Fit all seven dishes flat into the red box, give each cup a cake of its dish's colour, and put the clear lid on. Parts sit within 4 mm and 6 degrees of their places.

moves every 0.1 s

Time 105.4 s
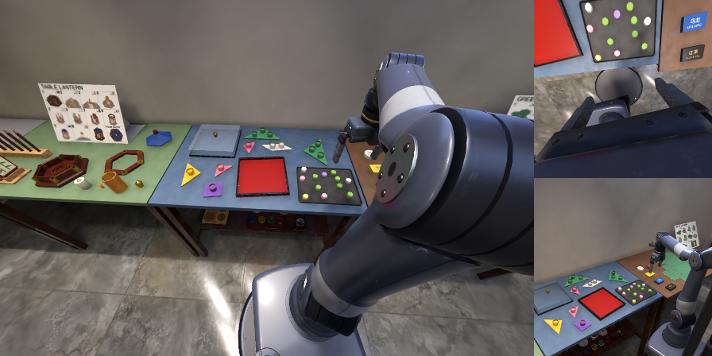C551 R570599344500600499599500512110e540531266

hold
B503503498
B509510494
B518519489
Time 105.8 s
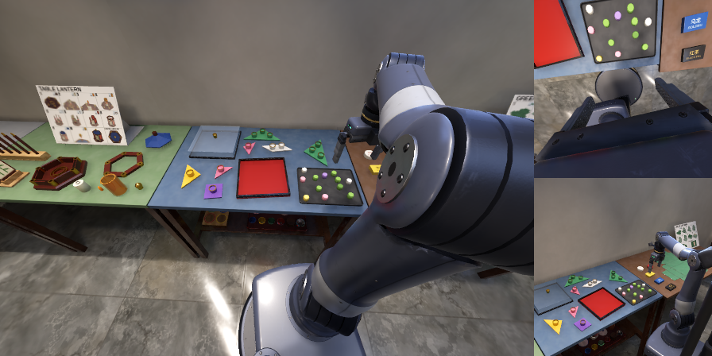C551 R570599344500600500599500512110e541531266

R498500501 B527527485
B534534481
B540540477
B543543474
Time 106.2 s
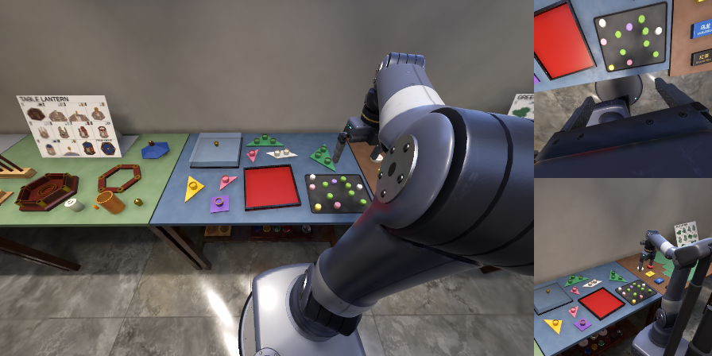C551 R570599344500600499599500512110e543531264

B545544474
B543542475
B539539477
B534534480
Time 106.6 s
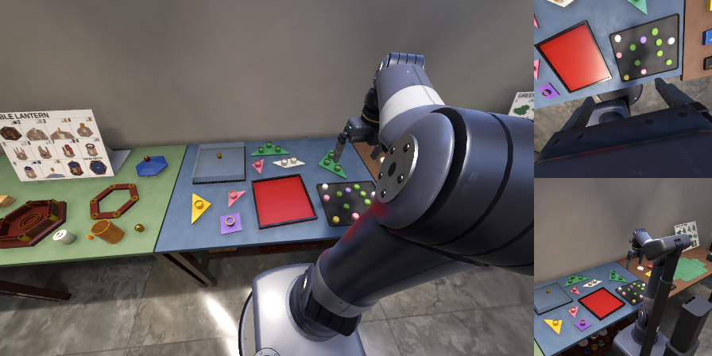C551 R570599344500600499599500512110e543531264

B527527484
B519519488
B509509495
hold
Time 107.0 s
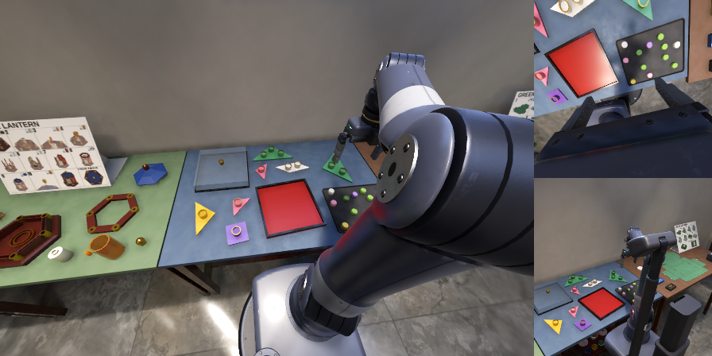C551 R570599344500600499599500512110e541531266

hold
hold
hold
R491509499500500500460
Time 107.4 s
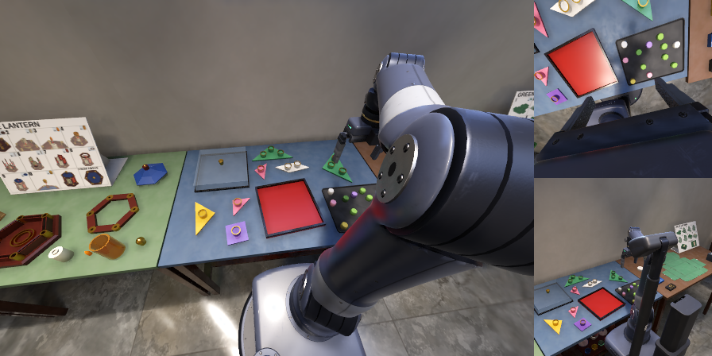C551 R570599344500600499599500512108e540531266

R479519498500500500460
R463521497500500500460
R449520496500500500460
R442518495500500500462
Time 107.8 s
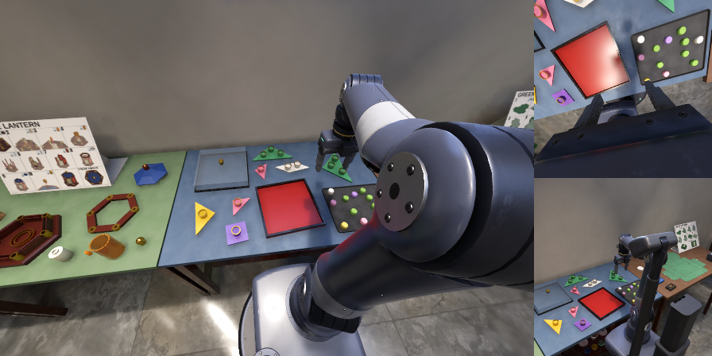C551 R552608343501600499599499512072e539531263

R441516495
R441514495501500501500
R439514495
R439514495
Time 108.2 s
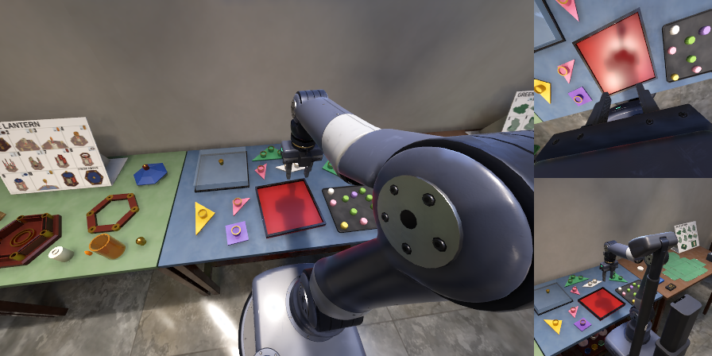C551 R526615340501600500599499512048e538531261

R440514495
R439515495
R439515495
R440515495500499502500
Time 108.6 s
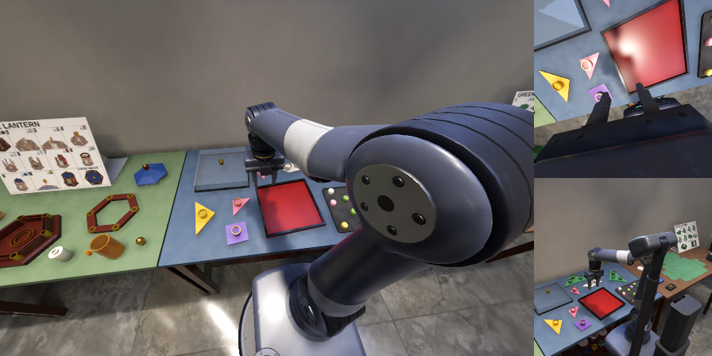C551 R499622338501600500599499512048e535531268

R440516496
R441517496
R440519495
R442521495
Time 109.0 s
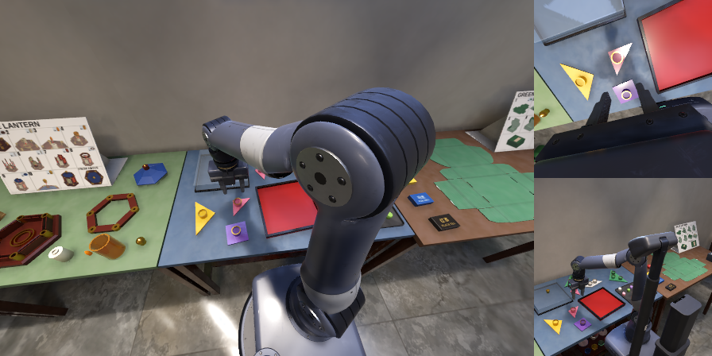C551 R474630336501600500599499513048e525533278

R444523496
R445527496
R448531496
R453537497
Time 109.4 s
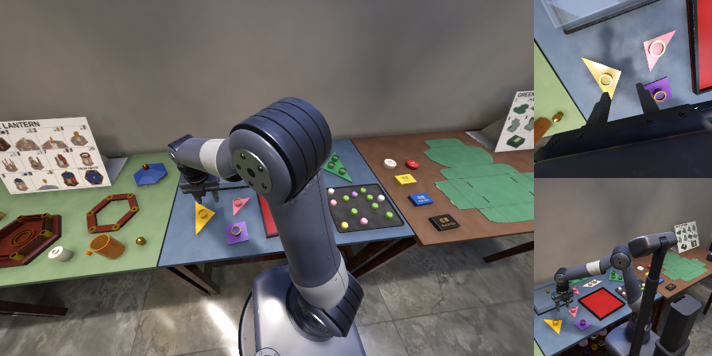C551 R450643335501600500599499513048e508540287

R462540498
R476538498
R489530499
R497516500
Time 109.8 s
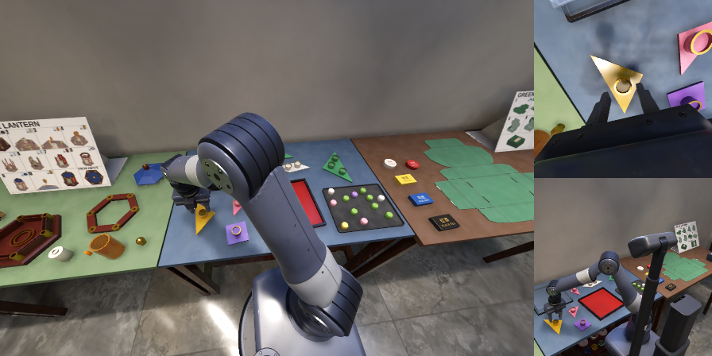C551 R441657334500600500599500513048e496548293

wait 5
R501499500
hold
hold
R502503501
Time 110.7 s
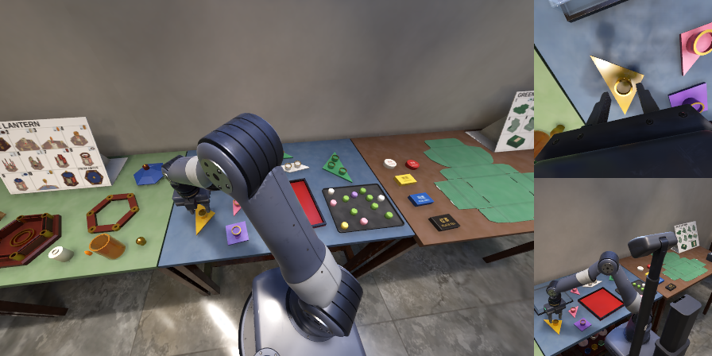C551 R441658334500600500599500513048e495548293

R503507502
R502511501
R501513500
R501512500
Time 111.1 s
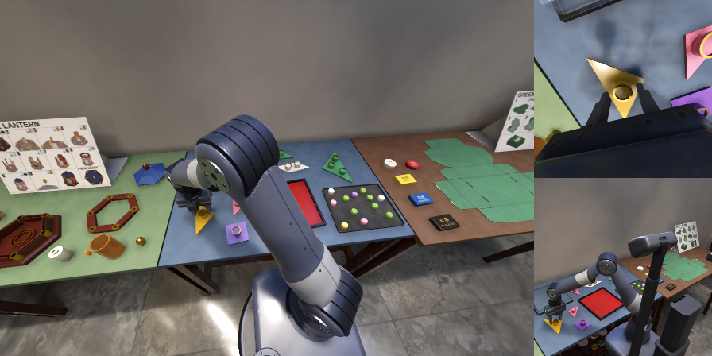C551 R441662335500600500599500513048e494550295

R501508500
R501503500
hold
hold
R501500499500500500477
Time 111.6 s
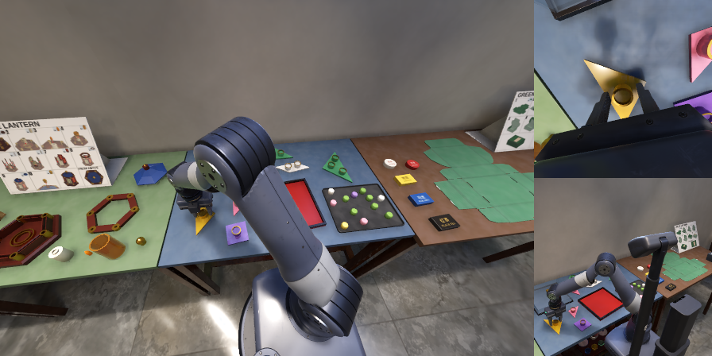C551 R442665335500600500599500513048e493551296

hold
hold
R501499500
hold
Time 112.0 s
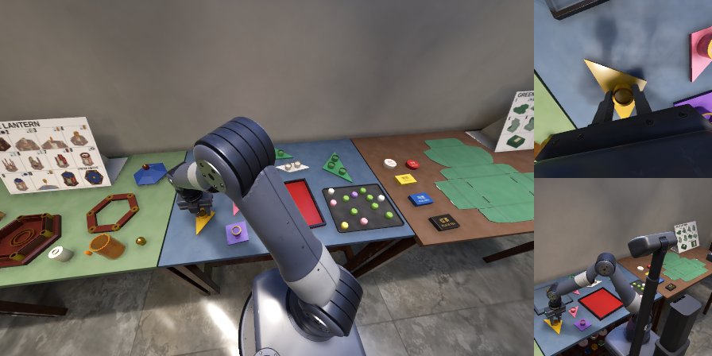C551 R442665335500600500599500513033e493551296

hold
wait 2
R506488501500499500500
R513477504500497500500
R529475510500494500500
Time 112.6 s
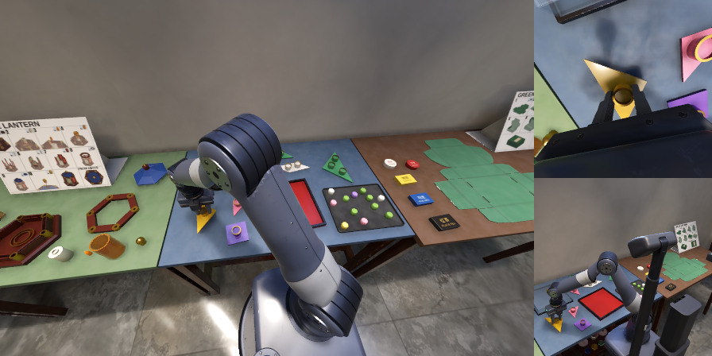C551 R444660335500600500599500515033e496548294

R544479515500491500500
R552484518500490500500
R554489519500489499500
R555492519500488499500
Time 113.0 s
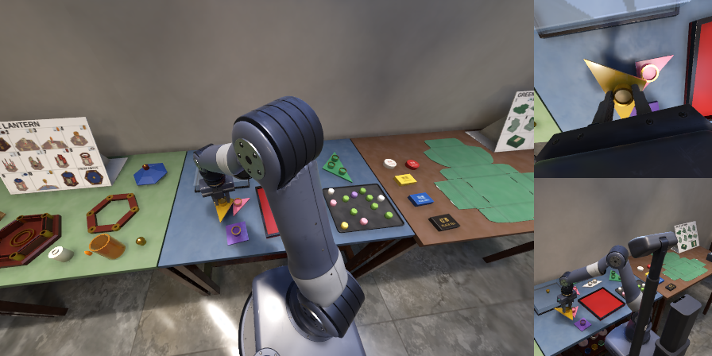C551 R465653343500600500596500529033e509542294

R556493519501488500500
R555495519501489500500
R555496519500489499500
R556497519500488499500
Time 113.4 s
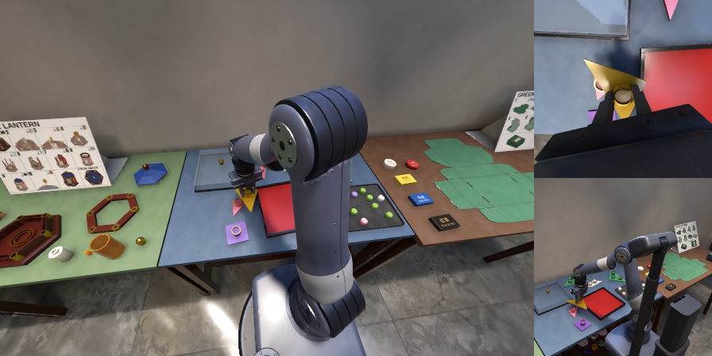C551 R489651351499600500589501546033e521539294

R555498519500488499500
R555499519500488499500
R555501519501489499500
R555502519501489499500
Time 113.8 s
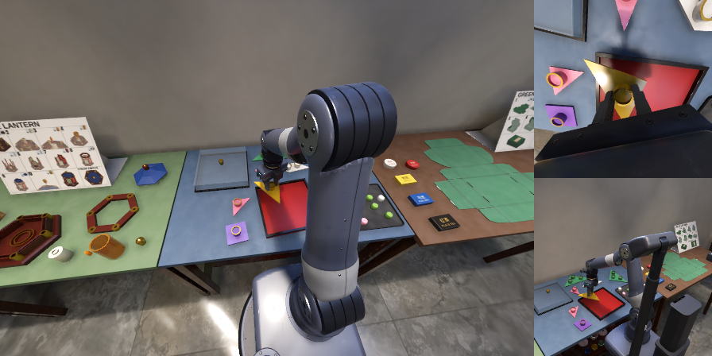C551 R512651359499600500579501561033e529538296

R556503519500488499500
R553505518500489499500
R549508517500490499500
R536512512500492499500
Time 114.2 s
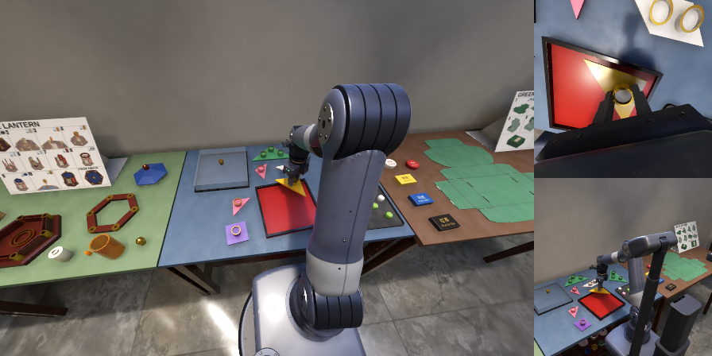C551 R536653367500600499568501574033e537541303

R520515507501496500500
R508511503
hold
R500499500
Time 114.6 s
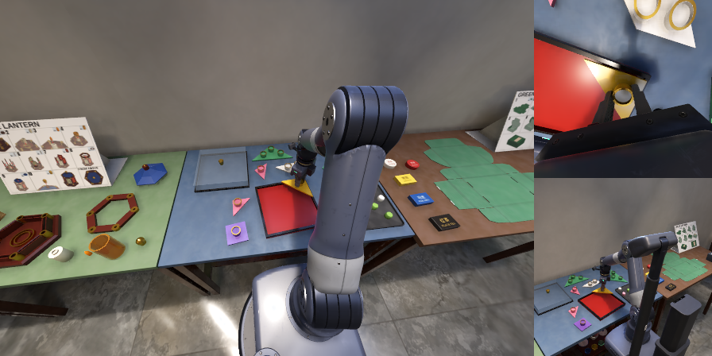C551 R541658369500600500565500576033e539543306

hold
hold
R501501498499500500500
R501503497
R500504498499500500500
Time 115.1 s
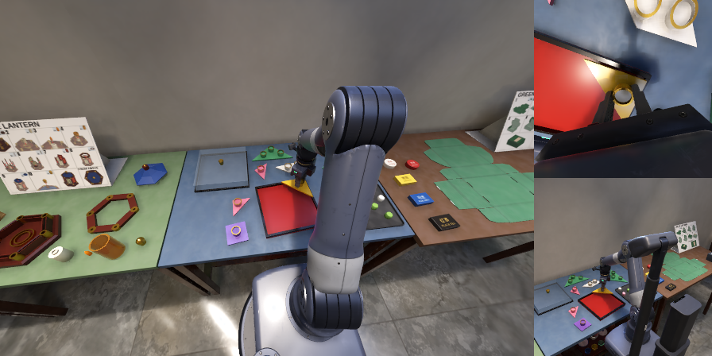C551 R541658369500600499565501576033e539543307

R500504499
R500504499
R501504499
R501503500
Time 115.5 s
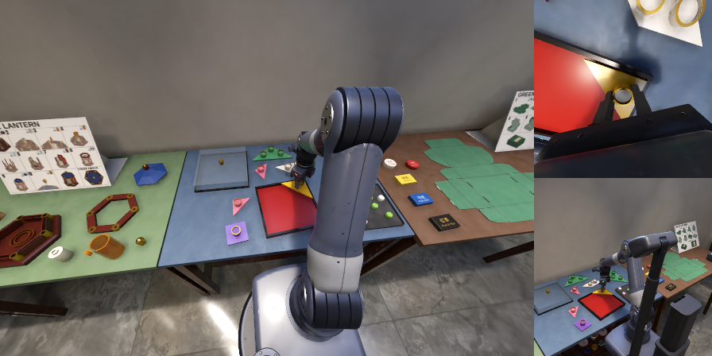C551 R541661368500600499565501576033e539544308

R501503500
R500503500
R500503500
R500502500
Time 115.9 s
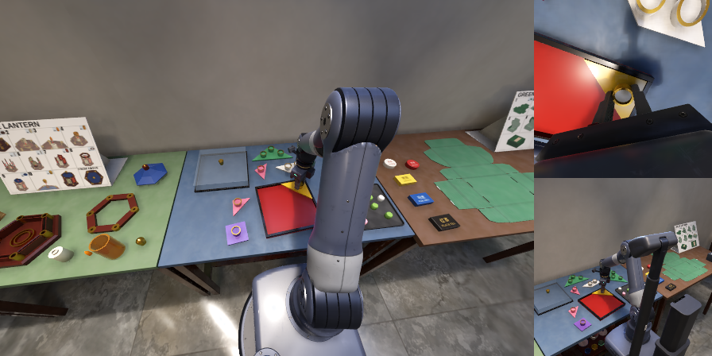C551 R541662369500600499565501576033e539544309

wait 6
R500499499
hold
hold
R501500499500499500514
R501500499500499500509
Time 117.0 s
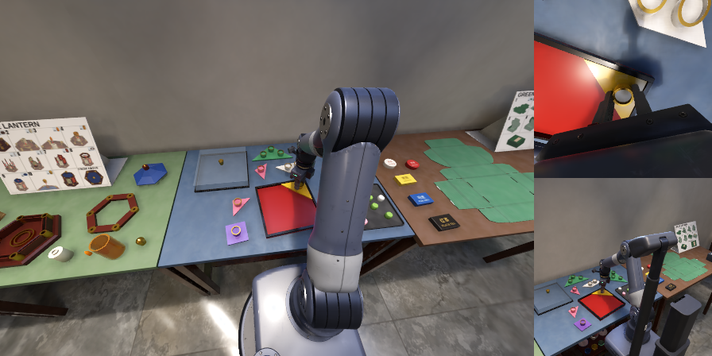C551 R541663369500600499565501576037e539545309

R500499499
hold
hold
hold
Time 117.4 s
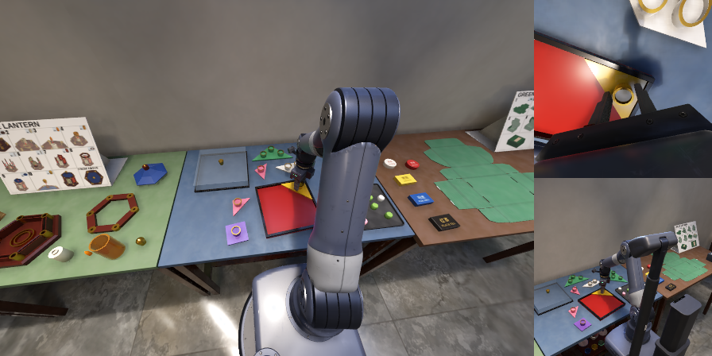C551 R541663369500600499564501577042e539544309

R500488500
R499478503500499500506
R494477517500494500500
R489483532500488500500
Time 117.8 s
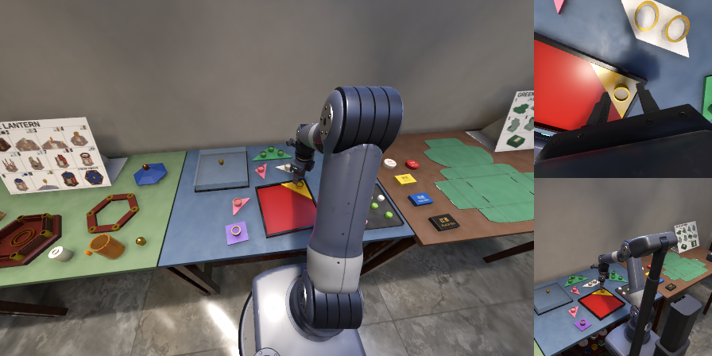C551 R540655372500600499561501579048e539543308

R486490541501485500500
R486496542501485500500
R486502541501485500500
R487507538501485500500
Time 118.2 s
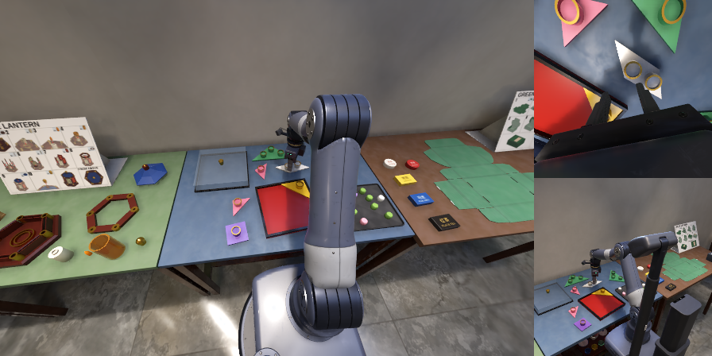C551 R533654392500600499539500592048e536551318

R491510528501489500500
R494511517501494500500
R498507507
R500502502500499500500
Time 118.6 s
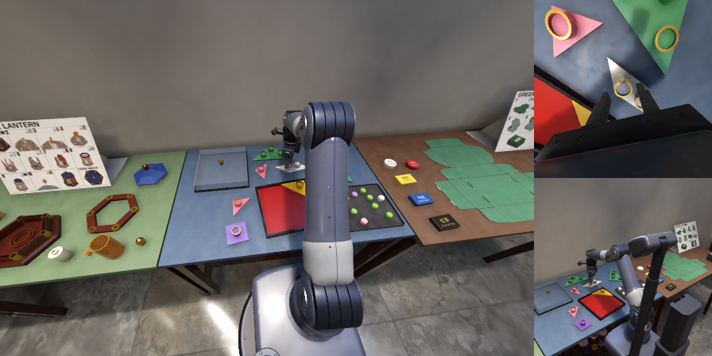C551 R531658399501600500531500595048e534558326

hold
hold
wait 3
R501499498
hold
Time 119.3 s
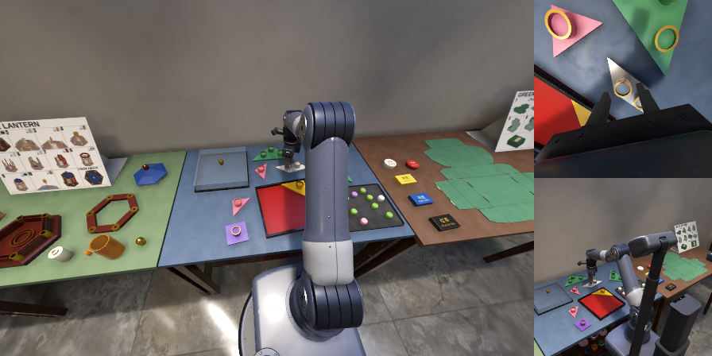C551 R531658399501600500531500595048e535558326

hold
hold
R500503499
R501508499501500501500
R501512499
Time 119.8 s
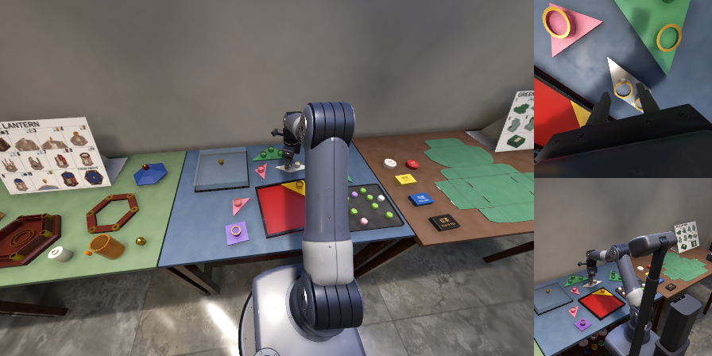C551 R531660399500600500531500595048e535558326

R501513499
R500511499
R500508499
hold
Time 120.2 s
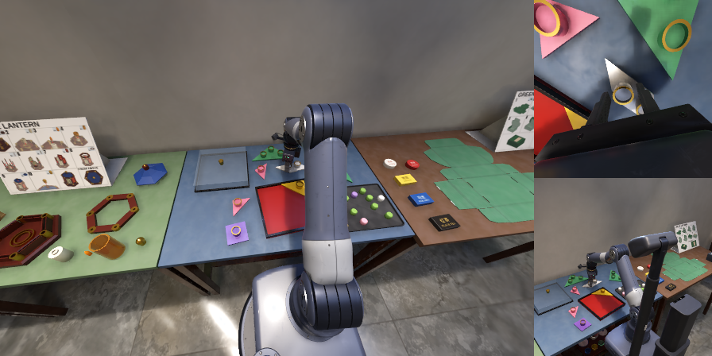C551 R531665399500600500531500595048e535560328

R500500499
R500499499500500500477
hold
hold
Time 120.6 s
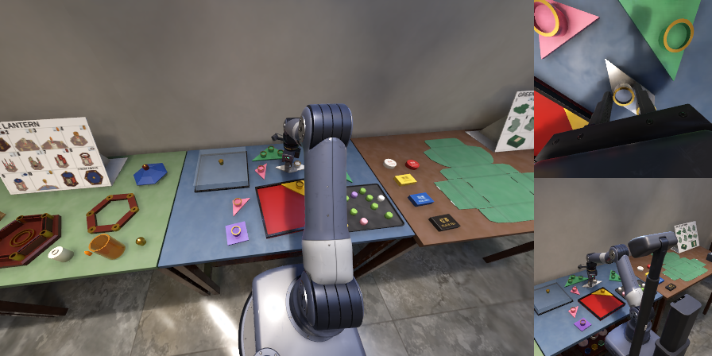C551 R531665399500600500531500595037e535560328

hold
hold
hold
hold
R501499499500500500490
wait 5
R498487495
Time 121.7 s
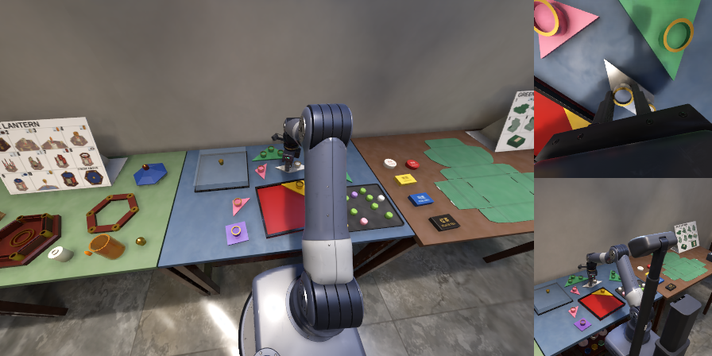C551 R531665399500600500531500595033e535560328

R494474488500501500500
R485469473501502500500
R476474459500503500500
R471480449500504500500
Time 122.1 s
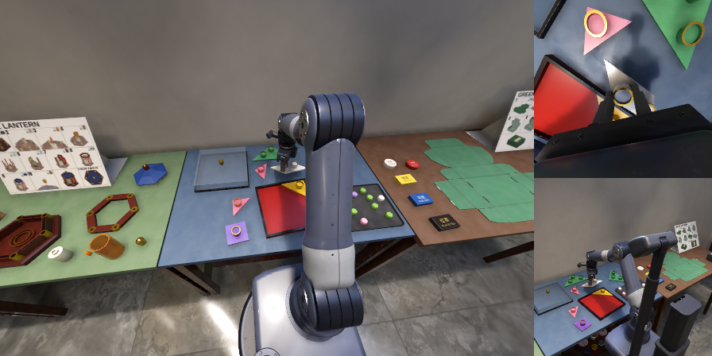C551 R523653385500600501534499594033e532550317

R470488446500504500500
R470497447499504500500
R472505451499503500500
R482514468499502500500
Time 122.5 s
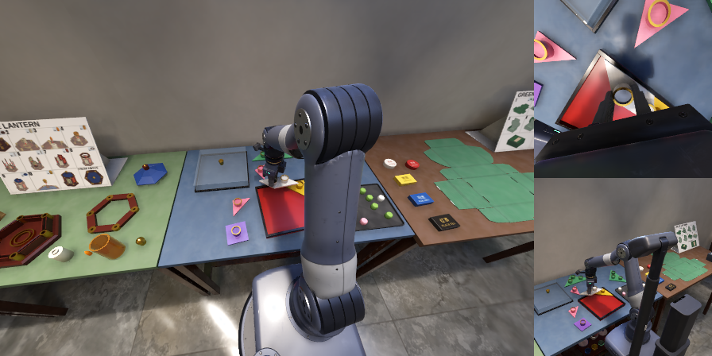C551 R510653364501600501539499592033e528541302

R492520485
R498514496
R500504499
hold
hold
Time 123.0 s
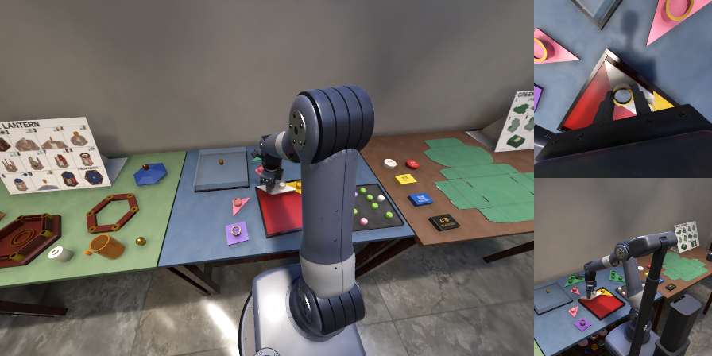C551 R509658362500600500540500592033e526542303

hold
hold
R501500500
hold
hold
R501499500
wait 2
R501501500501501500500
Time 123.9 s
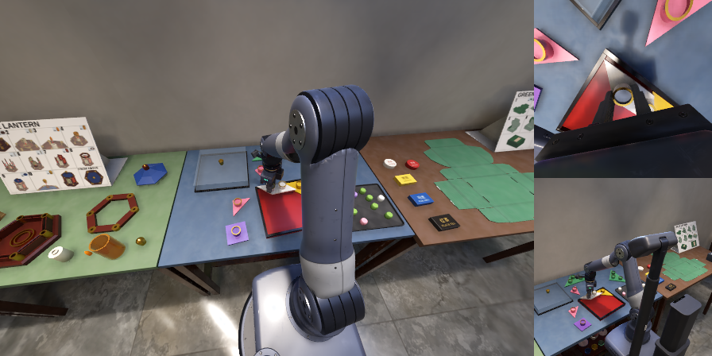C551 R509658362500600500540500592033e526542303

R502502500
R502503499
R501504500
R500504500
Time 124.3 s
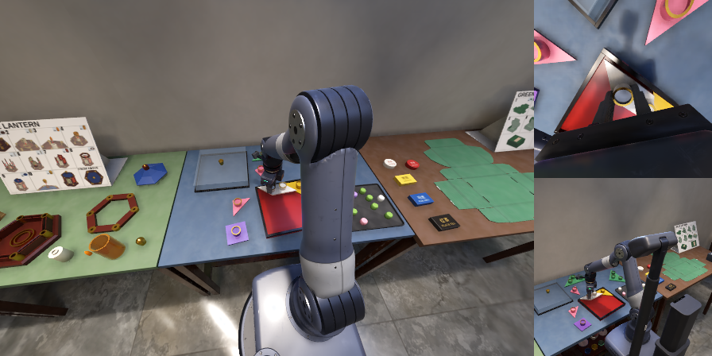C551 R510660362500600501540499591033e526542304

R500503500
R500503500
R500504501
R500504501
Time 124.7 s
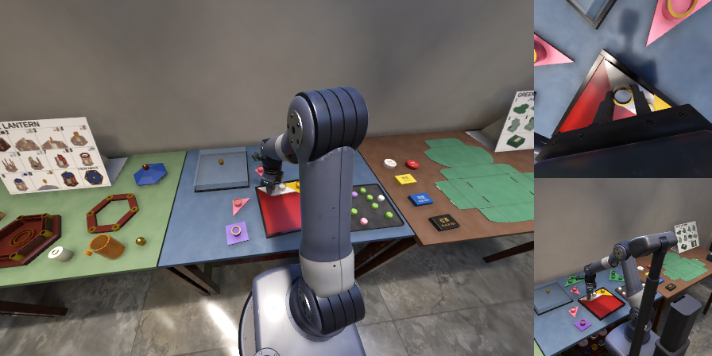C551 R509662363500600501540499591033e526543305

R500503501
hold
hold
R501500499500500500514
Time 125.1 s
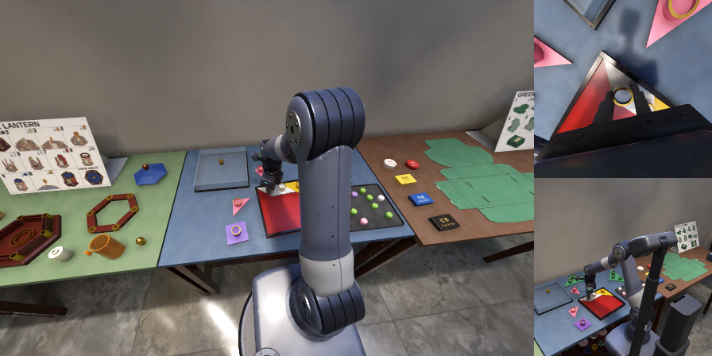C551 R509663363500600501540499591033e525544306

R501499499500500500509
hold
hold
hold
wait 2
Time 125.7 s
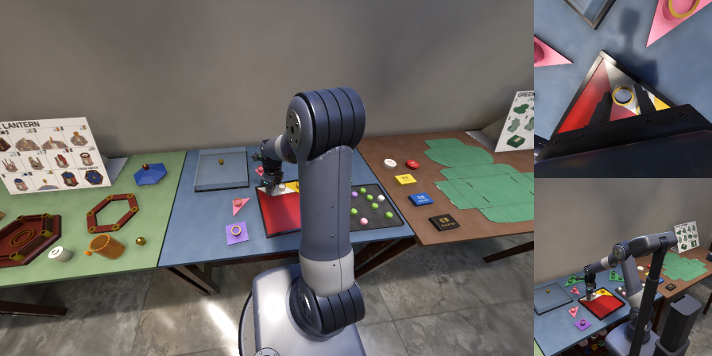C551 R509663363500600500540499591042e525544306

R500487501
R498476505500502500506
R493475519500508501500
R488481535500514501500
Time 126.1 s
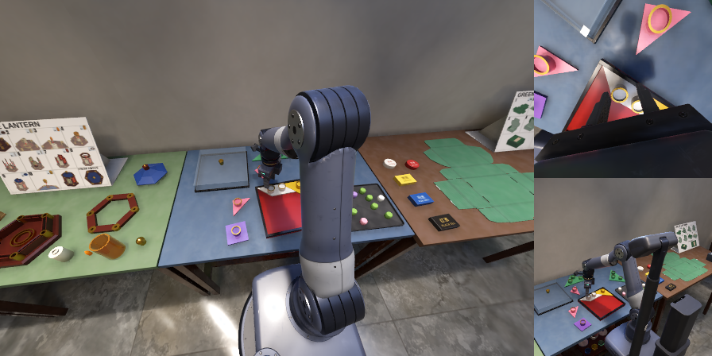C551 R507654369500600501548500588048e526542304

R485490544500517500500
R483497544500518500500
R484502544500518500500
R485506541500517501500
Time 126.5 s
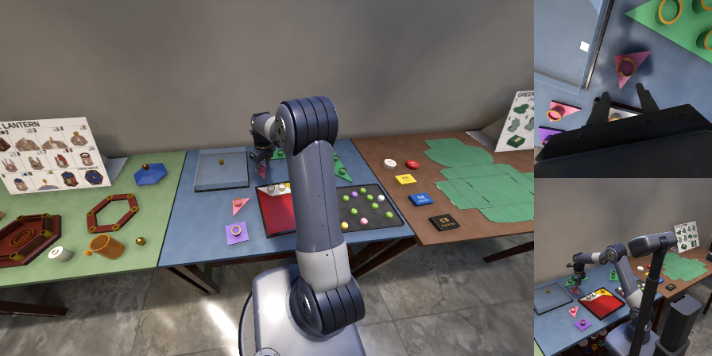C551 R500653389500600500570500572048e522552317

R489511530500512501500
R493513519501508500500
R497508508
hold
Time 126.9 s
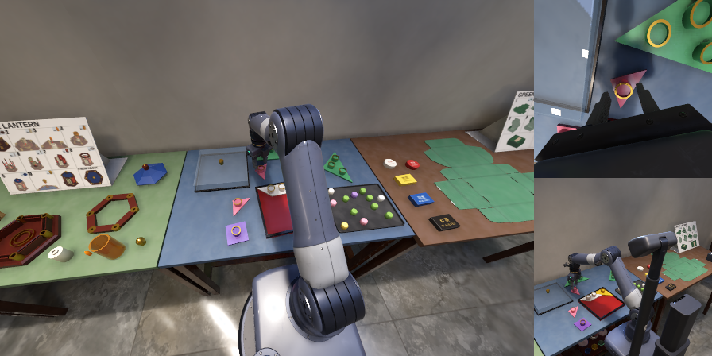C551 R497658396500600500577500564048e519559324

hold
R501499499
R501500499
R502503497
R503507496
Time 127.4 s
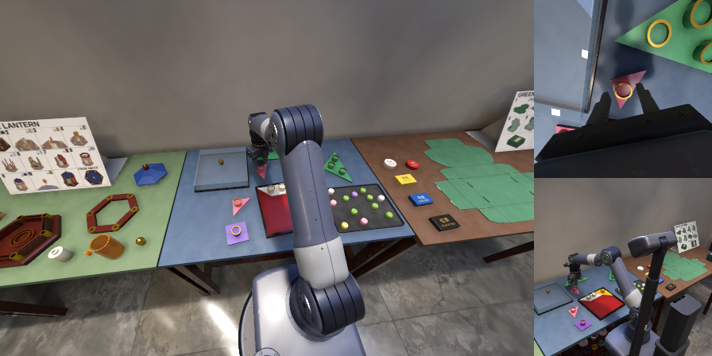C551 R497658396500600501577499564048e519559324

R502511497
R501514499
R501511499
R501507499
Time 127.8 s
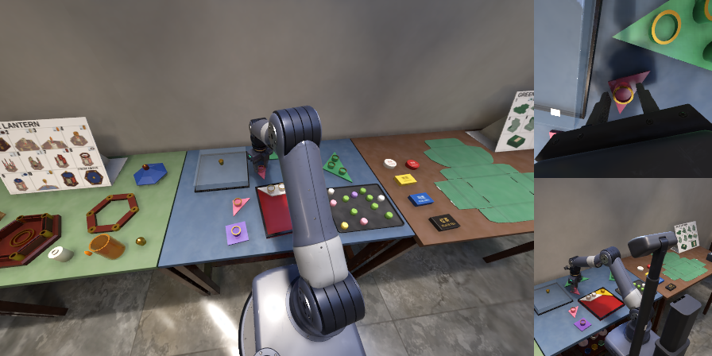C551 R498664395500600501576499564048e519561326

R501503499
R501501499
hold
R500499499499500501477
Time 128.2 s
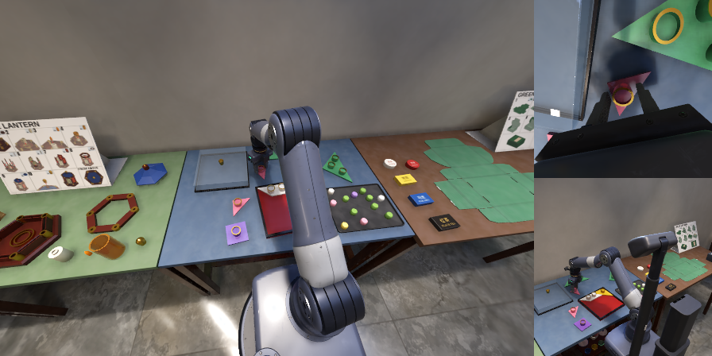C551 R498665395500600501576499564048e519561326

R500499499
R501500500500500500500
hold
hold
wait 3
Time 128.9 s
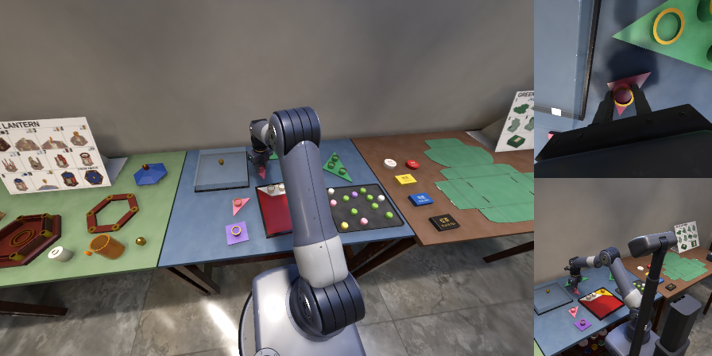C551 R498665396500600500576501564033e519562327

R503488496501497500500
R505478492501491500500
R510476484500481500500
R515480477500472499500
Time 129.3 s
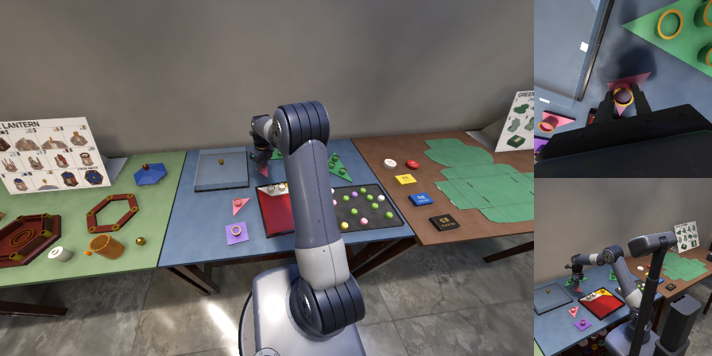C551 R501657391500600500561500579033e521556322

R518484473500467499500
R518488473500466500500
R517491473500466500500
R517492473500466500500
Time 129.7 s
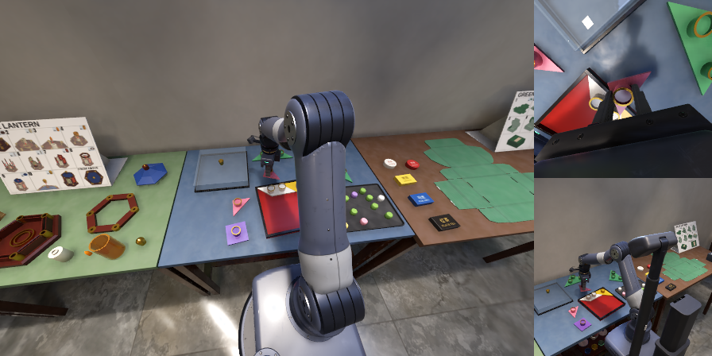C551 R508652379499600501514499599033e525547312

R518493473500466499500
R518495473500466499500
R517496473500466499500
R518497473500466500500
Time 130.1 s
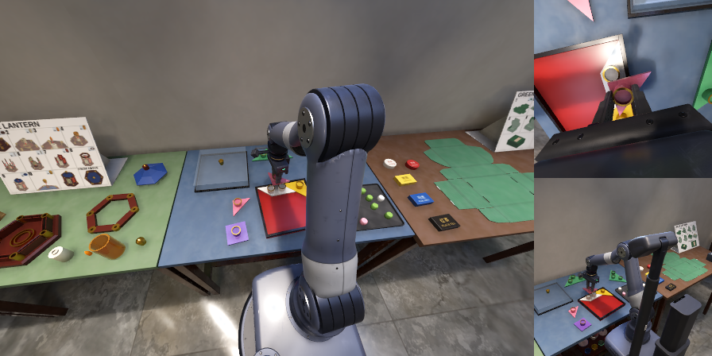C551 R515651367500600501463499593033e529541302

R518498473499466500500
R517500473499466499500
R517504474500467499500
R516508475500469500500
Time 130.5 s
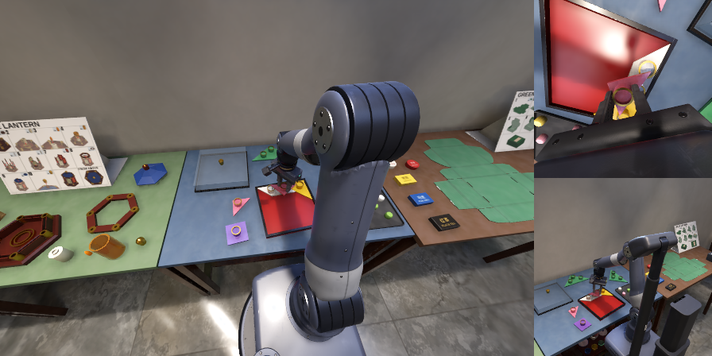C551 R523652356500600500422500563033e533537294

R510516484500480500500
R505521494500491500500
R502515498
hold
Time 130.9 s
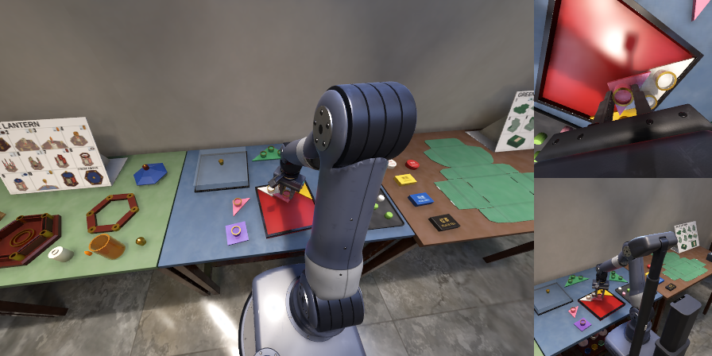C551 R525659353500600500414500552033e533538296

hold
hold
R500500500
R499501500500500499500
R499502500499500499500
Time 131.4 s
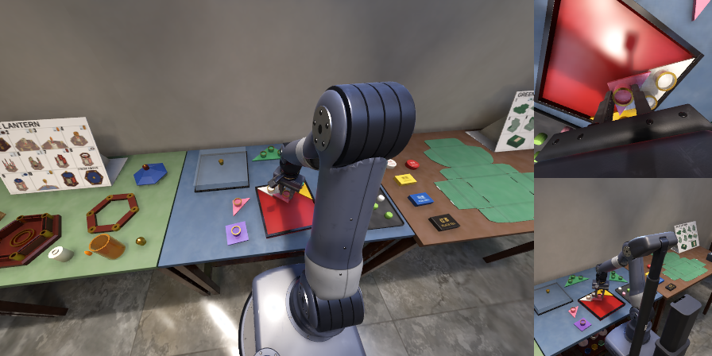C551 R525659353500600500414500552033e533538296

R500503500
R501504500
R501504500
R500504500
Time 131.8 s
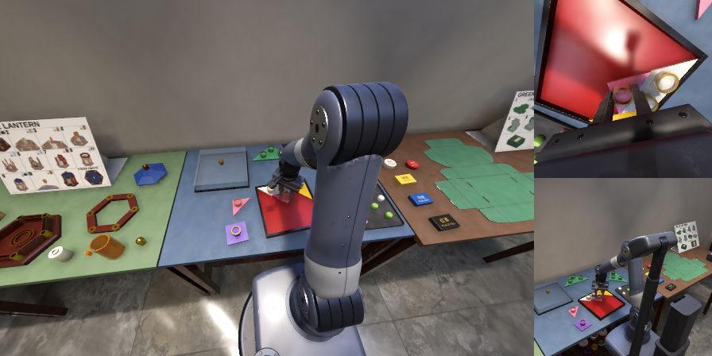C551 R525661353501600499414501552033e533539298

R500504500
R500504500
R501503500
R501503500
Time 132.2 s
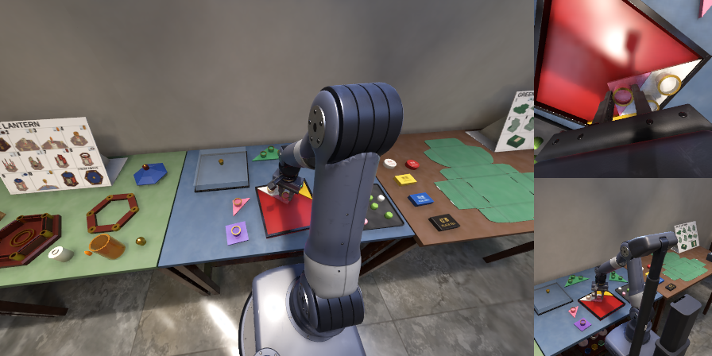C551 R524662353501600499414501552033e532539300

hold
hold
R500501500500500500515
R500500500500500500509
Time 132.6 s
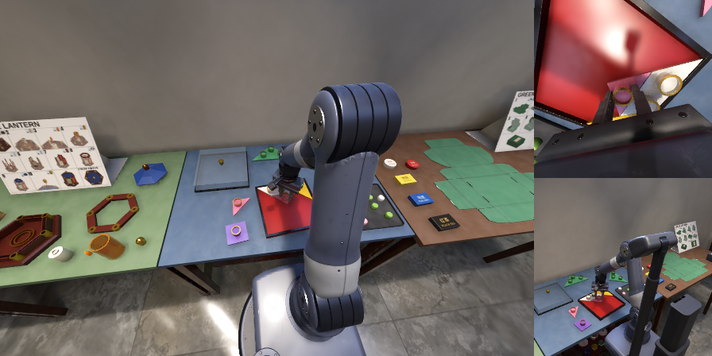C551 R525663353500600499414501552033e532540300

hold
hold
hold
hold
R500486501
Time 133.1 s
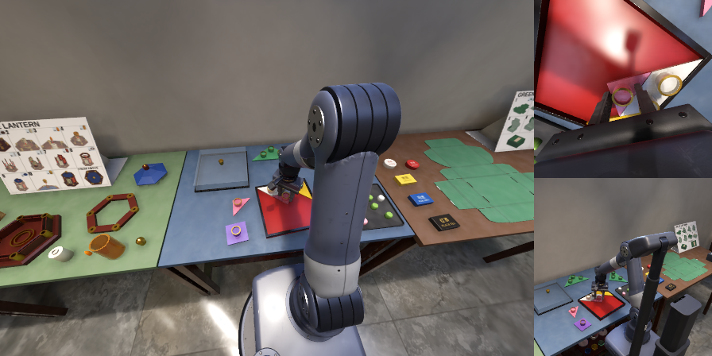C551 R524662353501600498414501552042e532540300

R498475505500502500506
R492476521500508500500
R486483538500514500500
R483490547500516500500
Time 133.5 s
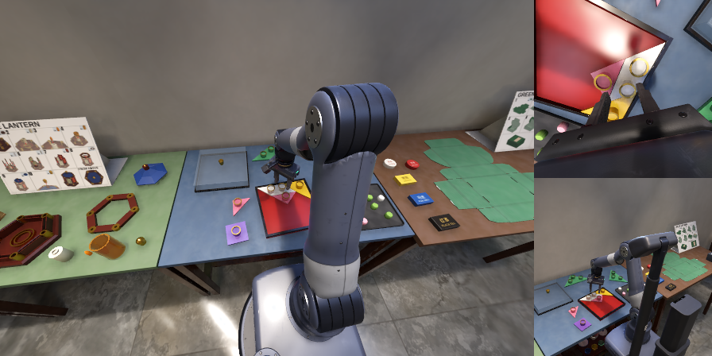C551 R520653365501600499423501564048e532540300

R483494549500517500500
R482496550501518500500
R482498550501518500500
R482499550501518501500
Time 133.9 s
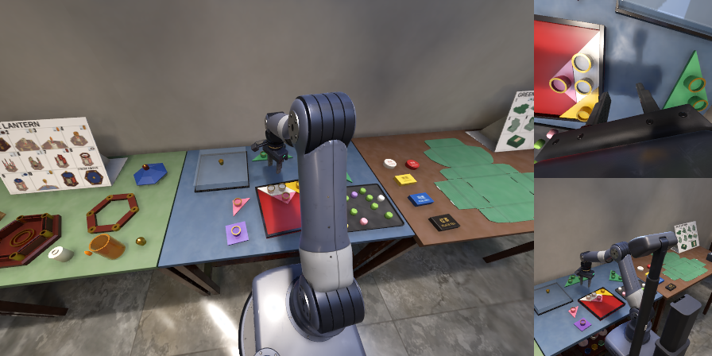C551 R512652388501600499443501582048e527549315

R482501549501518501500
R483502548501517500500
R483503549501517500500
R483505548501518500500
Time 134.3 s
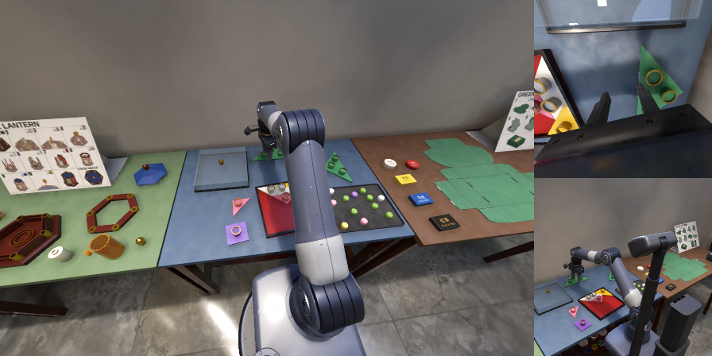C551 R504653409501600499467501594048e523564330

R484507545501516500500
R488510534501512501500
R492511522501508501500
R496506511
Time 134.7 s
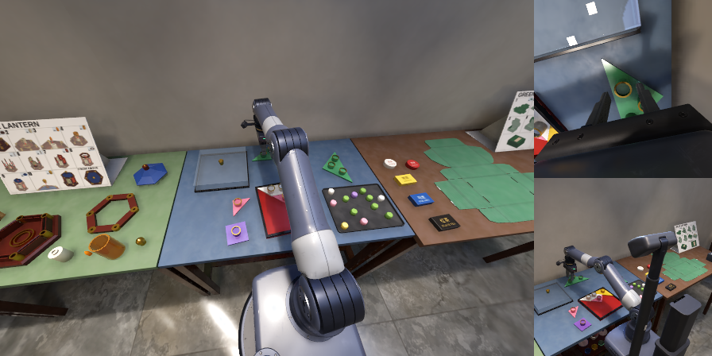C551 R499658422500600499483501599048e519584341

R499501503501501500500
hold
hold
R502503497
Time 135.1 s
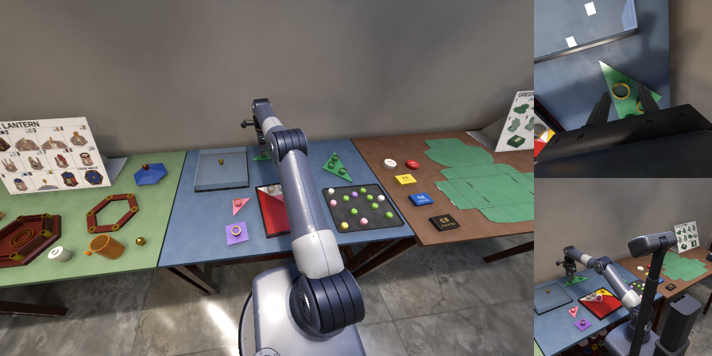C551 R499658423500600500483500599048e519585342

R503508495
R503511496
R502512498
R501511499
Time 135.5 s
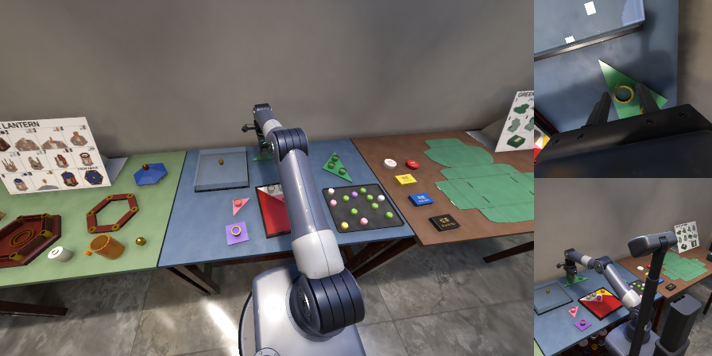C551 R500663422500600500483500599048e519584342

R501507499
R500503499
hold
hold
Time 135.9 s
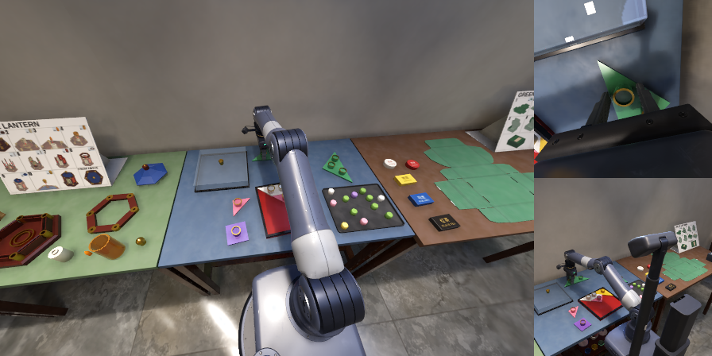C551 R500665422500600500483500599048e519585342

R501499500501500500477
hold
R501499499
hold
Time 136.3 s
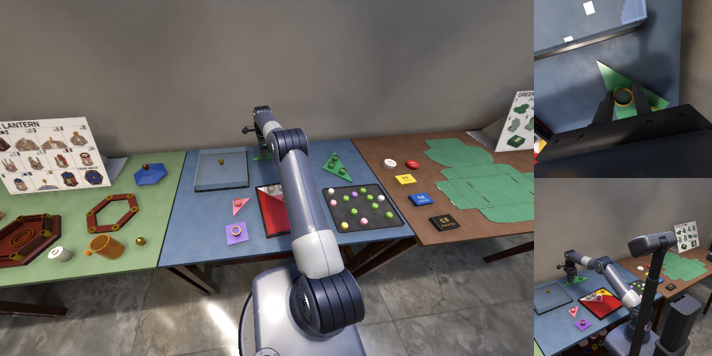C551 R500665422500600501483500599033e519585342

hold
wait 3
R501489494500503500500
R501478488500507500500
R502475476500514500500
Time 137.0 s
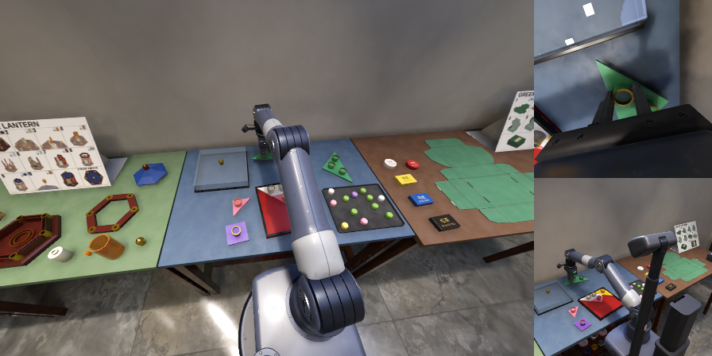C551 R500661419500600500488500599033e519580339

R503479464500521500500
R503483458500525500500
R503486457500526500500
R503490456499526500500
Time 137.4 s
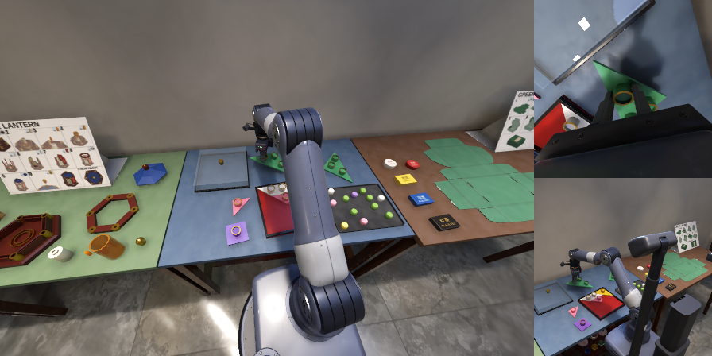C551 R501654402501600501524499597033e521561327

R503491456499526500500
R503492455499527499500
R504495453498528499500
R504497454498527500500
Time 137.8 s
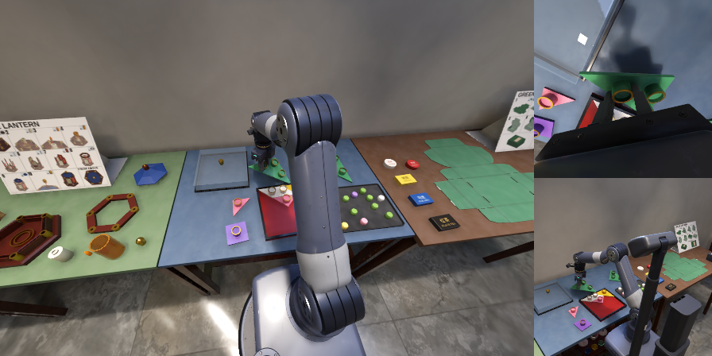C551 R502651386502600501555498583034e522549313

R504497454498528501500
R503498455498528501500
R503500454498529501500
R503504455498528501500
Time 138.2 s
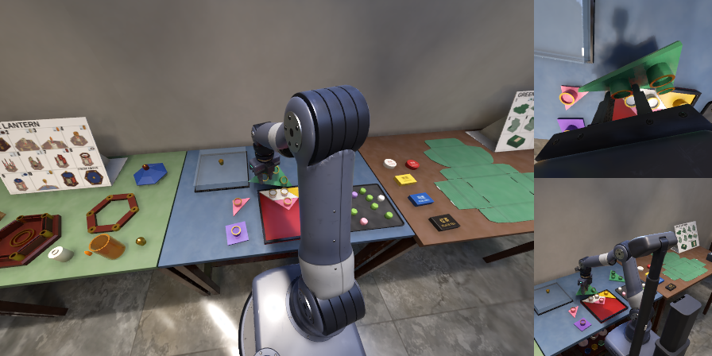C551 R503650364502600500587499550034e525541300

R503509459498525501500
R501516474499516501490
R501520490499506500500
R501514497
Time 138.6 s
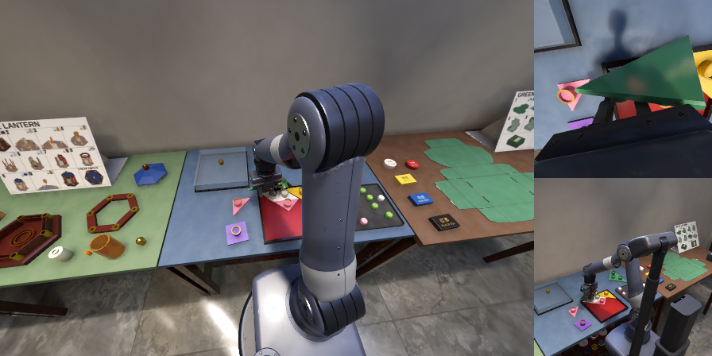C551 R504657352501600498596499527033e525539297

R500505499
hold
hold
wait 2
R502497505498501502500
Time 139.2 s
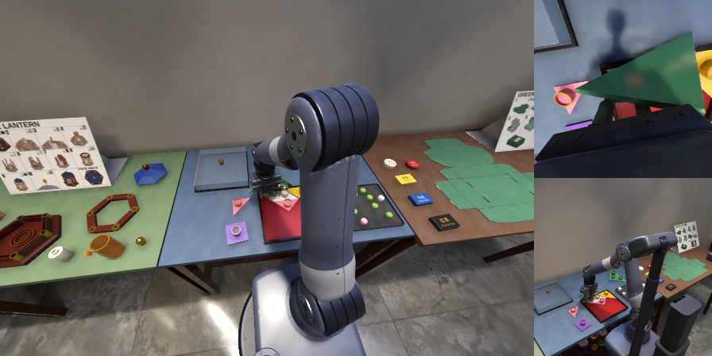C551 R504658352502600498596498527032e524539297

R504492511497503503500
R506488518496505503500
R508486523496507503500
R508485526495509503500
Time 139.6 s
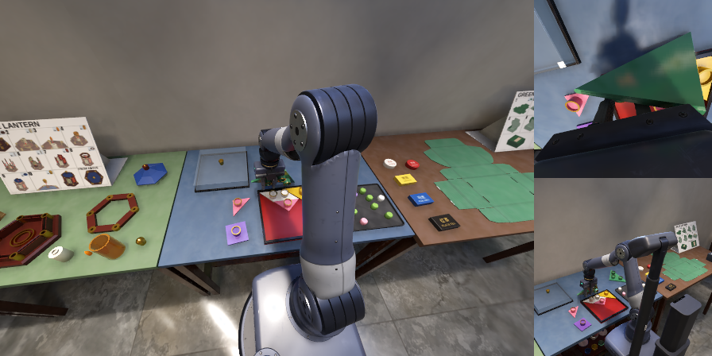C551 R507653361496600491598505517032e526541302

R508484526494510503500
R508486526493511504500
R508487526492513505500
R508487525492514505500
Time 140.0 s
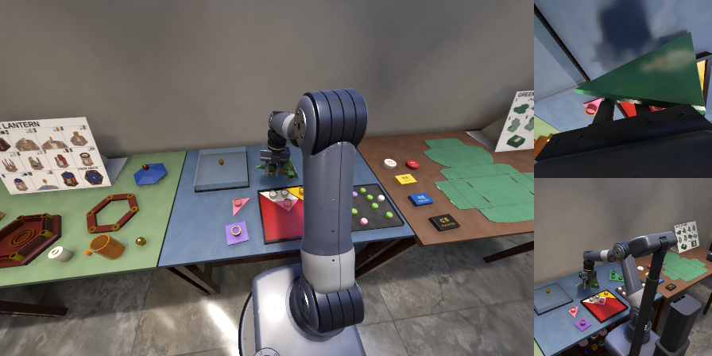C551 R509648371489598482599512500032e529546311

R507488525491515505500
R507490525490517505500
R507492525490517505500
R507492525490518506500
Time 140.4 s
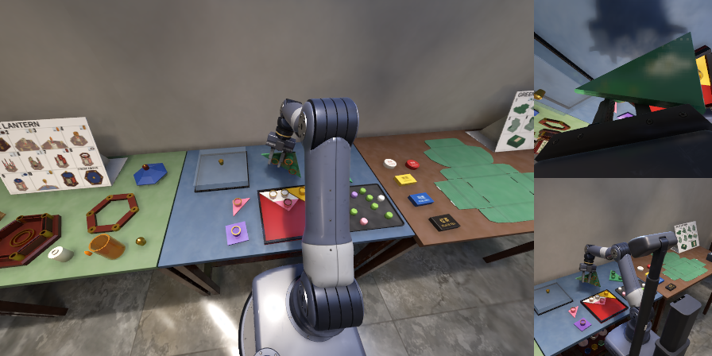C551 R513643384473592471594518470032e533554322

R507494524489519507500
R506496524488520507500
R506498524487521508500
R505500523487522508500
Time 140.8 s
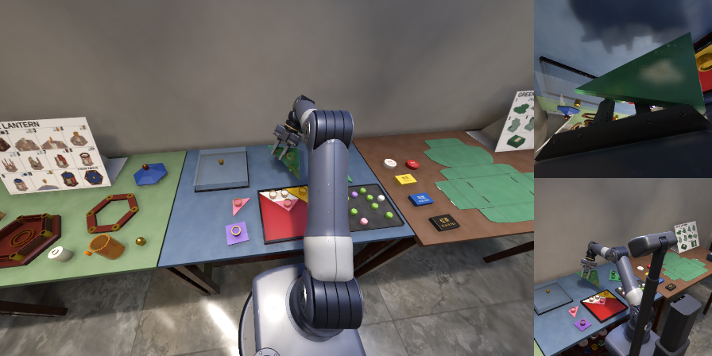C551 R515642395453582466577519439032e539566333

R505503522487522508500
R505506521486523508500
R505508520485524508500
R504510518486524508500
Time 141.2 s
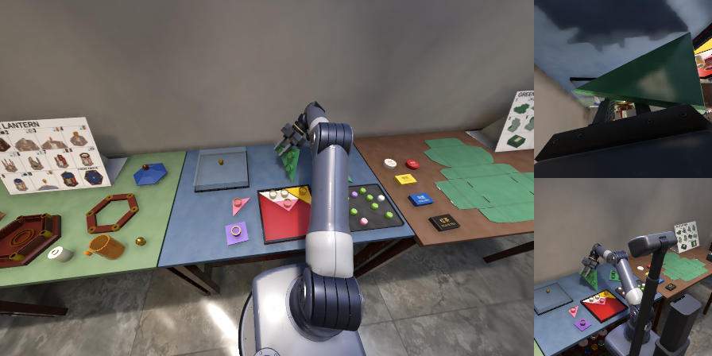C551 R517645405432567470548510413032e546579341

R503512516487523508500
R502510510489518507500
R501508506492513505500
R501504502496507502500
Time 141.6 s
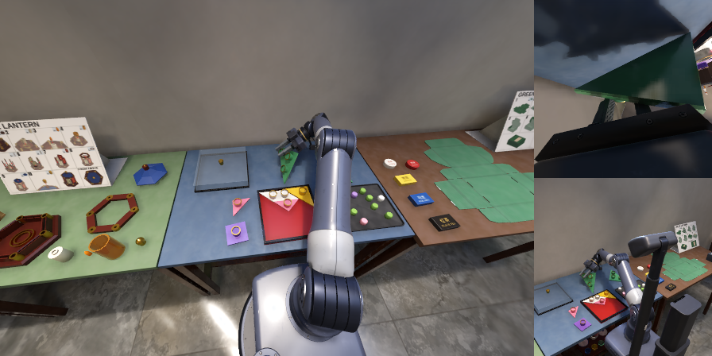C551 R517649409421557479526500403032e551585343

hold
hold
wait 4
R499499498
hold
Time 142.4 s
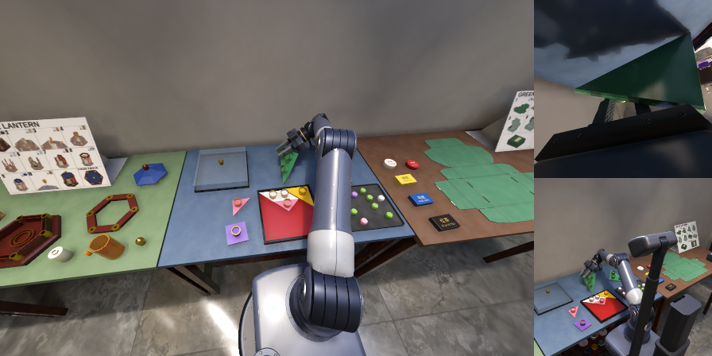C551 R517650409420557480524500403032e552585343

R500498499
hold
R501499499
R502501499
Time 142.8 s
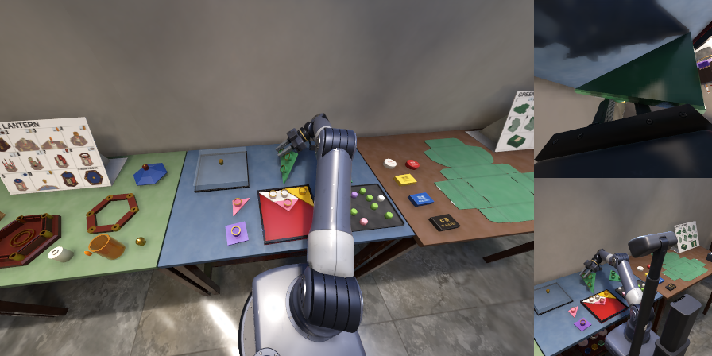C551 R517650409420557480525500403032e552585343

R504502500
R505502501
R505501500
R505501500
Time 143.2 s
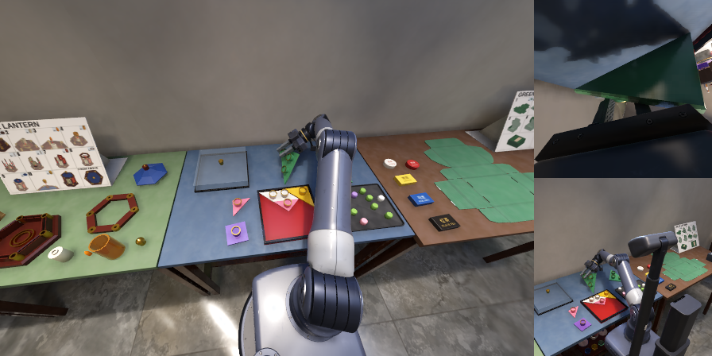C551 R519651409420556479524499403032e553587344

R505502501
R505502501
R505502501
R506502500
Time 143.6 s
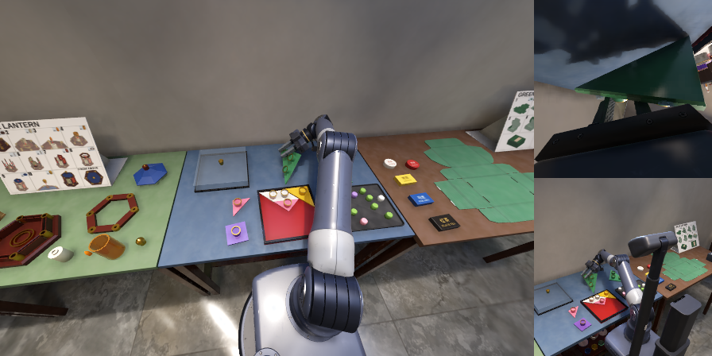C551 R521652410420556479524499403032e554589344

R505503500
R505503501
R505503501
R504503501
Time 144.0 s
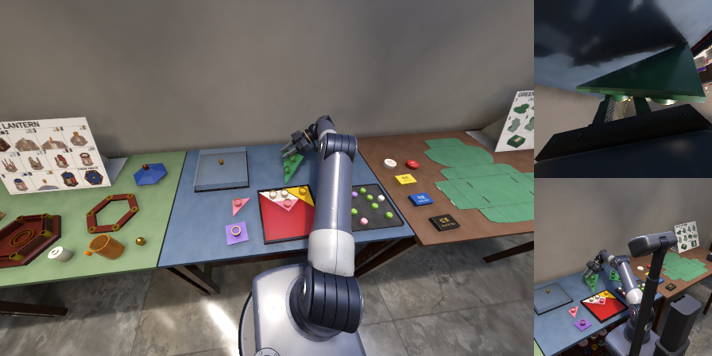C551 R524653410420556479525499403032e555591345

R504503500
R504503500
R504503501
R503503501
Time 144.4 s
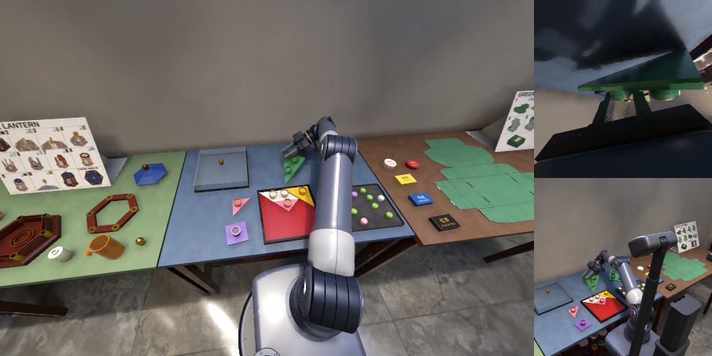C551 R525655411420556479525498403032e556593345

R503503501
R503504501
R503504501
R504503500
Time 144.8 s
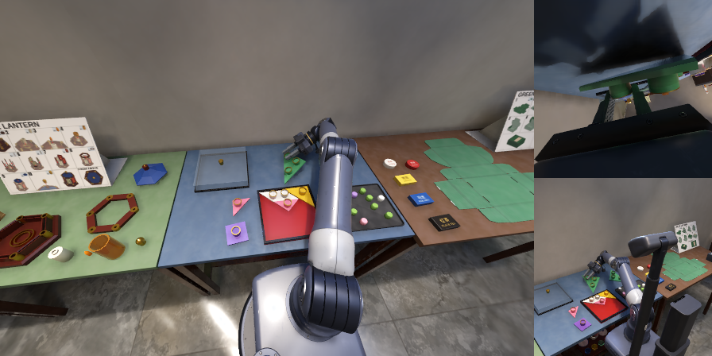C551 R527656411420556479525499403032e557595346

R504503500
R503504500
R503504500
R503504500
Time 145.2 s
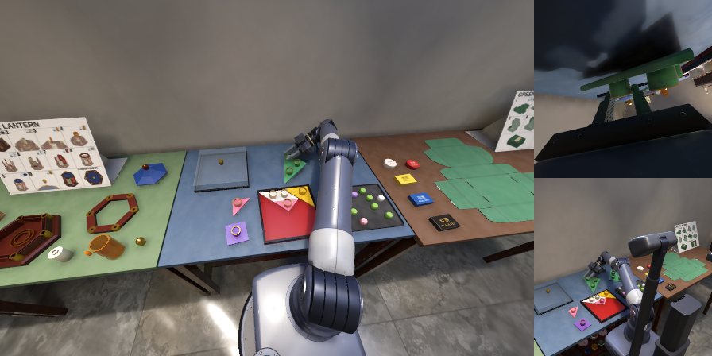C551 R528659411420556479525499403032e557596346

R503504500
R502505500
R502505500
R502505501
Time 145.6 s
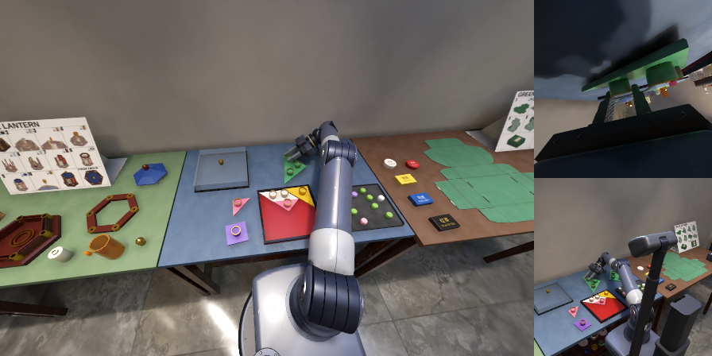C551 R529661412420556479525499403032e558599347

R502504501
R501502500
hold
hold
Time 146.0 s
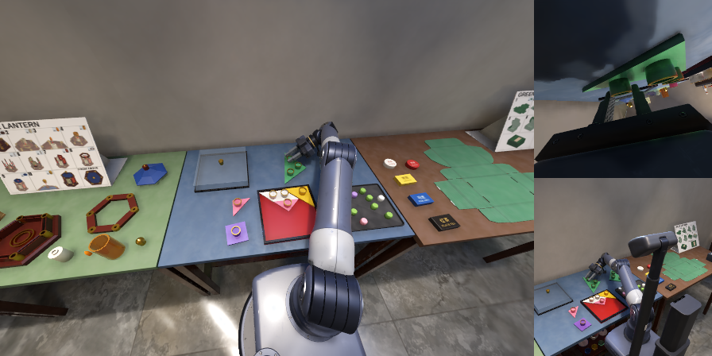C551 R530662412420556479525499403032e558600347

R500500500501500499514
R500499500501500499509
R499499499
hold
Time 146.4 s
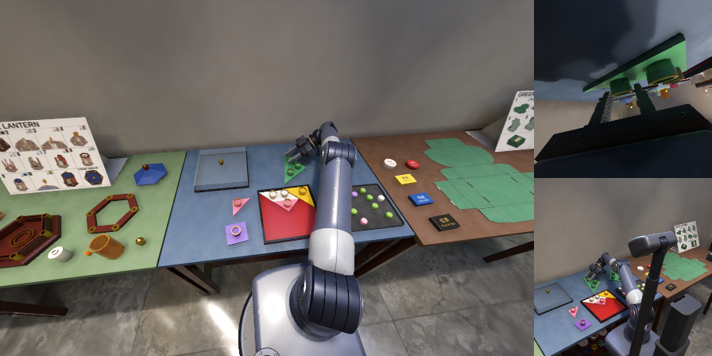C551 R530662412420557480525500403041e558599347

R500499499
hold
hold
hold
R500486499
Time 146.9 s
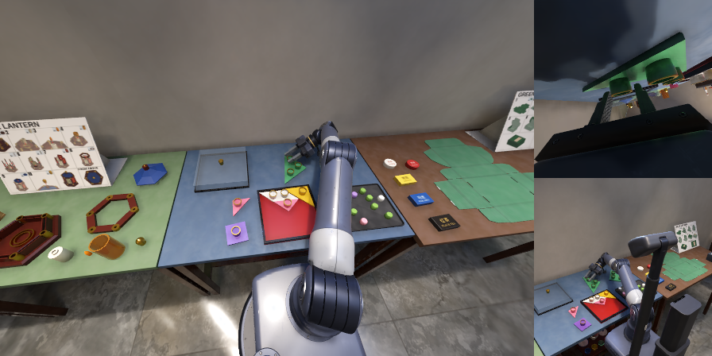C551 R530662412420557480525500403041e558599347

R500474496500499499506
R499474482502494494500
R498481466504489488500
R497487458506486485500
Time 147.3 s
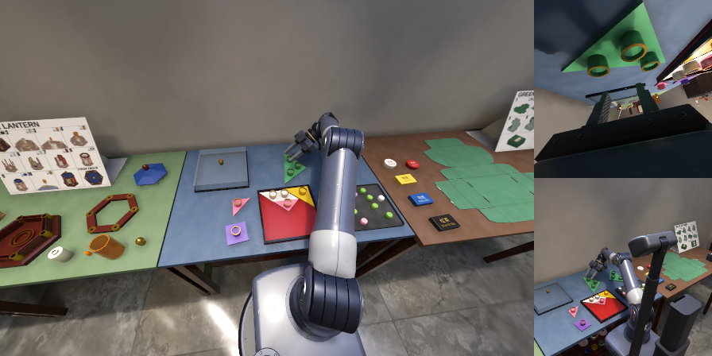C551 R529652402430567474535500406047e555584342

R498493456507485484500
R498496456508484484500
R499497455509483484500
R499499456509484484500
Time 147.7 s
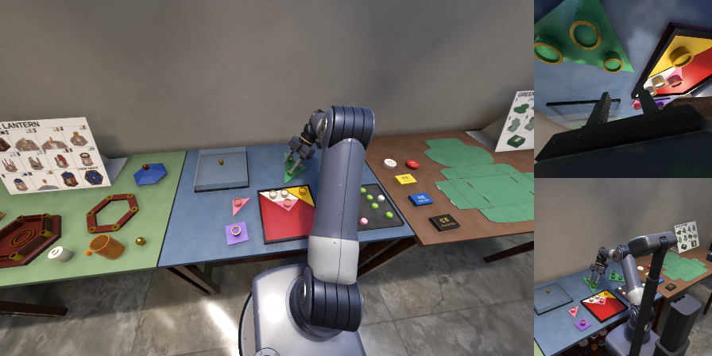C551 R528650383455584470557501418047e547562329

R498499457510484485500
R498500458511484486500
R499501459512484487500
R498501458513484488500
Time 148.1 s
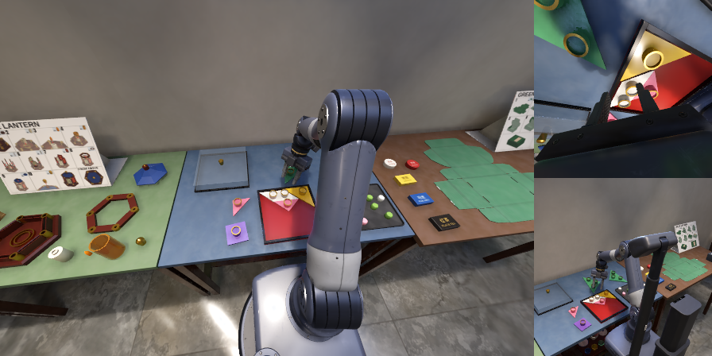C551 R527651367477595476573500432047e539546312

R498502459514484489500
R498505461514484490500
R497507463513486491500
R497508472510489493500
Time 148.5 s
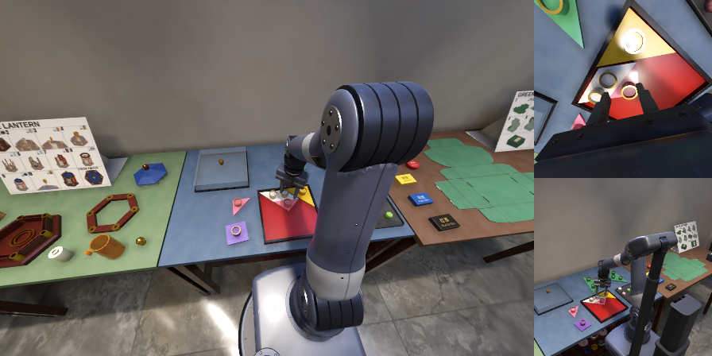C551 R526654349497600496588500452047e535536293

R498509482507493496500
R500506491
R500502497501499500500
hold
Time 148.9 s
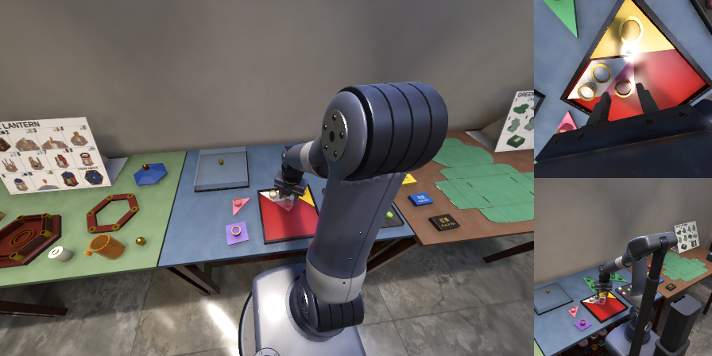C551 R526656345500600500590500457047e534535289

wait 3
R501500500
R501500501
R501500501
hold
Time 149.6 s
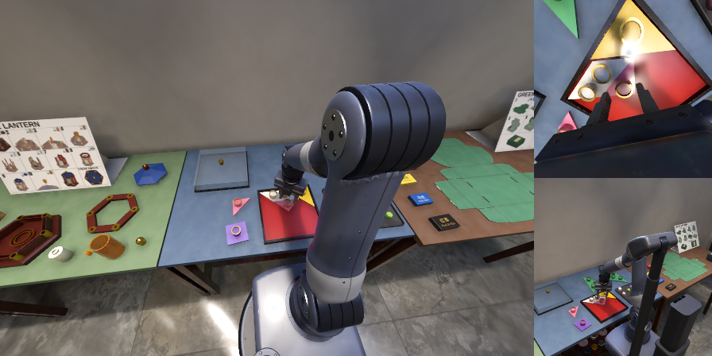C551 R526656346500600500590500456047e534535289

hold
R501504499
R502508498
R502511498
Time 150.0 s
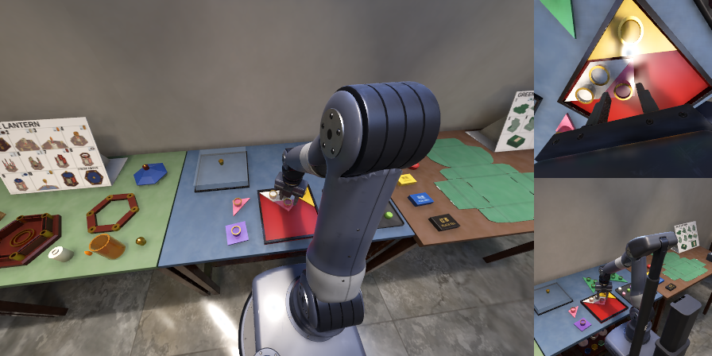C551 R526658345500600500590500456047e534536290

R501513499
R500512500
R500508500
hold
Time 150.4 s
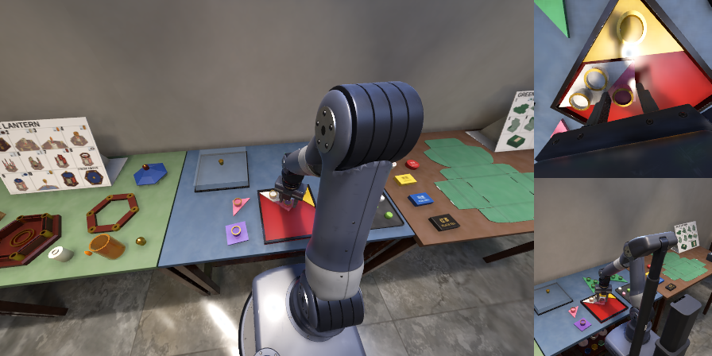C551 R526663345500600500590500456047e534537294

hold
R501500500500500500477
hold
hold
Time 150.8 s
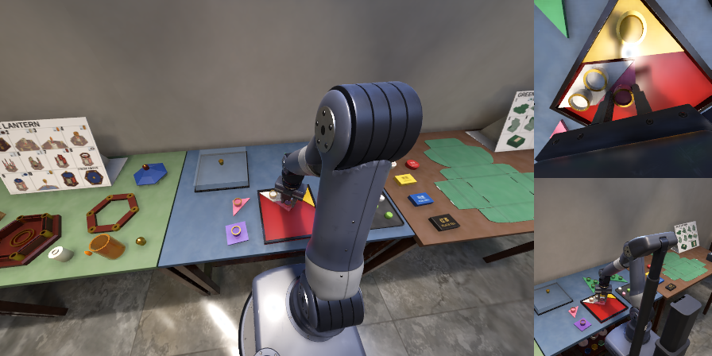C551 R526663346500600500590500456034e534537295

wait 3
R500500500
R500499501500500499500
R500499502500499499500
R499500503
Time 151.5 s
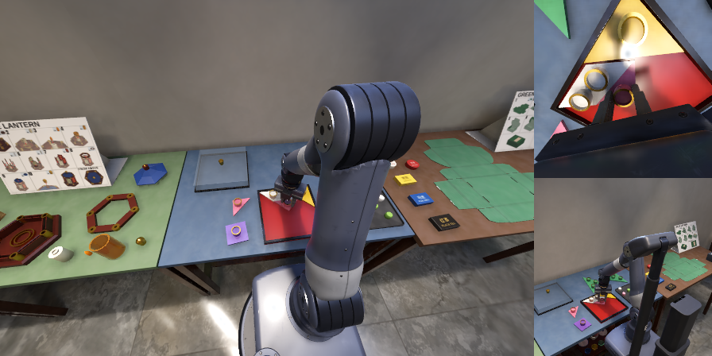C551 R526663346501600500590499457033e533537295

R500500502
hold
hold
hold
R501500501
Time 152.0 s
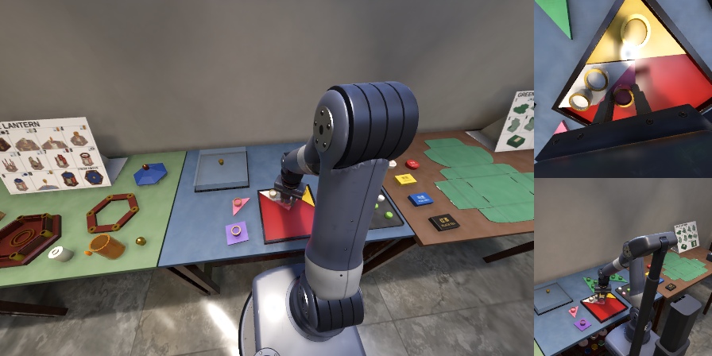C551 R526663347501600500590500457033e533537296

R501500501500499500500
hold
R501500500500500500515
R501500500500500500509
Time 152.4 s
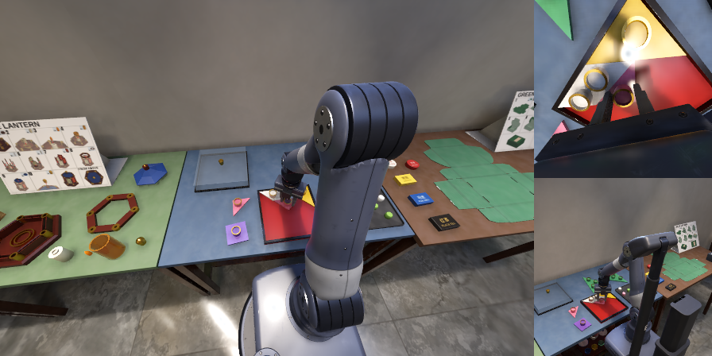C551 R526663347500600500591500458043e533538296

hold
hold
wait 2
R501486501
R502474506500500500506
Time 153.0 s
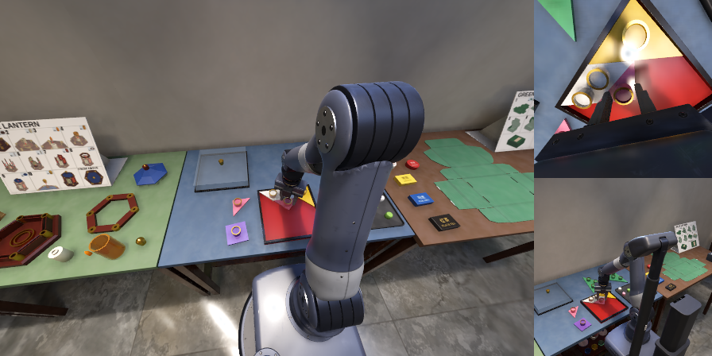C551 R526659348500600500591500458043e534537294

R508474524500498500500
R514482543500495500500
R518490554500494500500
R519495557500494500500
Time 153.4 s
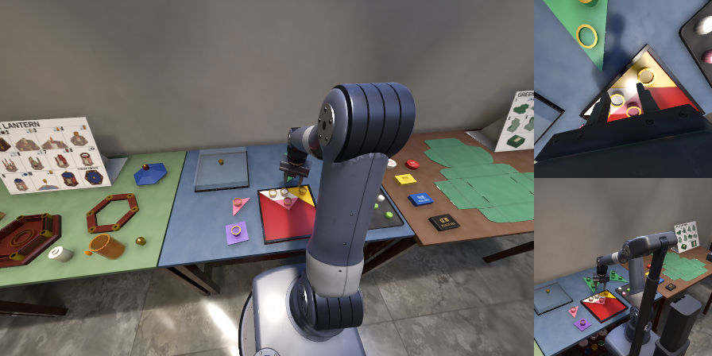C551 R532652367500600500594500465048e536539299

R518499557500494500500
R518502557501494500500
R518505555501494500500
R516508551500494500500
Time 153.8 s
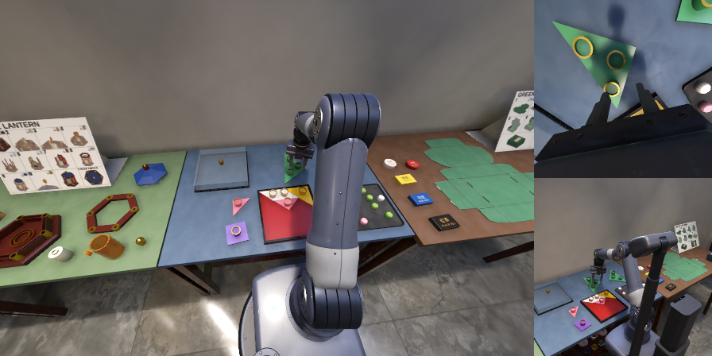C551 R540654391500600499596500473048e539550317

R512512538500496500500
R508513525501498500500
R504508511
hold
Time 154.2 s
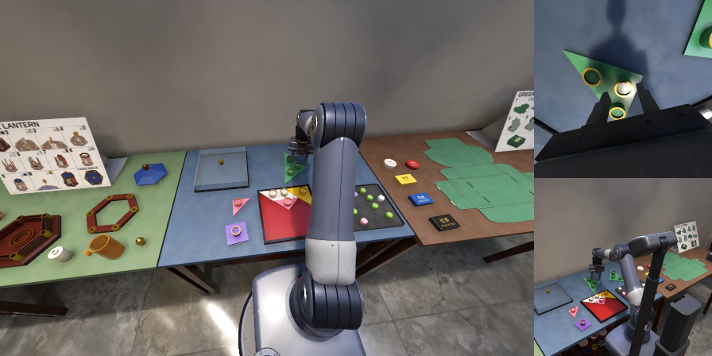C551 R543658401500600500597500476048e541559327

hold
hold
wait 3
R500498498
hold
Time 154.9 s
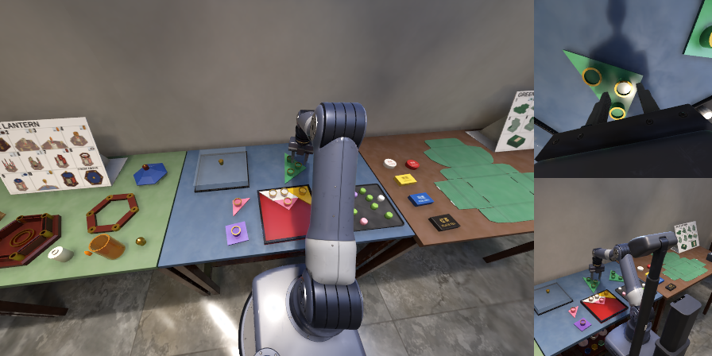C551 R543658401500600500597500476048e541559327

hold
hold
R501503499500499500500
R502507499
R502511500
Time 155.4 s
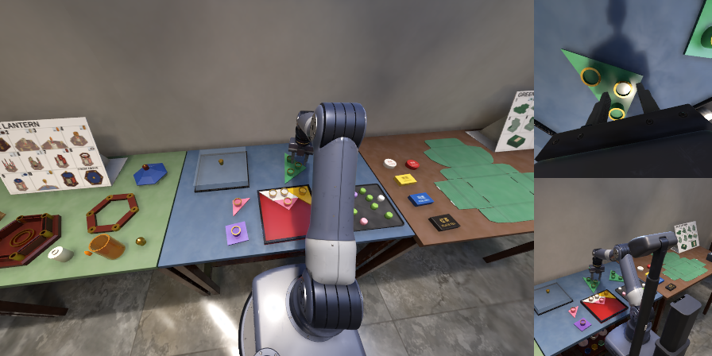C551 R543660401500600500597500477048e541559327

R501513500
R500511499
R500507499
R500503499
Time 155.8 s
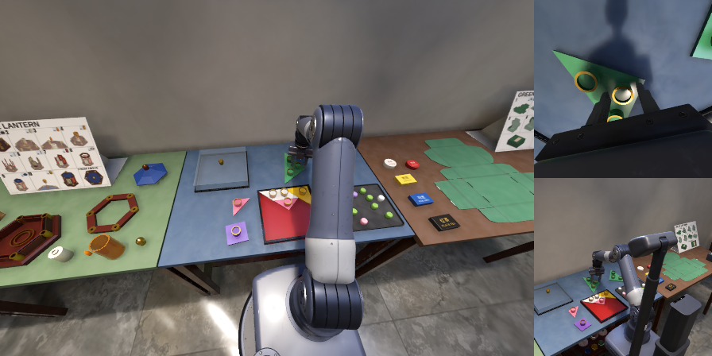C551 R543664401500600500597500477048e541561329

R500501499
hold
R500499499500500500477
hold
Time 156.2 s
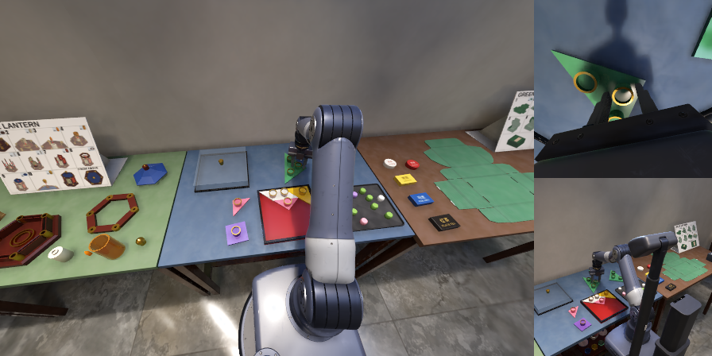C551 R543665401500600500597500477040e541561329

hold
R501500499
hold
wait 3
R499486496
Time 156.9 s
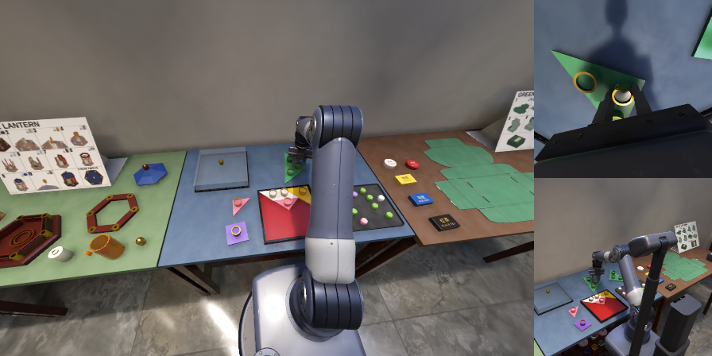C551 R543664400500600499597500477033e541561329

R497472490
R489465474501498500500
R482469457500496500500
R478477447500495500500
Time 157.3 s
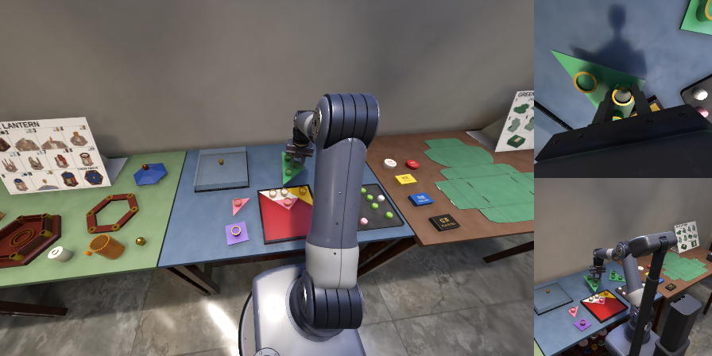C551 R538651387500600500598500481033e538550317

R476485442500494500500
R476491442499495500500
R476495441499495500500
R476499440499495500500
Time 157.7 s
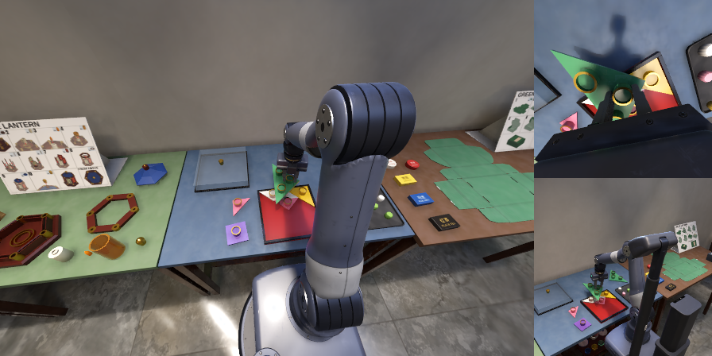C551 R527649362501600500599499489033e535538298

R476502440500495501500
R476507442500495501500
R479513448499495500500
R486519465499496500500
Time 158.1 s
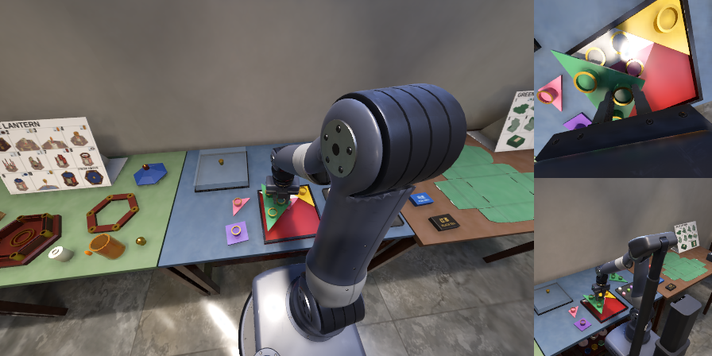C551 R517653338501600500600499496033e533533283

R494522485
R498515496
R500505499
hold
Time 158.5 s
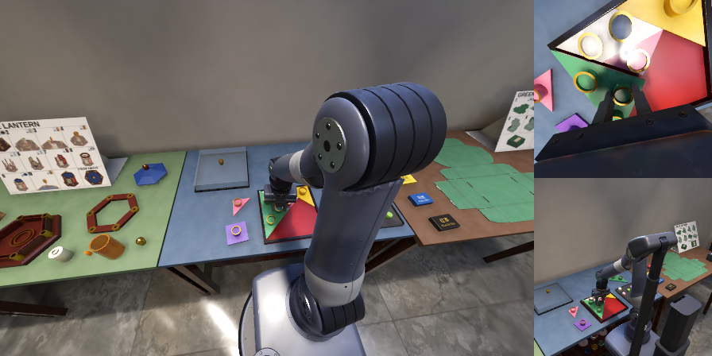C551 R516658336501600500600499497033e531534285

hold
hold
R500499500500500501500
hold
R501501501499500501500
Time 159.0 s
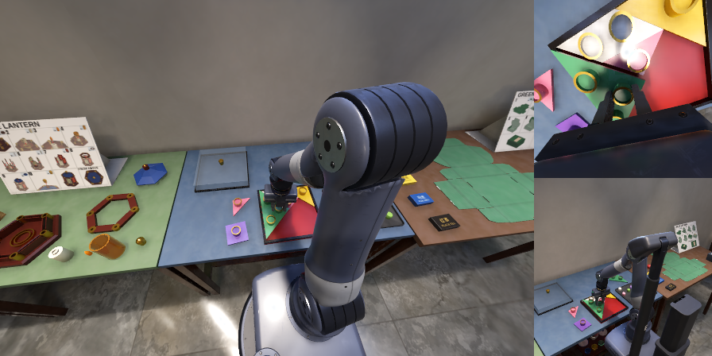C551 R516658336500600500600500497033e531534285

R501502501
R500503500500500501500
R500503499
R500503500
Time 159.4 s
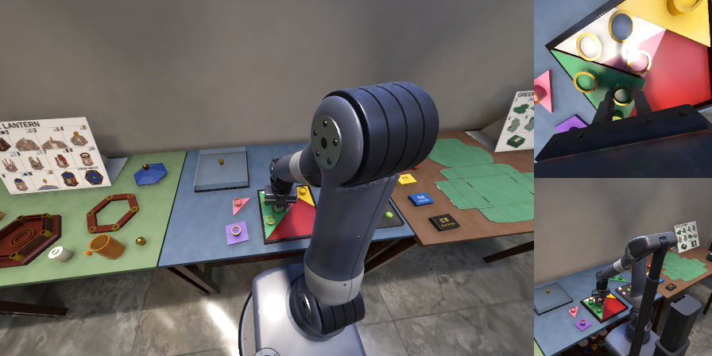C551 R516660336499600500600501497033e531535287

R500503500
R500504500
R501504500
R500503501
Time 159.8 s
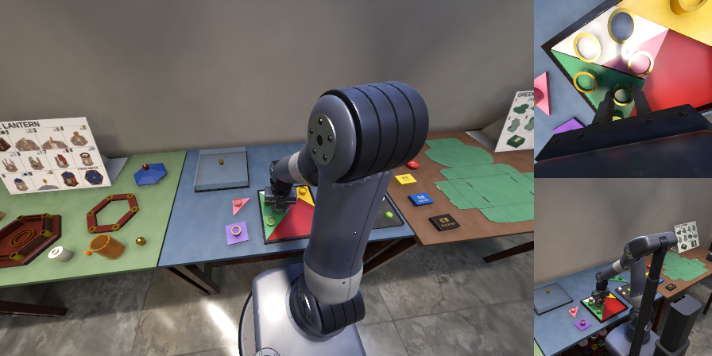C551 R516662337500600499600500497033e530535289

R500502500
hold
hold
R501499500
hold
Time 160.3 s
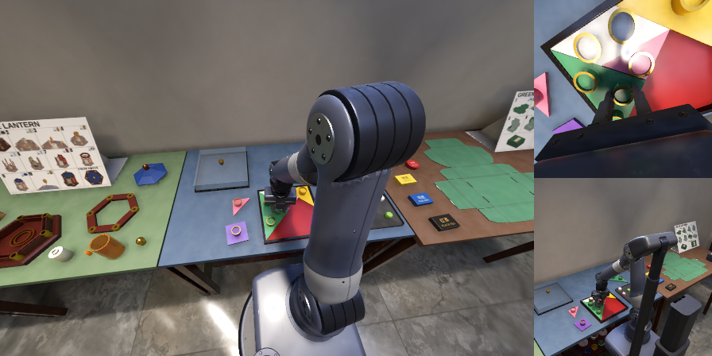C551 R516663337500600500600500497033e530535290

R500499500
hold
R500500500500500500515
R501500500500500500508
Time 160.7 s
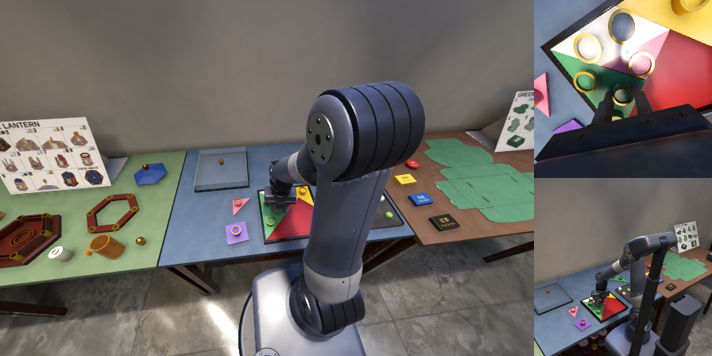C551 R516663337500600499600500497040e530536290

hold
R501499499
hold
hold
R500500500
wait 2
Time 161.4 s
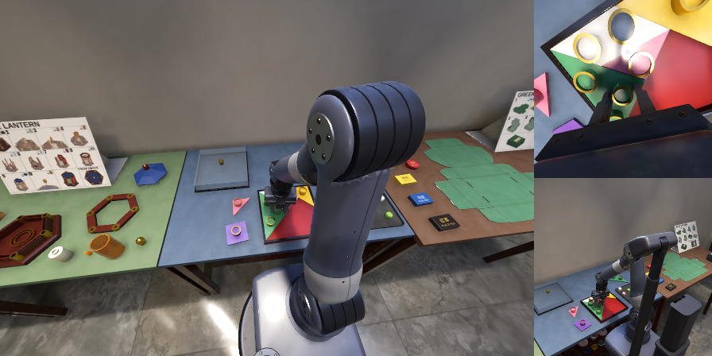C551 R516663337500600499600500497041e530536290

R501500500
hold
R500500500
R500500500
hold
R500495499
R498483498
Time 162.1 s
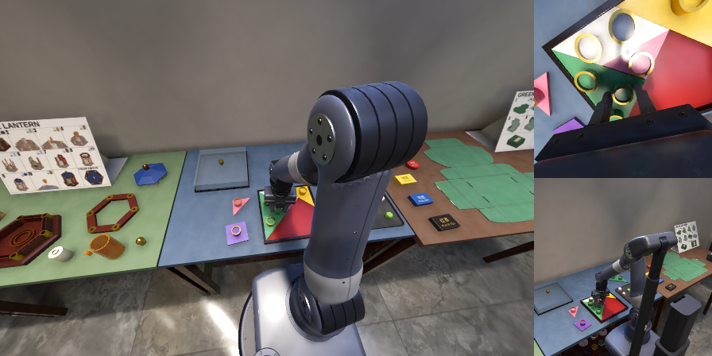C551 R516661337500600499600500497041e530535289

R489474494500499500506
R470476484
R453484475500498500500
R448493471500497501500
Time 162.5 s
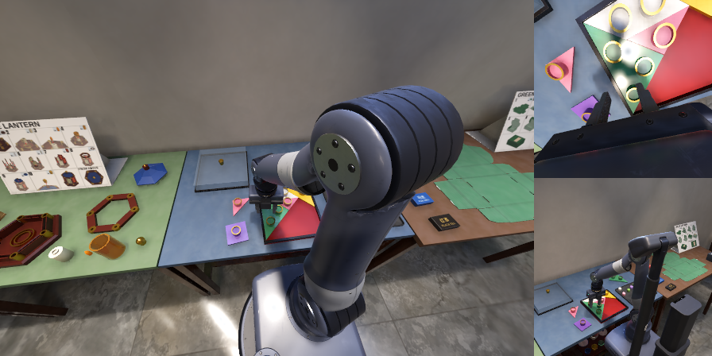C551 R501652330500600500600500500047e530533279

R446499470500497501500
R446504470500497501500
R454509474499497501500
R467513481
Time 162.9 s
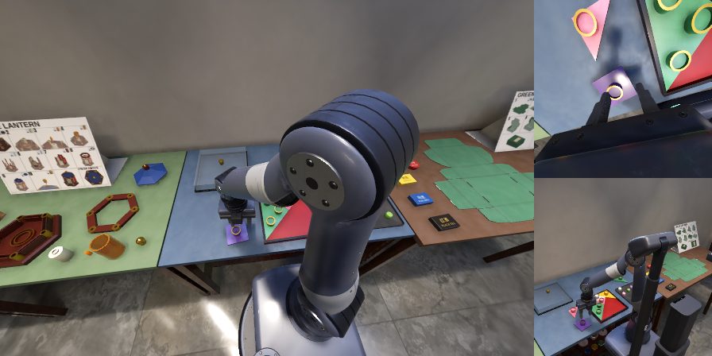C551 R480655318500600500600500504047e522534278

R480513489
R491508495
hold
hold
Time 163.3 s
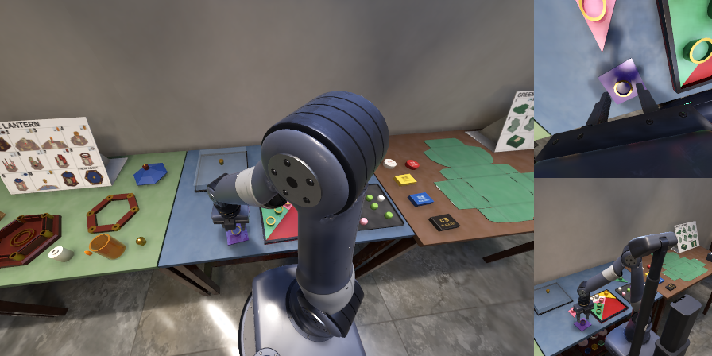C551 R476658316500600500600500504047e518535279

hold
hold
R501504501500499500500
R502508501
R502512501
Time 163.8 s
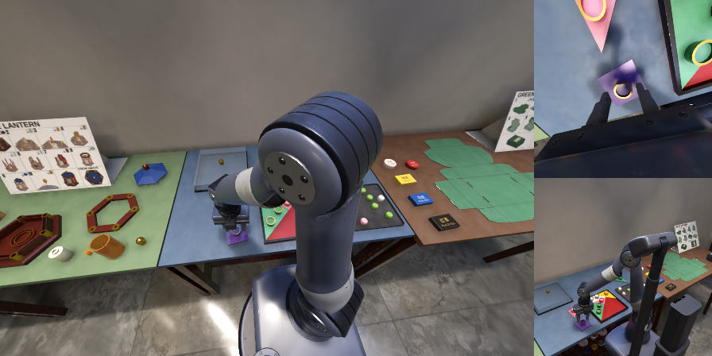C551 R477659316500600500600500505047e517535281

R501513500
R500512500
R500508500
hold
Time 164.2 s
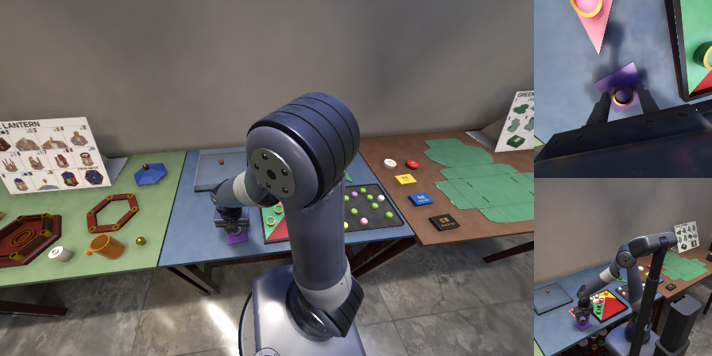C551 R477664317500600500600500505047e513537284

hold
R501500500501500500477
hold
hold
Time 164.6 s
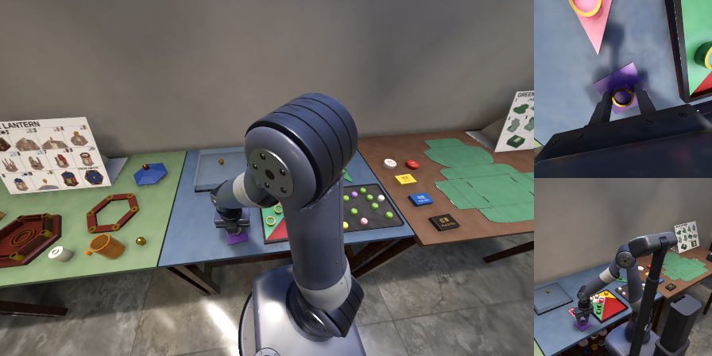C551 R477665317500600500600500505037e513537284

hold
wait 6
R501499499
hold
R501499500
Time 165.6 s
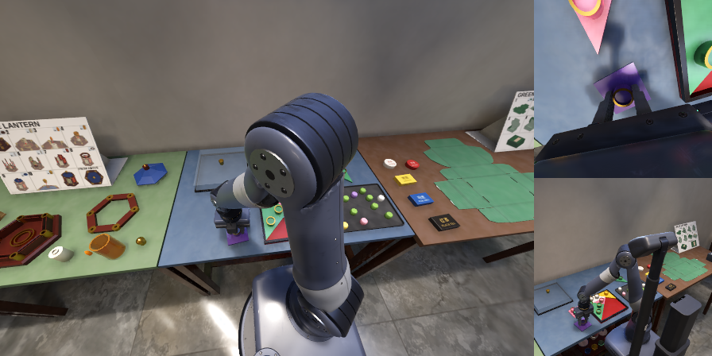C551 R477665316500600500600500505033e513537284

hold
hold
R504488501500499500500
R510476503500498500500
R524473508500494500500
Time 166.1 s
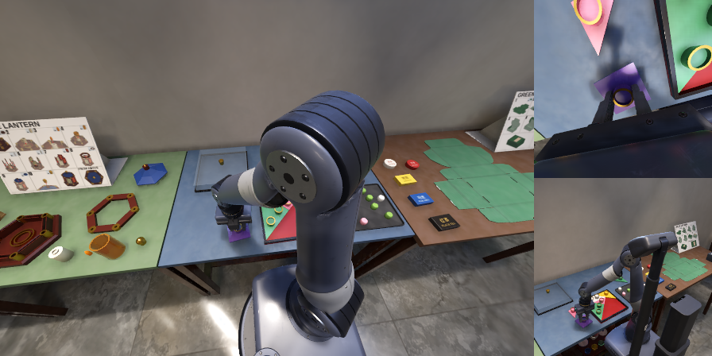C551 R480658318500600500600500508033e518535281

R537477514500489500500
R545481517500487499500
R550486518500486499500
R551490519500485499500
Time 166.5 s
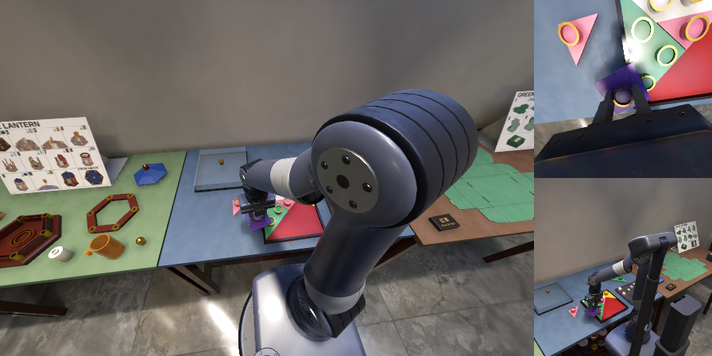C551 R499651325499600500596501527033e529532275

R550493519501485499500
R550495519501485499500
R552497519500485499500
R551500519500485498500
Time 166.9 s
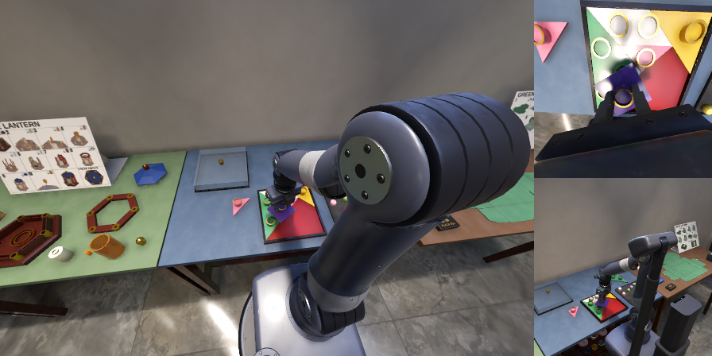C551 R518649332499600500589501546033e535531274

R551502518501485498500
R548507517501486499500
R544512517500487499500
R527519511500492499500
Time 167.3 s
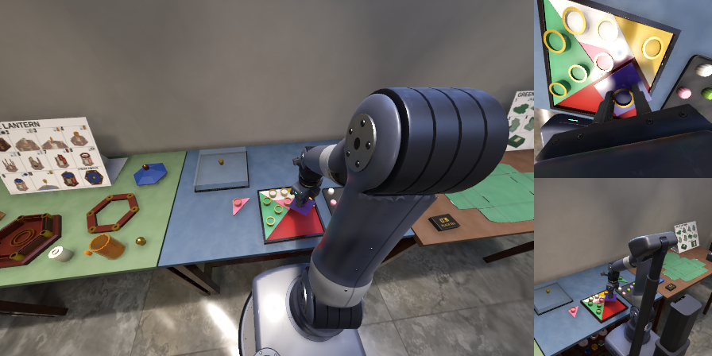C551 R540653340499600500576501565033e538533281

R510522503
R502514500
R500505500
hold
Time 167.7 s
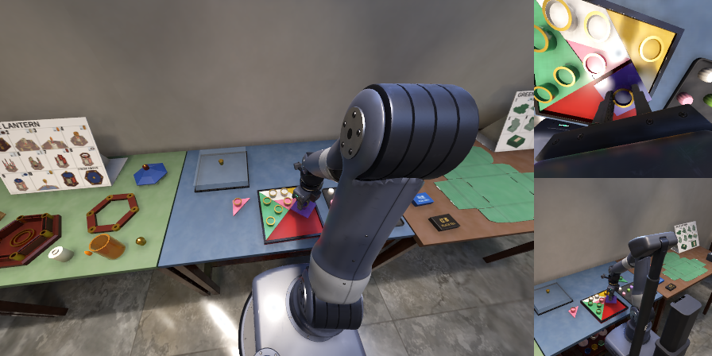C551 R541658340500600500576500565033e539534287

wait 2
R499500499500501500500
R498500499500502501500
R499501499
R500502499
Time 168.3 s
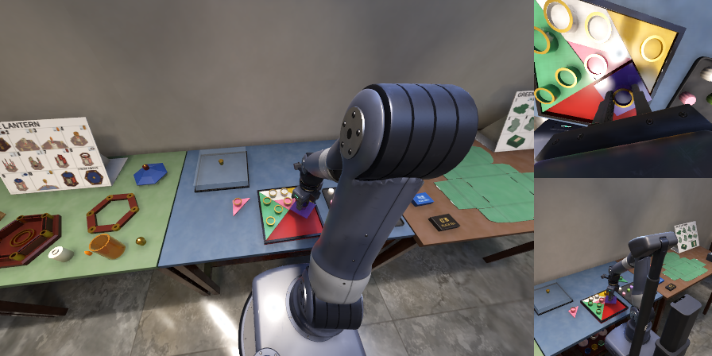C551 R540659340499600500577501564033e539534287

R500504500
R500505500
R501504500
R501504499
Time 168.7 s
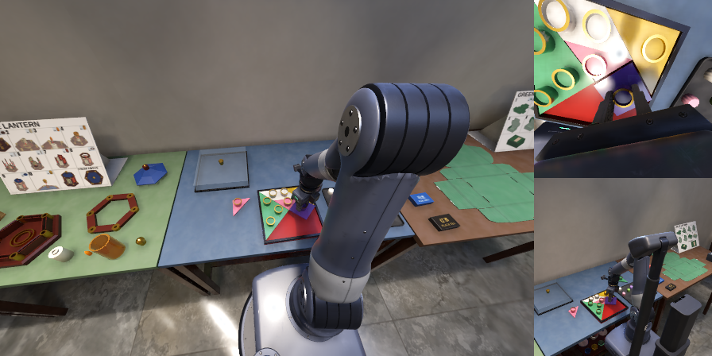C551 R540661340499600500577501564033e539535289

R500504500
R500504501
R500504501
R501503501
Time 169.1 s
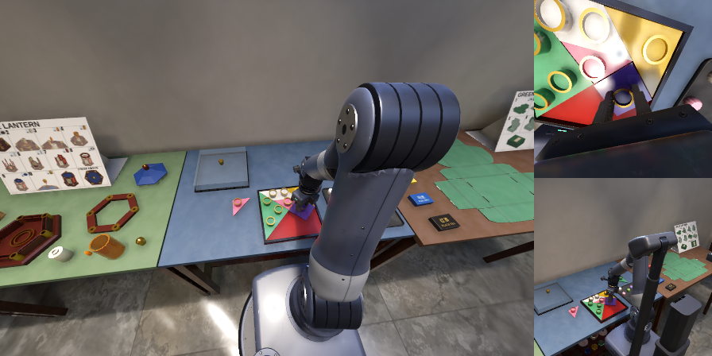C551 R540663341499600500577501564033e539536291

R501502500
hold
hold
R500500500500501499514
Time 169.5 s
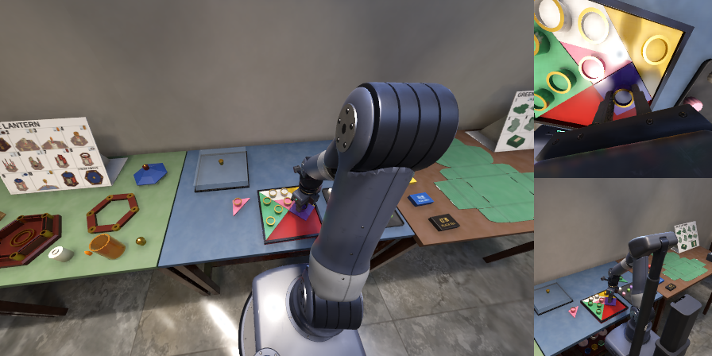C551 R540663341499600500577501564033e539536291

R500500500500500499509
R500500500500500500500
hold
hold
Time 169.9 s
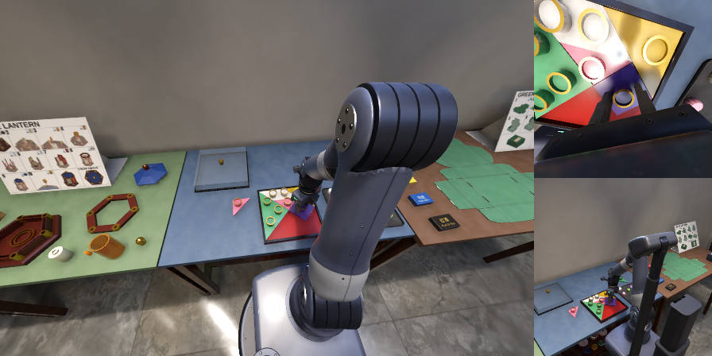C551 R540663341499600500577501564042e539536291

hold
hold
R502486502
R506473507500501500506
R518474523500502500500
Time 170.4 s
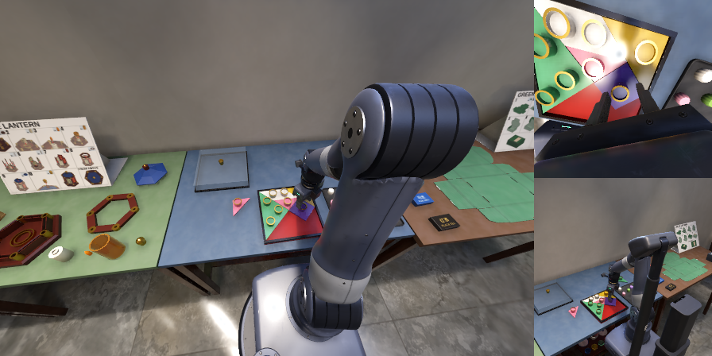C551 R542656344499600501578500563048e539534287

R530483540500504500500
R537490550500505499500
R537495550500505499500
R538498551500505499500
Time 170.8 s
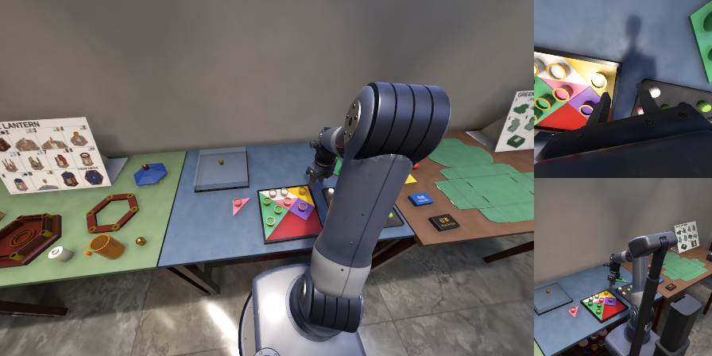C551 R558652365499600500582500557048e545539298

R537499551500505500500
R537501551500505500500
R537503550500505499500
R536506549501504499500
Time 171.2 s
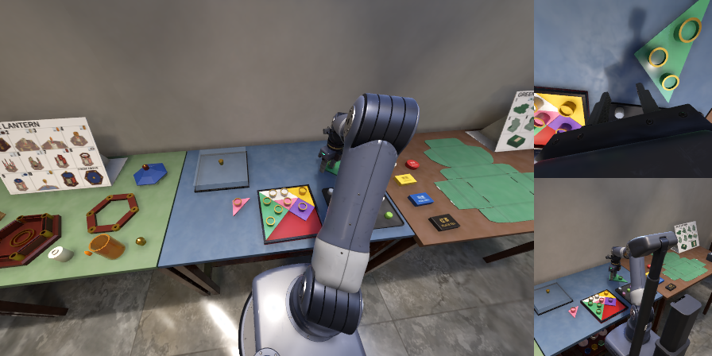C551 R574653387500600499586501551048e553550315

R534508548501504499500
R526511535501504499500
R517512523
R508507511501501500500
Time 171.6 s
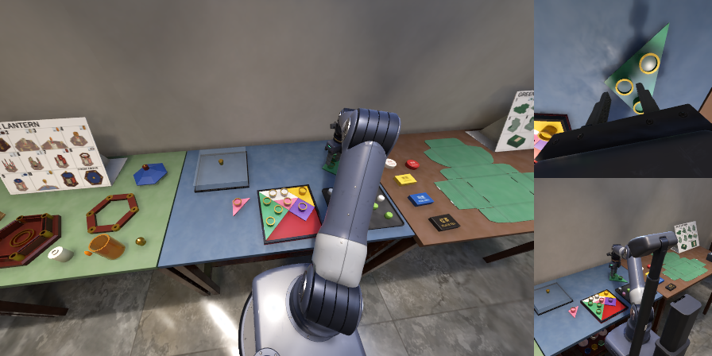C551 R584658401500600500588500547048e560563327

hold
hold
hold
hold
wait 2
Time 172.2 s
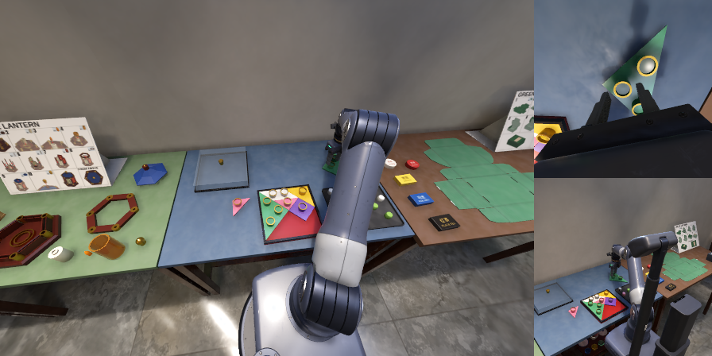C551 R584658402500600500588500547048e560564328

R499499498
hold
hold
hold
R500503499
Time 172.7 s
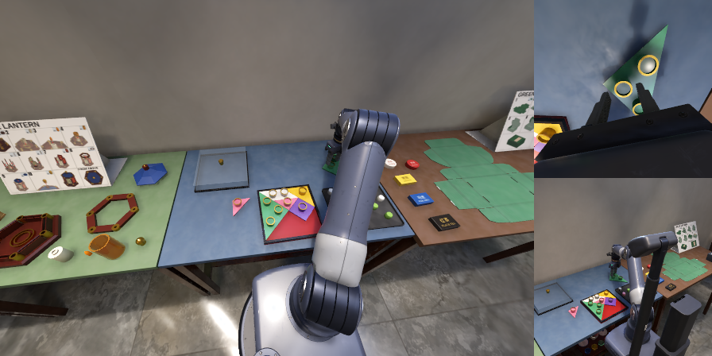C551 R584658401500600500588500547048e560564328

R500507499
R500512499
R500513499
R500511499
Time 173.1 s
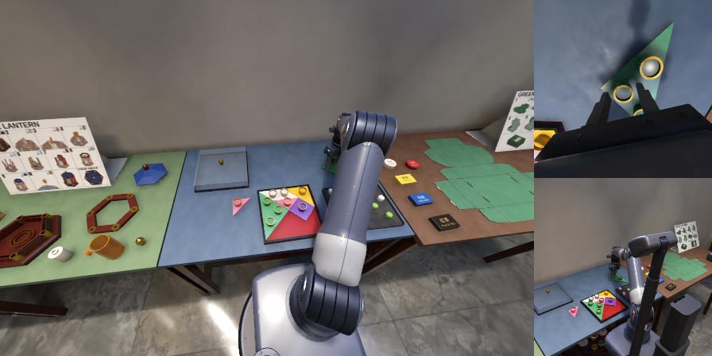C551 R584662401500600500588500547048e560566329

R500508499
R500504499
hold
hold
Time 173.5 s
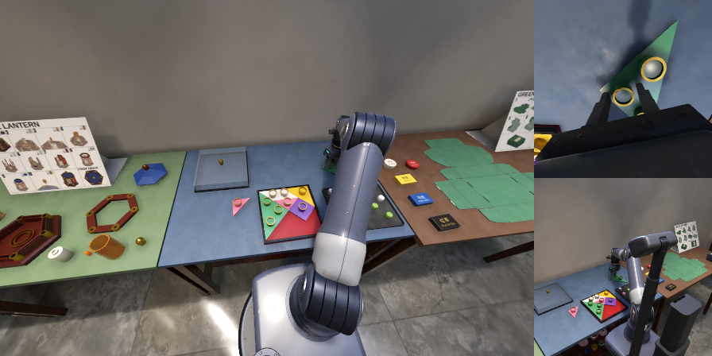C551 R584665401500600500588500547048e561567330

R500499499500500500477
hold
hold
hold
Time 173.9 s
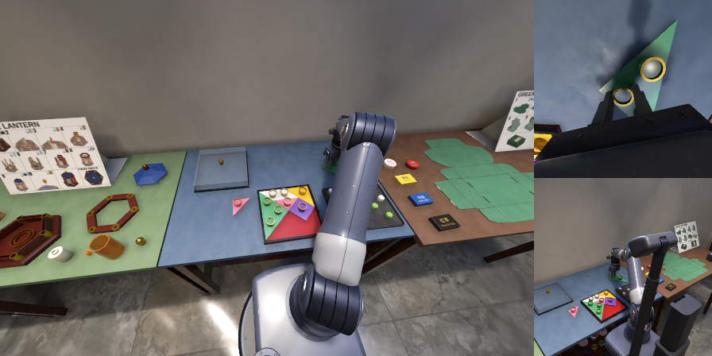C551 R584665401500600500588500547034e561567330

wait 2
R498488496500502500500
R494478492500505500500
R486475481500511500500
R478479470500517500500
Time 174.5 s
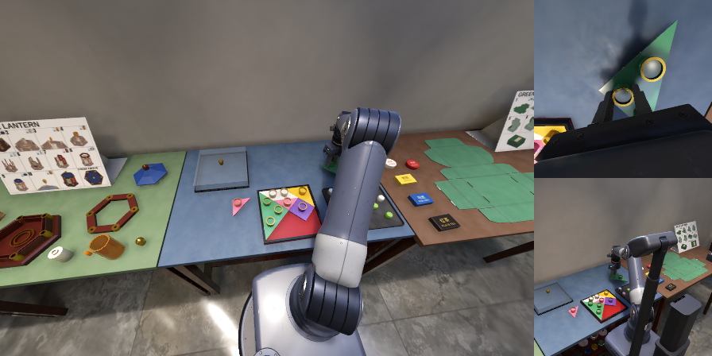C551 R581658397500600500592500539034e558561325

R474483465500520500500
R473487463500522500500
R473490463499522500500
R473491463499522500500
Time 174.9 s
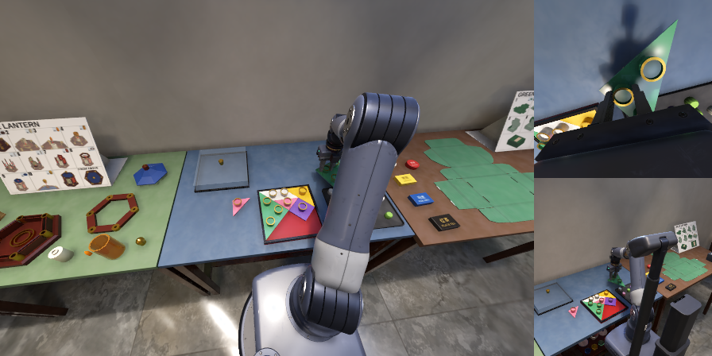C551 R569653382500600500600500507034e551548313

R473493463500522500500
R472494462500522500500
R472495462500522501500
R473496463499522501500
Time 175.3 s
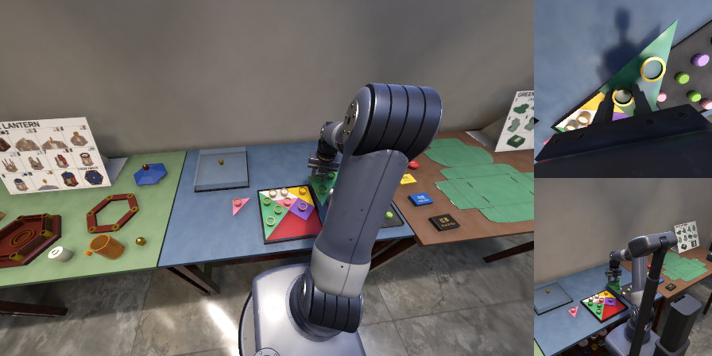C551 R559650368501600500597499477034e545540300

R473497463499522500500
R472497463500522500500
R473498463500522500500
R473499463499522501500
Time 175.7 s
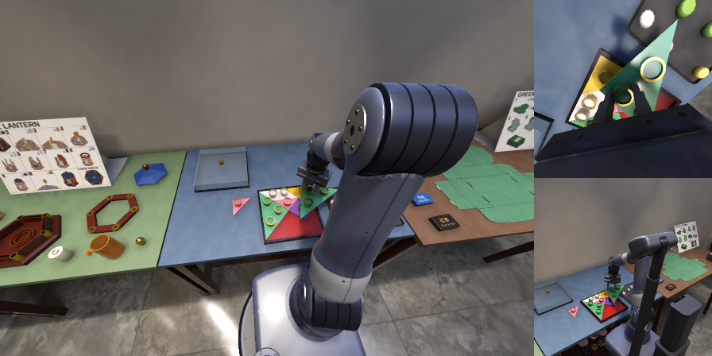C551 R545650349501600500582500442034e540534287

R473501463499522501500
R472503463499522501500
R473506464500522500500
R476510467500520500500
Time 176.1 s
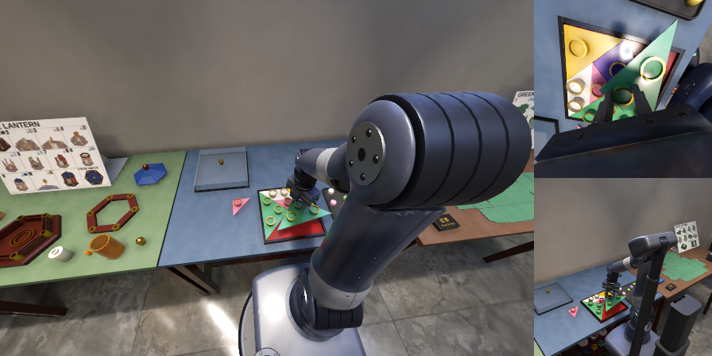C551 R533651334500600500558500419034e537532275

R484515477499513501500
R492517489499507501500
R498511497
R500504499
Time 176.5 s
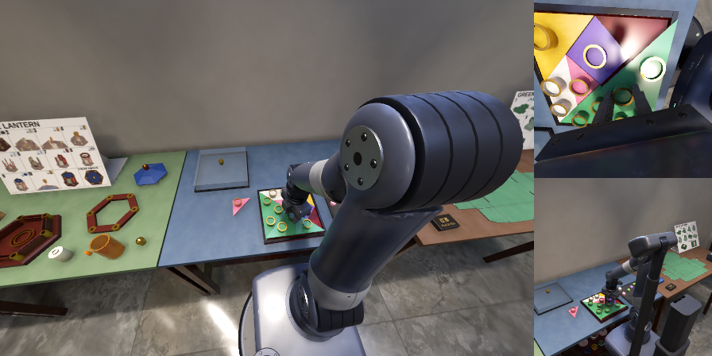C551 R528658327500600499546500411034e536532277

hold
R500499500
hold
hold
R501500500
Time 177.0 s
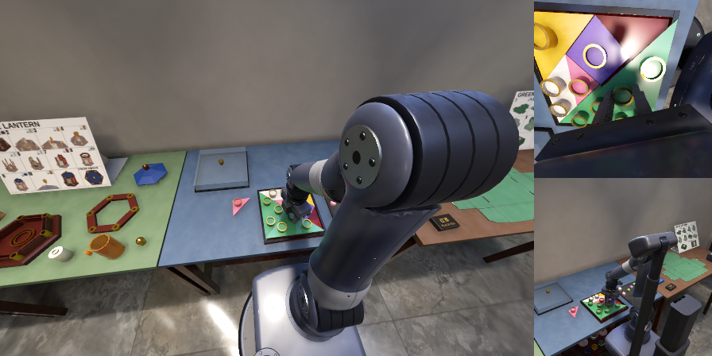C551 R528658327500600499547500412034e536532277

R501500501
hold
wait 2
R501500499
R502502499500500499500
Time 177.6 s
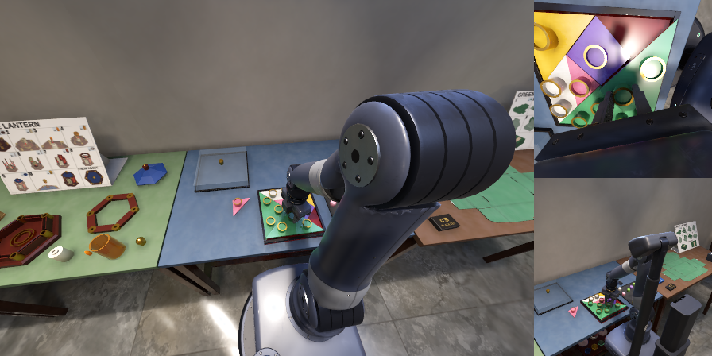C551 R528658327500600499547500412034e536532277

R502504499
R501504499
R500503500
R500503500
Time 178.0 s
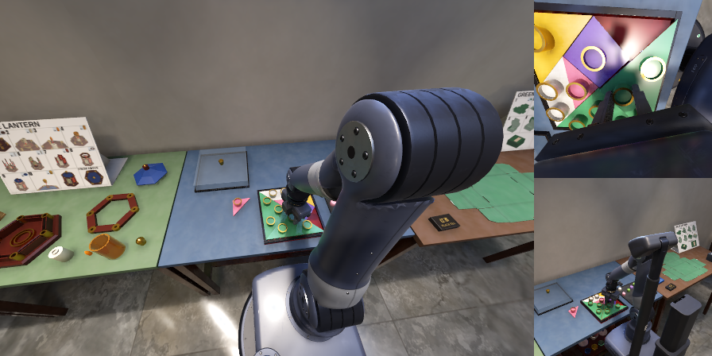C551 R529660327501600499547499412034e536532279

R500504500
R501504499
R501503499
R500503500
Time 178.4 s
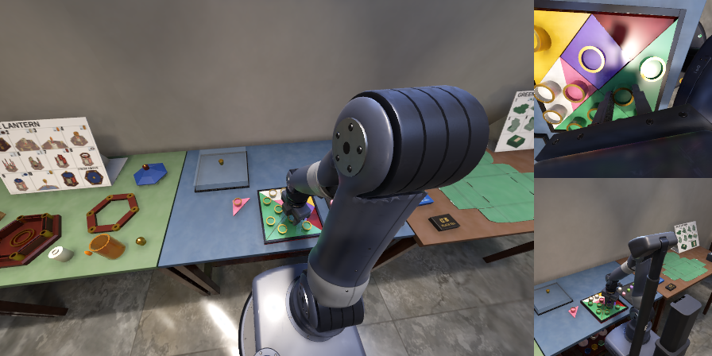C551 R529662327501600500547499412034e535533281

R500503500
hold
hold
R500499500
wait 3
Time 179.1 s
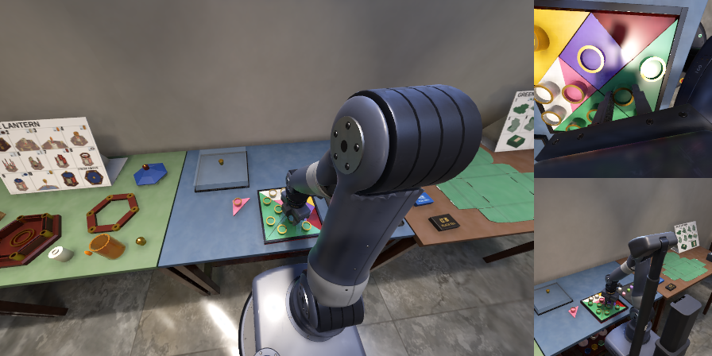C551 R529663327501600499547499412034e535533282

R501500500500500500514
R501500500500500500508
hold
hold
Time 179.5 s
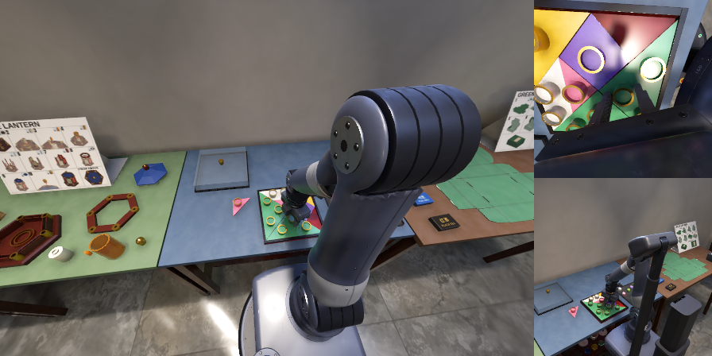C551 R529663327501600499547499412042e535533282

hold
hold
R498486500500499500500
R492473502500498500506
R474475509500496500500
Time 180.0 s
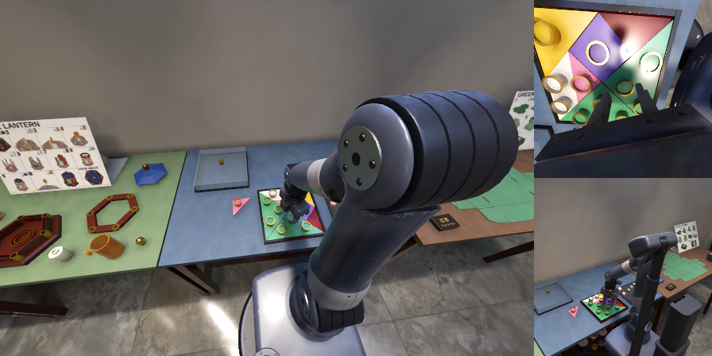C551 R527657328501600500548499412045e536532277

R455483516500493500500
R446491520500491500500
R444496520500490501500
R442499521500490501500
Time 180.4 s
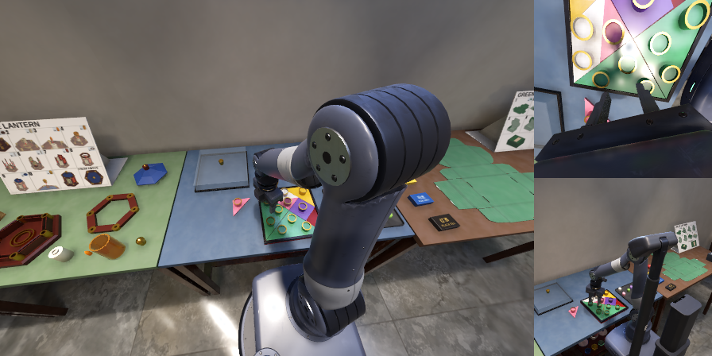C551 R502652337501600500560499420048e529533282

R442502521500490501500
R443506520500490501500
R447509519500491501500
R459513514500493501500
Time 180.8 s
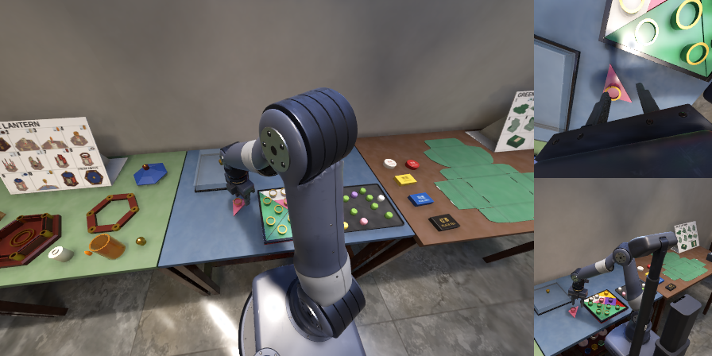C551 R479655346501600500571499429048e516539293

R475514509500496501500
R488509504500498501500
R497503501
hold
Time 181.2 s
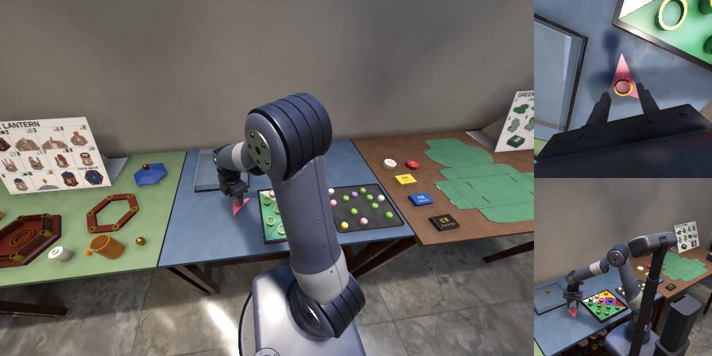C551 R474658347501600500572499431048e511543297

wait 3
R502499500
hold
R501499499
hold
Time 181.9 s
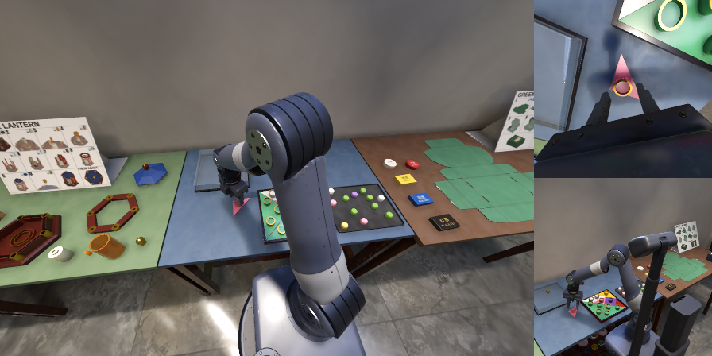C551 R474658347500600500572499431048e511543297

hold
R502503500
R504508500
R503512500
R501513500
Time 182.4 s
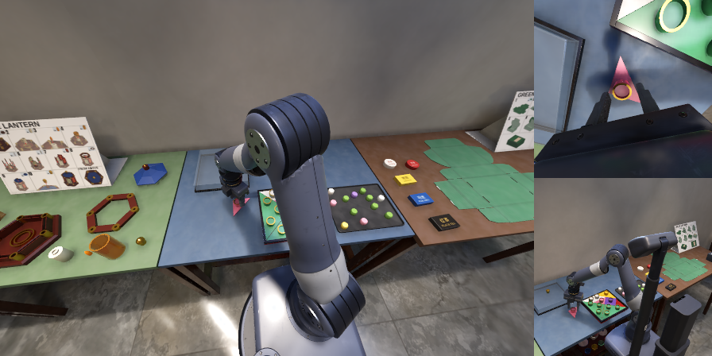C551 R475660347500600500572499431048e511544299

R501510500
R501507500
hold
R501501499
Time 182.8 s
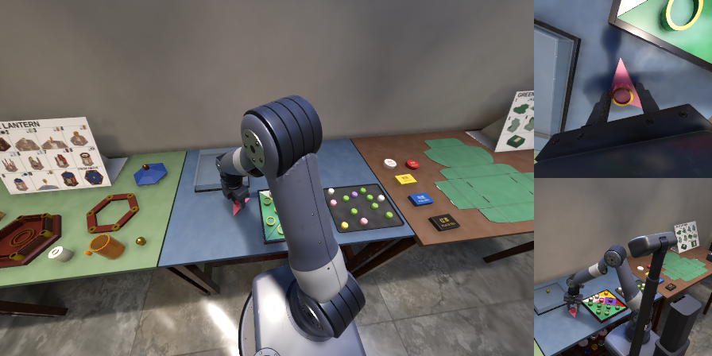C551 R475665347500600500572499431048e509545301

hold
R501499500500500500477
hold
R501500500
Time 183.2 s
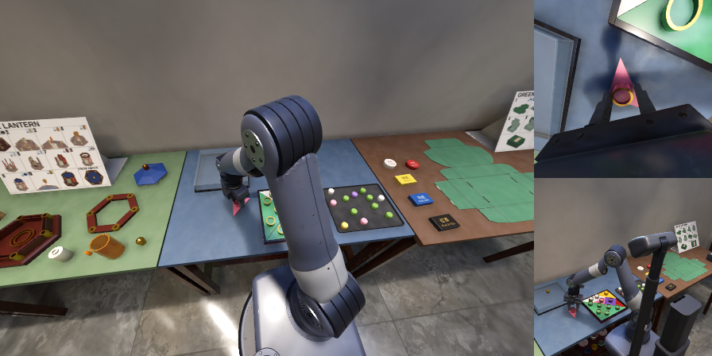C551 R475665347501600500572499431041e509545300

hold
hold
hold
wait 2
R505487498501498500500
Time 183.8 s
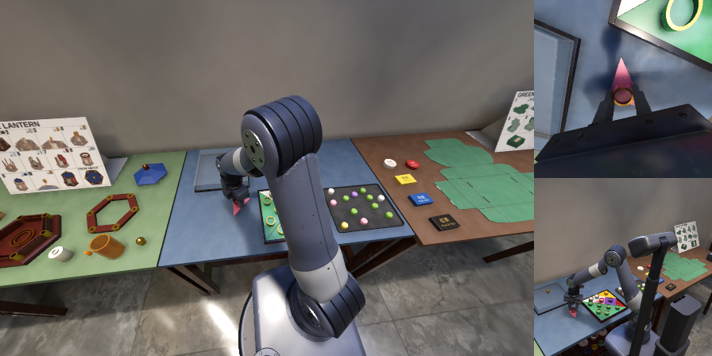C551 R475665347501600500572499431033e509545301

R513475496500496500500
R530472492500492500500
R545476489500488500500
R553482486500485500500
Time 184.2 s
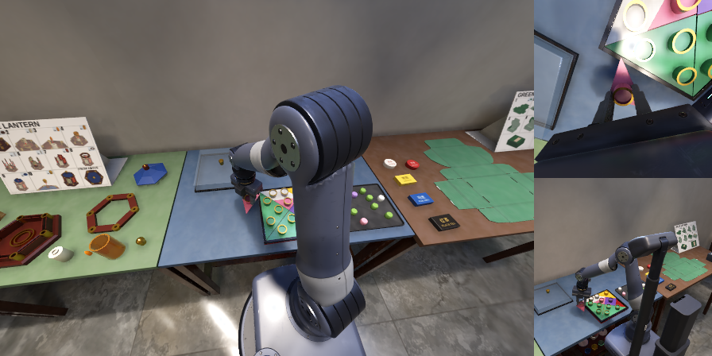C551 R490653344500600500582500443033e519538292

R556487486499484499500
R557490486499484499500
R559493485500484499500
R559495485500484499500
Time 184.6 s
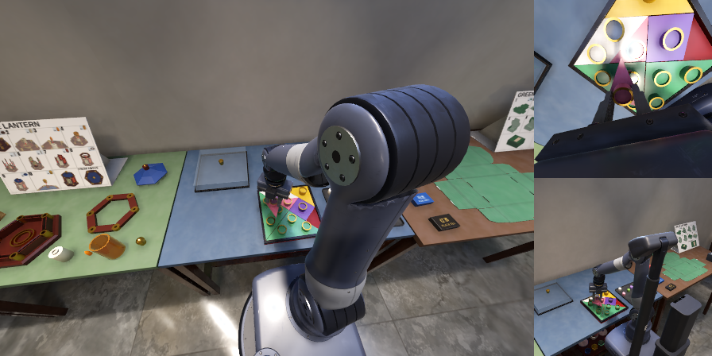C551 R514650337500600500593500464033e532533280

R558497485500484498500
R557499486500484498500
R557501486500484498500
R556506486500484498500
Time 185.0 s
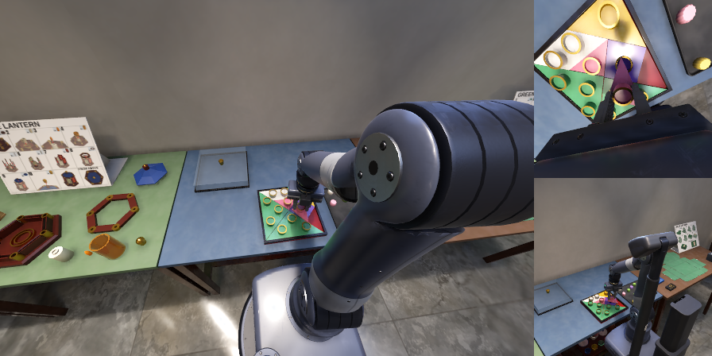C551 R538650331501600500599499488033e538531272

R553511487500485499500
R535518492500490499500
R515523497
R504516499
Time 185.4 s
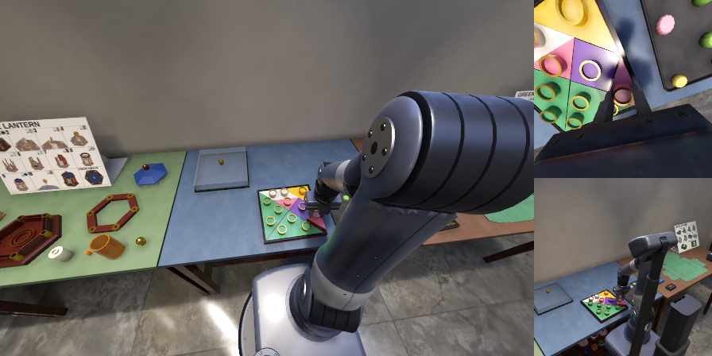C551 R550657328501600500600499499033e541532276

R501505500
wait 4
R500500500
hold
hold
R500500500
R499501500
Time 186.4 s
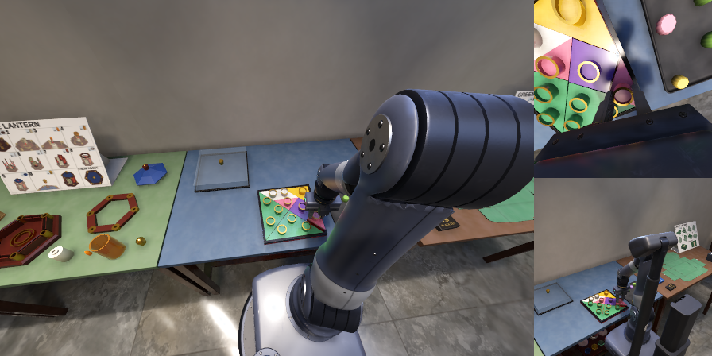C551 R551658328502600500600498499033e541532278

R498503500499500501500
R499504500
R500504500
R500504499
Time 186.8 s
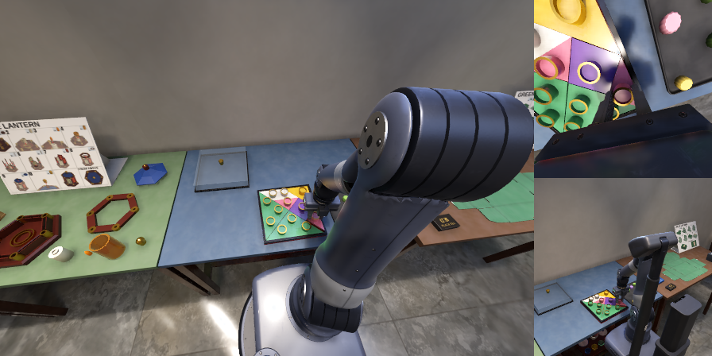C551 R550660328501600499600499499033e541533280

R500504499
R501504500
R501504500
R500504500
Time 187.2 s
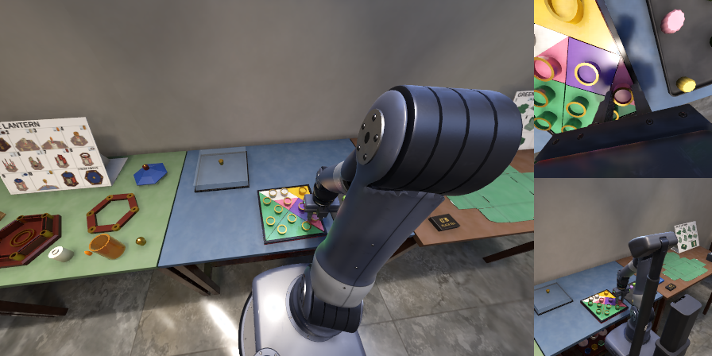C551 R550662328501600499600499499033e542533282

R500504500
hold
hold
R500501500500500500515
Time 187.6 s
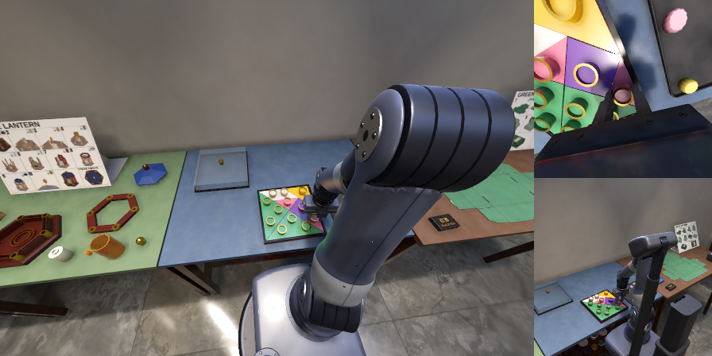C551 R550663328500600499600500500033e542533283

R500500500500500500509
hold
hold
hold
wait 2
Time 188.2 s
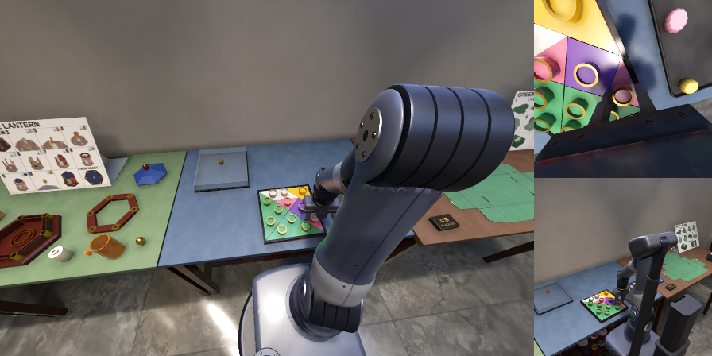C551 R550663328500600499600500500042e542533283

R503487500
R508475501500500500494
R526477505500502500500
R546485510500503500500
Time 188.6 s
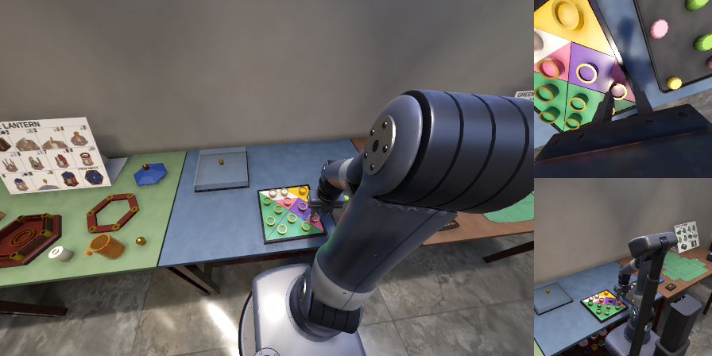C551 R553656329500600500600500499036e542532277

R556492513500504500500
R557498513500504500500
R558504513500504499500
R554509511500504499500
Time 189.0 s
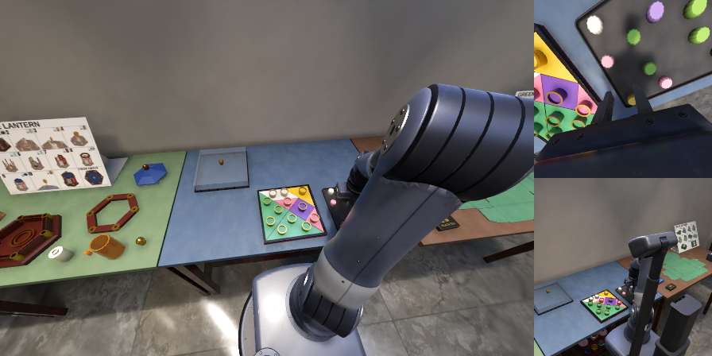C551 R579654335500600500600500493036e551534284

R541513508
R526515506
R512510503501501499500
hold
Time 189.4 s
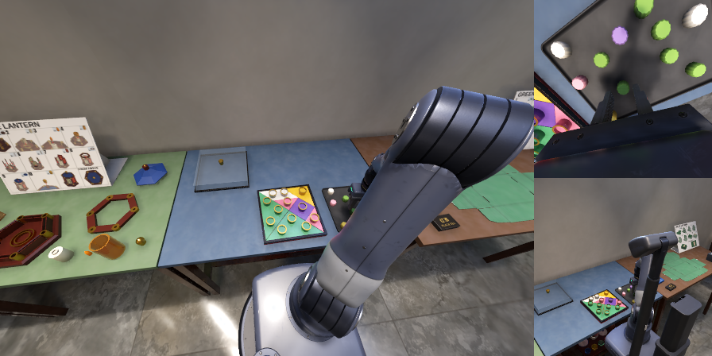C551 R592659337500600500600500490036e559538290

hold
hold
R500504499
R499507499
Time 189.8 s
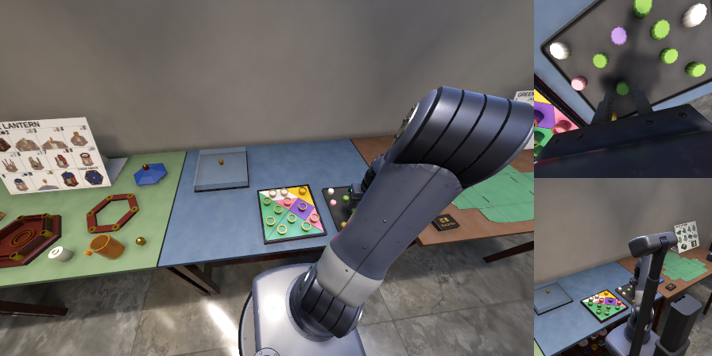C551 R592659337500600500599500490036e559538291

R499510499499500500500
R500511500
R500510500
R500507499
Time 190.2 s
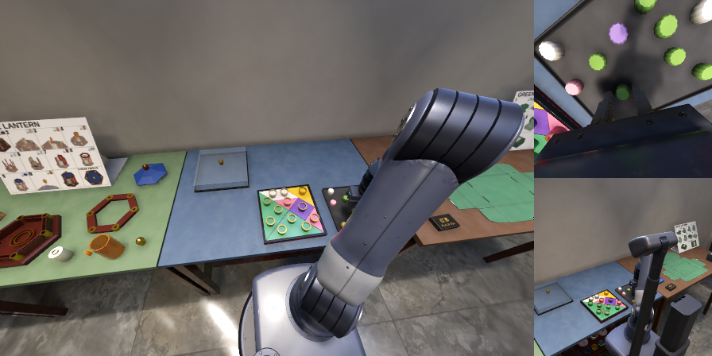C551 R592664337500600499599500490036e561540294

hold
R500500500
R500500500500500500485
hold
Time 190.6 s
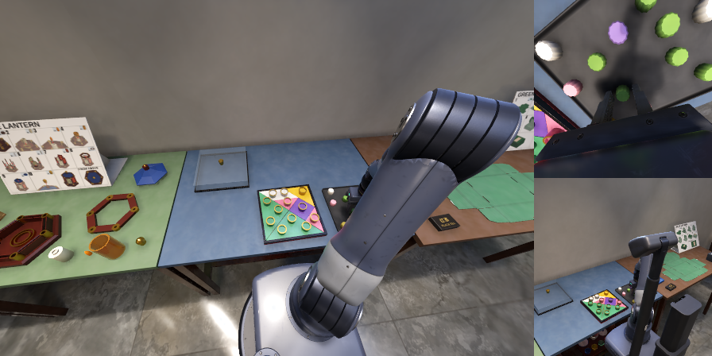C551 R592665337500600500599500490035e561540294

hold
hold
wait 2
R499500500500500500496
R498498500
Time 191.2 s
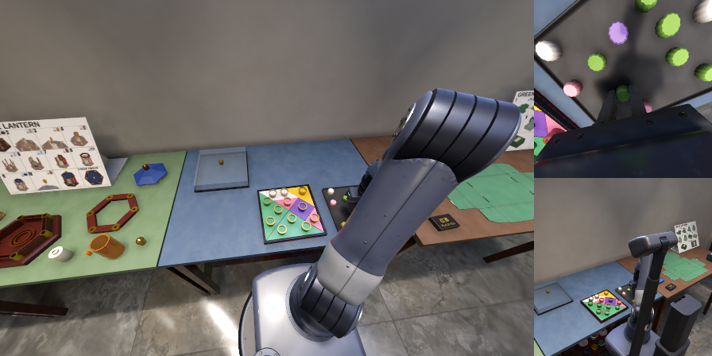C551 R591665337500600499599500490023e561540294

R494488500
R486478501
R468475503
R450478505
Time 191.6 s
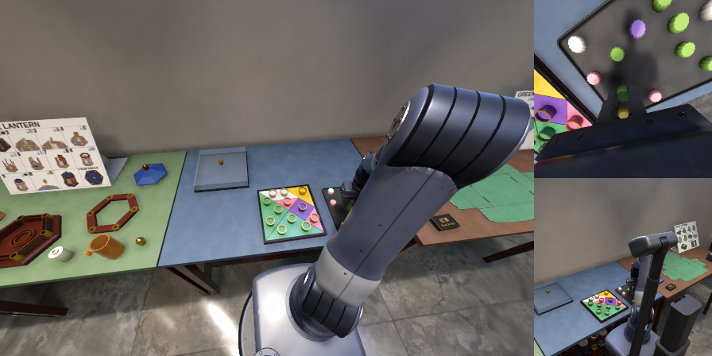C551 R581656338501600500599499490023e555537289

R441483506
R440488507
R439492507
R438494506500500502500
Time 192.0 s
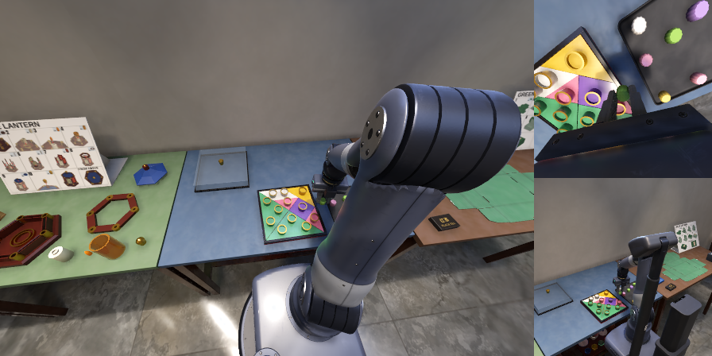C551 R555651341501600499599499490023e544533283

R438495506
R438496507
R436498507
R437500507
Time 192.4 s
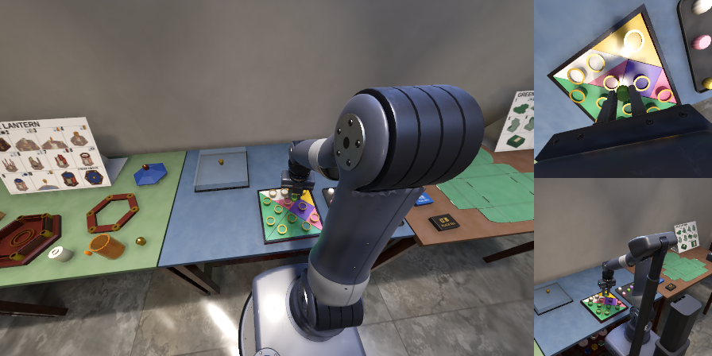C551 R531650344501600499599499490023e536533283

R439502507
R443505506
R457510505
R474512503
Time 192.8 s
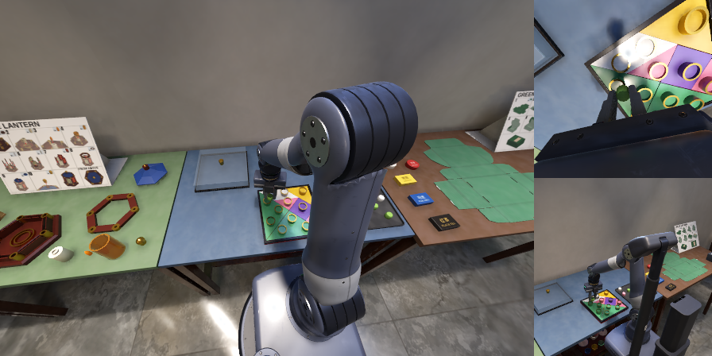C551 R507653347501600499599499490023e528536289

R487509501
hold
hold
hold
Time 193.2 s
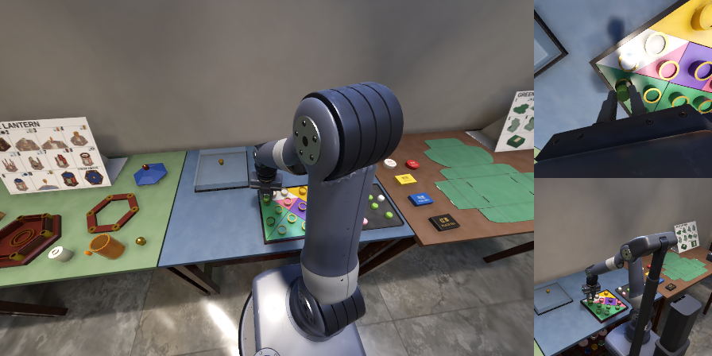C551 R504655347500600499599500490023e526537291

hold
R503500501
R504500502
R503502501
R501503500
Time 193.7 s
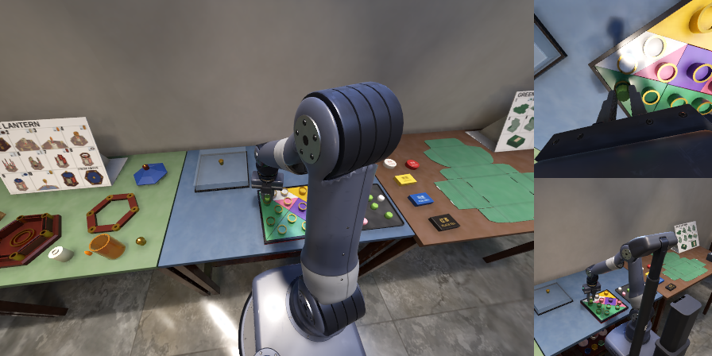C551 R505655347500600499599500490023e527537292

R501505499
R501507499
R500506500
R500503500501500500514
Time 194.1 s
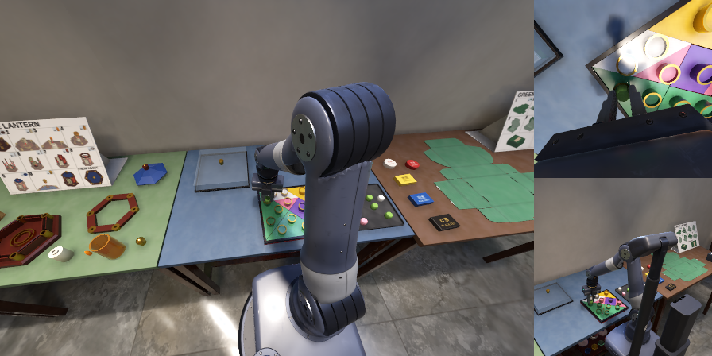C551 R505658347500600499599500490023e526538294

R500501500500500500509
hold
hold
R501500499
hold
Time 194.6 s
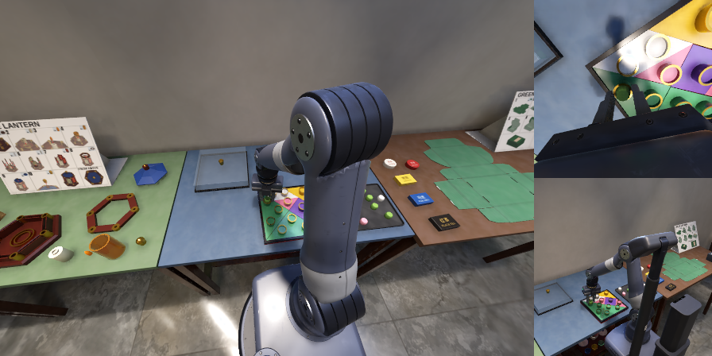C551 R505658347500600499599500490032e526538294

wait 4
R501499499
hold
hold
hold
R504488500
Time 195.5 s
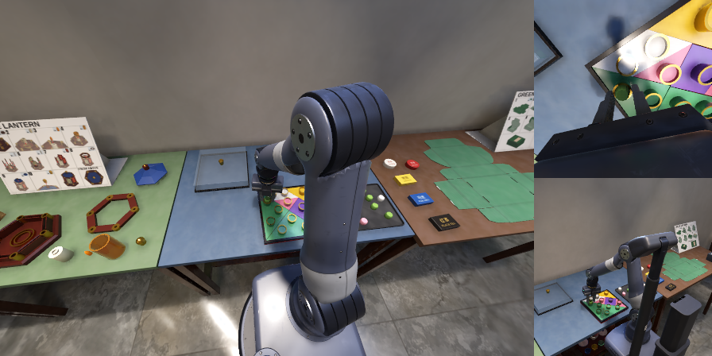C551 R506658347500600499599500490032e526538294

R510477500501500500504
R529478502501501500500
R549487503500502500500
R560494504500502500500
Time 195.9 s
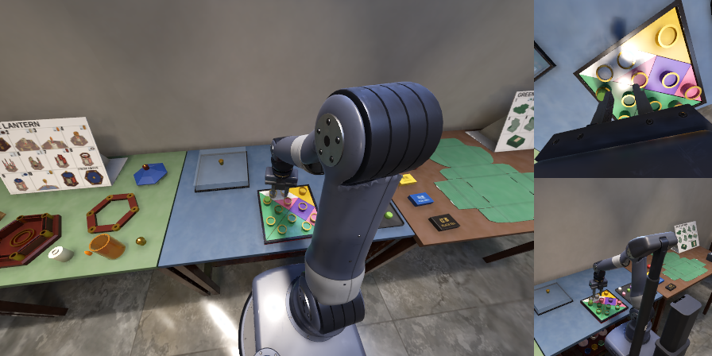C551 R521650348500600500599500488036e532535287

R561498504500502500500
R561500504500502500500
R561502504500502499500
R562503504500502499500
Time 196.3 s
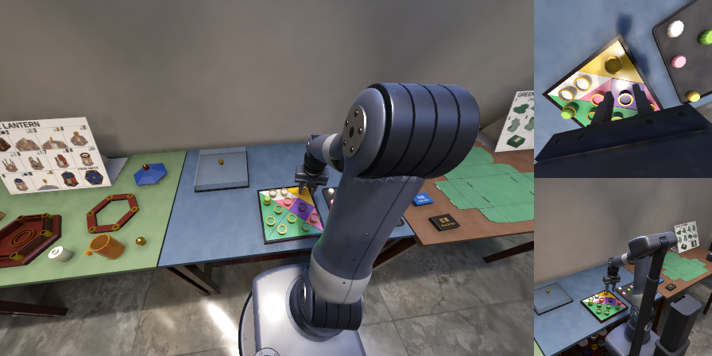C551 R543650350499600500599501485036e540534287

R562504504500502499500
R561506504500502499500
R561508505501502499500
R560511504500502499500
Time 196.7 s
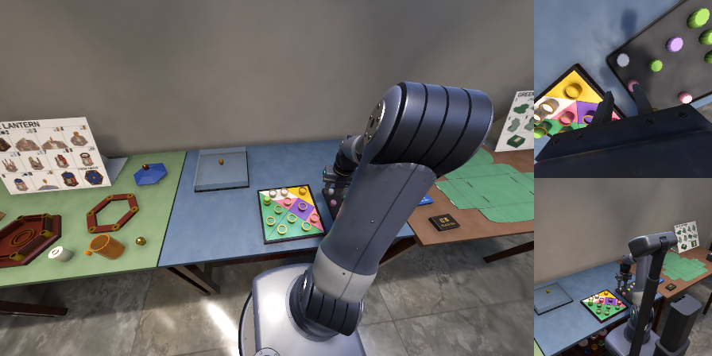C551 R570652352499600500598501482036e549537292

R555513503500502499500
R541514503
R526514502500501499500
R513509501
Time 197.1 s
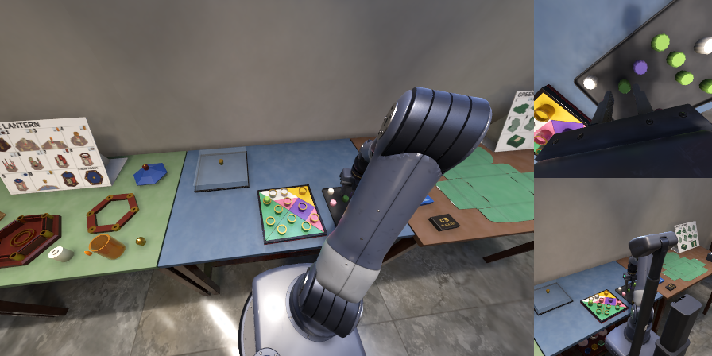C551 R588659353499600500598501480036e559541299

hold
R500500499
hold
R500500500
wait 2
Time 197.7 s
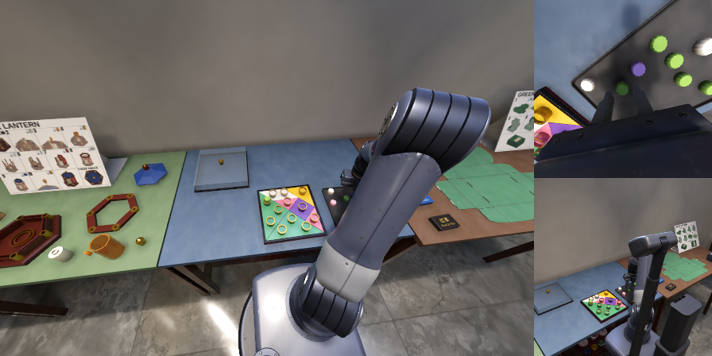C551 R589659353500600500598501480036e559542299

R499500500
hold
R500500500
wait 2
R500503499
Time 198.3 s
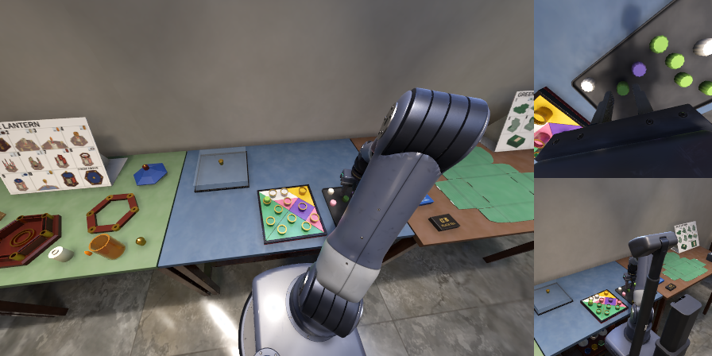C551 R589659353500600500598500480036e559542300

R500506499
R500509499
R499511499
R499510499
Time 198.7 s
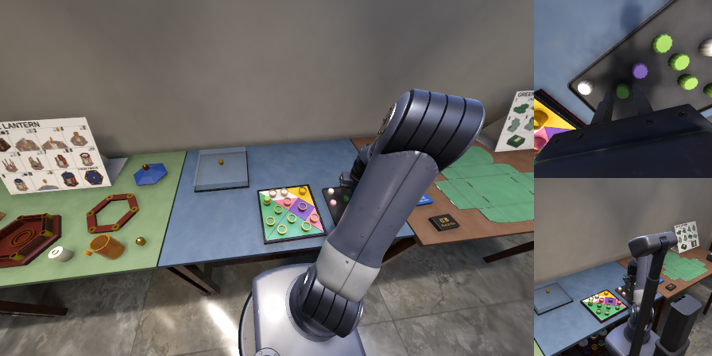C551 R588663353500600500598501480036e561543302

R500506500
R500503500
hold
hold
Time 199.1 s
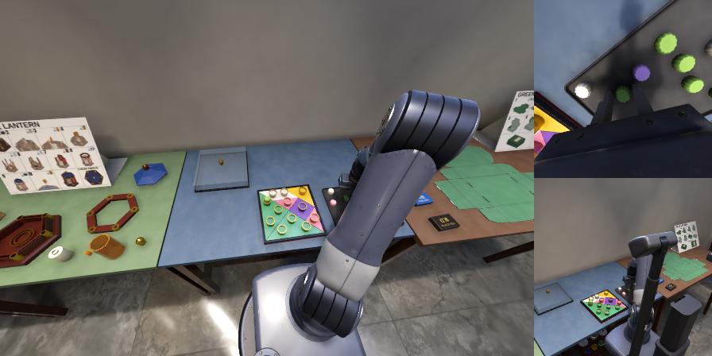C551 R588665353499600500598501480036e561544303

R500499499500500499485
hold
hold
R500500500
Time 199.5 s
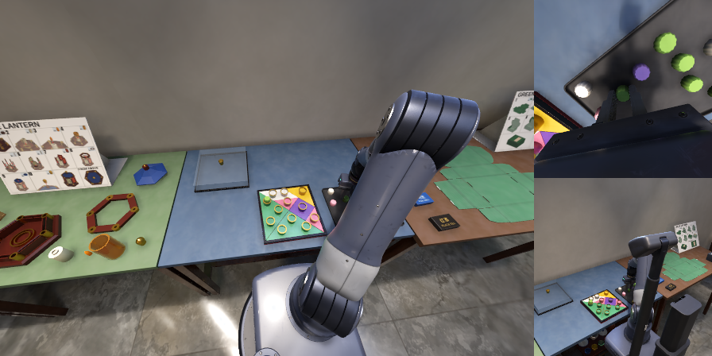C551 R588665353500600500598500480024e561544303

R500500500500500500496
hold
hold
R495488498
R487477495
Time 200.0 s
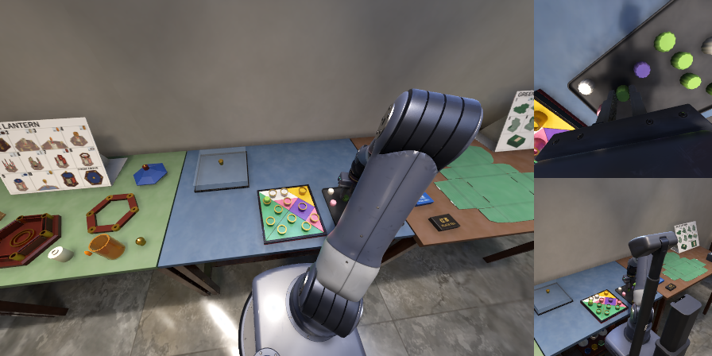C551 R587663352500600500598500480024e560543301

R471475489
R455479484
R446484480500500501500
R444488479
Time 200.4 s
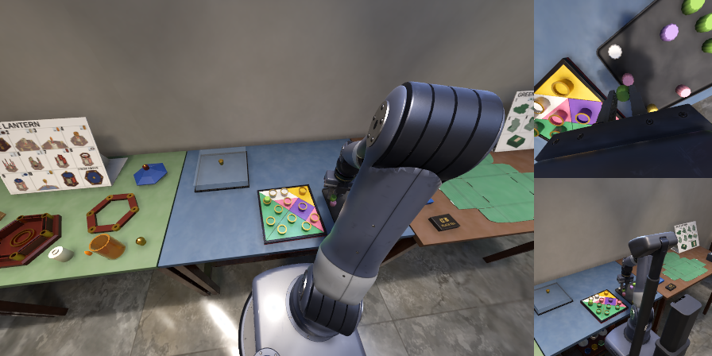C551 R567653345501600500598499480024e549536290

R443491479500500501500
R443493479
R443495480
R443496480
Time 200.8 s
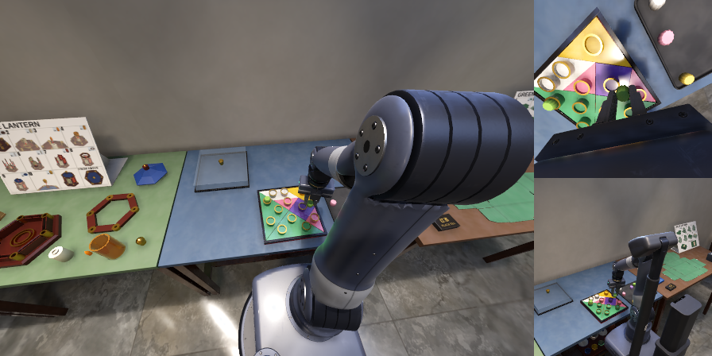C551 R542650337501600501598499480024e540532278

R441498479
R443500480
R443502480
R446505481
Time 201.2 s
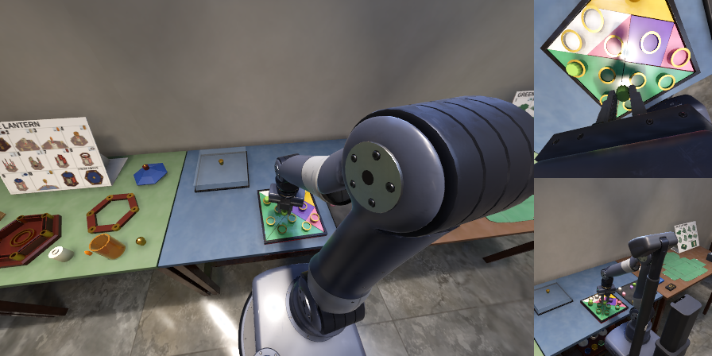C551 R518651328501600501598499480024e535531272

R460510486
R475512491
R489508496
hold
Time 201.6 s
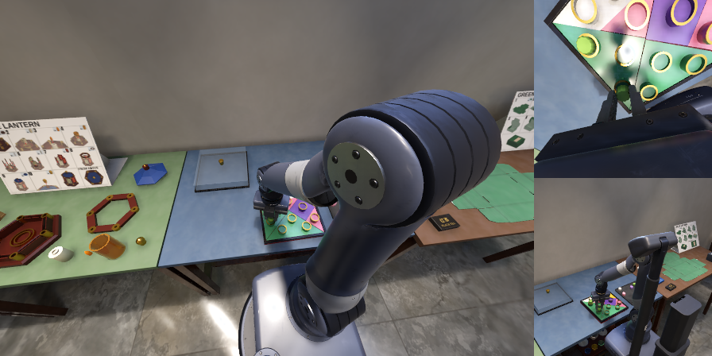C551 R508655325501600500598499480024e532532275

R500500500
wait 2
R501502500
R501504500
R501506500
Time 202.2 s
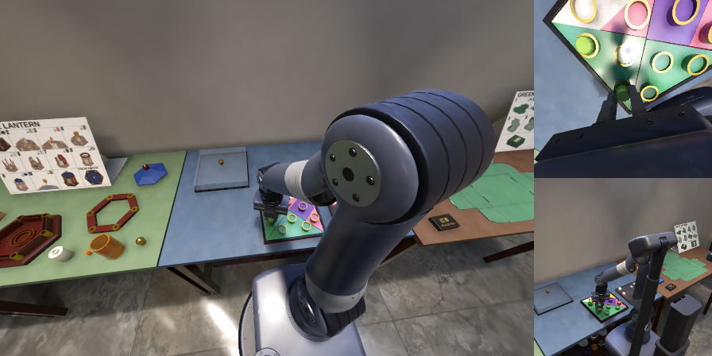C551 R508655325500600500598500480024e532532276

R501507500
R501506500
R500504500500500500514
R500501500500500500508
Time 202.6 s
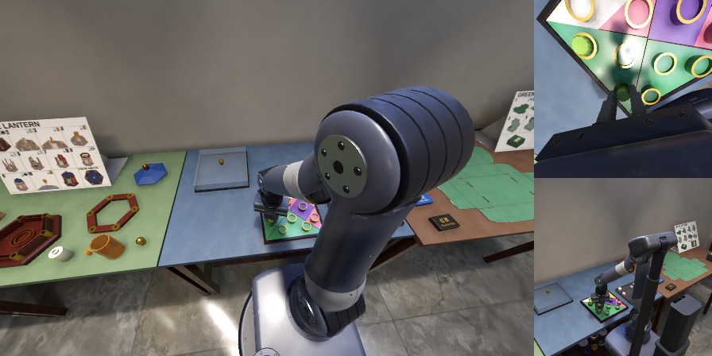C551 R508658325501600500598500480026e530532278

hold
R501500500
hold
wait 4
R501499499
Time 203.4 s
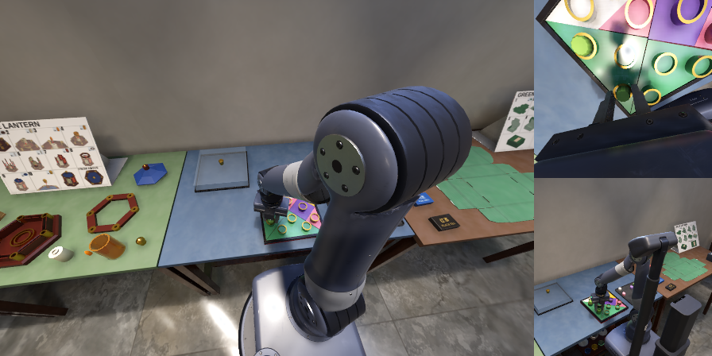C551 R509658325501600500598500480032e530533278

hold
hold
hold
R505488503
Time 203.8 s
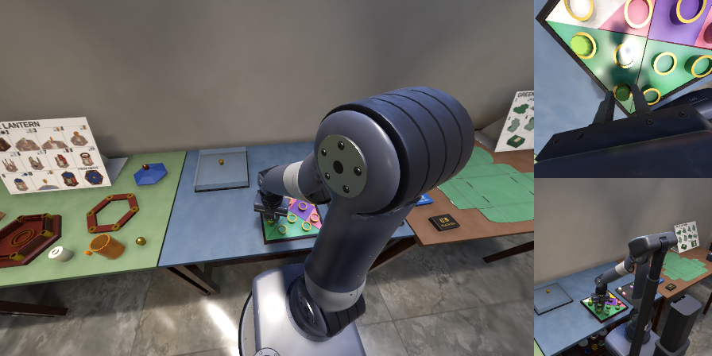C551 R509658325501600500598499480032e531532278

R513478507500500500504
R530480516
R547488526
R554495531
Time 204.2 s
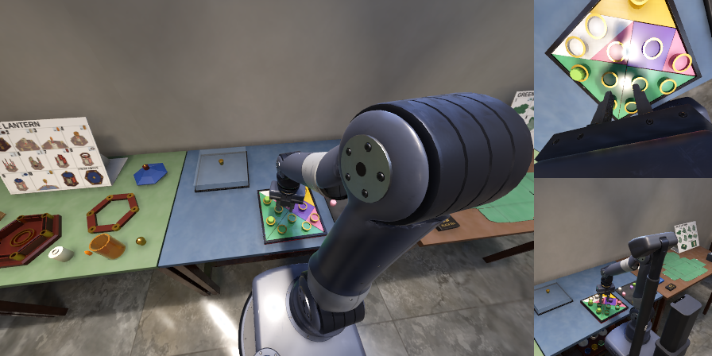C551 R524650333500600500598500480036e535532274

R555499532
R557501532
R557503531
R557505532
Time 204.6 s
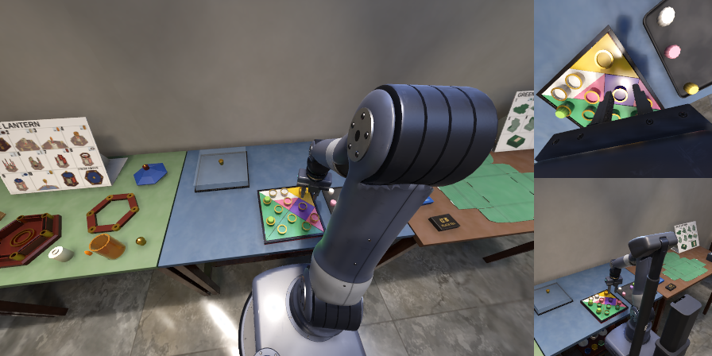C551 R548651347499600500598501480036e540534284

R556507532
R555510531
R552513529
R539515522
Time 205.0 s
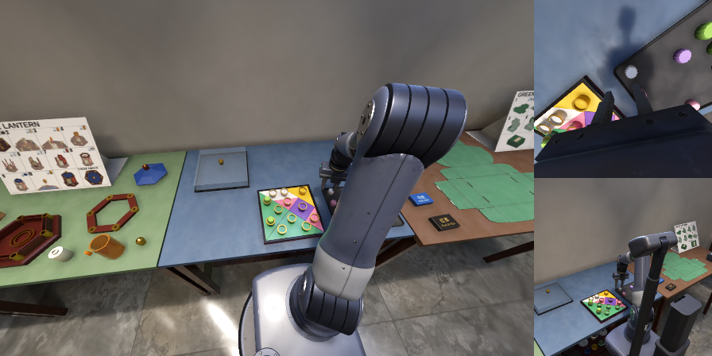C551 R570655360499600500598501480036e550539298

R525516514
R512511507
hold
hold
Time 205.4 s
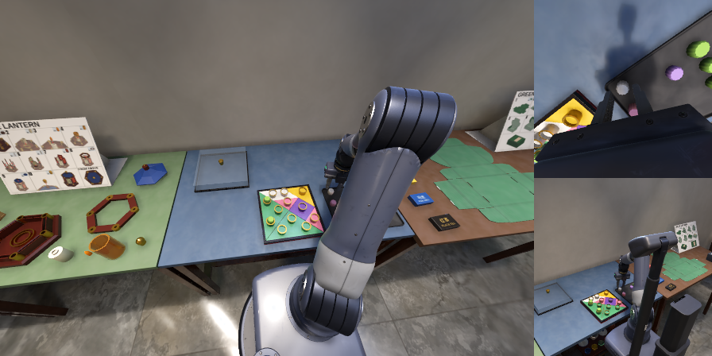C551 R575659362500600500598500480036e554543304

hold
hold
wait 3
R500503499
R500506499
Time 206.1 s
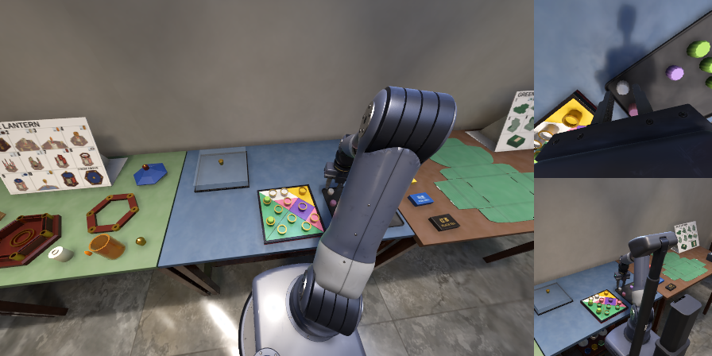C551 R575659362500600500598500480036e554543304

R500510499
R500511500
R500509500
R500506500
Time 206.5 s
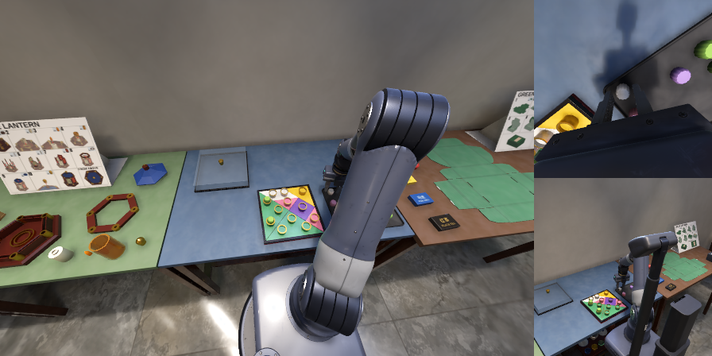C551 R575664362500600500598500480036e555545307

R500503499
hold
hold
R500500500500500500485
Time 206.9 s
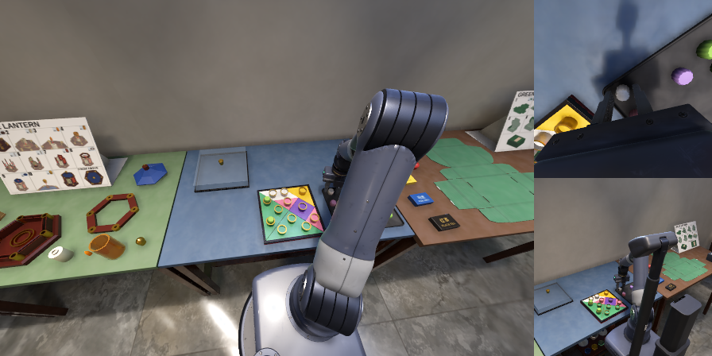C551 R575665362500600500598500480035e555545307

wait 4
R500499499500500500496
hold
hold
hold
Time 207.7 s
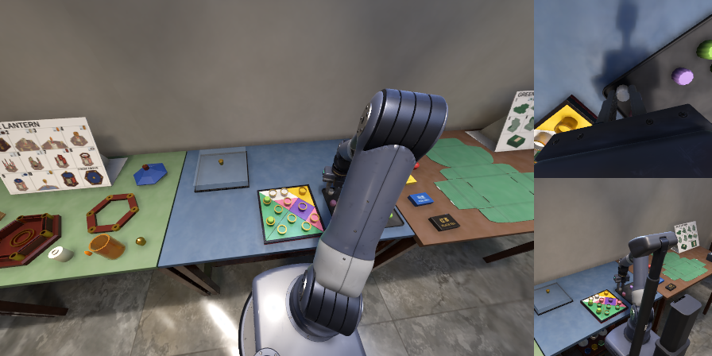C551 R575665362500600500598500480023e555545307

R496489499
R490478499
R475475497
R459476496
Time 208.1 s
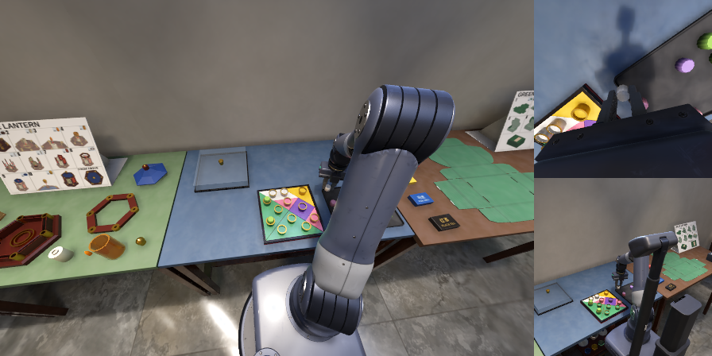C551 R567656361500600500598500480023e551542302

R450481495
R446486495
R444490494500500501500
R445492495
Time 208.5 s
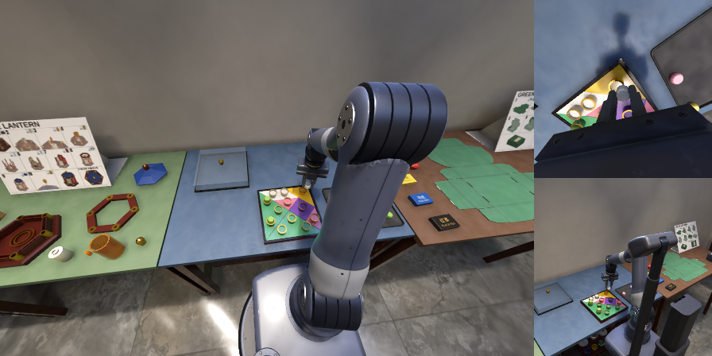C551 R544651359501600500598499480023e541537296

R444495495
R444498495
R446502495
R450505496
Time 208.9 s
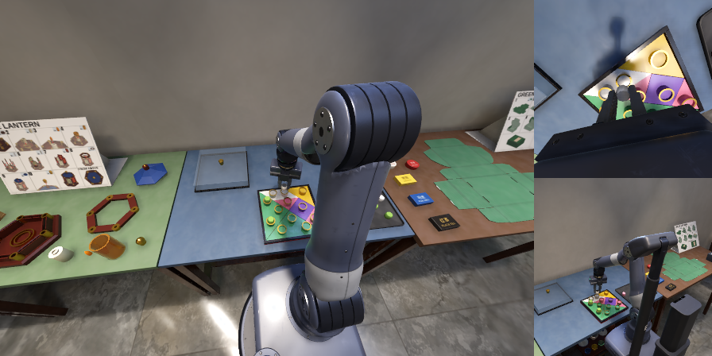C551 R520650357501600500598499480023e533537294

R465509497
R479512498
R491509499
hold
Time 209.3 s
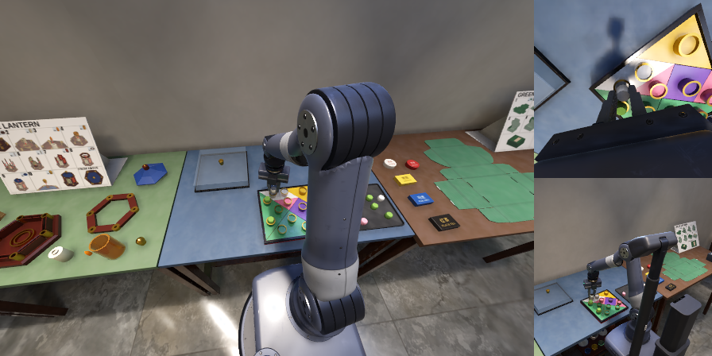C551 R511654357500600500598500480023e528538297

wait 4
R501499500
hold
hold
R500502500
R500504500
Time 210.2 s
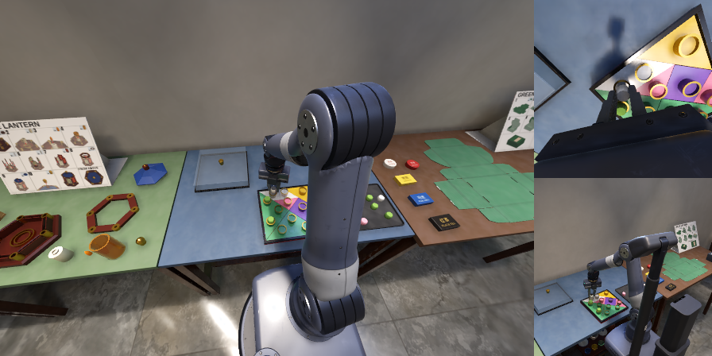C551 R512655357500600500598500480023e528539297

R500506500
R500507499
R500506499
R501504500501500500514
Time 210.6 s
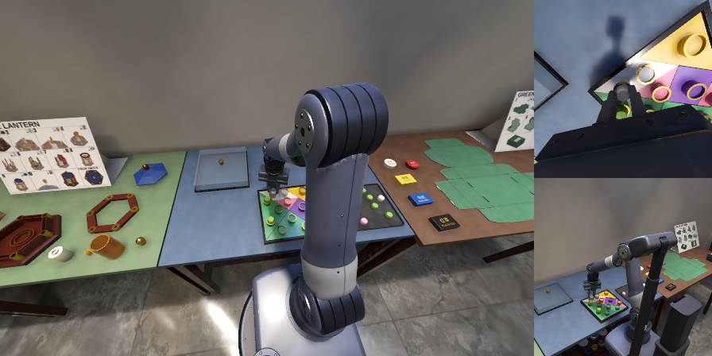C551 R511657357500600500598500480023e528540299

R501502500500500500508
R501500499500500500500
hold
hold
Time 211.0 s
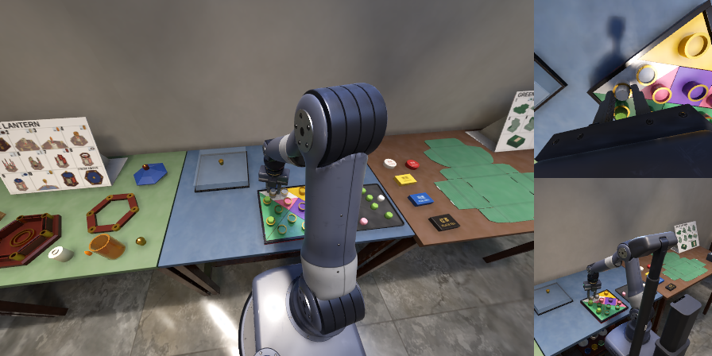C551 R512658357500600501598500480031e528540299

hold
R505488500
R513478500500500500504
R532481501
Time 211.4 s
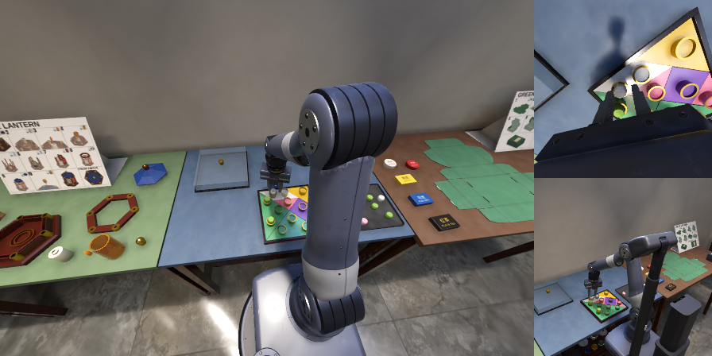C551 R514653357500600501598500480035e529538296

R550489503
R559494504
R560497503
R560499503
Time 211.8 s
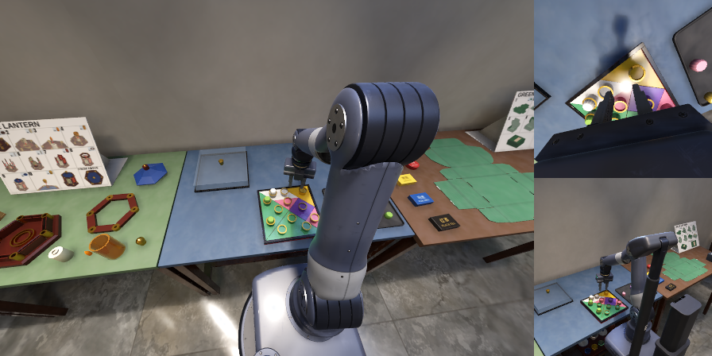C551 R538650359500600501598500480035e538537294

R561500503
R563502504
R562503504
R562503504
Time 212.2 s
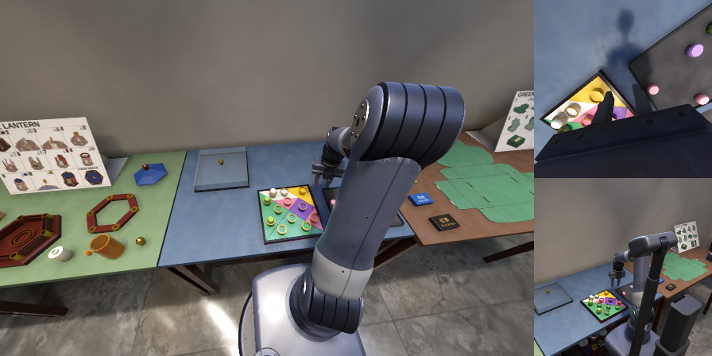C551 R564650360499600501598501480035e548538297

R562504503
R561506503
R561507504
R559509503
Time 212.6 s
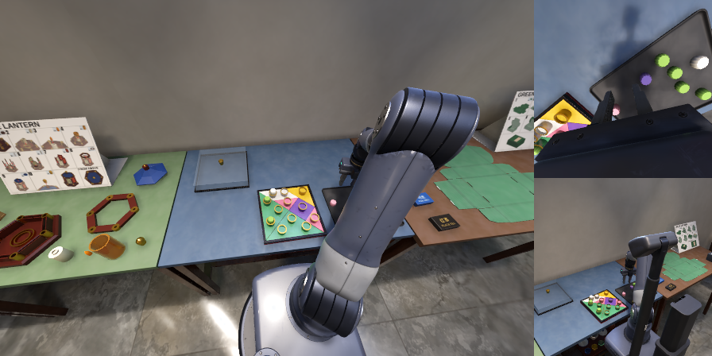C551 R591653362499600501598501480035e560543302

R555511503
R542514502
R527514501
R513508501
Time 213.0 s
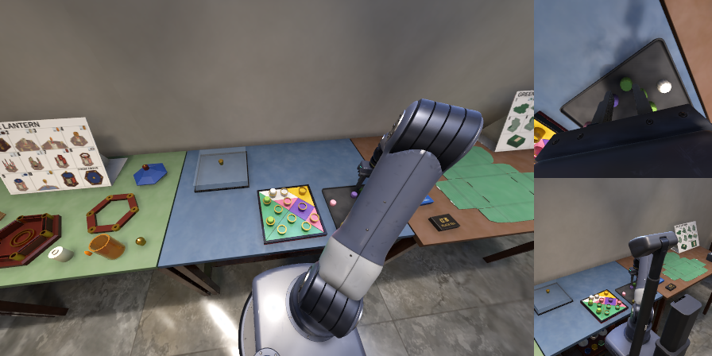C551 R609658363499600500598501480035e570550307

hold
R500500500
hold
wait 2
R499499499
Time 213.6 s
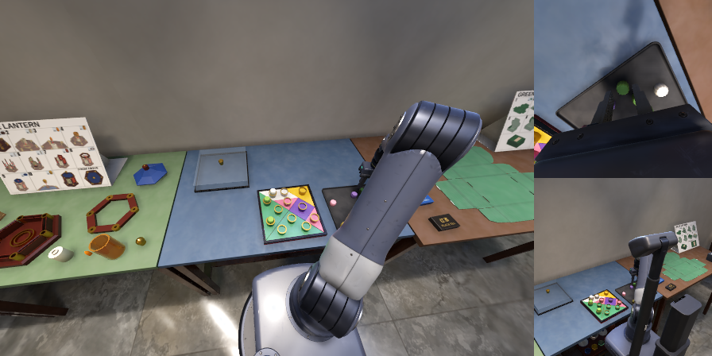C551 R610659363500600501598500480035e571550307

R498499499
hold
hold
hold
R500503500
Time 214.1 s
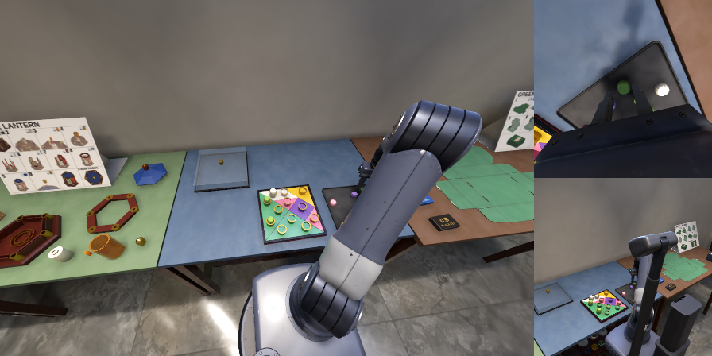C551 R610659363500600501598500480035e570550307

R500506500
R500510499499500500500
R500511499
R500510500
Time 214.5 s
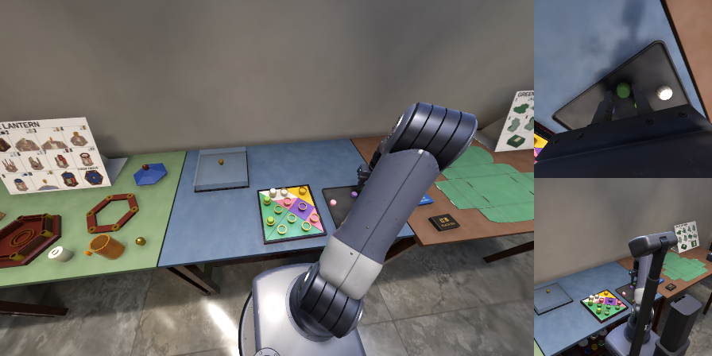C551 R610663363500600500598500480035e572552309

R500506500
R500503499
hold
hold
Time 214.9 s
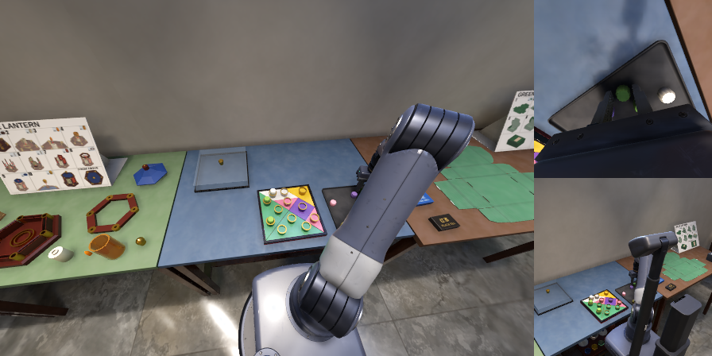C551 R610665363500600500598500480035e572553310

R499499500500500500485
hold
hold
hold
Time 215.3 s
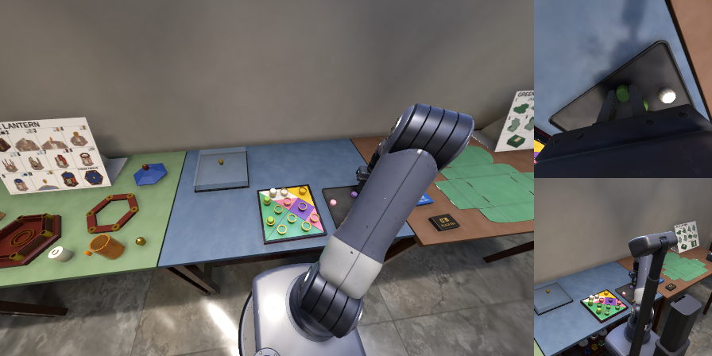C551 R610665363500600500598500480024e572553310

hold
hold
R498486498501500500496
R492473495
R474471486
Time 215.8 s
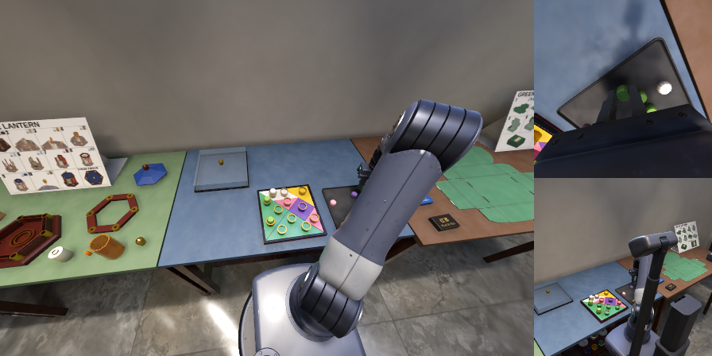C551 R608659362500600501598500480024e570549307

R456477477
R447483472
R444488471
R443492470
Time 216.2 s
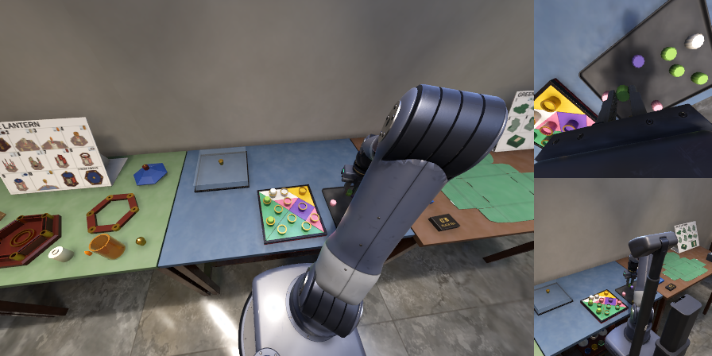C551 R584651350501600501598500480024e556538294

R444494470
R443496470
R443497471
R442498470
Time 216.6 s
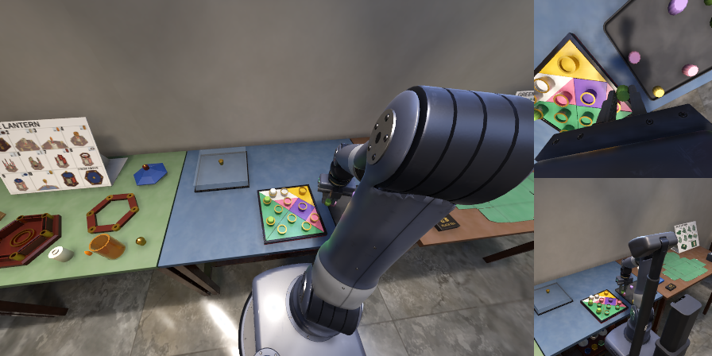C551 R559649337501600501598499480024e544533280

R442499470
R443501471
R443503471
R444505471
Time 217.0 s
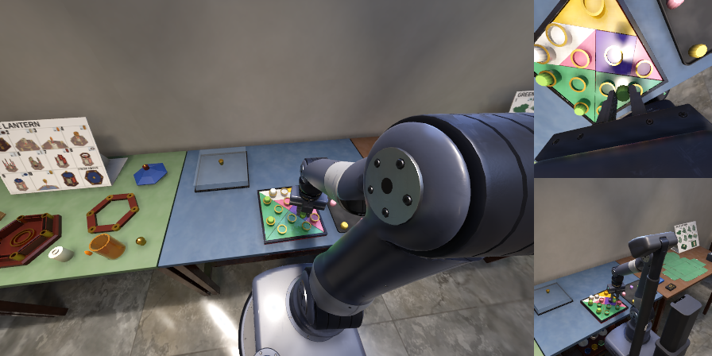C551 R534650324501600501598499480024e538531267

R447507473
R459510479
R474512487
R488509493
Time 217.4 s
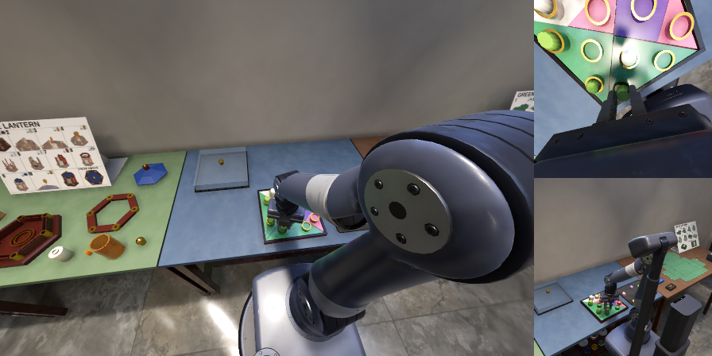C551 R519654316501600501598499480024e537531265

hold
R500500500
hold
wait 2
R501500501
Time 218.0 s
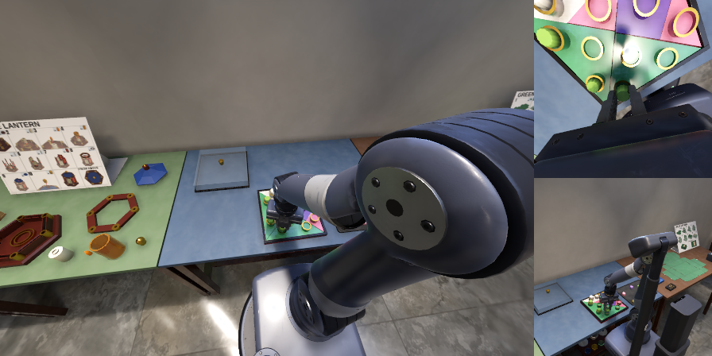C551 R519655316500600500598500480024e537531266

hold
hold
hold
R500502500
R500504500
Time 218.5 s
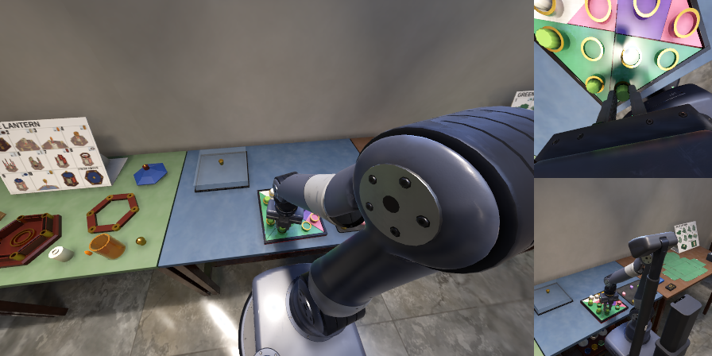C551 R519655316500600500598500480024e536531266

R500506500
R500507500
R500505500
R501503500500500500515
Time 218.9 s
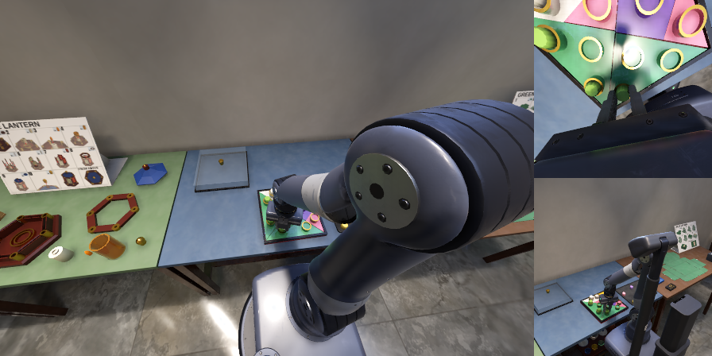C551 R519658317500600501598500480024e535531269

R501502499500500500508
hold
hold
hold
hold
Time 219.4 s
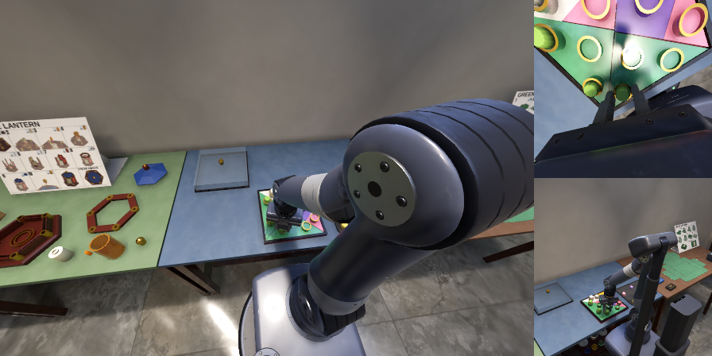C551 R519658316501600500598500480032e535531270

R504487501
R511476503500500500504
R530480508
R549488514
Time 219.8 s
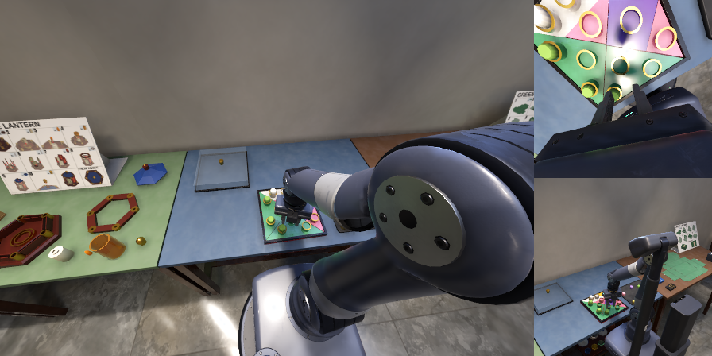C551 R528651319500600501598500480036e538531262

R558494517
R561498517
R562500517
R561501517
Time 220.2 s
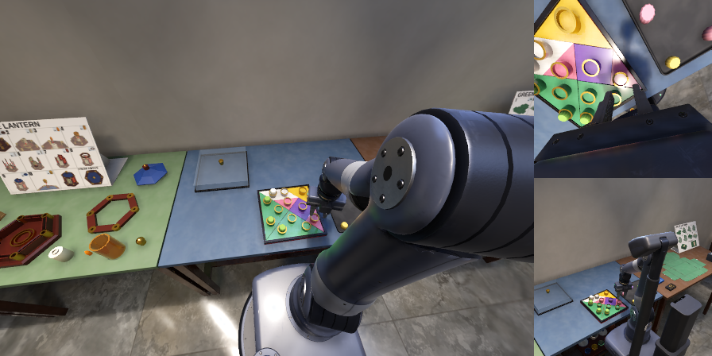C551 R554650326499600500598501480036e540531267

R561502517
R561503517
R561504517
R562505517
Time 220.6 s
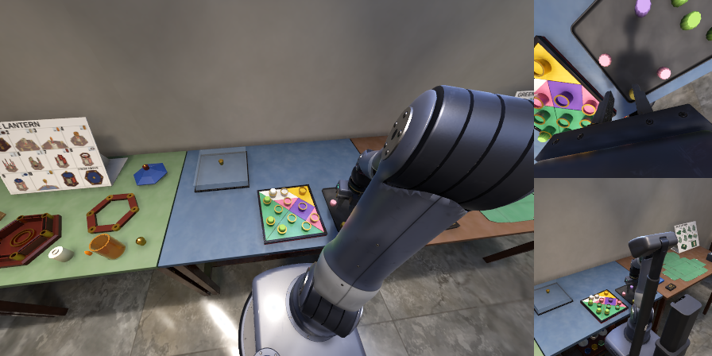C551 R579651333499600500598501480036e548533279

R561507517
R561508517
R558510516
R554512515
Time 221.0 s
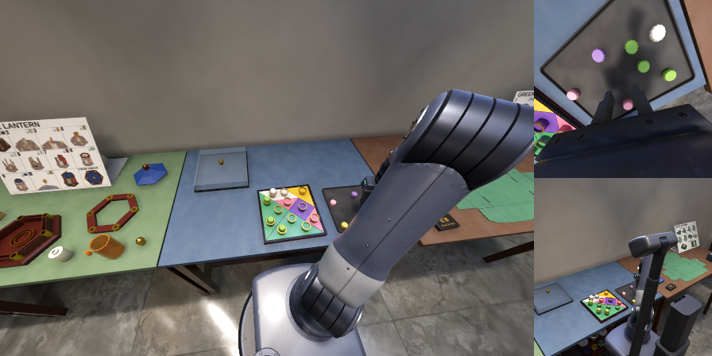C551 R602654340499600500598501480036e562539291

R542515512
R526514507
R513509504500500499500
hold
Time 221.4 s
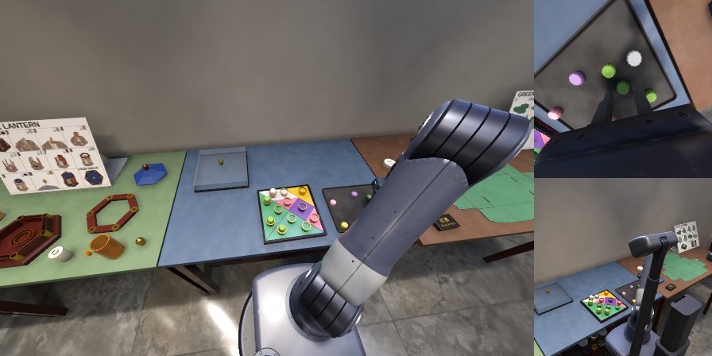C551 R615659343499600500598501480036e572545297

hold
hold
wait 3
R499499499
hold
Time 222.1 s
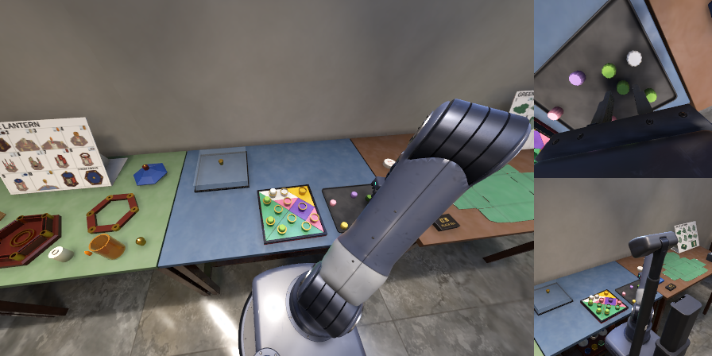C551 R615659343500600500598500480036e572545297

hold
hold
R500503500
R500507499
R499510499
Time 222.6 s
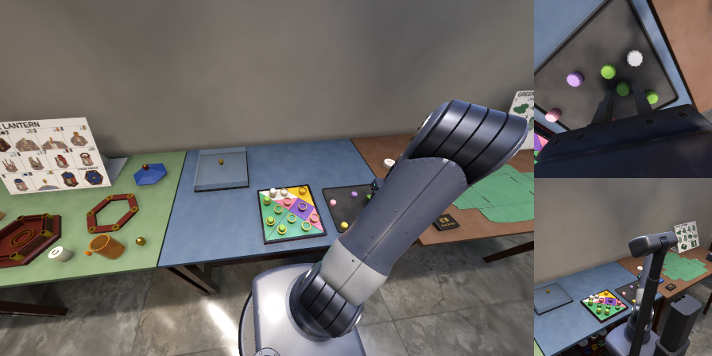C551 R615661343500600500598500480036e572545297

R500511500
R500509500
R500506500
R500503500
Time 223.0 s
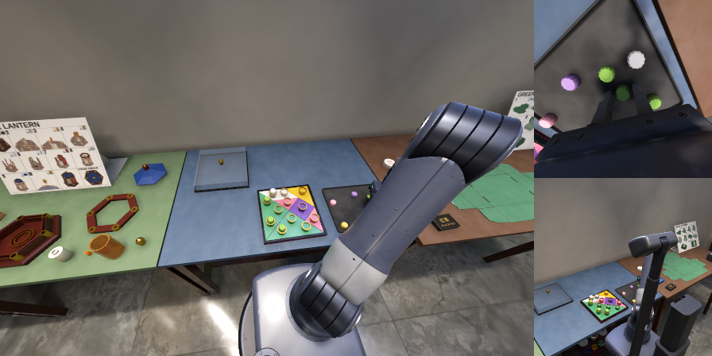C551 R615665343500600500598500480036e574547299

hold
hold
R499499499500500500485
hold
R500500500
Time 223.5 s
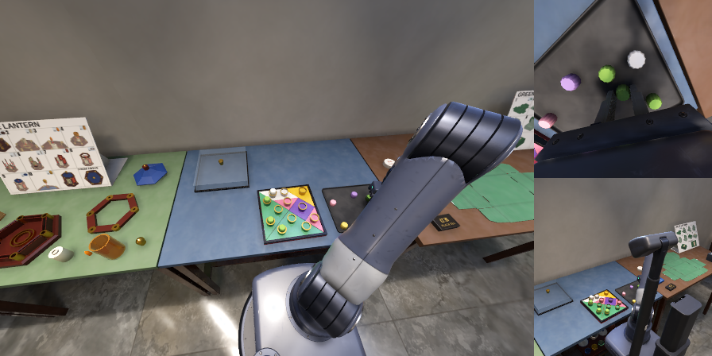C551 R615665343500600500598500480024e574547299

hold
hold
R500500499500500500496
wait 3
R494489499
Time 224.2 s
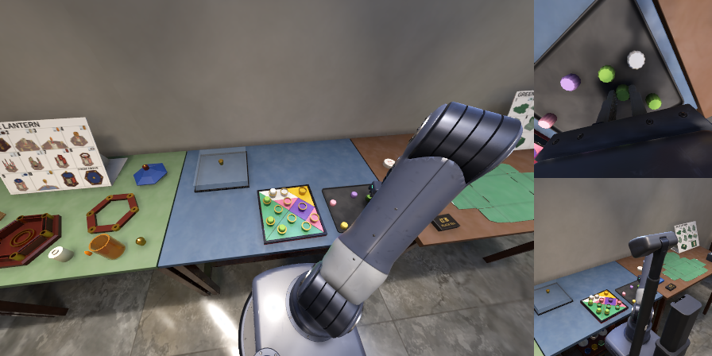C551 R615665343500600500598500480024e574547299

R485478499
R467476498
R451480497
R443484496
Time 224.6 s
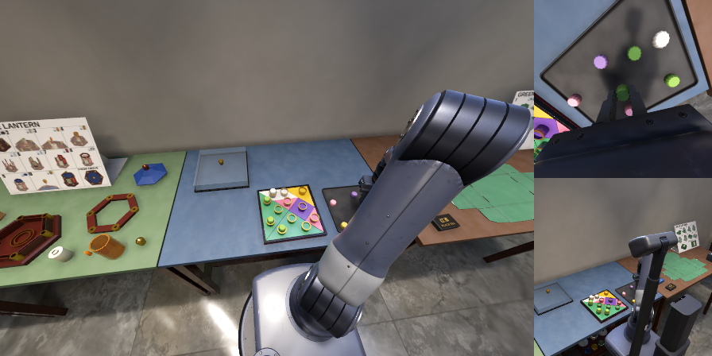C551 R599655342500600500598500480024e563540293

R439488496
R439491496
R439493496
R439495496
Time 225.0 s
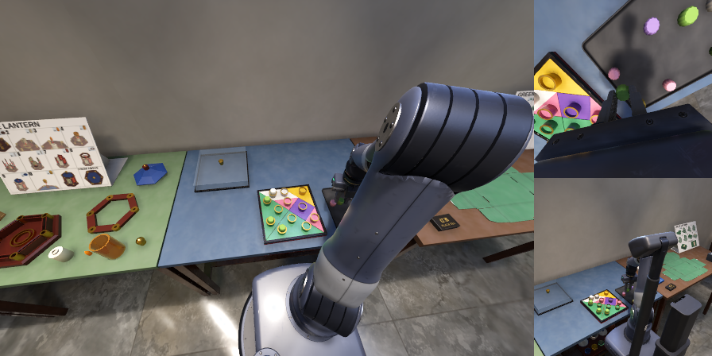C551 R572651341501600500598499480024e549535285

R439496496
R439496496
R439497496
R439499496
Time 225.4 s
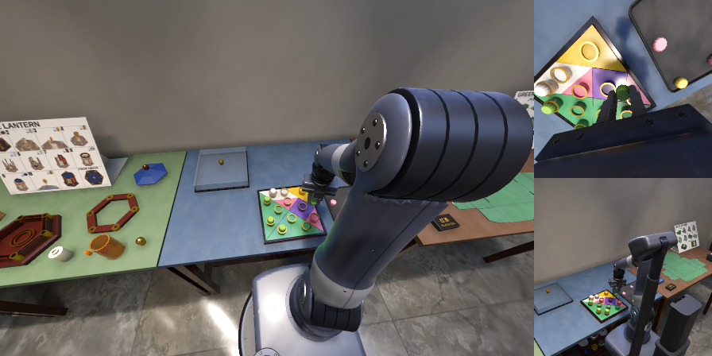C551 R549650339501600500598499480024e541532279

R439501496
R439503496
R443506496
R458510497
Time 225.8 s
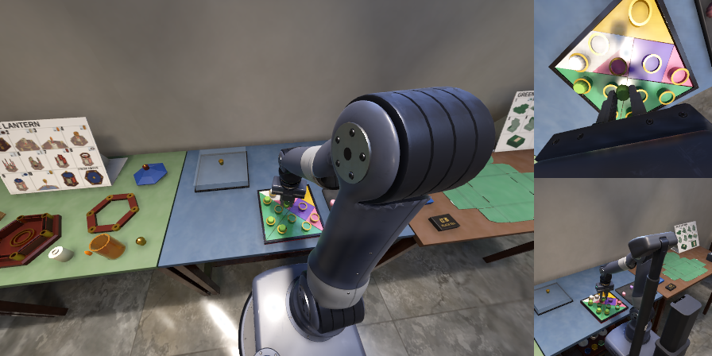C551 R523651337501600500598499480024e535532279

R473512498
R487508500
hold
hold
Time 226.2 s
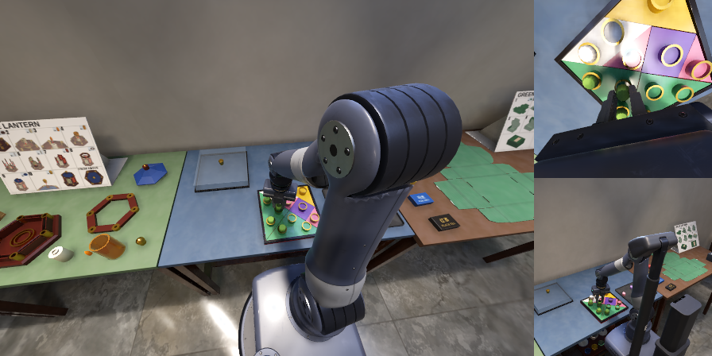C551 R516655337500600500598500480024e532533283

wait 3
R501500500
R502500500
hold
hold
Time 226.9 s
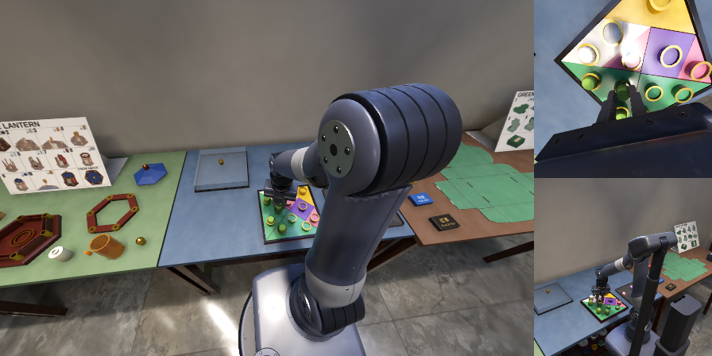C551 R516655337500600500598500480024e532533283

hold
R500502499
R500504499
R500506499
R500506499
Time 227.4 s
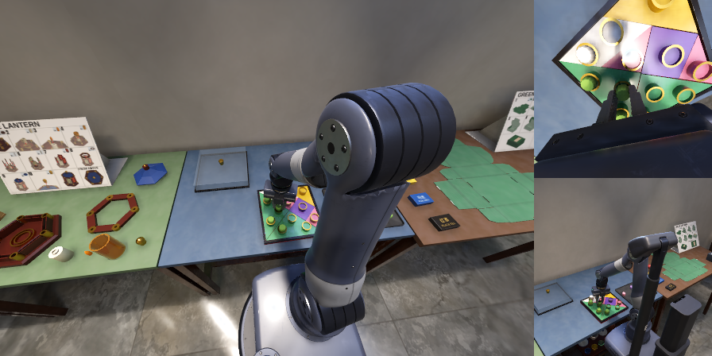C551 R516656337500600500598500480024e532534284

R501505500
R501503500500500501515
R501502499499500501508
hold
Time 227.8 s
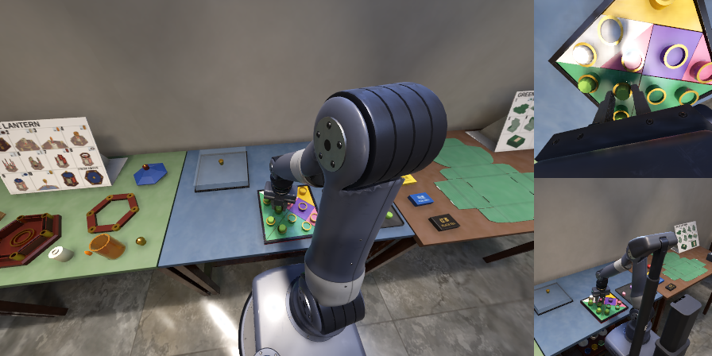C551 R516658337500600499598500480032e531534286

R500499500
R500499500
hold
hold
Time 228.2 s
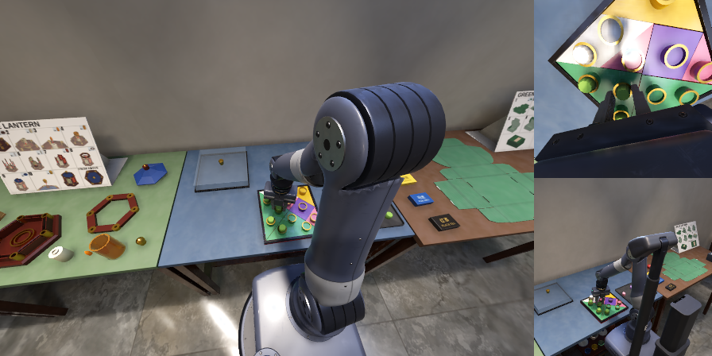C551 R516658337500600499598500480032e531534286

R505488501
R512478502500500500504
R531480505
R549488509
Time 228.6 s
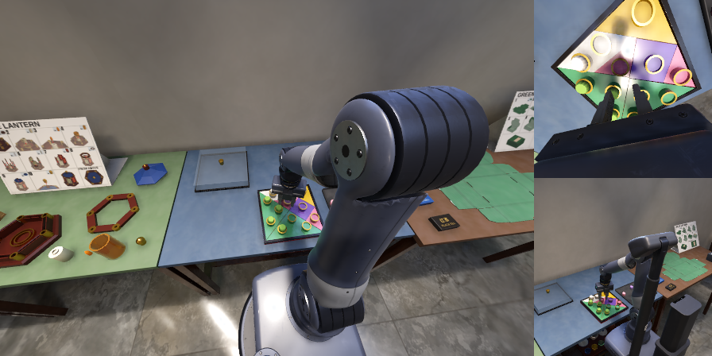C551 R526651339499600499598501480036e535533281

R559495511501500499500
R562500511
R561504511
R560507511
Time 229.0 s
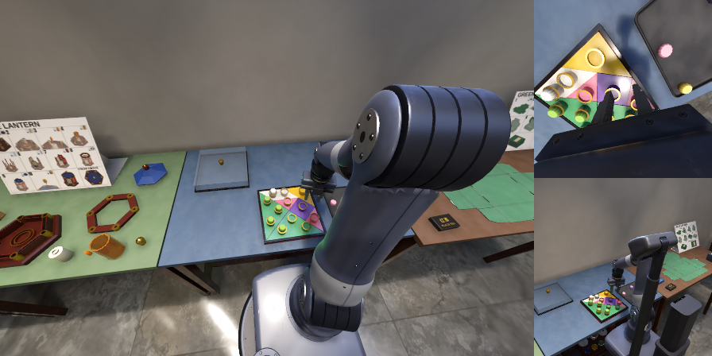C551 R548651343499600500598501480036e541533283

R560510511
R555513510
R542516507
R526517504
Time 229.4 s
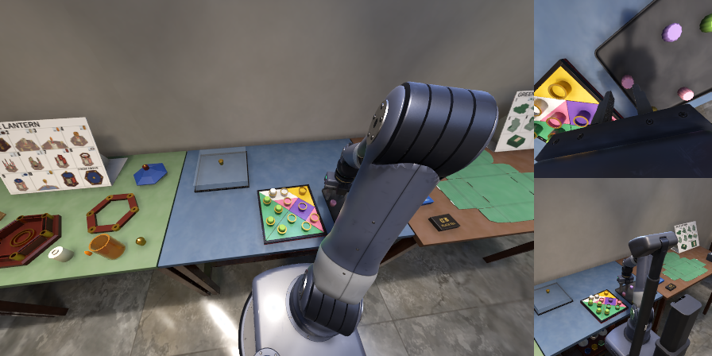C551 R572657347499600500598501480036e550537292

R512511502
hold
hold
hold
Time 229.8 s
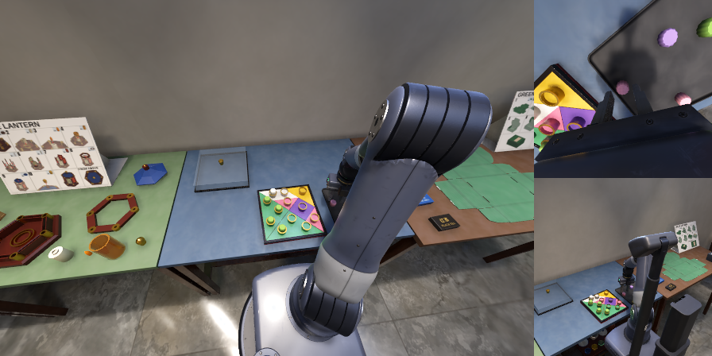C551 R574659347500600500598500480036e552538295

hold
hold
R499500499
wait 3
R500503500
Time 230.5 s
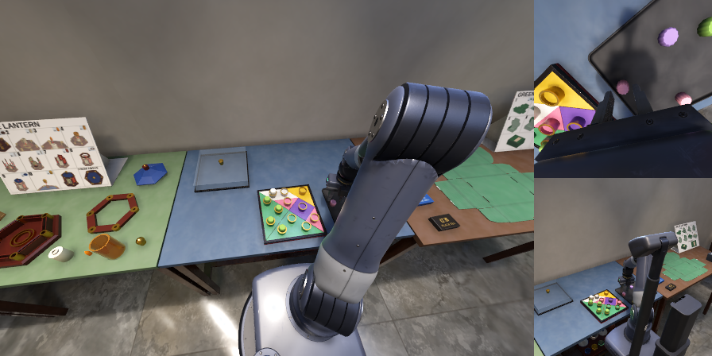C551 R574659347500600500598500480036e552538294

R500506500
R500510499
R500511499
R500510500
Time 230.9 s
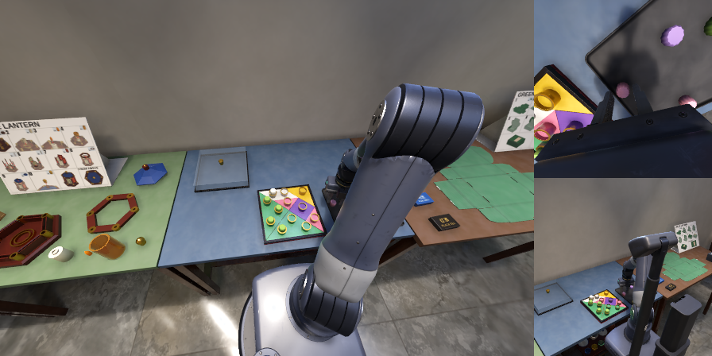C551 R574663347500600500598500480036e553539297

R500507500
hold
R500500499
R500500499500500500485
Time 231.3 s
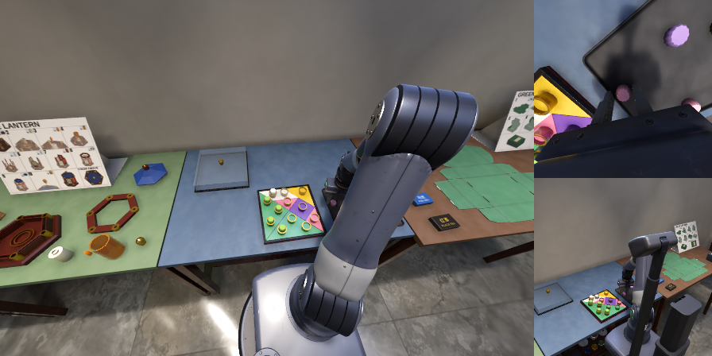C551 R574665347500600500598500480036e554540299

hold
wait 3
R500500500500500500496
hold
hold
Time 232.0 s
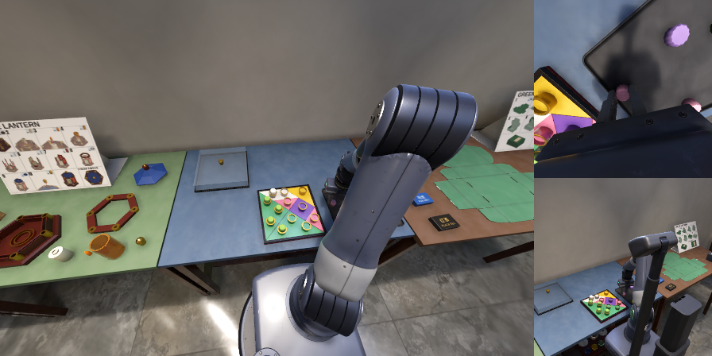C551 R574665347500600500598500480024e554540299

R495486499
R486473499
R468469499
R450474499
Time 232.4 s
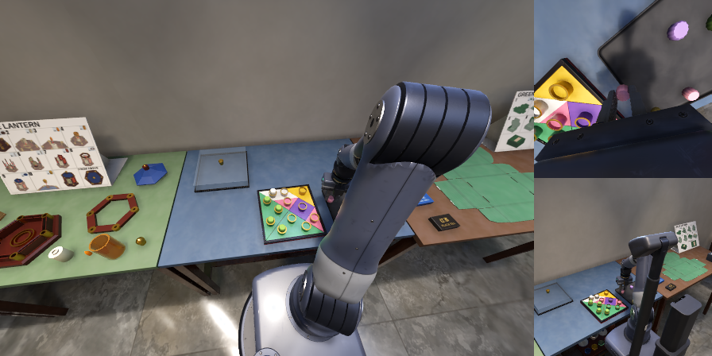C551 R566656347500600500598500480024e548536291

R441481499
R437488499
R437495499
R440501498
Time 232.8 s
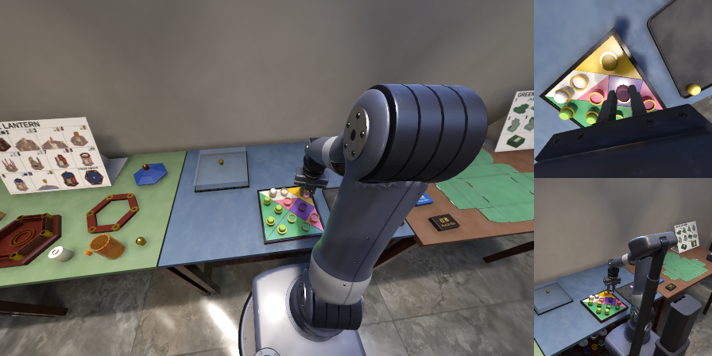C551 R540650347501600500598499480024e539534285

R454509498
R472514499
R488510500
hold
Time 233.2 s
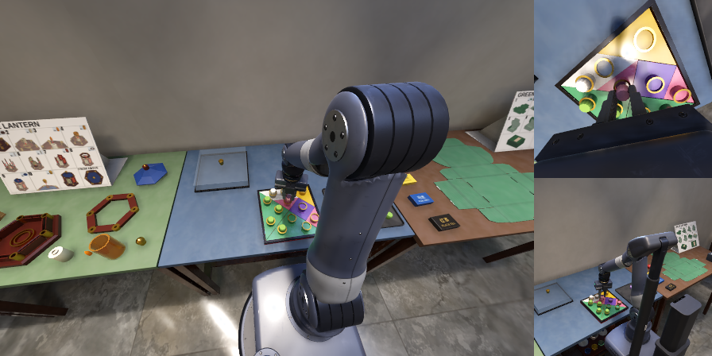C551 R526654347501600500598499480024e534535289

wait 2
R500500500
hold
R501502500
R501504500
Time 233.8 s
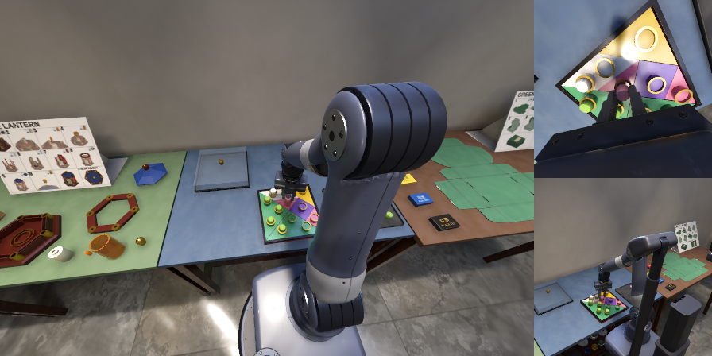C551 R526655347500600500598500480024e534535289

R501507499
R500507499
R500506500
R501504500500500500515
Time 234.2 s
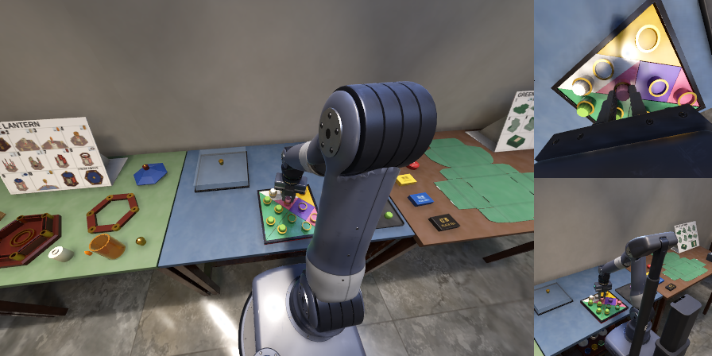C551 R526658347500600500598500480024e534536291

R501502499500500500508
hold
hold
hold
hold
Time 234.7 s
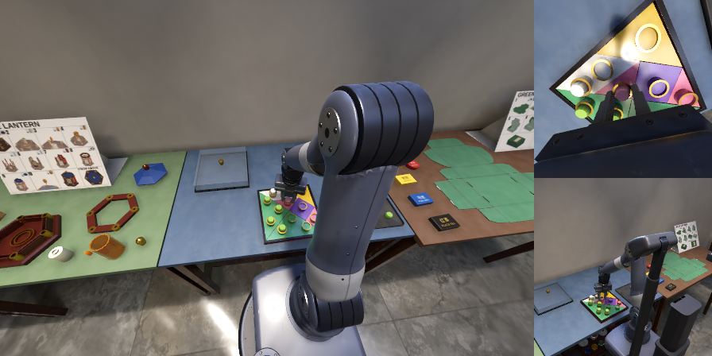C551 R526658346500600500598500480032e534536292

R504487500
R511476501500500500504
R531480502
R550489503500499500500
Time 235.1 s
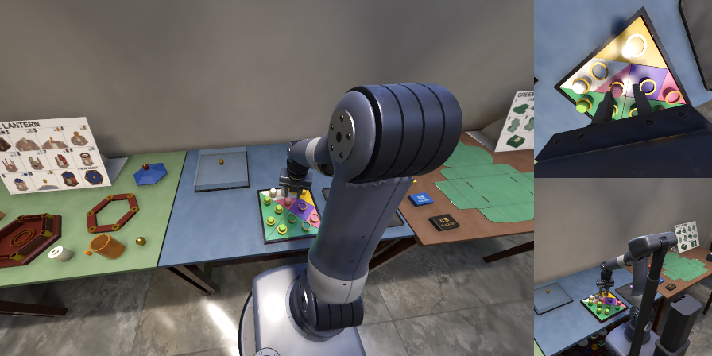C551 R530652347500600500598500480036e537534287

R560494504500498500500
R562497504500498500500
R564499504500498499500
R563500504500498499500
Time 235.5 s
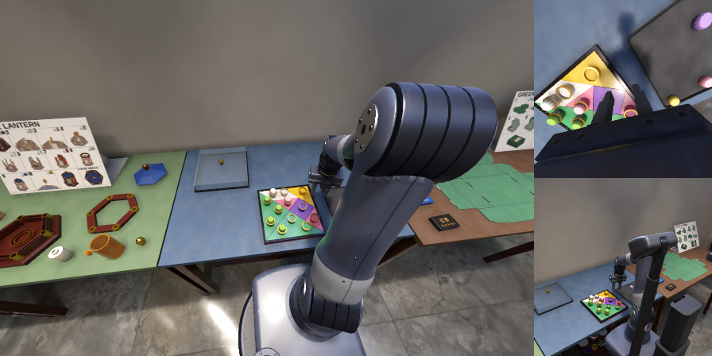C551 R559650349499600500599501483036e545535288

R562502503500498499500
R562503503
R563504504500498499500
R562505504500498499500
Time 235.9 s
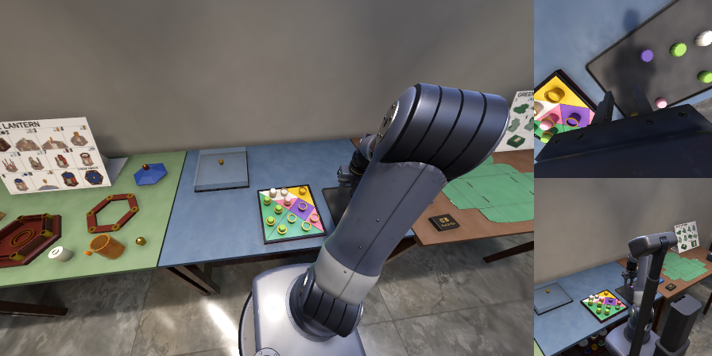C551 R586651350499600500599501486036e555538293

R562506504500498499500
R562507504500498499500
R560509504
R557512503500499499500
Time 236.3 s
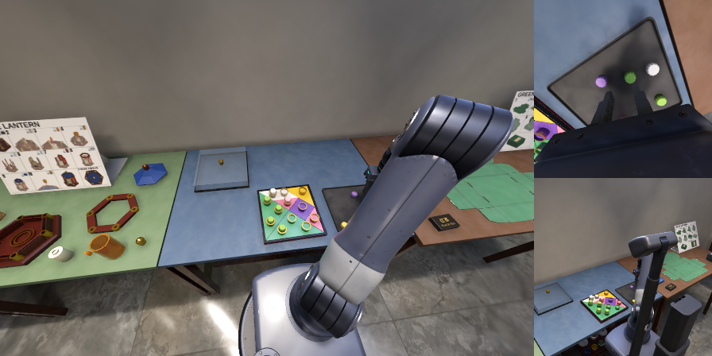C551 R612654352499600500599501488036e570545299

R543514502500498499500
R528514502
R513509501
hold
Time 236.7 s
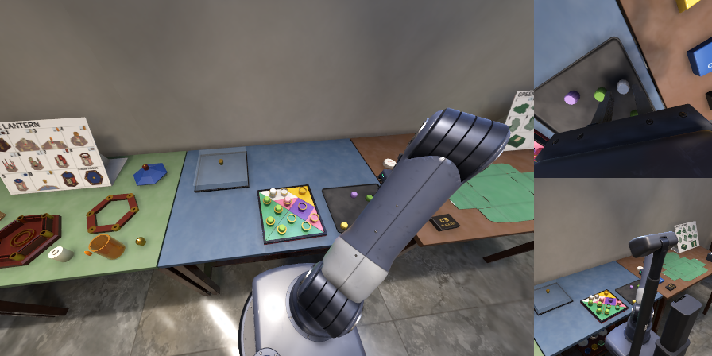C551 R626659353499600500599501490036e578552303

hold
hold
R500499500
R500501500
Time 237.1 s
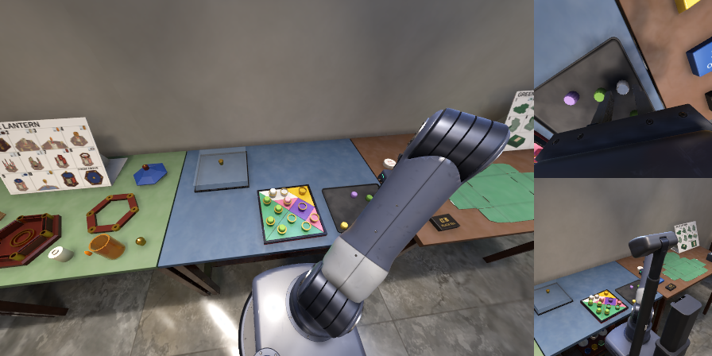C551 R626659353500600500599500490036e578552303

R500505500
R499508499
R499510499
R500510500
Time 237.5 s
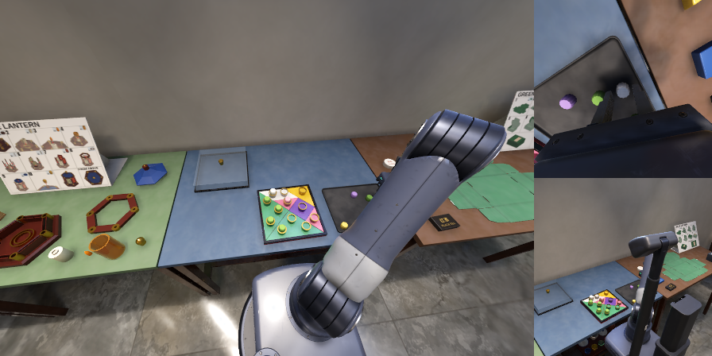C551 R626663353500600500599500490036e579553304

R500508500
R499504499
R499501499
hold
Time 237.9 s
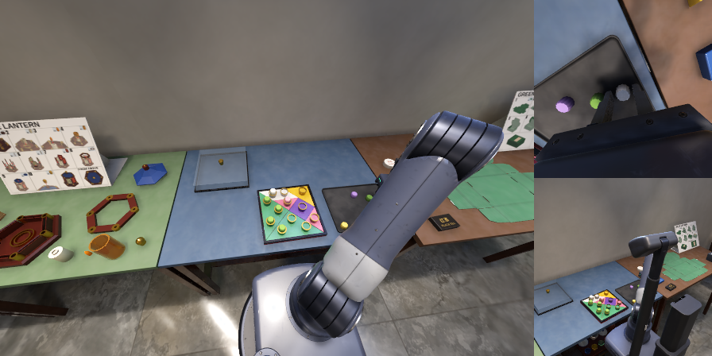C551 R626665353500600500599500490036e580554305

R500500500500500500485
hold
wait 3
R500499500500500500496
hold
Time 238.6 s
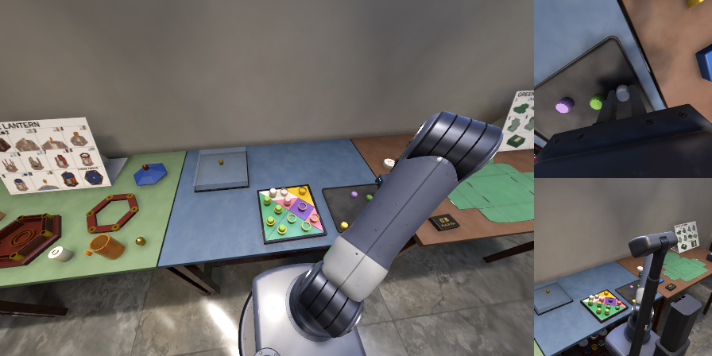C551 R626665353500600500599500490023e580554305

hold
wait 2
R495486499
R488473500
R469470501
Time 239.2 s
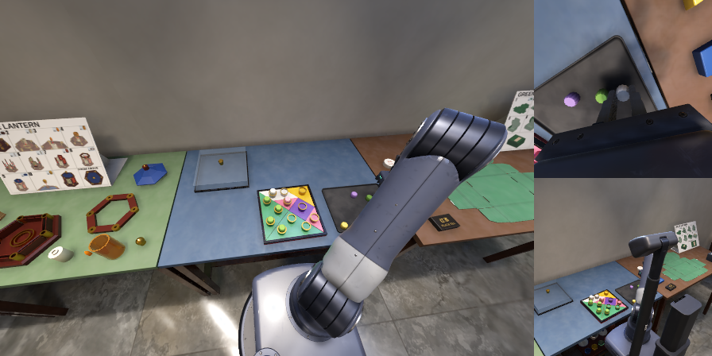C551 R623659353500600500599500490023e577551303

R451475502
R440480503
R438487503
R436491503
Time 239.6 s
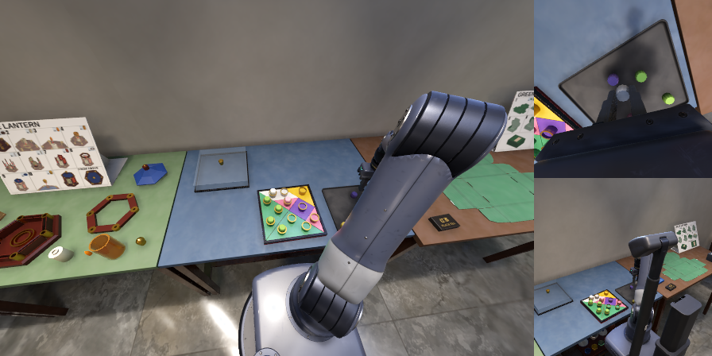C551 R600651355501600500599499490023e562542298

R435493503
R435495503
R436497503
R436499503
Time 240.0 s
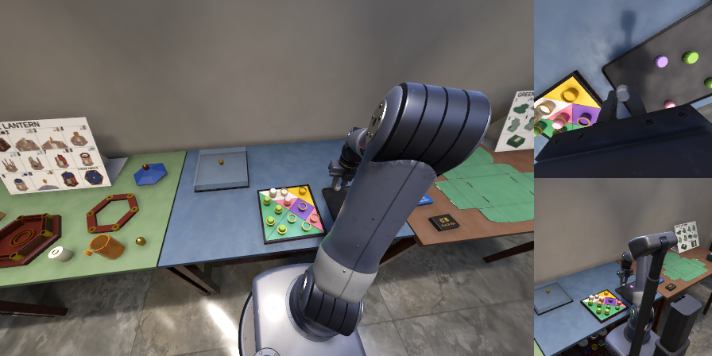C551 R576648356501600500599499490023e550537294

R435500503
R435502503501500501500
R436503503
R436506503
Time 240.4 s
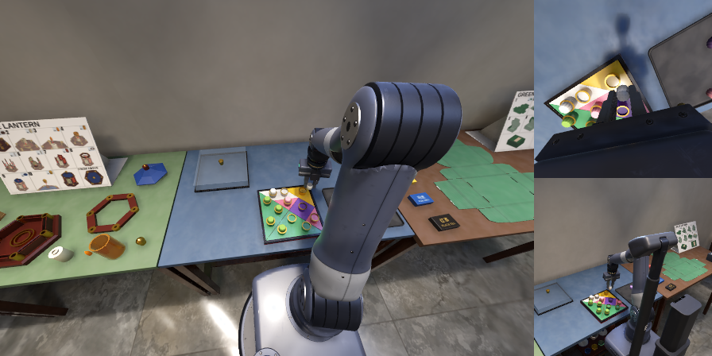C551 R544649358501600501599499490023e540536292

R439509503
R455512503
R471513502
R487509501
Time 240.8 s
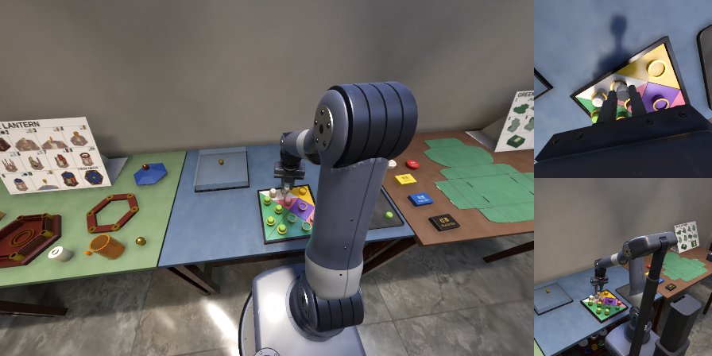C551 R524654359501600501599499490023e533538297

hold
hold
hold
hold
hold
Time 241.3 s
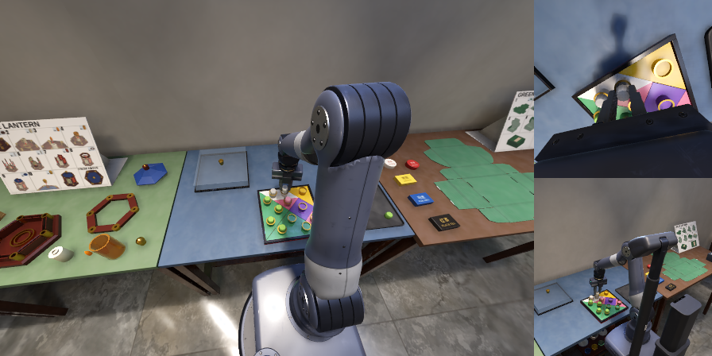C551 R523655359500600501599500490023e533538297

R500501499
R500504499
R501506499
R501507499
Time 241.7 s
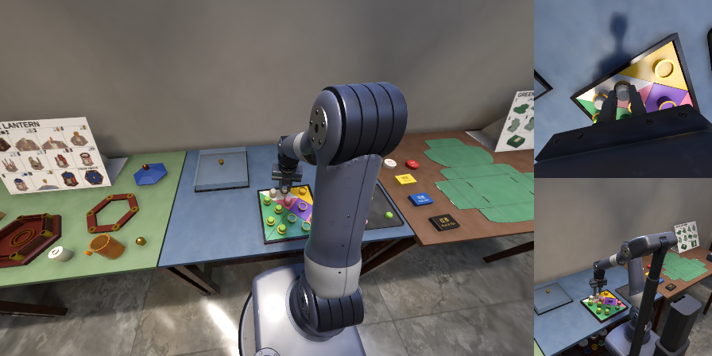C551 R524657359500600501599500490023e533539298

R501505500
R500503500500500500515
R500501500500500500509
hold
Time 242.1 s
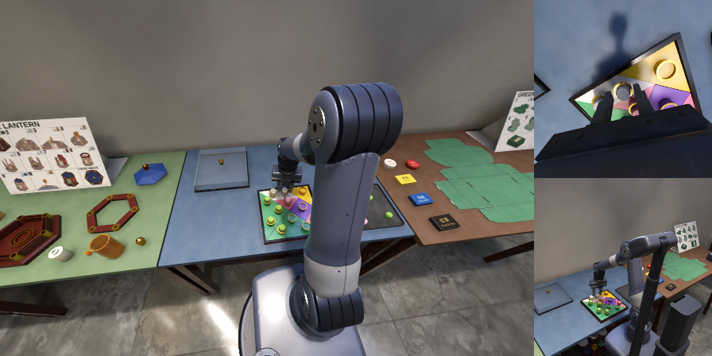C551 R523658359500600501599500490038e532539300

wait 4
R501500499
hold
hold
hold
R506488499
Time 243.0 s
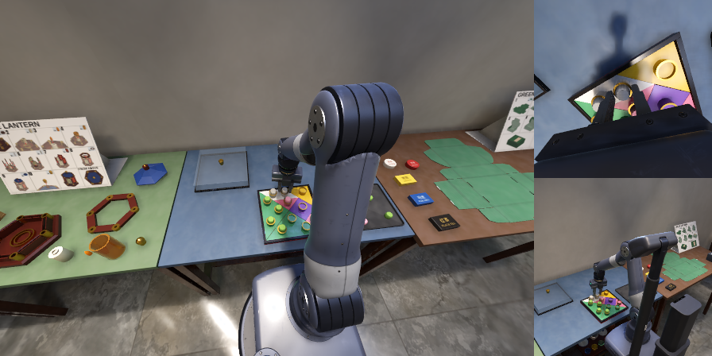C551 R524658359500600501599500490032e532539300

R515477499500501500503
R535480497
R554489496500502500500
R562495496500502500500
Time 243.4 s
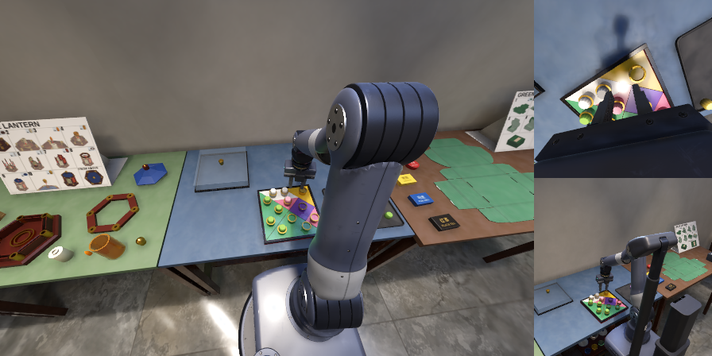C551 R538651358500600501599500488035e538537293

R563498496500502500500
R564499497500502499500
R565501496499502499500
R565503496499502499500
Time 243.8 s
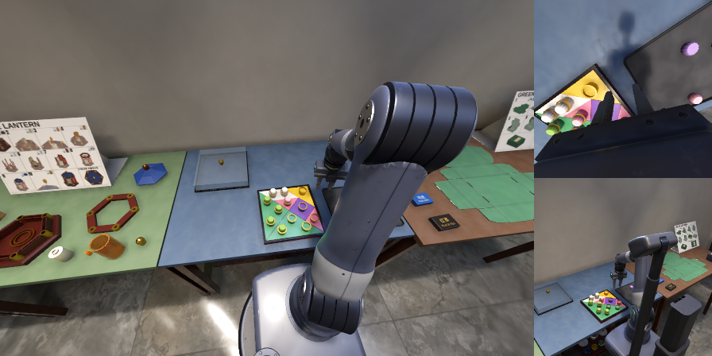C551 R565650356499600500599501485035e548537294

R565504497500502499500
R564505496500502499500
R563507496500502499500
R563510496500502499500
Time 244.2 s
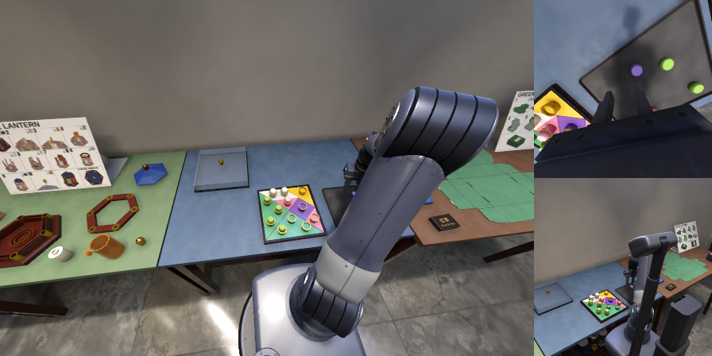C551 R590652355499600500598501482035e560541298

R559512497
R545514497500501499500
R530515498
R515509499500501499500
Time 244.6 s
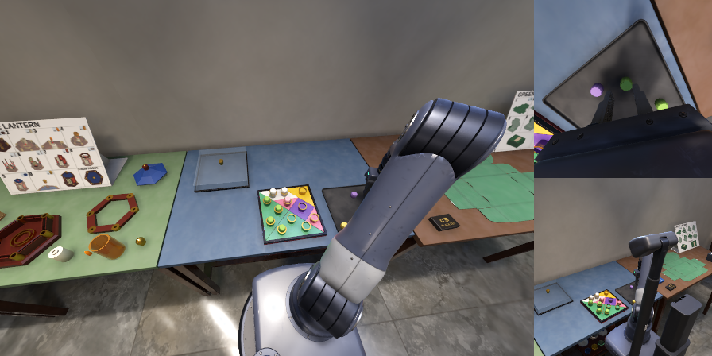C551 R613658353500600500598501480035e571547302

hold
R500500500
R499500500500500500500
hold
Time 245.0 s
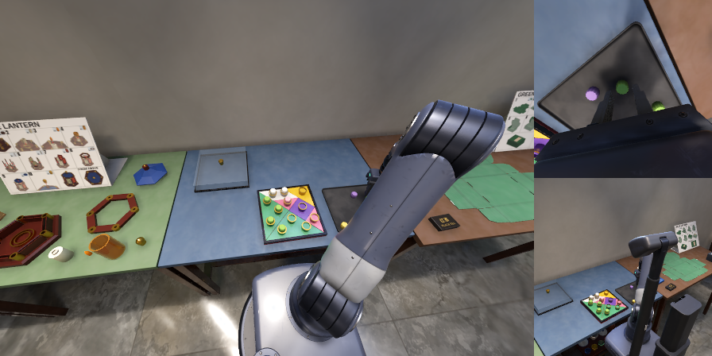C551 R614659353500600500598500480035e572548302

R499503500
R499506500
R500510500
R500511499
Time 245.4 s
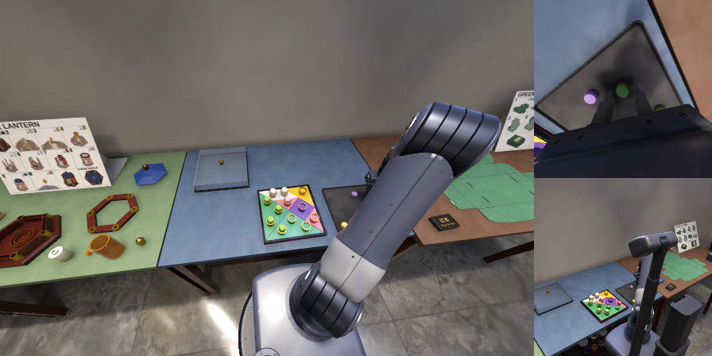C551 R614662353500600500598500480035e573549303

R499510499
R499507499
R500503500
hold
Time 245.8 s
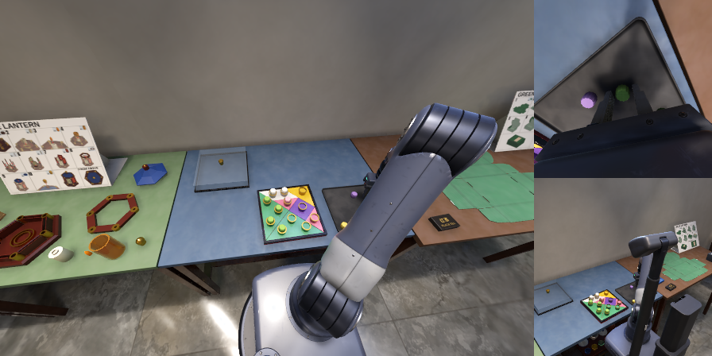C551 R614665353500600500598500480035e574550305

hold
R499499499500500500486
hold
R500500499
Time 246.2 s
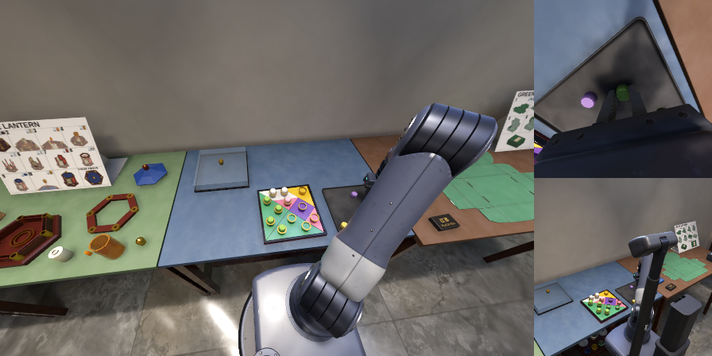C551 R614665353500600500598500480024e574550305

R500500500500500500496
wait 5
R499500499
hold
hold
hold
R494489498
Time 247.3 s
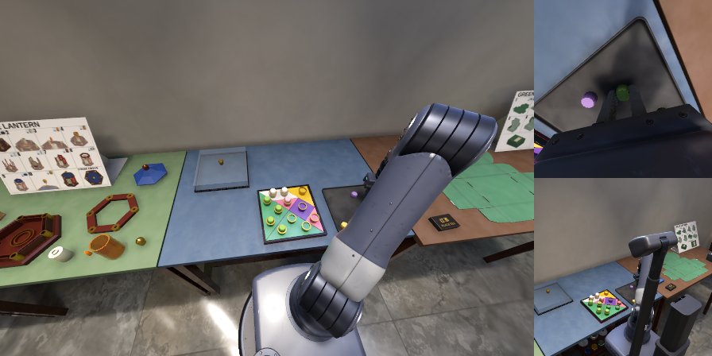C551 R613665353500600500598500480023e574550305

R485477495
R467475490
R451479485
R444484482
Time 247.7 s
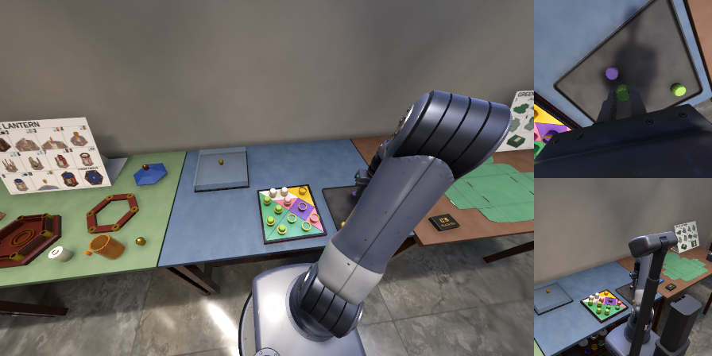C551 R597655348501600500598500480023e563542297

R440487481
R439490481
R439493481
R440495481
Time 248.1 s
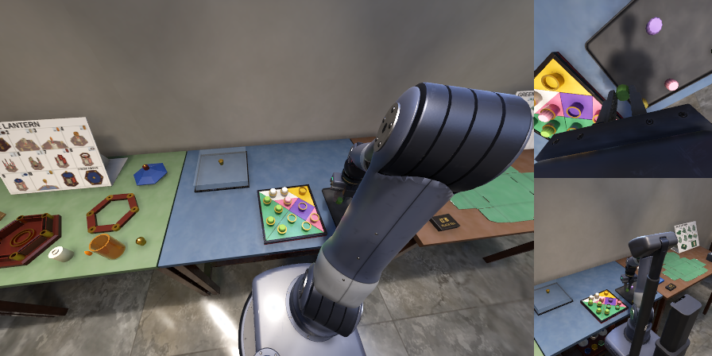C551 R571651340501600500598499479023e549534285

R440496481
R439498481
R439500481
R440502482
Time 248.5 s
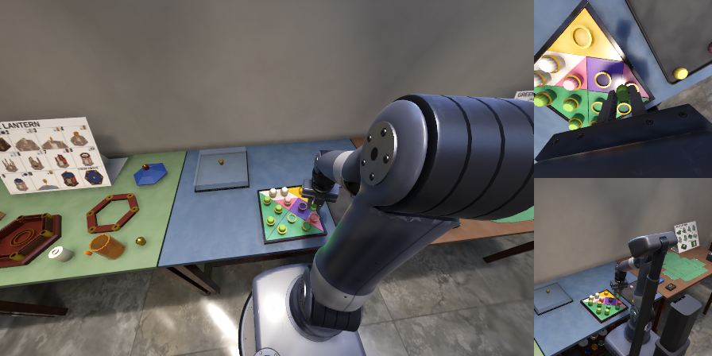C551 R545650332501600500598499479023e540532274

R444505483
R458510487
R474512492
R488508496
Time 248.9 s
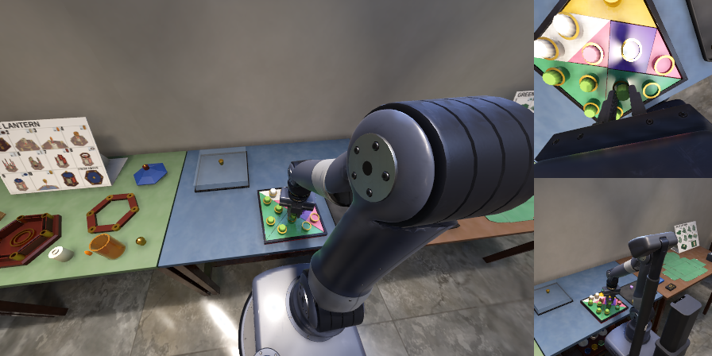C551 R529655327501600500598499480023e537531273

R497503499
hold
hold
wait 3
R501499501
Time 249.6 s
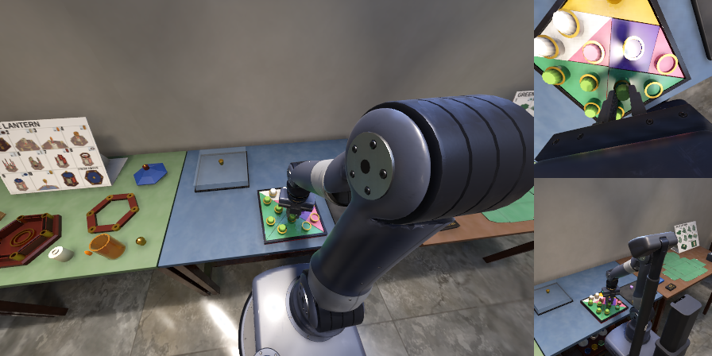C551 R529655327500600500598500480023e537531274

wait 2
R500500500
hold
R500501500
R500503499
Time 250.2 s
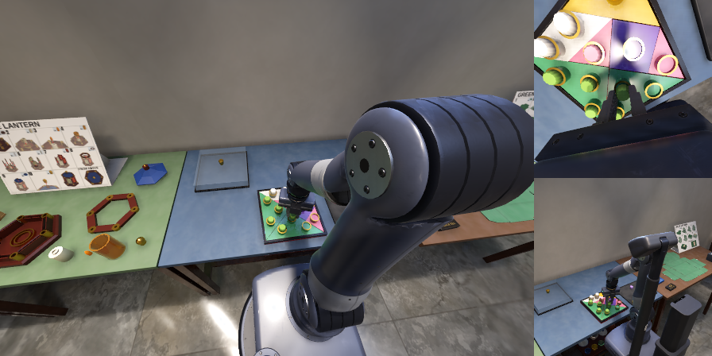C551 R529655327500600500598500480023e536531274

R499505499
R500506499
R501506500
R501504500
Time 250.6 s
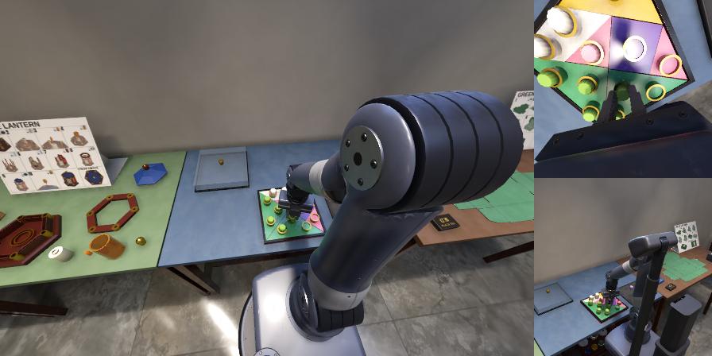C551 R528658327500600500598500480023e536532276

R500502500500500500514
R500501500500500500508
hold
hold
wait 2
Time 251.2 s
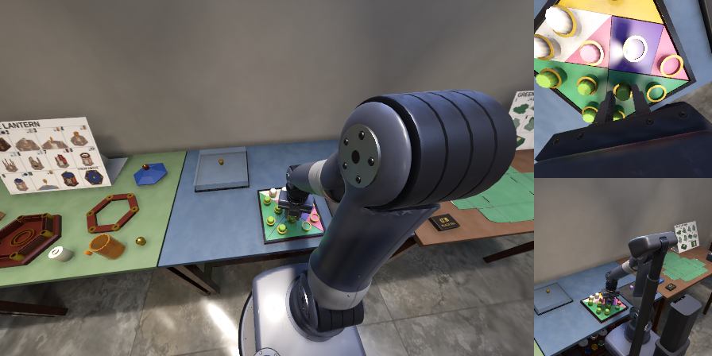C551 R528658327500600500598500480031e536532277

R503489499
R508479498501500500504
R525480497
R543487496
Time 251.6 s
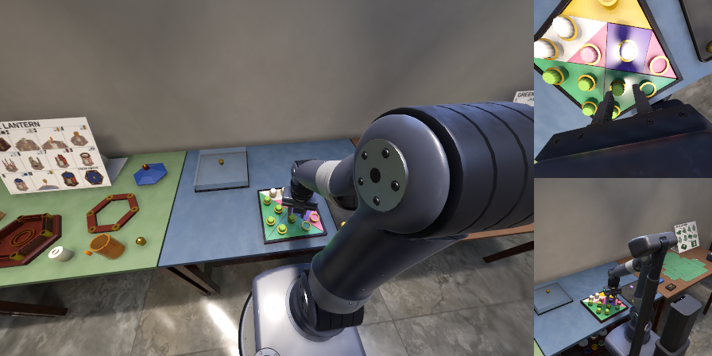C551 R533652327500600501598500480035e538531269

R553494495
R555500494
R555504494
R555507494
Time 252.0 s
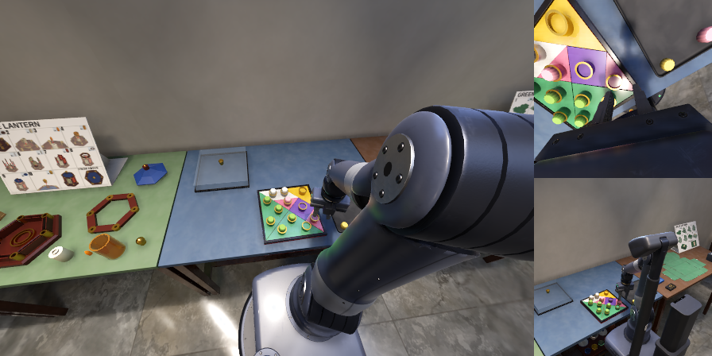C551 R556651324499600501598501479035e540531268

R554511495
R548514495
R534516496499500499500
R521515498
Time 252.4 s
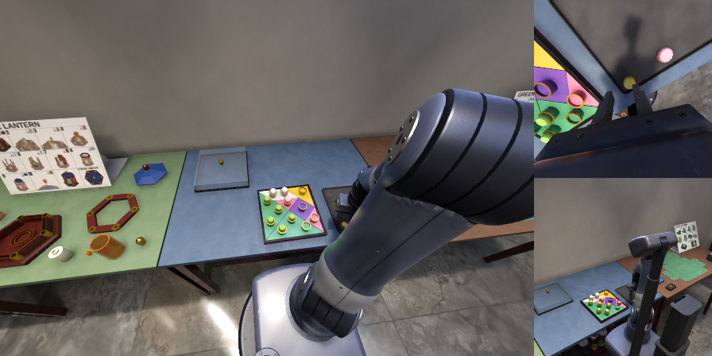C551 R575656322499600501598501479035e548532277

R510510499
hold
hold
hold
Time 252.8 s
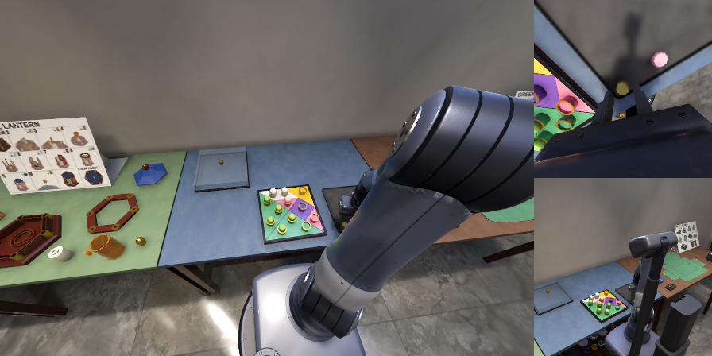C551 R578659322500600500598500479035e550533279

R500504499
R499507499
R499510499
R499511500
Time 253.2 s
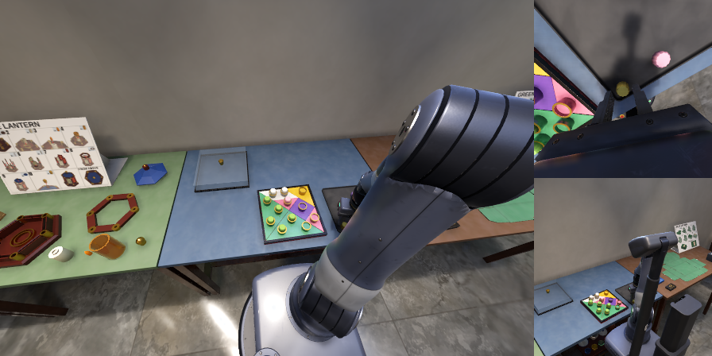C551 R578662322500600500598500479035e552534281

R500510500
R500507500
hold
hold
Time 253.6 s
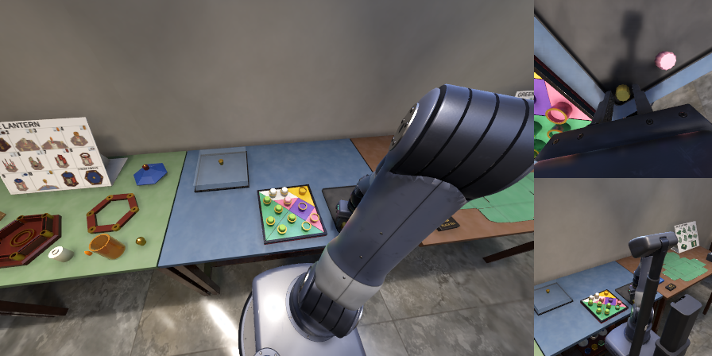C551 R578665322500600500598500479035e553535284

R500500500500500500485
hold
hold
hold
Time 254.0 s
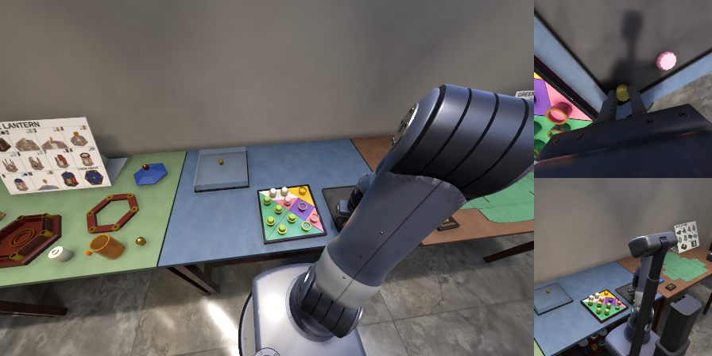C551 R578665322500600500598500479023e553535284

hold
R500500500500500500497
R500500500500500500497
R500500500500500500497
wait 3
R498488502
R494477506
R483474518
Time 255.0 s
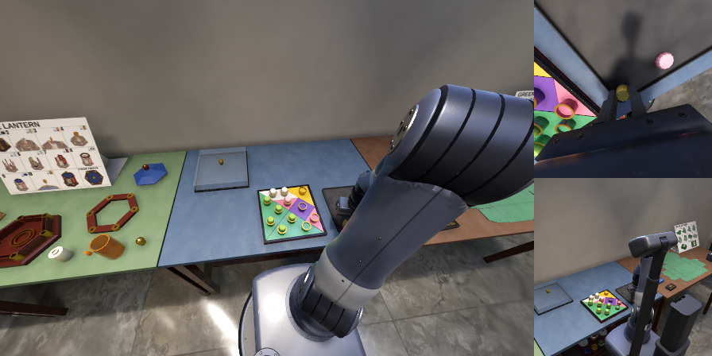C551 R577660323500600500598500480023e550533280

R472475530
R466480537
R464486540
R462492542
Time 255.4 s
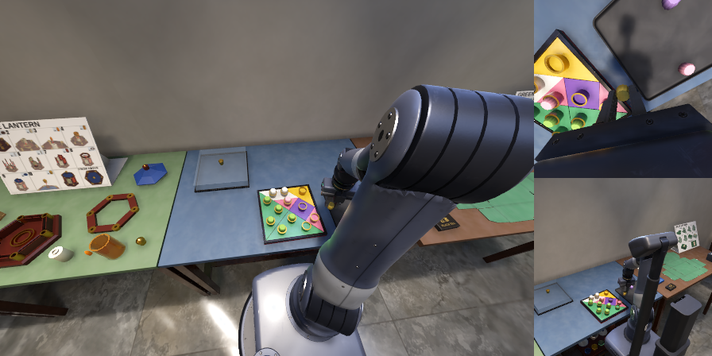C551 R563651338501600500598499479023e545533281

R462496541
R463500540
R465504538
R475510527
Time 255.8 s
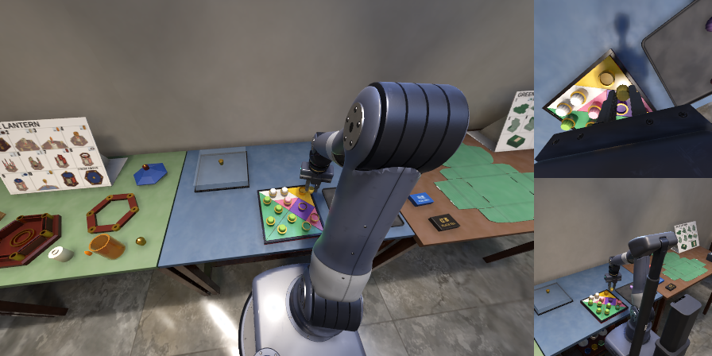C551 R547651356501600500598499479023e541536293

R485513517
R494509507
hold
R500500500
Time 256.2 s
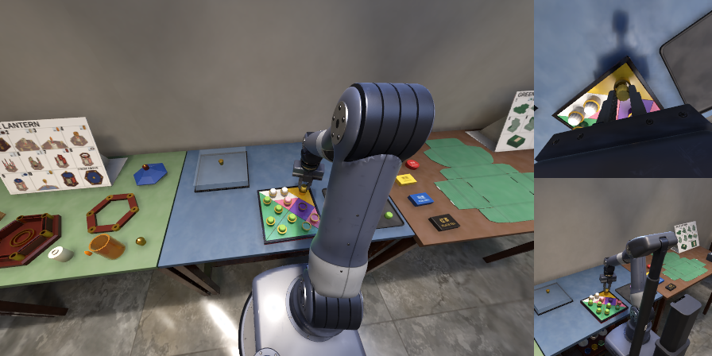C551 R543655360500600500598500479023e540539298

R501500500501500500500
hold
hold
hold
hold
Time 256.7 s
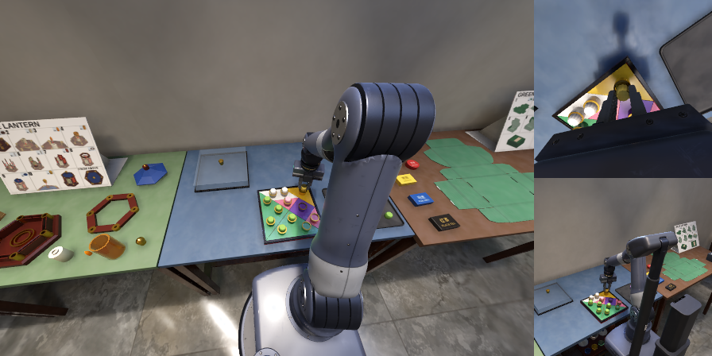C551 R543655360500600501598500479023e540539298

R500501499
R500504499
R500506499
R500507499
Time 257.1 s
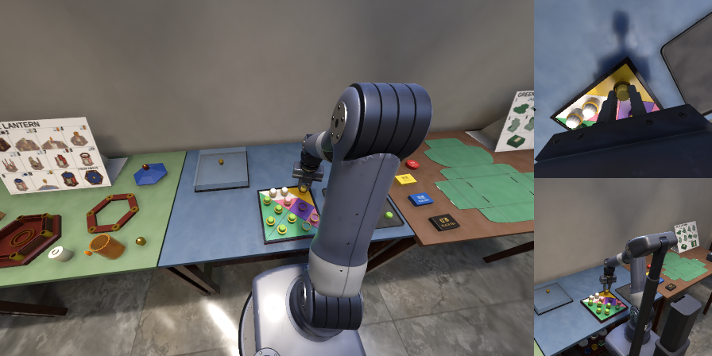C551 R543656360500600501598500479023e540539299

R500505500
R500503500500500500508
hold
hold
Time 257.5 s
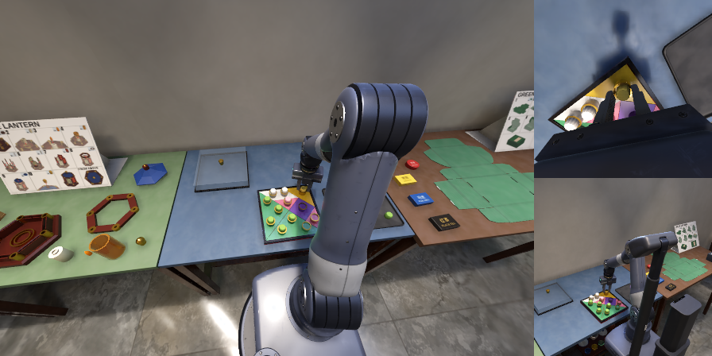C551 R543658360500600501598500479031e540540300

R500500499
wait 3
R504488499
R511478499500500500504
R530480498
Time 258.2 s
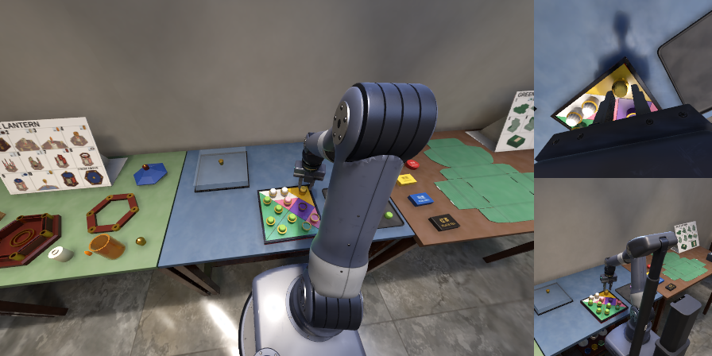C551 R545653360500600501598500479035e541538297

R548488498
R558495498
R559500497
R561503497
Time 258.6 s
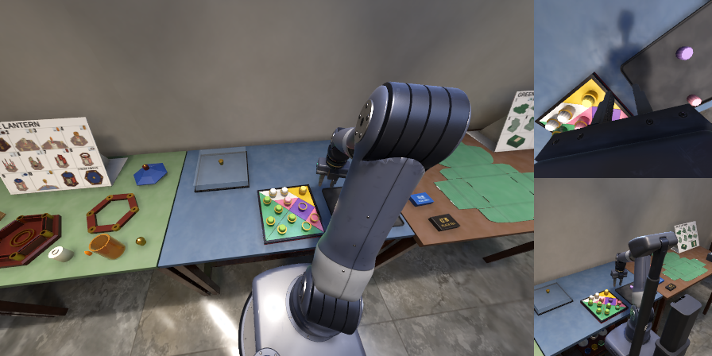C551 R568650359500600501598500479035e549538296

R559506497
R558510497
R554514497
R539516498
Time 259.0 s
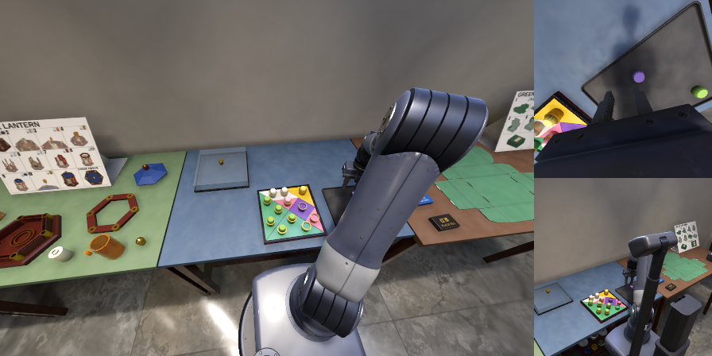C551 R593655358499600501598501479035e561543300

R524516499
R511510499
R503503500
R500500500500500500500
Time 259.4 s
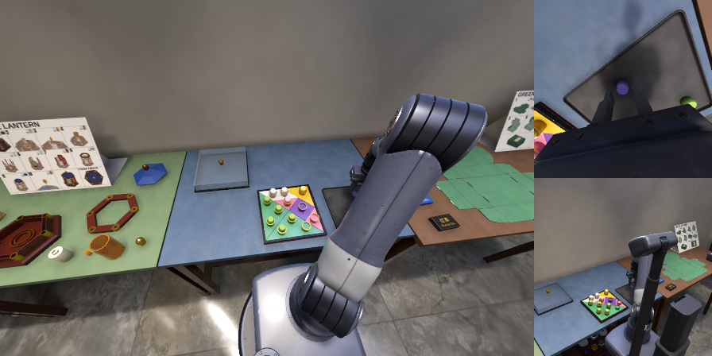C551 R599659358500600501598500479035e565545303

hold
hold
R499503499
R499506499
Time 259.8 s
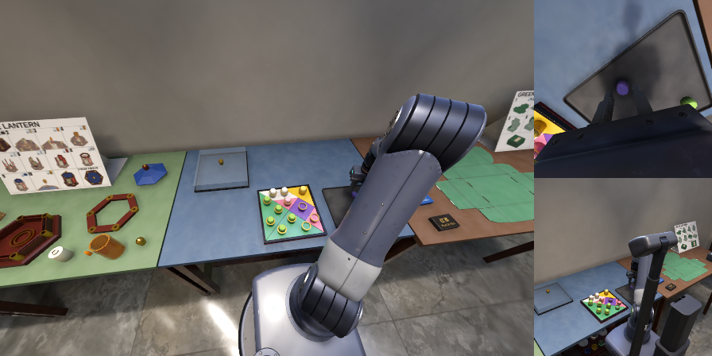C551 R599660358500600500598501479035e565546304

R500510500499500500500
R500511500
R500509500
R500506499
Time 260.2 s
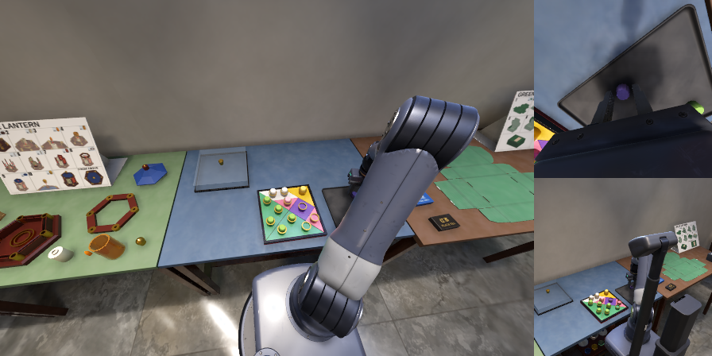C551 R599664358500600499598500479035e566548306

hold
hold
R499499500500500500485
R499500500
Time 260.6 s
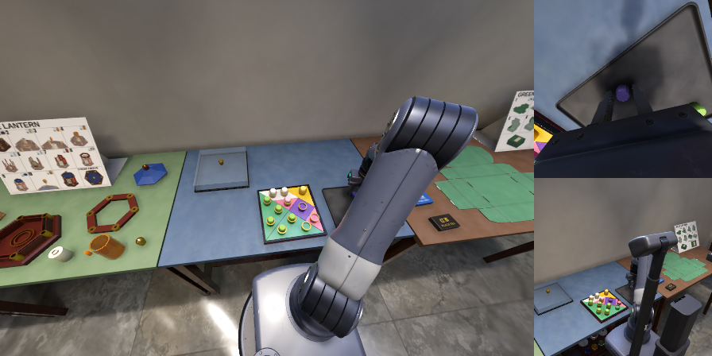C551 R599665358500600499598500479033e567548306

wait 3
R500500499500500500496
hold
hold
R495487498
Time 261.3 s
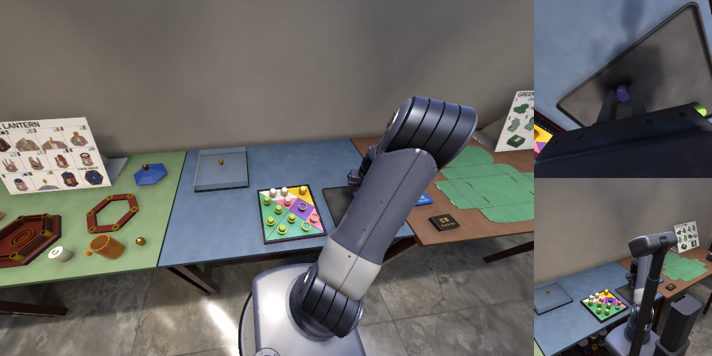C551 R599665358500600499598500479023e567548306

R487475496
R469472491
R451476485500500500500
R443481482
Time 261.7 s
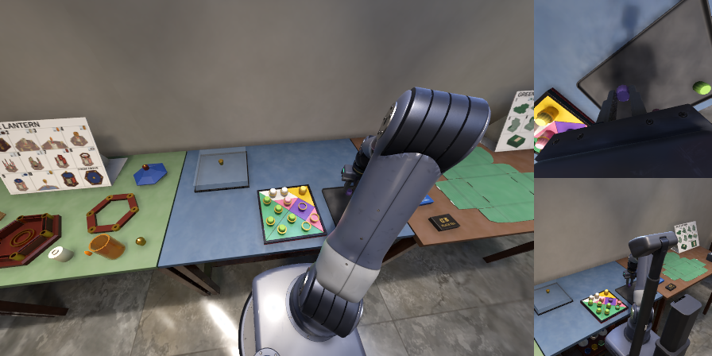C551 R586654354500600500598500479023e557540297

R441487482
R439492482
R439495482
R440499482
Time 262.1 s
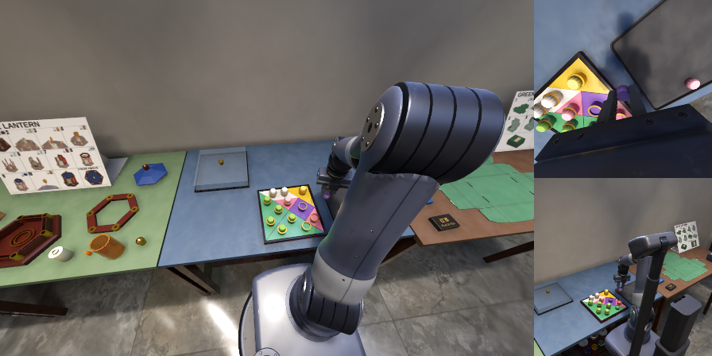C551 R560650346501600500598499479023e545534286

R443504483
R457510486
R474513492
R488509497
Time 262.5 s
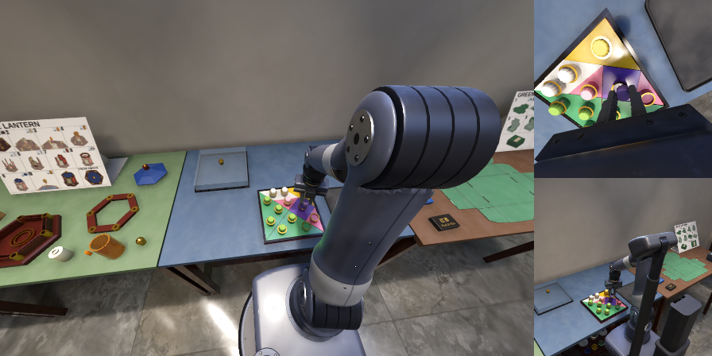C551 R541654341501600500598499479023e539533283

hold
R500500499
hold
R500500500
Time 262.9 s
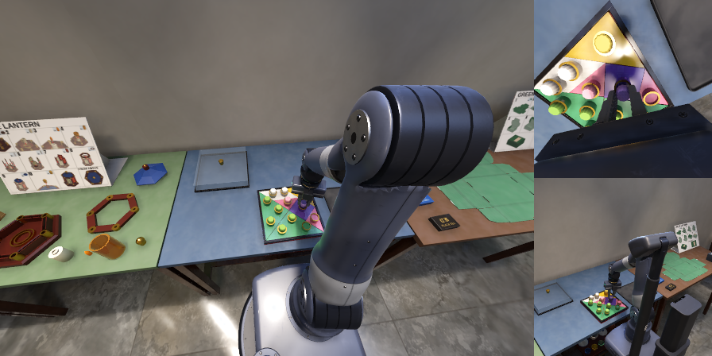C551 R540655340500600499598500479023e539533284

R501502500
R501504500
R501506500
R500507500
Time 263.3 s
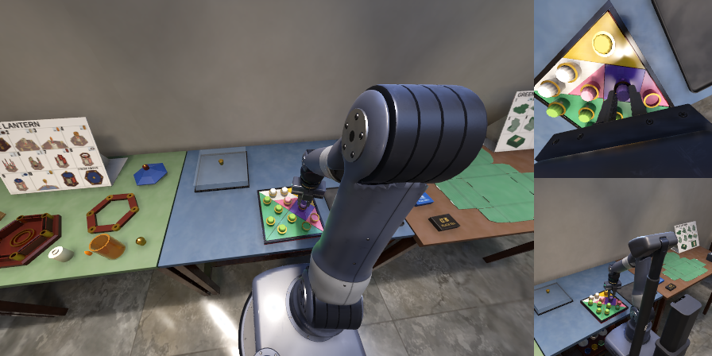C551 R540656340500600499598500479023e539534285

R500506499
R500503499500500500515
R500501500500500500508
hold
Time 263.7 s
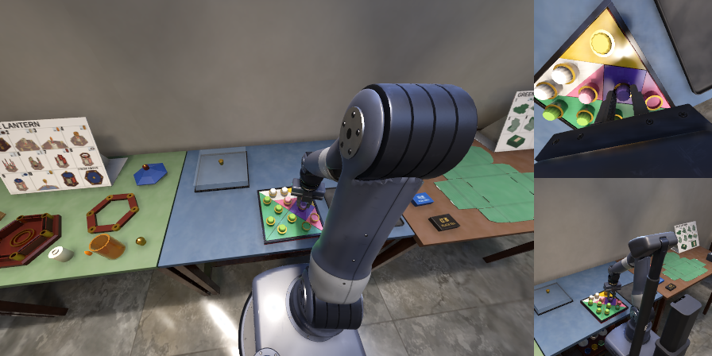C551 R540658340500600499598500479031e539534287

hold
R501500499
hold
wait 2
R504488499
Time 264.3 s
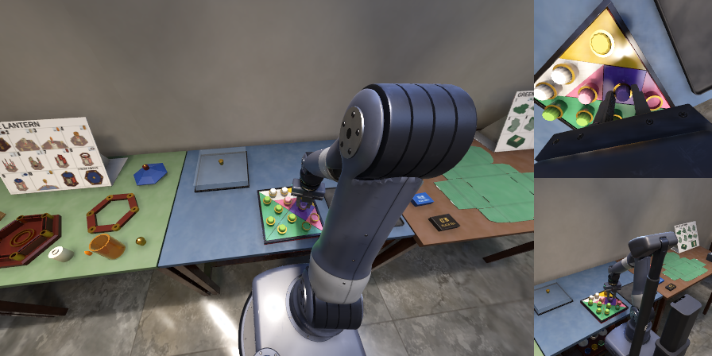C551 R540658340500600499598500479031e539534287

R512478499500500500504
R531481497500501500500
R550489496500502500500
R560494495500502500500
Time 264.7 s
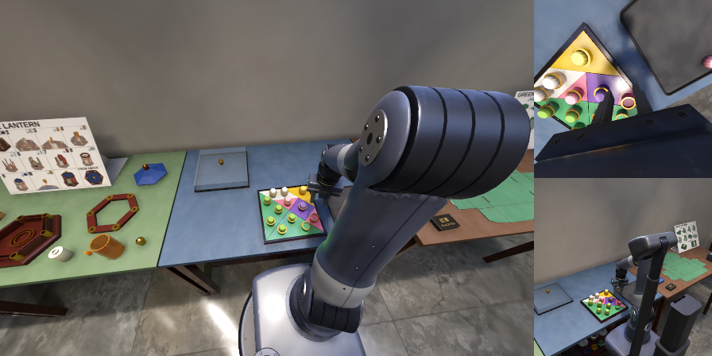C551 R556651339499600500597500477035e542533281

R561497495500502500500
R562500495500502499500
R561502494500502499500
R561503494500502499500
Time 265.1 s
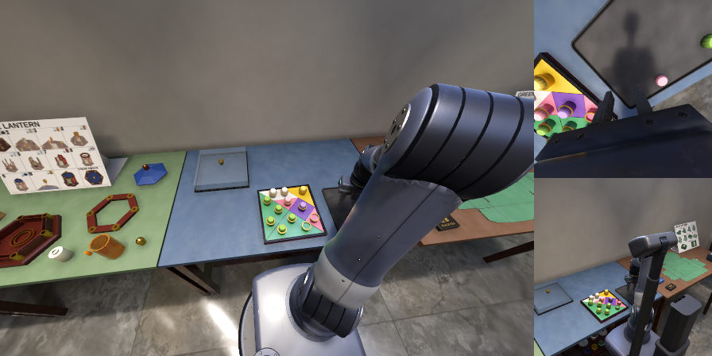C551 R583651337499600500597501474035e550534283

R562504495500502499500
R561506495500502499500
R562508494500502499500
R560510494500502499500
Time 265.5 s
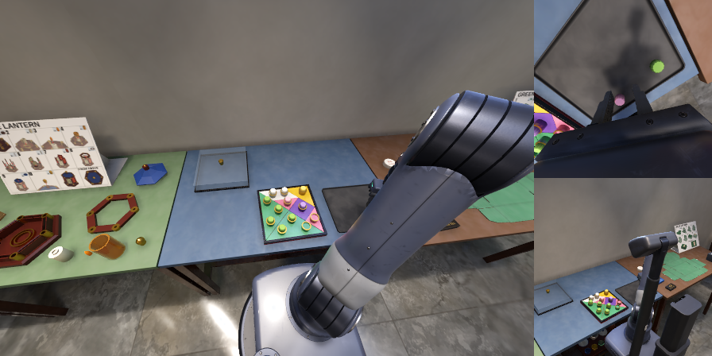C551 R609653334499600500596501471035e563538288

R555512495500502499500
R542514497
R528515498
R513510499
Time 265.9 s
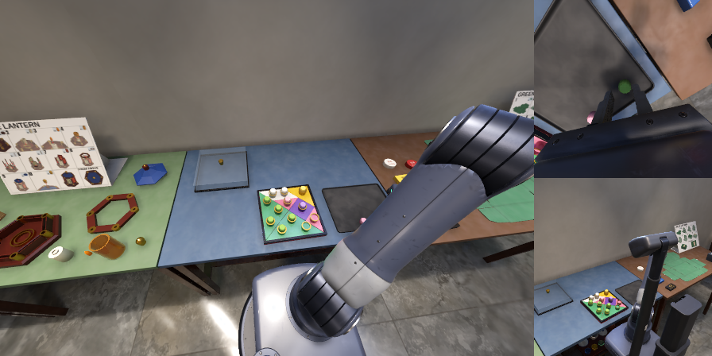C551 R625659333499600500595501470035e575545292

hold
hold
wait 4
R499499500
hold
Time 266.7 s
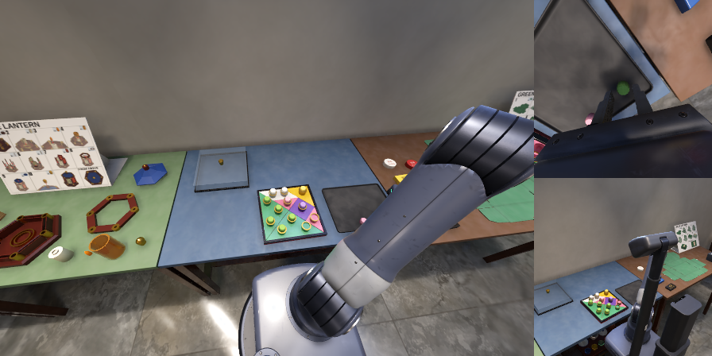C551 R625659333500600500595501470035e576545292

hold
hold
R499503499500501500500
R499507499
R500510499
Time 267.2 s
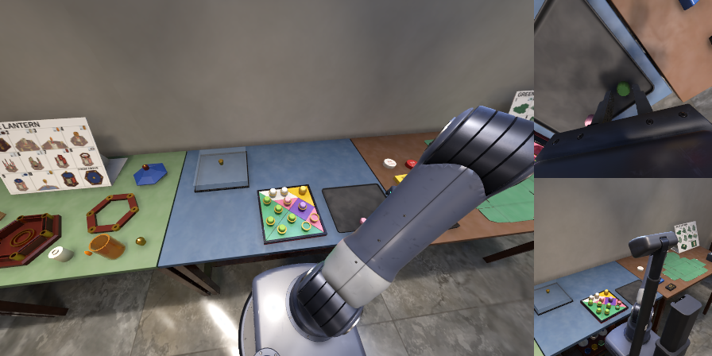C551 R625661333499600500595501469035e577546293

R500511499
R500509499
R500506500
R500503500500500499500
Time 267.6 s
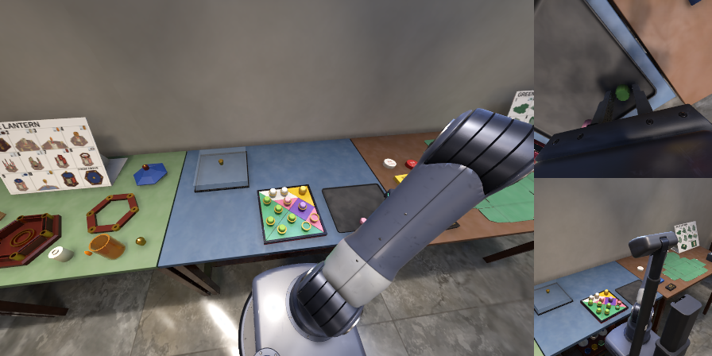C551 R625665333499600500595501469035e579547294

hold
hold
R499499500500500500485
hold
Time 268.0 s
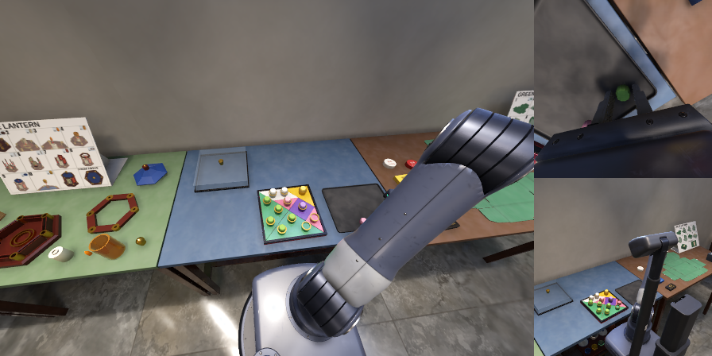C551 R625665333500600500595500469030e578547294

R500500500
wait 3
R500500500500500500496
R499498499
R494489499
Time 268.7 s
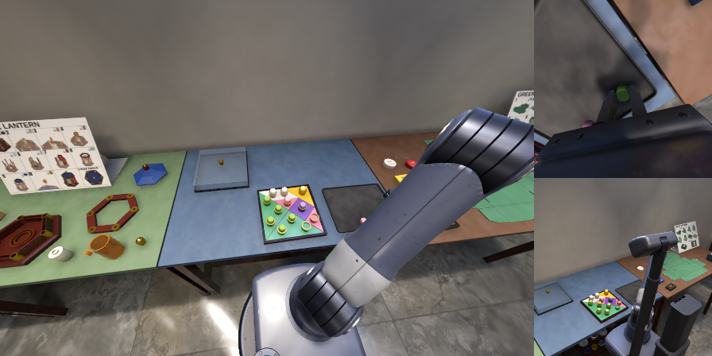C551 R625665333500600500595500469024e578547294

R486478498
R469476495
R452479491
R443483490
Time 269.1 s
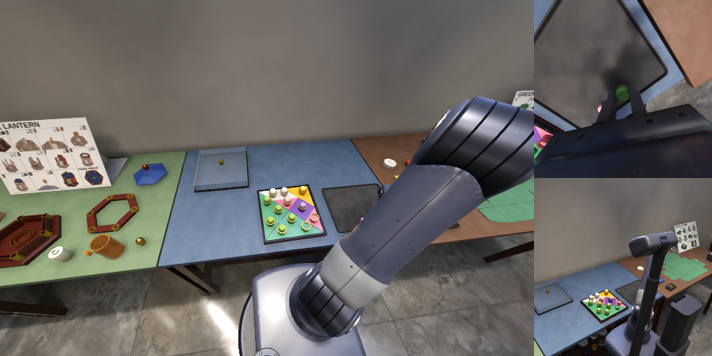C551 R612656331501600500595499469024e567539288

R442488490
R441491491
R440493490
R440495490
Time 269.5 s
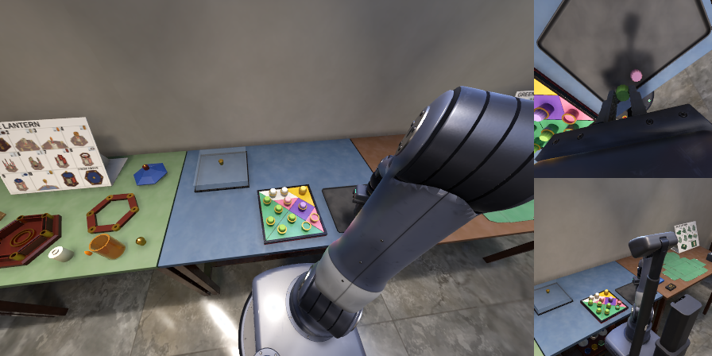C551 R587651327501600500595499469024e551533278

R439496490
R439498490
R439500490
R440503490
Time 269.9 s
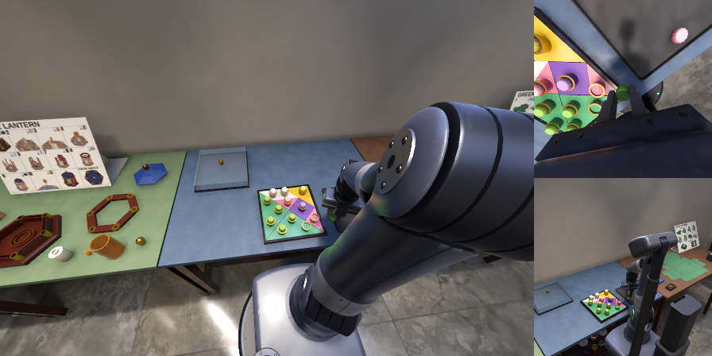C551 R560650322501600500595499469024e540531267

R445506491
R459509494
R474512496
R488509498
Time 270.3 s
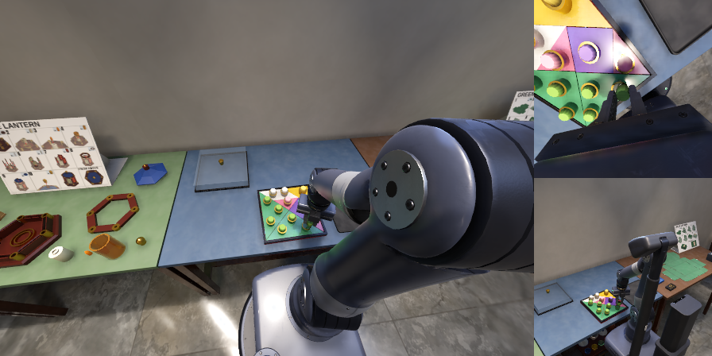C551 R542654319501600500595499469024e539531265

hold
R500500500
hold
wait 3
R501500501
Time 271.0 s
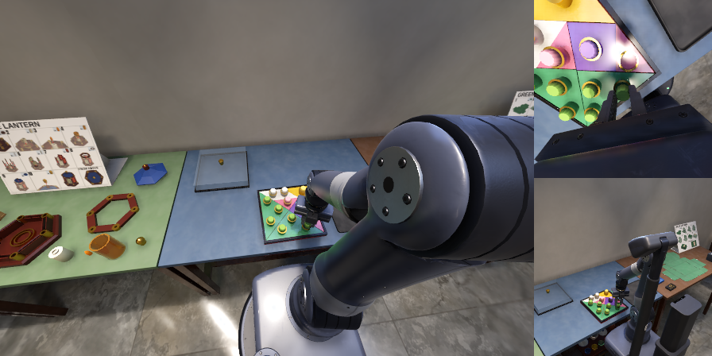C551 R541655319501600500595499469024e539531266

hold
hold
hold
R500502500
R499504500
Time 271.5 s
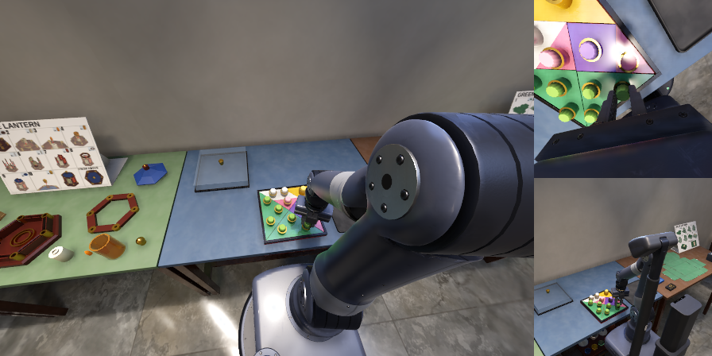C551 R541656319501600500595499469024e539531267

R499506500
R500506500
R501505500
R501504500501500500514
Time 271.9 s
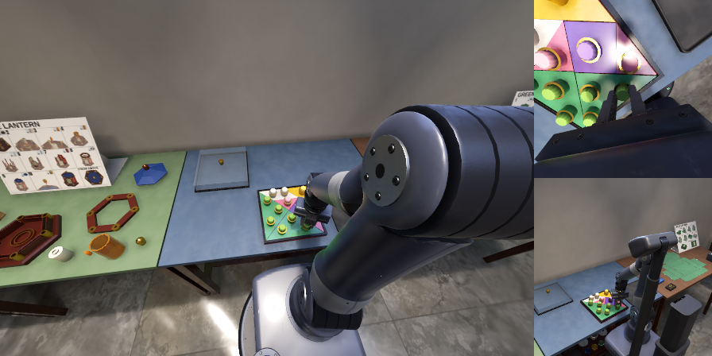C551 R541658319501600500595500469024e539531270

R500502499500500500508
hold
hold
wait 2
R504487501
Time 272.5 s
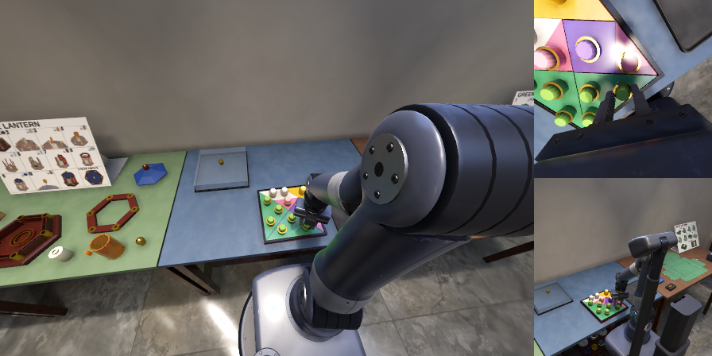C551 R541658319501600500595499469032e539531270

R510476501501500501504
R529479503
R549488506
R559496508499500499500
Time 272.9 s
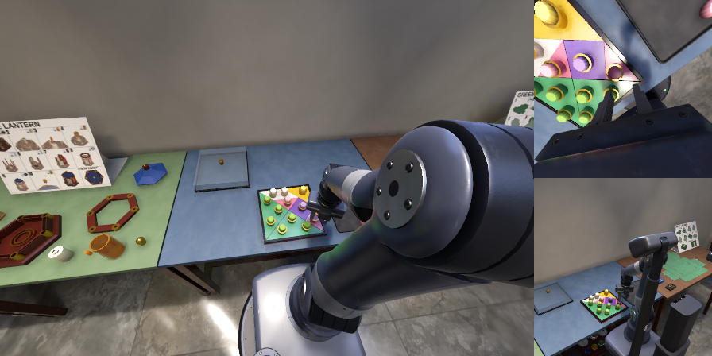C551 R553650321499600501595501469036e539531264

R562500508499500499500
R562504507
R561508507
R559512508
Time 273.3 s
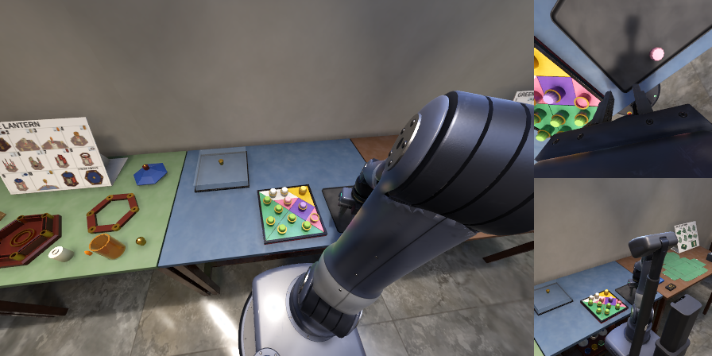C551 R579652324499600501595501469036e548532275

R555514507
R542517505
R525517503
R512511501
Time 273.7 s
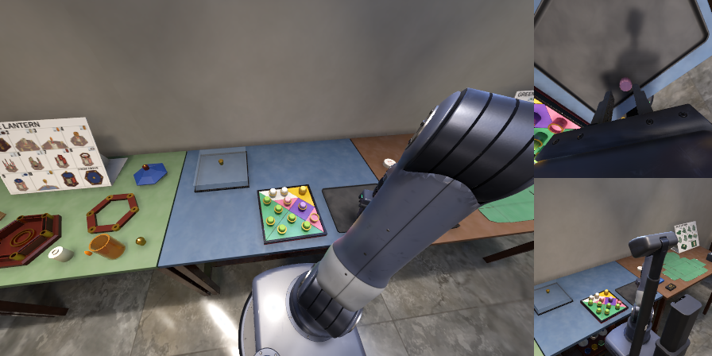C551 R597658326499600501595501469036e560536285

hold
hold
hold
hold
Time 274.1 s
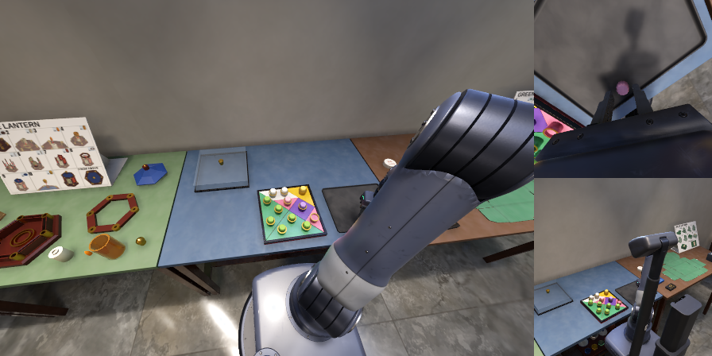C551 R598659326500600500595501469036e561537285

R499503500
R499507499
R499510499
R499511500
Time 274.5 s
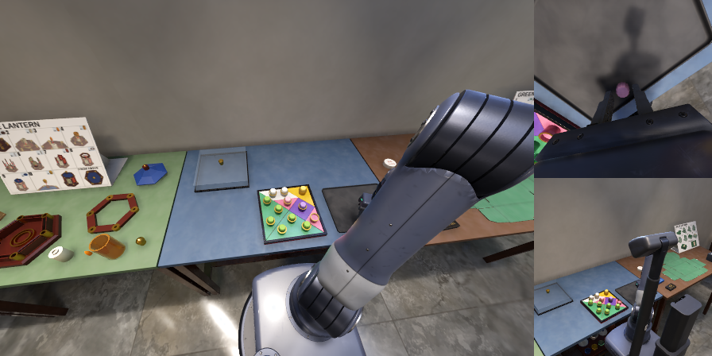C551 R598663326500600500595500469036e562538287

R500509500
R500507500
hold
hold
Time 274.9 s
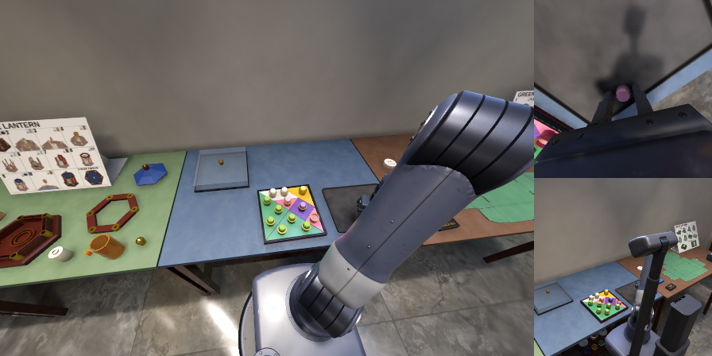C551 R598665326500600500595501469036e564539289

R500500499500500500485
hold
hold
hold
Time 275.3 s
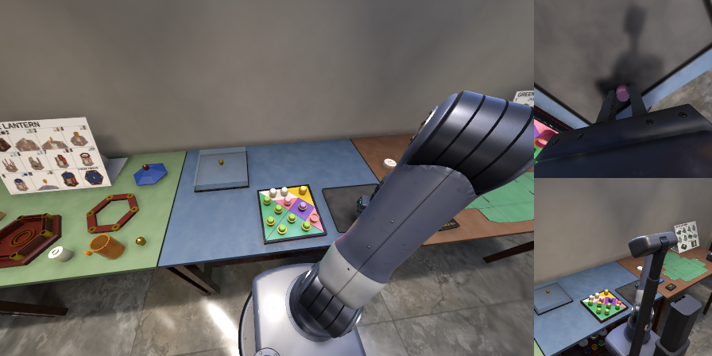C551 R598665326500600500595501469024e564539289

hold
hold
R495486500500500500496
R486473501
R468470501
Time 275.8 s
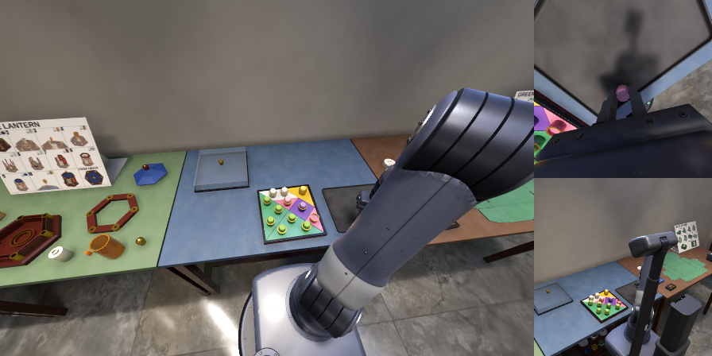C551 R593658326500600500595500469024e559536285

R450474501
R440481502
R435488502
R437496502
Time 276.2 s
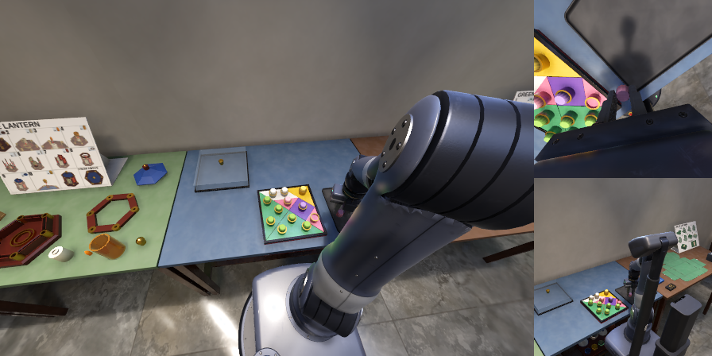C551 R568650327501600500595499469024e545532274

R440502502
R454509501
R471514501
R487510501
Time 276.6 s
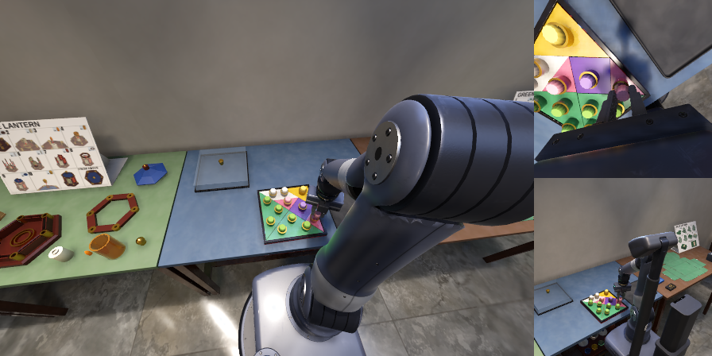C551 R551654328500600500595500469024e541531274

hold
hold
hold
R500503500
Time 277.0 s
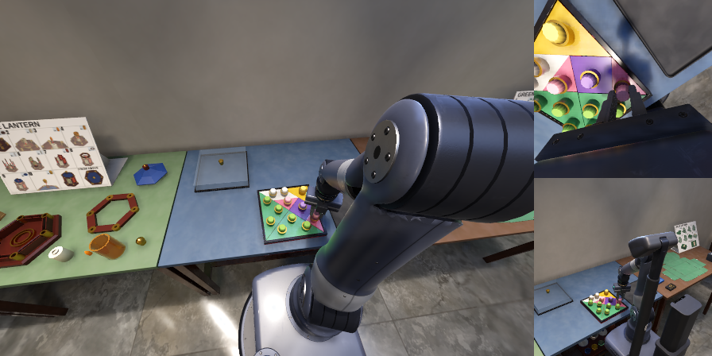C551 R550655328500600500595500469024e541532274

R499505499
R499506499
R500507500
R501506500
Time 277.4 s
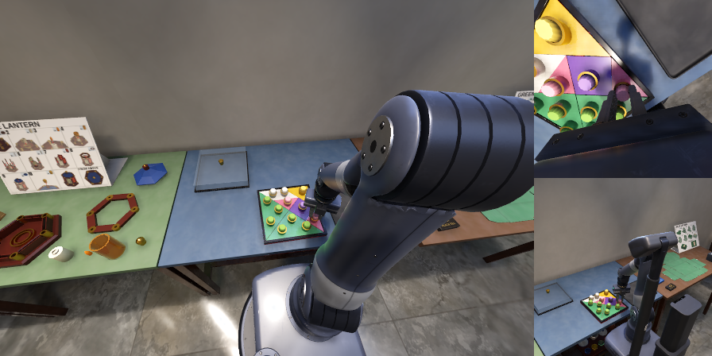C551 R550658328500600500595500469024e541532277

R501504500501500500515
R500502500501500500508
hold
hold
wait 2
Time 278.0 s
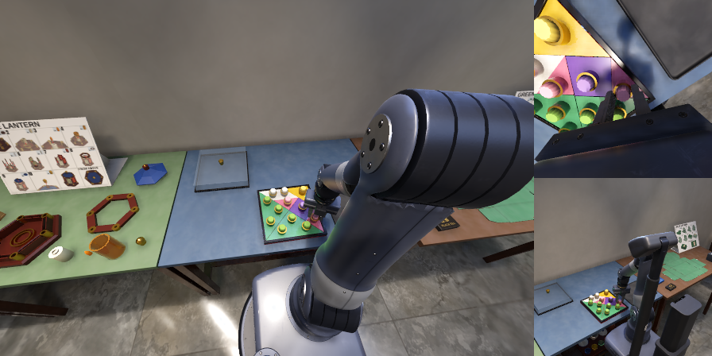C551 R550659328500600501595500469032e541532278

R498487502
R492476505500499500510
R477475515500496500500
R462480526499493500500
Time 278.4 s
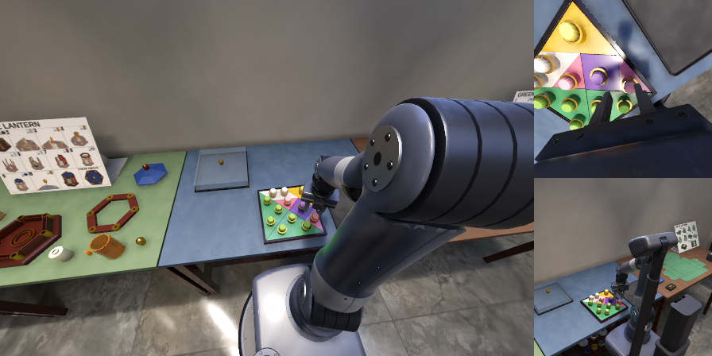C551 R545651331500600501596500472042e539531273

R455486532499492500500
R452490534500492501500
R452493533500492501500
R452494533500492501500
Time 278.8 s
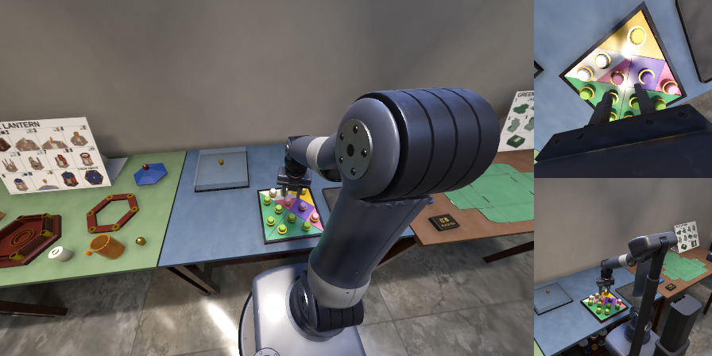C551 R528646344500600500598500482042e535533281

R451495534500492501500
R451497534500492501500
R451498534500492501500
R452498533500492501500
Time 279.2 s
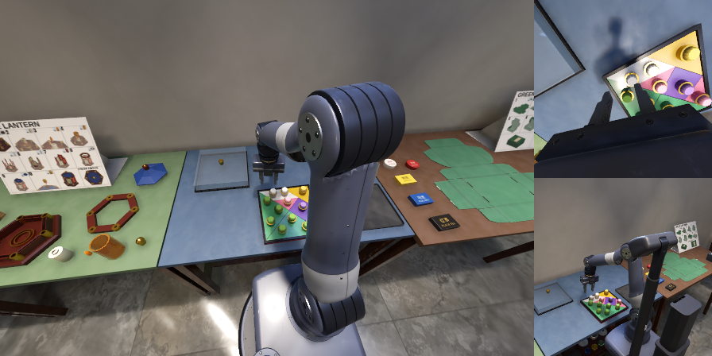C551 R504644360500600500600500496042e527538294

R451498534501492501500
R452499533501492501500
R453500533500492500500
R453500533500492500500
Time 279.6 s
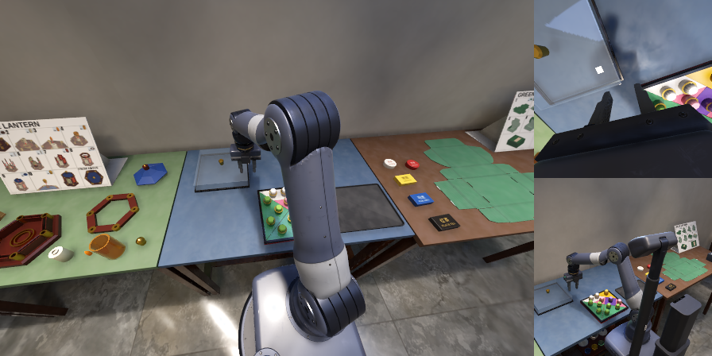C551 R485643373500600500600500507042e515547308

R452501533500492501500
R452502533501492501500
R454504532501492501500
R456506531500492501500
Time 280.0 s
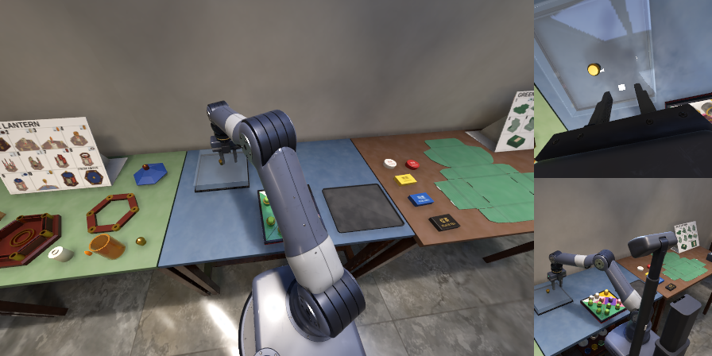C551 R461644390500600500598500520042e503563320

R467508523500494500500
R478509515501496500500
R489504508
R498501502
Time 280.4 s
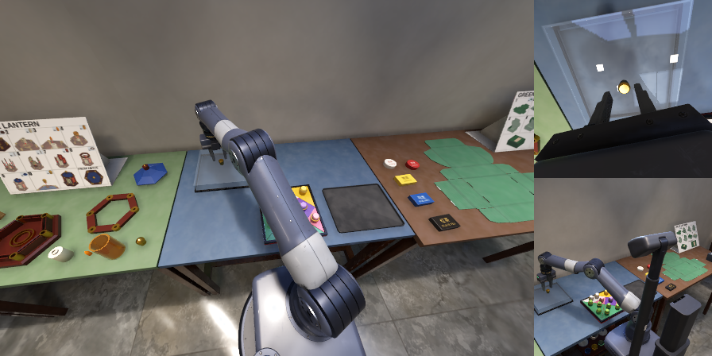C551 R450648398501600500596499527042e496577327

hold
hold
hold
hold
R502498499
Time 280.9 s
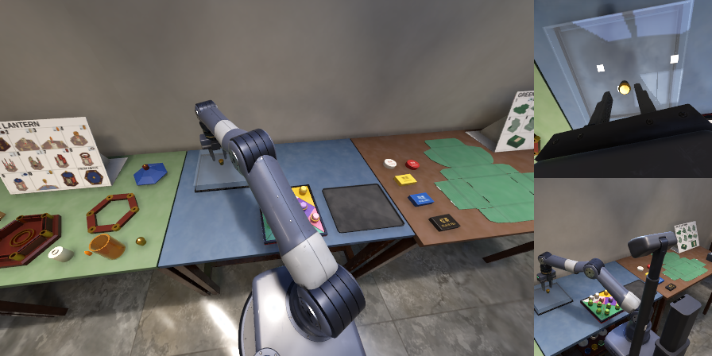C551 R450648398500600500596500527042e496577327

R502497499
hold
hold
hold
R502503500
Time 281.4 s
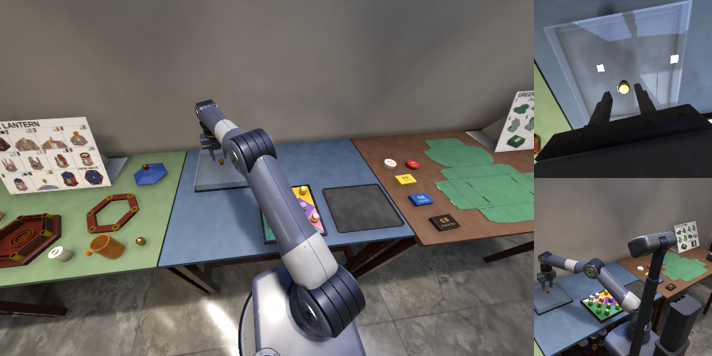C551 R451648398500600500596500527042e496576327

R503508500
R503512500
R502514499
R501512499
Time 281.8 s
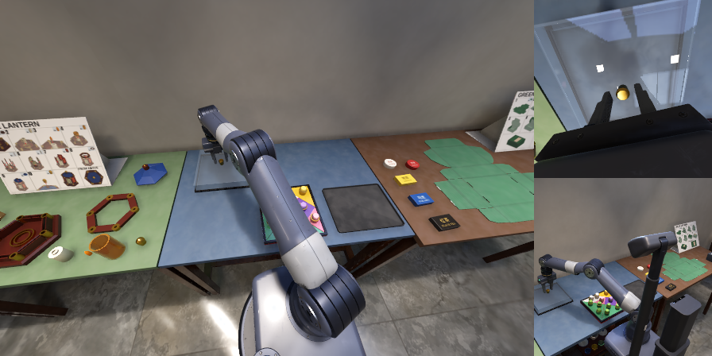C551 R451654398500600500596500527042e496577328

R501508499
R501503499
hold
hold
R501499499500500501472
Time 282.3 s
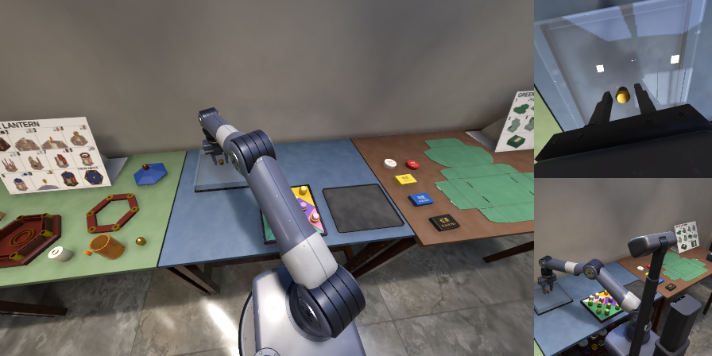C551 R451655398500600500596500527042e495578328

hold
R501499500500500500500
hold
hold
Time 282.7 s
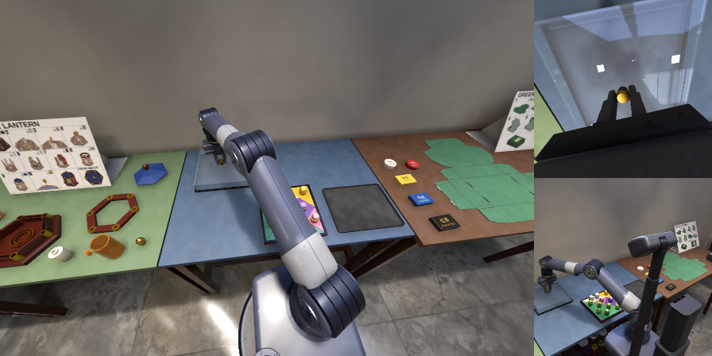C551 R451655398500600500596500527023e496578328

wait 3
R502488498
R505477496
R516469488
R527469479
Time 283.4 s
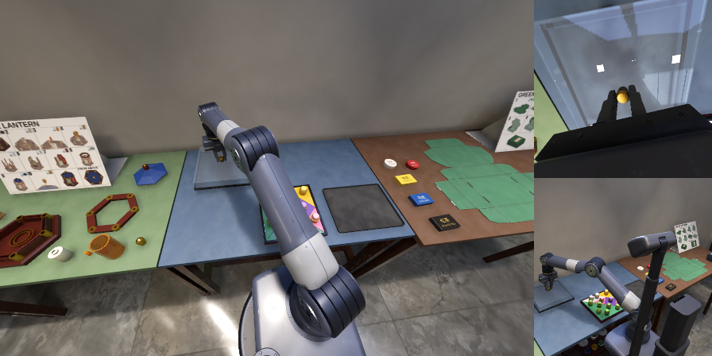C551 R454648396500600500596500527023e498572325

R535474473
R539481469500499500500
R541486468
R540489469
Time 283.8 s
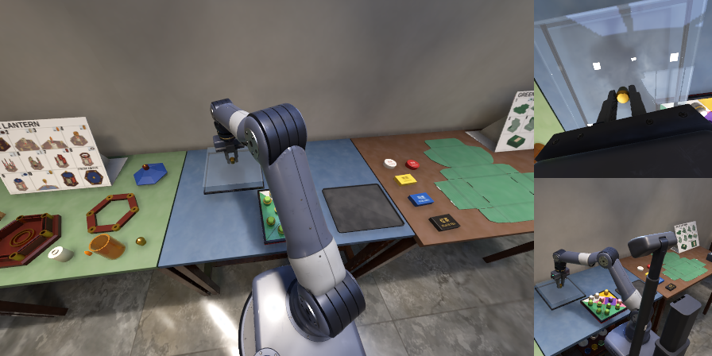C551 R470640383499600501596501528023e509553313

R540492469
R542493467
R541493467
R542495467
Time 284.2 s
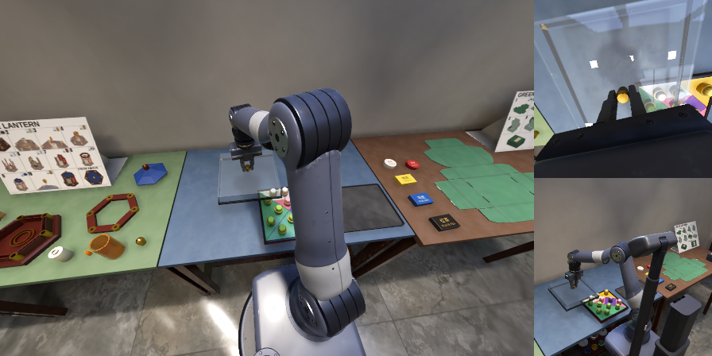C551 R487637369499600500596501528023e520541300

R542497468
R541498468499499499500
R541499468
R541500469500500500500
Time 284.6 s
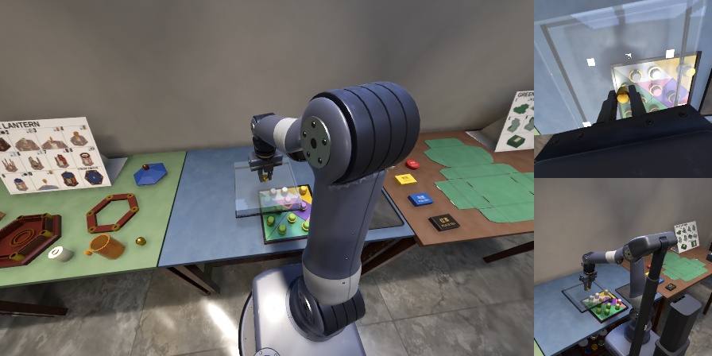C551 R505637355500600500596500529023e529535287

R541502468500500500500
R540504469
R537510472
R532516476
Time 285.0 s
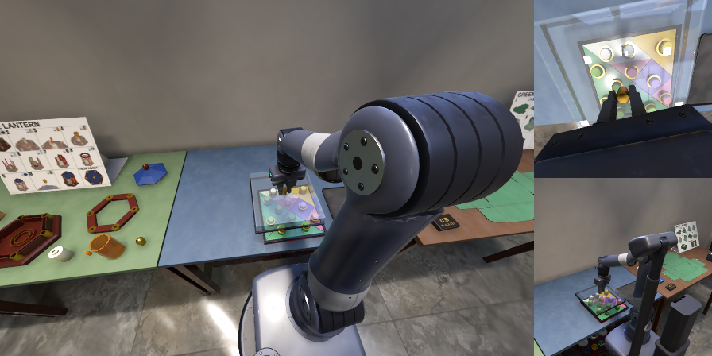C551 R523640342499600500596501529023e536532275

R519519486
R506519495
R500512500
R500503500
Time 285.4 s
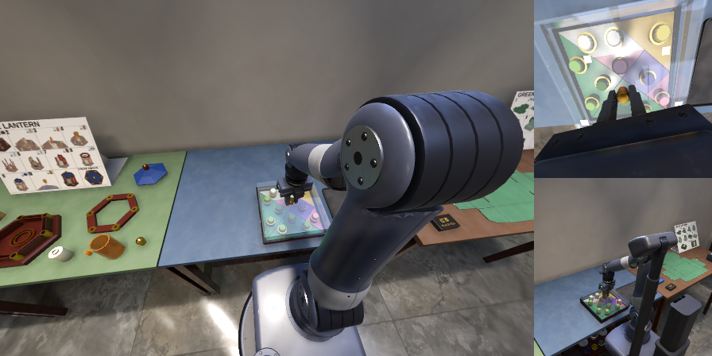C551 R527648338500600500596500529023e536532277

hold
hold
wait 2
R500499500
R499499501
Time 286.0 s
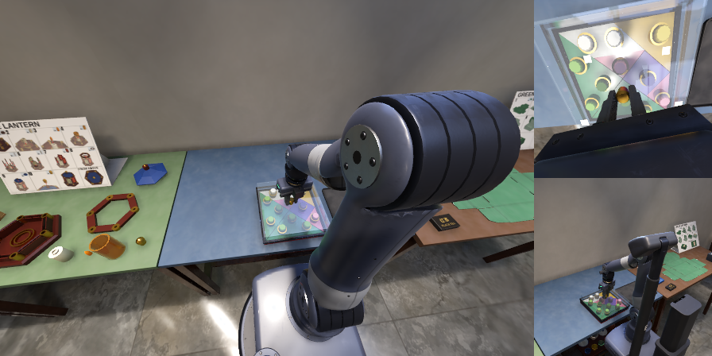C551 R527648338500600500596500529023e536532277

hold
R500499500
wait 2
R501500499
R501501500
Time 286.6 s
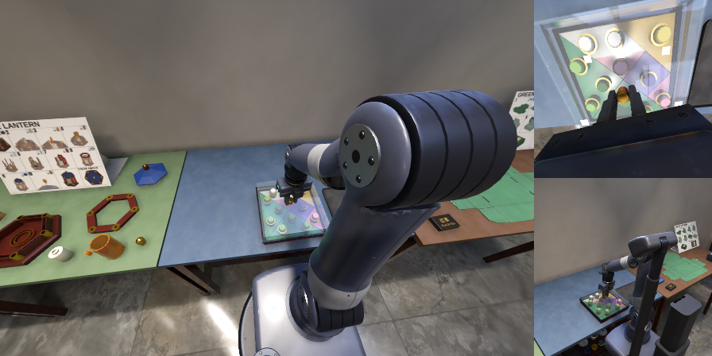C551 R527649338500600500596500529023e536532277

R501501500
R501502500
R501503499
R501503500
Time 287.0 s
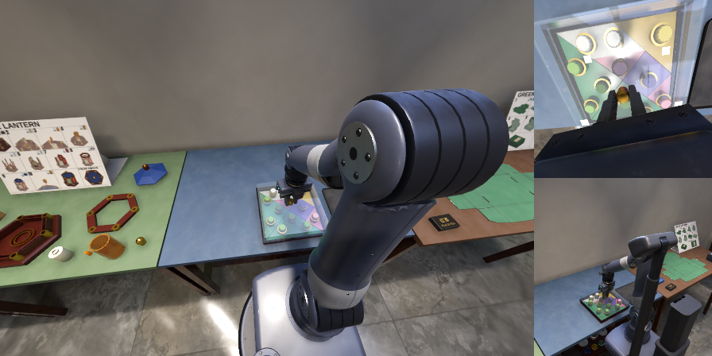C551 R527650338500600500596500529023e536532279

R500504500
R500504500
R500504499
R501503499
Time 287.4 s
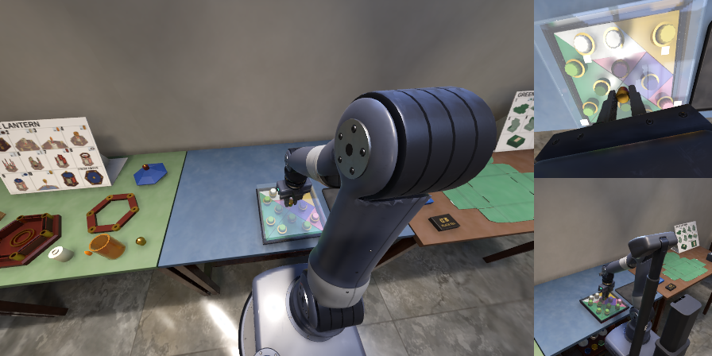C551 R527652338500600500596501529023e536533280

R501502499500499500500
R500499500500500500500
R501499499
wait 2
R500499500
hold
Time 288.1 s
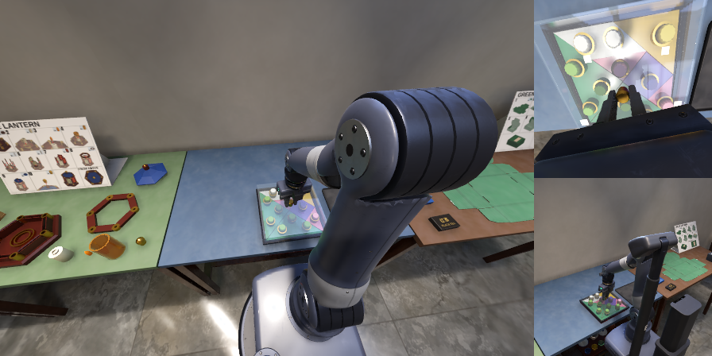C551 R527652338499600500596501529023e536533280

R500500500500500500519
hold
hold
hold
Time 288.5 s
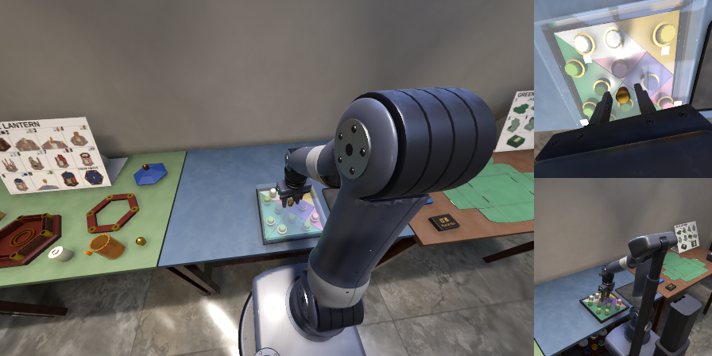C551 R527652338500600500596500529042e536533280

hold
hold
R501499499500499500518
R501489499
R501476499
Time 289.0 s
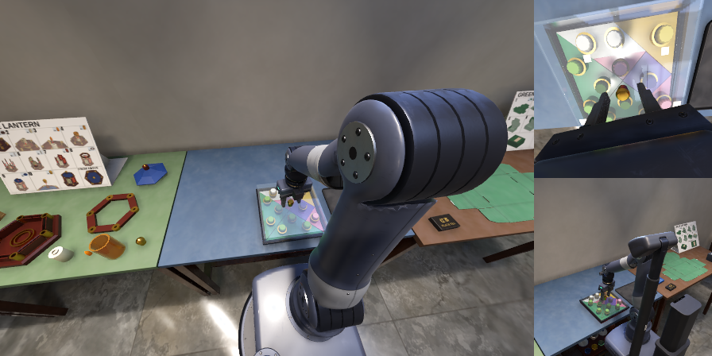C551 R527649338500600500596500530056e536532278

R501464498
R501457496
R501454492
R502455490
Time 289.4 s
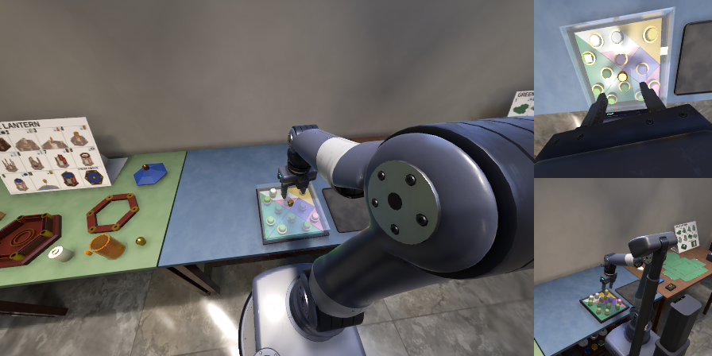C551 R527630336500600500596500530060e538531264

R502461491
R502471492
R501484495
R500494499
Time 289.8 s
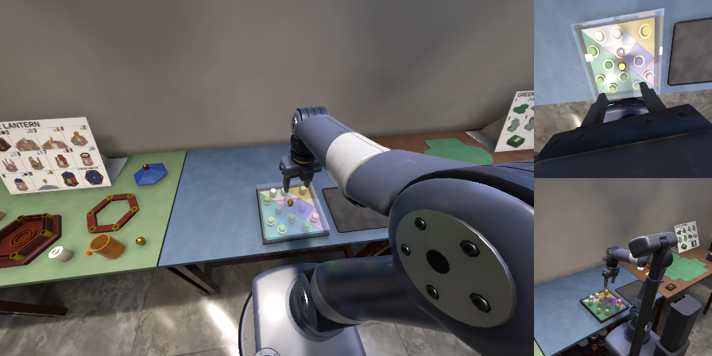C551 R528619333500600500596500530060e539531255

hold
hold
R501500500
hold
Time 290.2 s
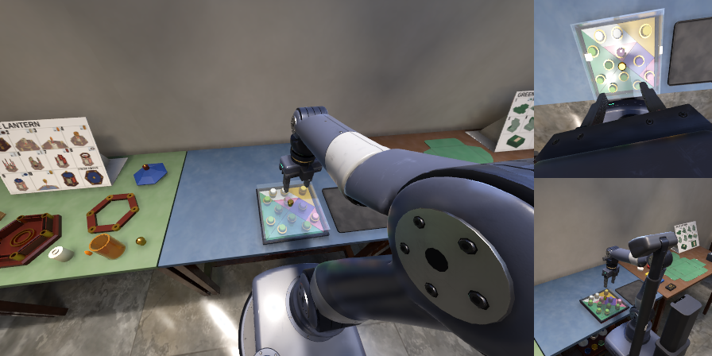C551 R528620333500600500596500530060e539531255

hold
hold
hold
hold
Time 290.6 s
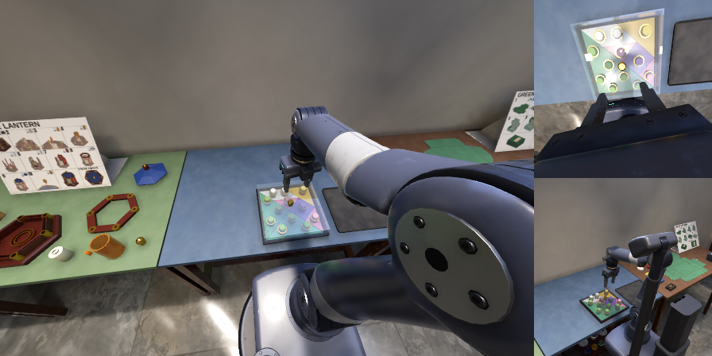C551 R528620333500600500596500530060e539531255

done
